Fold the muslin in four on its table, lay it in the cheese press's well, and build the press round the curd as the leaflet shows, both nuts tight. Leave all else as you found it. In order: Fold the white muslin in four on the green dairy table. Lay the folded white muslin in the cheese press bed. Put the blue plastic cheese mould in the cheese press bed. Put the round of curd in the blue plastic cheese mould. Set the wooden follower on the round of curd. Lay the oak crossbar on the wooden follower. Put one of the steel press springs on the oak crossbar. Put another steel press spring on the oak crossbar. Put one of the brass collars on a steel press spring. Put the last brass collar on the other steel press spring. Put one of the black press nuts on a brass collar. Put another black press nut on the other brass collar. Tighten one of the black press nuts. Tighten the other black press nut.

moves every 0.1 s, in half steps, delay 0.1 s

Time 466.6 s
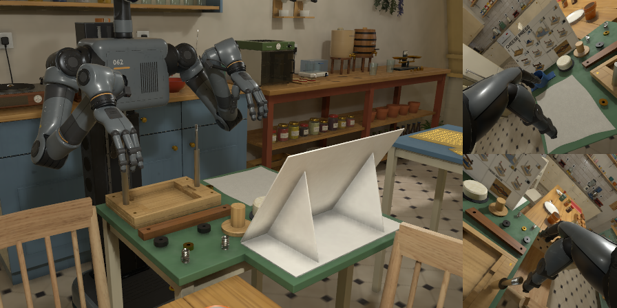C517 R434588517499600500565501424096t517487622i529606624m506607625r482607621e365601572 L512576607500600499435501576096t517513622i529394623m506393625r482393621e498597684

hold
R500494500 L500494500
R500482500e500484500 L500484500e500484500
R500468500e498466502 L500468500e500466502
R500456502e500456500 L500454502e500456498
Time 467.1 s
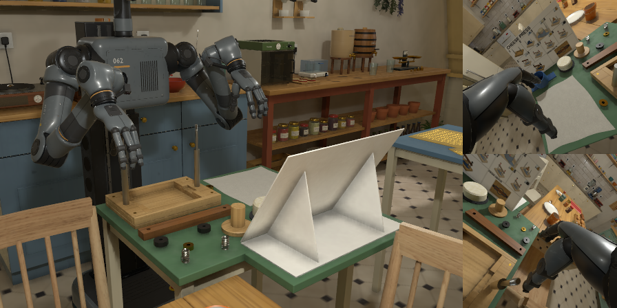C517 R434584517499600500565500424096t517487622i529606624m506607625r482607621e365598571 L512572607500600500434500576096t517513622i529394623m506393625r482393621e498593684

R500446502e505454495 L500446502e505452493
R500450500e503456496 L500452500e503456494
R500460498e500460500 L500460498e500460498
R500462500e500460500 L500460500e500460500
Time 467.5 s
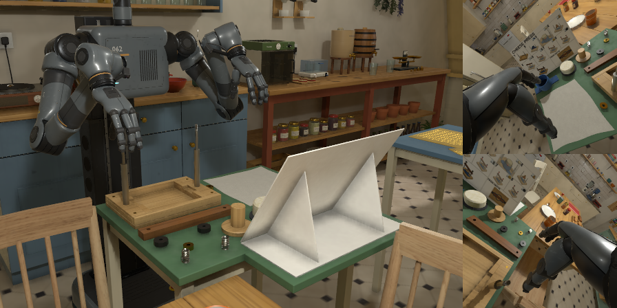C517 R434575517499600500565500424096t517487622i529606623m506607625r482607621e365590571 L512563607500600499434501576096t517513622i529394623m506393625r482393621e499585683

R500460500e500460502 L500460500e500460502
R500458502e500458500 L500458502e500458502
R500464502e497460504 L498464502e497462504
R500476500e493466507 L500476500e494468511
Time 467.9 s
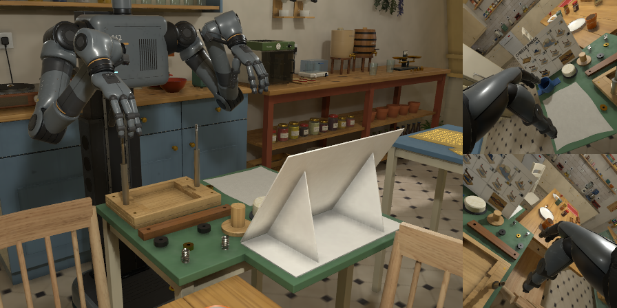C517 R434566517499600500565501424096t517487622i529606624m506607625r482607621e365581571 L512553607500600499434501576096t517513622i529394623m506393625r482393621e499576683

hold
hold
L500500500
hold
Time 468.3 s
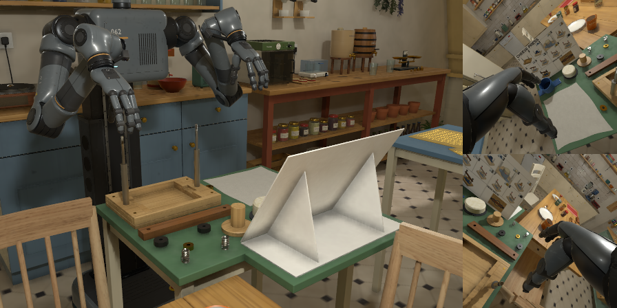C517 R434564517499600500565501424096t517487622i529606623m506607625r482607621e364577572 L512552607500600500435501576096t517513622i529394623m506393625r482393621e498572684

hold
B502500500
B512500500
B528500500
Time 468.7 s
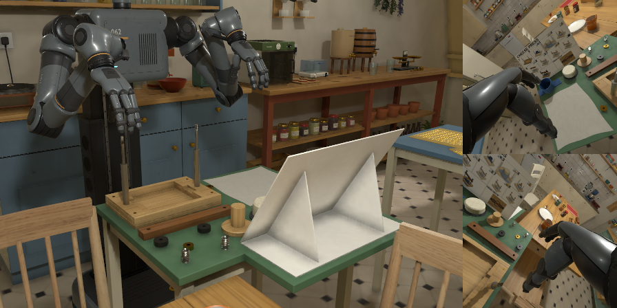C517 R435563517499600500565500424096t517487622i529606623m506607625r482607621e366577570 L513551606501600499435501576096t517513622i529394623m506393625r482393621e499572683

R505504493 B541500500
B546500500
B543500500
B531500500
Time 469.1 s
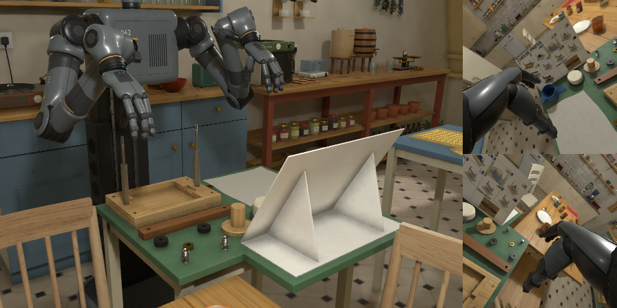C517 R449565500499600500565501424096t517487622i529606623m506607625r482607621e378577556 L527552590500600500434500576096t517513622i529394623m506393625r482393621e512572669

B514500500
hold
hold
hold
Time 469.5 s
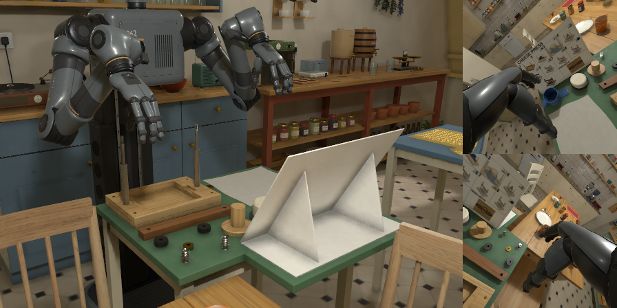C517 R450564499499600500565501424096t517487622i529606623m506607625r482607621e380577553 L528552589500600500434500576096t517513622i529394623m506393625r482393621e514572666

hold
hold
hold
hold
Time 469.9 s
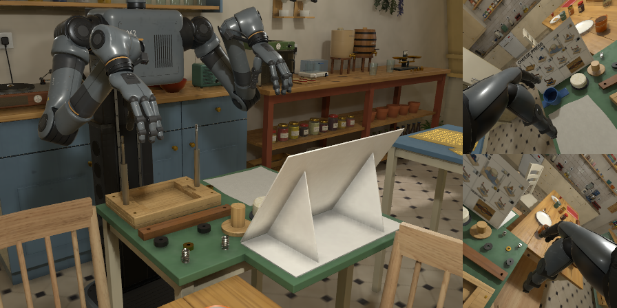C517 R450565498499600500565501424096t517487622i529606623m506607625r482607621e380577554 L529552588500600500435500576096t517513622i529394623m506393625r482393621e514572666

hold
hold
R515486494t500502501i500498501m500498500r500498500 L521512491t500498501i500502501m500502500r500502500
R534472491t500507502i499493501m500492500r501492500 L542526486t500493502i499507501m500508500r501508500
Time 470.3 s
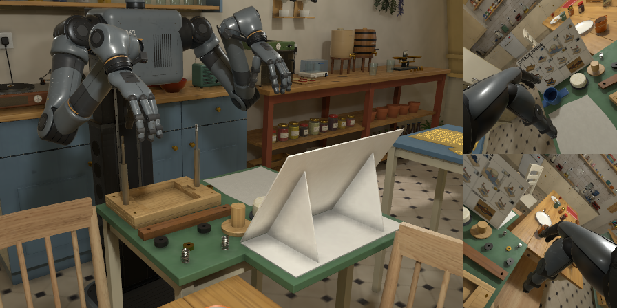C517 R450564499499600500565501424096t517487622i529606624m506607625r482607621e380577554 L528552589500600499435501576096t517513622i529394623m506393625r482393621e514572666

R561472495t500511501i499489501m500488500r501488500 L555548494500502500500t500489501i499511501m500512500r501512500
R586480506t500510501i499488500m500488500r501489500 L562570503500504500500t500489501i499511500m500512500r501512500
R596494522500502500500t500512500i499489500m500488500r501488500 L558586516500504500500t500488500i499512500m500512500r501512500
R596504534t500512500i499488500m500488500r501488500 L551594525500504500500t500489500i499512500m500512500r501512500
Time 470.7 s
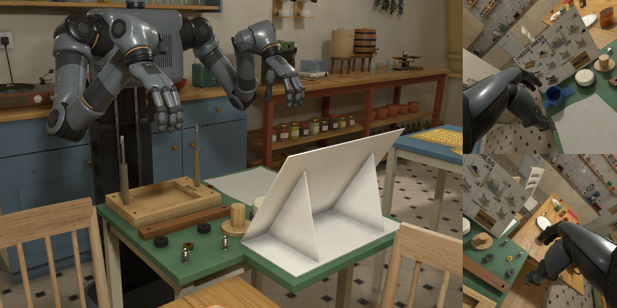C517 R465559499499600500565501424078t517499624i528593625m506594625r483594621e390572547 L541564588500600500436500577078t517501624i528407625m506406625r483406621e512573672

R588514547498502498500t500512500i499494500m500488500r501489500 L540596532498504500500t500488500i499511500m500511500r501511500
R583522554498502498500t500505500i500495500m500495500r500495500 L531598537498504500500t500490500i500505500m500503500r501506500
R578526562500502500500t500504500i500496500m500496500r500497500 L520600543500504498500t500499500m500501500r500501500
R573530567500502500500t500503500i500497500m500499500r500498500 L514598546500504498500t500501500i500501500m500501500r500501500
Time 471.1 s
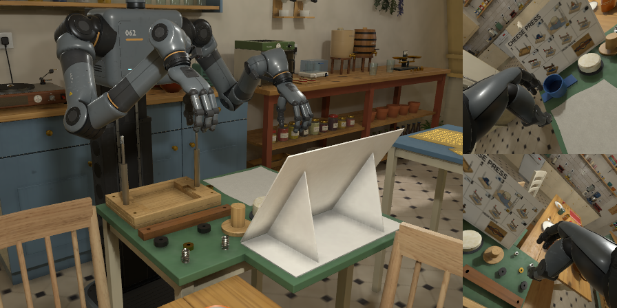C517 R484563509499600500563501423057t517510624i527584625m506583625r484583621e402571548 L549586595500600500438500579054t517488624i527418625m506416625r484418621e502577686

R565532572500502498500t501516498i499491499m500495499 L505596549500504500500t500487498i499509499m500506499
R560536575500502498500t499500500i500499500m500499500e520502515 L497596552500504500500t500499500i500501500m500502500
R554540578t500498500e514498504 L484590554t500492500i500504500m500503500r500501500
R549540580500502498500e512496502 L475582551500502500500t500506500i500496500m500499500
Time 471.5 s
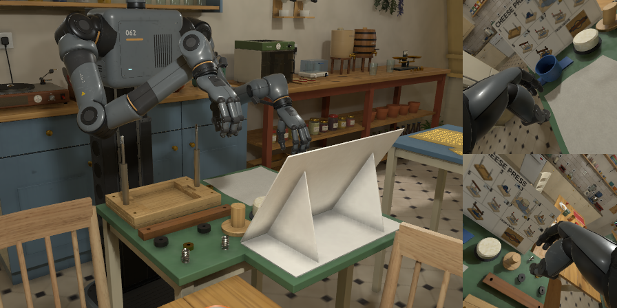C517 R499570525499600500562501422045t517517623i526578624m506580624r484581621e409572553 L550607606500600500441500581046t517483623i526422624m506419624r484418621e491577698

R543542583500502498500e512494500 L474566539i500498500
R539546584500502500500t500499500e513492496 L481544524t500505500m500499500
R533548583502502500500e516496504 L488522510
R526550585502502498500e514494502
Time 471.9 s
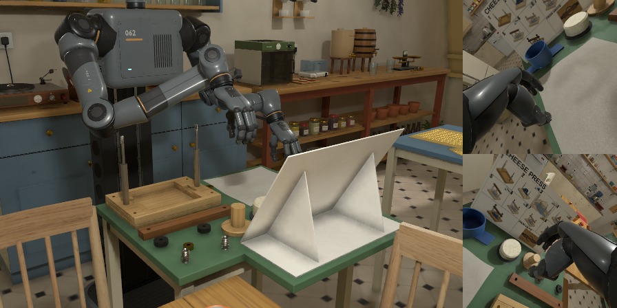C517 R508580543499600499561500420051t517513624i527581625m506581625r484581621e412570552 L545619613500600500442500581052t517487623i527420625m506419624r484419621e481576706

R520552586e513488492
R512554587500502500500e515486492
R504556583e514494504
R498560583e507510521 L500500500
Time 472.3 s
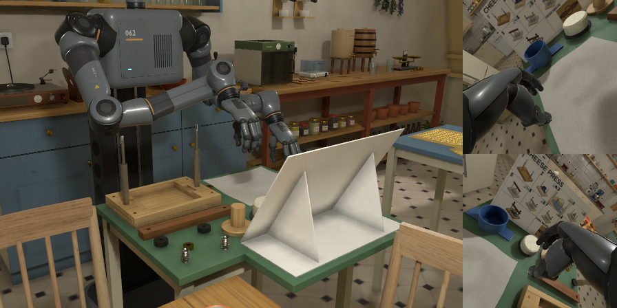C517 R512592562499600499559500419051t517513624i527581625m506581625r484581621e415568552 L545620613500600500442500581052t517488624i527420625m506419624r484419621e480576706

R489564579502502498500e499522532
R481568574
R473572563
R471574550
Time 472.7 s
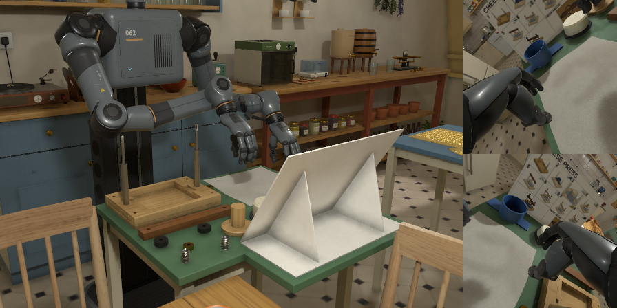C517 R509607579500600500558500419051t517513624i527581625m506581625r484581621e416572558 L545620613500600500442500581052t517488624i527420625m506419624r484419621e480576706

R477564531
R486550516
R493528505
hold
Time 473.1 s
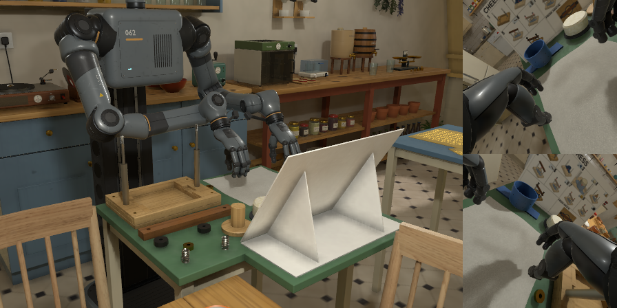C517 R505620585500600500558500419051t517513624i527581625m506581625r484581621e411576562 L545620613500600500442500581052t517488624i527420625m506419624r484419621e480576706

hold
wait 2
R498518498500502502500e502498498 L500516502
R497536495499502504500 L502532502498500500500
R496546497 L502544502
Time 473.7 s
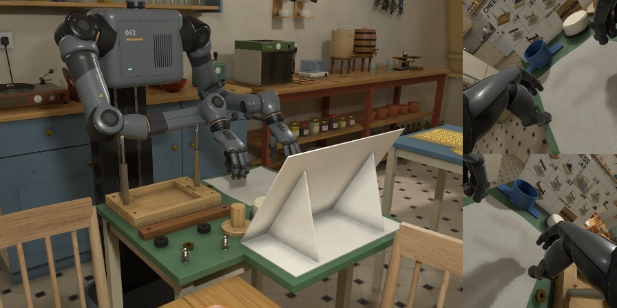C517 R505621584499600500558500418051t517513624i527581625m506581625r484581621e411576562 L545621613500600500442500581052t517488624i527420625m506419624r484419621e479576706

R498550500 L500546502
R498540500500502500500 L498534502
R500524500 L498522500
R500512500500500500500
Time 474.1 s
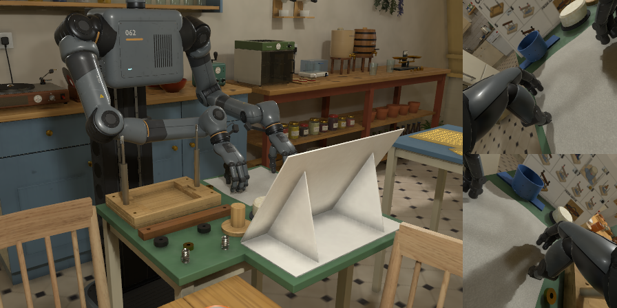C517 R504631584498600500557501418051t517513624i527581625m506581625r484581621e410577564 L545630614500600500442500581052t517488624i527420625m506419624r484419621e478577705

L500502500
L500502500
Rm500501500
hold
Lm500500501
Li500499500
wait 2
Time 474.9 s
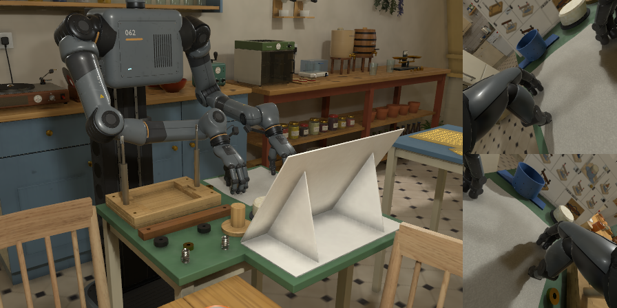C517 R504632584499600499557500418052t517513624i527581625m506581624r484581621e410577564 L545631614500600499442501581052t517488624i527419625m506419625r484419621e477577705

hold
Rt500503500i500497500m500498500r500497500 L500504500t500497500i500503500m500503500r500503500
Rt500505500i500495500m500495500r500495500 Lt500495500i500505500m500505500r500505500
Lt500495500m500505500
Rt500504500i500495500m500495500r500495500 Lt500495500i500505500m500505500r500505500
Rt500504500i500495500m500495500r500495500 Lt500496500i500505500m500505500r500505500
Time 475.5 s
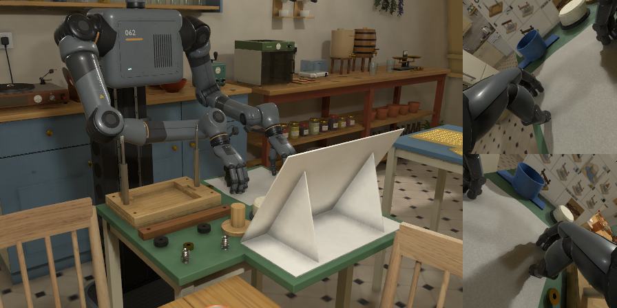C517 R504632584499600499557500418044t517517624i526578625m506577624r485577621e410577564 L545631614500600499442501581044t517484624i526423625m506423624r485423621e477577705

Ri500495500m500495500r500495500 Lt500496500m500505500r500505500
Rt500504500i500495500m500495500r500495500 Lt500496500i500505500m500505500r500505500
Rt500504500i500495500m500495500r500495500 Lt500496500i500505500m500505500r500505500
Rt500504500i500495500m500495500r500495500 Lt500495500m500505500r500505500
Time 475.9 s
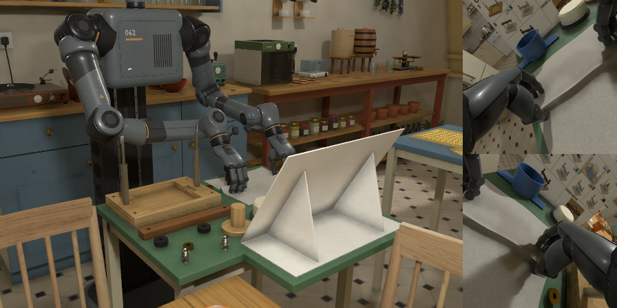C517 R504632584499600500557500418035t517520624i526573625m506571624r485571621e410577564 L545631614500600499442501581035t517481624i526429625m506429624r485429621e477577705

Rt500504500i500495500m500495500r500494500 Lt500495500i500505500m500505500r500505500
Rt500505500i500495500m500495500r500495500 Lt500495500i500505500m500505500r500505500
Rt500505500i500495500m500495500r500494500 L502504500t500495500i500505500m500505500r500505500
Rt500505500i500495500m500495500r500494500 Lt500494500i500505500m500505500r500505500
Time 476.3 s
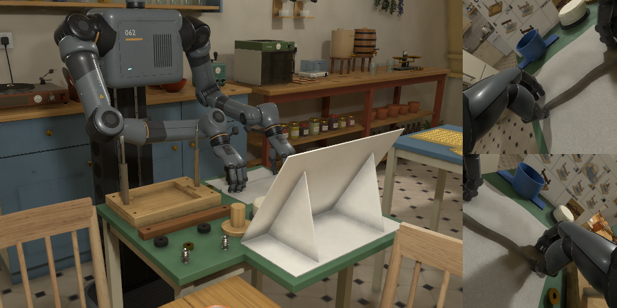C517 R504632584498600500557501418025t517525624i525567625m506564624r486564621e410577564 L545631614500600499442500581025t517477624i525434625m506435624r486435621e477577705

Rt500505500i499495500m500495500r501494500 Lt500494500i500505500m500505500r500505500
Rt500505500i499494500m500495500r501494500 Lt500494500i500505500m500505500r500505500
Rt500505500i499494500m500495500r501494500 Lt500493500i500505500m500505500r500505500
Rt500506500i499494500m500495500r501494500 Lt500493499i499505500m500505500r500506500
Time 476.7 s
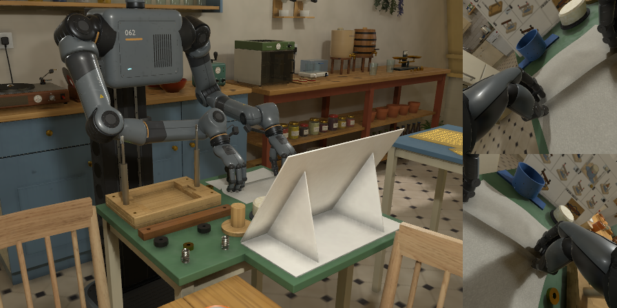C517 R504632584498600500557501418014t517530624i525562625m506558625r487557621e410577564 L545631614500600500441500581015t517472624i525440625m506441625r486441621e478577705

Rt499506500i499494500m500495500r501494500 Lt500492499i499505500m500505500r501506500
Rt499506500i499493500m500495500r501494499 Lt500492499i499506500m500505500r501506500
Rt499506500i499493500m500495500 Li499506500m500505500r501506500
Rt500507500i499492499m500495500 Lt500495500i499506499m500505500r500505500
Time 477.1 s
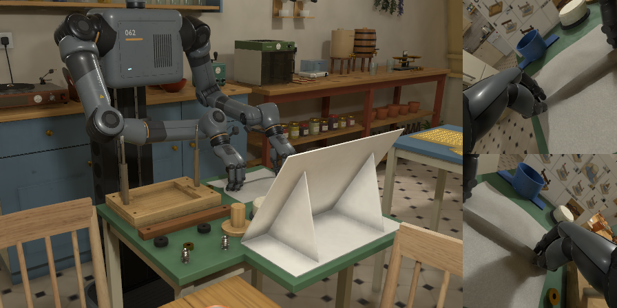C517 R504632584499600500557501418001t517536624i524555626m506553625r487549621e410577564 L545631613500600499442501581002t517465624i524445625m506447625r487448621e478577705

Rt500507499i499493498m500495499 Lt500494500i499507499m500506500
Rt500505499i500496499m500498499 Lt500495499
Rt502520493i499488496m500494497 Lt502483494i499512496m500506497
Rt504534484i498481491m500490494 Lt504467486i498520491m500511494
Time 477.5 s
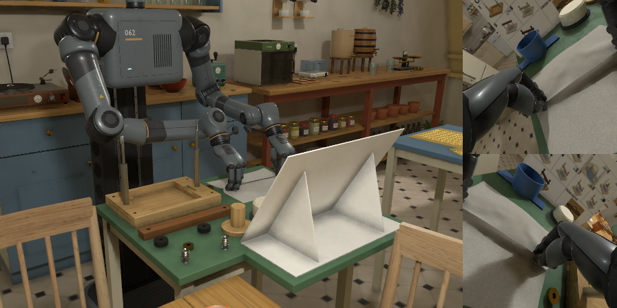C517 R504632584498600500557501418000t516537625i524551625m506551625r487548621e410577564 L545631613500600499442501581000t516465625i524449625m506450626r487452621e478577705

Rt507543476i498474486m500486492 Lt506457477i498525487m500513492
Ri498474487
hold
Rt507541477
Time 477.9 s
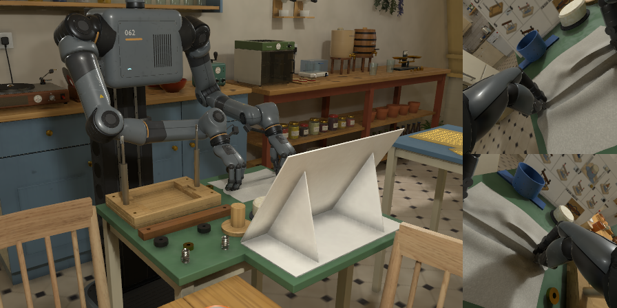C517 R504632584498600500557501418000t516539624i524551625m506550625r487548621e410577564 L545631613500600499441501581000t516462624i524451625m506451625r487452621e478577705

hold
Lm500513492
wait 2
R503488496 L504490499
R505468493 L507470497
R508448487e508490483 L511450491
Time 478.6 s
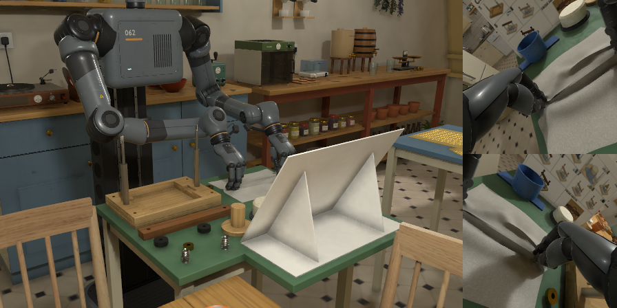C517 R505630584498600500557501418000t516539624i524551625m506550625r487548621e411577564 L545629613500600500441500581000t514455622i523453624m506453624r487452621e478577705

R510436485e513486480 L512436486t508468481
R513432482 L513430482m500512493
R518432476 L515430478t508469482
R520434473 L522432473t503502501i500497500m500499499r500496500
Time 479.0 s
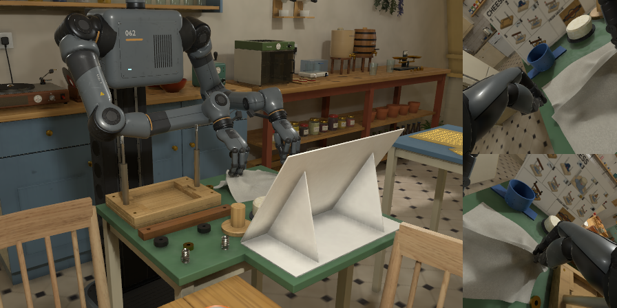C517 R507616580498600500557501418000t516540624i524551625m506550625r487548621e413575561 L548615610500600499441501581000t514453621i523454624m506451625r487452621e483576704

R520436473 L522436471t503503502
R512452486 L510452483t504489496i500506497m500503497
R500472502 L498472502t506476488i499517492m500509495
R482502524e496502501 L484502524t504481490i499514494m500507496
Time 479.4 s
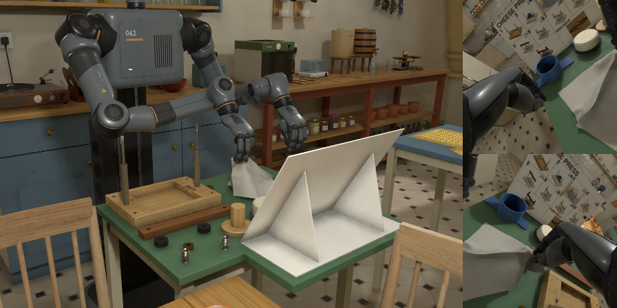C517 R511605576498600500557501418000t516540624i524551625m506550625r487548621e416572559 L551603605500600500442500581000t515453622i524449625m506448625r487449621e491576700

R470528540 L472528540t503490494i499509496m500505497
R468542544 L468542544t502497497i500504498m500503498
R467548546 L466548544t501503500i500501500m500501500
R470550542 L468552542t501504501i500499501m500499501
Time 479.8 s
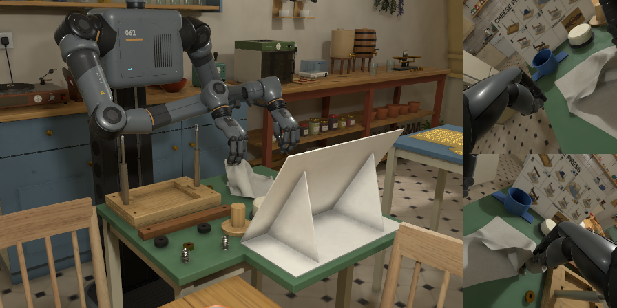C517 R505611584498600500557501418000t516540624i524551625m506550625r487548621e414574561 L545609614500600499441500581000t514454620i524449624m506448625r487449621e483575706

R472550539 L470552538t500504501i500499501
R473550537 L475552537t500503500i500499500m500499500
R475550533e486510512 L477550533
R480546529e491508509 L478548529
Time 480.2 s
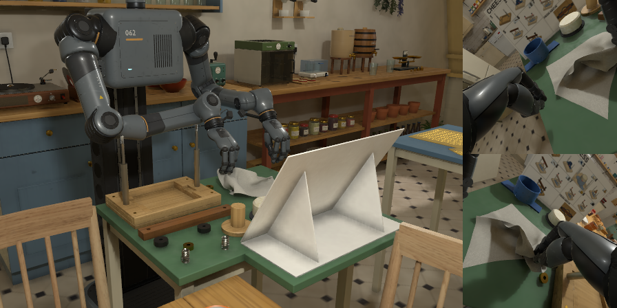C517 R498622593498600500557501418000t516540624i524551625m506550625r487548621e409578565 L539621622500600499442500581000t514458621i524448625m506447626r487449621e472572713

R482542526 L480544525
R485532522 L485532520
R488520516 L488520516
R493510509 L493510509i500501500m500501500
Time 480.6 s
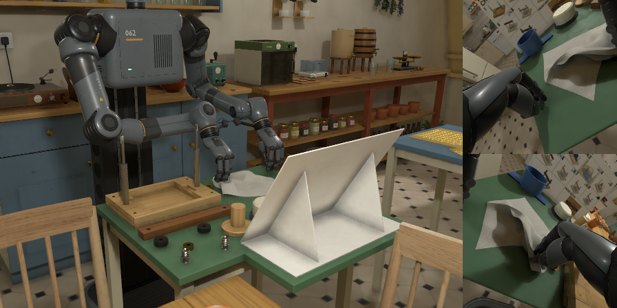C517 R495630598498600500557501418000t516540624i524551625m506550625r487548621e407580567 L535629627500600499442500581000t514458621i524448625m506447626r487449621e466570716

Lt501500501
hold
Lt501499500m500501499
hold
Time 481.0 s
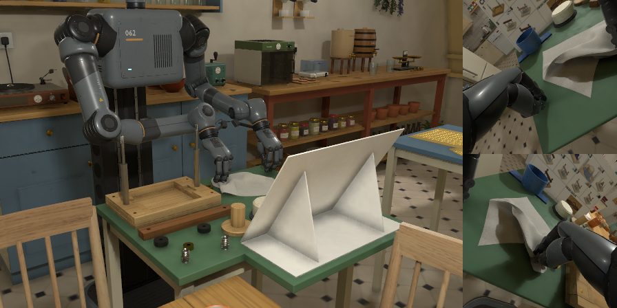C517 R494631599498600500557501418000t516540624i524551625m506550625r487548621e407580568 L535630628500600500442500581000t515459621i524448625m506448626r487449621e464570716

Lt501499500m500501499
L500494498500502500500t500501501i500499500m500499500r500498500
L501486494500506500500t500511502i501489501m500490501r499488501
L502476488500510500500t500522502i502478501m500479501r498477501
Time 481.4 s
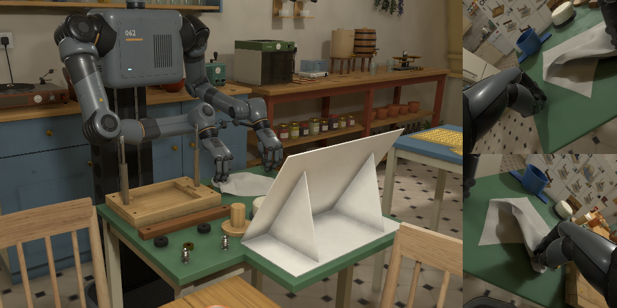C517 R494631599498600500557501418000t516540624i524551625m506550625r487548621e407580568 L535629628500600500443500582000t515459622i524447625m506447626r487448621e465570717

L501468482500514500500t501524501i502477500m500478500r498481500
L497470475500516500500m500484499r499490499
L497478467500518500500r499493499
L495484461500518500500
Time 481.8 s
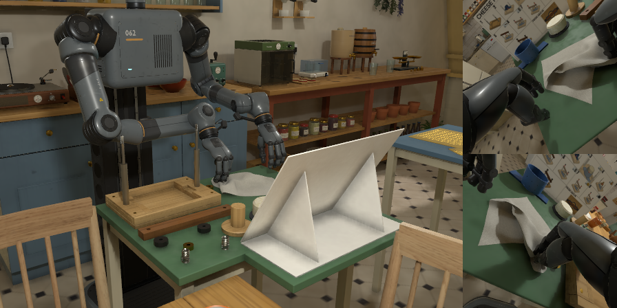C517 R494631599498600500557501418000t516540624i524551625m506550625r487548621e407580568 L535623623500600500452500588042t516482623i526424626m506424625r485428621e471568718

L494490459500516500500t501500500i500500499m500500499
L494496459500516500500
L494496459500516500500
L492496458500516500500
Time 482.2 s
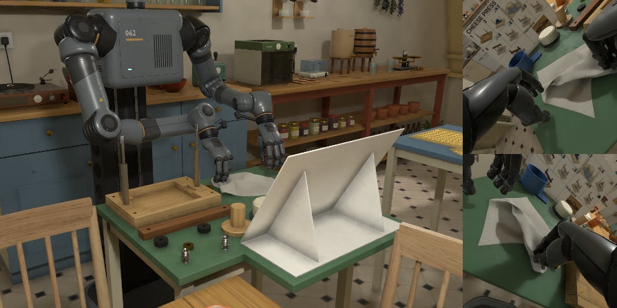C517 R494631599498600500557501418000t516540624i524551625m506550625r487548621e407580568 L533621614501600500464500593043t517483623i526424625m506423624r485423621e479569715

L494496459498516500500
L493496461498514502500
L494496469500512500500
L497498479500508500500
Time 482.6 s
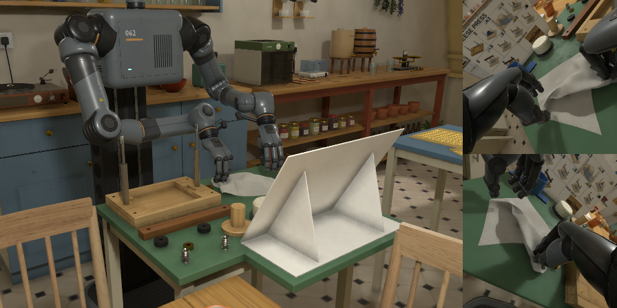C517 R494631599498600500557501418000t516540624i524551625m506550625r487548621e407580568 L532620605500600499474501597043t517483623i526423625m506424624r485423621e487571710

hold
hold
hold
hold
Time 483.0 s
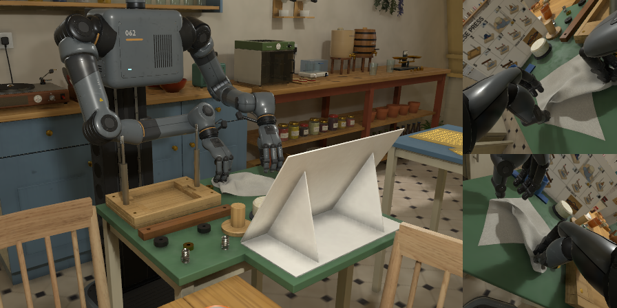C517 R494631599498600500557501418000t516540624i524551625m506550625r487548621e407580568 L532620604500600499477501597043t517483623i526423625m506424624r485423621e489572708

hold
L498516500
L498532500
L498542500
L500544498
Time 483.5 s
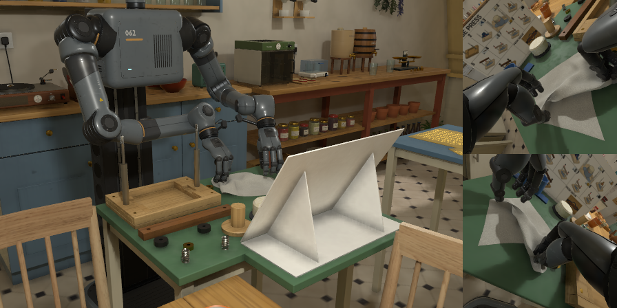C517 R494631599498600500557501418000t516540624i524551625m506550625r487548621e407580568 L531623604500600499477501597043t517483623i526423625m506424624r485423621e488572708

L500536498
L500522500e489508492
L500510500e491506495
hold
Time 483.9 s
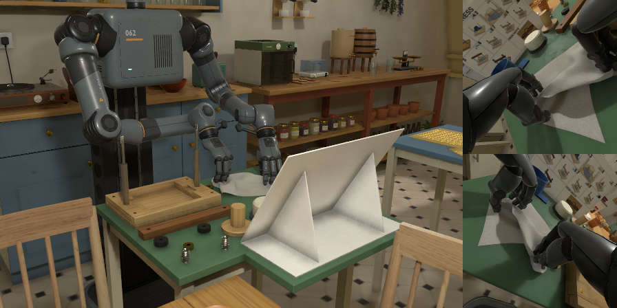C517 R494631599498600500557501418000t516540624i524551625m506550625r487548621e407580568 L532631603500600499477501597043t517483623i526423625m506424624r485423621e486574706

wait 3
L500502502
Lt500498500i500502500m500502500r500503500
L500504500t500495500i500505500m500505500r500505500
Lr500506500
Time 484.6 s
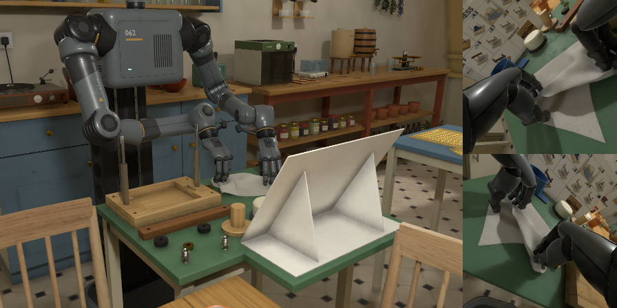C517 R494631599498600500557501418000t516540624i524551625m506550625r487548621e407580568 L532631604500600499477501597042t517483623i526424625m506424624r485424621e486574706

Li500505500m500505500r501506500
Lt500496500i500504500m500505500r501506500
Li500504500r501506500
Li500504500m500505500r501506500
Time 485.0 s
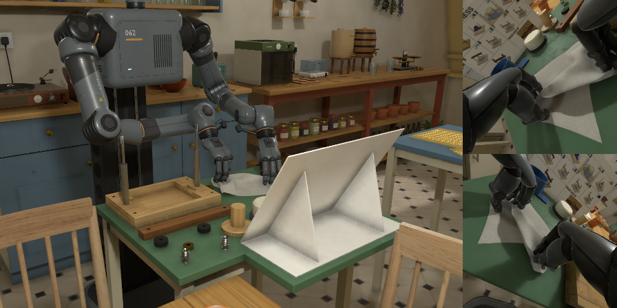C517 R494631599498600500557501418000t516540624i524551625m506550625r487548621e407580568 L532631604500600499476501597032t517479623i526429625m506431624r486432621e486574706

Lt500496500i500504500m500505500r501506500
Li500504500r501506500
Lt500496500i500505500m500505500r501506500
Lt500496500i500505500m500505500r501506500
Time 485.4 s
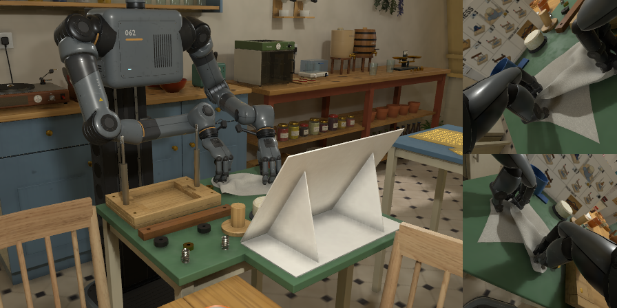C517 R494631599498600500557501418000t516540624i524551625m506550625r487548621e407580568 L532631604500600499476501597024t516476623i525434625m506437624r486440621e486574706

Lt500495500i500505500m500505500r501506499
Lt500495500i500505500m500505500r501506499
Lt501495500i500505500m500505500r501506500
Lt501495500i500505500m500505500
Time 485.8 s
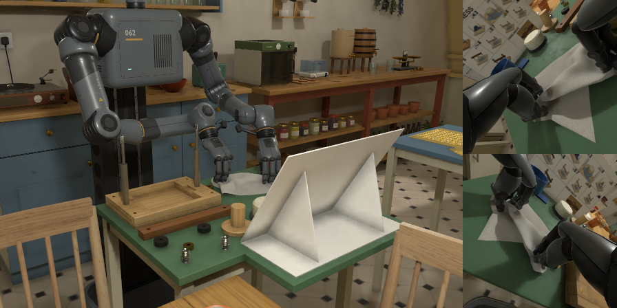C517 R494631599498600500557501418000t516540624i524551625m506550625r487548621e407580568 L532631604500600499476501597015t516472624i525439625m506442625r487446621e486574706

Lt500495500i500505500m500505500r500505500
Lt500494500i499505500m500505500
Lt500494500i499506500m500505500
Lt500494500i499506500m500505500
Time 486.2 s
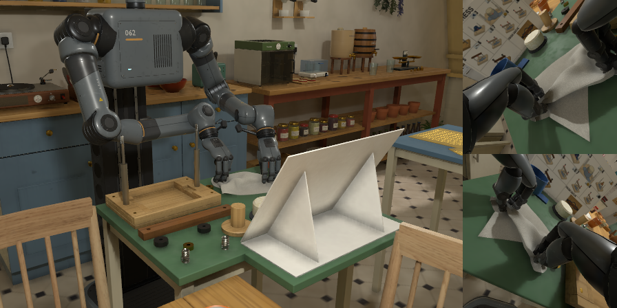C517 R494631599498600500557501418000t516540624i524551625m506550625r487548621e407580568 L532631604500600499477501597004t516467624i524445625m506448625r487452621e486574706

Lt500494500i499506499
Lt500493500i500506499
Lt501489497i499507498m500504498
L500506502t503474489i499516493m500509495
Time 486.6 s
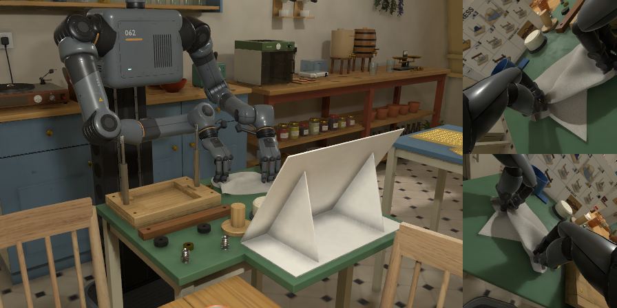C517 R494631599498600500557501418000t516540624i524551625m506550625r487548621e407580568 L531631603500600499477501597000t516465625i524448625m506450626r487452621e486574706

Lt506460479i498524488m500513492
Lt507458477i498526487m500514492
hold
hold
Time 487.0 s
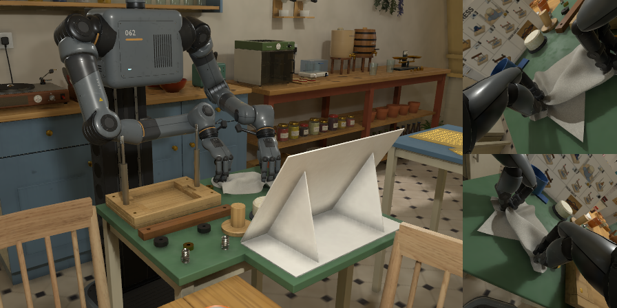C517 R494631599498600500557501418000t516540624i524551625m506550625r487548621e407580568 L531631604501600499477501597000t515465624i524450625m506450625r487452621e486574706

hold
hold
hold
hold
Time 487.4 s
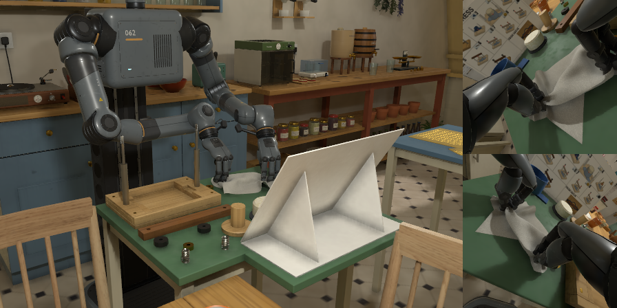C517 R494631599498600500557501418000t516540624i524551625m506550625r487548621e407580568 L531631604501600499477501597000t514465624i524451624m506450625r487452621e486574706

hold
R505488493 L504492501500496500500
R510476485 L510480503500492500500
R515464478 L514466502500490500500m500515492
R518454472 L514458502500488500500t509458478
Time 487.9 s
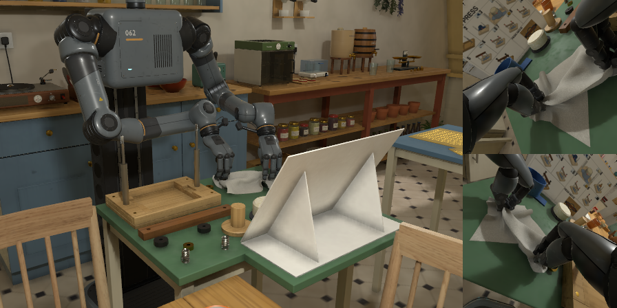C517 R495627597498600500557501418000t516540624i524551625m506550625r487548621e407580567 L533628604500600499473501596000t513464624i524452624m506449626r487452621e486574706

R523452469 L518456501500488500500
R525454465e519484480 L522458499500488500500
R530456462 L529456498500488500500
R530458458 L531454494500486500500
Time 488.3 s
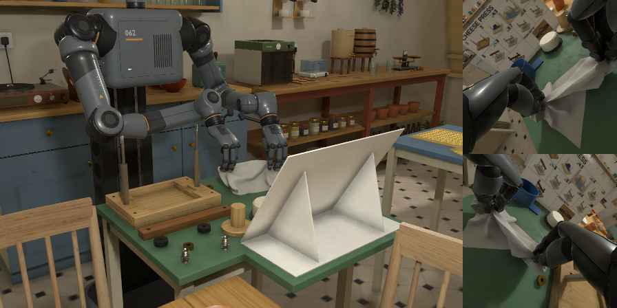C517 R501617590498600500557501418000t516540624i524551625m506550625r487548621e410577564 L537619604500600499464501593000t512463624i523453624m506448627r487452621e486574706

R532458458 L533454493500486500500
R532458456 L535456493500486500500
R532458456 L535456493500486500500
R530462458 L535458495502486500500
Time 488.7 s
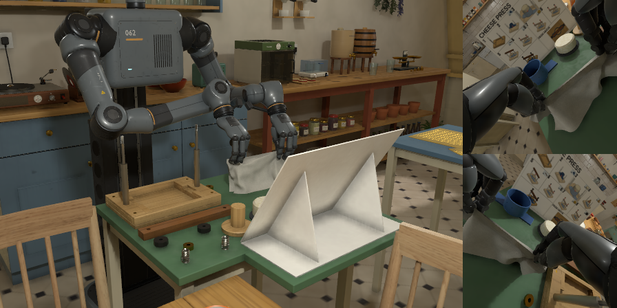C517 R508607580498600500557501418000t516540624i524551625m506550625r487548621e415574561 L544609603500600499454501589000t512463624i523453624m506448627r487452621e490575703

R523470465e517480482 L533464497502488500500
R514478472 L526474500500492498500
R505490480 L516486502500496498500
hold
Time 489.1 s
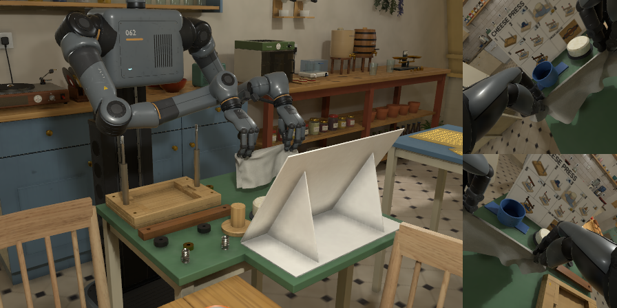C517 R514601574499600501557501418000t516540624i524551625m506551625r487548621e419570558 L549602601500600499448501585000t512463624i524453624m506448627r487452621e495575699

hold
hold
hold
hold
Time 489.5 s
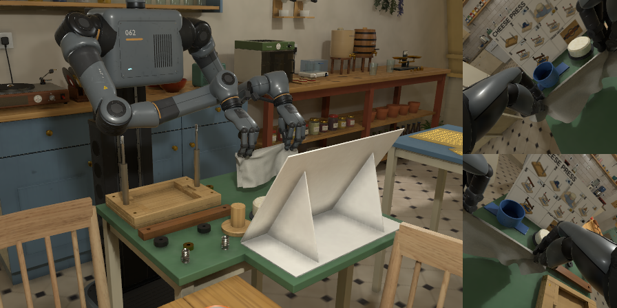C517 R514601574499600501557501418000t516540624i524551625m506551625r487548621e419570558 L549601601500600499447501585000t512463624i524453624m506448627r487452621e495575698

hold
hold
hold
hold
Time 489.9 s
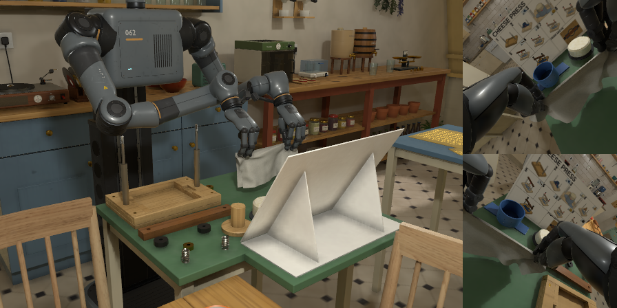C517 R514601574499600501557501418000t516540624i524551625m506551625r487548621e419570558 L549601601500600499447501585000t512463624i524453624m506448627r487452621e495575698

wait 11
R485512506 L496508516
R477522521 L482518526
R469532532 L473528537
R464540541 L468534544
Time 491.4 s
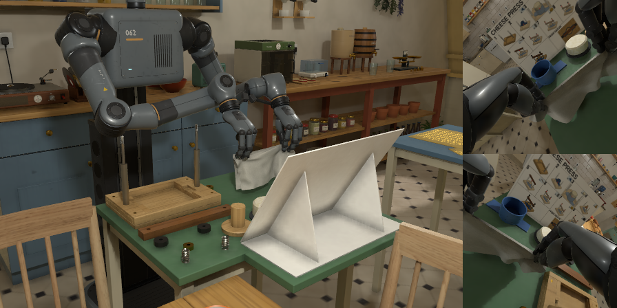C517 R511603578499600500557501418000t516540624i524550625m506551625r487548621e418571559 L546604604500600499447501585000t512463624i524453624m506448627r487452621e492575701

R461546545 L467542548
R464550543 L469546548
R464554541 L469550546
R466554538e480514511 L472550542
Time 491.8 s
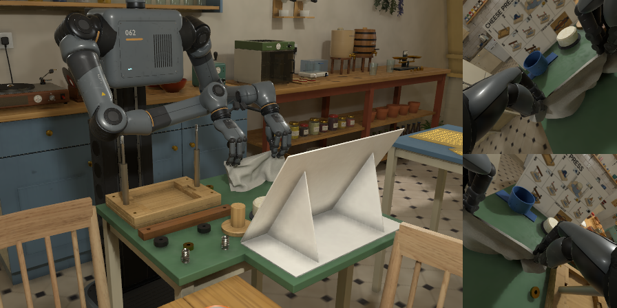C517 R504613587499600500557501418000t516540624i524550625m506551625r487548621e413575563 L539613613500600499447501585000t512463624i523453624m506448627r487452621e481573709

R469554534 L474550539
R471554530 L477550537
R474552529 L479548535
R476546527 L482542530
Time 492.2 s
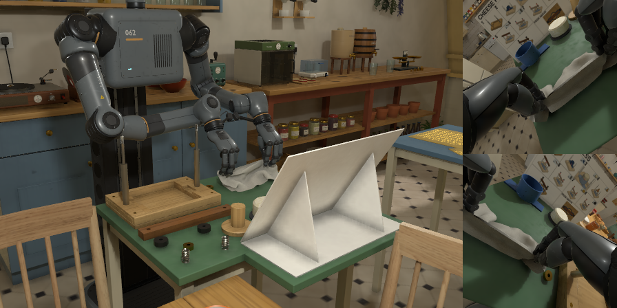C517 R498624595498600500557501418000t516540624i524550625m506551625r487548621e410578566 L533624621500600499447501585000t512463624i523453624m506448627r487452621e471570715

R479534521 L486532524
R484524514 L489522519
R489514507 L494512513
R494508501
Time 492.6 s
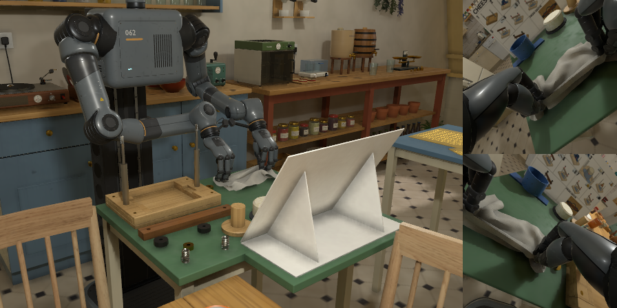C517 R495630599498600500557501418000t516540624i524550625m506551625r487548621e408580569 L530629625500600499447501585000t512463624i523453624m506448627r487452621e466569718

hold
hold
hold
R501490490 L507488495
R506476483 L512472488
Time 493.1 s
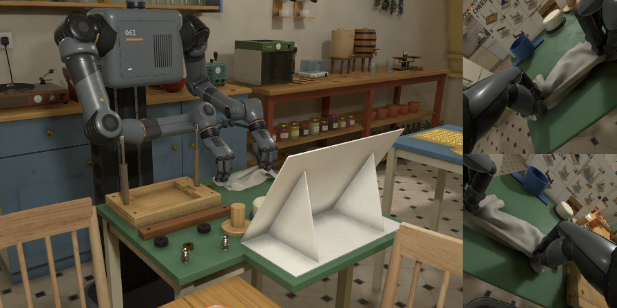C517 R495630599498600500557501418000t516540624i524550625m506551625r487548621e407580569 L530629625500600499447501585000t512463624i523453624m506448627r487452621e466568718

R514460474e513490482 L519456478
R521448467e517486478 L524446473
R523442463e517484480 L527438469
R523440463e519484482 L527436469
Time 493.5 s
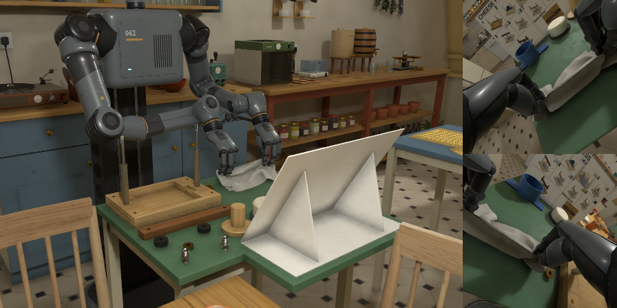C517 R499622595498600500557501418000t516540624i524550625m506551625r487548621e410578566 L533621621500600499447501585000t512463624i523453624m506448627r487452621e471570716

R523440463 L527438467
R526442461 L529440466
R528444458 L534442460
R531450452 L536446457
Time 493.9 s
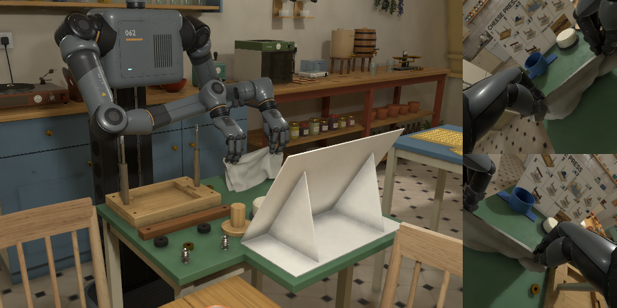C517 R506607586498600500557501418000t516540624i524550625m506551625r487548621e416574562 L540606612500600499447501585000t512463624i523453624m506448627r487452621e485573709

R534456448 L539452455
R536458446e525474477 L541456451
R536462446e525472477 L541458451
R534466448 L539462455
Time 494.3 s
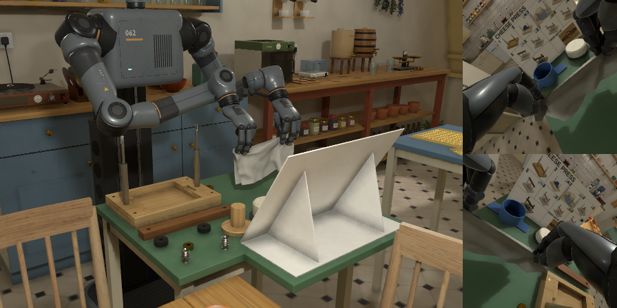C517 R514597575498600500557501418000t516540624i524550625m506551625r487548621e421569558 L548595602500600499448500585000t512463624i523453624m506448627r487452621e498574698

R526472457 L531472464
R518480470e513476482 L522480475
R506492483e506482483 L512488490
hold
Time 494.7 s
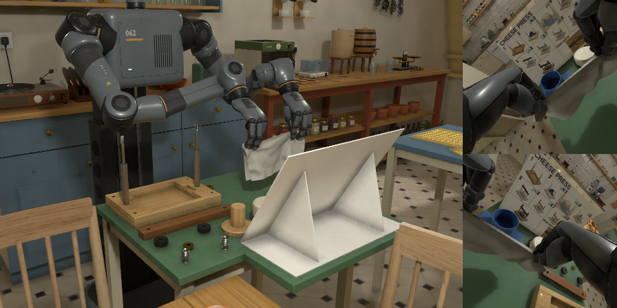C517 R519591568498600500557501418000t516540624i524550625m506551625r487548621e424565555 L553590595500600500447500585000t512463624i523453624m506448627r487452621e504573692

R496502497
hold
hold
hold
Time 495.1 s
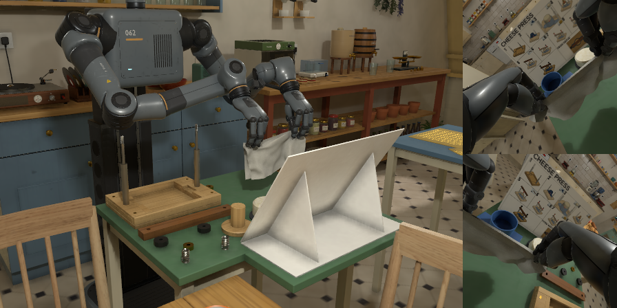C517 R520591567498600500557501418000t516540624i524550625m506551625r487548621e424564554 L553589594500600499447501585000t512463624i523453624m506448627r487452621e505573691

hold
hold
hold
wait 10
R494520501 L499520506
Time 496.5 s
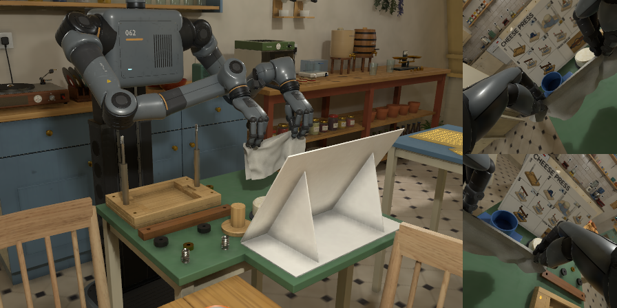C517 R520591567499600500557501418000t516540624i524550625m506551625r487548621e424564554 L553589594500600499447501585000t512463624i523453624m506448627r487452621e505573691

R489540509 L494538511
R481552518 L487550522
R474554527 L479552531
R465546535 L470546540
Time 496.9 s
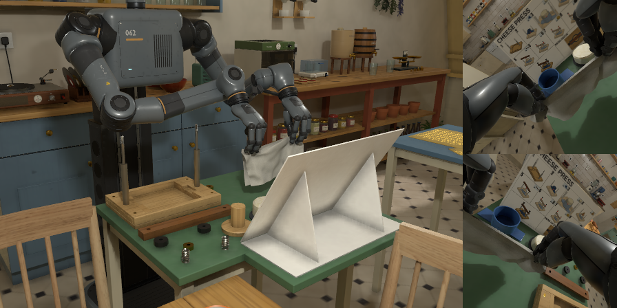C517 R517599570498600500557501418000t516540624i524550625m506551625r487548621e421568556 L551597597500600499447500585000t512463624i523453624m506448627r487452621e499574696

R460538543 L465538548
R459536547e478520511 L464534552
R461536547e480518511 L464536552
R462540543e480518513 L467540548
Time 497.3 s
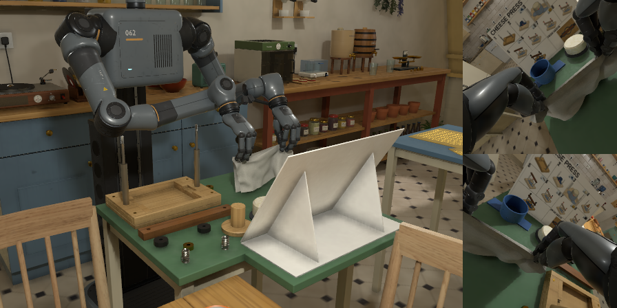C517 R510607580499600500557501418000t516540624i524550625m506551625r487548621e417572559 L544605607500600499447501585000t512463624i523453624m506448627r487452621e487573707

R464544541 L469544546
R464546539 L470544544
R464548539 L470544542
R466546540 L470544542
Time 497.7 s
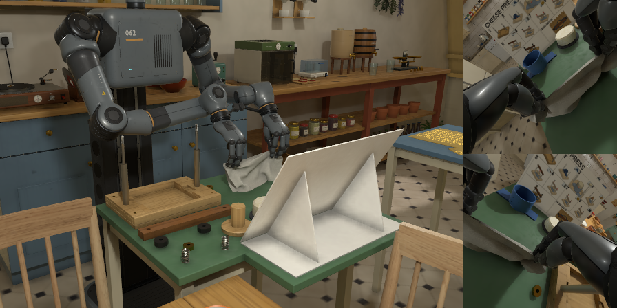C517 R503616589498600500557501418000t516540624i524550625m506551625r487548621e412576563 L537615616500600499447501585000t512463624i523453624m506448627r487452621e476571714

R468546538 L472546540
R471546534 L477546537
R473544533 L477544535
R476536529e491508509 L479534531
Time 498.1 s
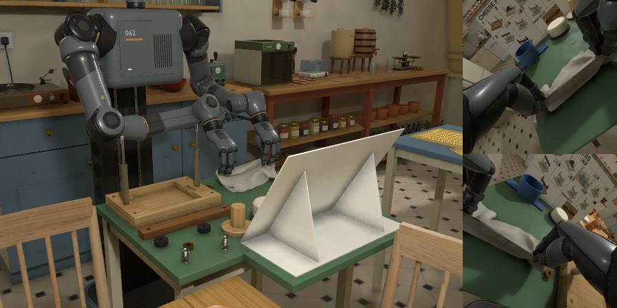C517 R497624596498600500557501418000t516540624i524550625m506551625r487548621e410579566 L531623623500600499447501585000t512463624i523453624m506448627r487452621e469568718

R476526525 L482526528
R479518519 L482518526
R481514518 L485514522
R486510510 L492508513
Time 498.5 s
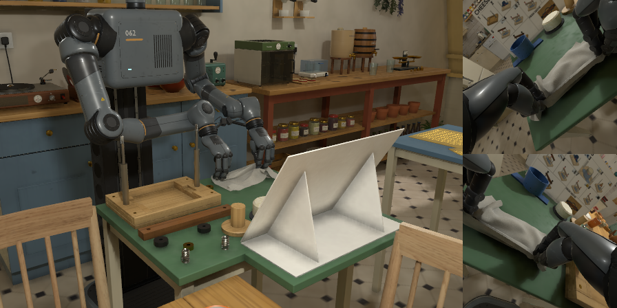C517 R493630602498600500557501418000t516540624i524550625m506551625r487548621e408580568 L527629629500600499447501585000t512463624i523453624m506448627r487452621e463565721

L497504508
R496504499
hold
hold
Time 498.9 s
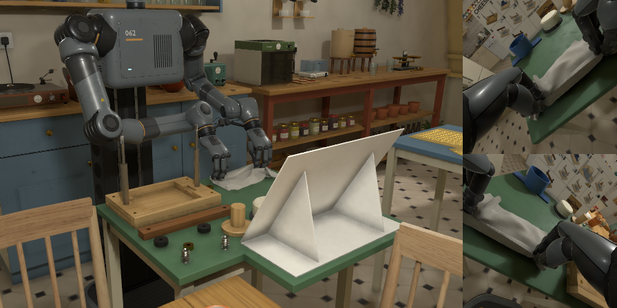C517 R492630604498600500557501418000t516540624i524550625m506551625r487548621e407581569 L526630630500600499447501585000t512463624i523453624m506448627r487452621e462564722

Lt510459479m500516491
Rt505529486i499485493m500493495r500504501 Lt508470486i499512493m500509493r500496501
Rt502506496i500502498m500506498r499508500 Lt506492496i501493501m500495497r499489501
Rt501489500i501514500m500513500r498519502 Lt505508500i502483501m500487499r499484501
Rt501485500i502517501m500514500r499515501 Lt505512500i502482500m500486499r499489500
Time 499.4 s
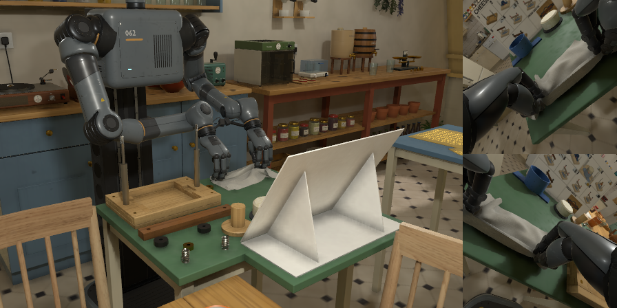C517 R492630604498600500557501418000t515541623i524554625m506555624r487553621e407581569 L526629630500600499447501585000t514461622i524447625m506445625r487445622e462564722

Rt501483501i501515500m500512501r499509500 Lt502515501i501485499m500488500r499492499
Rt500492501i501506500m500505500r500503499 Lt500507501i501494500m500496500r500495499
Rt500499500i500500499 Li500499500
R500498500i500498500 L500498500t499499500
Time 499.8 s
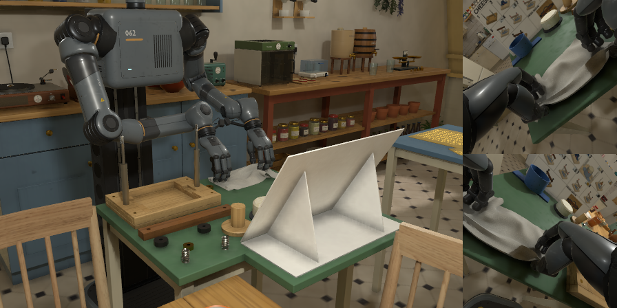C517 R492631603498600500557501418026t517525624i525568625m506567625r486566621e407581569 L526630631500600499448501585025t517474623i525432624m506432625r486434621e462564722

R500488500 L500488500i500501500
R502474498t500498500i500502500m500502500r500503500 L500474498t500502500i500498500m500497500r500497500
R505458495t500496500i500504500m500504500r500504500 L505458493t500504500i500497500m500496500r500496500
R508450489 L510450489
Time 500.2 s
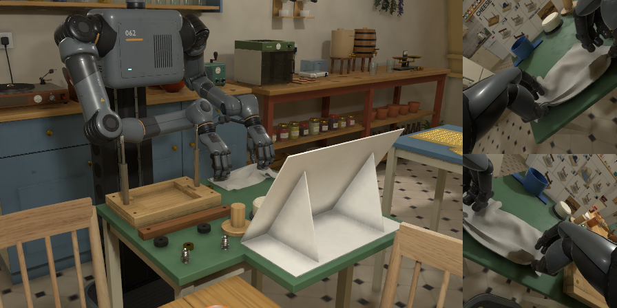C517 R492625603498600500557501418027t517525624i525569625m506569625r485569621e408580568 L527624630500600499448501585027t517475623i526431624m506431625r485431621e463563723

R510458487m500502500r500502500e512490490 L510458487e511504495
R510470489 L508470489e509506493
R505484493 L505484493
hold
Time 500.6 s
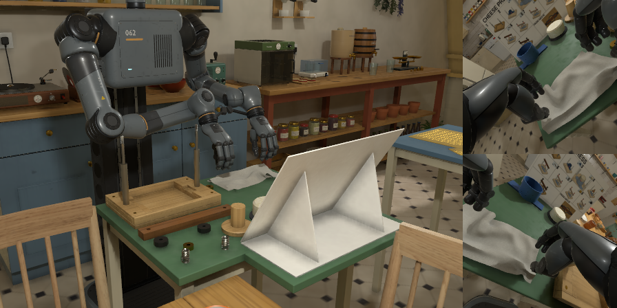C517 R494618601498600500557501418031t517523624i526571625m506571625r485571621e410579567 L528617628500600499448501585031t517477623i526430624m506429625r485429621e465564722

hold
hold
hold
R509484491 L499496492500516500500t500503500i500497500m500497500r500497500
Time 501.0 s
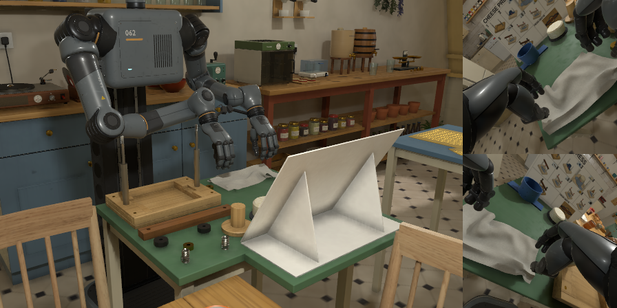C517 R494618601498600500557501418031t517523624i526571625m506571625r485571621e410579567 L528617628500600499448501585031t517477623i526430624m506429625r485429621e466564722

R517464478500498500500 L496492483500536500500t500509500i501491500m500492500r499491500
R523454453500492500500 L493490479500550500500t500510500i501490500m500490500r499490500
R524452429500488500500 L491488479500560500500
R516450413500486500500e488474440 L487486478500564502500
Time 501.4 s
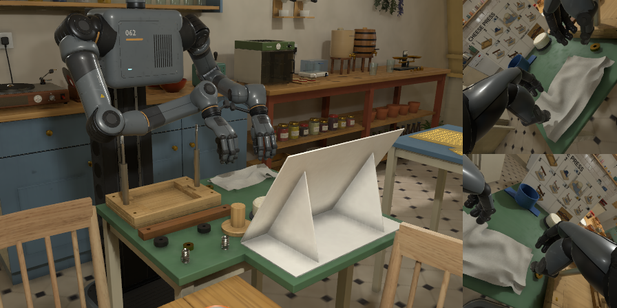C517 R498611593498600500560501420031t517523624i526571625m506571625r485571621e411577564 L527616624501600500475500597047t517485623i526421624m506421625r485421621e477559725

R505452408500484500500e475470434 L483486477500564502500
R497454405500482500500e463470434 L481488477500564500500e583462483
R491458406500480500500 L479490479500564502500e572476474
R485460403500480500500 L477490479500564502500
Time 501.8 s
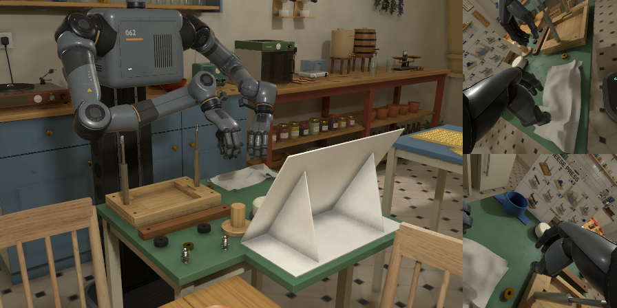C517 R499600573498600500570501429031t517523624i526571625m506571625r485571621e406571550 L523613620501600500523500597051t517487623i527420624m506419625r484419621e497548725

R481462404500480500500 L476494481500564502500
R475464404500478498500 L472500482500564502500
R471466405500478498500 L472508484500558502500
R467466404500478500500 L477522489500542500500
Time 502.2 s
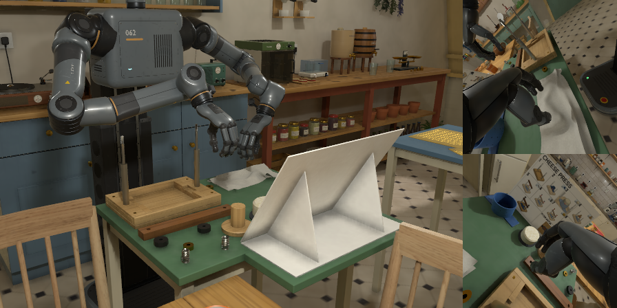C517 R493591549499600500582501443031t517523624i526571625m506571625r485571621e389562536 L517613615500600500569500572051t517487623i527420624m506419625r484419621e513547714

R466466408500478500500e437452463 L484532496500524500500
R463470408500478500500e434448466 L492522501
R460472410500476500500
R456472409500476500500 L498500502500500500500
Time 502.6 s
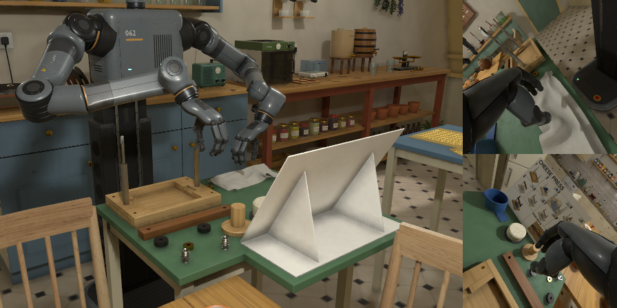C517 R486585532498600500590501456031t517523624i526571625m506571625r485571621e378554531 L515618615500600500577500564051t517487623i527420624m506419625r484419621e514550711

R452476408500476500500 L498500500
R450480410500474500500
R448482410500474500500
R444486413500474500500
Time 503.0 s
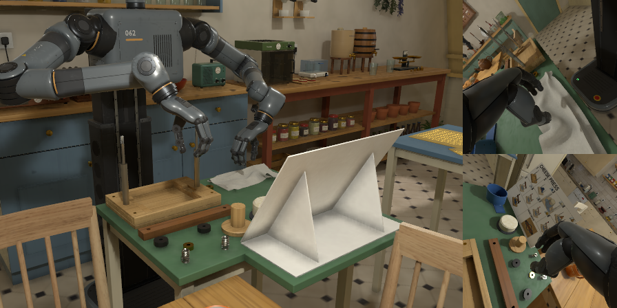C517 R476579512499600499597501475031t517523624i526571625m506571625r485571621e365543527 L515618615500600500577500564051t517487623i527420624m506419625r484419621e514550711

R437492416502474500500
R433500420502472500500
R428508425500472500500
R426522435500476500500
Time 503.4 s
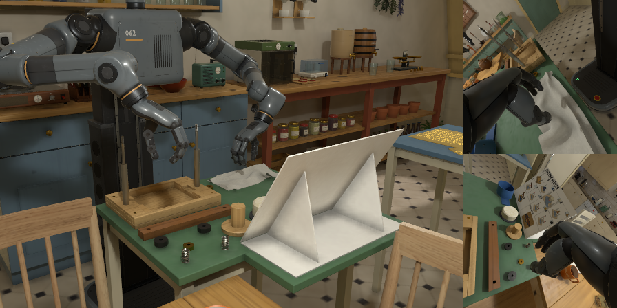C517 R461578494499600500600501495031t517523624i526571625m506571625r485571621e357534527 L515618615500600500577500564051t517487623i527420624m506419625r484419621e514550711

R423538445500478500500
R430558464500482500500
R442572480500488502500
R465568493500494502500
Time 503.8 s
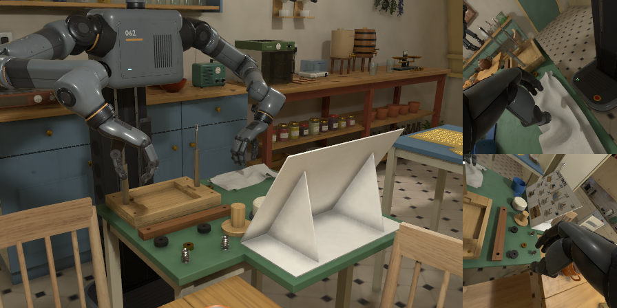C517 R446588484500600500599500511031t517523624i526571625m506571625r485571621e352533530 L515618614500600500577500564051t517487623i527420624m506419625r484419621e514550711

R484552500
R496530501
hold
R500500502
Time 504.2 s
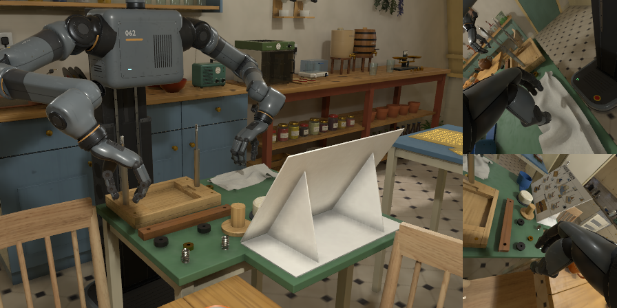C517 R442597483499600500599501512031t517523624i526571625m506571625r485571621e351537532 L515618614500600500577500564051t517487623i527420624m506419625r484419621e514550711

hold
hold
hold
L502520500
L502540502
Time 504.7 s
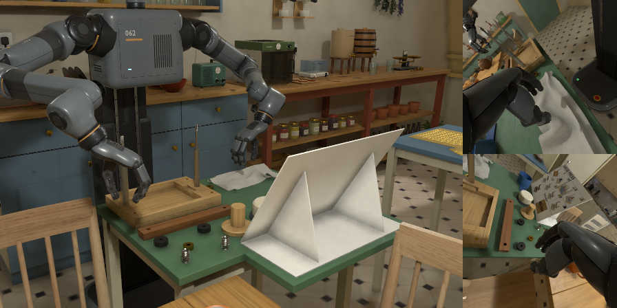C517 R442597483499600500599501512031t517523624i526571625m506571625r485571621e351537532 L515618615500600500577500564051t517487623i527420624m506419625r484419621e514550711

L502550502498502500500
L502552500
L500542500
L500526500
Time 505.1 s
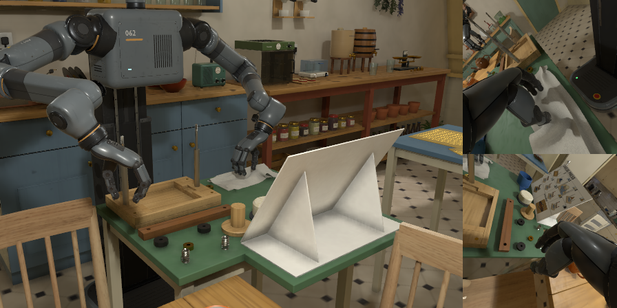C517 R442597483499600500599501512031t517523624i526571625m506571625r485571621e351537532 L515628615500600499577500564051t517487623i527420624m506419625r484419621e512554709

L500512502
R500500500
hold
hold
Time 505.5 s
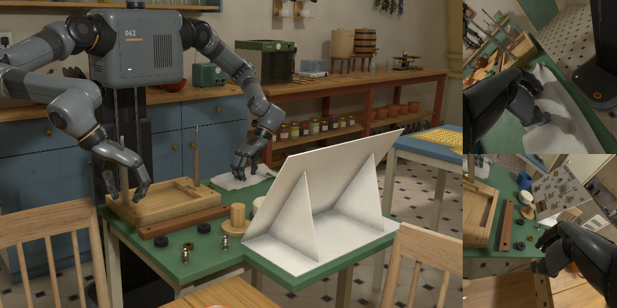C517 R442597483499600500599501512031t517523624i526571625m506571625r485571621e351537532 L515631615500600499577500564051t517487623i527420624m506419624r484419621e512555708

hold
Lt500494500i500505500m500505500r500505500
hold
Lt500494500m500505500r500505500
Lt500496500i500504500m500505500r500505500
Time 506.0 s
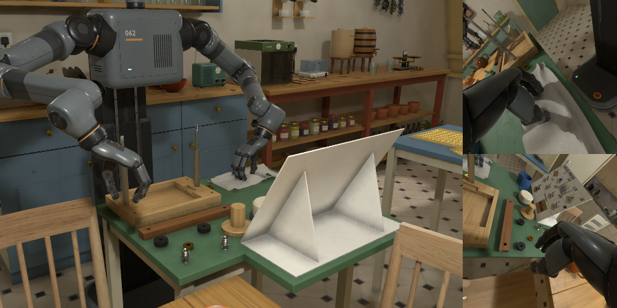C517 R442597483499600500599501512031t517523624i526571625m506571625r485571621e351537532 L515631615500600499577501564043t517483623i526423624m506423624r485423621e512555709

Lt500496500i500504500m500505500r500505500
L500502500i500504500m500505500r500505500
Lt500496500i500504500m500505500r500505500
Lt500496500i500504500m500505500r500505500
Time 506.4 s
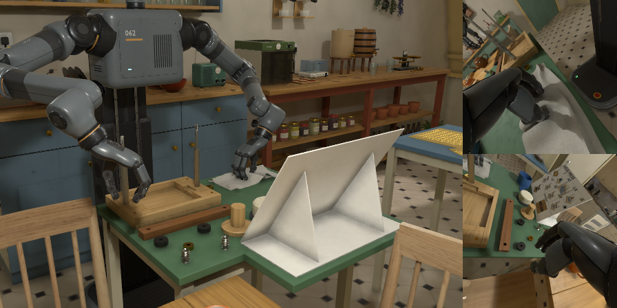C517 R442597483499600500599501512031t517523624i526571625m506571625r485571621e351537532 L515631615500600499577500564035t517479623i526427624m506428624r485429621e512555708

Lt500496500i500504500m500505500r500505500
Lt500496500i500504500m500505500r500505500
Lt500496500i500504500m500505500r500505500
Lt500495500i500504500m500505500r500505500
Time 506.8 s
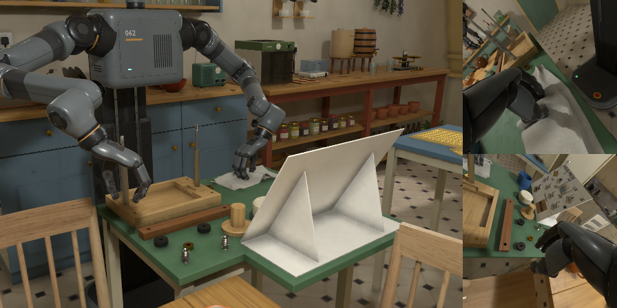C517 R442597483499600500599501512031t517523624i526571625m506571625r485571621e351537532 L515631615500600499577500564026t516476624i525431624m506434624r486435621e512556708

Lt500495500i500504500m500505500r500505500
Lt500495500i500504500m500505500r500505500
Lt501495500i500504500m500505500r500505500
Lt501495500i500504500m500505500r500505500
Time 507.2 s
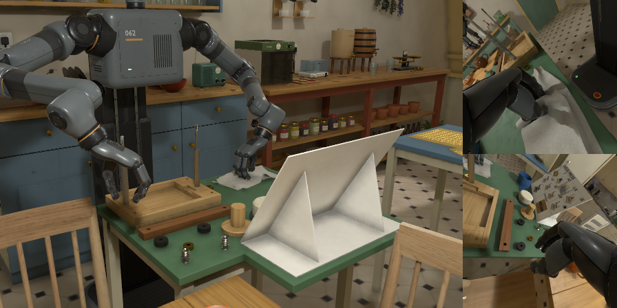C517 R442597483499600500599501512031t517523624i526571625m506571625r485571621e351537532 L515631615500600499577500564016t516471624i525436625m506440625r486441621e512556708

Lt500495500i500504500m500505500r500505500
Lt500495500i500505500m500505500r500505500
Lt500494500i500505500m500505500r500505500
Lt500493500i500505500m500506500r500505500
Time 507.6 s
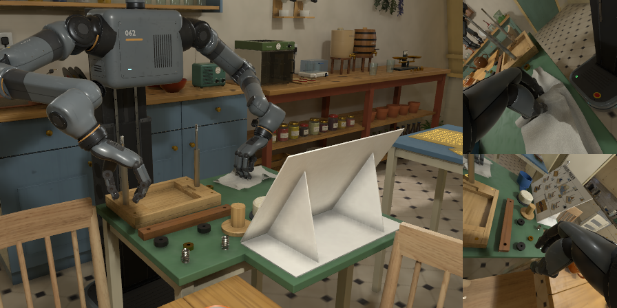C517 R442597483499600500599501512031t517523624i526571625m506571625r485571621e351537532 L515631615500600499577500564006t517466624i525441625m506446625r487448621e512555708

Lt500493500i499506500m500506500r500505500
Lt500492499i499506500m500506499
Lt500497499i499506500m500502499
Li499507499
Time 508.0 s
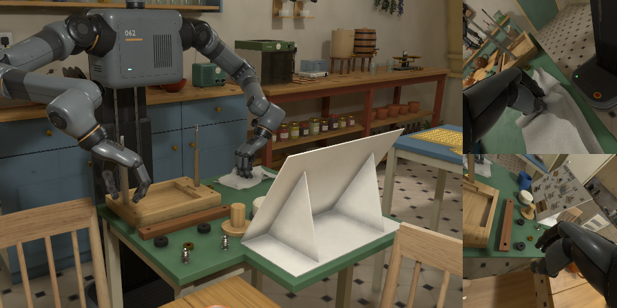C517 R442597483499600500599501512031t517523624i526571625m506571625r485571621e351537532 L515631614501600499577500564001t517464625i524445626m506448626r487452621e512555708

Lt501487496i499507497m500505497
Lt503472489i499514493m500510495
Lt506459480i498520489m500514493
Lt506457477i498523488m500515492
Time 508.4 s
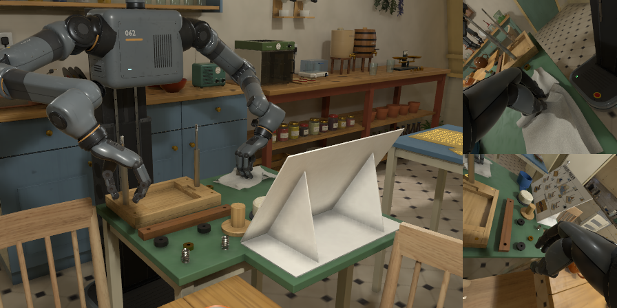C517 R442597483499600500599501512031t517523624i526571625m506571625r485571621e351537532 L515631615501600499577500564000t517462624i524447625m506448626r487452621e512555708

hold
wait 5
L499486496
L499466492
L498448484
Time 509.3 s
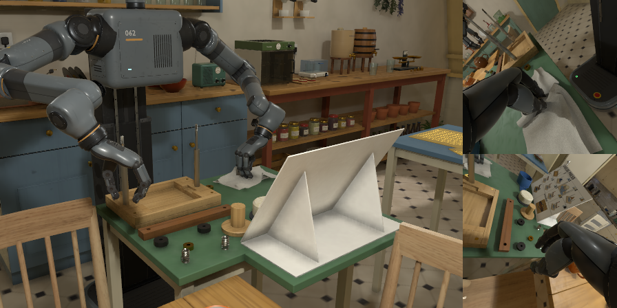C517 R442597483499600500599501512031t517523624i526571625m506571625r485571621e351537532 L515630614500600499577500564000t517461624i524446625m506448626r487453621e512555709

L497438477
L496432469
L497432461
L496434455
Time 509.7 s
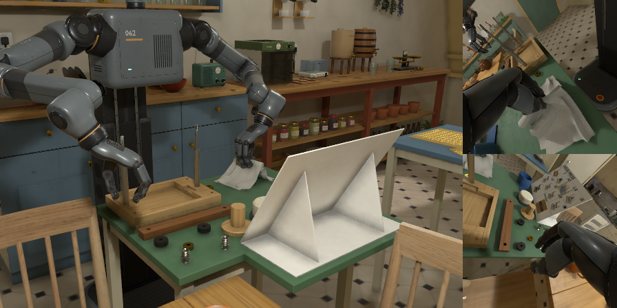C517 R442597483499600500599501512031t517523624i526571625m506571625r485571621e351537532 L514615608500600499577500564000t516461624i524446625m506448626r487453621e517552706

L497440453
L503450462
L513466478
L528498504
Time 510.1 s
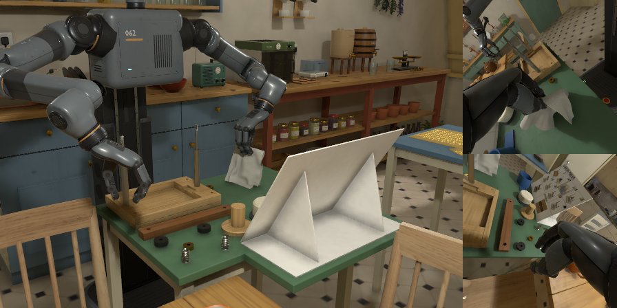C517 R442597483499600500599501512031t517523624i526571625m506571625r485571621e351537532 L514604600500600500577500564000t516461624i524446625m506448626r487453621e521552701

L539528528
L545544537
L543548536
L541550536
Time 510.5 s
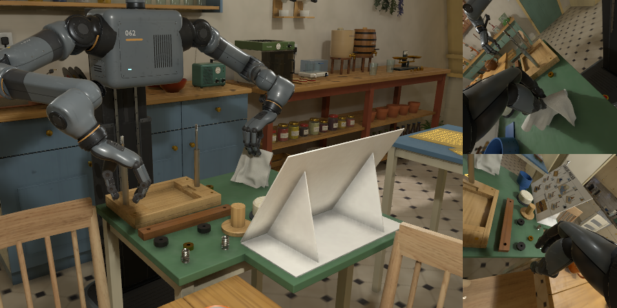C517 R442597483499600500599501512031t517523624i526571625m506571625r485571621e351537532 L522608604500600499577500564000t516461624i524446625m506448626r487453621e520551702

L538552532
L534554529
L533552527
L529548524
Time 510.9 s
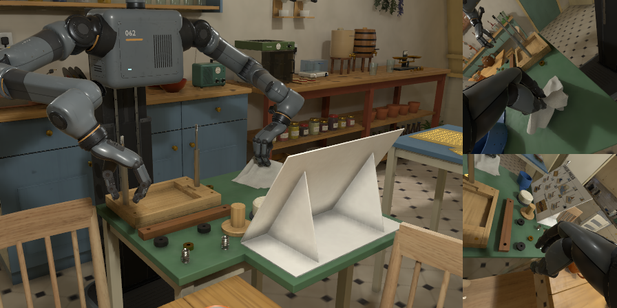C517 R442597483499600500599501512031t517523624i526571625m506571625r485571621e351537532 L530619611500600499577501564000t516461624i524446625m506448626r487453621e518552704

L525544522
L520532517
L514520512
L507510507
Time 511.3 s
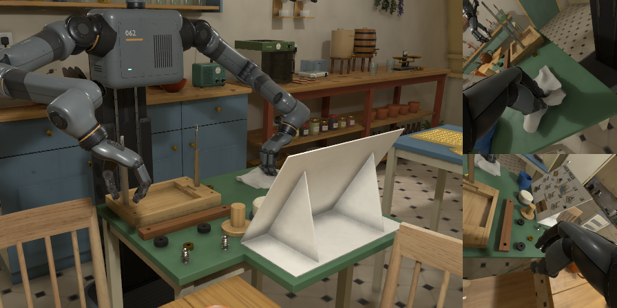C517 R442597483499600500599501512031t517523624i526571625m506571625r485571621e351537532 L536628616500600499577501564000t516461624i524446625m506448626r487453621e517555703

hold
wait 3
Lt506461478i498523488m500515492r500499500
Lt504474488i499513493m500507495r499494500
Lt501497497i500497499m500493499r499488500
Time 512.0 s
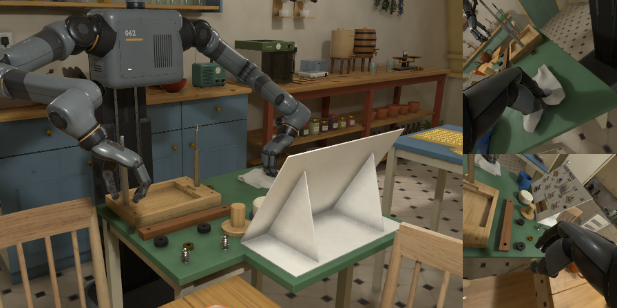C517 R442597483499600500599501512031t517523624i526571625m506571625r485571621e351537532 L537629617500600499577500564000t516461624i524446625m506448626r487452621e517555703

Lt501511500i501489500m500489499r499485501
Lt500514500i501489500m500488499r499491500
Lt500514501i501490500r499492500
L500500500t500506500i500496500m500496500
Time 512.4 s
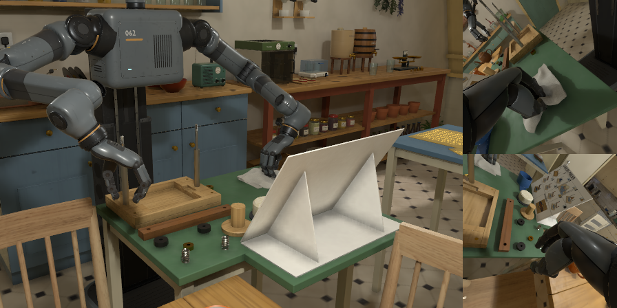C517 R442597483499600500599501512031t517523624i526571625m506571625r485571621e351537532 L537630617500600499577500564017t517470623i525436625m506436625r486438621e517555703

Lt500501500i500499500
L500496500t500502500i500498500m500498500r500496500
L500486500t500508500i501492500m500492500r499491500
L500476500m500492500
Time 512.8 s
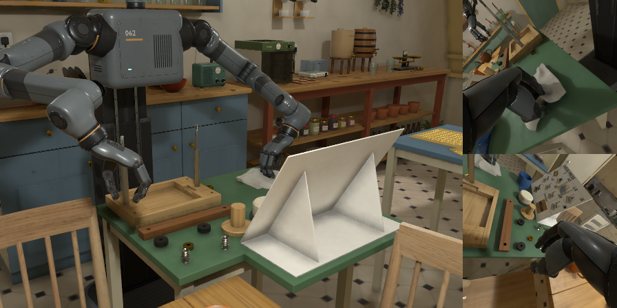C517 R442597483499600500599501512031t517523624i526571625m506571625r485571621e351537532 L537630617500600499577500564023t517473623i525433625m506433625r486434621e517555703

L500464500
L500458500
L500464500i500499500
L500478502
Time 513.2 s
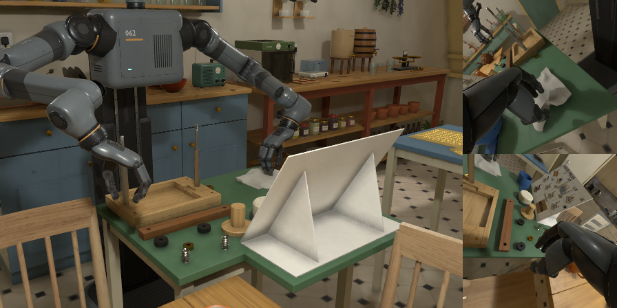C517 R442597483499600500599501512031t517523624i526571625m506571625r485571621e351537532 L537621617501600499577500564038t517481623i526426625m506425625r485426621e518551705

hold
L500498500
hold
hold
hold
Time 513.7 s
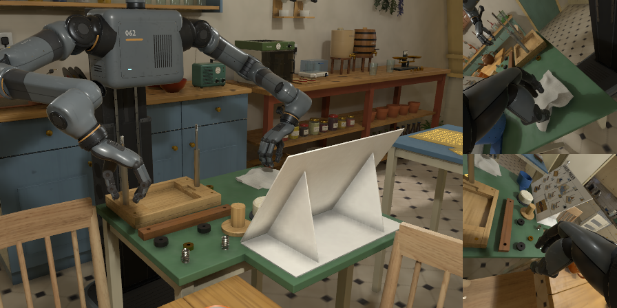C517 R442597483499600500599501512031t517523624i526571625m506571625r485571621e351537532 L537619617500600499577500564039t517481623i526425625m506425625r485426621e518550706

L498516498
L499532496
L499542496
L499546496t500497500i500503500m500503500r500503500
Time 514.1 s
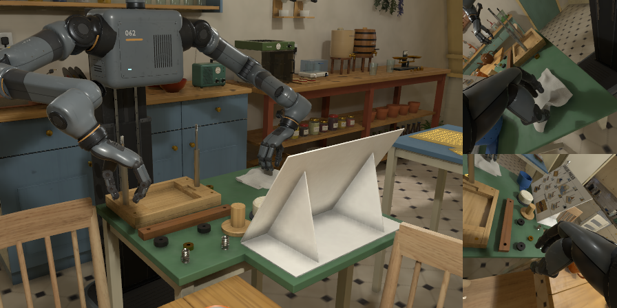C517 R442597483499600500599501512031t517523624i526571625m506571625r485571621e351537532 L537625616500600499577500564039t517481623i526425625m506425625r485426621e518553704

L498536498t500495500i500505500m500505500r500506500
L498524500m500505500
L500512500t500496500i500505500m500506500r501506500
Lt500496500i500505500m500506500r501506500
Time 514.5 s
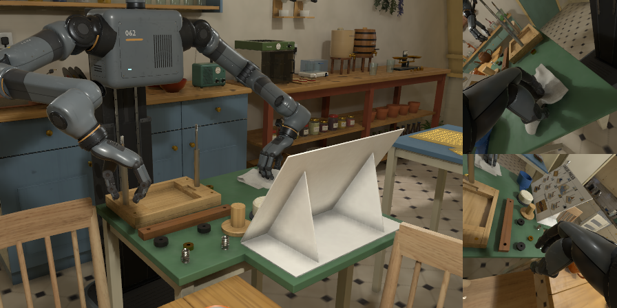C517 R442597483499600500599501512031t517523624i526571625m506571625r485571621e351537532 L537631615500600499577501564029t517476623i526431625m506431625r486432621e517556702

L500504502i500505500m500506500r501506500
Lt500496500i500505500m500506500r501506500
Lt500496500i500505500m500506500r501506500
Lt500496500i500505500m500506500r501506500
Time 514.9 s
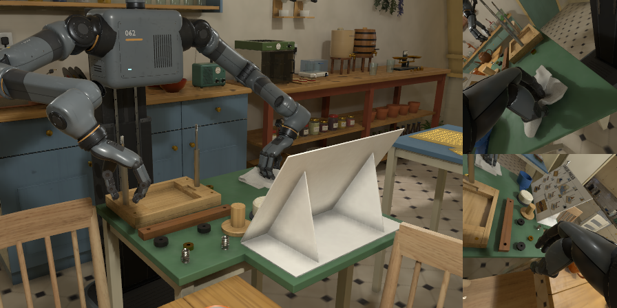C517 R442597483499600500599501512031t517523624i526571625m506571625r485571621e351537532 L537631615500600499577501564020t517473623i525435625m506437625r486438621e517556702

Lt500496500i500505500m500506500r501506500
Lt500496500i500505500m500506500r501506499
Lt500495500i499505500m500506500r501506499
Lt500495500i499506500m500506500r501506500
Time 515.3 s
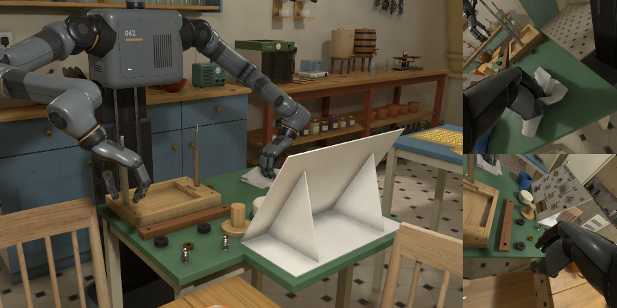C517 R442597483499600500599501512031t517523624i526571625m506571625r485571621e351537532 L537631615500600499577501564009t517468624i525441625m506444625r487446621e517556702

Lt500495500i499506500m500506499
Lt500494500i499506500m500507499r500504500
Lt500493499i499507499
Lt500495499i500505499m500502499
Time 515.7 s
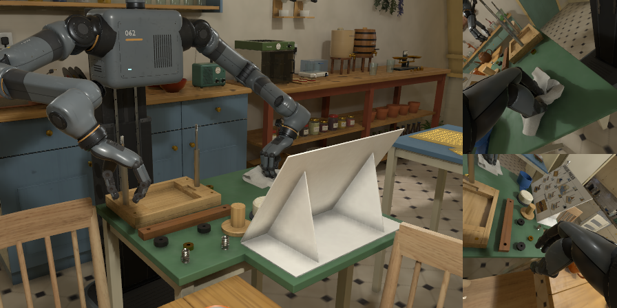C517 R442597483499600500599501512031t517523624i526571625m506571625r485571621e351537532 L537631615500600499577500564002t517467625i524447626m506450626r487452621e517556702

Lt502480494i499511496m500506497
Lt504466485i499518492m500511494
Lt506457477i498524487m500514492
hold
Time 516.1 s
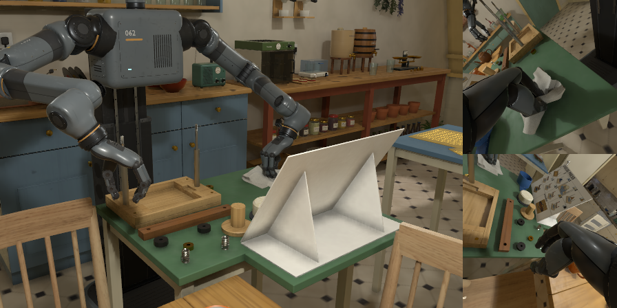C517 R442597483499600500599501512031t517523624i526571625m506571625r485571621e351537532 L537631616501600499577500564000t517464624i524448625m506449626r487452621e517556702

hold
hold
L495488495
L490468488
L485448480
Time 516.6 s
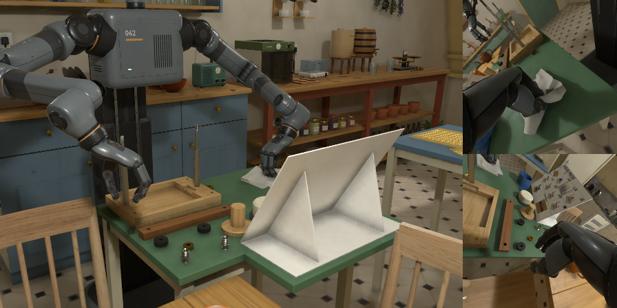C517 R442597483499600500599501512031t517523624i526571625m506571625r485571621e351537532 L536629615500600499577500564000t517463624i524448625m506449625r487452621e517555702

L481436477
L479432475500498500500
L478434471500496500500
L475434464500492500500
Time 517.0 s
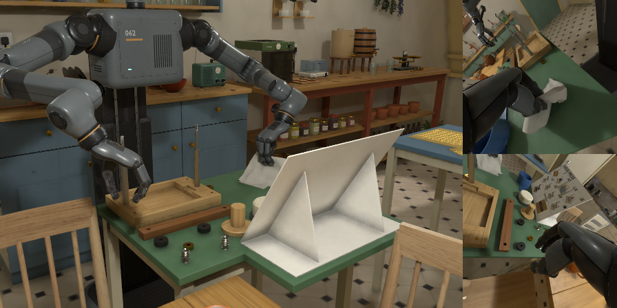C517 R442597483499600500599501512031t517523624i526571625m506571625r485571621e351537532 L532615609501600499576500565000t517463624i524448625m506449625r487452621e519552703

L472438458500486502500
L469440445500478502500
L463440436500470500500
L459444430500464500500
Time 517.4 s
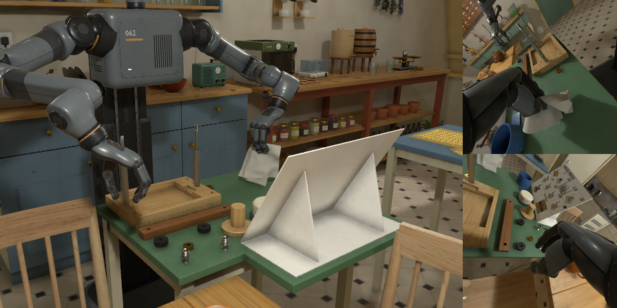C517 R442597483499600500599501512031t517523624i526571625m506571625r485571621e351537532 L525601599500600500567500574000t517463624i524448625m506449625r487452621e521551701

L458450427500460500500
L454460423500458500500
L450470422500456500500
L449480420498452500500
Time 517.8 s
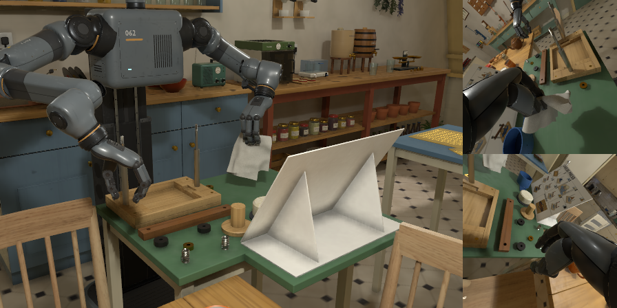C517 R442597483499600500599501512031t517523624i526571625m506571625r485571621e351537532 L515591583500600501542499591000t517463624i524448625m506449625r487452621e524554693

L447488420498450500500e482554427
L445494419498450500500e474558415
L444496421500450500500
L438500425500450500500
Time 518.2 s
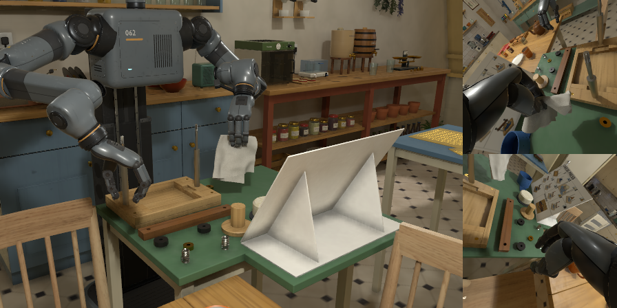C517 R442597483499600500599501512031t517523624i526571625m506571625r485571621e351537532 L502588563499600500501500600000t517463624i524448625m506449625r487452621e519567672

L433504428498452498500
L433506434498456498500
L431508442500460498500
L426510449500464500500
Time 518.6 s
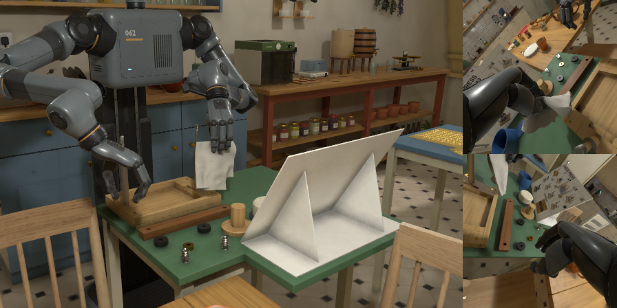C517 R442597483499600500599501512031t517523624i526571625m506571625r485571621e351537532 L490589550500600500471500596000t517463624i524448625m506449625r487452621e512573656

L424512455500466500500
L423514457500468500500e456498427
L427512459498470498500e480478426
L442510466498476498500e489472436
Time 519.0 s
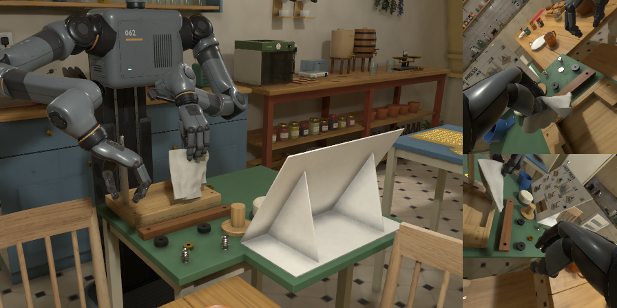C517 R442597483499600500599501512031t517523624i526571625m506571625r485571621e351537532 L473592540500600500448500585000t517463624i524448625m506449625r487452621e501575639

L459508476500482500500e482482453
L477504489500490502500
hold
hold
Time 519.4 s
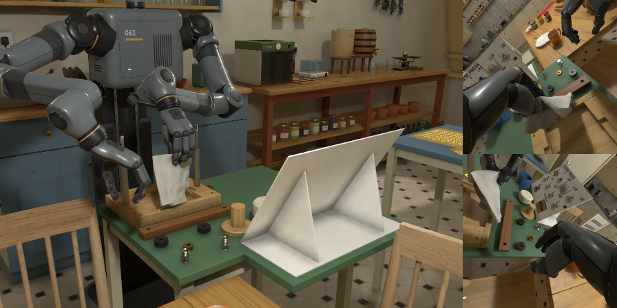C517 R442597483499600500599501512031t517523624i526571625m506571625r485571621e351537532 L465593535500600500438500579000t517463624i524448625m506449625r487452621e497571628

hold
hold
hold
hold
hold
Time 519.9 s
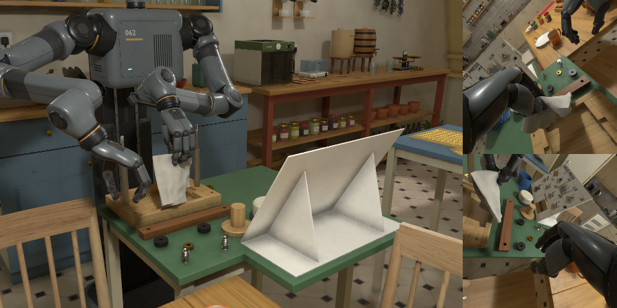C517 R442597483499600500599501512031t517523624i526571625m506571625r485571621e351537532 L465593535500600500438500579000t517463624i524448625m506449625r487452621e497571628

L497516506
L493534509
L488542516
L480542525500502500500
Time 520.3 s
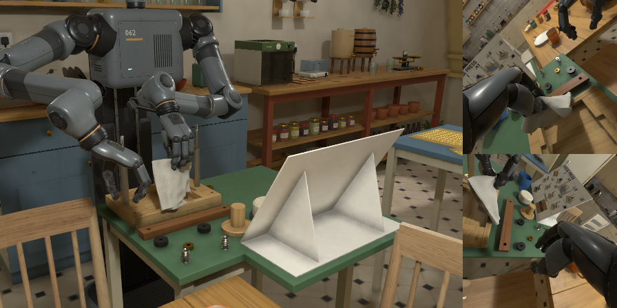C517 R442597483499600500599501512031t517523624i526571625m506571625r485571621e351537532 L464599537500600500438500579000t517463624i524448625m506449625r487452621e497573631

L475540533
L473538537
L470538540e496514526
L468540542e496514526
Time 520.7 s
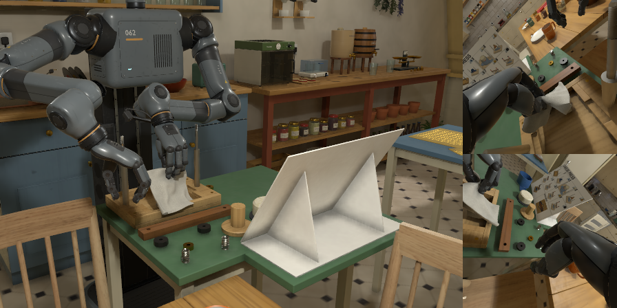C517 R442597483499600500599501512031t517523624i526571625m506571625r485571621e351537532 L458607544500600500439500579000t517463624i524448625m506449625r487452621e496576636

L468540540e492514525
L470540538
L473542537
L475544533
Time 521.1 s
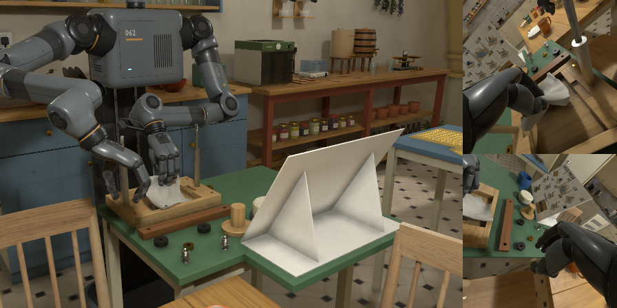C517 R442597483499600500599501512031t517523624i526571625m506571625r485571621e351537532 L451617553500600500439500579000t517463624i524448625m506449625r487452621e494580643

L478542527
L482538524
L487530518
L490522515
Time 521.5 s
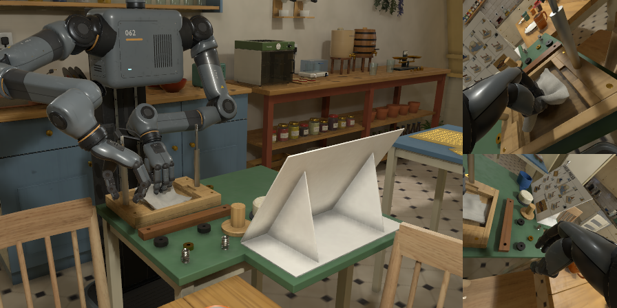C517 R442597483499600500599501512031t517523624i526571625m506571625r485571621e351537532 L447625559500600500439500579000t517463624i524448625m506449625r487452621e492582647

L495512509
hold
hold
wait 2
Lt505464481i498522489m500512493r500499500
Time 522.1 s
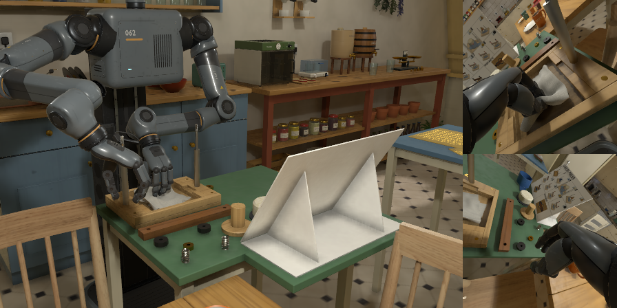C517 R442597483499600500599501512031t517523624i526571625m506571625r485571621e351537532 L446627560500600500439500579000t517463624i524448625m506449625r487452621e492582648

Lt502481492i499508496m500501497r499491501
Lt500502498i501492499m500487500r499487500
Lt500510500i501488499m500487500r498483501
Lt500513500i501485499m500486499r499489500
Lt500511501i501490500m500493499r499493500
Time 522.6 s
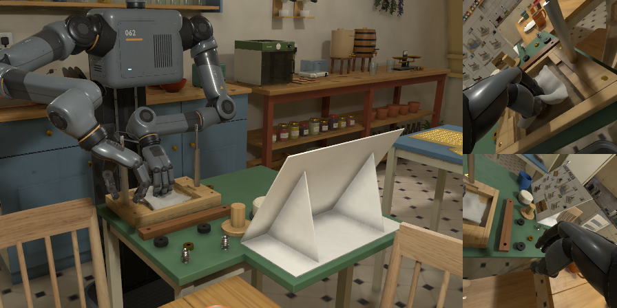C517 R442597483499600500599501512031t517523624i526571625m506571625r485571621e351537532 L446627560500600500439500579006t517464622i524442624m506440625r486440621e492582648

Lt500504501i500496501m500497500
hold
L500488500i500501500e505496493
L500464500t500499500
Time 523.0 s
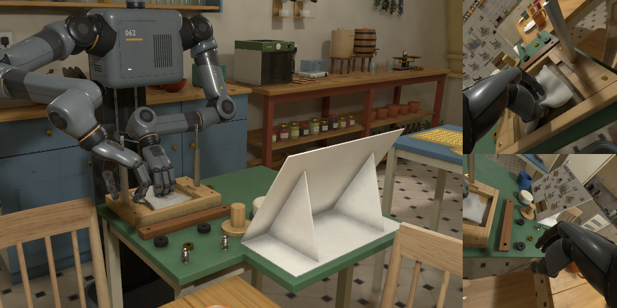C517 R442597483499600500599501512031t517523624i526571625m506571625r485571621e351537532 L446627560500600500439500579024t517474624i525432625m506433625r486433621e492582648

L503438496t500504500i500496500m500495500r500495500
L505418491t500510500i501490500m500490500r499490500
L521414481t500515500i501485500m500485500r499488500e510488473
L547424470500502500500t500518500i502483500m500483500r499486500
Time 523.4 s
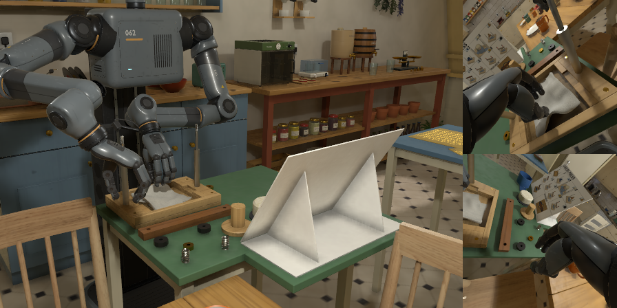C517 R442597483499600500599501512031t517523624i526571625m506571625r485571621e351537532 L447614559500600499439500579031t517477624i526429625m506429625r485429621e492581645

L572440466500504500500t500519500i502482500m500482500r499484500
L587456470500506500500t500519500i502482500m500482500r498481500
L594468477500506500500t500518498i502484499m500482499r498479500
L597476483500506498500t500513497i501489499m500486499r499487500
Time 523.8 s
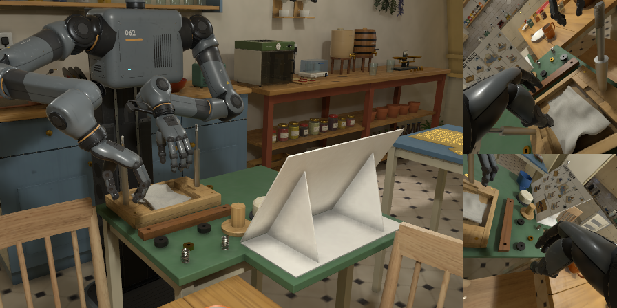C517 R442597483499600500599501512031t517523624i526571625m506571625r485571621e351537532 L461601552500600500442500581076t517500624i528407625m506407625r483409622e500577642

L599482488500506498500t500508498i501493499r499491499e553476524
L602486490500506500500i500496499e554474530
L604490493500506500500e548476535
L604492496498506500500e541476536
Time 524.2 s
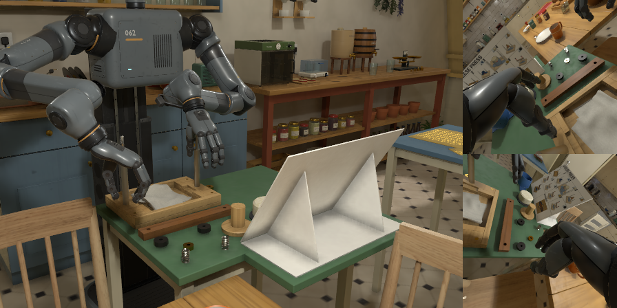C517 R442597483499600500599501512031t517523624i526571625m506571625r485571621e351537532 L483596549500600500446500584096t517513622i529394624m506393624r482394621e511572648

L603496502498506500500e539476538
L602498504500506500500e537474538
L602500506500506500500
L604502509500506500500
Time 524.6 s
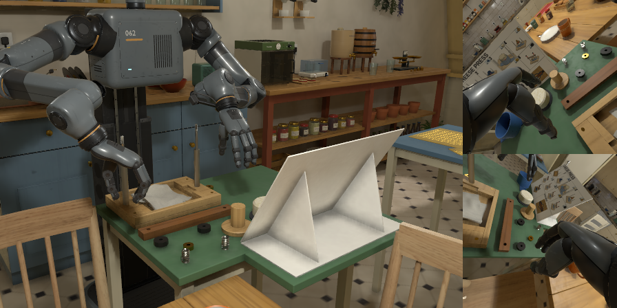C517 R442597483499600500599501512031t517523624i526571625m506571625r485571621e351537532 L506595549500600500450500587096t517513622i529396624m506393624r482393621e520567655

L601504512500506500500
L603504515500506500500
L600508518498506500500
L600512520498506498500
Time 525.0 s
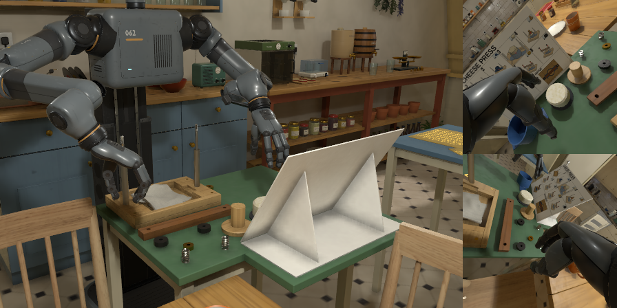C517 R442597483499600500599501512031t517523624i526571625m506571625r485571621e351537532 L529596551500600500454500589096t517513622i529396624m506393624r482393621e525561663

L597514526500506498500
L599518530500506500500
L590526537e514476528
L581534544500504500500
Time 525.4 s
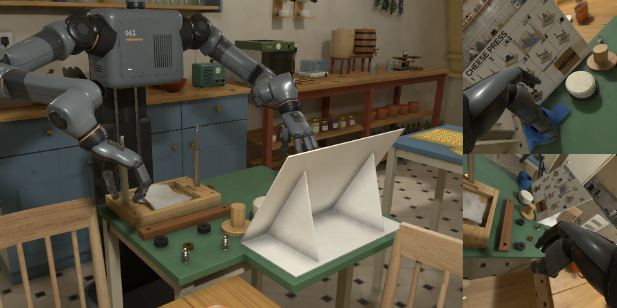C517 R442597483499600500599501512031t517523624i526571625m506571625r485571621e351537532 L550599556500600500459500591096t517513622i529396624m506393624r482393621e529556669

L559538541
L530538529498502500500
L510530516
L501514506
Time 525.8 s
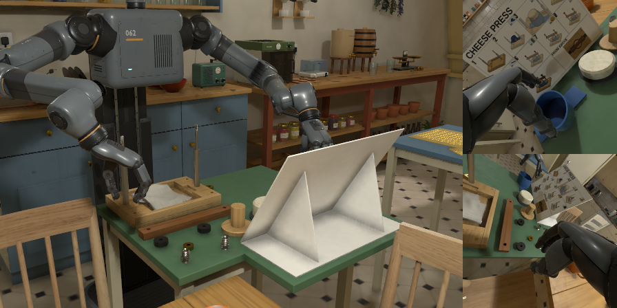C517 R442597483499600500599501512031t517523624i526571625m506571625r485571621e351537532 L563607564500600499461501592096t517513622i529396624m506393624r482393621e530554674

hold
hold
hold
hold
Lt500501500i500496499
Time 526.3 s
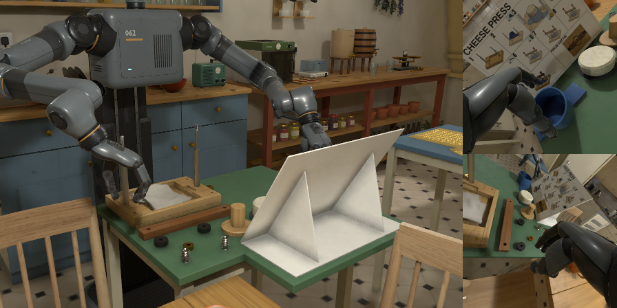C517 R442597483499600500599501512031t517523624i526571625m506571625r485571621e351537532 L564609565500600499461501592096t517513622i529396624m506393624r482393621e530554674

Lt500506497i501490495m500495498r500498499
Lt500515492i502482490m500487493r499491495
Lt500519488i502479485m500480487r498483490
Lt500517488i502486489m500481486r498482487
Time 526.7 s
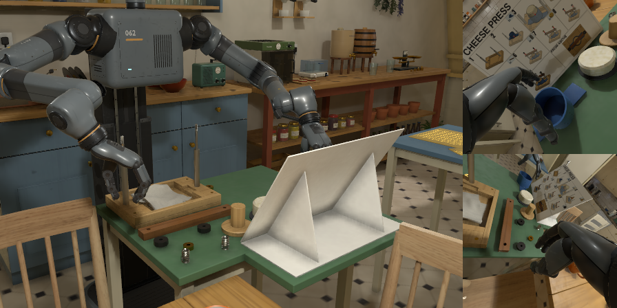C517 R442597483499600500599501512031t517523624i526571625m506571625r485571621e351537532 L564609565500600499461501592096t516523617i530383618m506385620r482388618e530554674

Lt500511491i501491491r499488491
Lm500494495r499492493
Lr499495495
hold
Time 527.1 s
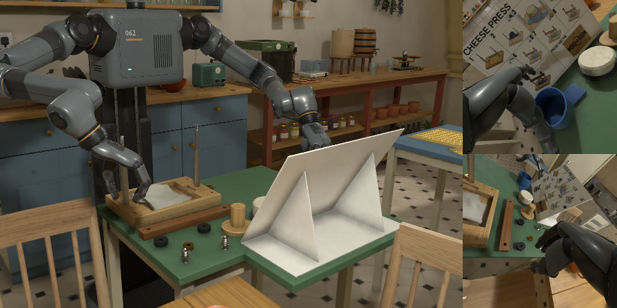C517 R442597483499600500599501512031t517523624i526571625m506571625r485571621e351537532 L564609565500600499461501592096t516537607i532371607m506369608r480372606e530554674

L500502500t501494504i499505505m500507505r501507506
L502508500t500492508i499511509m500512509r501511510
L500516500t500488509i499511509m500512509r501511509
L500522500t500492507i500502502m500502501r501505504
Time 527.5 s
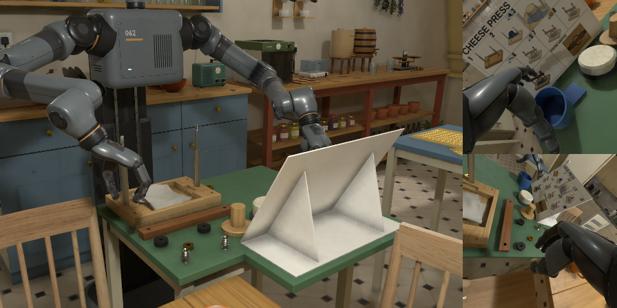C517 R442597483499600500599501512031t517523624i526571625m506571625r485571621e351537532 L564610565500600499461501592096t517531612i531378613m506377614r480378612e530554674

L500526500t500487507i500506503m500503501r500503502
L500528500t500499500i500503502m500502502
L500528502t500501499
L500522502502500500500t500502499i500499500m500499500
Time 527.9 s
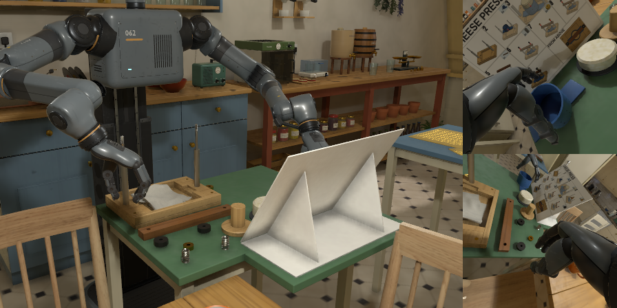C517 R442597483499600500599501512031t517523624i526571625m506571625r485571621e351537532 L564616565500600499461501592096t517521618i530383616m506381617r481382615e528556673

L500516500t500491504i500506503m500504501r501505503
L500512500t500499500i500501501m500502502r500502502
L500508500t500499499i500504502m500504503r501505503
Lt500502498i500502502m500503503r501505503
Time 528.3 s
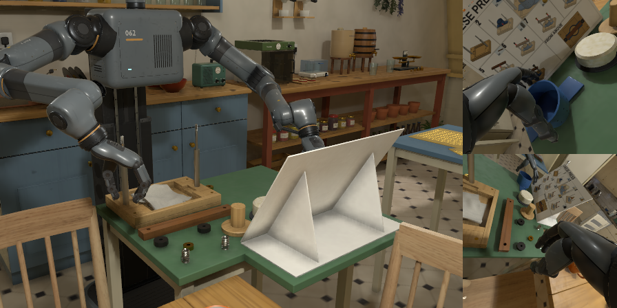C517 R442597483499600500599501512031t517523624i526571625m506571625r485571621e351537532 L564619565500600500461500592096t517519619i530386618m506384619r481385617e528558672

Lt500498501i500503503m500505503r501506503
Lt500497502i500503502m500505503r501505503
Li499507504m500505503r500505502
Lt500496502i499508503m500505502r500505501
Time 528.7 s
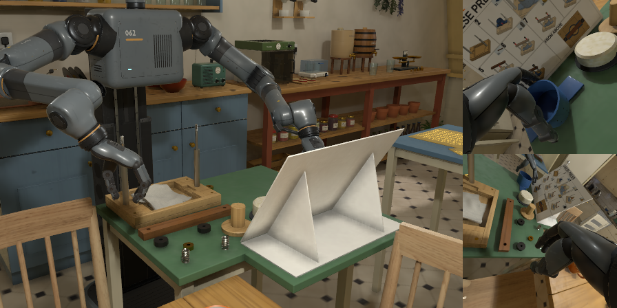C517 R442597483499600500599501512031t517523624i526571625m506571625r485571621e351537532 L564619565500600500461500592096t517518619i530389621m506389623r482392620e527558672

Lt500496503m500505502r500505500
Li500502501m500505501r500505500
Lt500496502i500497499m500504500r500505500
Lt500494502m500505500r500505500
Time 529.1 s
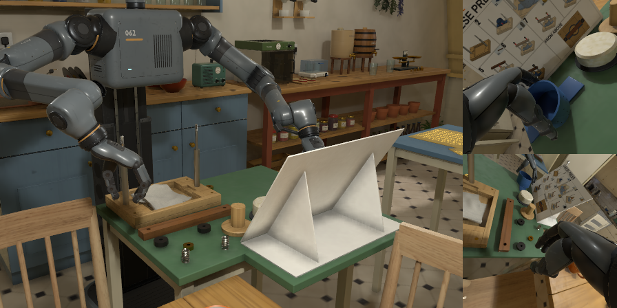C517 R442597483499600500599501512031t517523624i526571625m506571625r485571621e351537532 L564619565500600500461500592096t517514621i529393623m506396625r483399621e527558672

Lt500499500m500505500r500505500
Lm500505500r500505500
Lm500505500r500505500
Lt500495501i500503501m500501500r500499500
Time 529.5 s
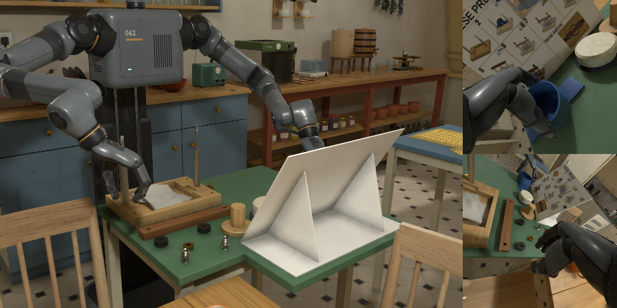C517 R442597483499600500599501512031t517523624i526571625m506571625r485571621e351537532 L564619565500600500461500592096t517514621i529394623m506400624r483404621e527558672

Lt500479505i499511504m500505501
Lt501463505i499520505m500509501
Lt501456503i498523504m500513500
Lt502458502i499522504m500514500
Lt503455502i498527503m500520499r500504500
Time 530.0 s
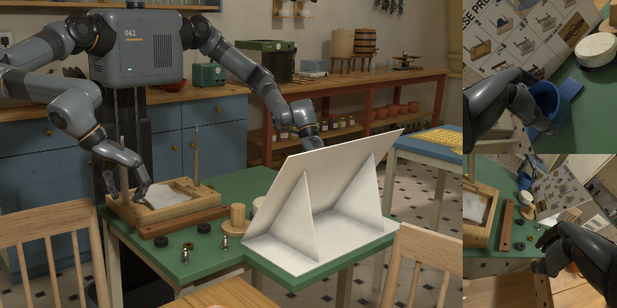C517 R442597483499600500599501512031t517523624i526571625m506571625r485571621e351537532 L564619565500600500461500592094t516509623i529397624m506400625r483403621e527558672

L500488498i498526503
L500464498i498525503
L489438490
L471424480
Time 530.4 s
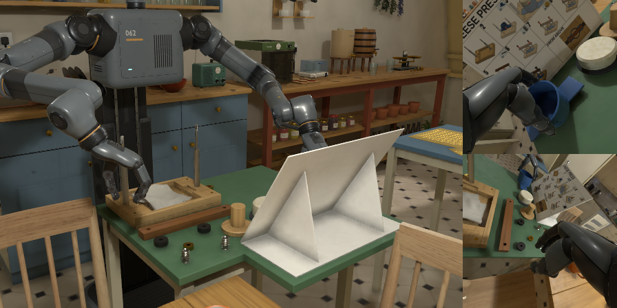C517 R443597483499600500599501512031t517523624i526571625m506571625r485571621e351537532 L563612564500600500461500592093t515509623i528400625m506400625r483406621e529556673

L448428470
L428446466
L416464466
L411476469
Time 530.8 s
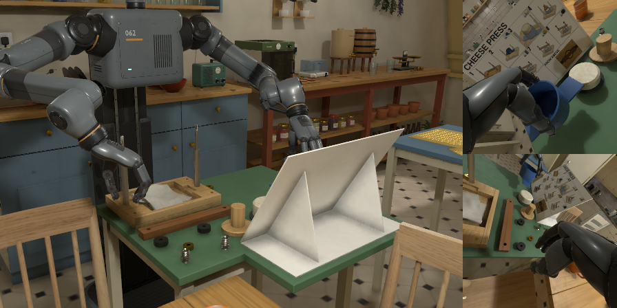C517 R442597483499600500599501512031t517523624i526571625m506571625r485571621e351537532 L551601558500600500461500592093t515509623i528400625m506400625r483406621e529555671

L405484470
L403488472e488518474
L405492474t505455502i498522503r500501500e486518472
L404496478e482522469
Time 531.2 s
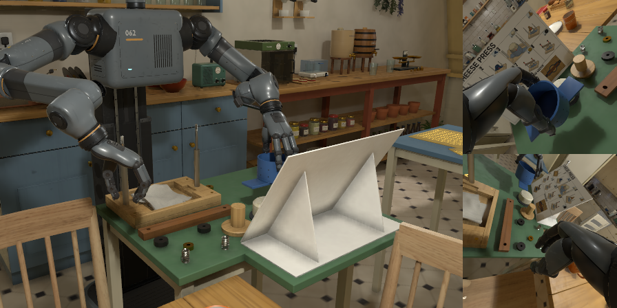C517 R442597483499600500599501512031t517523624i526571625m506571625r485571621e351537532 L530598552500600500461500592093t515509623i528400625m506400625r483406621e527559666

L404498480e478524467
L404498480e475524464
L402500480e473524462
L402504482e471524462
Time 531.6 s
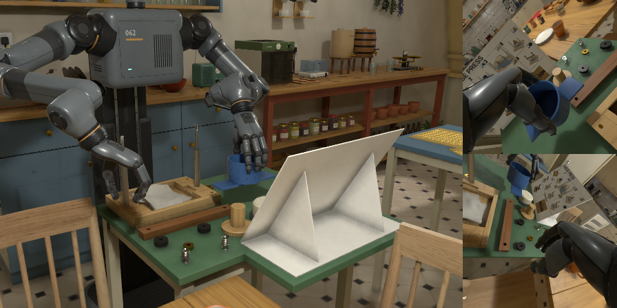C517 R442597483499600500599501512031t517523624i526571625m506571625r485571621e351537532 L509598548500600500461500592093t517509623i529399625m506400625r483407621e522565659

L403504484e469522461
L403504486e467520461
L403506488
L402508490
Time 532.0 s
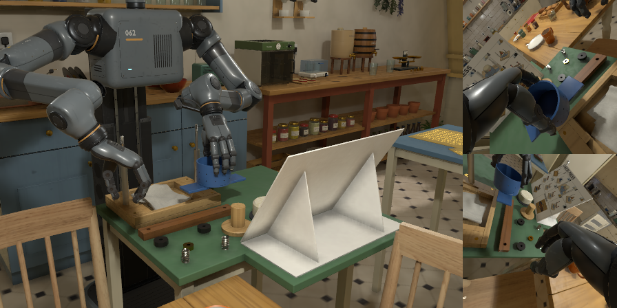C517 R442597483499600500599501512031t517523624i526571625m506571625r485571621e351537532 L487599544500600500461500592093t517509623i529399625m506400625r483407621e515569650

L404508494
L403506498
L415506502
L438506507
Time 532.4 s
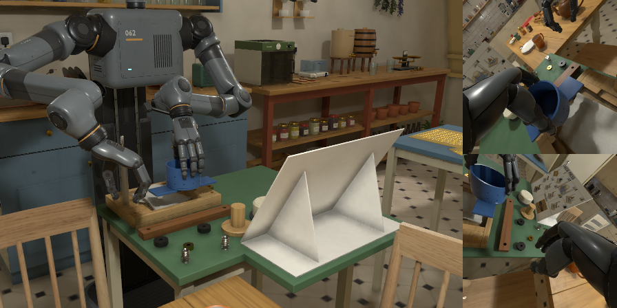C517 R442597483499600500599501512031t517523624i526571625m506571625r485571621e351537532 L466601543500600500461500592093t517509623i529399625m506400625r483407621e505574642

L464504509
L487500506
hold
Lt502456502i499522503m499521499
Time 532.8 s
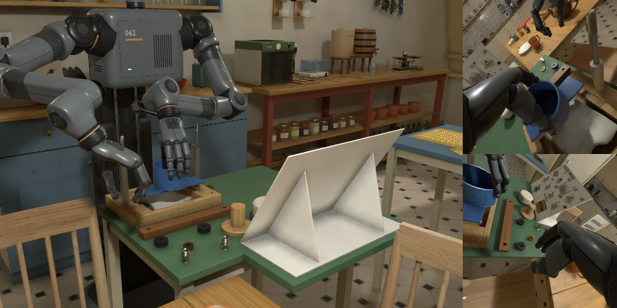C517 R442597483499600500599501512031t517523624i526571625m506571625r485571621e351537532 L460602545500600500461500592093t517509623i529399625m506400625r483407621e501575640

hold
hold
L490502511
L481506524e501504508
L473510535502500498500
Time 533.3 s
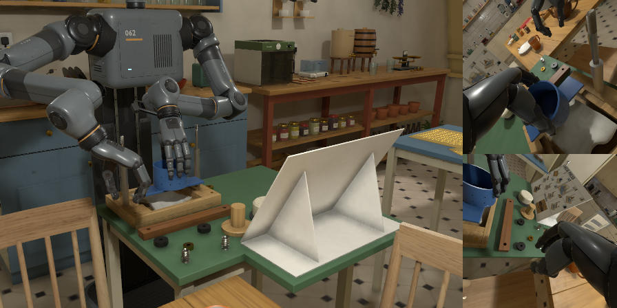C517 R442597483499600500599501512031t517523624i526571625m506571625r485571621e351537532 L458602546500600500461500592093t516509623i529399625m506400625r483407621e501576641

L473514537
L476524529
L485532518502500500500
L495532509
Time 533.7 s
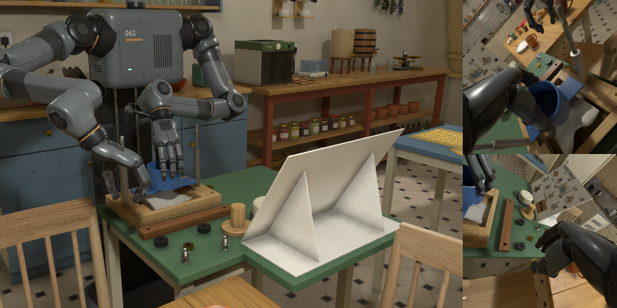C517 R442597483499600500599501512031t517523624i526571625m506571625r485571621e351537532 L453605552501600501461499592093t516509623i529399625m506400625r483407621e500578643

L500526502
L500522500t504456502i499522503m499521499
L500518500i499522503m499521499
Li499522503m499521499
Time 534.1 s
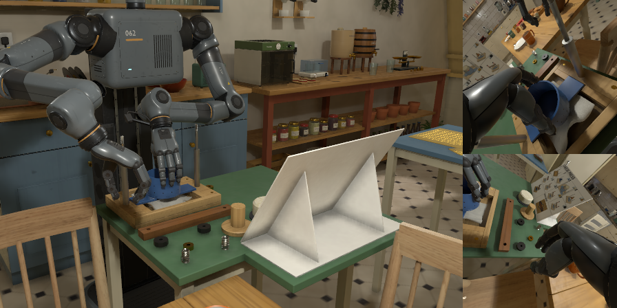C517 R442597483499600500599501512031t517523624i526571625m506571625r485571621e351537532 L453612553501600502461498592093t516509623i529399625m506400625r483407621e499579645

Li499521503m499521499
L500502500i499521503m499521499
Li499521503m499521499
Li499521503m499521499
Li499521503m499521499
Lt503457502i499521503m499521499
Li499521503m499521499
Lt502467504i500516503m499516500
Lt501489502i500505501m500505500
Lt500501500i500499500m500499500r500499500
Lm500499500r500498500
Lt500501500i500499500m500498500r500497500
Lt501500500i500499500m500498500r500497500
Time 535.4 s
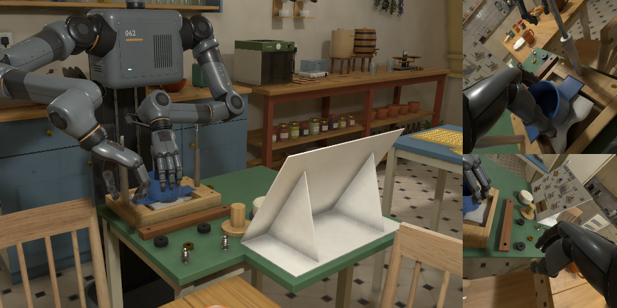C517 R442597483499600500599501512031t517523624i526571625m506571625r485571621e351537532 L453613553501600502461498592096t516513622i529396624m506398624r483405621e499579645

Lt500503499i500497499m500494500r499493500
Lt501508496i501492496m500490497r498483497
Lt500508495i501492495r499486497
Lt500504498i501495497r499490497
Lt500499500i500499499
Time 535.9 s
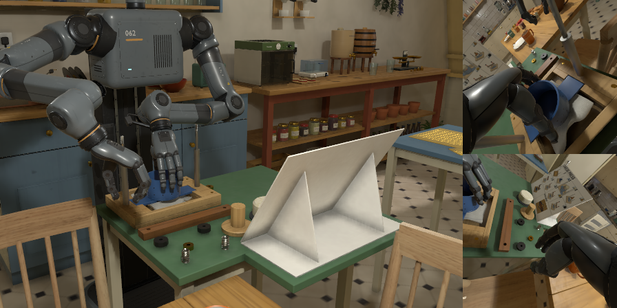C517 R442597483499600500599501512031t517523624i526571625m506571625r485571621e351537532 L453613553501600502461498592096t517520619i530389621m506389622r482391619e499579645

Li500501501
hold
hold
L500496500t500497502i500503502m500503502r500502501
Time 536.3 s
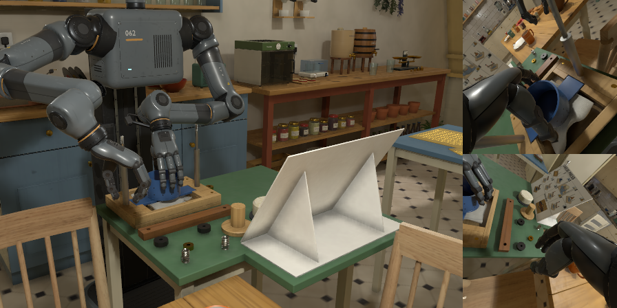C517 R442597483499600500599501512031t517523624i526571625m506571625r485571621e351537532 L453613553501600502461498592096t517519619i530388620m506387621r481387618e499579645

L500476500t500495501i500503501m500502500r500503502
L504452499t500484504i499509503m500505501e506490487
L524444489t500499501i500502501m500501501e516486484
L549452479i500499500m500500501e524484489
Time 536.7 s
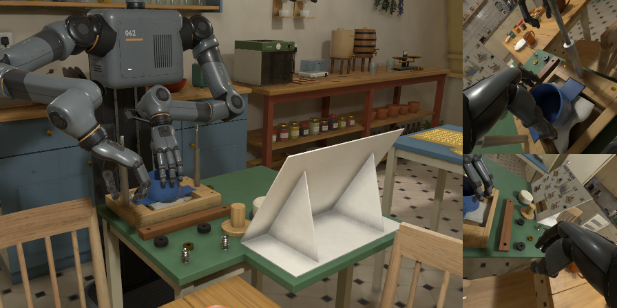C517 R442597483499600500599501512031t517523624i526571625m506571625r485571621e351537532 L453608553500600502461498592096t517513621i529392622m506390622r482390619e500578644

L575466472e533482499
L595480469498500500500e539478508
L603492470e542478514
L605498472
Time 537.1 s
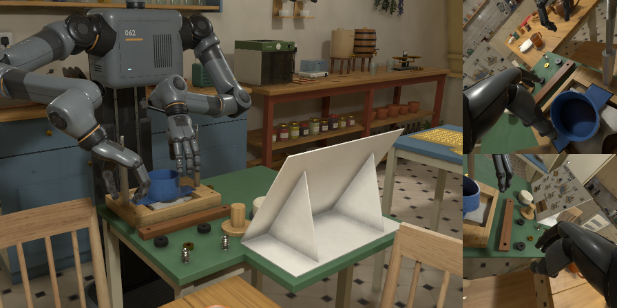C517 R442597483499600500599501512031t517523624i526571625m506571625r485571621e351537532 L468600547501600502461499592096t517516621i529391622m506390623r482390620e506574644

L605500472
L605504474498500500500
L604510476
L606512479498500500500
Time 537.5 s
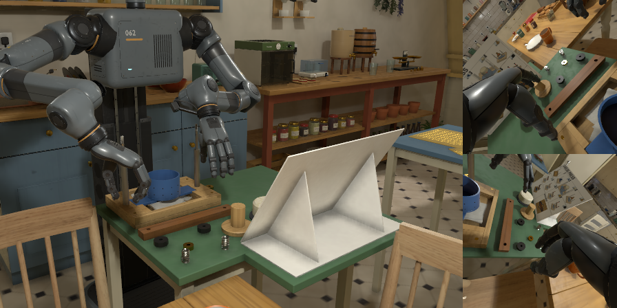C517 R442597483499600500599501512031t517523624i526571625m506571625r485571621e351537532 L491600541500600501462499592096t517516621i529391622m506390623r482390620e514569647

L604514480
L602520482498500500500e525478506
L599528486e522480505
L590532491498500500500e514486504
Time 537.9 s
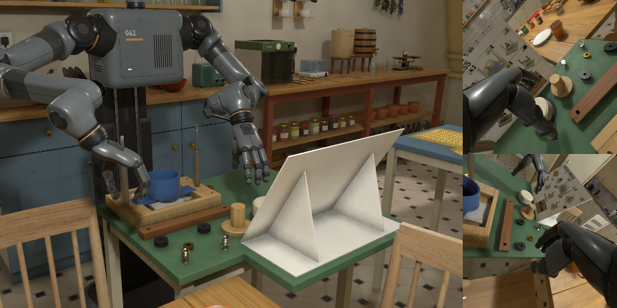C517 R442597483499600500599501512031t517523624i526571625m506571625r485571621e351537532 L517604536500600500462500593096t517516621i529391622m506390623r482390620e521563648

L561536497e503496505
L530538500498498500500e497504504
L508524501
L500508502
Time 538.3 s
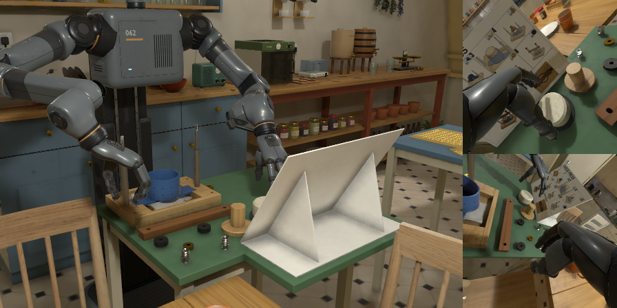C517 R442597483499600500599501512031t517523624i526571625m506571625r485571621e351537532 L529612535500600500461500592096t517516621i529391622m506390623r482390620e521563649

hold
hold
hold
hold
Lt500499500i500501500m500501500r501508502
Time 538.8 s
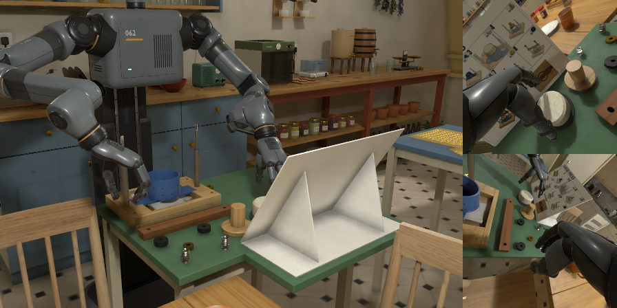C517 R442597483499600500599501512031t517523624i526571625m506571625r485571621e351537532 L529612535500600499461501592096t517516621i529391622m506390623r482390620e521563649

Li500502501m500501501r503537498
Lt500498501i500502501m500502501r505564474
Li500502501m500502501r504557453
Lr502531451
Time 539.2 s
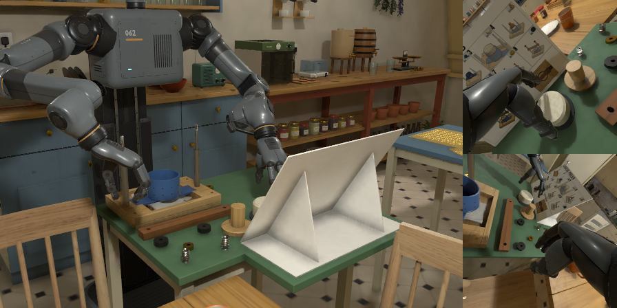C517 R442597483499600500599501512031t517523624i526571625m506571625r485571621e351537532 L529612535500600499461501592096t517514621i529393623m506391624r486443608e521563649

hold
hold
Lr500500496
L500506500
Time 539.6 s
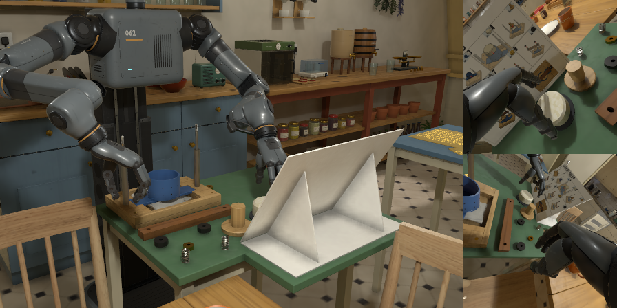C517 R442597483499600500599501512031t517523624i526571625m506571625r485571621e351537532 L529612535500600499461501592096t517513622i529394623m506392624r487460568e521563649

L500520500r500500499
L500536500
L500546500
L500544500t500495501i499510501m500506500
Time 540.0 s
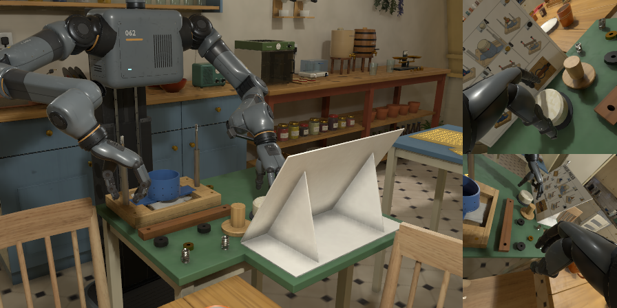C517 R442597483499600500599501512031t517523624i526571625m506571625r485571621e351537532 L529618535500600499461501592096t517513622i529394623m506392624r487460567e520564649

L500532500
L500520502t500494502i499509501m500506500
L500508502t500494501i499507500m500506500
Li499507501m500506501
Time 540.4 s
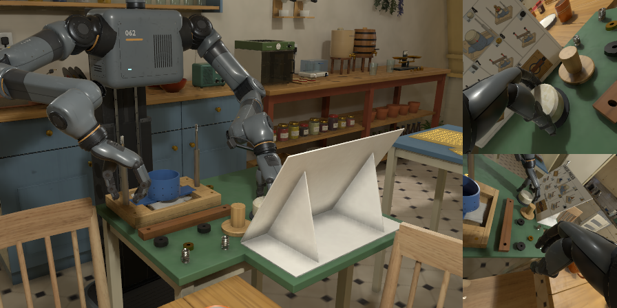C517 R442597483499600500599501512031t517523624i526571625m506571625r485571621e351537532 L529624535500600499461501592089t517508623i528404624m506399624r487460567e518566648

Li500501500m500506500
Lt500501500m500505500
Lm500505500
Lm500505500
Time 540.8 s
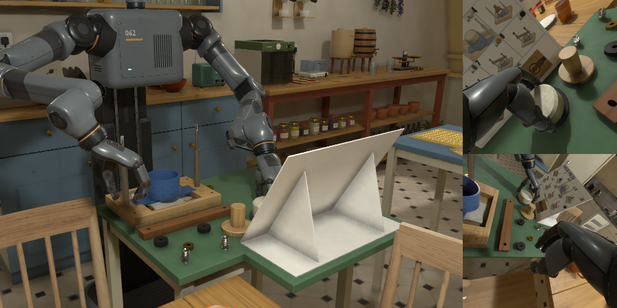C517 R442597483499600500599501512031t517523624i526571625m506571625r485571621e351537532 L528624535500600499461501592084t517506623i528406624m506406624r487460567e518567648

Lt500495501i500503501m500502500
Lt500488502i500506501m500504500r500500498
Lt500483502i499508501m500506500r500500497
Lm500507500
Li500507500r500500497
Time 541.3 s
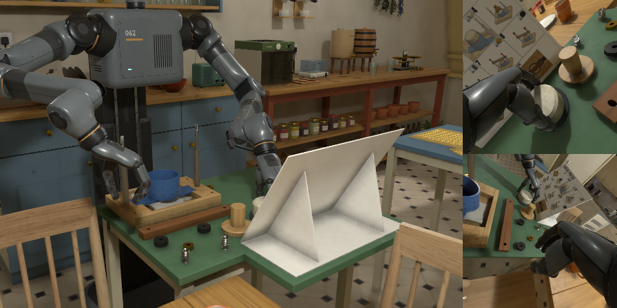C517 R442597483499600500599501512031t517523624i526571625m506571625r485571621e351537532 L528624535500600499461501592079t517503624i528408625m506407625r487459565e518567648

Li500508500m500508499r500500497
hold
Lr500500497
L500486500
L500462500t500487501i500507501m500507500r500500497
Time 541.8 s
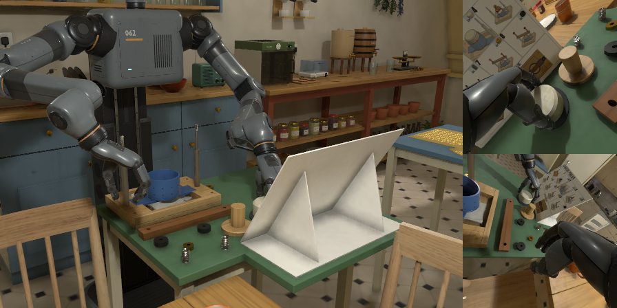C517 R442597483499600500599501512031t517523624i526571625m506571625r485571621e351537532 L529624535500600499461501592075t517501624i528410625m506409624r487459561e518567648

L492438501
L475422505
L456422510i500507500r500499499
L438432513e507494505
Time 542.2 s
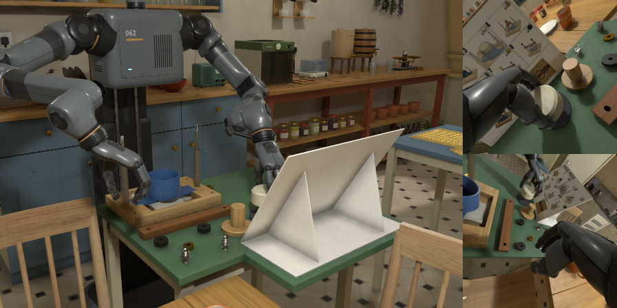C517 R442597483499600500599501512031t517523624i526571625m506571625r485571621e351537532 L526613535500600499461501592074t516500625i527410625m506409625r487459558e520565649

L423448517
L415458518t501488501r500499499
L410466520
L408472519
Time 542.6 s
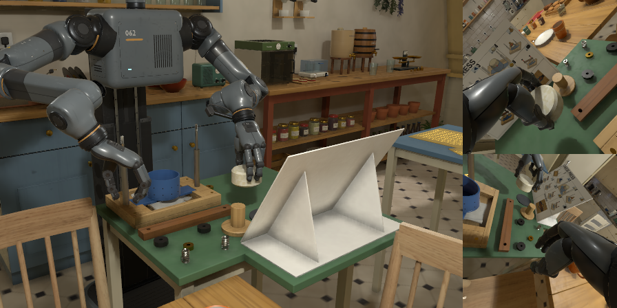C517 R442597483499600500599501512031t517523624i526571625m506571625r485571621e351537532 L511601539500600499461501592073t516500624i527411625m506410625r487458557e520565651

L410478522
L408482521
L408484523502502502500e478514485
L408486521e478512483
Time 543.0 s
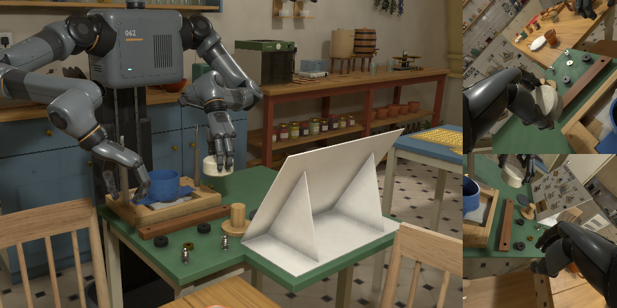C517 R442597483499600500599501512031t517523624i526571625m506571625r485571621e351537532 L491596544500600499461501592073t516500624i527411625m506410625r486458557e515569649

L408490521e473514480
L408492523e467516479
L408494523e465518477
L410498524e463516477
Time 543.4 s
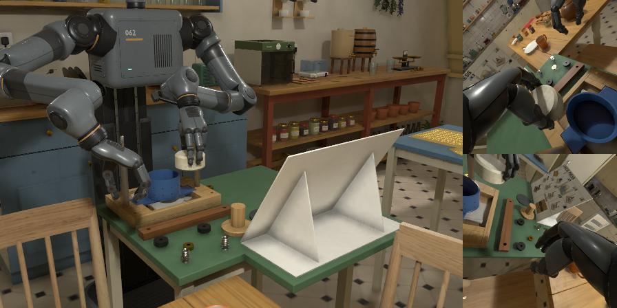C517 R442597483499600500599501512031t517523624i526571625m506571625r485571621e351537532 L471594549499600499462500592073t517500624i527411625m506410625r486458557e509573645

L426504520
L447510515500500500500
L470512510
hold
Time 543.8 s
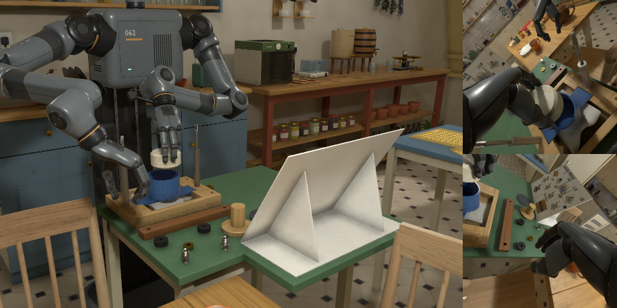C517 R442597483499600500599501512031t517523624i526571625m506571625r485571621e351537532 L454595553500600499462501592073t517500624i527411625m506410625r486458557e502576641

L500500502
hold
Lt502488501r500499500
hold
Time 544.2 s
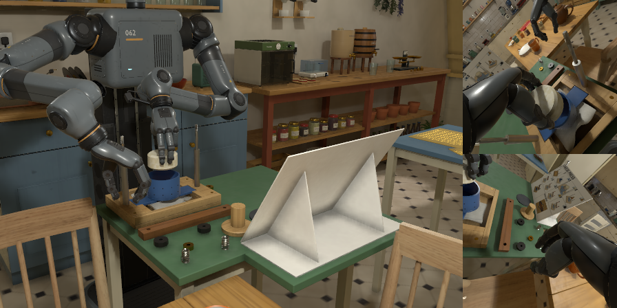C517 R442597483499600500599501512031t517523624i526571625m506571625r485571621e351537532 L453596554500600499462500592073t517500624i527411625m506410625r486458557e501576642

hold
L498514500
L498528500
L498530502
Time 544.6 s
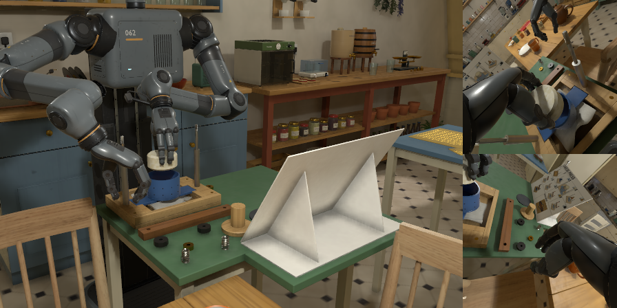C517 R442597483499600500599501512031t517523624i526571625m506571625r485571621e351537532 L453597553499600499462500592073t518500625i527411625m506410625r486457557e501576642

L500524502
L500522500
L500520500
L500518500
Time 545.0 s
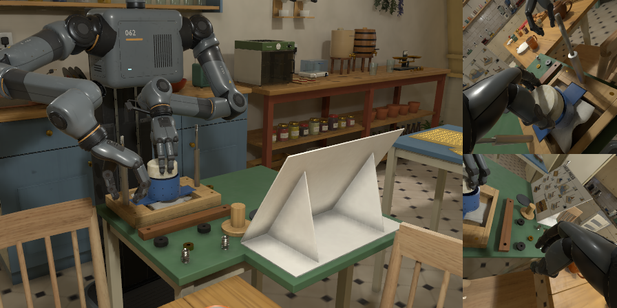C517 R442597483499600500599501512031t517523624i526571625m506571625r485571621e351537532 L453603553500600499462500592073t518500625i527411625m506410625r486457557e501577644

L500516500t500488501
hold
hold
hold
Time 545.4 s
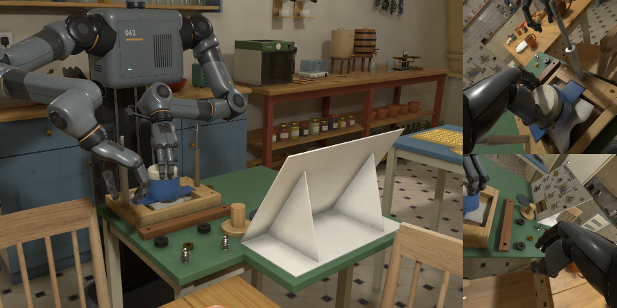C517 R442597483499600500599501512031t517523624i526571625m506571625r485571621e351537532 L453607553499600499462500592073t518500625i527411625m506410625r486457557e501577645

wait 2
L500500502t500494500i500503500m500503500
Lt501500500i500500501m500501500
Lt500501500i500499500m500499500
Lt500501501i500498500m500498500
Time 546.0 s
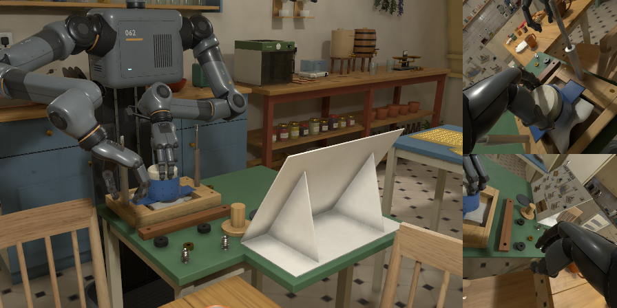C517 R442597483499600500599501512031t517523624i526571625m506571625r485571621e351537532 L453607554499600499462500592076t518502624i528410626m506409625r486457557e501578645

Lt500501501i500498500m500498500
Lt500504499i501492500m500492500r500501502
Li501492500m500492500r500501505
Lt499503499r500501505
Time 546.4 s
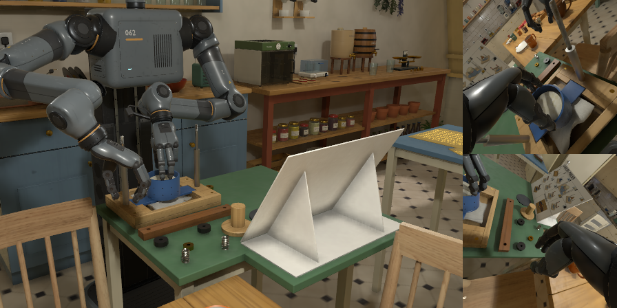C517 R442597483499600500599501512031t517523624i526571625m506571625r485571621e351537532 L453607554499600499462500592083t518504624i528404625m506404625r486457558e501577645

L503490496t499496500i499506500m500509500r500502508
L509474493t499490500i499510500m500511500e510492487
L529466482t500488500i499509499m500511500
L556470463t500490500i499508499m500506500
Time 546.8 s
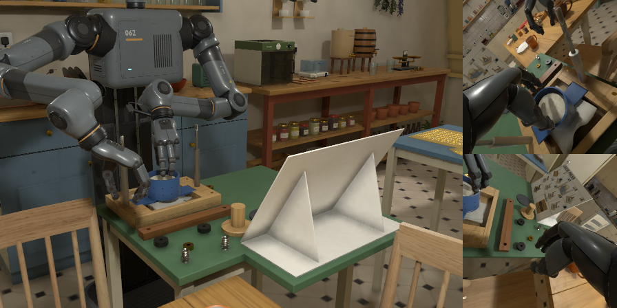C517 R442597483499600500599501512031t517523624i526571625m506571625r485571621e351537532 L454603552500600499462501592073t517499624i528409625m506410625r487460566e502577644

L574480450t500492500i499508500m500505500
L583486445t500496500i500505500m500505500
L583488443t500497500i500503500e529472482
L581490445t500501500i500500499m500501500
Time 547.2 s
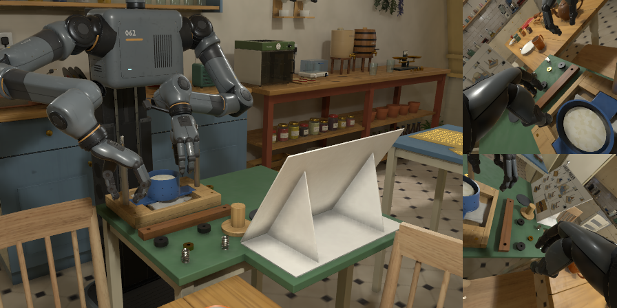C517 R442597483499600500599501512031t517523624i526571625m506571625r485571621e351537532 L470599541499600500462500592057t517490624i527417625m506416625r487460567e506573641

L583494445t500496500i500503500m500503500r500500499
L583498443t500499500i500501500m500501500r500500501
L583500443t500498499i500502500m500502499r500501500
L581504443i500499500m500499500r500500501
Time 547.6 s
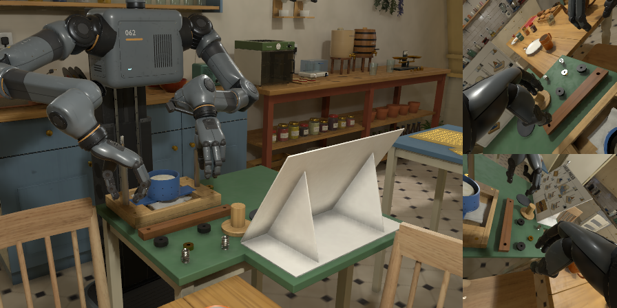C517 R442597483499600500599501512031t517523624i526571625m506571625r485571621e351537532 L489598529499600500462500592053t517488624i527419625m506419625r487460567e511567636

L576514446m500499500e510474471
L572526450500498498500t500501500e506476471
L556534461
L529538480
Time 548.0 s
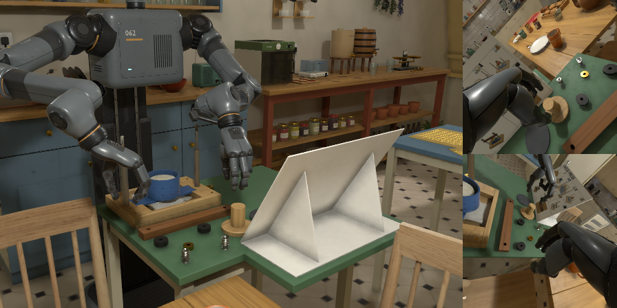C517 R442597483499600500599501512031t517523624i526571625m506571625r485571621e351537532 L505602517500600501461499592054t517488623i527418625m506418625r487460567e513561629

L509532493
hold
hold
hold
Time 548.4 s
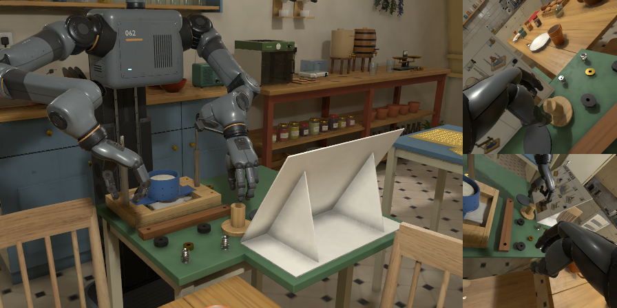C517 R442597483499600500599501512031t517523624i526571625m506571625r485571621e351537532 L507607515500600500461500592054t517489623i527418625m506418625r487460567e512561627

hold
hold
L500516500498502500500
L500534500
L498548500
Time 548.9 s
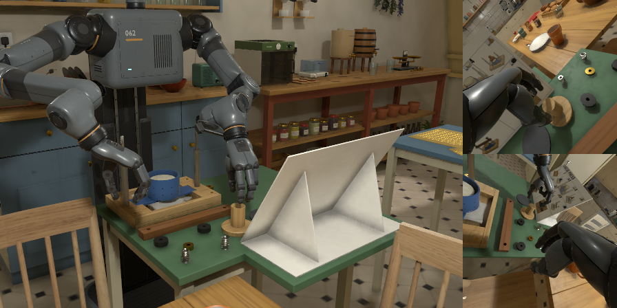C517 R442597483499600500599501512031t517523624i526571625m506571625r485571621e351537532 L508609515500600499462501592054t517489623i527418625m506418625r487460567e512562628

L498552500t500496500i500503500m500503500
L498544500t500494500i500505500m500505500
L500530500m500505500
L500514500t500496500i500505500m500505500
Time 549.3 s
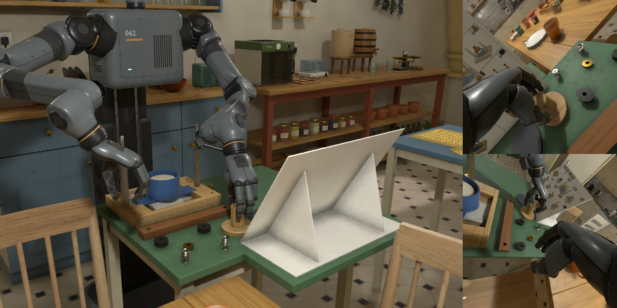C517 R442597483499600500599501512031t517523624i526571625m506571625r485571621e351537532 L507619515500600499462501592047t517485623i526422625m506421625r487460567e509564628

Lt500496500i500505500m500505500
L500500500i500505500m500505500
Lt500496500i500505500m500505500
Lt500497500i500505500m500505500
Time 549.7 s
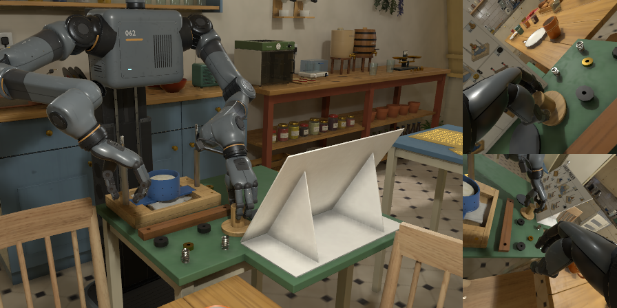C517 R442597483499600500599501512031t517523624i526571625m506571625r485571621e351537532 L507621515500600499462501592037t517481623i526427625m506427625r487460567e508565628

Lt500496500i500505500m500505500
Lt500501500i500500499m500503500
Lt501486497i500506498m500506497r500500498
Lt502471492i499513497m500512495r500500497
Lt504461485i498519495m500518492
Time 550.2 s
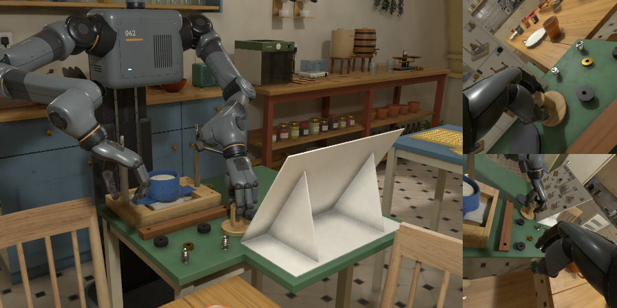C517 R442597483499600500599501512031t517523624i526571625m506571625r485571621e351537532 L507621515500600499462501592031t517479623i526431624m506431624r487460566e508565628

Lt504463486r500500497
Lt505462486i498520494m500520492r500500497
L500494500r500500497
L500474500t505463485r500500497
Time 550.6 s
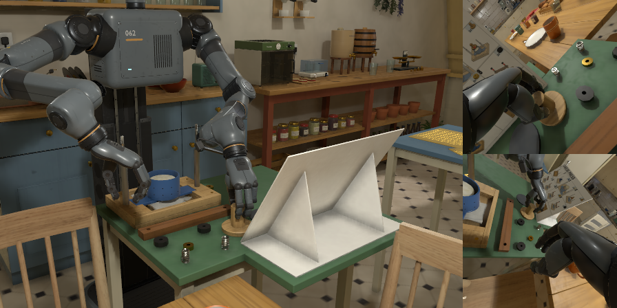C517 R442597483499600500599501512031t517523624i526571625m506571625r485571621e351537532 L507620515500600499462501592029t516477623i525432624m506431624r487460562e508565628

L495448503
L482426514t505462485r500500497e523486509
L464414523
L444422537
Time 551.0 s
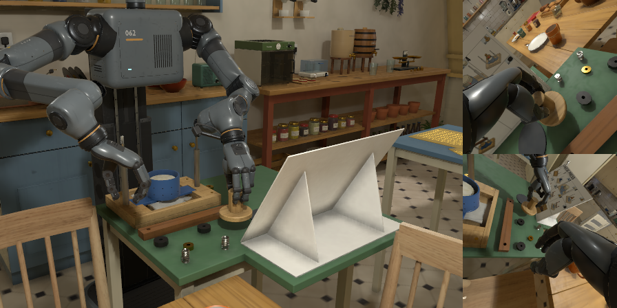C517 R442597483499600500599501512031t517523624i526571625m506571625r485571621e351537532 L503606517500600499462501592029t516477623i525432625m506431625r487460559e512563630

L429438548r500499498
L419454555
L415462559e493516519
L412470562r500498499e490518515
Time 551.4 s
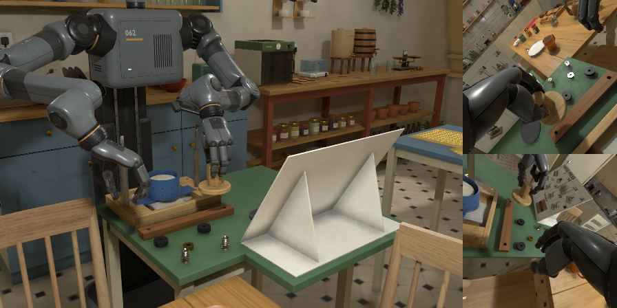C517 R442597483499600500599501512031t517523624i526571625m506571625r485571621e351537532 L489596527500600499462501592029t516477623i525432625m506431625r487459557e512565634

L410476564e484520512
L410482562e479520509
L410486562e475520507
L412492562e473522506
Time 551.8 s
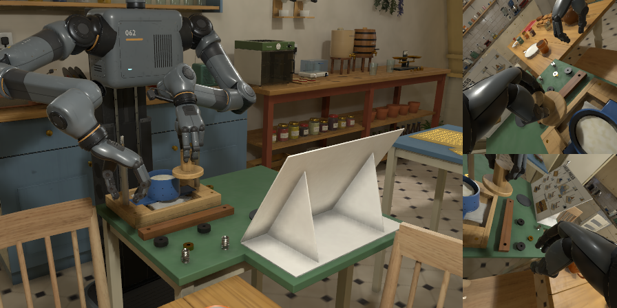C517 R442597483499600500599501512031t517523624i526571625m506571625r485571621e351537532 L470591541500600498462501592029t516477623i525432625m506431625r486457556e509569637

L417496561e471520504
L437502548e477516503
L459508531e485510504
L482506514
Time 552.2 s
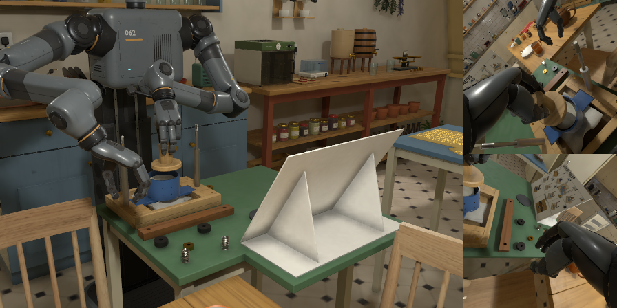C517 R442597483499600500599501512031t517523624i526571625m506571625r485571621e351537532 L454591553500600499462501592029t516477623i525432625m506431625r486457556e503574639

L495502503
hold
hold
hold
L498510502
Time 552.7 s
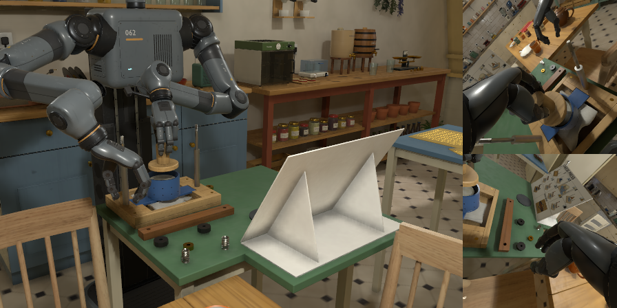C517 R442597483499600500599501512031t517523624i526571625m506571625r485571621e351537532 L453591553500600499462501592029t516477623i525432625m506431625r486457556e503574639

L496524499
L498528500
L500524500
L500520502
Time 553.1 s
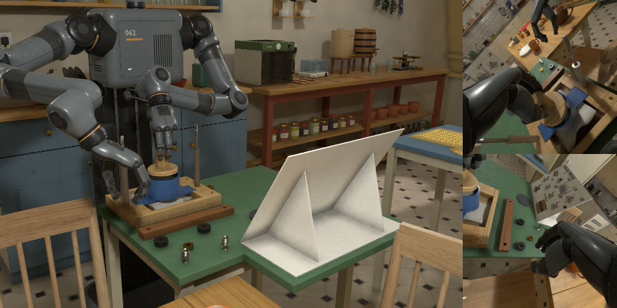C517 R442597483499600500599501512031t517523624i526571625m506571625r485571621e351537532 L452595553500600499462501592029t516477623i525432625m506431625r486457556e502575640

L498518502
L500518500
L500514500
L500508500
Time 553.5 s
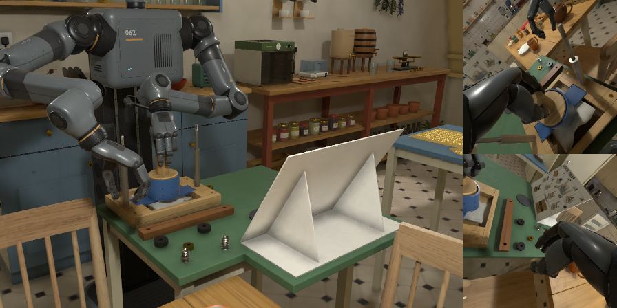C517 R442597483499600500599501512031t517523624i526571625m506571625r485571621e351537532 L452600553500600499462501592029t516477623i525432625m506431625r486457556e502576642

hold
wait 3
Rt500499500i500502500
Rt500491502i501510502m500506501r500495498
Rt500479502i502519502m500518502r502479485
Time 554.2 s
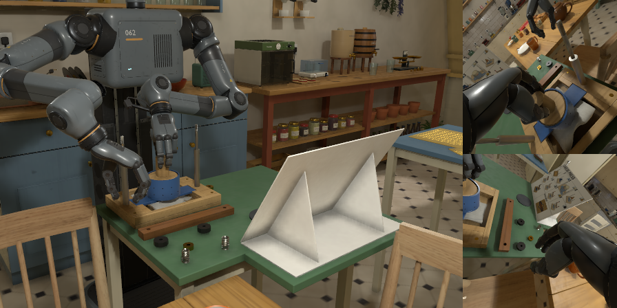C517 R442597483499600500599501512032t517523624i526571625m506571625r485571621e351537532 L452601553500600499462501592029t516477623i525432625m506431625r486457556e502576642

Rt500471499i503529499m500529501r502472468 Lt506462485
Rt500473497i503525497m500529499r501476454
Rm500520497r500490461
Ri501506498m500509498r500498478
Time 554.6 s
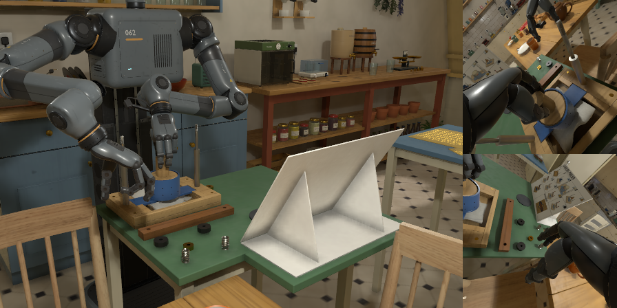C517 R442597483499600500599501512087t517496624i528600625m506598627r487542589e351537532 L452601553500600499462501592029t517477623i525432625m506431625r486457556e502576642

Rm500503499
Rr500500498
Ri500501500e499482494
Re500458486
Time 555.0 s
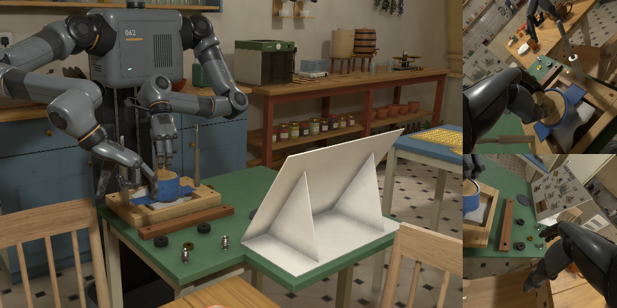C517 R442597483499600500599501512096t516488622i529606623m506607624r487540568e351537532 L452601553500600499462501592029t517477623i525432625m506431625r486457556e502576642

R502498500e502448484
Re506448485
Re508452487
R500500500500498500500e508454489
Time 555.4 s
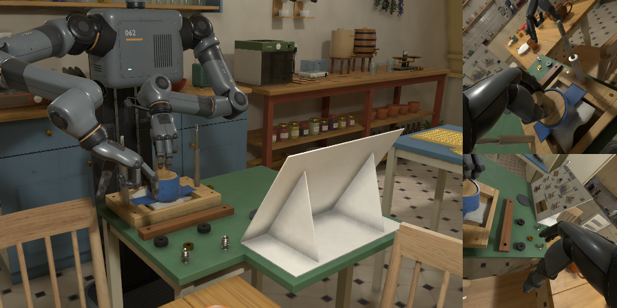C517 R442597483499600500599501512096t516487622i529606623m506607624r487540567e351524528 L452601553500600499462501592029t517477623i525432625m506431625r486457556e502575642

Re510454489
Re511460491 Le502498498
Re511462491
Re515464492 Le498498500
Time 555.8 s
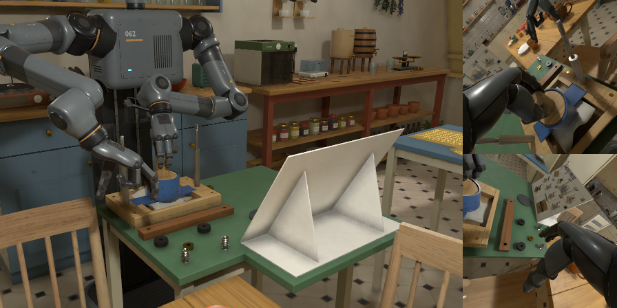C517 R442597483499600500599501513096t516487622i529606623m506607624r487540567e354515526 L452601553500600499462501592029t517477623i525432625m506431625r486457556e503575642

Re515466494 Le498500500
Re513470496
R500500500
hold
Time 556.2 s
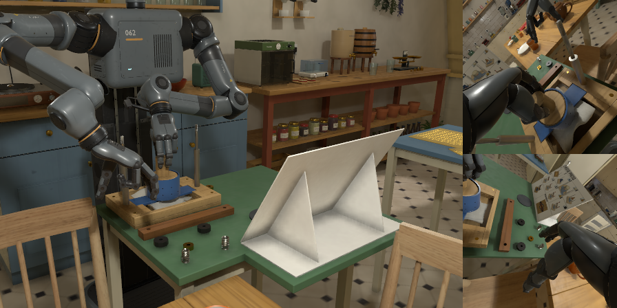C517 R442597483499600500599501512096t516487622i529606623m506607624r487540567e356510525 L452601553500600499462501592029t517477623i525432625m506431625r486457556e502575642

hold
hold
R509504511500484500500t500505501i499495501m500494500 L500502500t502480495i499510498m500510497
R517506523500466500500t500511501i499489501m500489500 L500498500t501500500i500501500m500501500
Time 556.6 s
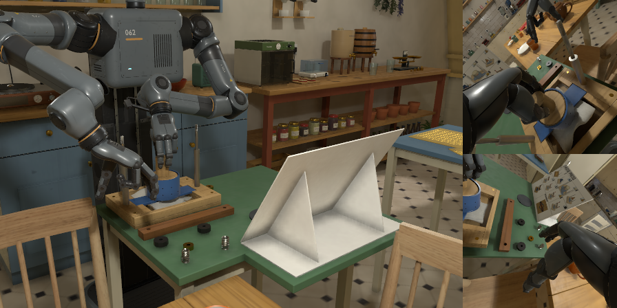C517 R442597483499600500599501514096t516487622i529606623m506607624r487540567e357510525 L452601553500600499462501592029t517477623i525432625m506431625r486457556e502575642

R524510530500452500500t500513502i499488501m500488500 L500476500t500501500i500499500m500499500
R527512534500442502500t500512501i499488500m500488500 L502452498t500501500i500499500m500499500
R529514536500440502500i499488500m500488500 L515440494t500501500i500498500m500498500
R531512537500440500500i499488500m500488500e557524484 L531438492t500502500i500497500m500497500
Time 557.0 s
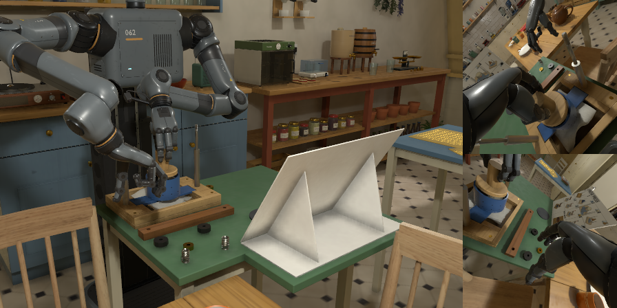C517 R448600490499600500586501550073t517502626i528591625m506592624r487540567e363515522 L453594553500600499462501592034t517480624i526430625m506430625r486457556e502575640

R531514539502440500500t500503498i499489500m500488500 L561448497500498500500t500507499i501492499m500491499r500502504e530484500
R531512539502440500500t500508499i500495500m500495500 L589460502500496500500t500506500i501494500m500493500r500503506e543480522
R531514537500440500500t500511500i500496500m500495500 L602470508t500503500m500496500r500502507
R531516537500440500500t500504500i500497500 L603476515500498500500r500501506
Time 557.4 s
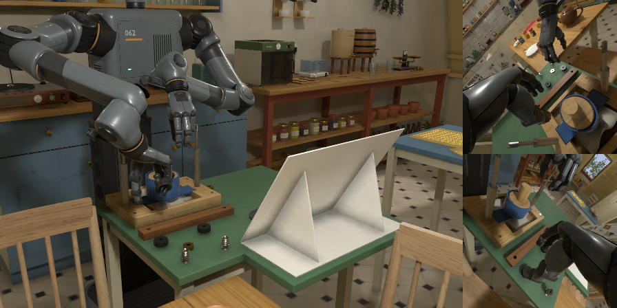C517 R454603498499600500555500584055t517508623i527580625m506580625r487540567e375520519 L468583553500600499460501592046t517486623i526423625m506422625r487459561e508572641

R529516538500440500500t501514499i499490499m500490498r500500498 L602478519500496500500r500500505
R529516538500440500500t500503500i500499500m500499500r500500499 L602482521
R529518538500440502500t501511499i500497499m500496499r500500499 L604484523
R529518538500440502500t500497500i500505500m500504501r500500501 L603484527500496500500
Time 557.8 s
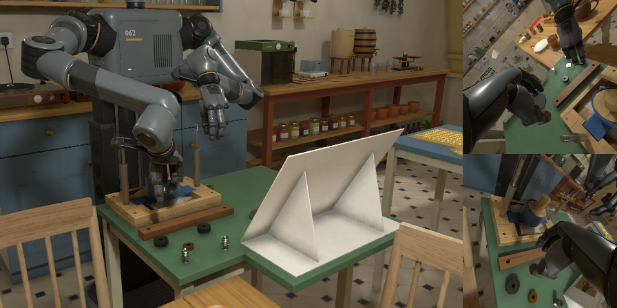C517 R461607507499600500511500599040t517518623i526574624m506575624r487540566e389526519 L491579557500600499459501591046t517485623i526422625m506422625r487460566e517569653

R531520539500440500500e569512514 L603486529e529476555
R529524536500440500500e566510517 L599486530500496498500
R529530536500438500500e565518523 L600486532
R527534534500442500500m500501500e561520527 L598486534500498500500
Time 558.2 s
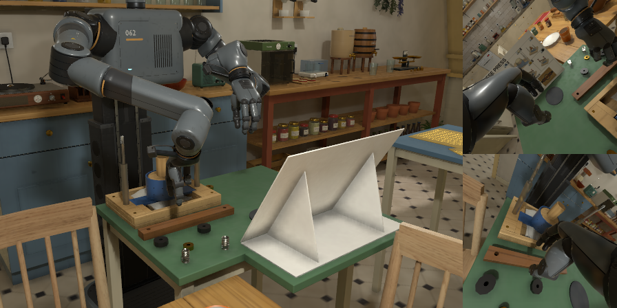C517 R468612515499600500465499594045t517516623i526578624m506577624r487540567e404530522 L513576563500600499457501590046t517485623i526422625m506422625r487460567e523564665

R518538527500460500500 L600488538500496500500
R510536516500478500500 L597490540
R503522507 L591490543
L581490544500496500500
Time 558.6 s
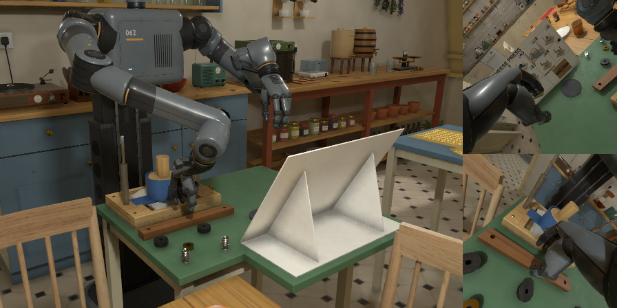C517 R471620520499600501442499581046t517515623i526578624m506578624r487540567e416535527 L537573573500600499455501589046t517485623i526422625m506422625r487460567e526558680

L561492541
L536496531
R500500500 L518498519
hold
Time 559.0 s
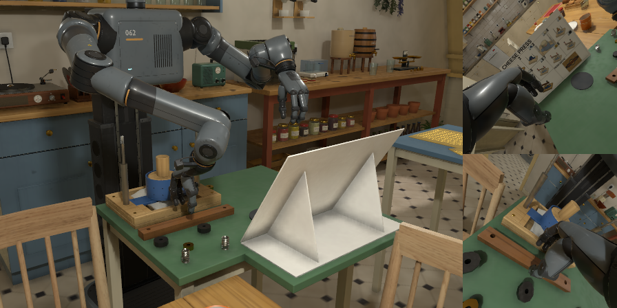C517 R471620520499600501442499581046t517515623i526578624m506578624r487540567e415535527 L547572579500600499454501589046t517485623i526422625m506422625r487460567e526556685

hold
R500500500500498500500
R500500500
hold
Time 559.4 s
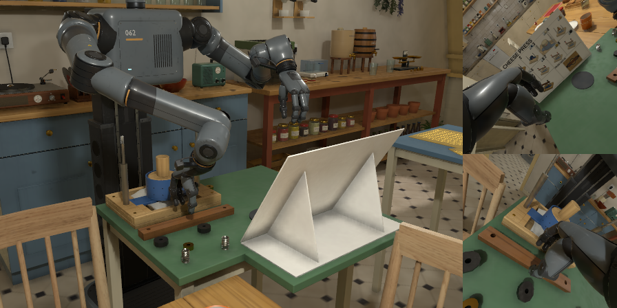C517 R471620520499600501441499581046t517515623i526578624m506578624r487540567e415535527 L547572579500600499454501589046t517485623i526422625m506422625r487460567e526555686

hold
R498512498
R499526496498500498500
R500538498
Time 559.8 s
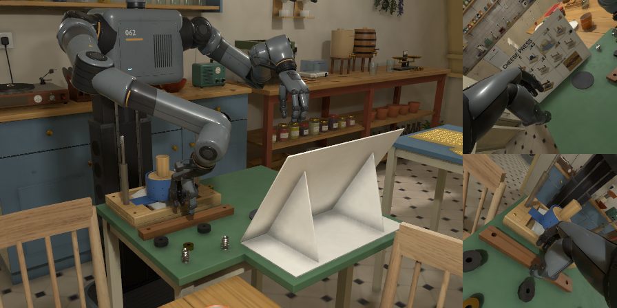C517 R471622519499600500441499581046t517515623i526578624m506578624r487540567e416536528 L547572580500600499453501589046t517485623i526422625m506422625r487460567e526555686

R500542498t500503500i500498500m500497500
R500536498t500505500i500496500m500495500
R500526500
Rt500504500i500496500m500495500
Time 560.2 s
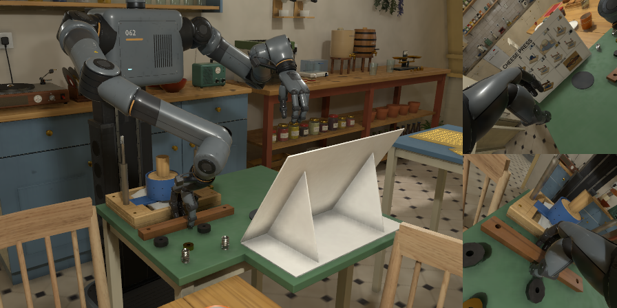C517 R471630519500600500441500581039t517519623i526575624m506574624r487540567e419541532 L547572579500600499453501589046t517485623i526422625m506422625r487460567e526555686

Rt500503500i500496500m500498500
Rt500503500m500501500
Rt500503500i500496500
R500500500t500503500i500501500
Rt500503500
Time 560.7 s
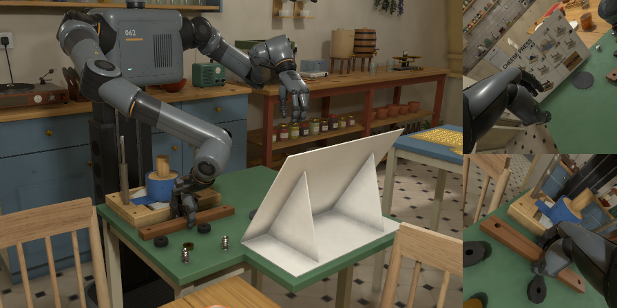C517 R471631519500600500441500581034t517523623i526572624m506574625r487540567e419541532 L547572579500600499453501589046t517485623i526422625m506422625r487460567e526555686

Rt500506499i500497500m500496499
Rt501521495i499489498m500489497r500500497
Rt503533487i498481495m500483494
Rt504536485i498480494m500483494r500500497
R500500500t505536485i498479494m500482494r500500497
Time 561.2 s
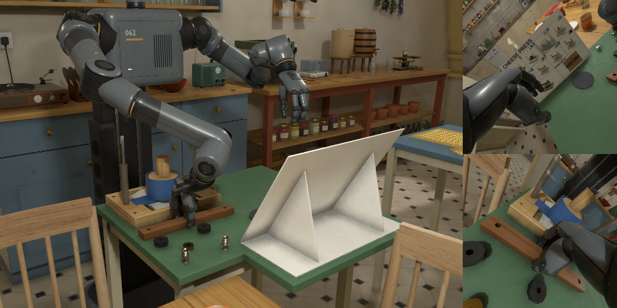C517 R471631519500600500441500581028t517527623i526571625m506571624r487540564e419541532 L547572579500600499453501589046t517485623i526422625m506422625r487460567e526555686

Rm500481493r500500497
R500496500r500500497
R500478500r500500497
R500452500e481468477
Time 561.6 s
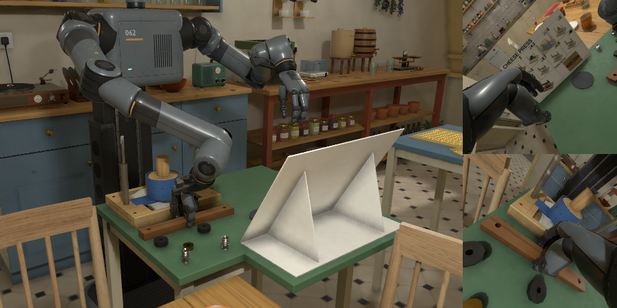C517 R471630519500600500441500581028t516527623i526570625m506571624r487540561e419541532 L547572580500600499453501589046t517485623i526422625m506422625r487460567e526555686

R497428504m500482493r500501497e472456468
R495412509e464452467
R492410515e464450471
R487410520r500501499
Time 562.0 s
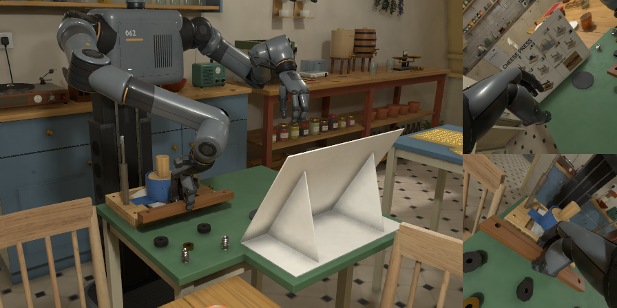C517 R471616520500600499441501581028t516527623i526570625m506571624r487541558e413533526 L547572579500600499453501589046t517485623i526422625m506422625r487460567e526556686

R482414530
R479416535
R476418539
R474420541
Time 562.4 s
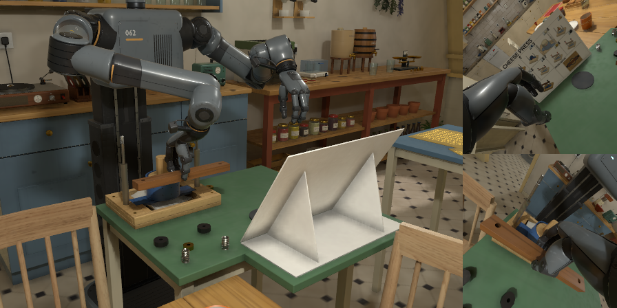C517 R467597526501600499441501581028t516526623i526570625m506571624r487542557e403523520 L547572579500600499453501589046t517485623i526422625m506422625r487460567e526555686

R470424544502498500500e463458491
R467426548e461456492
R466428552e464460495
R464432554
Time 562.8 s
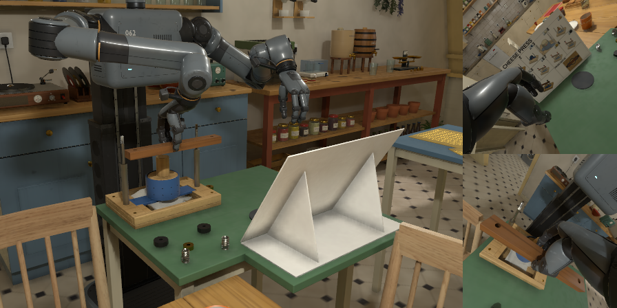C517 R461580535501600499440501580028t516526623i526570625m506571624r487542557e394513518 L547572579500600499453501589046t517485623i526422625m506422625r487460567e526555686

R462438555502498502500
R460448553
R470476540
R481504524502500500500
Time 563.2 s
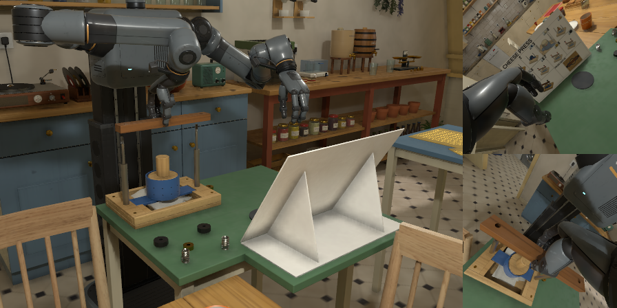C517 R453567547500600499440501580028t516526623i526570625m506571624r487542557e386507518 L547572579500600499453501589046t517485623i526422625m506422625r487460567e526556686

R490510511
hold
hold
hold
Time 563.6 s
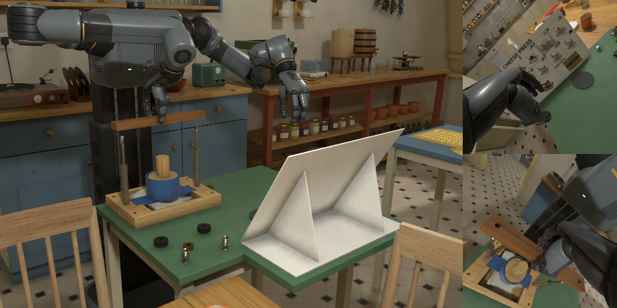C517 R450568550500600500439500580028t516526623i526570625m506571624r487542557e384507518 L547572579500600499453501589046t517485623i526422625m506422625r487460567e526555686

hold
R500510502502502500500
R500520502
R500524500
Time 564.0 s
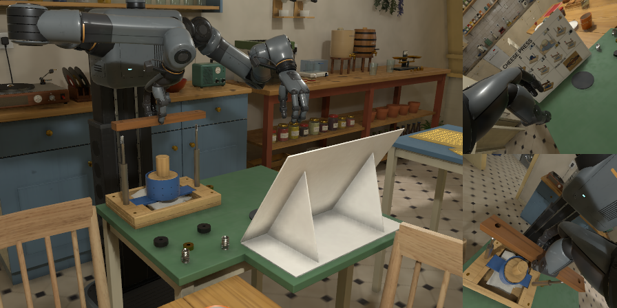C517 R450569551500600500440500580028t516526623i526570625m506571624r487542557e384507518 L547572580500600499453501589046t517485623i526422625m506422625r487460567e526555686

R500520500502500500500
R500518502t506536484i498479493r500501499e502500500
R500514502e502498500
R500506500
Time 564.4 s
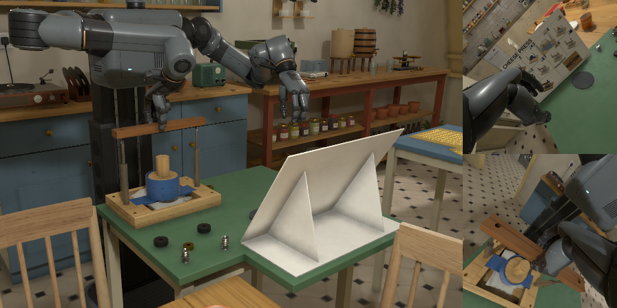C517 R450574551500600501440499580028t516527623i526570625m506571624r487542557e385509518 L547572579500600499453501589046t517485623i526422625m506422625r487460567e526556686

hold
hold
hold
hold
R500514502
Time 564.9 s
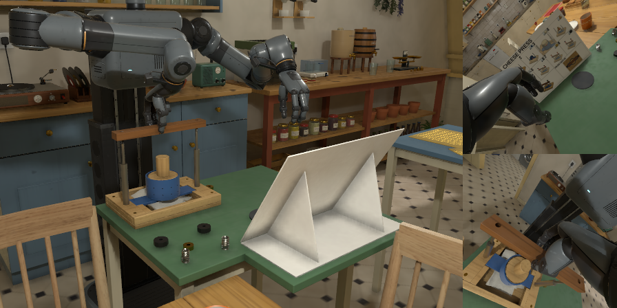C517 R450575551500600501440499580027t517527623i526570625m506571624r486543556e385509518 L547572579500600499453501589046t517485623i526422625m506422625r487460567e526556686

R500530502
R500544500
R500554498
R500556500
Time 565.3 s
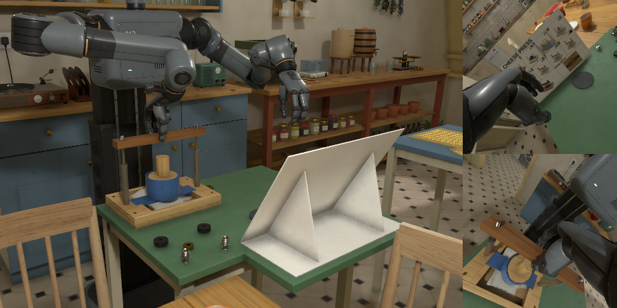C517 R450582551499600501440499580027t517527623i526570625m506571624r486543556e386512518 L547572580500600499453501589046t517485623i526422625m506422625r487460567e526556686

R500548502
R500534502
R500520500
R500508500
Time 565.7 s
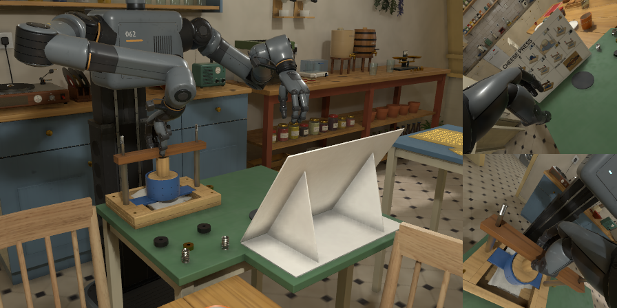C517 R450592551499600501440498580027t517527623i526570625m506571624r486543556e387518518 L547572579500600499453501589046t517485623i526422625m506422625r487460567e526556686

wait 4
R500502500t503519494i499489497m500491497
Rt500499500i500499500m500499500
Ri500501500m500501500
Rt500499500i500502500m500502500
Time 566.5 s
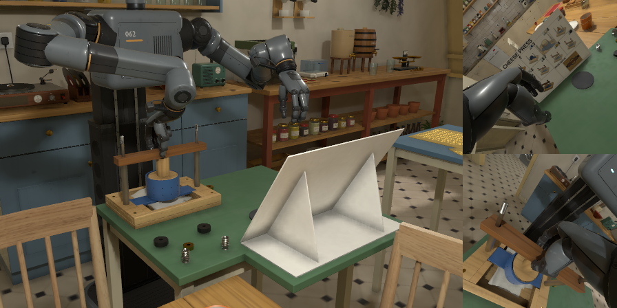C517 R450593551500600501440499580029t517525623i526571625m506571624r486543556e387519518 L547572580500600499453501589046t517485623i526422625m506422625r487460567e526556686

Rt500499500i500502500m500502500
Rt500498500i500503500m500503500
Rt500491500i501507500m500507500r500499504
Rt500493500i501505500m500506500r500497506
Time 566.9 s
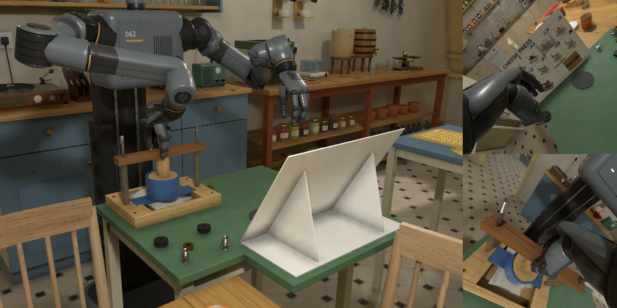C517 R450593551500600501440499580034t517523623i526574625m506574624r486543556e387519518 L547572579500600499453501589046t517485623i526422625m506422625r487460567e526556686

Ri500502500m500502500r500498507
Ri500499500m500498500r500499506
R500486500t500506500i500495500m500495500r500500505
R500462500t500505500i500495500m500495500e498478500
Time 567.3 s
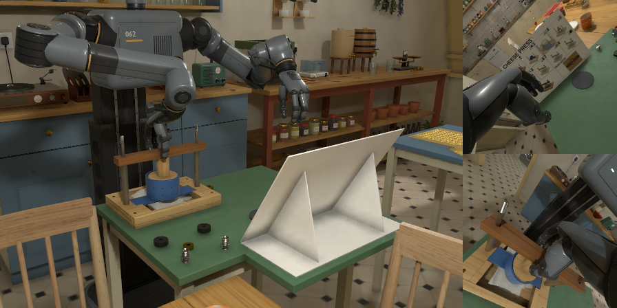C517 R450593551500600501440499580045t517517623i526578625m506578624r487540563e387519518 L547572580500600499453501589046t517485623i526422625m506422625r487460567e526556686

R507450493500508500500i500495500m500495500e496472499
R519456480500520500500t500499500i500499500m500500501e496478499
R534476460500536500500t501509499i500495499m500496499r500500499e498488500
R551496441500552500500t500500501i500498500m500498500r500500501
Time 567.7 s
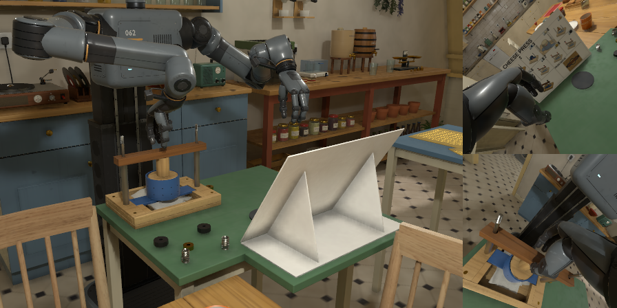C517 R452584549500600501446499584035t517521623i526573625m506573625r487540566e386514518 L547572580500600499453501589046t517485623i526422625m506422625r487460567e526556686

R556514431500560500500t500506499i500496499m500495498r500499500
R556524429500562500500t501517495i499490498m500490497r500500498
R556528433498562500500t500499500i500501500m500500501r500500501
R554530435498564500500r500500501e510514501
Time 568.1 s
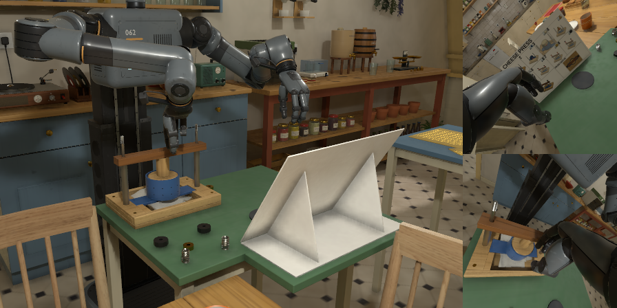C517 R464586535500600501486499599022t517529622i525567624m506568623r487540566e387516518 L547572579500600499453501589046t517485623i526422625m506422625r487460567e525555686

R554532435498564500500e510512501
R552534435498562498500m500502500e510514501 L500500500
R552536435498564498500e512516502
R551536437498564500500
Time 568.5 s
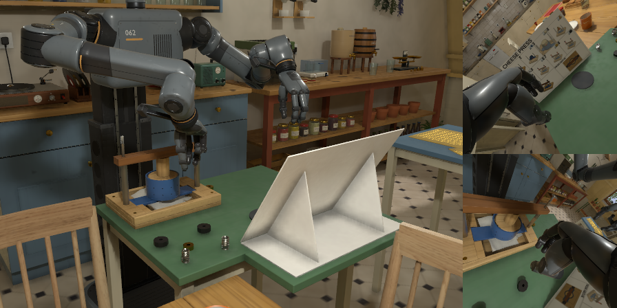C517 R475592520500600501533500594030t517524623i526571624m506570625r487540567e391519518 L547572580500600499453501589046t517485623i526422625m506422625r487460567e526556686

R549538438498564500500
R547538440498564498500
R547540440498562498500
R547542440498562500500e527510506
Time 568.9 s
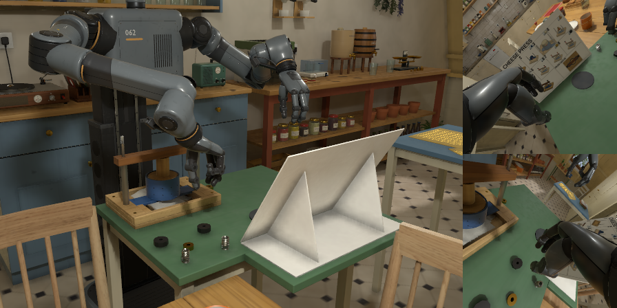C517 R486600506499600500573500568031t517523623i526571624m506570624r487540567e394523519 L547572579500600499453501589046t517485623i526422625m506422625r487460567e526555686

R545546442498562500500e531508506
R544550444498562500500
R535552454498550500500
R520546473496530499500
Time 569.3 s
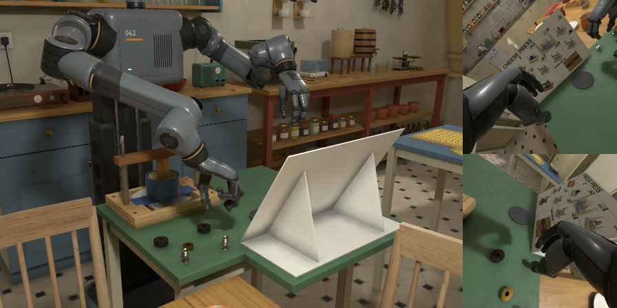C517 R496610493499600501596501527031t517523623i526571624m506570624r487540567e402527521 L547572579500600499453501589046t517485623i526422625m506422625r487460567e526556686

R508534487496516497500
R503516496
R500504500498500500500
hold
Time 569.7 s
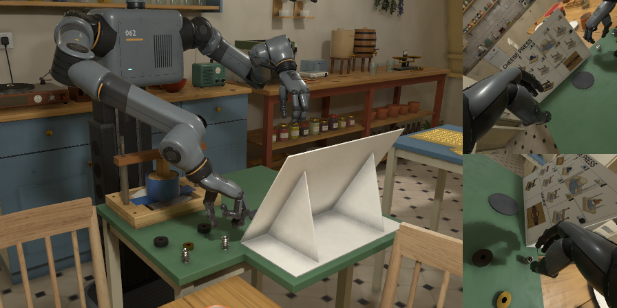C517 R498617489499600500599501512031t517523623i526571624m506570624r487540567e406530523 L547572579500600499453501589046t517485623i526422625m506422625r487460567e526556686

hold
hold
hold
R500512502
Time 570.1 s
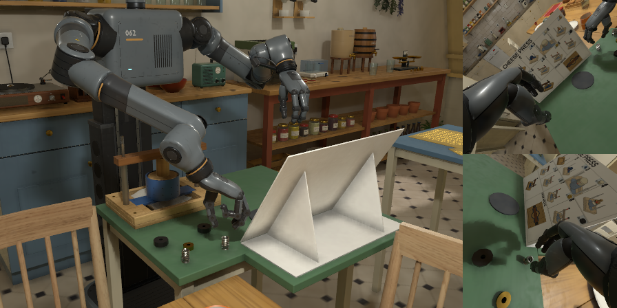C517 R498617489499600499599501512031t517523623i526571624m506570624r487540567e406530523 L547572579500600499453501589046t517485623i526422625m506422625r487460567e526556686

R500526502
R502540502502500498500
R502544502t500503500i500498500m500498500
R500538502t500505500i500496500m500495500
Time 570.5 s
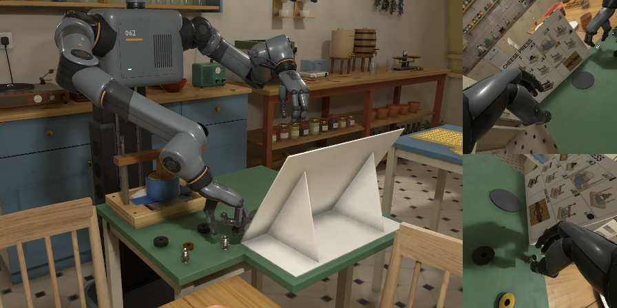C517 R498624489500600500599500512031t517523623i526571624m506570624r487540567e408534524 L547572579500600499453501589046t517485623i526422625m506422625r487460567e526556686

R498526500t500505500
R500512500t500504500i500496500m500495500
Rt500503500i500496500m500495500
Rt500503500i500496500m500495500
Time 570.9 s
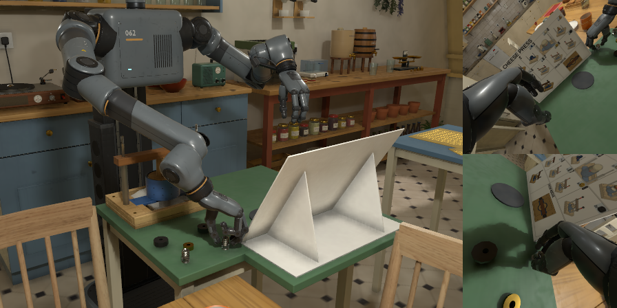C517 R498629489500600501599500512020t517529623i525566624m506564624r487540567e410539527 L547572579500600499453501589046t517485623i526422625m506422625r487460567e526556686

R498500500t500503500i500496500m500495500
Rt500504500i500496500m500495500
Rt500501500i500496500m500498500
Rt500499500i500496500m500501500
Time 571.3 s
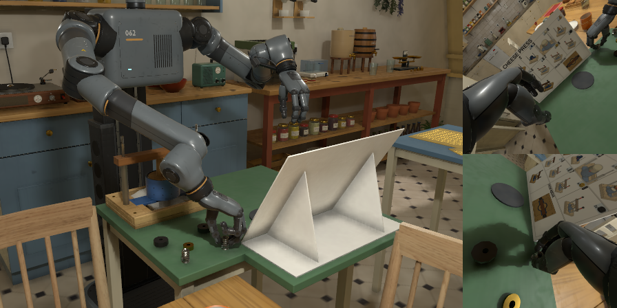C517 R498629489500600500599500512013t517531624i525561624m506560625r487540567e410539527 L547572579500600499453501589046t517485623i526422625m506422625r487460567e526556686

Ri500496500
Ri500496500
Rt500505499i500500499m500497499
Rt501509498i500499499m500495498r500500498
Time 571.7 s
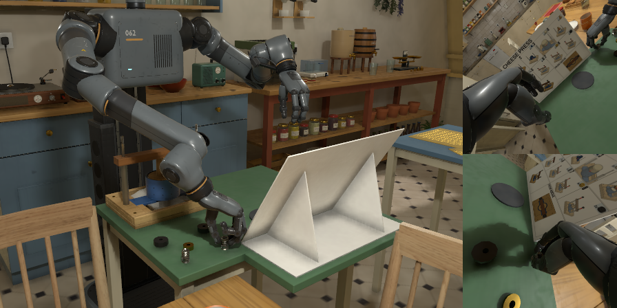C517 R498629489500600500599500512013t517529624i524558625m506561625r487540567e410539527 L547572579500600499453501589046t517485623i526422625m506422625r487460567e526556686

Rr500500497
R502496502t501509498i500497499
R503478507t500509498i500495499m500495498r500500497e493476489
R502458514500496500500t500510497r500500497
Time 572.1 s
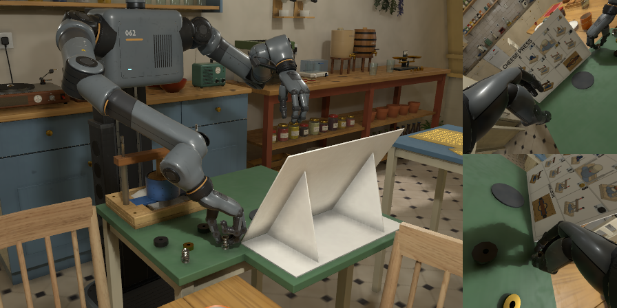C517 R499627490500600500599500512010t517533623i525559624m506560624r487540564e409537526 L547572579500600499453501589046t517485623i526422625m506422625r487460567e526556686

R497442536500488500500m500494498r500500497
R491436561500482500500r500500497
R488434573500478500500t501510497i500495498r500500497
R485434579500476500500t502511497i500494498m500493497e462444483
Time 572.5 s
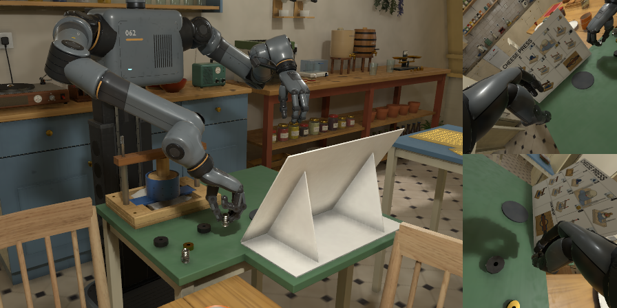C517 R498615499500600500598500522010t517533623i525559625m506560625r487540560e403528521 L547572579500600499453501589046t517485623i526422625m506422625r487460567e526555686

R483436580502476500500t502513496r500501498
R481436580502474502500t502514496i499494498m500492497r500501498
R479438578502472502500
R479436580502472500500r500501499
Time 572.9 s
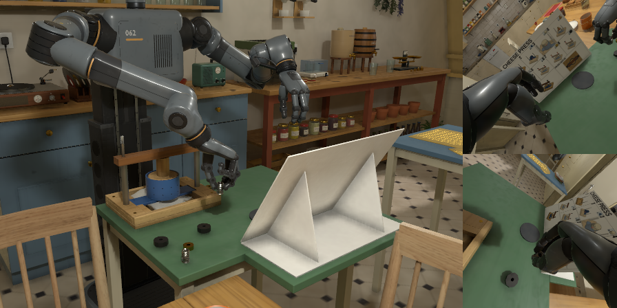C517 R493599519500600499591501542009t517533623i525558624m506559625r487541557e393515518 L547572579500600499453501589046t517485623i526422625m506422625r487460567e526555686

R479440580502472500500e478464499 Le500500502
R479438580500470500500e484462500
R477440580500470502500m500493496r500501499
R476438581502468500500
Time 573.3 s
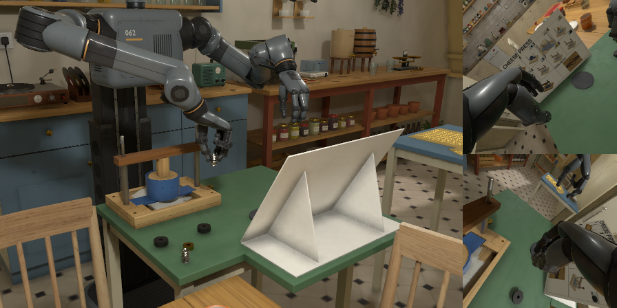C517 R489588534500600499581501559009t517533623i525558624m506559625r487542557e389509518 L547572579500600499453501589046t517485623i526422625m506422625r487460567e526555686

R475440579502468500500
R473442579502468500500
R473440579502466502500e502476502
R470442581500464502500e504474503
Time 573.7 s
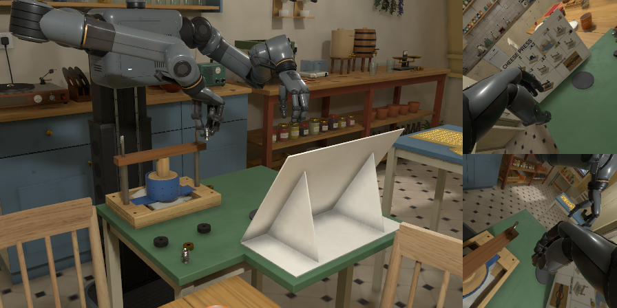C517 R483575552500600500565500576009t517533623i525558624m506559624r486543556e386505518 L547572579500600499453501589046t517485623i526422625m506422625r487460567e526555686

R469448578500466500500e504480503
R469454574502468500500e506484503
R472472555502474500500e508488503
R479492533502482500500e504498501
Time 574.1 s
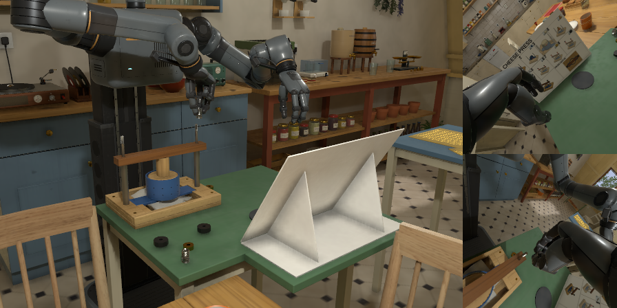C517 R477565568500600499544501590009t517533623i525558624m506559624r486543556e387499519 L547572580500600499453501589046t517485623i526422625m506422625r487460567e526555686

R490500515t501511497m500494498
R497500504t501509497i500495498m500495498
hold
hold
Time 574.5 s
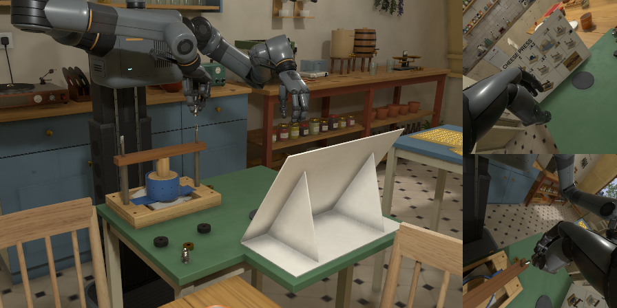C517 R475564571500600500539500592009t517533623i525558624m506559624r486543556e387499519 L547572579500600499453501589046t517485623i526422625m506422625r487460567e526555686

hold
R500512500
R500524498
R500528498
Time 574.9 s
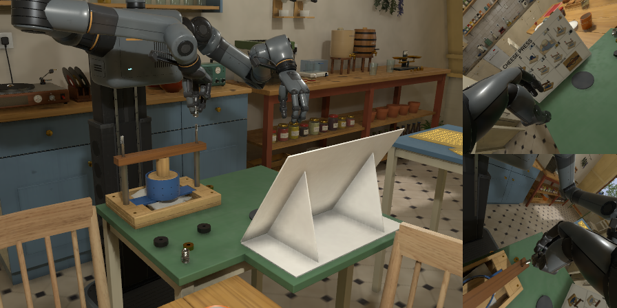C517 R475567571500600500539500592009t517533623i525558624m506559624r486543556e387500519 L547572579500600499453501589046t517485623i526422625m506422625r487460567e526555686

R500524498
R500520500
R500516502
hold
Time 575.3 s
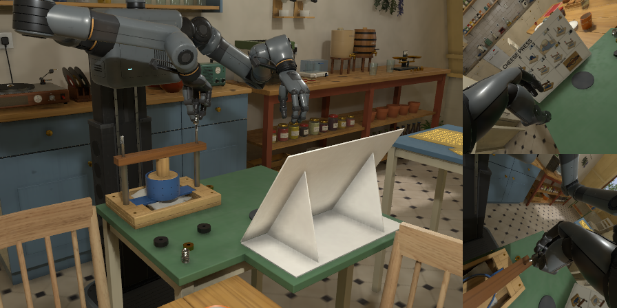C517 R475571571500600500539500592009t517533623i525558624m506559624r486543556e388502518 L547572579500600499453501589046t517485623i526422625m506422625r487460567e526555686

hold
R498500498
hold
R500500500
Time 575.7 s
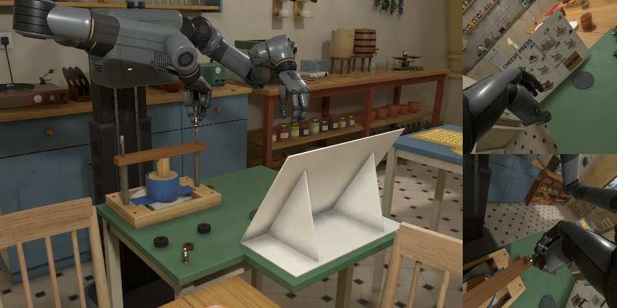C517 R475572571500600500539500592009t517533623i525558624m506559624r486543556e388503518 L547572579500600499453501589046t517485623i526422625m506422625r487460567e526555686

hold
hold
R498516500
R498536500
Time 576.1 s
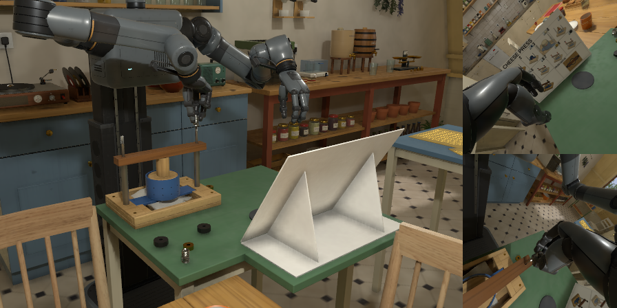C517 R475572571500600500539500592009t517533623i525558624m506559624r486543556e388503518 L547572579500600499453501589046t517485623i526422625m506422625r487460567e526555686

R500550500
R500554500e514516500
R500542500i500496499e510512499
R498526500t501507498m500496498
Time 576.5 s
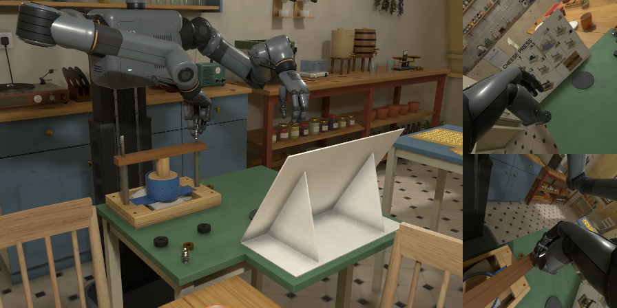C517 R475583571500600500539500592009t517533623i525558624m506559624r486543556e390507518 L547572579500600499453501588046t517485623i526422625m506422625r487460567e526556686

R498512500t500502500i500499500m500499500
Rt500499500i500500499m500501500
Rt500499500i500501500m500501500
Rt500498500i500502500m500502500
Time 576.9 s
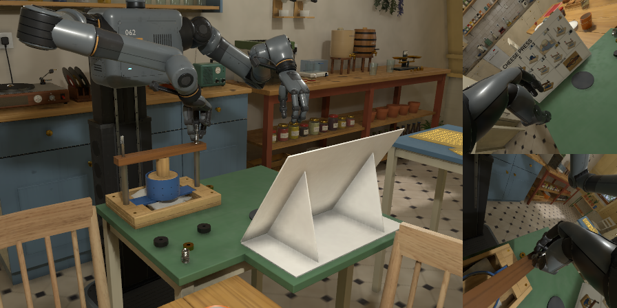C517 R475585571500600500539500592012t517531623i525559624m506560625r486543556e390508518 L547572579500600499453501589046t517485623i526422625m506422625r487460567e526555686

Rt500498500i500503500m500502500
Rt500495500i501506500m500506500r500499502
Rt500496500i501506500m500506500r500499505
R500500500r500497506
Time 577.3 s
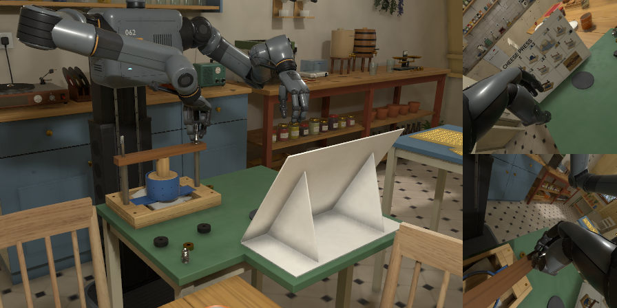C517 R475585571500600500539500592020t517528623i525564624m506565625r487542557e390508518 L547572579500600499453501589046t517485623i526422625m506422625r487460567e526555686

Rr500498506
Rr500499505
Ri500501500r500500504
hold
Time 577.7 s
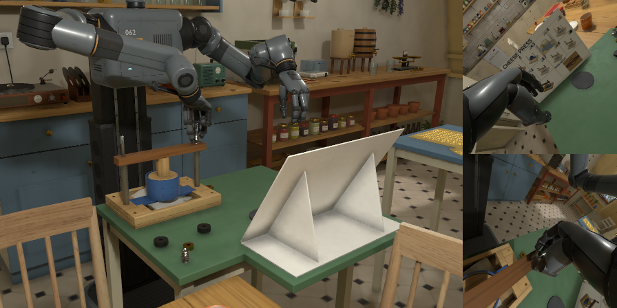C517 R475585570500600500539500592024t516526623i525567624m506568625r487540564e390508518 L547572579500600499453501589046t517485623i526422625m506422625r487460567e526555686

hold
R500474500
R500446500t500497500i500503500m500503499
R500426498m500503499
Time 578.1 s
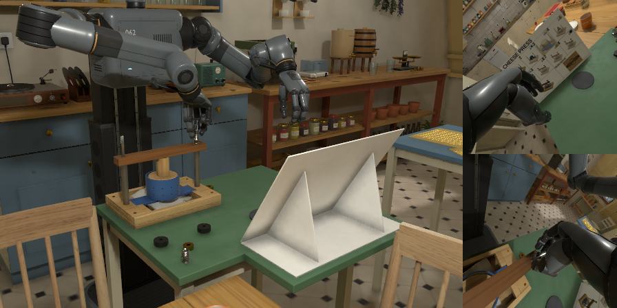C517 R475580570500600500539500592026t516526623i525568624m506568625r487540566e389506518 L547572579500600499453501589046t517485623i526422625m506422625r487460567e526555686

R501424492500502502500t500497500m500502500
R503450466500510502500e481474503
R505484434500518500500e473488502
R507512410500524500500e469502502
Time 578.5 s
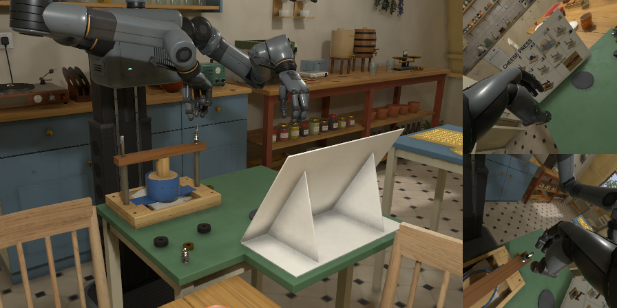C517 R475569565500600499544501590031t516523623i526570624m506571624r487540566e386501519 L547572580500600499453501589046t517485623i526422625m506422625r487460567e526555686

R506528398500528500500e469508502
R505536396500528500500e476512501
R502540397500530500500
R502544399500530500500
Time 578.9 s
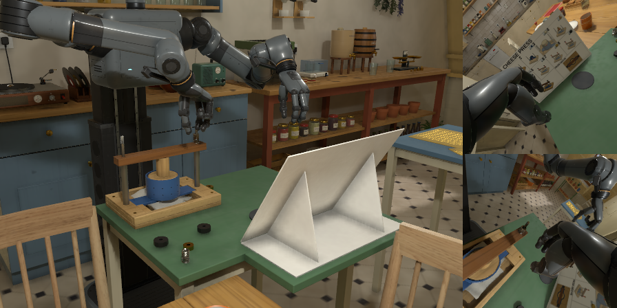C517 R476575543500600500562500579031t516523623i526570624m506570625r487540566e380503519 L547572579500600499453501588046t517485623i526422625m506422625r487460567e526556686

R504546400498530500500
R504548400498530500500
R502548401498530500500e504516499
R502548403498530500500
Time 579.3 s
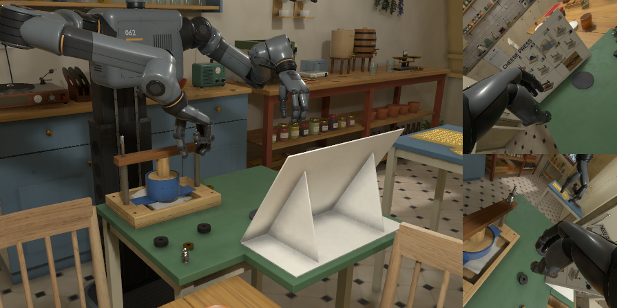C517 R477587518500600500580500560031t516523623i526570624m506570625r487540566e379509518 L547572579500600499453501589046t517485623i526422625m506422625r487460567e526555686

R502550403498532500500
R502552403500532500500
R502552403498532500500
R503554406498532500500
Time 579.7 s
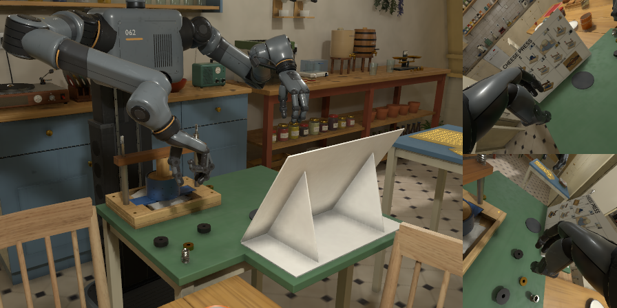C517 R477596499499600500591501542031t516523623i526570624m506570625r487540566e381514518 L547572579500600499453501589046t517485623i526422625m506422625r487460567e526555686

R503556408498532500500e536534501
R500560411498530500500e542536504
R499562419498528500500
R500556445498520500500
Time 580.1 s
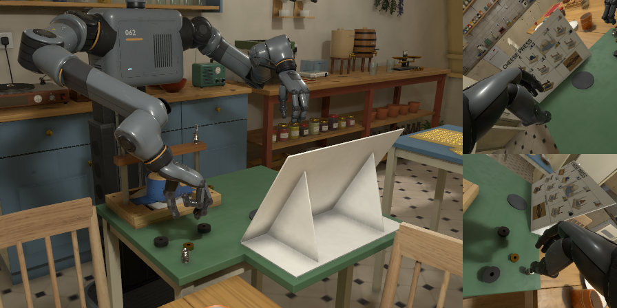C517 R476609479499600500598501520031t516523623i526570624m506570625r487540566e389522519 L547572579500600499453501589046t517485623i526422625m506422625r487460567e526555686

R500544472498510500500
R501522490498504498500
R502506498
hold
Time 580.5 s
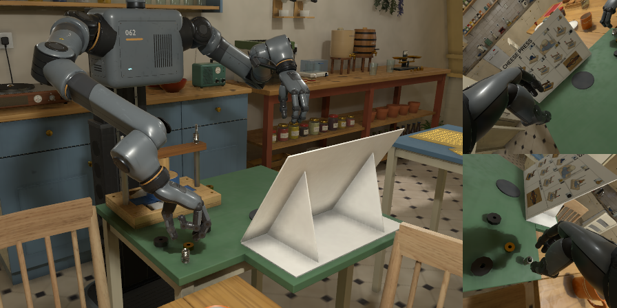C517 R476617473500600500599500512031t516523623i526570624m506570625r487540566e395530520 L547572579500600499453501589046t517485623i526422625m506422625r487460567e526555686

hold
hold
R500512500
R498528502
R497540504
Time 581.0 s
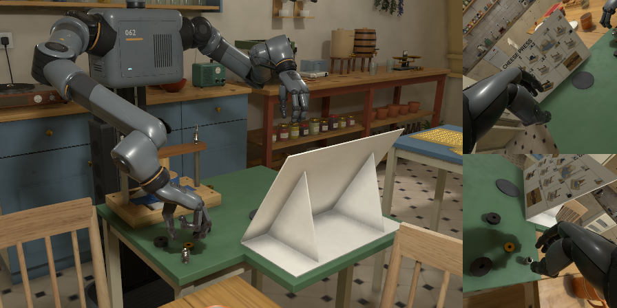C517 R476618473500600500599500512031t516523623i526570624m506570625r487540566e395530521 L547572579500600499453501589046t517485623i526422625m506422625r487460567e526555686

R500544500t500503500i500498500m500497500
R500538500t500505500i500496500m500495500
R500524500m500495500
R498512502t500504500i500496500m500495500
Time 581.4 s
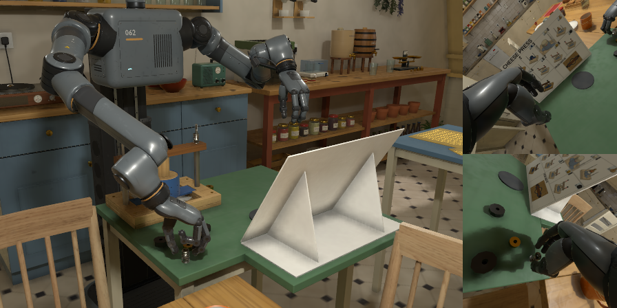C517 R476627473500600500599500513027t516525623i526569624m506568625r487540566e399537523 L547572579500600499453501589046t517485623i526422625m506422625r487460567e526555686

Rt500504500i500496500m500495500
Ri500496500m500495500
Rt500504500i500496500m500495500
Rt500504500i500496500m500495500
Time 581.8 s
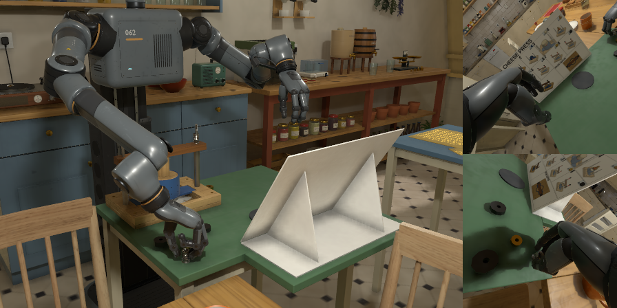C517 R476628474500600500599500513016t517530623i525564624m506562625r487540566e400538523 L547572579500600499453501589046t517485623i526422625m506422625r487460567e526555686

Rt500499500i500496500m500499500
Ri500496500
R500500500i500496500
R500500500500502500500i500495500
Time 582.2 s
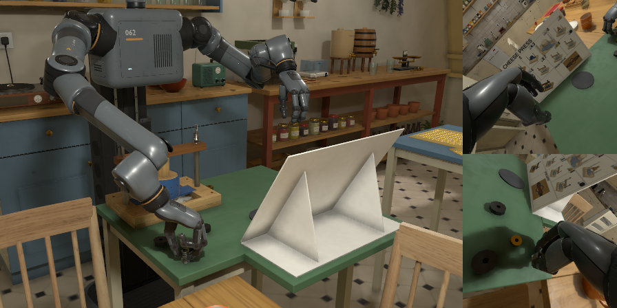C517 R476628474500600500599501512014t516529624i525559625m506560625r487540566e400538523 L547572579500600499453501589046t517485623i526422625m506422625r487460567e526555686

Rt501507499i500499500m500497499
Rt501512498i500498499m500495498r500500497
R500500500t501509498i500500499m500496498
R500496500500498500500t501509497i500497498m500495498r500500497
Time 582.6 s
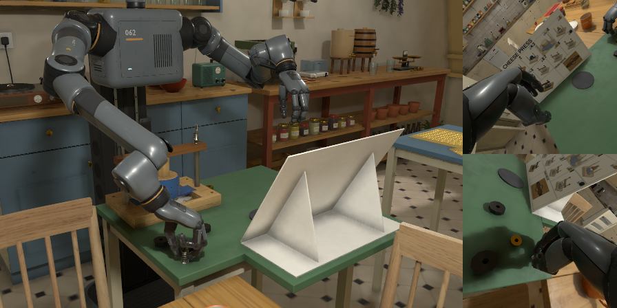C517 R476628473500600500599501512011t517532624i524558625m506560625r487540565e399537523 L547572579500600499453501589046t517485623i526422625m506422625r487460567e526555686

R497478504500494500500t501510497i500496498m500494497r500500497
R488456510500486500500r500500497e472464484
R472438528500468500500i500495499m500493498
R457430548500450500500t500510497m500493497r500500497
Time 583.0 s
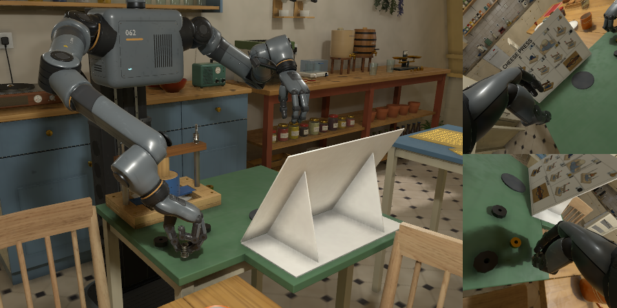C517 R474622475500600499598501520010t517532623i525558624m506559624r487540561e393531521 L547572579500600499453501589046t517485623i526422625m506422625r487460567e526555686

R449428557500438500500t500512496i500494498m500492497
R447430561502436500500t501514496r500501498
R447432563502436502500i500494498e460458494
R448432565502436502500m500491496r500501499
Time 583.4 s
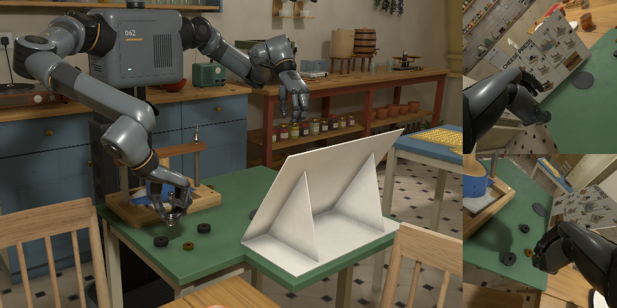C517 R465608486500600498583501556009t517532623i524557624m506559625r487540558e383525519 L547572579500600499453501589046t517485623i526422625m506422625r487460567e526555686

R448432565502438502500r500501499
R446432567504440501500
R446432567504440501500
R446432567502442502500r500501499e469460508
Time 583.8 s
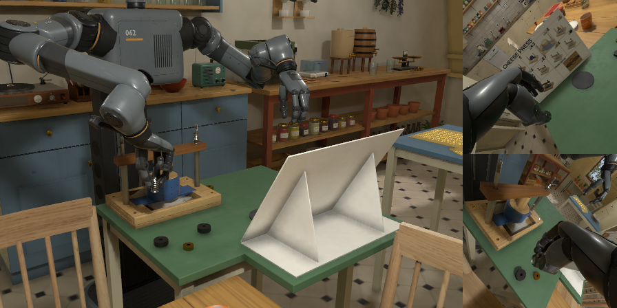C517 R454594501500600499549501587009t517532623i524557624m506559625r487541557e374516519 L547572579500600499453501589046t517485623i526422625m506422625r487460567e526555686

R448434567502444502500e473460506
R448434569502446502500e473464508
R448436569502446502500
R448436567502448502500
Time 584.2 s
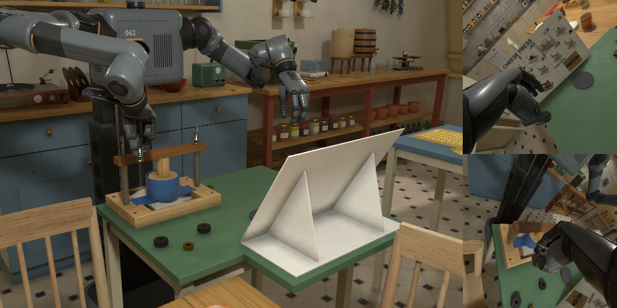C517 R442579516500600499509501600009t517532623i524557624m506559625r486542556e366507521 L547572579500600499453501589046t517485623i526422625m506422625r487460567e526555686

R448438567502452502500
R450446566502456502500
R462464553502464502500
R477484535502476502500
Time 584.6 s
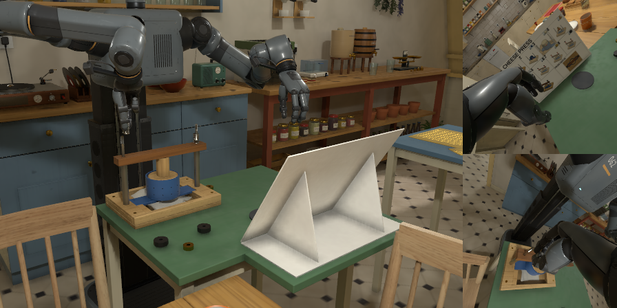C517 R430565532500600499470501595009t517532623i524557624m506559625r486542556e358500525 L547572579500600499453501589046t517485623i526422625m506422625r487460567e526555686

R490494517
R497498504502498500500
R500500500502500500500
hold
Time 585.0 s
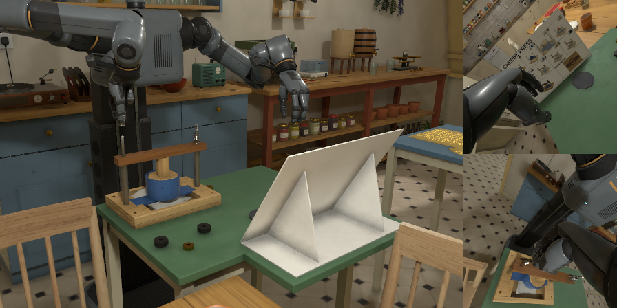C517 R428564535500600499463500593009t517532623i524557624m506559625r486542556e357500526 L547572579500600499453501589046t517485623i526422625m506422625r487460567e526555686

hold
R500512498
R501526496
R501528496
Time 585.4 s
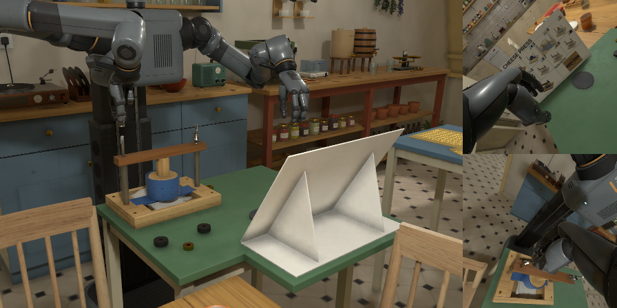C517 R428565535499600500463500593009t517532623i524557624m506559625r486542556e357500525 L547572580500600499453501589046t517485623i526422625m506422625r487460567e526555686

R498524498
R498520500
R500516500
R500508500
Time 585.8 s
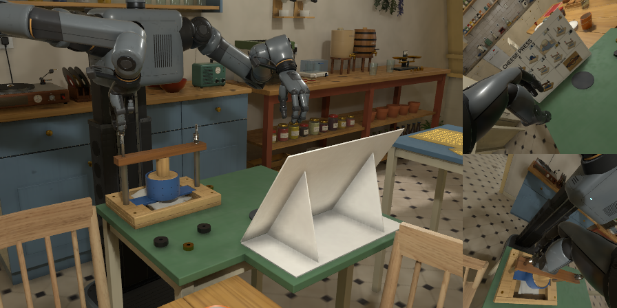C517 R428571534499600500463500593009t517532623i524557624m506559625r486542556e358503525 L547572579500600499453501589046t517485623i526422625m506422625r487460567e526555686

hold
R500500500
hold
R500500500
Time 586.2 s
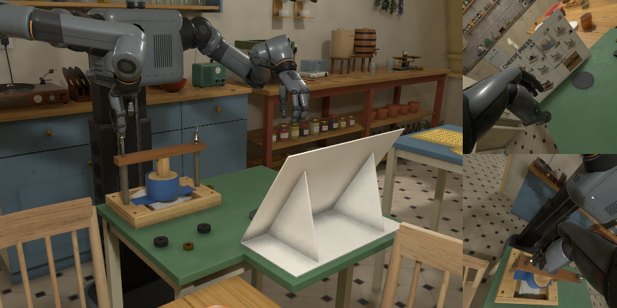C517 R428572535499600500463500593009t517532623i524557624m506559625r486542556e358503525 L547572579500600499453501589046t517485623i526422625m506422625r487460567e526555686

hold
hold
R500518500e504498499
R500536500
R500548500
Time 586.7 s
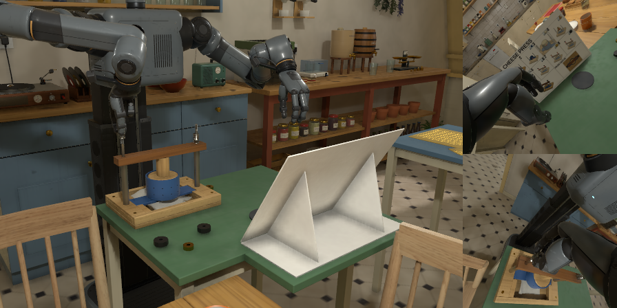C517 R428573535499600500463500593009t517532623i524557624m506559625r486542556e359503525 L547572579500600499453501589046t517485623i526422625m506422625r487460567e526556686

R500554500
R500544500t500514496
R500528500t500511497i500496498m500493497
R500512502t500504499i500499499m500498499
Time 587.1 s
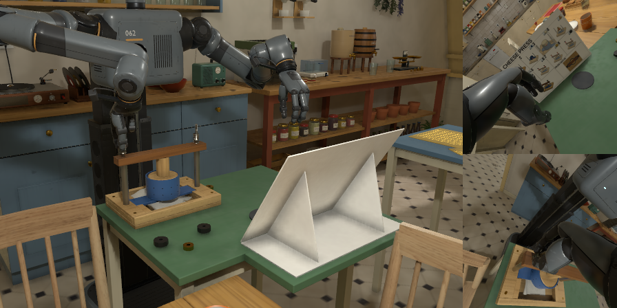C517 R428584535499600500463499593009t517532623i524557624m506559625r486542556e360507523 L547572579500600499453501589046t517485623i526422625m506422625r487460567e526556686

Rt500499500i500501500m500501500
Rt500499500i500501500m500501500
Rt500498500i500502500m500502500
Rt500498500i500503500m500502500
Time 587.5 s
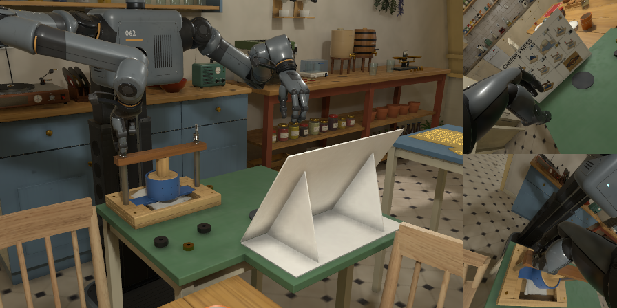C517 R428585535499600500463500593012t517531624i525558624m506561625r486542556e361508523 L547572579500600499453501589046t517485623i526422625m506422625r487460567e526556686

Rt500494500i501507501m500507500r500499502
Ri501507501r500499505
Rt500498500r500499505
Ri500503500r500499506
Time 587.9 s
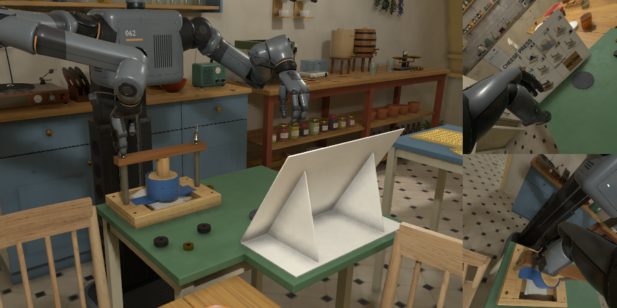C517 R428585535499600500463500593024t516525624i525565625m506567625r487541560e361508523 L547572579500600499453501589046t517485623i526422625m506422625r487460567e526556686

Rr500499505
Rr500499504
Rr500500503
hold
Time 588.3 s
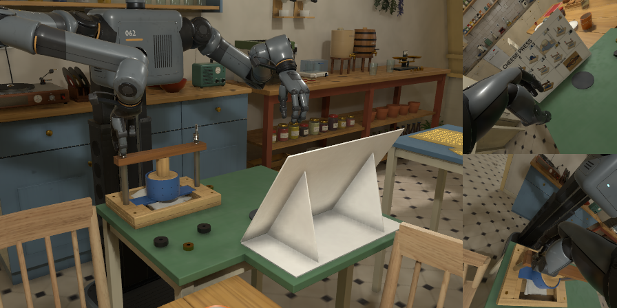C517 R428585535499600500463500593025t517526624i525567625m506568625r487540565e361508523 L547572579500600499453501589046t517485623i526422625m506422625r487460567e526556686

hold
R500476500
R500450498t500497500i500503500m500502500
R500428498t500494500i501506500m500506500
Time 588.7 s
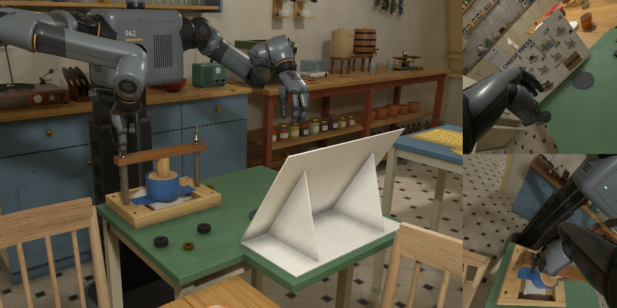C517 R428582535500600500463500593025t517526624i525567625m506568625r487540567e360507523 L547572579500600499453501589046t517485623i526422625m506422625r487460567e526556686

R503420496500502500500t500494500
R516440484500512500500
R533474468502526500500
R551508451502540500500e530510486
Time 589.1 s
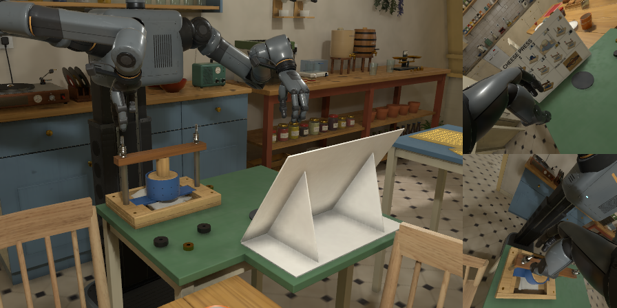C517 R430568532500600500469500595037t517520624i526573625m506574625r487540567e358502525 L547572580500600499453501589046t517485623i526422625m506422625r487460567e526556686

R563534440500548500500e537520483
R567550439500550500500e543528482
R565556441500550500500e540530486
R563558442498550500500
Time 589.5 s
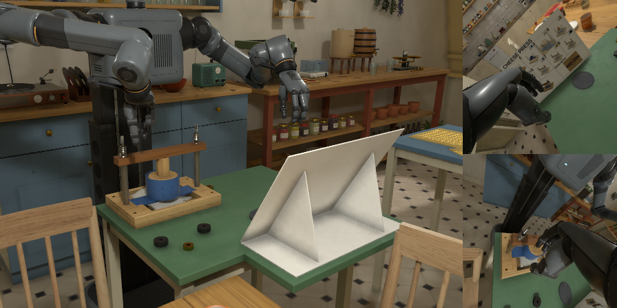C517 R444575520499600501504499600037t517520624i526573625m506574625r487541567e366506521 L547572579500600499453501589046t517485623i526422625m506422625r487460567e526555686

R563562442498548498500
R560566444498546498500
R560568444498546500500
R558570446498546500500
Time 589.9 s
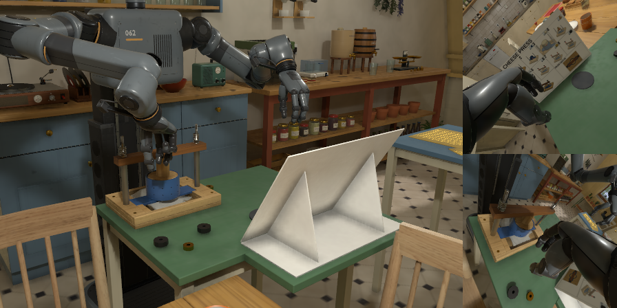C517 R457589507499600501539499592037t517520624i526573625m506574625r487541567e376514519 L547572579500600499453501588046t517485623i526422625m506422625r487460567e526555686

R556572447498546498500e547536499
R553576451496544497500
R553576453496540499500
R546582458498536500500
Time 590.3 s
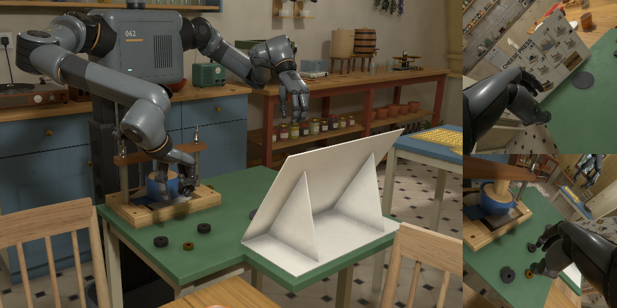C517 R469604496499600501567500574037t517520624i526573625m506574625r487541567e387523519 L547572579500600499453501588046t517485623i526422625m506422625r487460567e526556686

R537582465498530498500
R523568479496518497500
R509550491496508499500e529524512
R502528498498502500500
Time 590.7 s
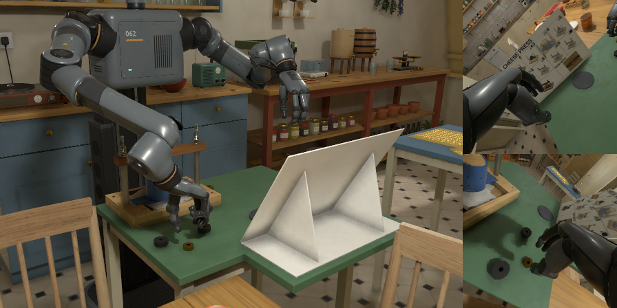C517 R477620489500600501579500561037t517520624i526573625m506574625r487541567e398534522 L547572579500600499453501588046t517485623i526422625m506422625r487460567e526556686

hold
hold
hold
hold
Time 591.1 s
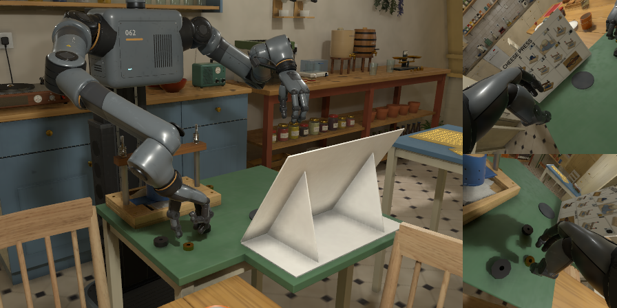C517 R477622489500600500580500560037t517520624i526573625m506574625r487541567e401535523 L547572579500600499453501589046t517485623i526422625m506422625r487460567e526555686

R498512498
R496522497
R496532497
R498536498498500500500t500504500i500497500m500496500
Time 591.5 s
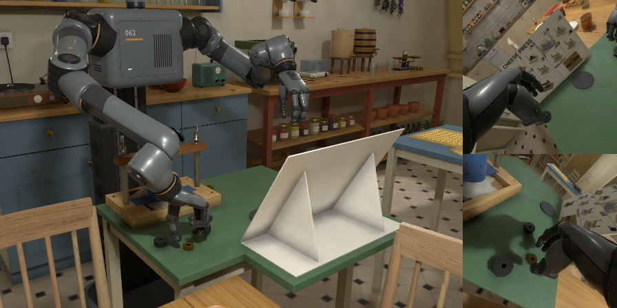C517 R476626489500600500580500560037t517520624i526573625m506574625r487541567e402537524 L547572579500600499453501589046t517485623i526422625m506422625r487460567e526555686

R500532500t500506500i500495500m500494500
R500522500
Rt500505500i500495500m500494500
Rt500504500i500495500m500494500
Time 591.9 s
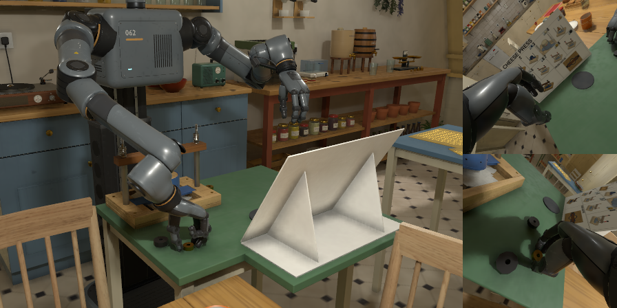C517 R476631488500600500580500560028t517525624i526569625m506568625r487541567e406541526 L547572579500600499453501589046t517485623i526422625m506422625r487460567e526555686

R500504500t500504500i500495500m500494500
Rt500504500i499494500m500494500
Rt500505500i499494500m500494500
Rt500506500i499494500m500494500
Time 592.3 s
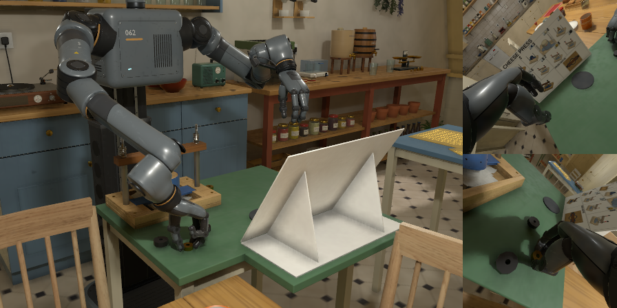C517 R476631488500600499580500560019t517527624i525564625m506561625r487541567e406541526 L547572580500600499453501589046t517485623i526422625m506422625r487460567e526555686

Rt500502499i500497499m500498499
Rt501506498i500497499m500497498r500500499
Rt501511497i500496498m500496497r500500497
Rt501513496i500494498m500495497
Rt501512497m500495498r500500497
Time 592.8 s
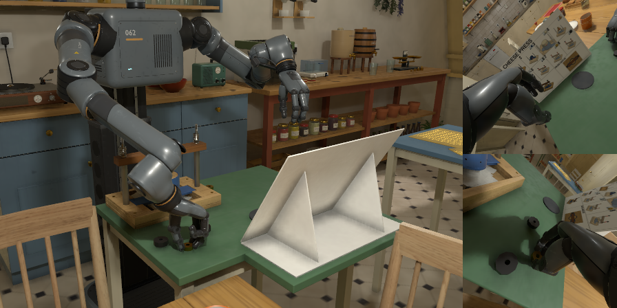C517 R476631488500600499580500560016t517528624i525562625m506559625r487541566e406541526 L547572580500600499453501589046t517485623i526422625m506422625r487460567e526555686

Rr500500497
R498502500r500500497
R498492500
R498478502r500500497
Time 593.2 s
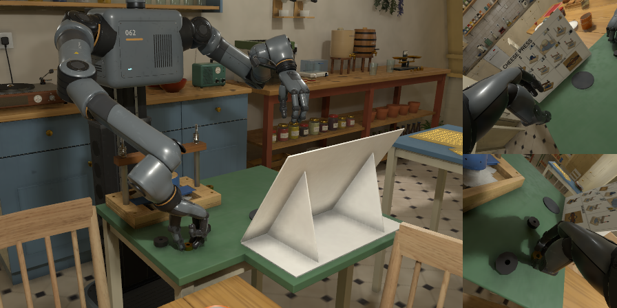C517 R476631488500600499580500560015t517529623i525562625m506560625r487541562e406541526 L547572580500600499453501589046t517485623i526422625m506422625r487460567e526555686

R492458513500490500500
R482444528500478500500e457460476
R468432542500464500500r500501498e447450476
R457424550500454500500e442450480
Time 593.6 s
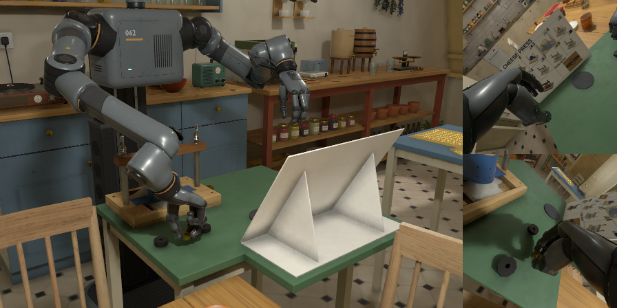C517 R474623491500600499575501567015t517529623i525562625m506560625r487541559e398535522 L547572579500600499453501589046t517485623i526422625m506422625r487460567e526555686

R450420554500448500500e446450484
R448420555502446500500r500501499e453452489
R445420557502444500500e454454494
R445422557502446502500e460454496
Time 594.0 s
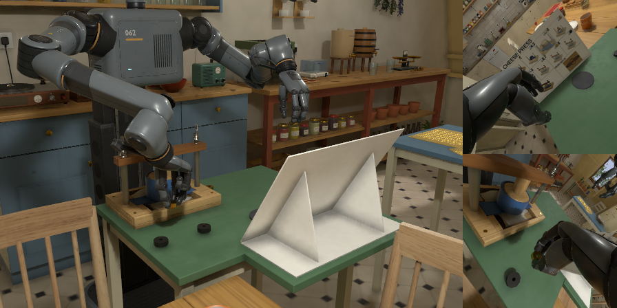C517 R464607503501600498545501589015t517529623i525562625m506560625r487542557e386524519 L547572579500600499453501589046t517485623i526422625m506422625r487460567e526555686

R444422555502446502500
R444424555504446503500
R442424554502446502500
R440426554502446502500
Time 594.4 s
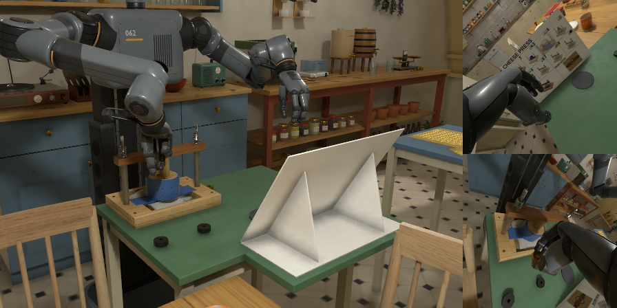C517 R452590515501600499506501600015t517529623i525562625m506560625r486542557e376514519 L547572579500600499453501589046t517485623i526422625m506422625r487460567e526556686

R440426554502446502500
R440428554502446502500e466456511
R438436552502446502500
R439448546502450502500
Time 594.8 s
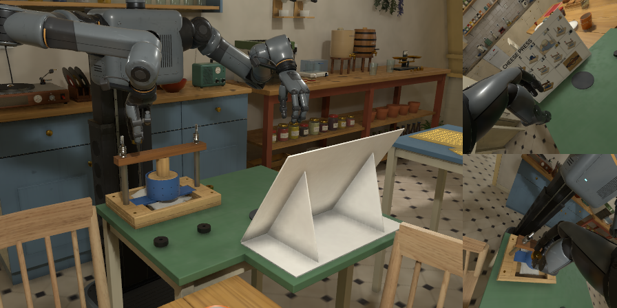C517 R437572529501600499461501592015t517529623i525562625m506560625r486542557e366504522 L547572579500600499453501589046t517485623i526422625m506422625r487460567e526555686

R453474534502462502500
R471500518502478502500
R487508506502490502500
hold
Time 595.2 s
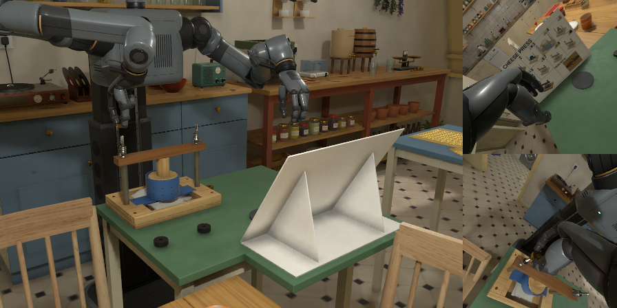C517 R428568535500600500440501580015t517529623i525562625m506560625r486542557e362502523 L547572580500600499453501589046t517485623i526422625m506422625r487460567e526555686

hold
hold
hold
R500510500
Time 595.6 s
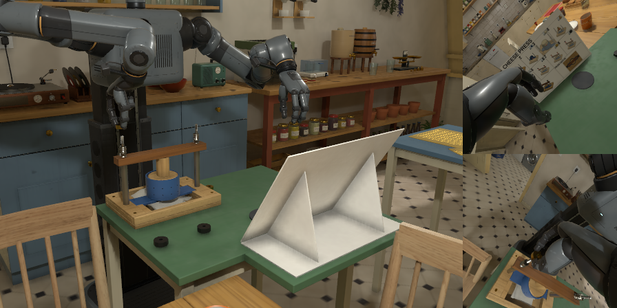C517 R428568535500600500440500580015t517529623i525562625m506560625r486542557e362502523 L547572579500600499453501589046t517485623i526422625m506422625r487460567e526555686

R502520500
R502522500
R502520500
R500518502
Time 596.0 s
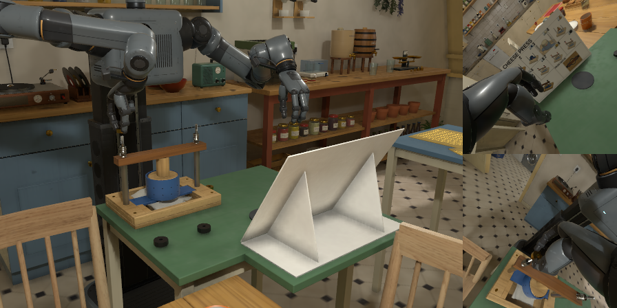C517 R428572535500600500440500580015t517529623i525562625m506560625r486542557e363503523 L547572579500600499453501589046t517485623i526422625m506422625r487460567e526555686

R500514502
R500508500
hold
hold
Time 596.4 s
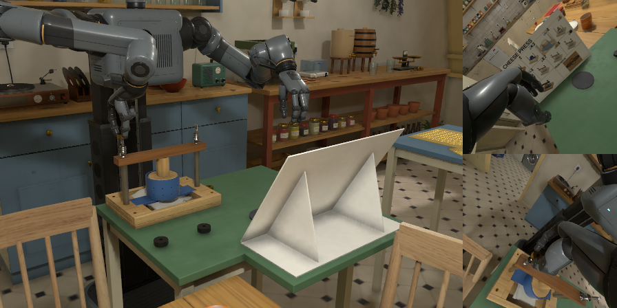C517 R429575535500600500440500580015t517529623i525562625m506560625r486542557e363505522 L547572579500600499453501589046t517485623i526422625m506422625r487460567e526555686

hold
hold
R500512500
R500526500
R500530500
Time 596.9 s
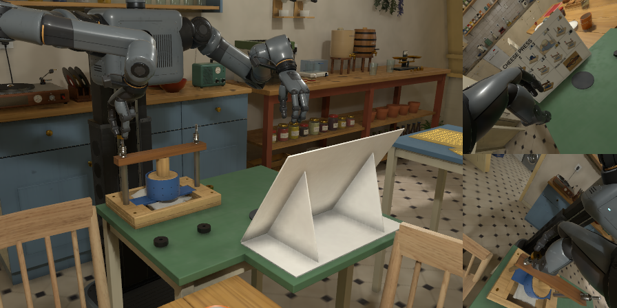C517 R429576535500600500440500580015t517529623i525562625m506560625r486542557e364505522 L547572579500600499453501589046t517485623i526422625m506422625r487460567e526555686

R500522500t500508498i500495499m500496498
R500512502t500503500i500498500m500499500
Rt500499500i500501500m500501500
Rt500499500m500501500
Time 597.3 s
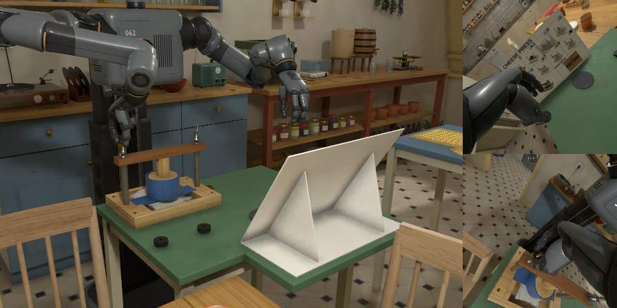C517 R429581535500600500440500580016t516529623i525562625m506560625r486542557e364507522 L547572579500600499453501589046t517485623i526422625m506422625r487460567e526555686

Rt500499500i500502500m500502500
Rt500498500i500503500m500503500
Rt500494500i501507500m500508500r500499501
Rt501493500i501507500m500510500r500499505
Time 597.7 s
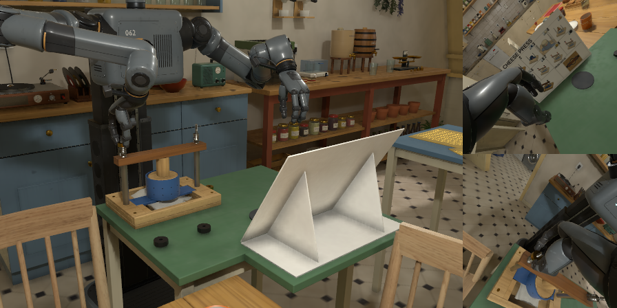C517 R429581535500600500440500580020t516527624i525564625m506562625r486542557e364507522 L547572579500600499453501589046t517485623i526422625m506422625r487460567e526555686

Rt501496500r500498506
Rt501500500m500504500r500498506
Rt500501500r500499505
Rr500500504
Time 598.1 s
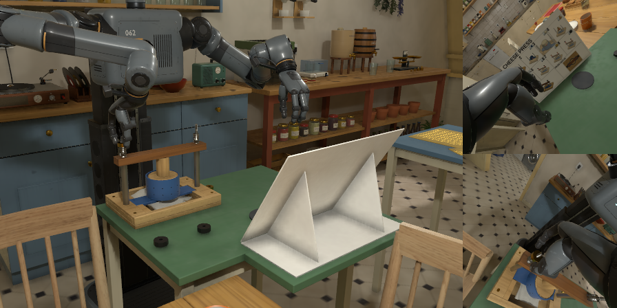C517 R429581535500600500440500580034t517521624i526571625m506572625r487540563e364507522 L547572579500600499453501589046t517485623i526422625m506422625r487460567e526555686

hold
hold
R498474500 L480510495t500495500i500504500m500504500
R498448498 L459524492t500490499i500505499m500505499r500500499
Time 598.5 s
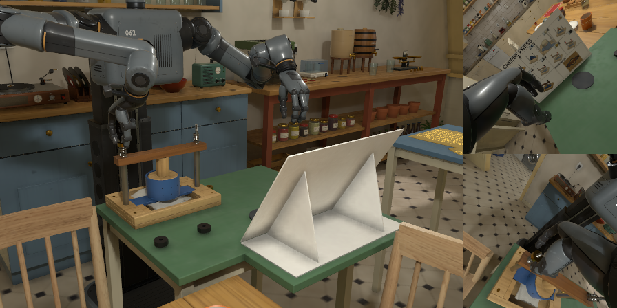C517 R428580535500600500440500580033t517522624i526571625m506572625r487540566e364507522 L546572579500600499453501588046t517485623i526423625m506422625r487460567e525556686

R501436494500506500500e491468507 L436540495t500498500i500502500m500502500r500500501
R504438486500516500500e493468507 L419552499t500494499i500504499m500504499r500500499
R508460471502534500500 L411558502t500502500i500500501m500500501r500500501
R512490455502552500500 L409560503m500501500
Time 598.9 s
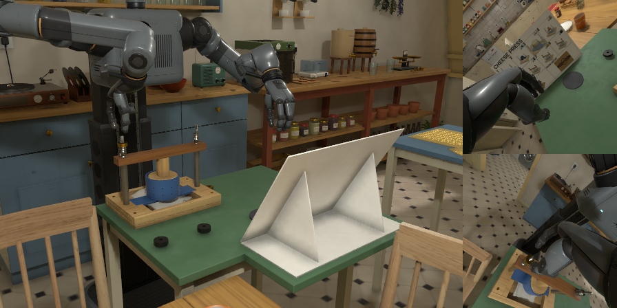C517 R429568534500600500445500583033t517522624i526571625m506572625r487540567e362501523 L534580578500600499453501588036t517479623i526426625m506426624r487460567e522560687

R514514445500560500500 L408562505i500499500m500499500
R514524443500562500500 L410562507
R516528446500562500500 L411562512
R515530448500562500500 L413564516
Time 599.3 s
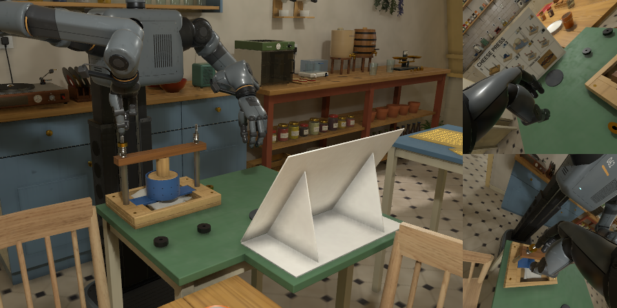C517 R432570521500600501490499600033t517522624i526571625m506572625r487540567e359502524 L512595580500600499453501588037t517480623i526427624m506427624r487460567e511569690

R515532448500562500500 L415566518
R514534447498562498500e492504503 L417568518
R514536445498562498500e489502505 L423570519
R515536448498562500500e492506503 L434568521
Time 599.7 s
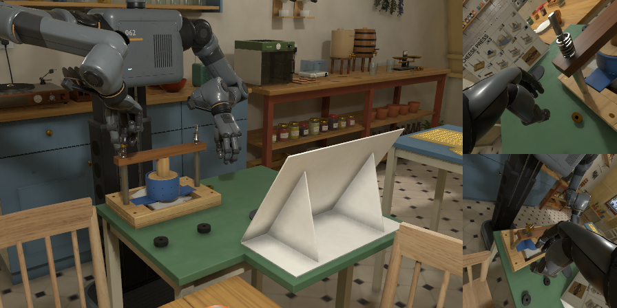C517 R435576511500600501532499595033t517522624i526571625m506572625r487540567e358504525 L495608583500600499453501588037t517480623i526427624m506426624r487460567e503573693

R515540448498564500500e494508501 L455562520
R515540448498562500500e493504503 L478546513
R518540446498562498500 L493526507
R517540448498562498500 L500508502
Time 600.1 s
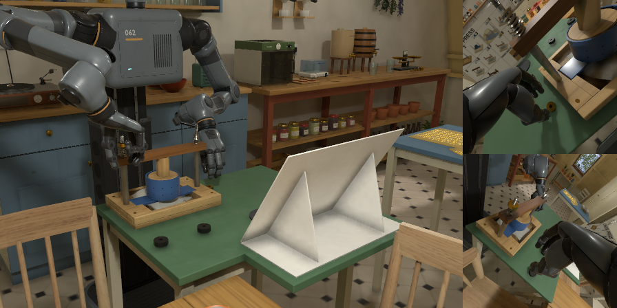C517 R438585499499600500572500570033t517522624i526571625m506572625r487540567e357505525 L485621587500600499453501588037t517480623i526427624m506426624r487460567e496575697

R515542448500562500500
R515542450500560500500
R514534458498550500500
R510526469496538499500
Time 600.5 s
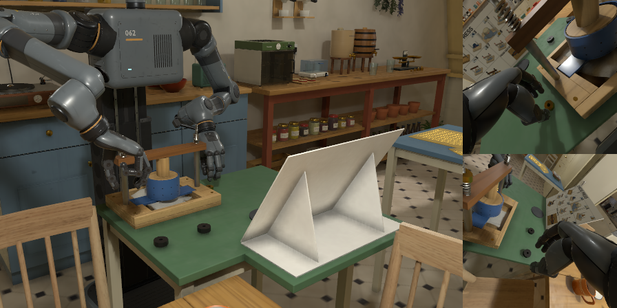C517 R442594487499600501595500530033t517522624i526571625m506572625r487540567e357508525 L485622587500600499453501589037t517480623i526427624m506426624r487460567e496575697

R506514485498520498500
R502504498498506498500
hold
hold
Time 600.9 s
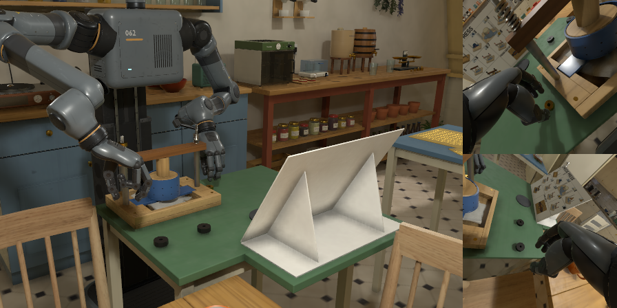C517 R443597483500600500599500512033t517522624i526571625m506572625r487540567e357509524 L485622587500600499453501589037t517480623i526427624m506426624r487460567e496575697

hold
L500510498
L500522498502500498500
L500532498e501502494
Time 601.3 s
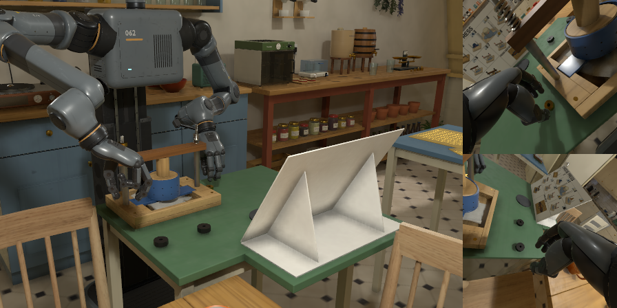C517 R443597483500600500599500512033t517522624i526571625m506572625r487540567e357509525 L485623587500600499453501588037t517480623i526427624m506426624r487460567e496575697

L500536498t500498500i500502500m500502500e501500496
L500530498t500496500i500504500m500505500e498502498
L500522500
Lt500496500i500504500m500505500
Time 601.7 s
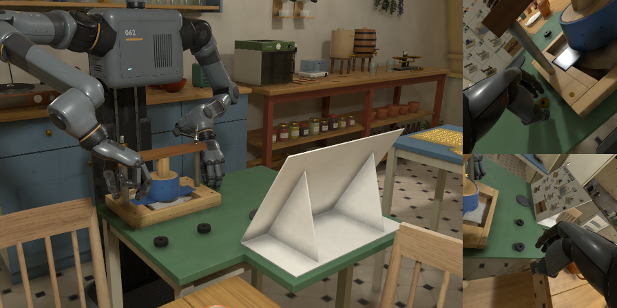C517 R443597483500600500599500512033t517522624i526571625m506572625r487540567e357509525 L485630587500600500453500589034t517479623i526428624m506428624r487460567e496576696

Li500504500m500505500
R500500500 Lt499497500i500504500m500505500
Lt499497500i500504500m500505500
Li500504500m500505500
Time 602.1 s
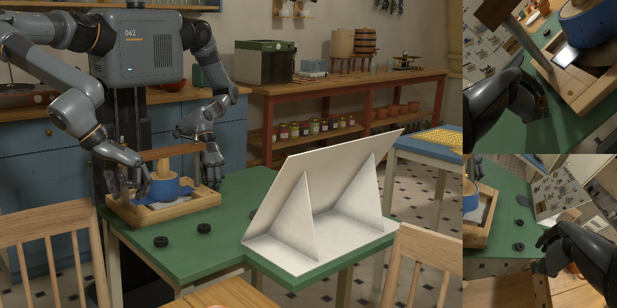C517 R443597483500600500599500512033t517522624i526571625m506572625r487540567e357509525 L485631587500600500453500588025t517475623i525433624m506435624r487460567e495576696

Lt500497500i500504500m500505500
Lt500497500i500504500m500505500
Lt500499500i500504500m500500499
Lt500501500i500505500m500499500
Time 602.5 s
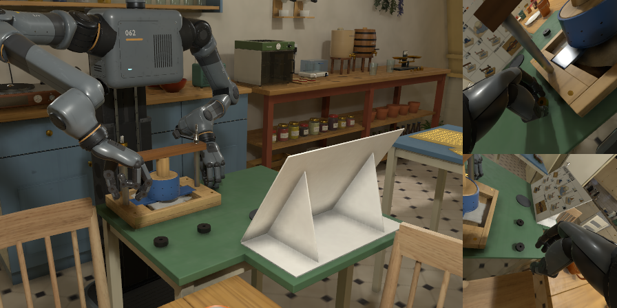C517 R443597483500600500599500512033t517522624i526571625m506572625r487540567e357509524 L485631587500600500453500588018t516473623i525437625m506440625r487460567e495576696

Lt501497499i500501499m500502499r500500499
Lt501492499i500502499m500505499r500500497
Lt501489498i500502499m500506498
Lt501492499m500503499r500500497
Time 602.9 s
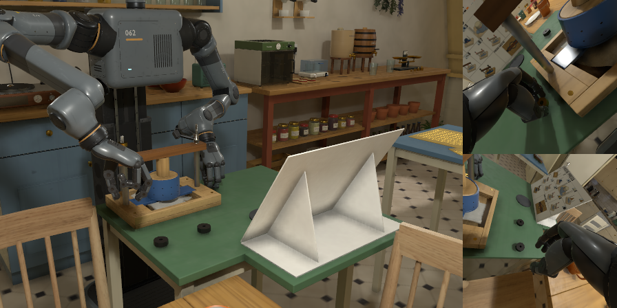C517 R443597483500600500599500512033t517522624i526571625m506572625r487540567e357509524 L485631587500600500453500588017t517473623i525438624m506440624r487460566e495576696

L500490500i500503499m500504499r500500497
L504478499r500500497
L516468488500506500500r500500497
L527458478500514500500
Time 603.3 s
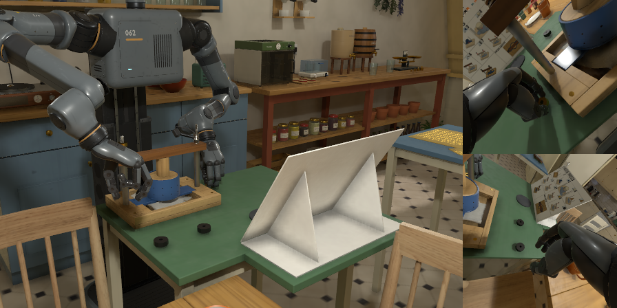C517 R443597483500600500599500512033t517522624i526571625m506572625r487540567e357509525 L485629587500600500453500588016t517472624i525438624m506441625r487460562e496576696

L535442467500530500500t500493498r500500497
L540430457500546500500
L534424456500554502500
L526422461500558502500t500491498i500504499m500504498r500499498e596430461
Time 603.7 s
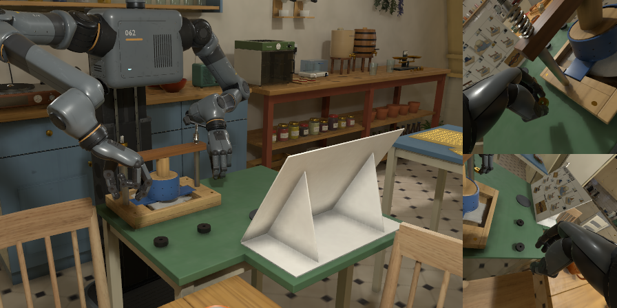C517 R443597483500600500599500512033t517522624i526571625m506572625r487540567e357509524 L492617580501600500474500597016t517472623i525438624m506441625r487460559e508571691

L515422468500560502500t500490498m500505498
L506422471500560502500i500505499r500499499
L500420474500562500500r500498499
L493420477500562500500
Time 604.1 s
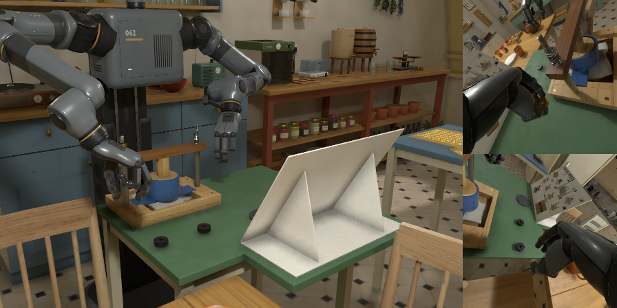C517 R443597483500600500599500512033t517522624i526571625m506572625r487540567e357509525 L496601572500600500518500598015t516472623i525438624m506441625r487459557e527555682

L485420480502560502500
L478420483502558502500
L465418489500560502500
L452418495502558502500
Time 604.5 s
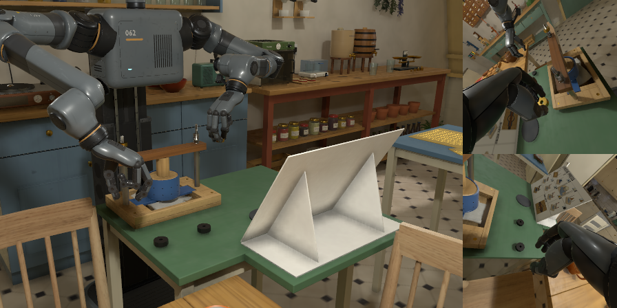C517 R443597483500600500599500512033t517522624i526571625m506572625r487540567e357509525 L493583568501600500560500580015t516472624i525438625m506441625r486457556e536542671

L441430506502552502500
L433448515502542500500
L443474518500526500500
L461496517500512502500
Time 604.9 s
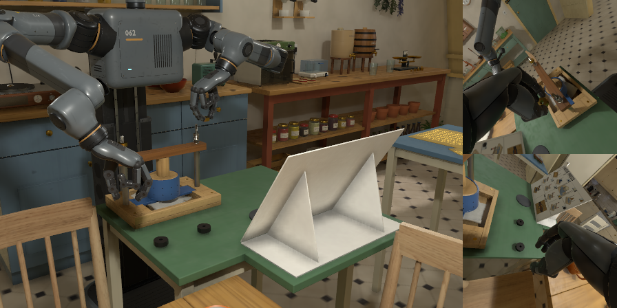C517 R443597483500600500599500512033t517522624i526571625m506572625r487540567e357509525 L481568569501600500586499552015t516472624i525438625m506441625r486457556e538537659

L480504511502504502500
hold
hold
hold
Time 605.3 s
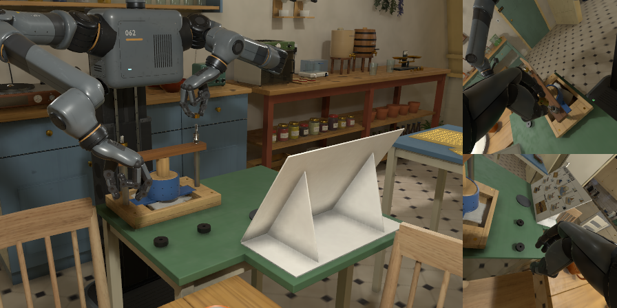C517 R443597483500600500599500512033t517522624i526571625m506572625r487540567e357509525 L475568571500600501588500547015t516472624i525438625m506441625r486457556e538538657

hold
hold
L502510500
L502520500
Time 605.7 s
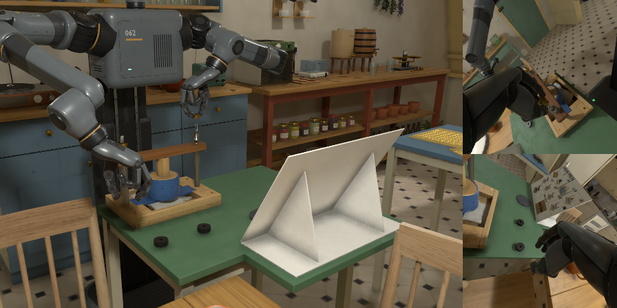C517 R443597483500600500599500512033t517522624i526571625m506572625r487540567e357509524 L475568571500600501588500547015t516472624i525438625m506441625r486457556e538538657

L502522500
L500520500
L500518500
L500514500
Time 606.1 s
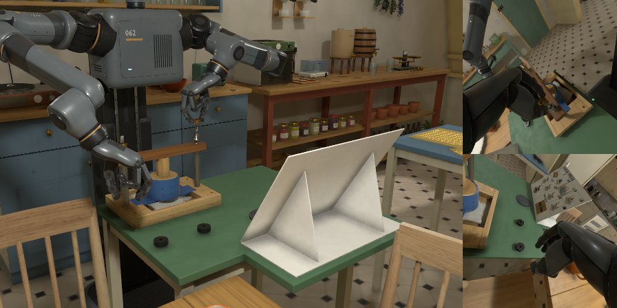C517 R443597483500600500599500512033t517522624i526571625m506572625r487540567e357509524 L476573571500600501588500547015t516472624i525438625m506441625r486457556e537540658

hold
L500502500
hold
hold
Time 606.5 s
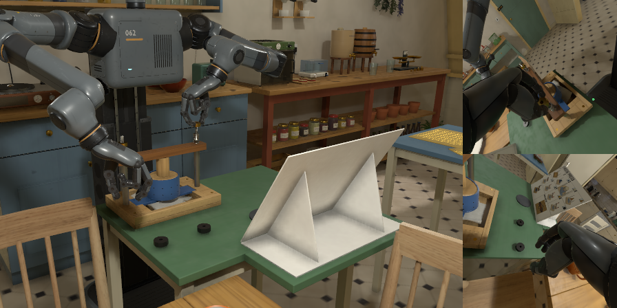C517 R443597483500600500599500512033t517522624i526571625m506572625r487540567e357509524 L476574571500600501588500547015t516472624i525438625m506441625r486457556e537540659

hold
L500514500
L500528500
L500528500
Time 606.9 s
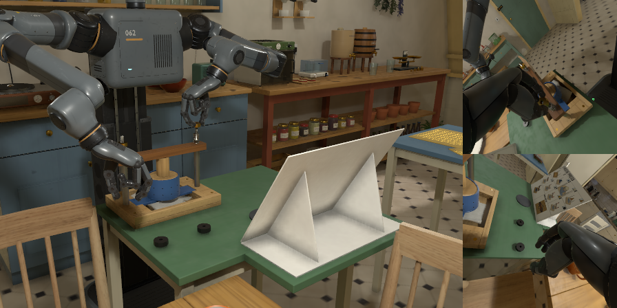C517 R443597483500600500599500512033t517522624i526571625m506572625r487540567e357509524 L476576571500600501588500547015t516472624i525438625m506441625r486457556e537541659

L500522500t501492498i500503499m500504498
L498512500t500497500i500501500m500501500
Lt500501500i500499500m500499500
Lt500501500m500498500
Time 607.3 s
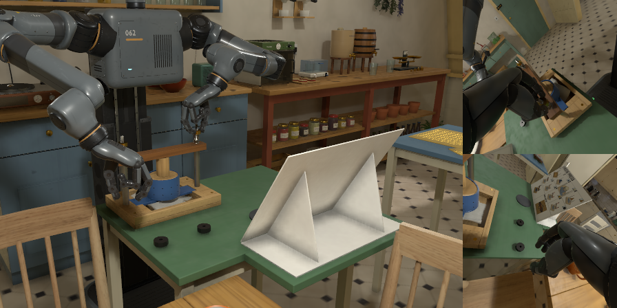C517 R443597483500600500599500512033t517522624i526571625m506572625r487540567e357509525 L476580571500600501588500547016t516472624i525438625m506441625r486457556e536543660

Lt500502500i500498500m500498500
Lt500502500i500497500m500497500
Lt500505500i501494500m500493500r500501502
Lt500506500i501493500m500490500r500501505
Lt500503500r500501505
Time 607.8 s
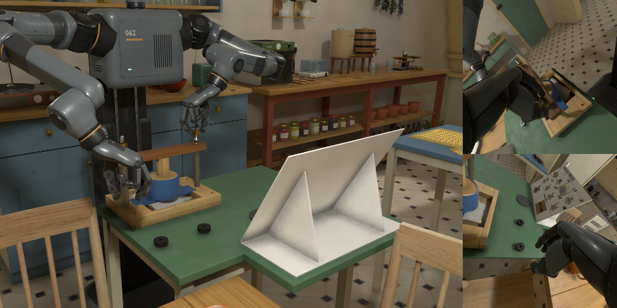C517 R443597483500600500599500512033t517522624i526571625m506572625r487540567e357509525 L476580571500600501588500547026t516477624i525433625m506435625r486457557e536543660

Lt501500500r500501505
Lr500501505
Lr500501504
Lr500501503
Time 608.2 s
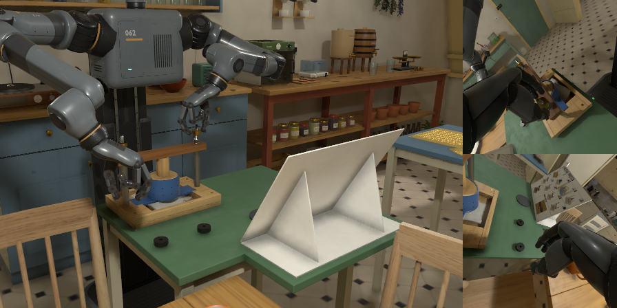C517 R443597483500600500599500512033t517522624i526571625m506572625r487540567e357509525 L476580571500600501588500547033t517478624i526429625m506429625r487459563e536543659

Lr500501502
hold
hold
L500474500
L502450498t500502500i500498500m500498500
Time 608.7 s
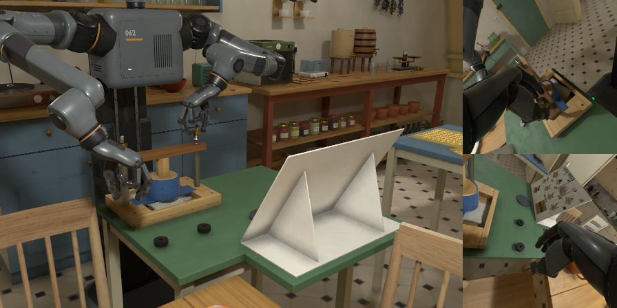C517 R443597483500600500599500512033t517522624i526571625m506572625r487540567e357509525 L476580571500600501588500547033t517478624i526429625m506428625r487460567e536543660

L506454489500498500500t500507500i501492500m500493500
L510474473500494500500i501493500
L516508446500488500500
L519540422500484500500
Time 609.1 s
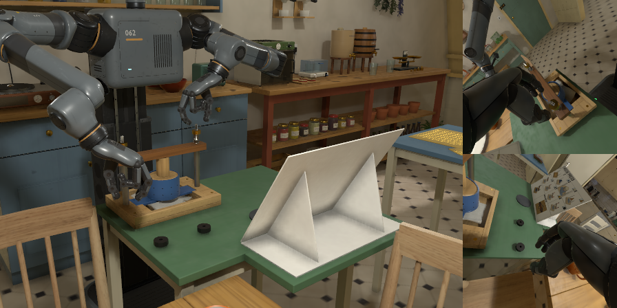C517 R443597483500600500599500512033t517522624i526571625m506572625r487540567e357509524 L477572567500600500587500550045t517484624i526422625m506422625r487460567e537540656

L519556412500482500500
L519562412498482500500
L517564411496482499500
L514566413498482500500
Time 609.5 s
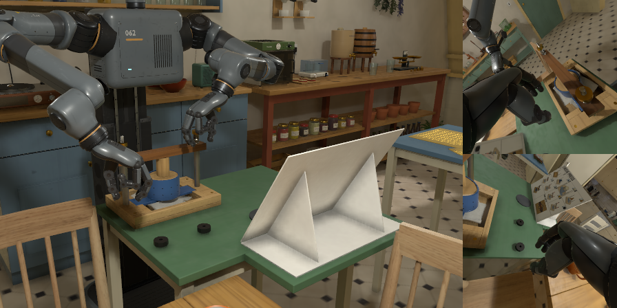C517 R443597483500600500599500512033t517522624i526571625m506572625r487540567e357509525 L481584548499600501579500561046t517485624i526422625m506422625r487460567e533544645

L514568413498482498500
L514570413496480497500
L512572415496482499500
L510574419498482500500
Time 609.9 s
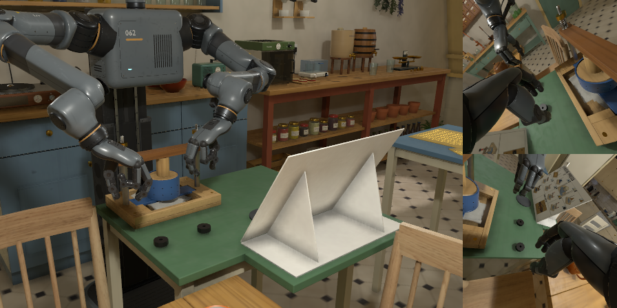C517 R443597483500600500599500512033t517522624i526571625m506572625r487540567e357509525 L485601526499600500569500572046t517485624i526422625m506421625r487460567e523550629

L507576424498484498500
L504576432496486497500
L501566454496490497500
L499548478498494498500
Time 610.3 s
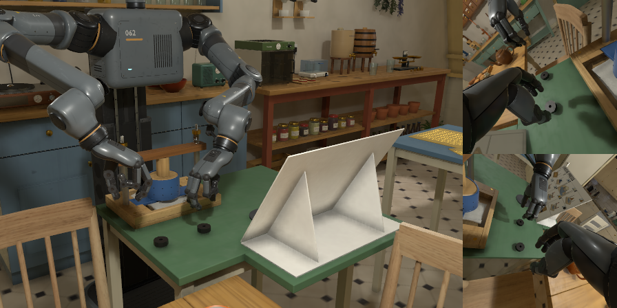C517 R443597483500600500599500512033t517522624i526571625m506572625r487540567e357509525 L485615513500600500562500578046t517485624i526422625m506421625r487460567e513552619

L501526492
L500510500
L500502502498500500500
hold
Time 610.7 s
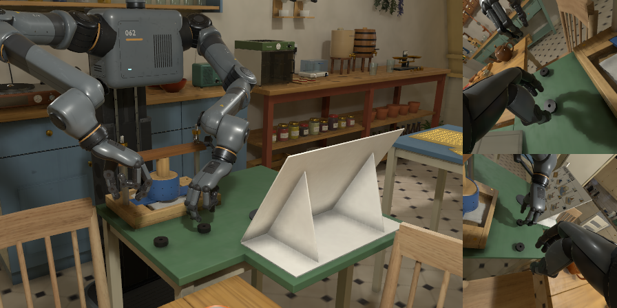C517 R443597483500600500599500512033t517522624i526571625m506572625r487540567e357509525 L485620511500600500561500579046t517485624i526422625m506421625r487460567e508553616

hold
L500512500
L500526502
L500536502
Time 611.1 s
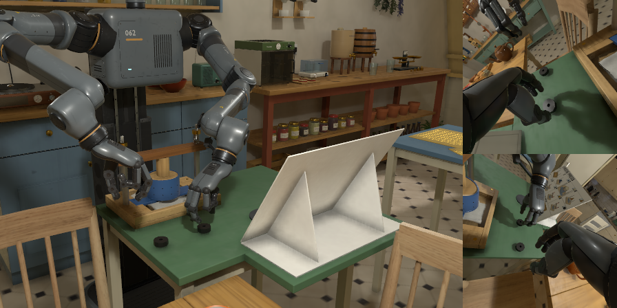C517 R443597483500600500599500512033t517522624i526571625m506572625r487540567e357509525 L486622511500600499561500579046t517485624i526422625m506421625r487460567e508553615

L500540502t500495500i500503500m500503500
L500534500t500493500i500505500m500506500
L498522500
L500512500t500495500i499505500m500506500
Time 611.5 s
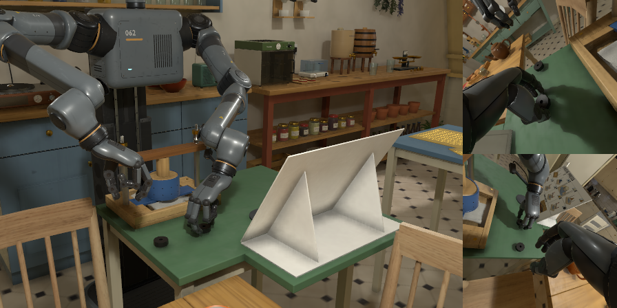C517 R443597483500600500599500512033t517522624i526571625m506572625r487540567e357509525 L485630511500600500561500579036t517479624i526426625m506426625r487460567e503555614

Lt500495500i499505500m500506500
Li499505500m500506500
Lt500495500i499506500m500506500
Lt500500499i499506500m500501500
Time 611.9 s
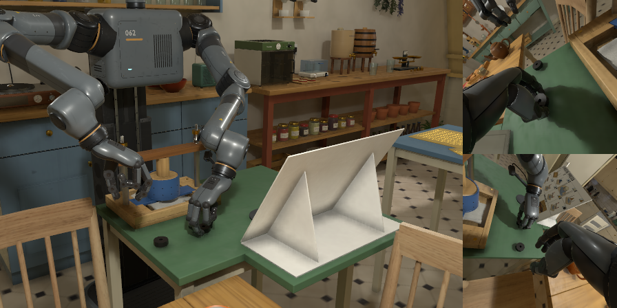C517 R443597483500600500599500512033t517522624i526571625m506572625r487540567e357509525 L485631511500600499561500579028t517476624i526431625m506432625r487460567e503556614

Lt500499499i500501499m500502499
Lt500492498i500502499m500504498r500500499
Lt501485497i500504499m500506498r500500497
Lt501486497
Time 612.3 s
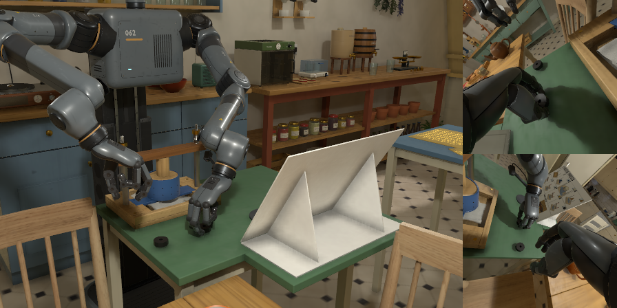C517 R443597483500600500599500512033t517522624i526571625m506572625r487540567e357509525 L485631511500600499561500579026t517476623i525433624m506433625r487460566e503556614

Li500505499m500506498r500500497
Li500506498m500507497r500500497
Lr500500497
R502502502t500498500i500502500m500502500 L500496502r500500497
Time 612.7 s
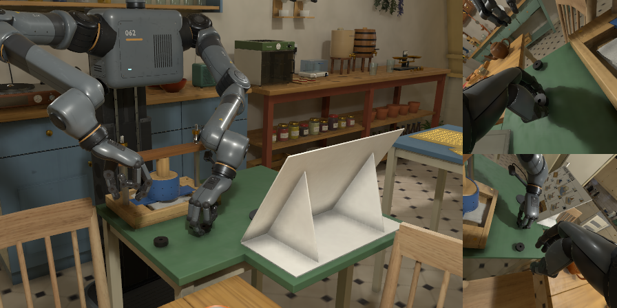C517 R443597483500600500599500512033t517522624i526571625m506572625r487540567e357509525 L485631511500600499561500579024t517474623i525433624m506433625r487460562e503556614

R515512508500494500500t500493500i501507500m500507500 L503480507500498502500
R530526516500486502500 L510464514500494502500r500499497
R547542527500478502500e545528482 L527458536500484500500e561502555
R560556533500474500500e555540482 L542460558500474500500t501487497m500507498
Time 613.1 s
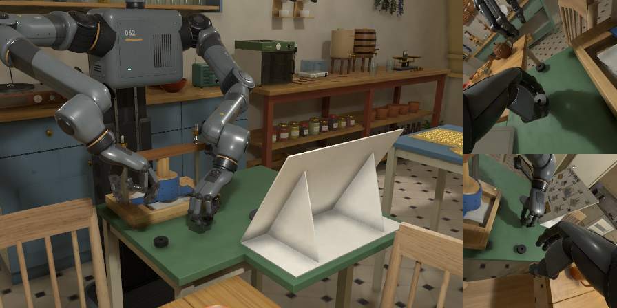C517 R447601485500600500598500519045t517516624i526578625m506578625r487540567e360511523 L487625513500600499558501582024t517474623i525433624m506433624r487459559e507556617

R558566532500474500500e561550484 L548464573500468502500t501486497i500506499r500499499
R546574529500478500500e558554490 L552466578500466500500t501484496i499507498m500508497r500499499
R528562516498488498500 L552466578502466500500r500499499
R511546508 L552468578502466500500m500509497r500499499
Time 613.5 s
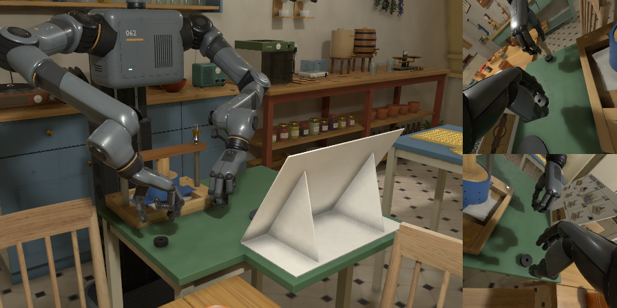C517 R459616492500600500593500537047t517515624i526578625m506579625r487540567e373521520 L498617529500600499536501593024t517474623i525433624m506433625r487458557e521558637

R502522500498498500500 L552468578500466500500t502484496
R500506500 L553470580502466500500
R500498500500500500500 L556472579502466500500
L556474579500466500500
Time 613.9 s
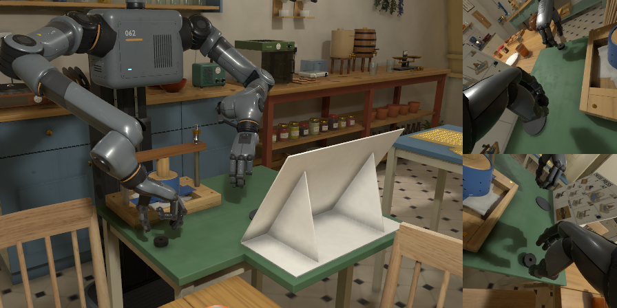C517 R459621492500600500593500538047t517515624i526578625m506579625r487540567e376526520 L509610546500600499512501599024t517474623i525434624m506433625r486457556e526559657

R500500500 L556474579502466500500
L554472578502466500500
L552474576502466500500
L548476571500468500500
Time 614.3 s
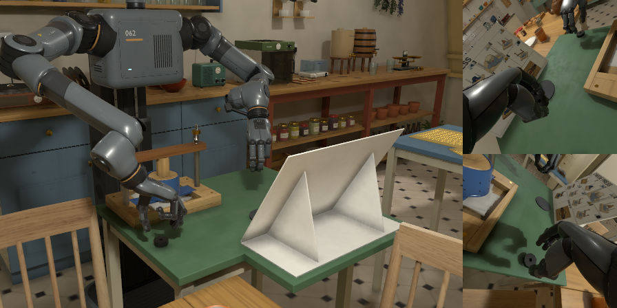C517 R459621492500600500593500538047t517515624i526578625m506579625r487540567e376526520 L522604565500600499483501598024t517474623i525434624m506433625r486457556e527556680

L539482554500476500500
L525488536502484500500
L512494516502492500500
hold
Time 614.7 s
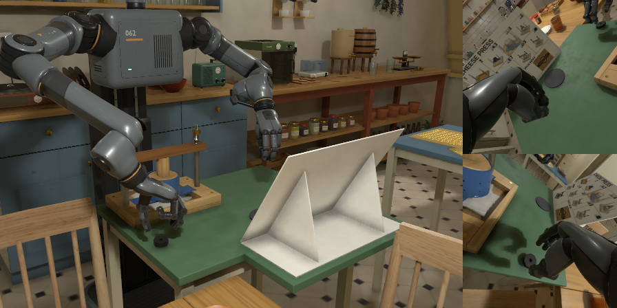C517 R459621492500600500593500538047t517515624i526578625m506579625r487540567e376526520 L528600574500600499470501595024t517474623i525434624m506433625r486457556e526553688

L500500500
hold
hold
R498510500
R498524500
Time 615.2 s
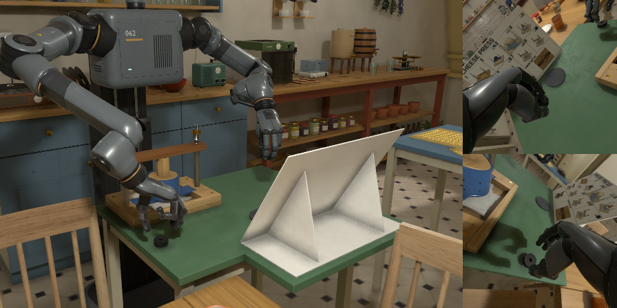C517 R459621492500600500593500538047t517515624i526578625m506579625r487540567e376526520 L528600574500600499470501595024t517474623i525434624m506433625r486457556e526553688

R498536500
R498540498t500505500i500497500m500497500
R498534500500502500500t500507500i499494500m500494500
R500522500
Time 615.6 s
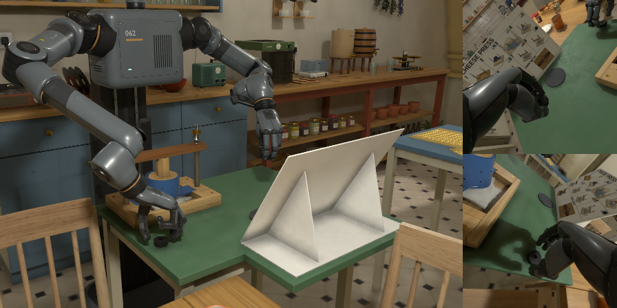C517 R459628492500600500593500538046t517516624i526578625m506578625r487540567e378531521 L528601574500600499470501595024t517474623i525434624m506433625r486457556e526553688

R500510502t500505500i499494500m500494500
Rt500504500i499494500m500494500
Rt500504500i499494500m500494500
Rt500504500i499493500m500494500 L500500500
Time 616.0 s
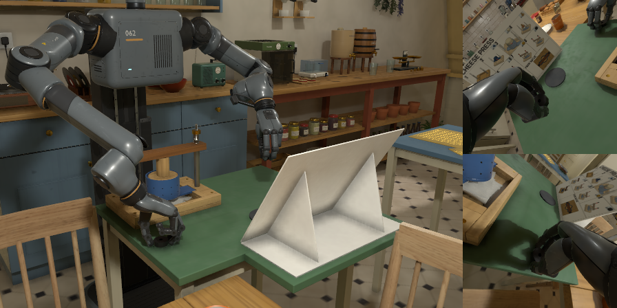C517 R459631492500600500593500537031t517523624i526570625m506571625r487540567e379533521 L528601574500600499470501595024t517474623i525434624m506433625r486457556e526553688

Rt500500499i500496500m500499500
Rt500506499i500496499m500497499
Rt501513497i500495498m500495498r500500497
Rm500495498
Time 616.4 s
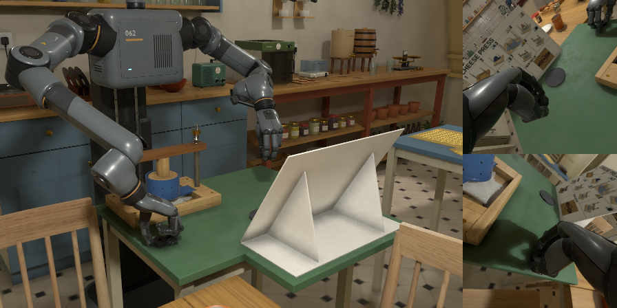C517 R459631492500600500593500537027t517523624i525566625m506567625r487540567e379533521 L529601574500600499470501595024t517474623i525434624m506433625r486457556e526553688

R500500500t501513497i500494498m500494498r500500497
Rr500500497
Rr500500497
Ri499493499r500500497
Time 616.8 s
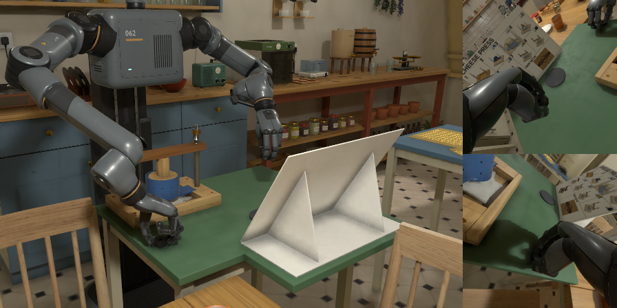C517 R459631492500600500593500537025t517525623i525566625m506567625r487540563e379533521 L528601574500600499470501595024t517474623i525434624m506433625r486457556e526553688

hold
R500492500t501513497m500493497r500500497e504488499 L500492500e502490500
R500480500i499493498e504476499 L500480500e502478500
R500468500t501514497r500501498e502468500 L500468500e500466500
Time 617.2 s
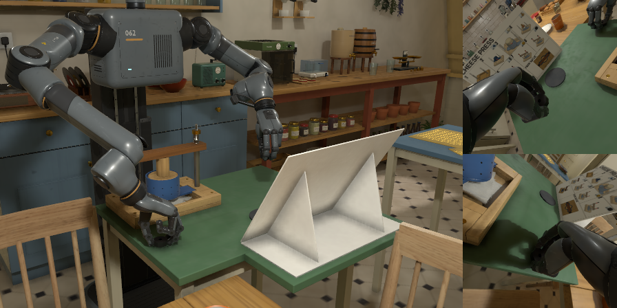C517 R459630492500600500593500537025t517525623i525566625m506567625r487540560e379532521 L529600574500600499470501595024t517474623i525434624m506433625r486457556e527552688

R500458500e500460500 L500460502e500460500
R500448500r500501499e496452499 L500450502t503484496e502456500
R498450502t501515497i499493498r500501499e496454499 L500450502e502456500
R500456500m500493498r500501499e498456500 L500454500e500456500
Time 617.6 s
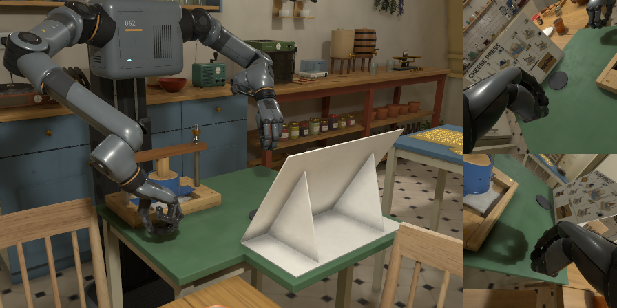C517 R459620491500600500593500537025t517525624i525566625m506567624r487541557e378520521 L529590574500600499470501595024t517474624i525434624m506433625r486457556e527541688

R500458500r500501499e500458500 L500456500e500458500
R500460500e500460500 L500460500e500460500
R500460500t502516496i499492498e500460500 L500462500e500460500
R502460502m500492497e500460500 L500462500e500460500
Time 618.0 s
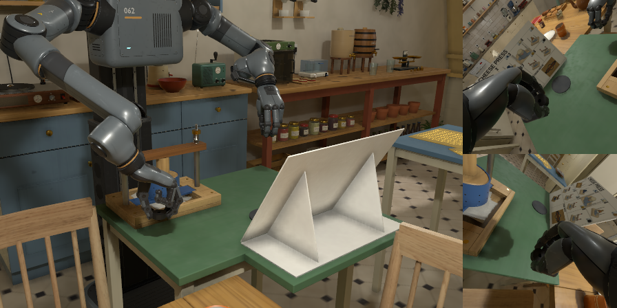C517 R459611491500600500593500537025t517525624i525566625m506567625r486542556e378513521 L529581574500600499470501595024t518474624i525433624m506433625r486457556e527534688

R502460502e500460500 L500460500e500460500
R500460500e500460500 L500460500e500460500
R500460500e500460500 L500460500e500460500
R500460500e500460500 L498460500e500460500
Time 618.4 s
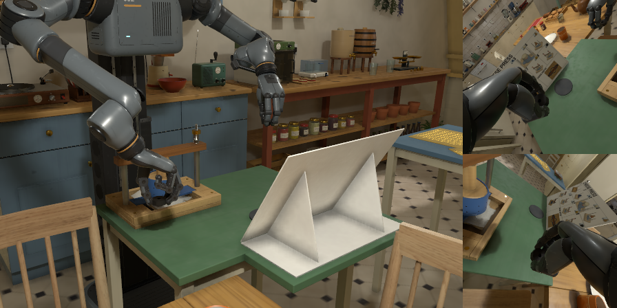C517 R459603492500600500593500537025t517525624i525566625m506567625r486542556e379504521 L529573574500600499470501595024t518474624i525433624m506433625r486457556e527526688

R500460500e500460500 L498460500e500460500
R500466500e502464500 L500466502e498462500
R500476500e506472501 L500476502e496468501
L500490500
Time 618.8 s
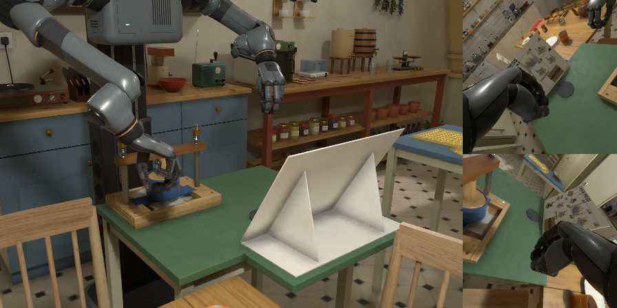C517 R459594491500600500593500537025t517525624i525566625m506567625r486542556e379496521 L528564574500600499470501595024t518474624i525433624m506433625r486457556e527517688

hold
hold
hold
hold
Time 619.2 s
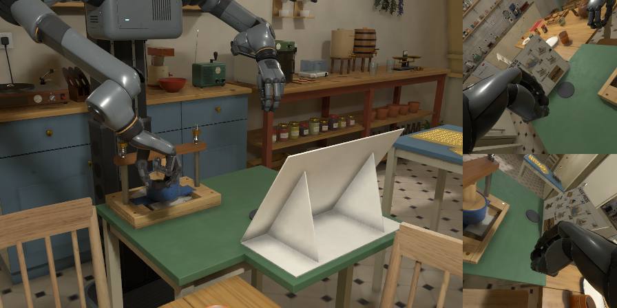C517 R459593491500600500593500537025t517525624i525566625m506567625r486542556e379494521 L529563574500600499470501595024t518474624i525433624m506433625r486457556e527515688

Lt500484496
R500498502e491512505
Re482526510
Re480534513
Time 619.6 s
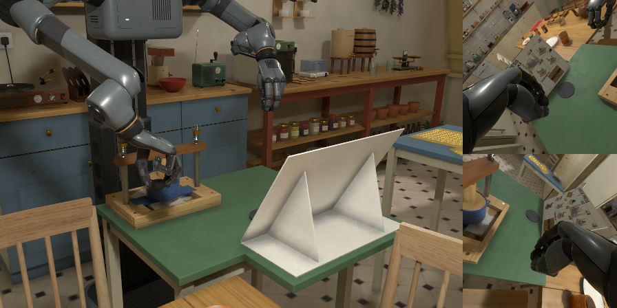C517 R459593492500600500593500537025t517525624i525566625m506567625r486542556e379495521 L529563574500600499470501595024t517474624i525434624m506433625r486457556e527515688

Re482536516
Re483538518
Re487540518
R500498500e489538519
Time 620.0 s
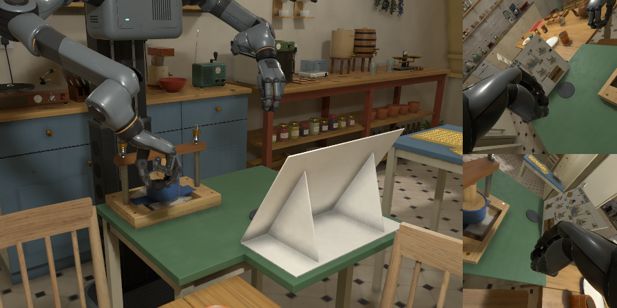C517 R459593492500600500593500537025t517525624i525566625m506567625r486542556e374506526 L529563574500600499470501595024t517474623i525434624m506433625r486457556e527515688

Re492524513
R500500500
hold
hold
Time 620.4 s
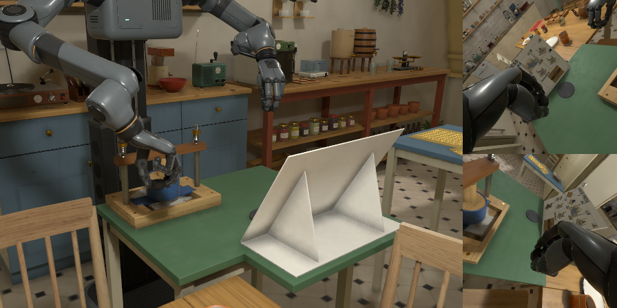C517 R459593492499600500593500537025t517525624i525566625m506567625r486542556e373509527 L528563574500600499470501595024t517474623i525434624m506433625r486457556e527515688

R504498503 L496500499
R516498516500496500500 L480500499500496500500
R532496533500490500500 L458502498500490500500
R546490557500476500500 L432504498500486500500
R554484576500460500500 L412506496500482500500
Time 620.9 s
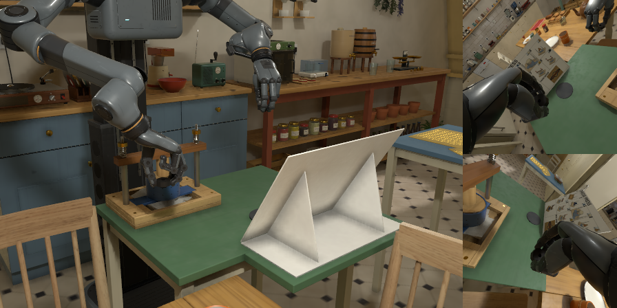C517 R463593495500600500591500540025t517525624i525566625m506567625r486542556e375509527 L524563574500600499466501594024t517474623i525434624m506433625r486457556e525518688

R545480581500448500500 L402508494500478500500t503484496
R533478579500440500500e543496496 L400508494500478500500
R520476572500436500500e541492496 L400506496500478498500
R509478564500436500500e541494496 L398508496500478500500
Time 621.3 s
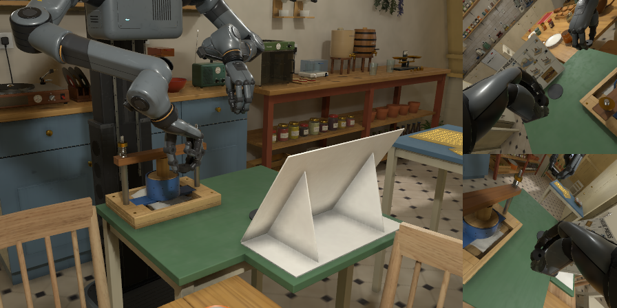C517 R472589512500600500570501571025t517525624i525566625m506567625r486542556e383510527 L503565573500600499452501588024t517474624i525434624m506433625r486457556e517530682

R500478559500436500500e535494497 L400508494502480500500
R492478553500436500500e533492497 L410506495502482500500
R487476547502436502500 L432504496500486500500
R482478542502436502500 L454504498500490500500
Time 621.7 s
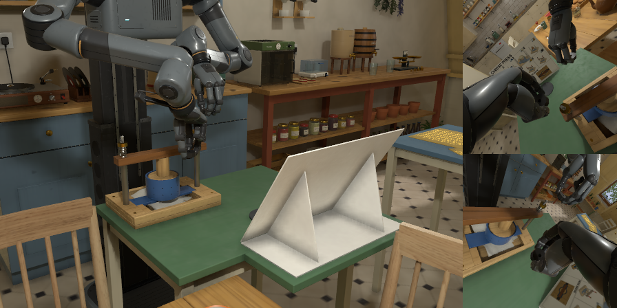C517 R473584525500600499528501596025t517525624i525566625m506567625r486542556e391508526 L482566572500600499439501579024t518474624i525434624m506433625r486457556e505540671

R478478539500438500500 L478502499
R475478537500436502500
R469478532500436502500
R464478529500438502500 L500500500
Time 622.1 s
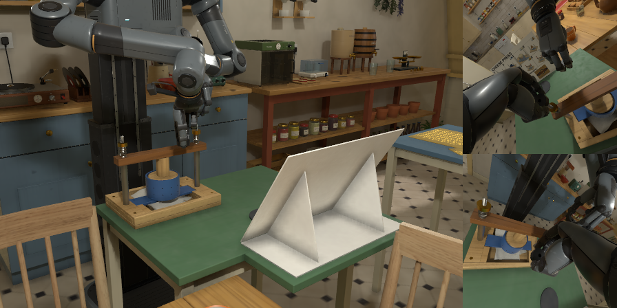C517 R468579534500600499480501598025t517525624i525566625m506567625r486542556e395506525 L476567571500600499435501576024t518474624i525434624m506433625r486457556e501543668

R456480524500436502500e501482492
R453480520500436502500e495480491
R447478515502436502500e489478490 Lt501484496i500506499m500508497
R440478510502436502500e482470487
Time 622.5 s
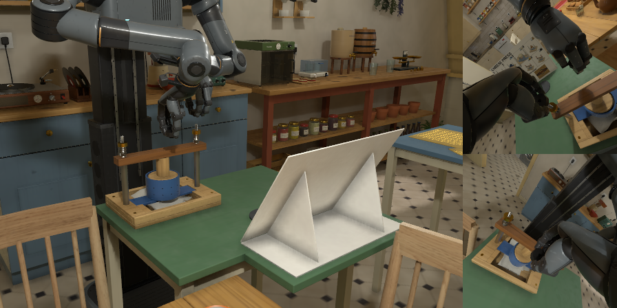C517 R458574540500600499431500573025t517525624i525566625m506567625r486542556e394502523 L476567571500600499435501576024t518474624i525434624m506433625r486457556e501543668

R431480502500438500500e477442479
R420480495500438502500e467430477
R411480483500444502500e445448486
R409484475500452502500e434464495
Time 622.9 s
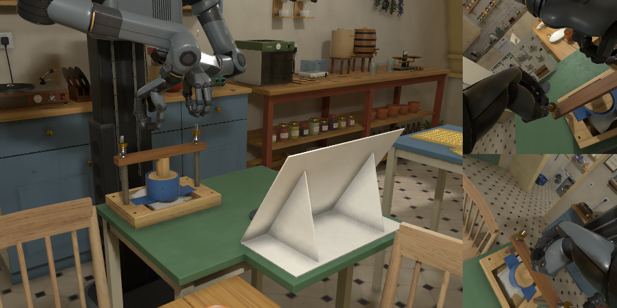C517 R445570540500600500408500538025t517525624i525566625m506567625r486542556e389492520 L476567571500600499435501576024t518474624i525433625m506433625r486457556e501543668

R427492474500470502500e439474500
R451496477500486502500e458478500
R478498487
hold
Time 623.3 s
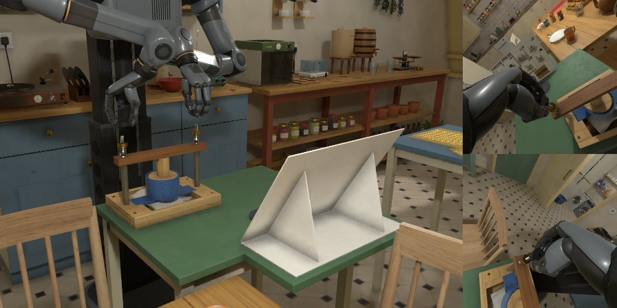C517 R428567535499600500401499514025t517525624i525566625m506567625r486542556e376485519 L475567571500600499435501576024t518474624i525433625m506433625r486457556e501543668

hold
R502500500500500500500
hold
hold
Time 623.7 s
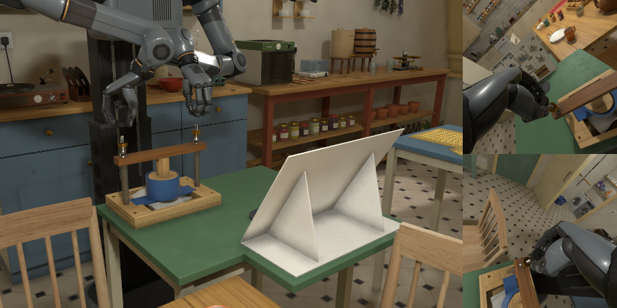C517 R429567535499600500401499514025t517525624i525566625m506567625r486542556e376485519 L476567571500600499435501576024t518474624i525433625m506433625r486457556e501543668

hold
hold
R502510500 L500512502
R500520500 L498522502
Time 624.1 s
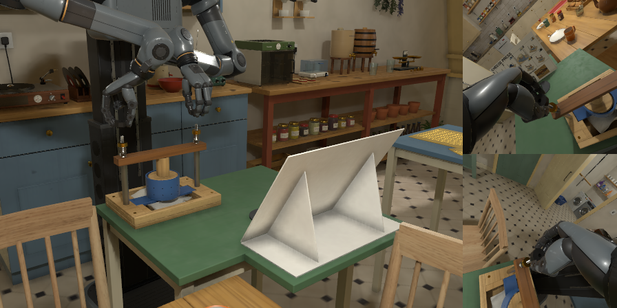C517 R428567535499600500401499514025t517525624i525566625m506567625r486542556e376485519 L476567571500600499435501576024t518474624i525433625m506433625r486457556e501543668

R500524500 L498524502t500484496i500507498
R500522500 L498522502
R500518500 L500520500e503496505
R500514500 L502514500e504496503
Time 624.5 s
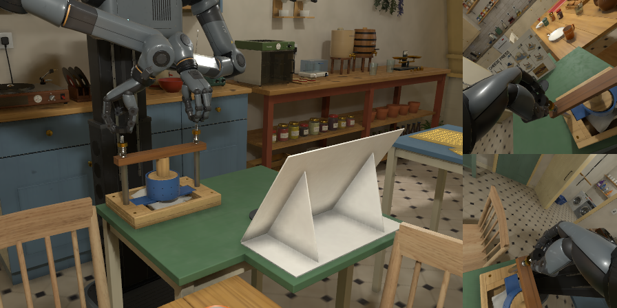C517 R428572535499600500401499514025t517525624i525566625m506567625r486542556e377488520 L475572572500600499435501576024t517474624i525434624m506433625r486457556e501543669

R500508500 L502508500e502498502
hold
hold
hold
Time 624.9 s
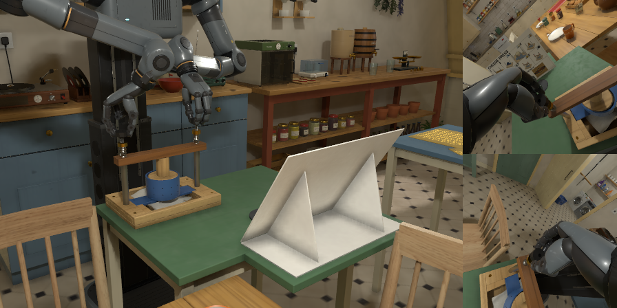C517 R428574535499600500401499514025t517525624i525566625m506567625r486542556e378489520 L475573571500600499435501576024t516474623i525434624m506433625r486457556e501543670

hold
L502502500
Rt501517496m500493498 L502500500
L502500500
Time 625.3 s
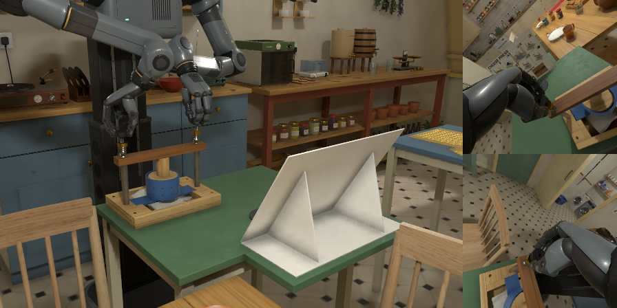C517 R428574535499600500401499514025t517525624i525566625m506567625r486542556e378489520 L476573571500600499435501576024t516474624i525434624m506433625r486457556e501543670

L502500502
L499498504
L497498504
hold
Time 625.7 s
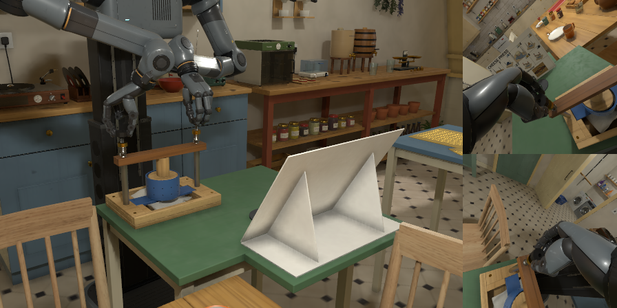C517 R428574534499600500401499514024t517526624i525566625m506567625r486542556e378489520 L476573572500600499435501576024t516474623i525434624m506433625r486457556e501543670

L496500501t503484496
L496500499
L498500498
L501500496
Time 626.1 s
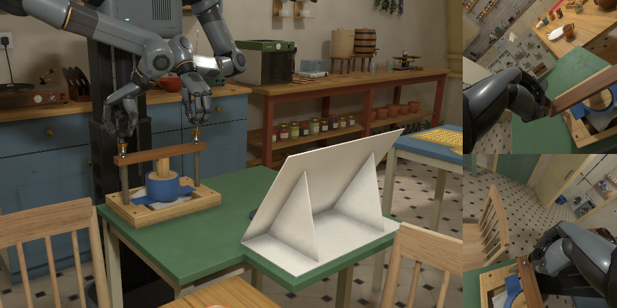C517 R428574535499600500401499514024t517526624i525566625m506567625r486542556e378489520 L475573572500600499435501576024t517474624i525434624m506433625r486457556e501543670

L503500496
hold
L504500501
L502504502
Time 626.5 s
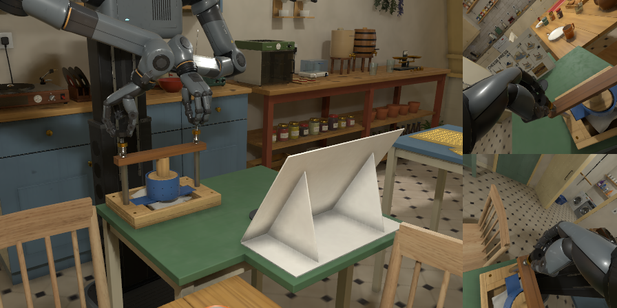C517 R428574534499600500401499514024t517526624i525566625m506567625r486542556e378489520 L475573571500600499435501576024t517474624i525434624m506433625r486457556e501543669

L500506502
hold
L498502502
hold
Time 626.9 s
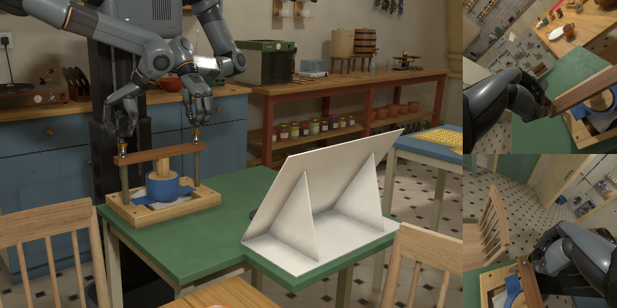C517 R428574535499600500401499514024t517526624i525566625m506567625r486542556e378489520 L476574571500600499435501576024t517474624i525434624m506433624r486457556e501543670

hold
hold
R500506502 L498506502
R498510502 L498510502
R498512500 L498512500
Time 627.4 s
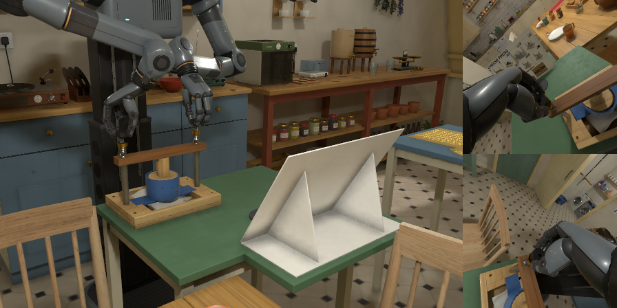C517 R429575535499600500401499514024t517526624i525566625m506567625r486542556e378489520 L476574571500600499435501576024t517474624i525433624m506433625r486457556e501543670

R500510500 L498510500
L498506502
hold
hold
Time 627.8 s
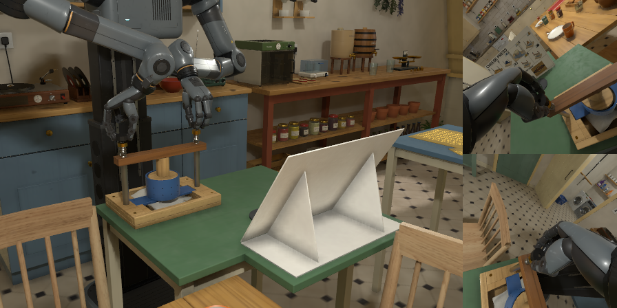C517 R428577534499600500401499514024t517526624i525566625m506567625r486542556e378490520 L476577571500600499435501576024t517473624i525433624m506433625r486457556e501543671

hold
hold
R498500502500548498500t504526491i499486495m500487495r500500501 L500500502500548500500t502475491i499512496m500513495r500500501e552468519
R498500502502598498500t505538484i498480493m500481492 L501500504502598500500t504463484i499518494m500519492
R499500504502614500500t506539483i498480493 L501498504500614502500i499519494m500520492
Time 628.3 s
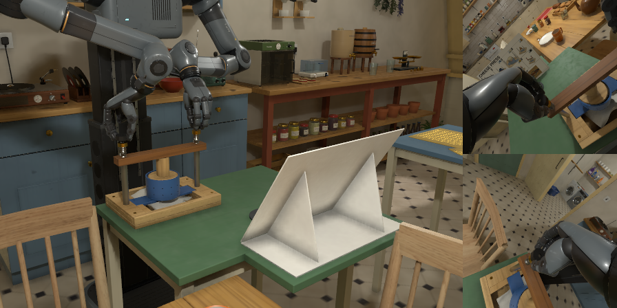C517 R428577534500600500407500538024t517526624i525566625m506567625r486542557e377490520 L476577572501600500456500590023t517473623i525433624m506433625r486457557e505540672

R499500504500614500500t506539482i498479492m500480491 L501498504500614502500t504463484m500521491r500500499e609396503
R499500504500610500500r500500499 L501496504500610502500
R499500504502606498500e441476514 L502498502500606502500
R499500504502600498500 L504498503500600502500
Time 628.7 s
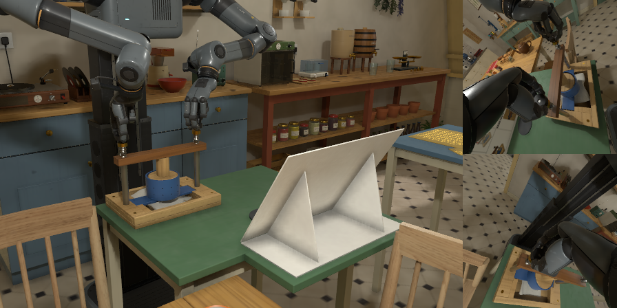C517 R428577535500600500478500598023t517527623i525566625m506566625r486542557e363486523 L476577572501600500548500588022t516472623i525435624m506433625r486457556e532513669

R501500504500592500500 L504496503500592502500e546402420
R501500504500588500500 L504498501502590500500
R502500502500588498500 L504498501502590500500
R502500502500590498500 L504496501502592502500
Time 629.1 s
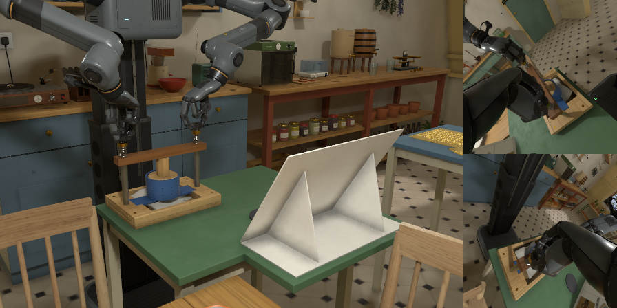C517 R428577535499600500538500593023t517527623i525565625m506566625r486542556e353482526 L476577572501600500589499546022t516472623i525434624m506433625r486457556e539498656

R502500502500582500500 L502496498500584502500
R502500502500572500500 L500496498500574502500
R502500500498566500500 L500496498500568500500t506463483
R502500498498562500500 L500496498500564500500
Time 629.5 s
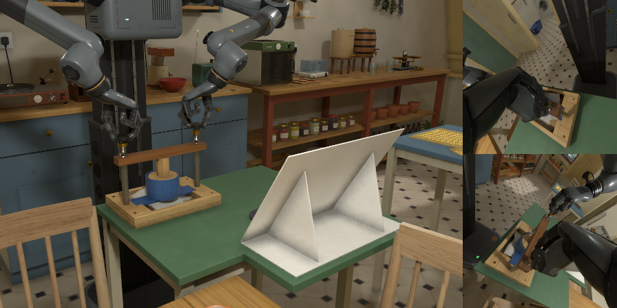C517 R428577535499600500584501555023t517527623i525566625m506566625r486542556e344474532 L477577572500600500599500487022t516472623i525434624m506433625r486457556e536497642

R502500498500552500500 L500496498502554500500
R502500498500544498500 L500496500502544498500
R502500500500542498500 L498496500500542498500
R502500500500542498500t503539483 L498496500500542500500
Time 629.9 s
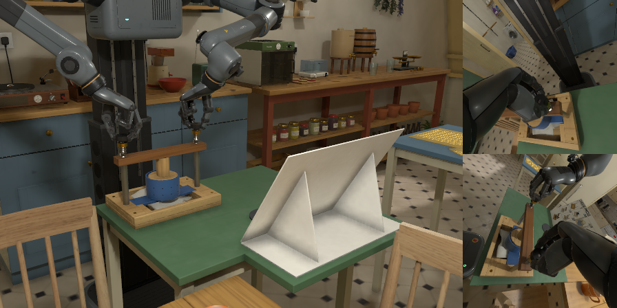C517 R428577535499600500598501519023t518527623i525566625m506566625r486542556e339472536 L477577572500600500587500450022t517472623i525434624m506433625r486457556e531498632

R502500500500542500500 L500496500500542500500
R502500500500552500500 L498496500500550500500e479492463
R502500498498564500500 L498496500500562500500
R503500496498572500500e462580551 L498498500500570500500
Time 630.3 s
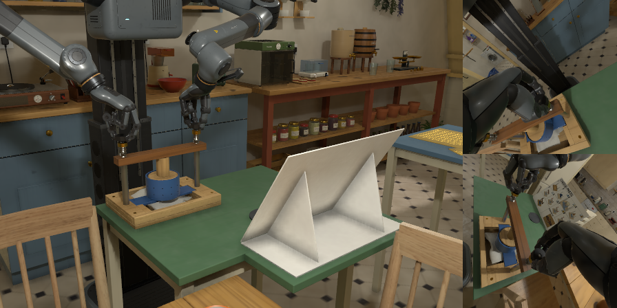C517 R429577535499600500597501477023t516526623i525565624m506566625r486542556e330482544 L477577572500600500558500418022t517472623i525434624m506433625r486457556e525498622

R503500496498584500500 L498498500500584500500
R501500496498602500500 L498496500498600500500e463480448
R501500496500588500500 L498496500500586500500
R501500496500544500500 L498496502500544498500
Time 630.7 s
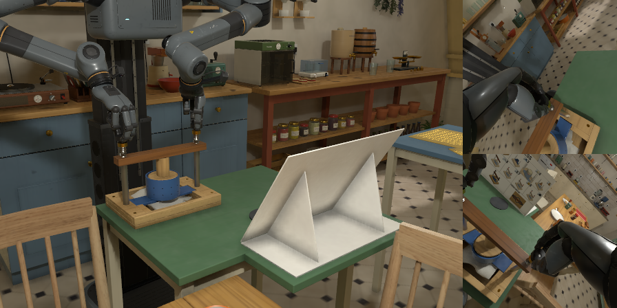C517 R429577535500600500563501422023t516526623i525565624m506566625r486542556e326506558 L477577571499600500496500400022t518473623i525434624m506433625r486457556e518495612

hold
hold
Rt507540483i498480493
hold
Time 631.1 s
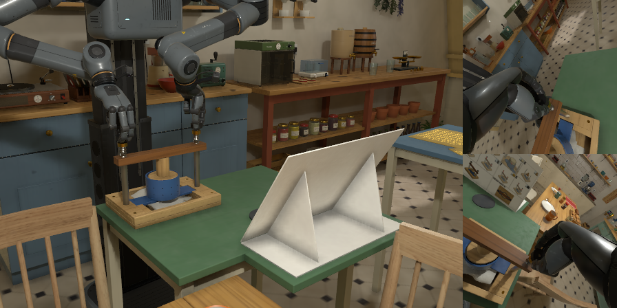C517 R429577535500600500559501419023t516526623i525565624m506566625r486542556e327508559 L477577571500600500491500400022t518473623i525434624m506434625r486457556e518495611

hold
Rt502521494i499490497m500490497 Lt502480494i499509497m500510496
Rt499500500i500500499m500500501 L498496502500498500500t500501500i500501500m500501500
R500500500500498502500t499499500i500501500m500501500 L500496502i500499500m500499500
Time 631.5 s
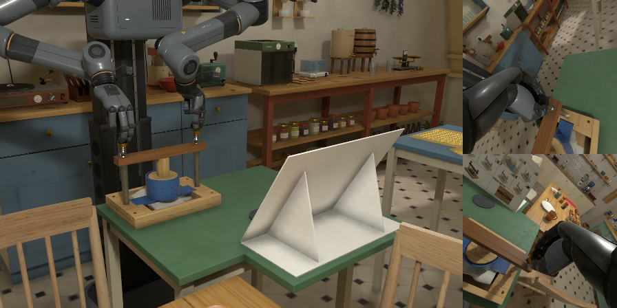C517 R429577535500600500559500419024t517525624i525565625m506566625r486542556e327508559 L477577571500600500491500400023t518473624i525434624m506433625r486457556e518495611

R501500504500488502500t499499500i500502500m500502500 L499498504500490500500t500501500i500498500m500498500
R499500504500448502500t499499499i500502500m500502499 L499498504500450500500t500500499i500498500m500498500
R499500504500410500500t500498499i500502500m500502499 L500500502498410500500t500501500i500497500m500497500
R500500502500406500500t500493499i501508500m500508499r500499504 L502500502500404500500t500507499i501492500m500492500r500501504e538510548
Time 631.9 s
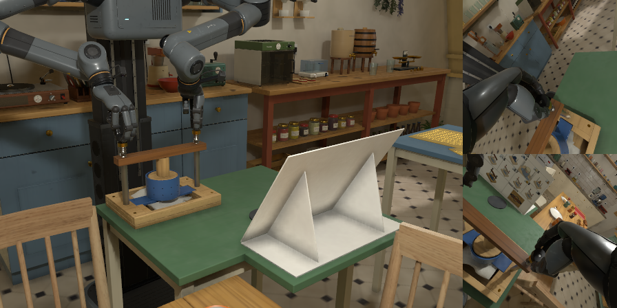C517 R429577536498600500578501437029t516523624i525568625m506569625r486542556e326502556 L476577572500600500517500401029t518477624i525432625m506431625r486457556e519496613

R500500502500420500500t501493500i501508500m500508500r500498506 L504500503500420500500t499508500i501491500r500501505
R500498502502426498500t501496500m500505500r500498508 L502500500500426500500t499507500i501495500r500500506
R498498500502436498500 L500500502500436502500t499502500r500501506
R497498495500450500500r500500504 L500500502500450502500t500499500r500501505
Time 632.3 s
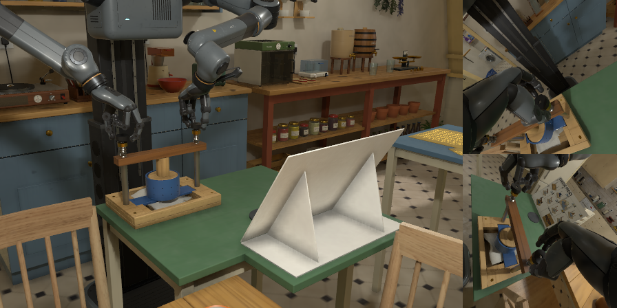C517 R429577536499600499600501493043t517517623i526576625m506576624r487540563e331481543 L476577572501600500570500429044t517484623i526424625m506424625r487458562e527498624

R496498497500458500500t500501500 L500500502500458500500t500498500e518498529
R498498498500458500500r500500502 L500500500500458500500r500501502
R498500498500458500500 L500500500500458500500
R498500502500454502500 L500500502500454500500r500500501
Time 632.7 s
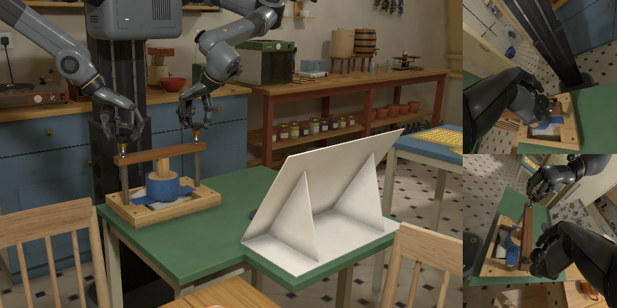C517 R428577535500600499597501525042t517518623i526576625m506576624r487540566e338472537 L476577572500600500590500456042t517483623i526424625m506424625r487460566e531498631

R499500504502444502500 L500500502498446500500
R500498502502436500500 L500500502498440500500e521492549
R502496502502434500500 L500500500500436502500
R500498500502426500500 L500500500500428500500
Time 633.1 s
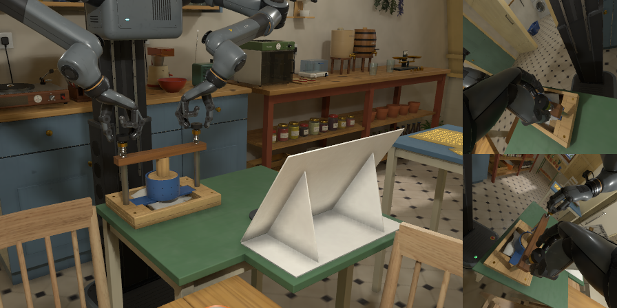C517 R428577535500600499577500563042t517518623i526576625m506576624r487540567e344473532 L476577572501600500600499498042t517483623i526424625m506424625r487460567e536497641

R500500500500418500500 L500500500498420498500
R500500500500414502500e553534471 L500500500498414500500
R500500498500412502500 L498500502498414502500
R500500498500412502500 L496500501498416502500
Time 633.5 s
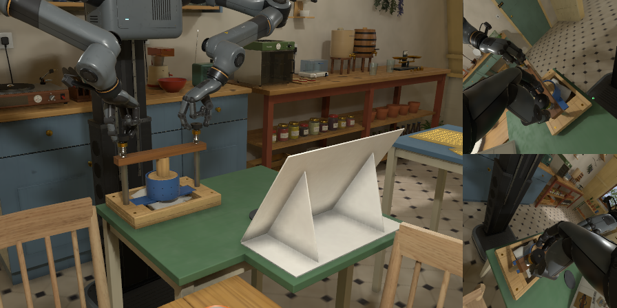C517 R428577535501600500527500596042t517518623i526576625m506576624r487540567e352480527 L476577572501600501583499556042t517483623i526424625m506424625r487460567e539497654

R498500498498410502500 L496500499498412500500e462594580
R498500498498402502500 L498500500498402498500
R499500496498396502500e567522483 L498500500498394498500
R501500496498388502500e571510484 L500500498498388498500
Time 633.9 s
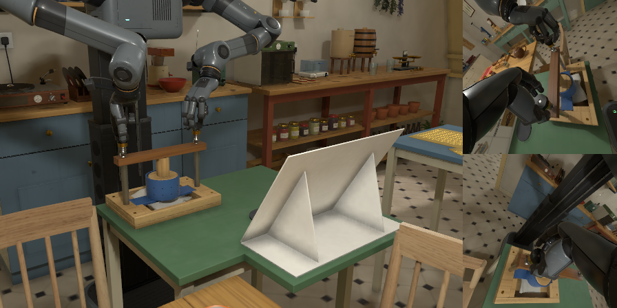C517 R428577535501600501457500590042t517518623i526576625m506576624r487540567e364486522 L476576572499600501528500596042t517483623i526424625m506424625r487460567e532514670

R503500496498384502500t500504500i500496500m500496500 L503502496499384496500t500496500i500504500m500505500
R502502498498384502500t500509500i499490500m500490500e551506493 L503502496501384496500t500490500i499510500m500511500e392598477
R502500498498402502500t500511500i499488500m500488500 L500500498500402498500t500488500i499512500m500513500
R502500498496448501500t500510500i499488500m500488500 L498500500501446496500t500489500i499512500m500512499
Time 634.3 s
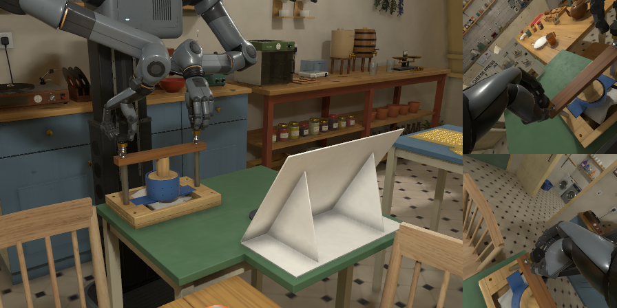C517 R428577534500600502402499521027t517524623i525568625m506568625r487540567e379488520 L476577571498600499441500581027t516476624i525432625m506433625r487460567e506540671

R500500498498504500500t500503500i500498499m500498499 L498500500501502496500t501502500i500503500m500502499
R500502498498562500500t501516495i499492497m500493496r500500498 L500502502502562498500t502488497i500506498m500507497r500500499e560458521
R502504500498600500500t504531489i499486495m500486493r500500497 L500504502502600500500t504473491i499513495m500514493r500500497
R500502502500616500500t506537484i499481493m500482491 L499502504500616500500t504461483i498519492m500520490e605404517
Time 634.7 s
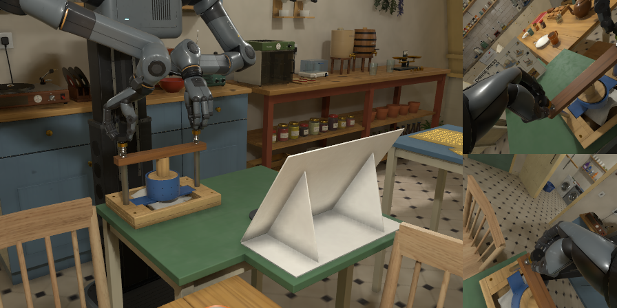C517 R428577534500600500410500544025t516526623i525567625m506567624r487540566e377488520 L476577571500600500462500592025t517475624i525434625m506434625r487460566e510537672

R498500502502616500500m500482492r500500497 L499500504500616500500r500500497
R498500502502610500500t505536485i498479493m500480492r500500497e442480512 L499500504500610500500t504462484i498520493m500521491r500500497
R498500502500604500500 L502500502500604502500r500500497
R497500504500596500500r500500497 L504500503500596502500i498519494r500500497
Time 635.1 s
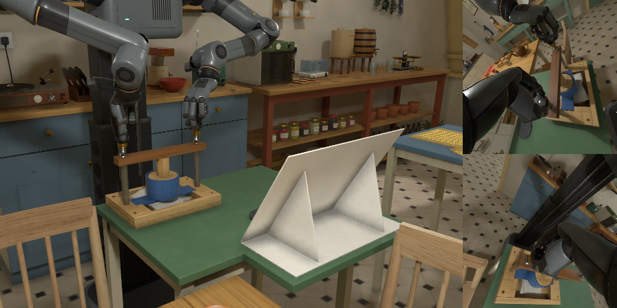C517 R428577535500600500473500596023t516527623i525567624m506566624r487540562e366486522 L476577572500600500543500590022t516474623i525436624m506434625r487460562e531515670

R499500504500588500500 L504500501500588500500
R500502502500584500500t506537484r500500497 L504500501502584500500m500521490r500500497e518428416
R500502502500586498500 L504500501502586500500
R500500502500586498500e452460528 L504500501502590500500
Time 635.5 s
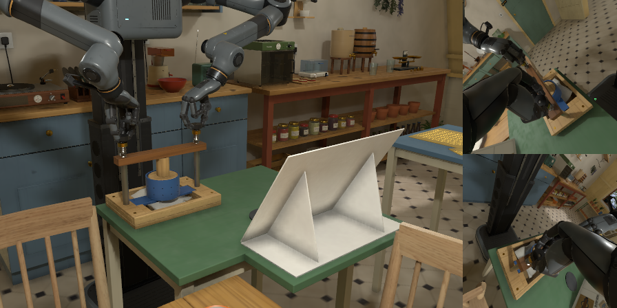C517 R428577535500600500547501588023t516527623i525566625m506566625r487540558e350478528 L476577572500600500593500537022t516474623i525436625m506434625r487460559e539494650

R500500502500578500500r500501499 L502500498500582500500r500499498
R500502502500568500500 L502500498500572500500
R500502502500562500500 L500500498502564500500
R500502500500560500500r500501499 L500500498502562500500r500498499
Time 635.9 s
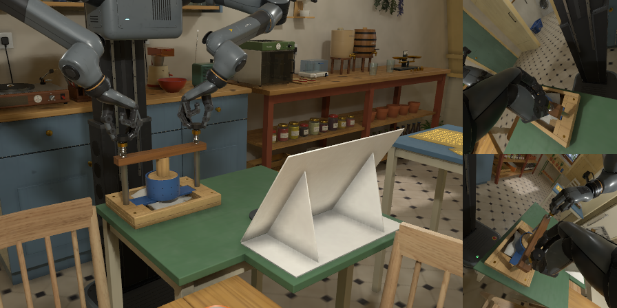C517 R428577535499600499583501556023t516527623i525566625m506566625r487541558e345473532 L476577572500600499599500489022t516474623i525436625m506434625r487459557e536494641

R500502500500552500500 L500498498500556500500
R502502500500542500500 L500500500500546500500
R502502502500540498500 L500500500500542500500
R502502502500540498500 L498498500500540500500e483494463
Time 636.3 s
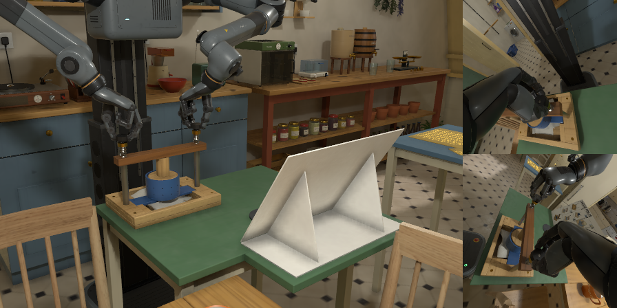C517 R428577535499600500598501521023t516526623i525566625m506566625r487542557e340471535 L477577572500600500588500452022t516474623i525436625m506434625r486457556e532496632

R500500502500540500500 L498498500500540500500t506465486i499516494m500519492
R502502502498542500500 L498500500500544500500t506462483i499518492m500521490
R502502502498554500500 L498500500500556500500
R502502500500568500500e464570543 L500498500500568500500i499519493
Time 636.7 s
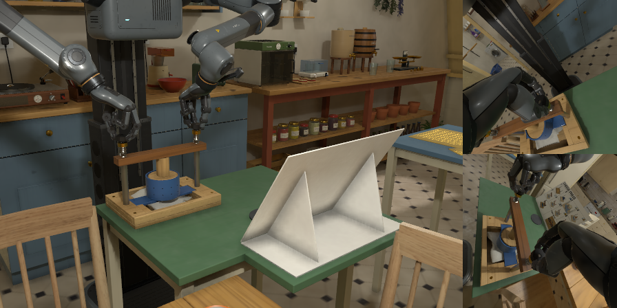C517 R429577535499600500599501489023t515526623i525566625m506566625r487542557e334476540 L477577572500600500568500427022t517474623i525436624m506434625r486457556e528496625

R502502500500576500500t508538483r500501500 L498498500500578498500
R502502500498592500500 L498498500500592498500e461486448
R502500498498602500500 L498498500500600500500
R502500500498566500500 L498498502502566500500
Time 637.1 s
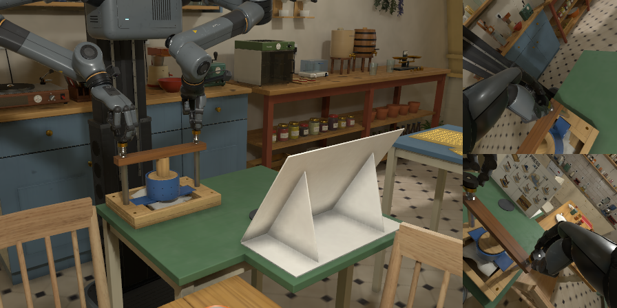C517 R429577535499600500574501432023t516526623i525566625m506565625r486543557e327494551 L477577572500600499511499401022t517474623i525435624m506434625r486457556e521494614

R502500500498524502500 L498498502502524500500
L498498502500506500500
hold
hold
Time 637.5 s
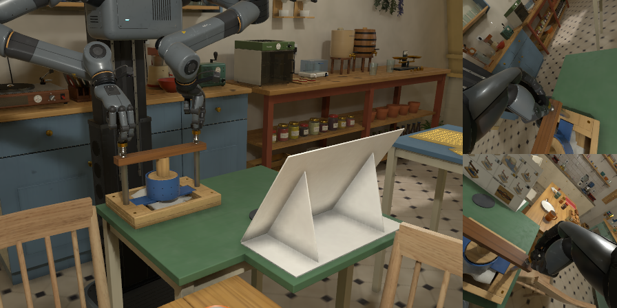C517 R429577535499600500559500419023t517526623i525566625m506565625r486543557e327506556 L477577571500600500491500400022t517474623i525435625m506434625r486457556e518493611

Rt503520494i499490497m500490496 Lt501480494i499510497m500511496
R502500500500498500500t499500500i500499500m500499500 Lt499500500i500501500m500501500
Rt500499500i500501500m500501500 Lt500501500i500499500m500499500
R500502502500492502500t500499500i500502500m500502500 L498500502500490500500t500501500i500498500m500498500
R500502502500450502500t501499500i500502500m500502500 L498500502500450500500t500501500i500498500m500498500
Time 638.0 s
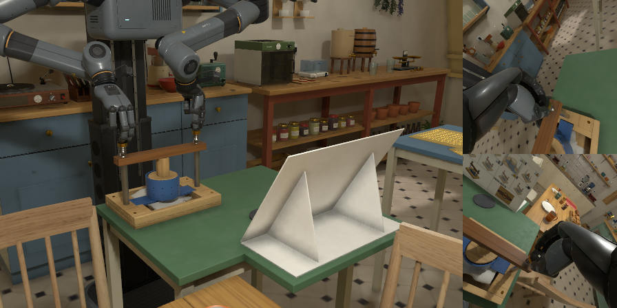C517 R429577535499600500559500419026t516524624i525567625m506566625r486543557e327505556 L477577572500600500491500400026t517476624i525434625m506433625r486457556e518493611

R500502502500410500500t501498500i500503500m500502500 L500500502500412500500t500501500i500497500m500497500e531508537
R498500502500406500500t500493500i501508500m500507500r500499504 L502500502500406500500t500506500i501492500m500493500r500502504
R498500500500420500500t500494500m500508500r500499505 L502500500500420502500t500507499i501491499m500492499r500503506
R500500500500426500500m500506500r500499505 L502500502500428502500t500505500i501494500r500502507
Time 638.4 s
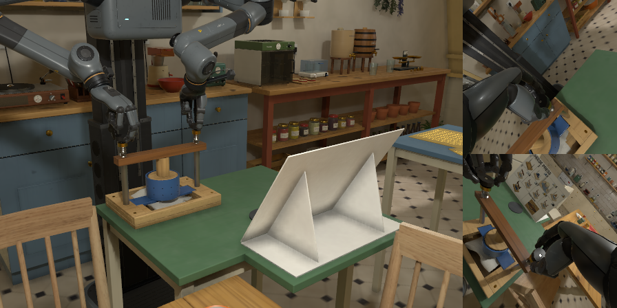C517 R429578536498600500594501466036t517520623i526573625m506572625r487542559e329484545 L476577572501600500549500413035t517480624i526428625m506428625r487458558e525496620

R498498498500436498500t500499500r500499505 L500500502500438500500t500501500r500501506e529500540
R499496496500452498500r500499505 L500500500500452500500r500500505
R497498495500458500500r500499504 L500498500500460500500
R496500497500458502500 L500498502500460502500m500501500
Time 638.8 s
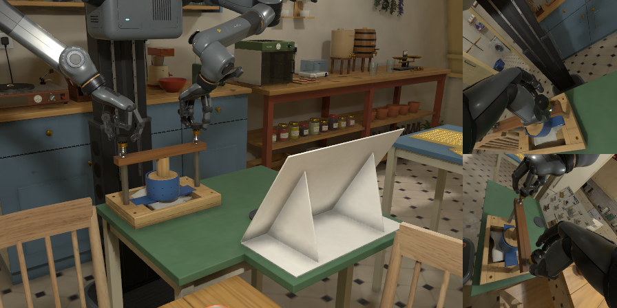C517 R429577535500600500600501509042t517517623i526576625m506576625r487541565e337473538 L477577572501600500581500442042t517483624i526424625m506424624r487460566e530496628

R498500500500460502500 L500500502500460502500
R500500502500456502500 L500502502500458500500
R500500502500448502500 L500500500498450500500e520492541
R499498504502442500500 L498500500498442500500
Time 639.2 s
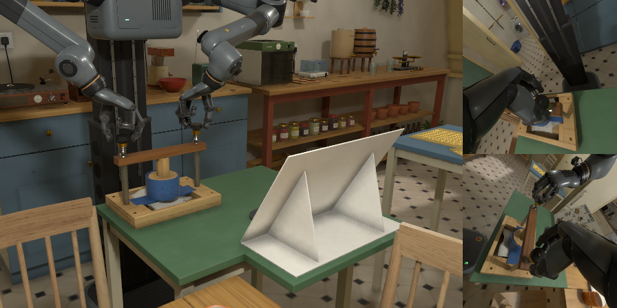C517 R428577535499600499593501536042t517517623i526576625m506576625r487540566e341470534 L476577572500600501594500466042t517483624i526424625m506424624r487460566e533496634

R500498502502438500500 L498500500500440500500
R500498500502432500500 L500500502500436500500
R500500500500424500500 L502500502500426500500e519484553
R500500500500418502500 L502502502498418500500
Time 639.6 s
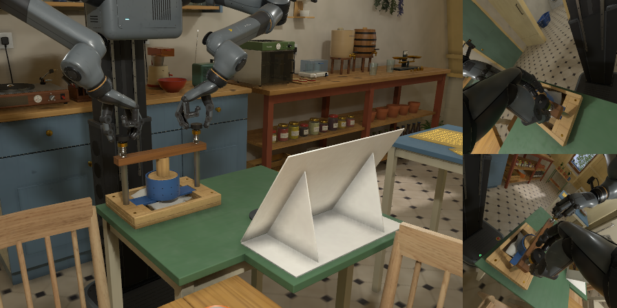C517 R428577535500600500567500574042t517517623i526576625m506576625r487540566e347474530 L476577572501600500599499512042t517483624i526424625m506424624r487460566e537494644

R500500498500416502500e557530472 L498500500498418500500
R500500498500416502500 L496498501498418502500e494550574
R500500498500416502500 L496498501498418500500
R500500498500408502500 L498500500498410498500
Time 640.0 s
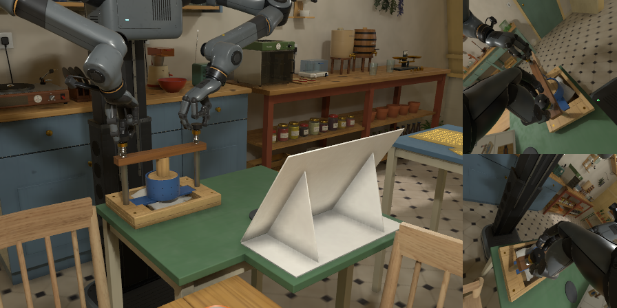C517 R428577535501600500504500600042t517517623i526576625m506576625r487540566e361482523 L476577572500600501568500573042t517483624i526424625m506424624r487460566e538502662

R498500498498400502500 L498502498498400498500
R500500498498394502500 L500500498498392498500
R500502498498388502500t500501500i500498500m500498500e562516489 L502500498498388498500t500499500i500502500m500501500
R503502496498384502500t500507500i499493500m500492500 L502500498498384498500t500493500i499507500m500506500
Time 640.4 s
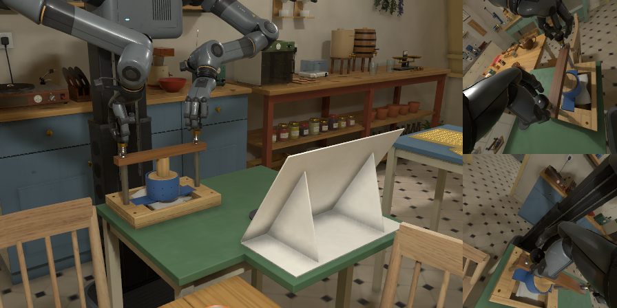C517 R428577535501600501442500581042t517517623i526576625m506576625r487540566e370486521 L476577572499600501510499600042t517483624i526424625m506424624r487460567e527520671

R503500496498384502500t500512500i499488500m500487500 L502502498501384496500t500488500i499512500m500512500
R502500498498418500500t500511500i499487500m500487500 L500500498501418496500t500488500i499513500m500512500e422562467
Rt500510500i499494499m500494499 L498500500501468496500i499506500m500507500
R502502498496528499500t501509498i500494498m500495497 L500502500501526496500t501491498i500505498m500504498
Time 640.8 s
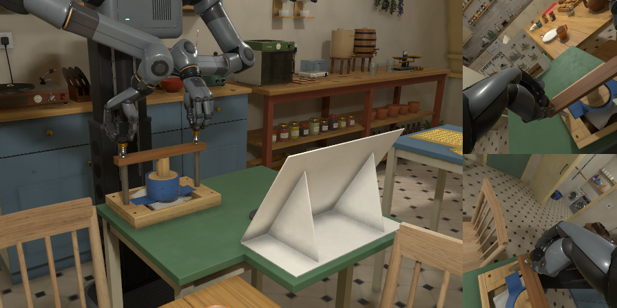C517 R428577535500600502402499517026t517525624i525568626m506567626r487540566e379487519 L476577571499600499438500578026t516476624i525433625m506433625r487460567e508539669

R502502498498582502500t503525491i499488495m500489494r500500497e482496501 L500504500500582498500t503476492i499512496m500511495r500500497
R500502500500608502500t506537484i498481493m500482491 L500504502502610500500t505463484i498519492m500517491
R500502500500614500500t506537483i498480493m500481491r500500497 L500502502502614500500t505461483i498520493m500518492r500500497e598398506
R498500502500614500500t506537484i498478492m500480491r500500497 L500500502500612500500t505461483i498522492m500520491r500500497
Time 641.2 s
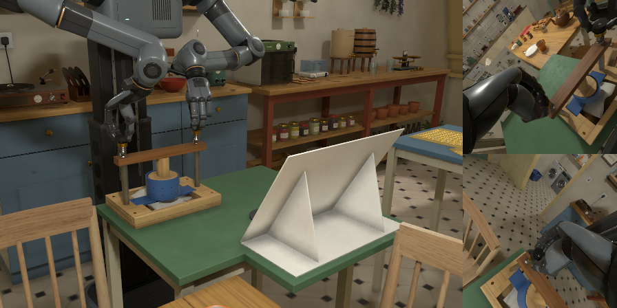C517 R429577535500600500421500561023t516527623i525567625m506566624r487541564e375487520 L476577572500600500481500598023t516474624i525434625m506434624r487460564e520529672

R498500502502610500500r500500497 L500500502500610502500r500500497
R498500502502600500500e441476516 L502500502500600502500r500500497
R498500502500586500500r500500497 L502500500500586502500t507461483i498520493r500500497
R497500504500578498500 L502500500502578500500
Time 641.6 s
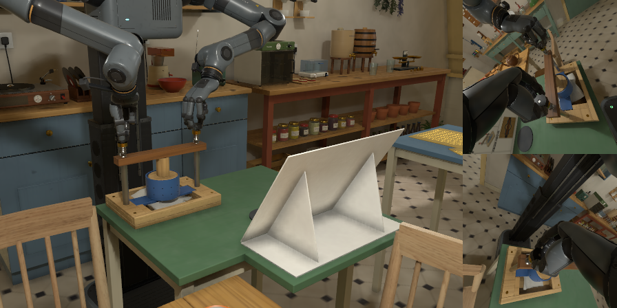C517 R428577535499600500490500600023t516527623i525567625m506565624r487541561e362483523 L476577572501600500558500581022t515473623i525435624m506434624r487459561e537504664

R499500504500576498500 L502500500502578500500r500499497e510432419
R499500504500580500500m500481492r500501498 L502502500502582500500
R499500504500580500500 L502500500502582500500
R499500504500574500500 L500500500502576502500r500499499
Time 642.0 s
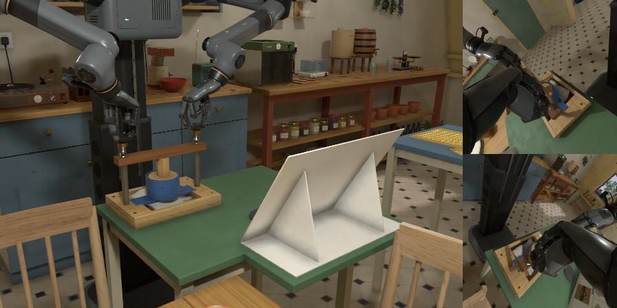C517 R428577535499600500549501587023t516527623i525566625m506565624r487541558e351478527 L476577572501600500594500535022t516473624i525435625m506434624r487459558e539490647

R499502504500564500500t507538483r500501499 L500500500502568502500
R500502502500560500500 L498500500500564500500
R500502502500558500500 L498500500500560500500
R500502502500552498500 L498500500502552500500e480502457
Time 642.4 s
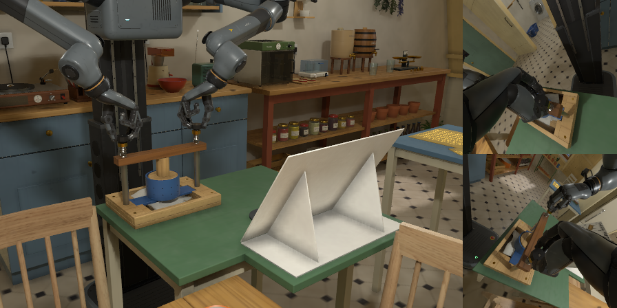C517 R428577535499600500586501551023t516527623i525566625m506565625r487542557e344472532 L476577572500600499599500483022t516473624i525435625m506434624r487458557e535493637

R500502502500544498500 L498500500502546500500
R502502502500538500500 L498500500500542500500
R502502502498538500500 L498500500500540500500
R502502502498538498500 L498500502500540500500
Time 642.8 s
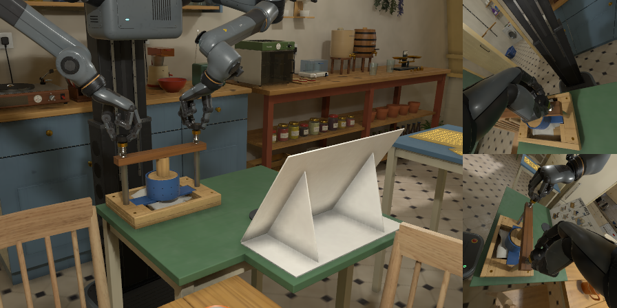C517 R428577535498600500599502514023t516526623i525566625m506565625r486542557e337473537 L477577572500600499585500447022t516473624i525435625m506434624r486458557e531494627

R502502502500540498500 L498500502502542500500
R502502502500552500500 L498500500502554498500e473496460
R504502503498566500500 L498500500500568500500
R504500503498574500500 L498500502500574500500e466494455
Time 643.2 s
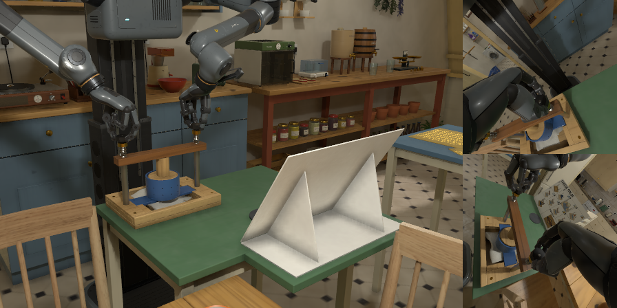C517 R429578535499600500599501485023t516526623i525566624m506565625r486542557e332479542 L477577572500600500565500424022t516474624i525435625m506434624r486458557e527494621

R504500501498590500500e474606555 L498500502500588500500
R504500501498604500500 L498500500500604500500
R502500500498576500500 L498498502502576500500
L498498502502530498500
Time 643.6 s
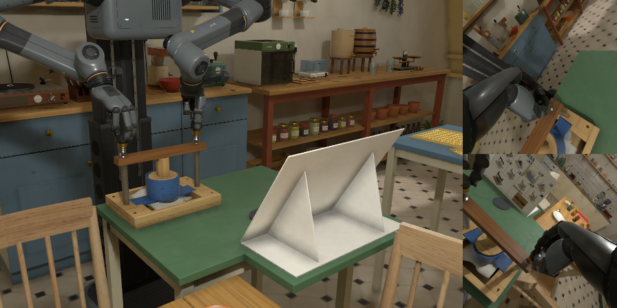C517 R429578535499600500569501427023t515526623i525565624m506564625r486542557e327500553 L477577571500600499504499400022t516474624i525435625m506434624r486458557e519492612

R502500500500506502500
L498500502500502500500
hold
Rt509539483i498480493m500482492
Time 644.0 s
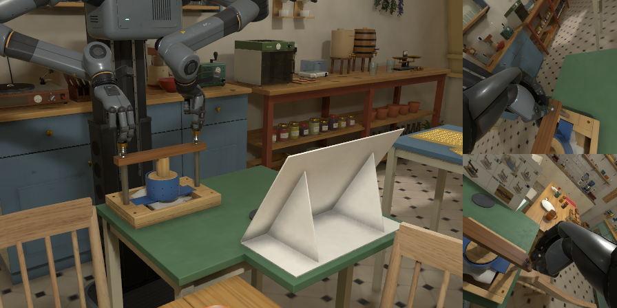C517 R429578535499600500558501419023t515526623i525565624m506564625r486542557e328505555 L477577571500600500491500400022t517474624i525435625m506434624r486458557e518492610

hold
hold
R504500503498498500500t504525492i499487496m500489495 Lt503475492i499513496m500512495
Rt500504499i500498499m500498499 Lt501496499i500502499m500502499
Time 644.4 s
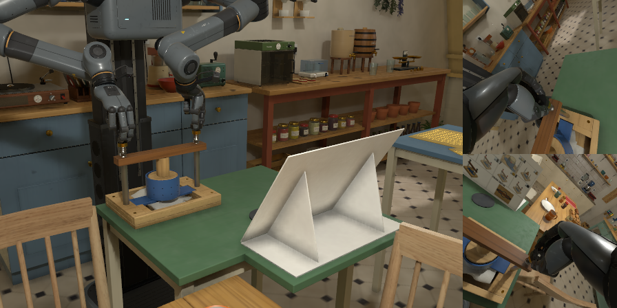C517 R429578535499600500558501419023t517526623i525566625m506564625r486542557e328505555 L477577571500600500491500400022t517474624i525435625m506434624r486458557e518492610

R504500503500498500500t499499500i500501500m500501500 L499498504500498500500t500501500i500499500m500499500
R504500503500490500500t499499500i500501500m500501500 L500498502500490500500t500501500i500499500m500499500
R501500504500450502500t500499500i500502500m500502500 L500500502500450500500t500501500i500498500m500498500e516502516
R499502504498410502500t500499500i500502500m500502500 L499500504500410500500t500501500i500498500m500498500
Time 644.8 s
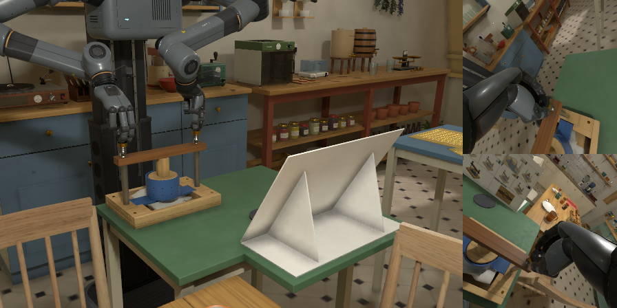C517 R429578535499600500561500421027t515523624i525567625m506566625r486542557e328504555 L476577571500600500494500400027t517477624i525433625m506432625r486458557e518492611

R500502502500406500500t501494500i501508500m500507500r500499503 L502500502500408500500t500506500i501493500m500493500r500501503
R500500502502416498500t501493500i501509500m500510499r500499505 L502500502500420502500t500508500i501490500m500492500r500501505e536504544
R500498500500426498500t501495500i501506500r500499505 L502500502500428502500t500506500i501493500m500494500r500501505
R498498498500440500500t501499500m500503500r500499506 L500500502500438500500t500502500i500497500m500498500r500501506
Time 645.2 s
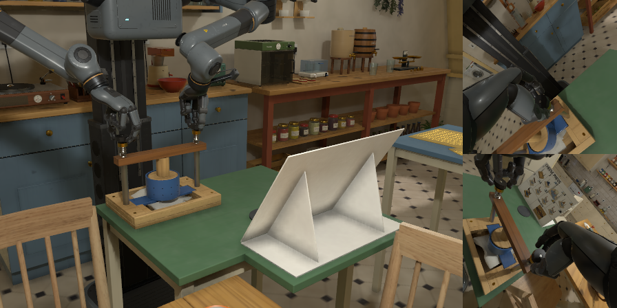C517 R429578536499600500596501474038t516519624i526574625m506573625r487541559e330484545 L476577572500600500555499416038t516481624i526427625m506426625r487459559e525493619

R496498497500452500500r500499505 L500498502500452500500t500499500r500501505
R498498500500458500500 L498498500500460502500i500501500
R498500500500460500500r500500502 L500500500500462502500r500500502
R498500500500460500500 L500500502500462500500e516494529
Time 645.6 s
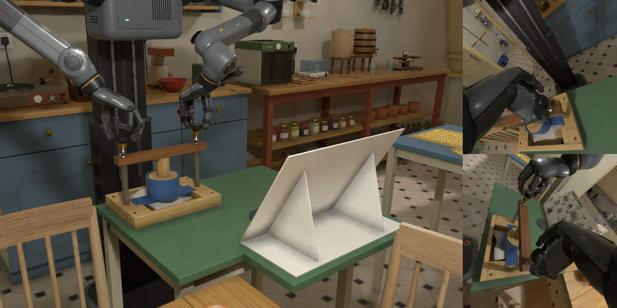C517 R429578535499600499599501512042t517518624i526576625m506576625r487540566e337474538 L476577572500600500583500444042t517483624i526424625m506424625r487460565e531494627

R498500500500460502500 L500500502500460500500
R500500502500452502500 L500500500500452500500
R499500504502442500500 L500500500500444500500
R502498502502438500500 L500500502498440500500e522486546
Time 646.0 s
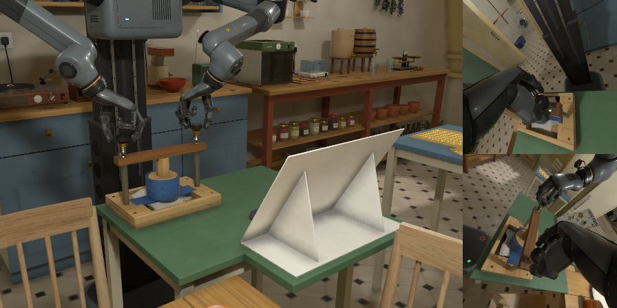C517 R428578535499600499590501543042t517518624i526576625m506576625r487540566e343470533 L476577572500600500597500474042t517483624i526424625m506424625r487460566e534493634

R502498502502436500500 L500500502498438500500
R500498500500430500500 L500500500498432500500
R500498498500424500500 L500502500500426500500
R500500498500424502500 L500500500500424500500
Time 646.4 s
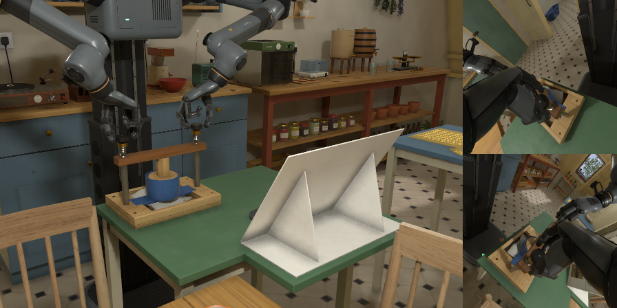C517 R428577535501600500559500580042t517518624i526576625m506576625r487540566e349475529 L476577572501600500598499522042t517483624i526424625m506424625r487460566e539490644

R500500500500424502500e550528477 L498500502498426500500
R500500498500424502500 L496500501498428502500
R500500498500422502500 L496500501498424500500
R500502498498412502500 L500502502498412498500
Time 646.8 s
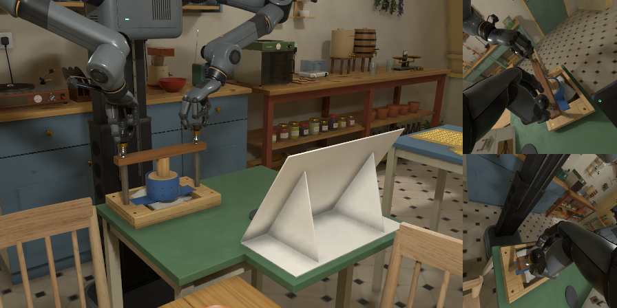C517 R428577535501600501499499600042t517518624i526576625m506576625r487540566e361483523 L476577572499600501565500576042t517483624i526424625m506424625r487460566e538500661

R500502498498400502500e563520483 L500500498498400498500
R500502498498392502500 L500500498498390498500
R501500496498388502500t500502500i500498500m500497500 L503502496498386498500t500497500i500504500m500502500
R500500498498386502500t500508500i499492500m500492500e551510493 L503502496499384496500t500491500i499509500m500508500
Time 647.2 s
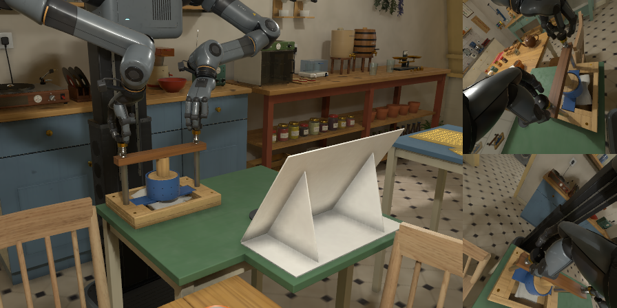C517 R429577535501600501438500578042t517518624i526576625m506576625r487540566e372486520 L476577572499600501505499600042t516483624i526424625m506424625r487460566e528519670

R502500498498388500500t500512500i499488500m500488500 L500500498501388496500t500487500i499513500m500512500
R502500498498428500500t500511500i499488500m500488500 L500498500501428496500t500487500i499512500m500512500
R502500500498480500500t500503500i500497500m500499500 L498500500501478496500t501500500i500504500m500506500
R502502500498540500500t501514496i500495498m500494497r500500499 L500502500500538498500t503487496i499509497m500506497r500500499e539472510
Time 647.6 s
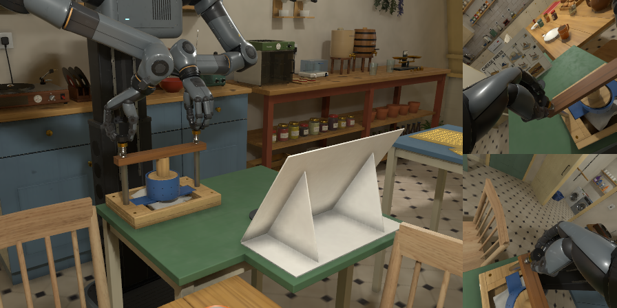C517 R428577534500600501401499515026t517524624i525566625m506567626r487540566e380487519 L476577571499600499436500577026t515475625i525433626m506433626r487460566e510537667

R500504500498588502500t503529489i499489495m500488493r500500497 L500504502502590498500t505471489i499515494m500513493r500500497
R500502502500610502500t505537483i499483493m500482491e461494505 L499504504502612500500t505459482i498521492m500518491
R497502504500614500500t505535485r500500497 L499502504500614500500r500500497
R497500504500610498500t504536485i498481494m500479492r500500497 L499500504500612500500t504460483i498521492m500518492r500500497e580388479
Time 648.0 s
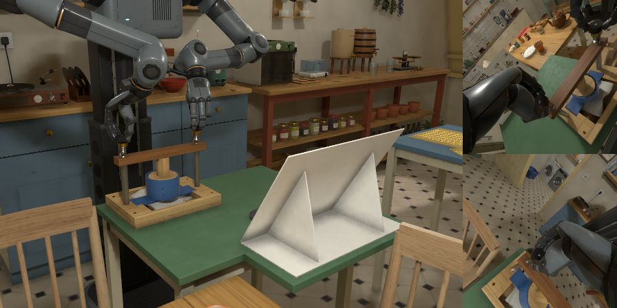C517 R429577534499600500431500573022t517528623i525567624m506568624r487540564e371486520 L476577572500600500495500600023t517474624i525435625m506434624r487460564e528520671

R497500504502604498500t504536484 L502500502500606500500t505461483
R499500504502590500500m500480492r500500497 L502500502500592502500r500500497
R501500504500576500500e451476515 L504500501500580502500
R501500504500570500500r500500497 L504500501502572500500t508460483r500499497
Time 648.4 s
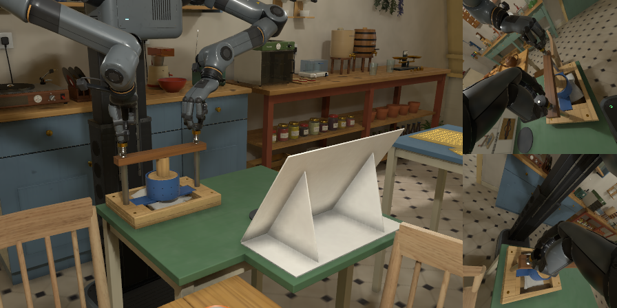C517 R428577535500600500492500600022t516527623i525565624m506567625r487540561e361484523 L475577572500600500559500581022t514474624i525436624m506434624r487460561e538502662

R501500504500570498500 L504500501502572500500
R501500504500572498500 L504502499500574500500e494460428
R503502505500572500500r500501499 L502500498500576500500r500499498e486514454
R504502503500570500500 L502500500502574500500
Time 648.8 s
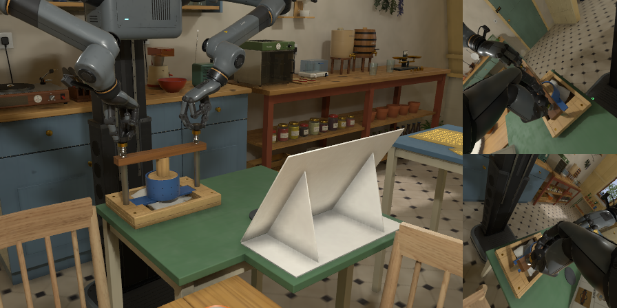C517 R428577535500600500545500589022t516527623i525565624m506567625r487540558e351478527 L476577572500600500592500539022t515474624i525436625m506434624r487459558e540486646

R504502503500564500500 L502500500502568502500
R502502500500560500500t506538483r500501499 L500500498502564500500
R502502500500558500500 L500500498500560500500
R502502498498556500500 L500500500500558500500
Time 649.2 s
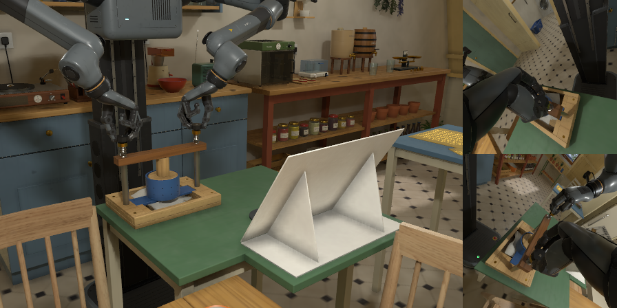C517 R428577535499600500583501556022t516527623i525565624m506567625r487542557e344472532 L476577572500600500599500489022t515474624i525436625m506434624r487458556e536491637

R504502499498548498500 L498500498502550500500
R504502499500540498500 L498500498502544500500t507462483i498519493r500499500
R504502499500538498500 L498500500500540500500e483496465
R504502499500538500500 L498500500500540500500t507460482
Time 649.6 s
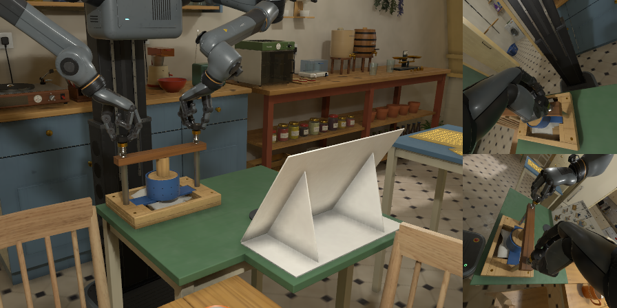C517 R428578535499600500598501522022t516527623i525565624m506567625r487542557e339471536 L477577572500600500588500453022t515474624i525436625m506434624r486458556e532493629

R504502499498538500500 L498500500502540500500
R504502499498546500500 L498500500500546500500i498520493
R504502499498560500500 L498500500500562500500
R504502499498570500500 L498500500500572500500e465492451
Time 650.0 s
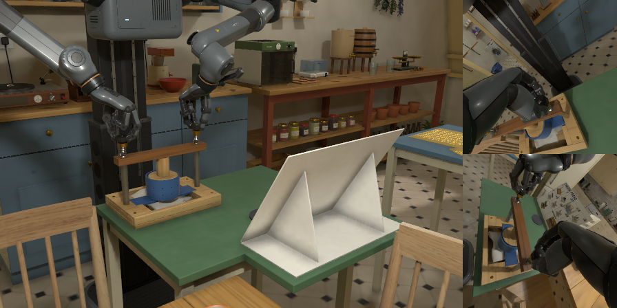C517 R428578536498600500600501491022t516527623i525565624m506566625r487542557e333478541 L477577572500600500569499428022t516474624i525436625m506434624r486457556e528493622

R505502497498580500500e469590550 L498500500500582500500
R503502496498598500500 L498500500500598500500e455482445
R503500496498594500500 L498500500502592500500
R501500496498554502500 L498500502502554500500
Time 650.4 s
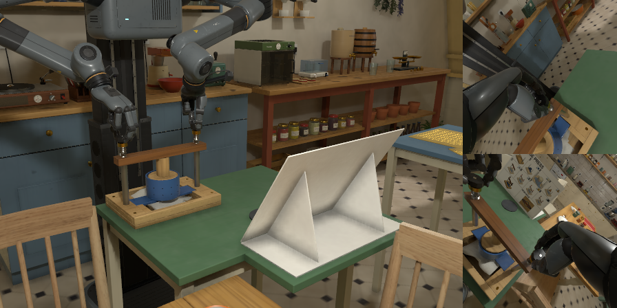C517 R429578536499600500570501428022t515527623i525564624m506567625r487542557e327502554 L477577571500600499506499400022t516474624i525435625m506434624r486457556e518490610

R500500498498516502500
hold
hold
hold
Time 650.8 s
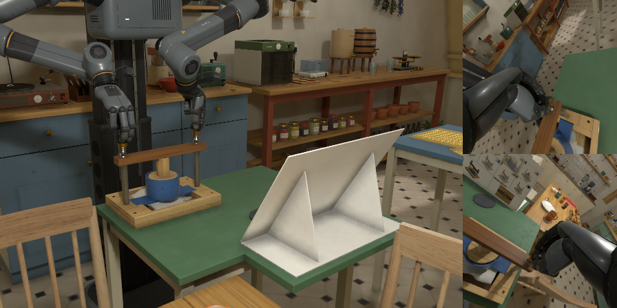C517 R429578536499600500559501419022t515527623i525564624m506567625r487542557e328505556 L477577571500600500491500400022t516474624i525435625m506434624r486457556e517490609

Rt504524492i499490497m500488495 Lt503475492i499513496m500512496
Rt501504499i500498499m500498499 Lt500496499i500502499m500502499
Rt500499500i500501500m500501500 Lt500501500i500499500m500499500
R500502500500490500500t500499500i500501500m500501500 L498500502500490500500t500501500i500498500m500498500
R500502500500450500500t500499500i500502500m500502500 L498500502500450500500t500501500i500498500m500498500e516500514
R498502502500410500500t500499500i500503500m500503500 L500500502500412500500t500501500i500498500m500497500
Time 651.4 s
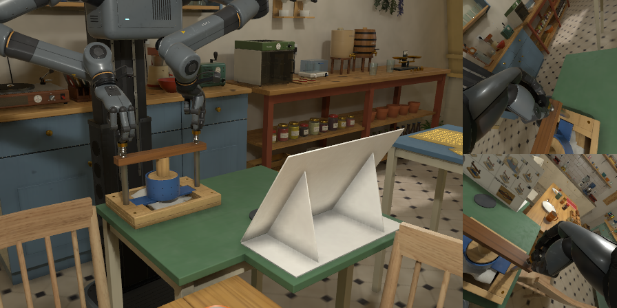C517 R429578536499600500561500421027t515524623i525566624m506568625r487542557e328504555 L477577572500600500494500400027t516477624i525434625m506432625r486457556e518490610

R498500500500408500500t500493500i501508500m500508500r500499503 L502500502500408500500t501505500i501492500m500493500r500501503
R498498500500418500500t501492500i501511500m500508500r500499505 L502500502500418500500t501508499i501489499m500492500r500502506
R500498500500426500500t501495500i501508500m500505500r500499505 L502500502500428500500t501505500i501492500m500495500r500503507e534500543
R498498500500438498500i500503500m500501500r500499506 L500498502500440502500t500502500i500497500r500502506
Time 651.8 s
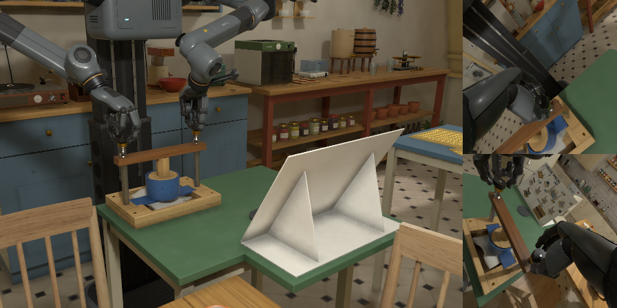C517 R429578536498600499596501473039t516519624i526573624m506575625r487541559e330484545 L476577572501600500555499416038t517481624i526426625m506426625r487458559e525491618

R498498498500452498500t500501500i500499500r500499505 L500498500500452502500t500499500i500501500r500501504
R496500499500460500500 L498500500500460500500r500500503
R498500500500460500500r500500502 L498500502500460500500
R498500500500460502500 L500500502500462500500e518492529
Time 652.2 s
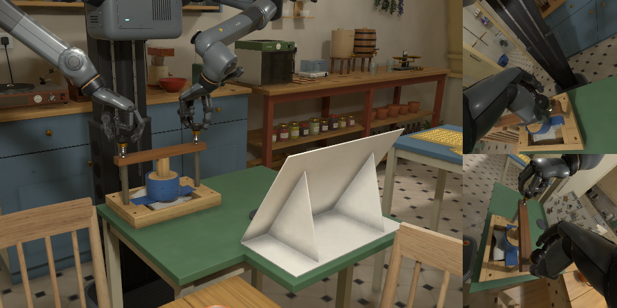C517 R429578535500600499599501512042t516517624i526576624m506576625r487540566e337474538 L476577572501600500583499444042t517483624i526424625m506424625r487460565e530491626

R500498500500460502500 L502500500500460502500
R500500502502452502500 L500500500500454502500
R500498502502444502500 L498500502500446500500
R500496502502440500500 L500500502500442500500e520484541
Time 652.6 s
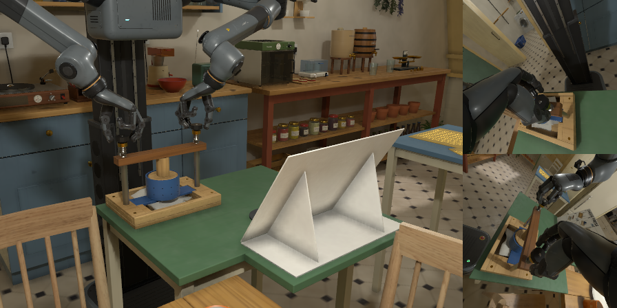C517 R428578535500600499590501543042t516518624i526576624m506576625r487540566e343470533 L476577572500600500597500474042t517483623i526424625m506424625r487460566e534490633

R500498502502440500500 L500500500498442500500
R500500502502436500500 L500500500498436500500
R500500500500432500500 L500500502500432500500
R500500498500430500500 L500500500500432500500
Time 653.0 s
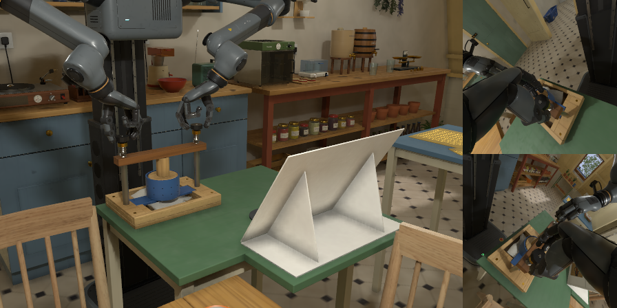C517 R428578535501600500561500579042t516518624i526576624m506576625r487540566e349475529 L476577572500600500598500520042t517483623i526424625m506424625r487460566e539487642

R500500498500430502500 L498500500498432500500
R500500498500432502500 L496500501498434500500e502554569
R500500498498434502500 L496500501498436500500
R500500498498428502500 L500502502498430500500
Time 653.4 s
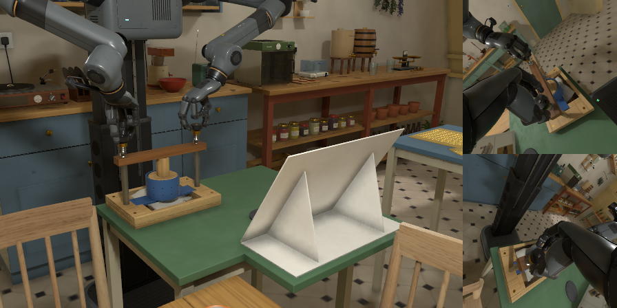C517 R428577535501600501514499599042t516518624i526576624m506576625r487540566e357481524 L476577572500600501576500565042t517483623i526424625m506424625r487460566e540490652

R500502498498414502500e559520482 L500502500498414498500
R500502498498402502500 L502502498498398498500
R501500496498390500500 L503500496498388498500
R500500498498386500500t500503500i500498500m500496500 L503500496498386498500t500497500i500503500m500503500e407622517
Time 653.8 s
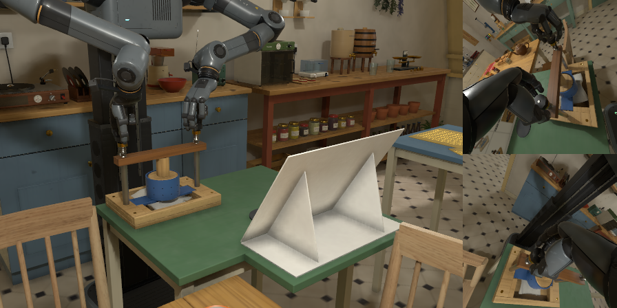C517 R428577535501600501443500582042t516518624i526576624m506576625r487540566e372486520 L476577572499600501512500599042t517483623i526424625m506424625r487460566e528519670

R502500498498386502500t500509500i499492500m500491500 L503500496501384496500t500491500i499509500m500509500
R502500498498398502500t500512500i499489500m500488500e541504496 L502500498501394496500t500488500i499512500m500512500
R502500498498440502500t500511500i499489500m500488500 L500500500501438496500t500489500i499512500m500512500
R502502498498492500500t500499500i500501500m500499499 L500502500501490496500t500502500i500505500m500502500
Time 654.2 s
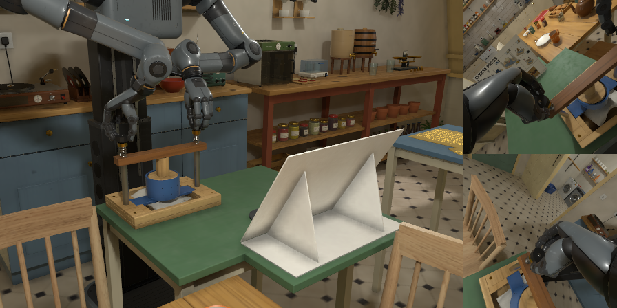C517 R429577534500600501403499523028t516524624i526569624m506569625r487540566e379487519 L476577571498600499442500582028t517476624i525432625m506432625r487460566e512535668

R500504500498550500500t501514495i500497498m500493496r500500499 L502504502500550498500t501492497i500504498m500505497
R500504502500594500500t503529489i499490496m500486493r500500497 L499504504502596500500t503476492i499510496m500511494r500500498
R500502502500614500500t505537484i499484495m500482492e457492506 L499502504502614500500t504463485i499516494m500517492r500500497e596404520
R498500502500616500500t504534485r500500497 L499502504500614500500t504463485i499518494m500519492
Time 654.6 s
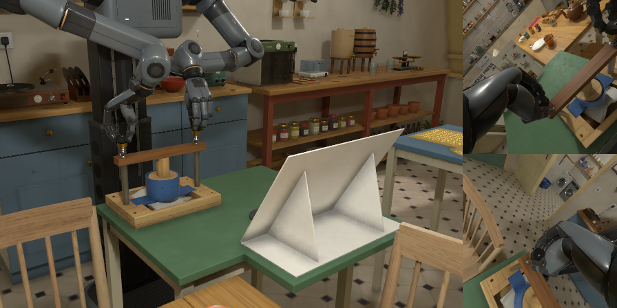C517 R428578534500600500419500559023t517528623i525567624m506568624r487540565e374487520 L476577571500600500478500598023t517474623i525434624m506433624r487460565e524524671

R497500504502612500500t504535485i499482494m500479491r500500497 L501500504500612500500t504463485i499518494r500500497
R499500504502606498500 L502500502500608500500m500519492r500500497e569376441
R499500504500592500500r500500497 L502500502500592502500
R501500504500576500500e451474515 L504500503500576502500t506463484r500500497
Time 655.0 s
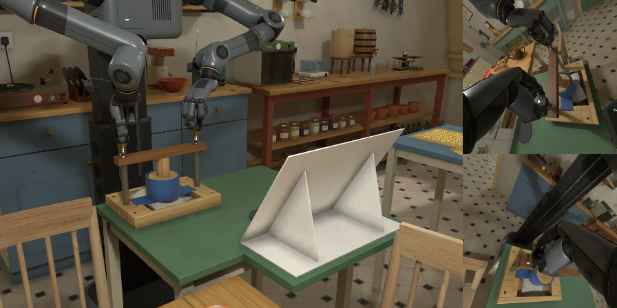C517 R428578535500600500480500598022t517528623i525566624m506567624r487540562e364484522 L475577572501600500549500587022t516474623i525436624m506434624r487460562e536506664

R501500504500566498500i499484495r500500497 L504500501502570500500
R501500504500568498500 L504502501502570500500e500430415
R501500504500570500500 L504502501500570500500r500499498e492476442
R502500502500570500500t504536484r500501499 L502500500500572500500e486522460
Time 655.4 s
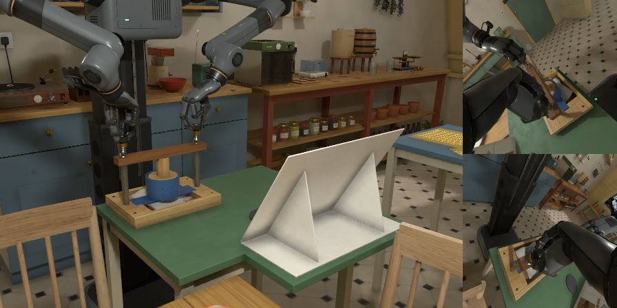C517 R428578535500600500535500594022t517527623i525565624m506567624r487540558e354479526 L476577572500600500587500549022t516473623i525436624m506434624r487460559e540486647

R504500503500568500500 L502500500502572500500
R504502503500564500500 L500500500502568502500r500499499
R502502500500560498500r500501499 L500500500502564500500
R502502500500558500500 L500500500500560500500
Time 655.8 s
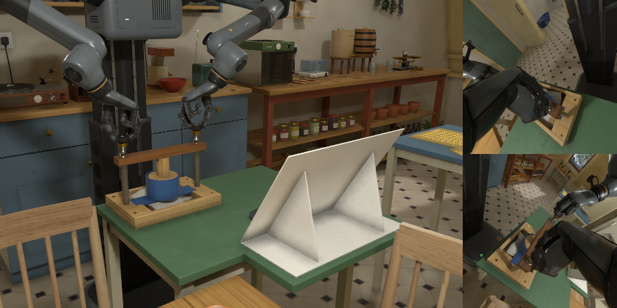C517 R428578535499600500577501564022t516527623i525565624m506567624r487541557e346473531 L476577572500600500600500499022t517473623i525436624m506434624r487459558e537490639

R502502500498554500500 L500500500500556500500
R502502500498546498500 L498500500502548500500
R504500499500540498500 L498500500502542500500t505465486i499516494r500499499e481498463
R504500501500538500500 L498500500500538500500
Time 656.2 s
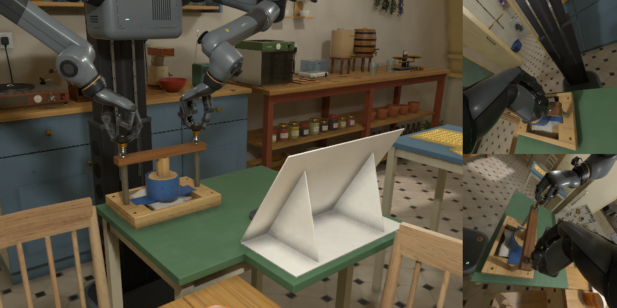C517 R428578535499600499596501528022t516527623i525565624m506567624r487542557e341471535 L477577572500600500591500459022t517473623i525436624m506434624r487458557e533493630

R504500501500538500500 L498500500500538500500t505463484i499517493
R502500500498538498500 L498500500500540500500i499517494
R502502498498544500500 L498500500500546500500
R504502499498560500500 L498500502500560500500
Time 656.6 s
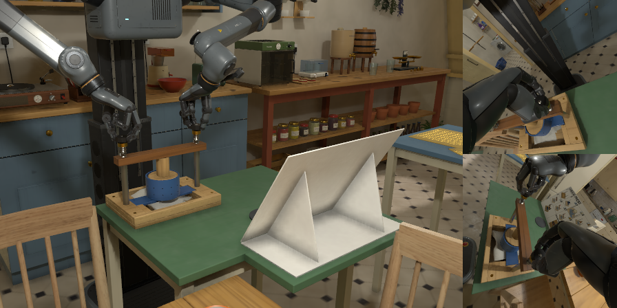C517 R428578535499600500600501500022t516527623i525565624m506567624r487542557e335476539 L477577572500600500576500435022t517474623i525435624m506434624r486457556e529493624

R504500499498570500500e463572545 L498500500500570500500e466494453
R503500496498582500500 L498500500500582500500e461484446
R503500496498598500500 L498500500500598500500e456476443
R503500496498592500500 L498500502500592498500
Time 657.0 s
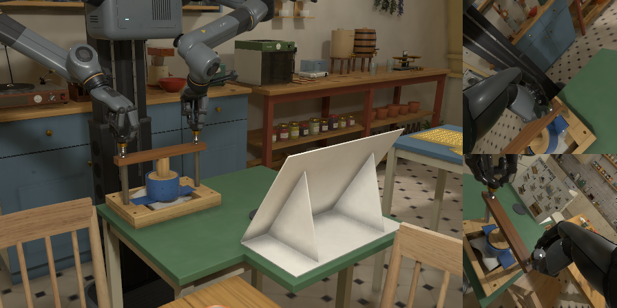C517 R429578536499600500587501451022t515527623i525564624m506567624r487542557e328490548 L477577572500600499533499406022t517474623i525435624m506434624r486457556e522491615

R501500496498554500500 L498500502502554498500
R500500498498518502500 L498500502502518500500
hold
Rt507537484r500501500
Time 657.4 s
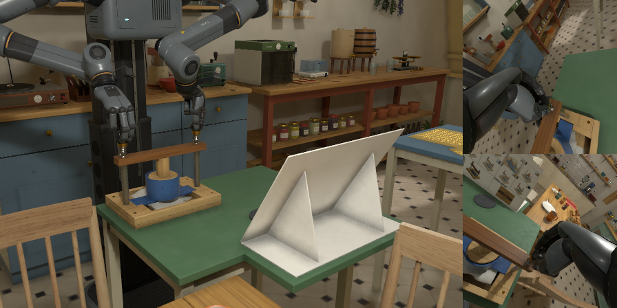C517 R429578536499600500559500419022t515527623i525565624m506567624r487542557e328506556 L477577571500600500491500400022t518474623i525435624m506434624r486457556e517489609

hold
Lt502463484
hold
hold
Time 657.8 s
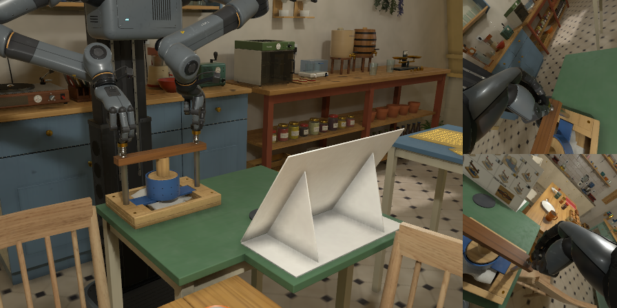C517 R429578536499600500559500419022t516527623i525565624m506567624r486543557e328506556 L477577571500600500491500400022t518474623i525435624m506434624r486457556e517489609

Rt504523492i499491497m500488495 Lt501477493i499511497m500511496
Rt501504499i500498499m500498499 L497500504500500500500t500496499i500502499m500502499
R500500498500498500500t500499500i500501500m500501500 Lt500501500i500499500m500499500
R500500500500490500500t500499500i500501500m500502500 L498500502500492500500t500501500i500498500m500499500
R500502500500452502500t500499500i500502500m500502500 L500500502500456500500t500501500i500498500m500498500
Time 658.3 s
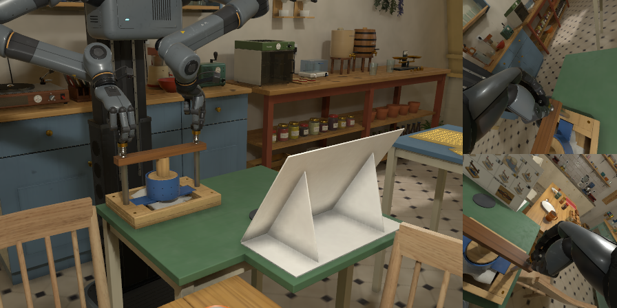C517 R429578535499600500559500420026t516525623i525565624m506568624r486543557e328505556 L477577572500600500492500400025t518476623i525434624m506434624r486457556e517489609

R498502502500412502500t500499500i500503500m500503500 L500500502500418500500t500501500i500497500m500497500e530506531
R498500500500406500500t500493500i501508501m500507500r500499503 L502500502500414500500t500506500i501493500m500493500r500501503
R498498500500418498500t500492500i501509501r500499505 L502500500500424500500t499507500i501492500m500493500r500501505
R498498500500426500500t501494500m500504500r500499505 L500500502500432500500t499505500r500501505
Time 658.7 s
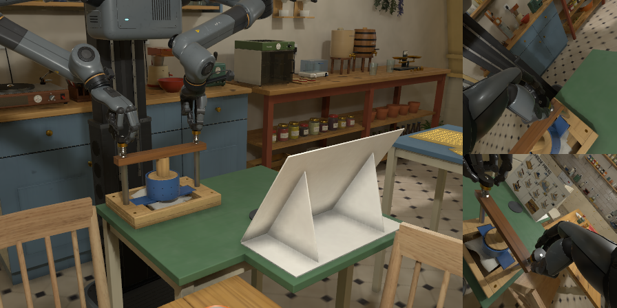C517 R429578536499600499594501466035t516521623i526571624m506573625r487542558e330485545 L476577572501600500545499410035t518480624i526429624m506428625r487458558e524491617

R498498500500438500500t501498500i500502500r500499505 L500500502500444502500t499501500m500497500r500501505
R498498498502452498500r500499505 L500500502500456502500r500501505e522496529
R498500498502458500500t500501500r500499504e530464472 L500498500500462500500r500501505
R498500498500460500500 L500498500500462500500
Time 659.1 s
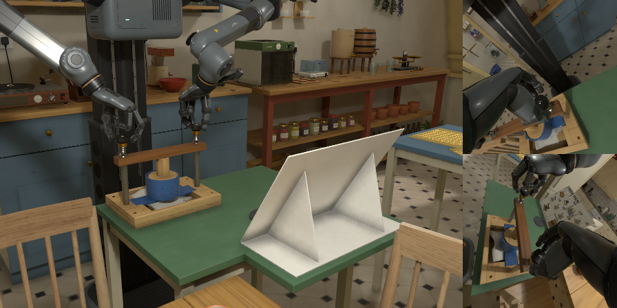C517 R429578536499600499600501505042t517517623i526576625m506576625r487541564e335476539 L476577572500600500574500433042t517483624i526424624m506424625r487459564e528491622

R496500499500460500500 L500500500500462500500
R498500500500456502500t500505500i500495500m500495500r500500501 L500500502500460500500
R500498502500446502500t500510500i499490500m500489500e521508483 L500500502500452500500
R499498504502440502500t500511500i499488500m500488500 L500500502498448502500
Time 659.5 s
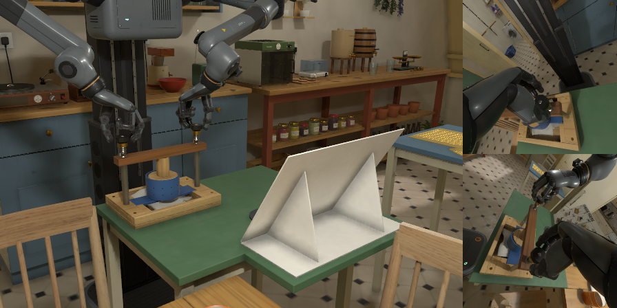C517 R428578535500600499594500535040t517518623i526574625m506575625r487541566e341471534 L476577572501600500590499457042t517483624i526424624m506424625r487460567e532490628

R499498504502438500500t500510500i499489500m500489500 L498500502498446502500t500499500m500501500
R500498502502454500500t500499500i500499500m500499500 L498500500500434500500t500494500i499505500m500506500e522484546
Rt501516495i500494497m500493496r500500498 L500502500500418498500t500488500i499511500m500512500
R498502500500512500500t503531489i499488495m500487493r500500497 L500500502498428500500t500488500i499511500m500512500e517472539
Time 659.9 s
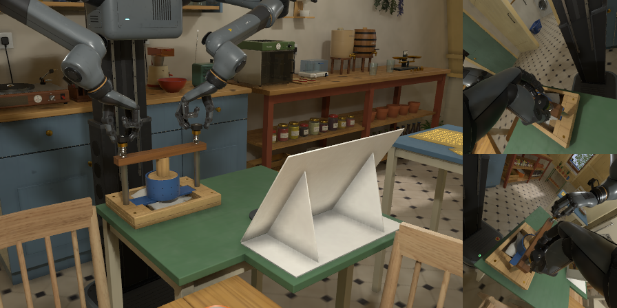C517 R428578536500600500571500570026t517523624i525565626m506566626r487541567e346475531 L476577572500600500600500501039t517481624i526425624m506426625r487460567e537488638

R500502500498546502500t503531489i499486495m500486493 L498496502498464502500t500489500i499511500
R500502500500566502500t502528490i499487496m500486494r500500497 L500498502500494502500t501492497i500501499m500505497r500500499
R500500498500560500500t503529490i499486496m500484494r500500497 L502500500500518500500t504477492i500507497m500511494r500500497
R500500498500548498500t504532488i499484495m500482493 L502500498500534500500t506464483i499513494m500518490
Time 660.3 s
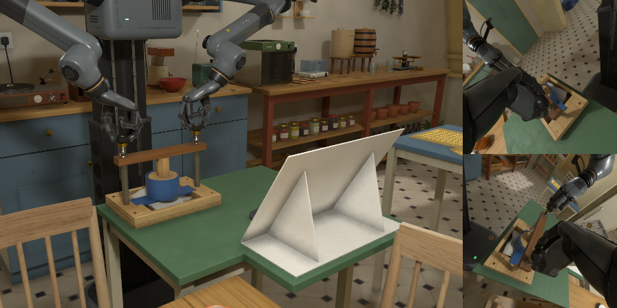C517 R428578535499600499588501548023t516526623i525565624m506567624r487541564e343473533 L476577572500600500595500532025t515475624i525434625m506432626r487460567e539485643

R502500498500542498500t505535486i499482494m500480492r500500497 L500498498500540500500i499515495m500519491r500500497
R502500498500542500500t505538484i499482494m500480491 L498498500500542500500t503468487i499516495m500520492r500500497
R500500498498544500500r500500497 L496498499500546500500t501473490i499514496m500518493r500500497
R500500498498548498500r500501497 L496498499500550500500t501469487i499516495m500519492r500500497
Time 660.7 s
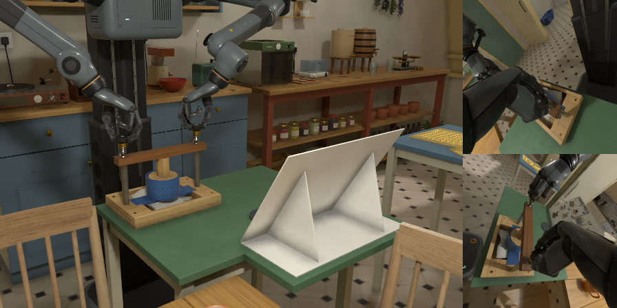C517 R428578535498600500599502516023t516526623i525564624m506566625r487541560e338473537 L477578572500600500600500505022t519471623i525434624m506432624r487459563e537488639

R500500498500552498500 L498498500500552500500t502464484i499517494m500520491r500500497e482504459
R500500498500552500500 L498498500500556500500
R501500496498552500500t507538483r500501499 L498498500500572500500t501464484r500499497
R501500496498552500500e474558539 L498498500500580498500e464504438
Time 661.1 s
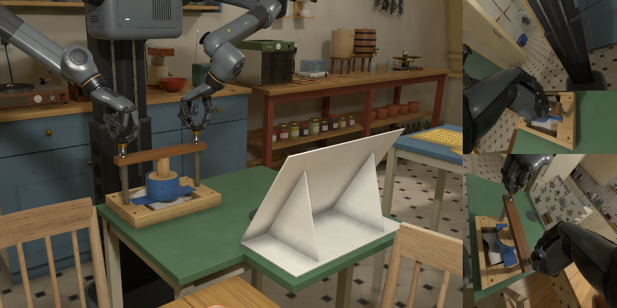C517 R429578536499600500598501479023t514526623i525564624m506566625r487542557e331482544 L477578572500600499594500467021t520472623i525434624m506433624r487459559e533490631

R501500496500550498500 L498498500502572498500
R499500496500550500500e484568542 L498498502502562498500t499464484r500499499
R499500496498550502500 L498498502500556500500
R499500496498550502500t510538484 L498498502500554500500
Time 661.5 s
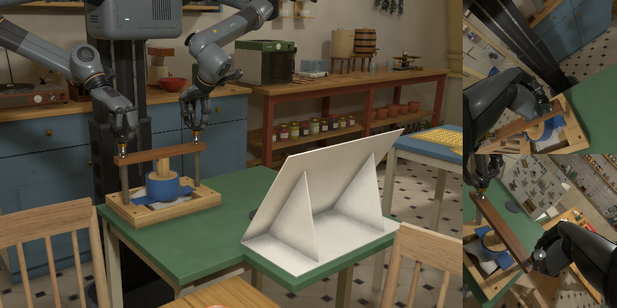C517 R429578536499600500583501444023t513526623i525564624m506566625r486542557e326495552 L476578572500600500565500424021t522472623i525434624m506435624r487458557e526491620

R499500496500550500500 L496498501500556498500t495464484m500517493r500499500e473492466
R499500496500550500500 L496498501500556498500
R499500496500550502500e523566525 L496498501500556498500
R498498498500544502500 L496498501500548500500
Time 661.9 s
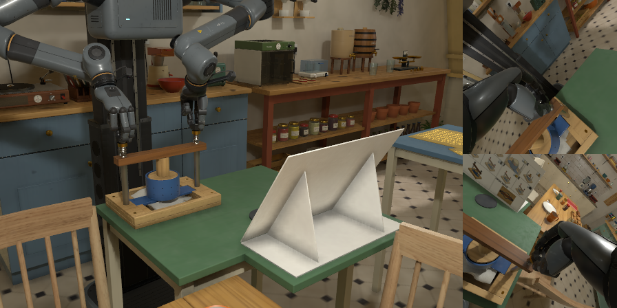C517 R429578536499600500557500418023t513526623i525564624m506566625r486542557e327510560 L476578572500600499530500405020t524472623i525435624m506435624r486457557e521490613

R496498497500526502500t512538483 L496498501500530500500t492464483
hold
Rt514539483 Lt490464483
R496498497500502500500 L496498501
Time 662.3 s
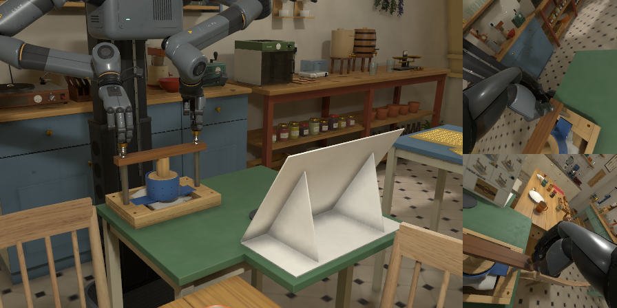C517 R430578535499600500539500408023t511526623i525563624m506566625r486542557e330517563 L476578572499600499510500400020t525472623i525435624m506436624r486457557e519490611

Lt489464483m500516492
Rt515539483
Lt488464483
L496498501
R496500497500506502500t516539483 L496498501500504498500t493475491i499511497m500511496
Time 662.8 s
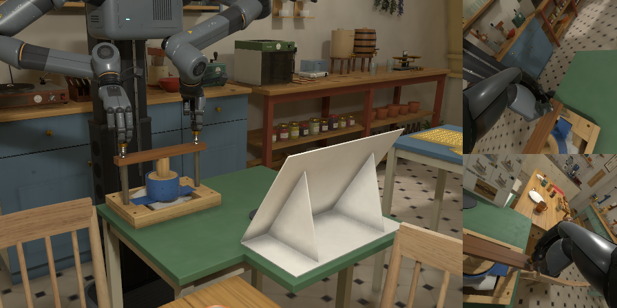C517 R430578535499600500539500408023t512526623i525563624m506566625r486542557e330517564 L477578572499600500510500400020t524472623i525435624m506435624r486457557e519490611

R498500500500518502500 L494498501500498498500t498494499i500503500m500503499
R498500502500524500500 L494498501500492498500t501501500i500499500m500501500
R498500502500516500500 L496498501500490500500t500501500i500499500m500499500
L496500499500490500500t499501500i500498500m500498500
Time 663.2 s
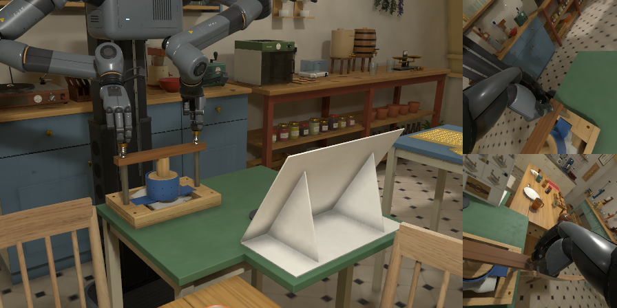C517 R430578535499600500530500405023t514525623i525563624m506566625r486542557e332521565 L476578572500600500514500401022t525473624i525434624m506435625r486457557e519490611

L496500499500488500500t499502500i500497500m500497500
L498500500500488500500t497507500i501492500m500492500r500501502
Lt493514500i501487501m500488500r500501505
Rt515540482 Lt492513500m500489500r500501505
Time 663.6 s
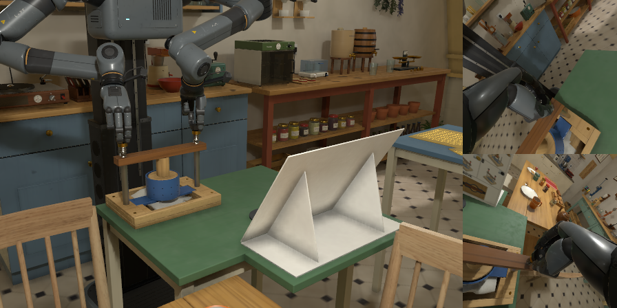C517 R430578535499600499529500404023t514525623i525563624m506566625r486542557e333522566 L476578572500600500523500403029t525476624i526430624m506431625r486457557e520491612

L498498502t495507500i500495500r500501505
Lt497501500r500501505
Lr500501504
R498500502502508500500 L498500500r500501503
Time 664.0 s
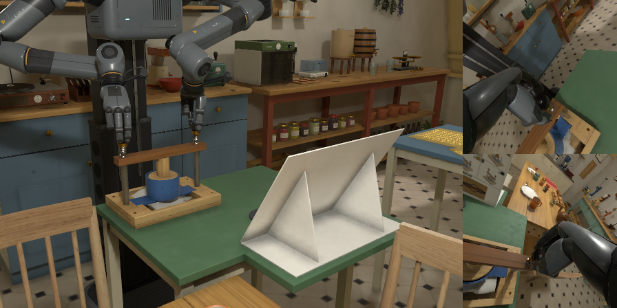C517 R429578535499600499529500404023t516526623i525564624m506566625r486542557e333522566 L476577572500600500523500403051t518488624i527420625m506420625r487459563e520491613

R498500500502520500500
R498500502502526502500
R498500502500518502500
hold
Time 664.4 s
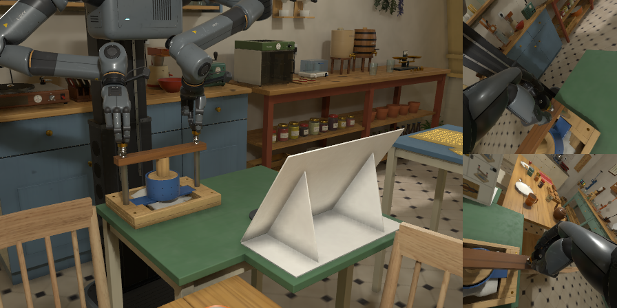C517 R429578535499600500517500402023t516525623i525564624m506567625r486542557e335526568 L476578572500600500523500403050t517487624i527420625m506420625r487460566e520491613

hold
hold
hold
R498500502502516500500e514514500
R498500502502528500500 Le499492496
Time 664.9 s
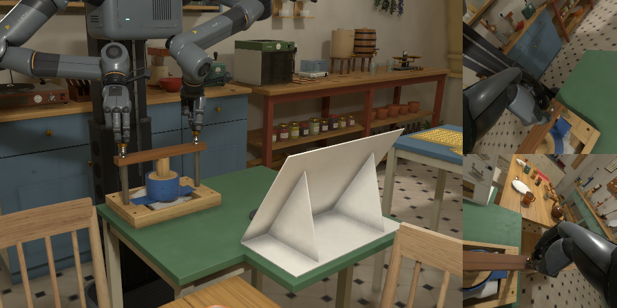C517 R429578535499600500517500401023t516525623i525564624m506566625r486542557e335526568 L476578572500600500523500403050t517487624i527420625m506420625r487460566e520491613

R498500502500522500500
R498500502500510502500
Rt501532485m500478489
Rt499531485
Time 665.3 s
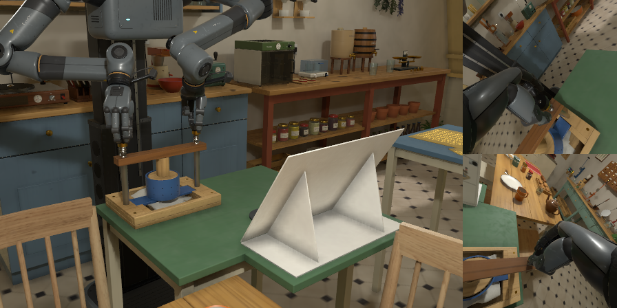C517 R430578535499600499504500400016t527532622i525562624m506567625r486542557e339530569 L477578572499600500523500403050t517487624i527420625m506420625r487460566e520490612

hold
hold
R493500503502494500500t499524491i499489496m500483493 L498498500500492498500t500497500i500503500m500503500
R493500503502486500500t499509498i500496499m500494498 L498498500500488498500t500495500i500502500
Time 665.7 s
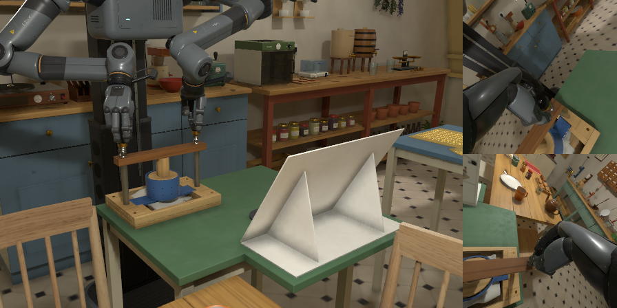C517 R430578535499600499504500400016t526531622i525561624m506567625r486542557e339530569 L476578572500600500523500403050t517487624i527420625m506420625r487460566e520490612

R493500503500482502500t500499500i500501500m500501500 L498498502498500500500t501483497i499508499m500508498r500500498
R495500503500478502500t500499500i500501500 L498498502t500496500i500504500m500504500r500500501
R495500503502462500500t499499500i500502500m500502500 L498498502500470500500t500495500i499508500m500508500r500500501
R495500503502442500500t490504500i500498500m500496499r500498510 L498500502500432500500t500504501i499510501m500511501
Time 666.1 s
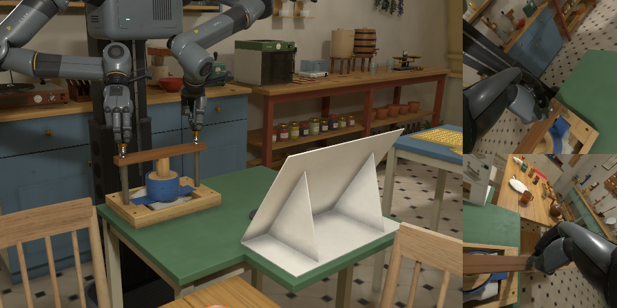C517 R430578535499600499516499401020t528529623i525563624m506568625r486542557e336526567 L477578572500600499525499403034t517477623i526427624m506426624r487460566e521490613

R497500504500432500500t492519494i499490497m500489496r500498508e456412457 L500500502500446500500i499511500m500512500
R497502504500436500500t494533487i499482494m500482493r500499504 L500500502500484500500t500495499i500501499m500502499
R494502499500458500500t497536483i499482492m500481491r500500497 L498500498500516500500t501481496i500504498m500505497r500500498e492492487
R492500497502486500500i499482493r500500497 L495500493500536500500t503468490i499509496m500511494r500500497
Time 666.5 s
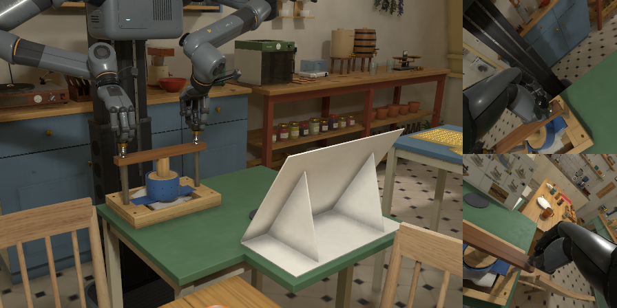C517 R430578536499600499559500419013t527534622i525562624m506566624r487541563e327509559 L477578573500600499554499416027t517478623i525435624m506434625r487460567e524491617

R492500497502510500500m500482492r500500497 L493498495502544500500t504463485i499515495m500517492
R492500497500526500500r500500497 L492498499500546500500t502466486m500518491r500500497
R492500499500532502500 L494498501500546500500t500466486i499518494m500520491r500500497
R490500499500532502500 L494498501500544500500m500519492r500500497
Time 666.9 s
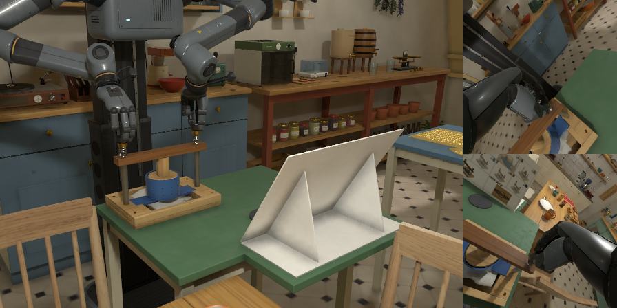C517 R430578536500600500552500415010t528536622i525560623m506565624r487541560e328513561 L477578572500600500528500404020t522472623i525435624m506434624r487460564e521490613

R490500497500520502500t495530485i499485494r500501498 L496498501500528498500t496466486m500517493r500500497
L496498501500512498500t494466485r500500497
Rt497528486i499487495m500482492 L496498499
R488500496502500502500t497527487i499488495m500483492r500502499 Lt492466485r500499498
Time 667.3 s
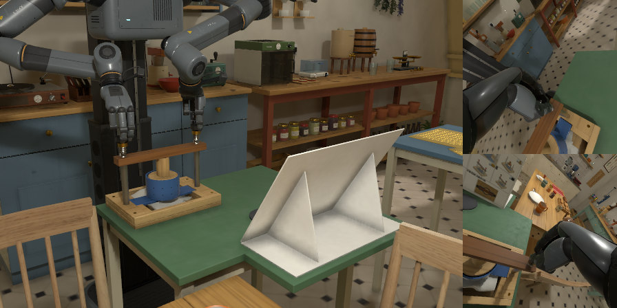C517 R431578536499600499539500408011t526536622i525559623m506566624r487541557e331519564 L476578572500600500509500400019t526472623i525435624m506436624r487460560e519490611

Rt497526488m500483493
Lt490466485r500499498
Rt497525489i499489496
hold
L496498501500506500500t489466485r500499499
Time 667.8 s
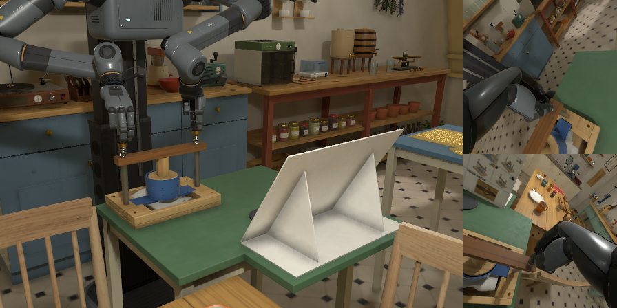C517 R431578536499600500539500408011t526535622i525559624m506566624r486543556e331519564 L477578572500600500509500400020t525472623i525435624m506436624r487459557e519490611

Rt497525489m500484493 L496498501500518500500
Rt497524489 L496498499500528500500e490492488
L492498499500522500500
Rt498525489 L486498500500510500500t491467485i499511496m500520491
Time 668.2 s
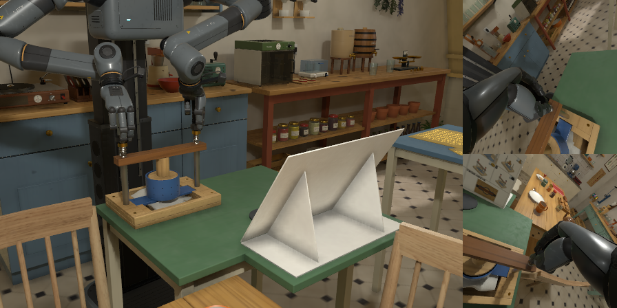C517 R431578536499600500539500408011t526535622i525559624m506566624r486543556e331518564 L478578572500600500500500400018t521471623i525440623m506434624r486458556e518489610

hold
Rt498527488m500484493 Li500507497m500520490
hold
hold
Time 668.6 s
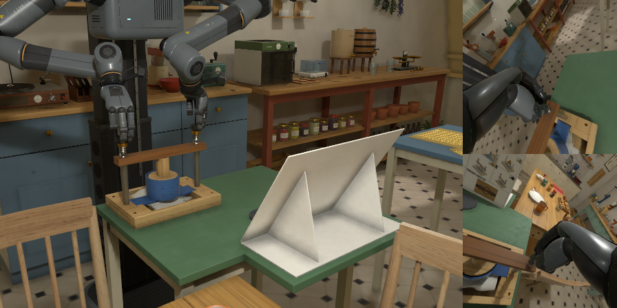C517 R431578536499600500539501408011t526535622i525559624m506566624r486543556e331518564 L479578572501600500497500400015t518470622i524443622m506434624r486458556e518489610

R488484498500508500500 L478498501500496500500t496483494i500503499m500511496
R488468498500518500500 L478498501500492502500t501500500i500500501m500501500
R488452496498524500500t495525488i499488495e512514498 L479498503500490502500t500501500i500499500m500499500
R485442494500526500500t496515493i499493497m500488495e515514494 L479498503500488500500t500502500i500499500
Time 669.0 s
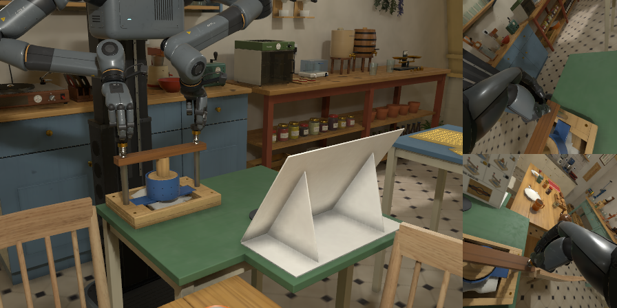C517 R431574535499600500530500405000t525543620i524555622m506561623r486543556e332520565 L479578572500600500501500400018t520471623i525442623m506432625r486458556e518489610

R484454484502526498500t498494502i500501501m500507504r500498503e515516496 L482498499500486500500t498501500i500498500m500499500
R485462466500524500500t498483505i501507501m500517506r500499505e513510494 L484496498500488502500t497501500i500499500m500498500
R478466442500524500500t497478505i501513501m500520504r500499505e508500489 L486482498499492504500t496508500i501490501m500492500r500501504
R470466423502524500500t496477503i502517501m500519502r500499506 L488462500t496504500i501492501m500496500r500501505
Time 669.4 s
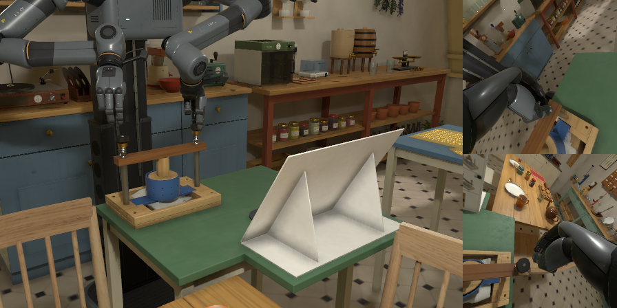C517 R427564530500600500510500401009t521537622i525561624m506564624r487542560e334522564 L477577572501600500510500401025t520475623i525437623m506430625r486458556e519490611

R463466418500524500500t497479501i502518501m500518500r500499505 L497442506t496509500i501486501m500493500r500501505e519466511
R465468420500524502500t498481500i502517500m500516500r500499504 L514434512t498510500i501486500m500491499r500501505e526456518
R476476438500520502500t499487500m500509500r500499503 L543438526t500513500i501485500m500488499r500501505e538454534
R488482458498514502500m500502500 L565444538m500492500r500501504
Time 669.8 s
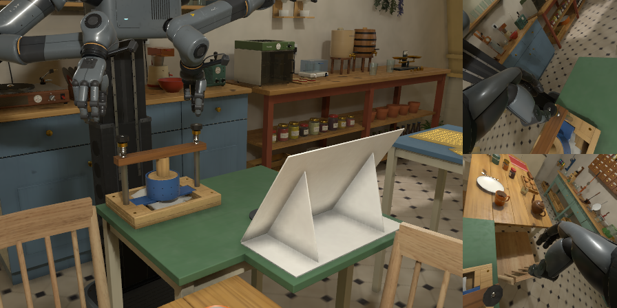C517 R419557512500600501492501400056t517512623i527582625m506586624r487541565e335521561 L478565574500600500511500401049t516486623i526421624m506420624r487459563e523483613

R497490481i500502500 L573448543r500500503
R499494494 L567450542
R496498499500500500500 L548460533
R494500501 L531472521
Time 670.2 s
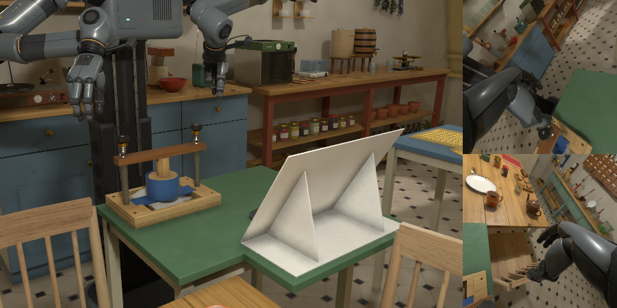C517 R419556508499600500488500401063t517507623i527586624m506586624r487540567e336521560 L494553583499600499511499401062t517493623i527414624m506414625r487460567e533474626

L515486508
hold
hold
hold
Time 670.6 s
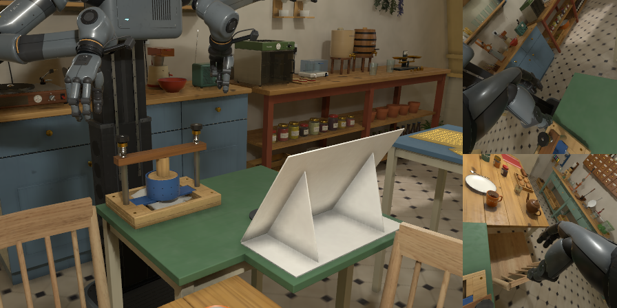C517 R418556508499600500488500401063t517507623i527586624m506586624r487540567e336521560 L497551584500600500511500401062t517493623i527414624m506414625r487460567e535472631

hold
hold
R500500500
hold
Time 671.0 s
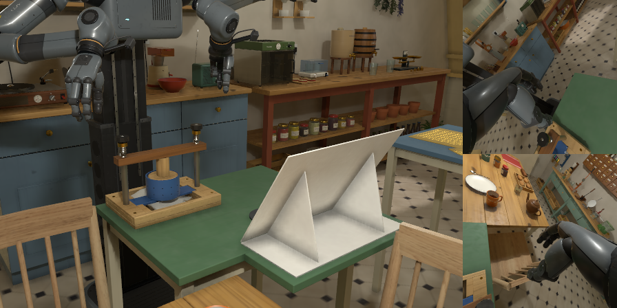C517 R418556508499600500488500401063t517507623i527586624m506586624r487540567e336521560 L497551585500600500511500401062t517493623i527414624m506414625r487460567e535472630

hold
hold
hold
hold
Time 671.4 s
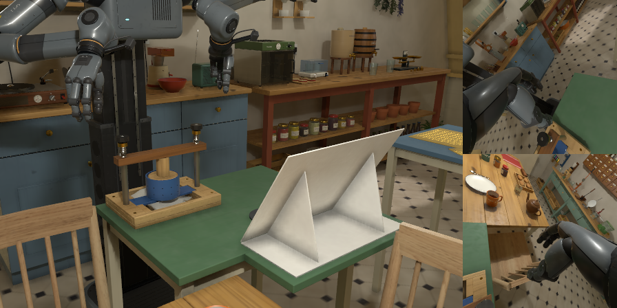C517 R418556508499600500488500401063t517507623i527586624m506586624r487540567e336521560 L497551584500600500511500401062t517493623i527414624m506414625r487460567e535472630

hold
hold
hold
hold
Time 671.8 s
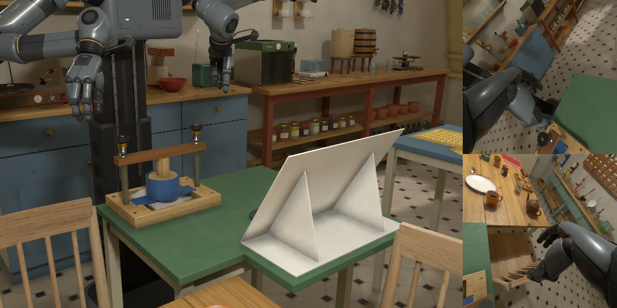C517 R418556508499600500488500401063t517507623i527586624m506586624r487540567e336521560 L497551584500600500511500401062t517493623i527414624m506414625r487460567e535472630

hold
hold
hold
hold
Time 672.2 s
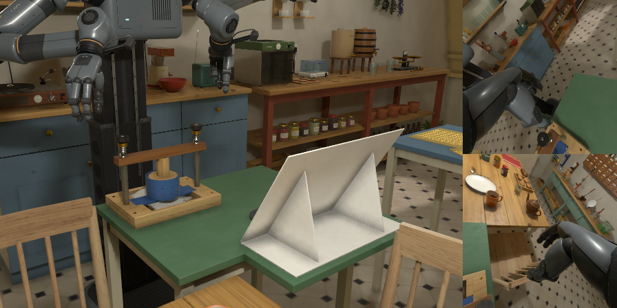C517 R418556508499600500488500401063t517507623i527586624m506586624r487540567e336521560 L497551584500600500511500401062t517493623i527414624m506414625r487460567e535472630

done
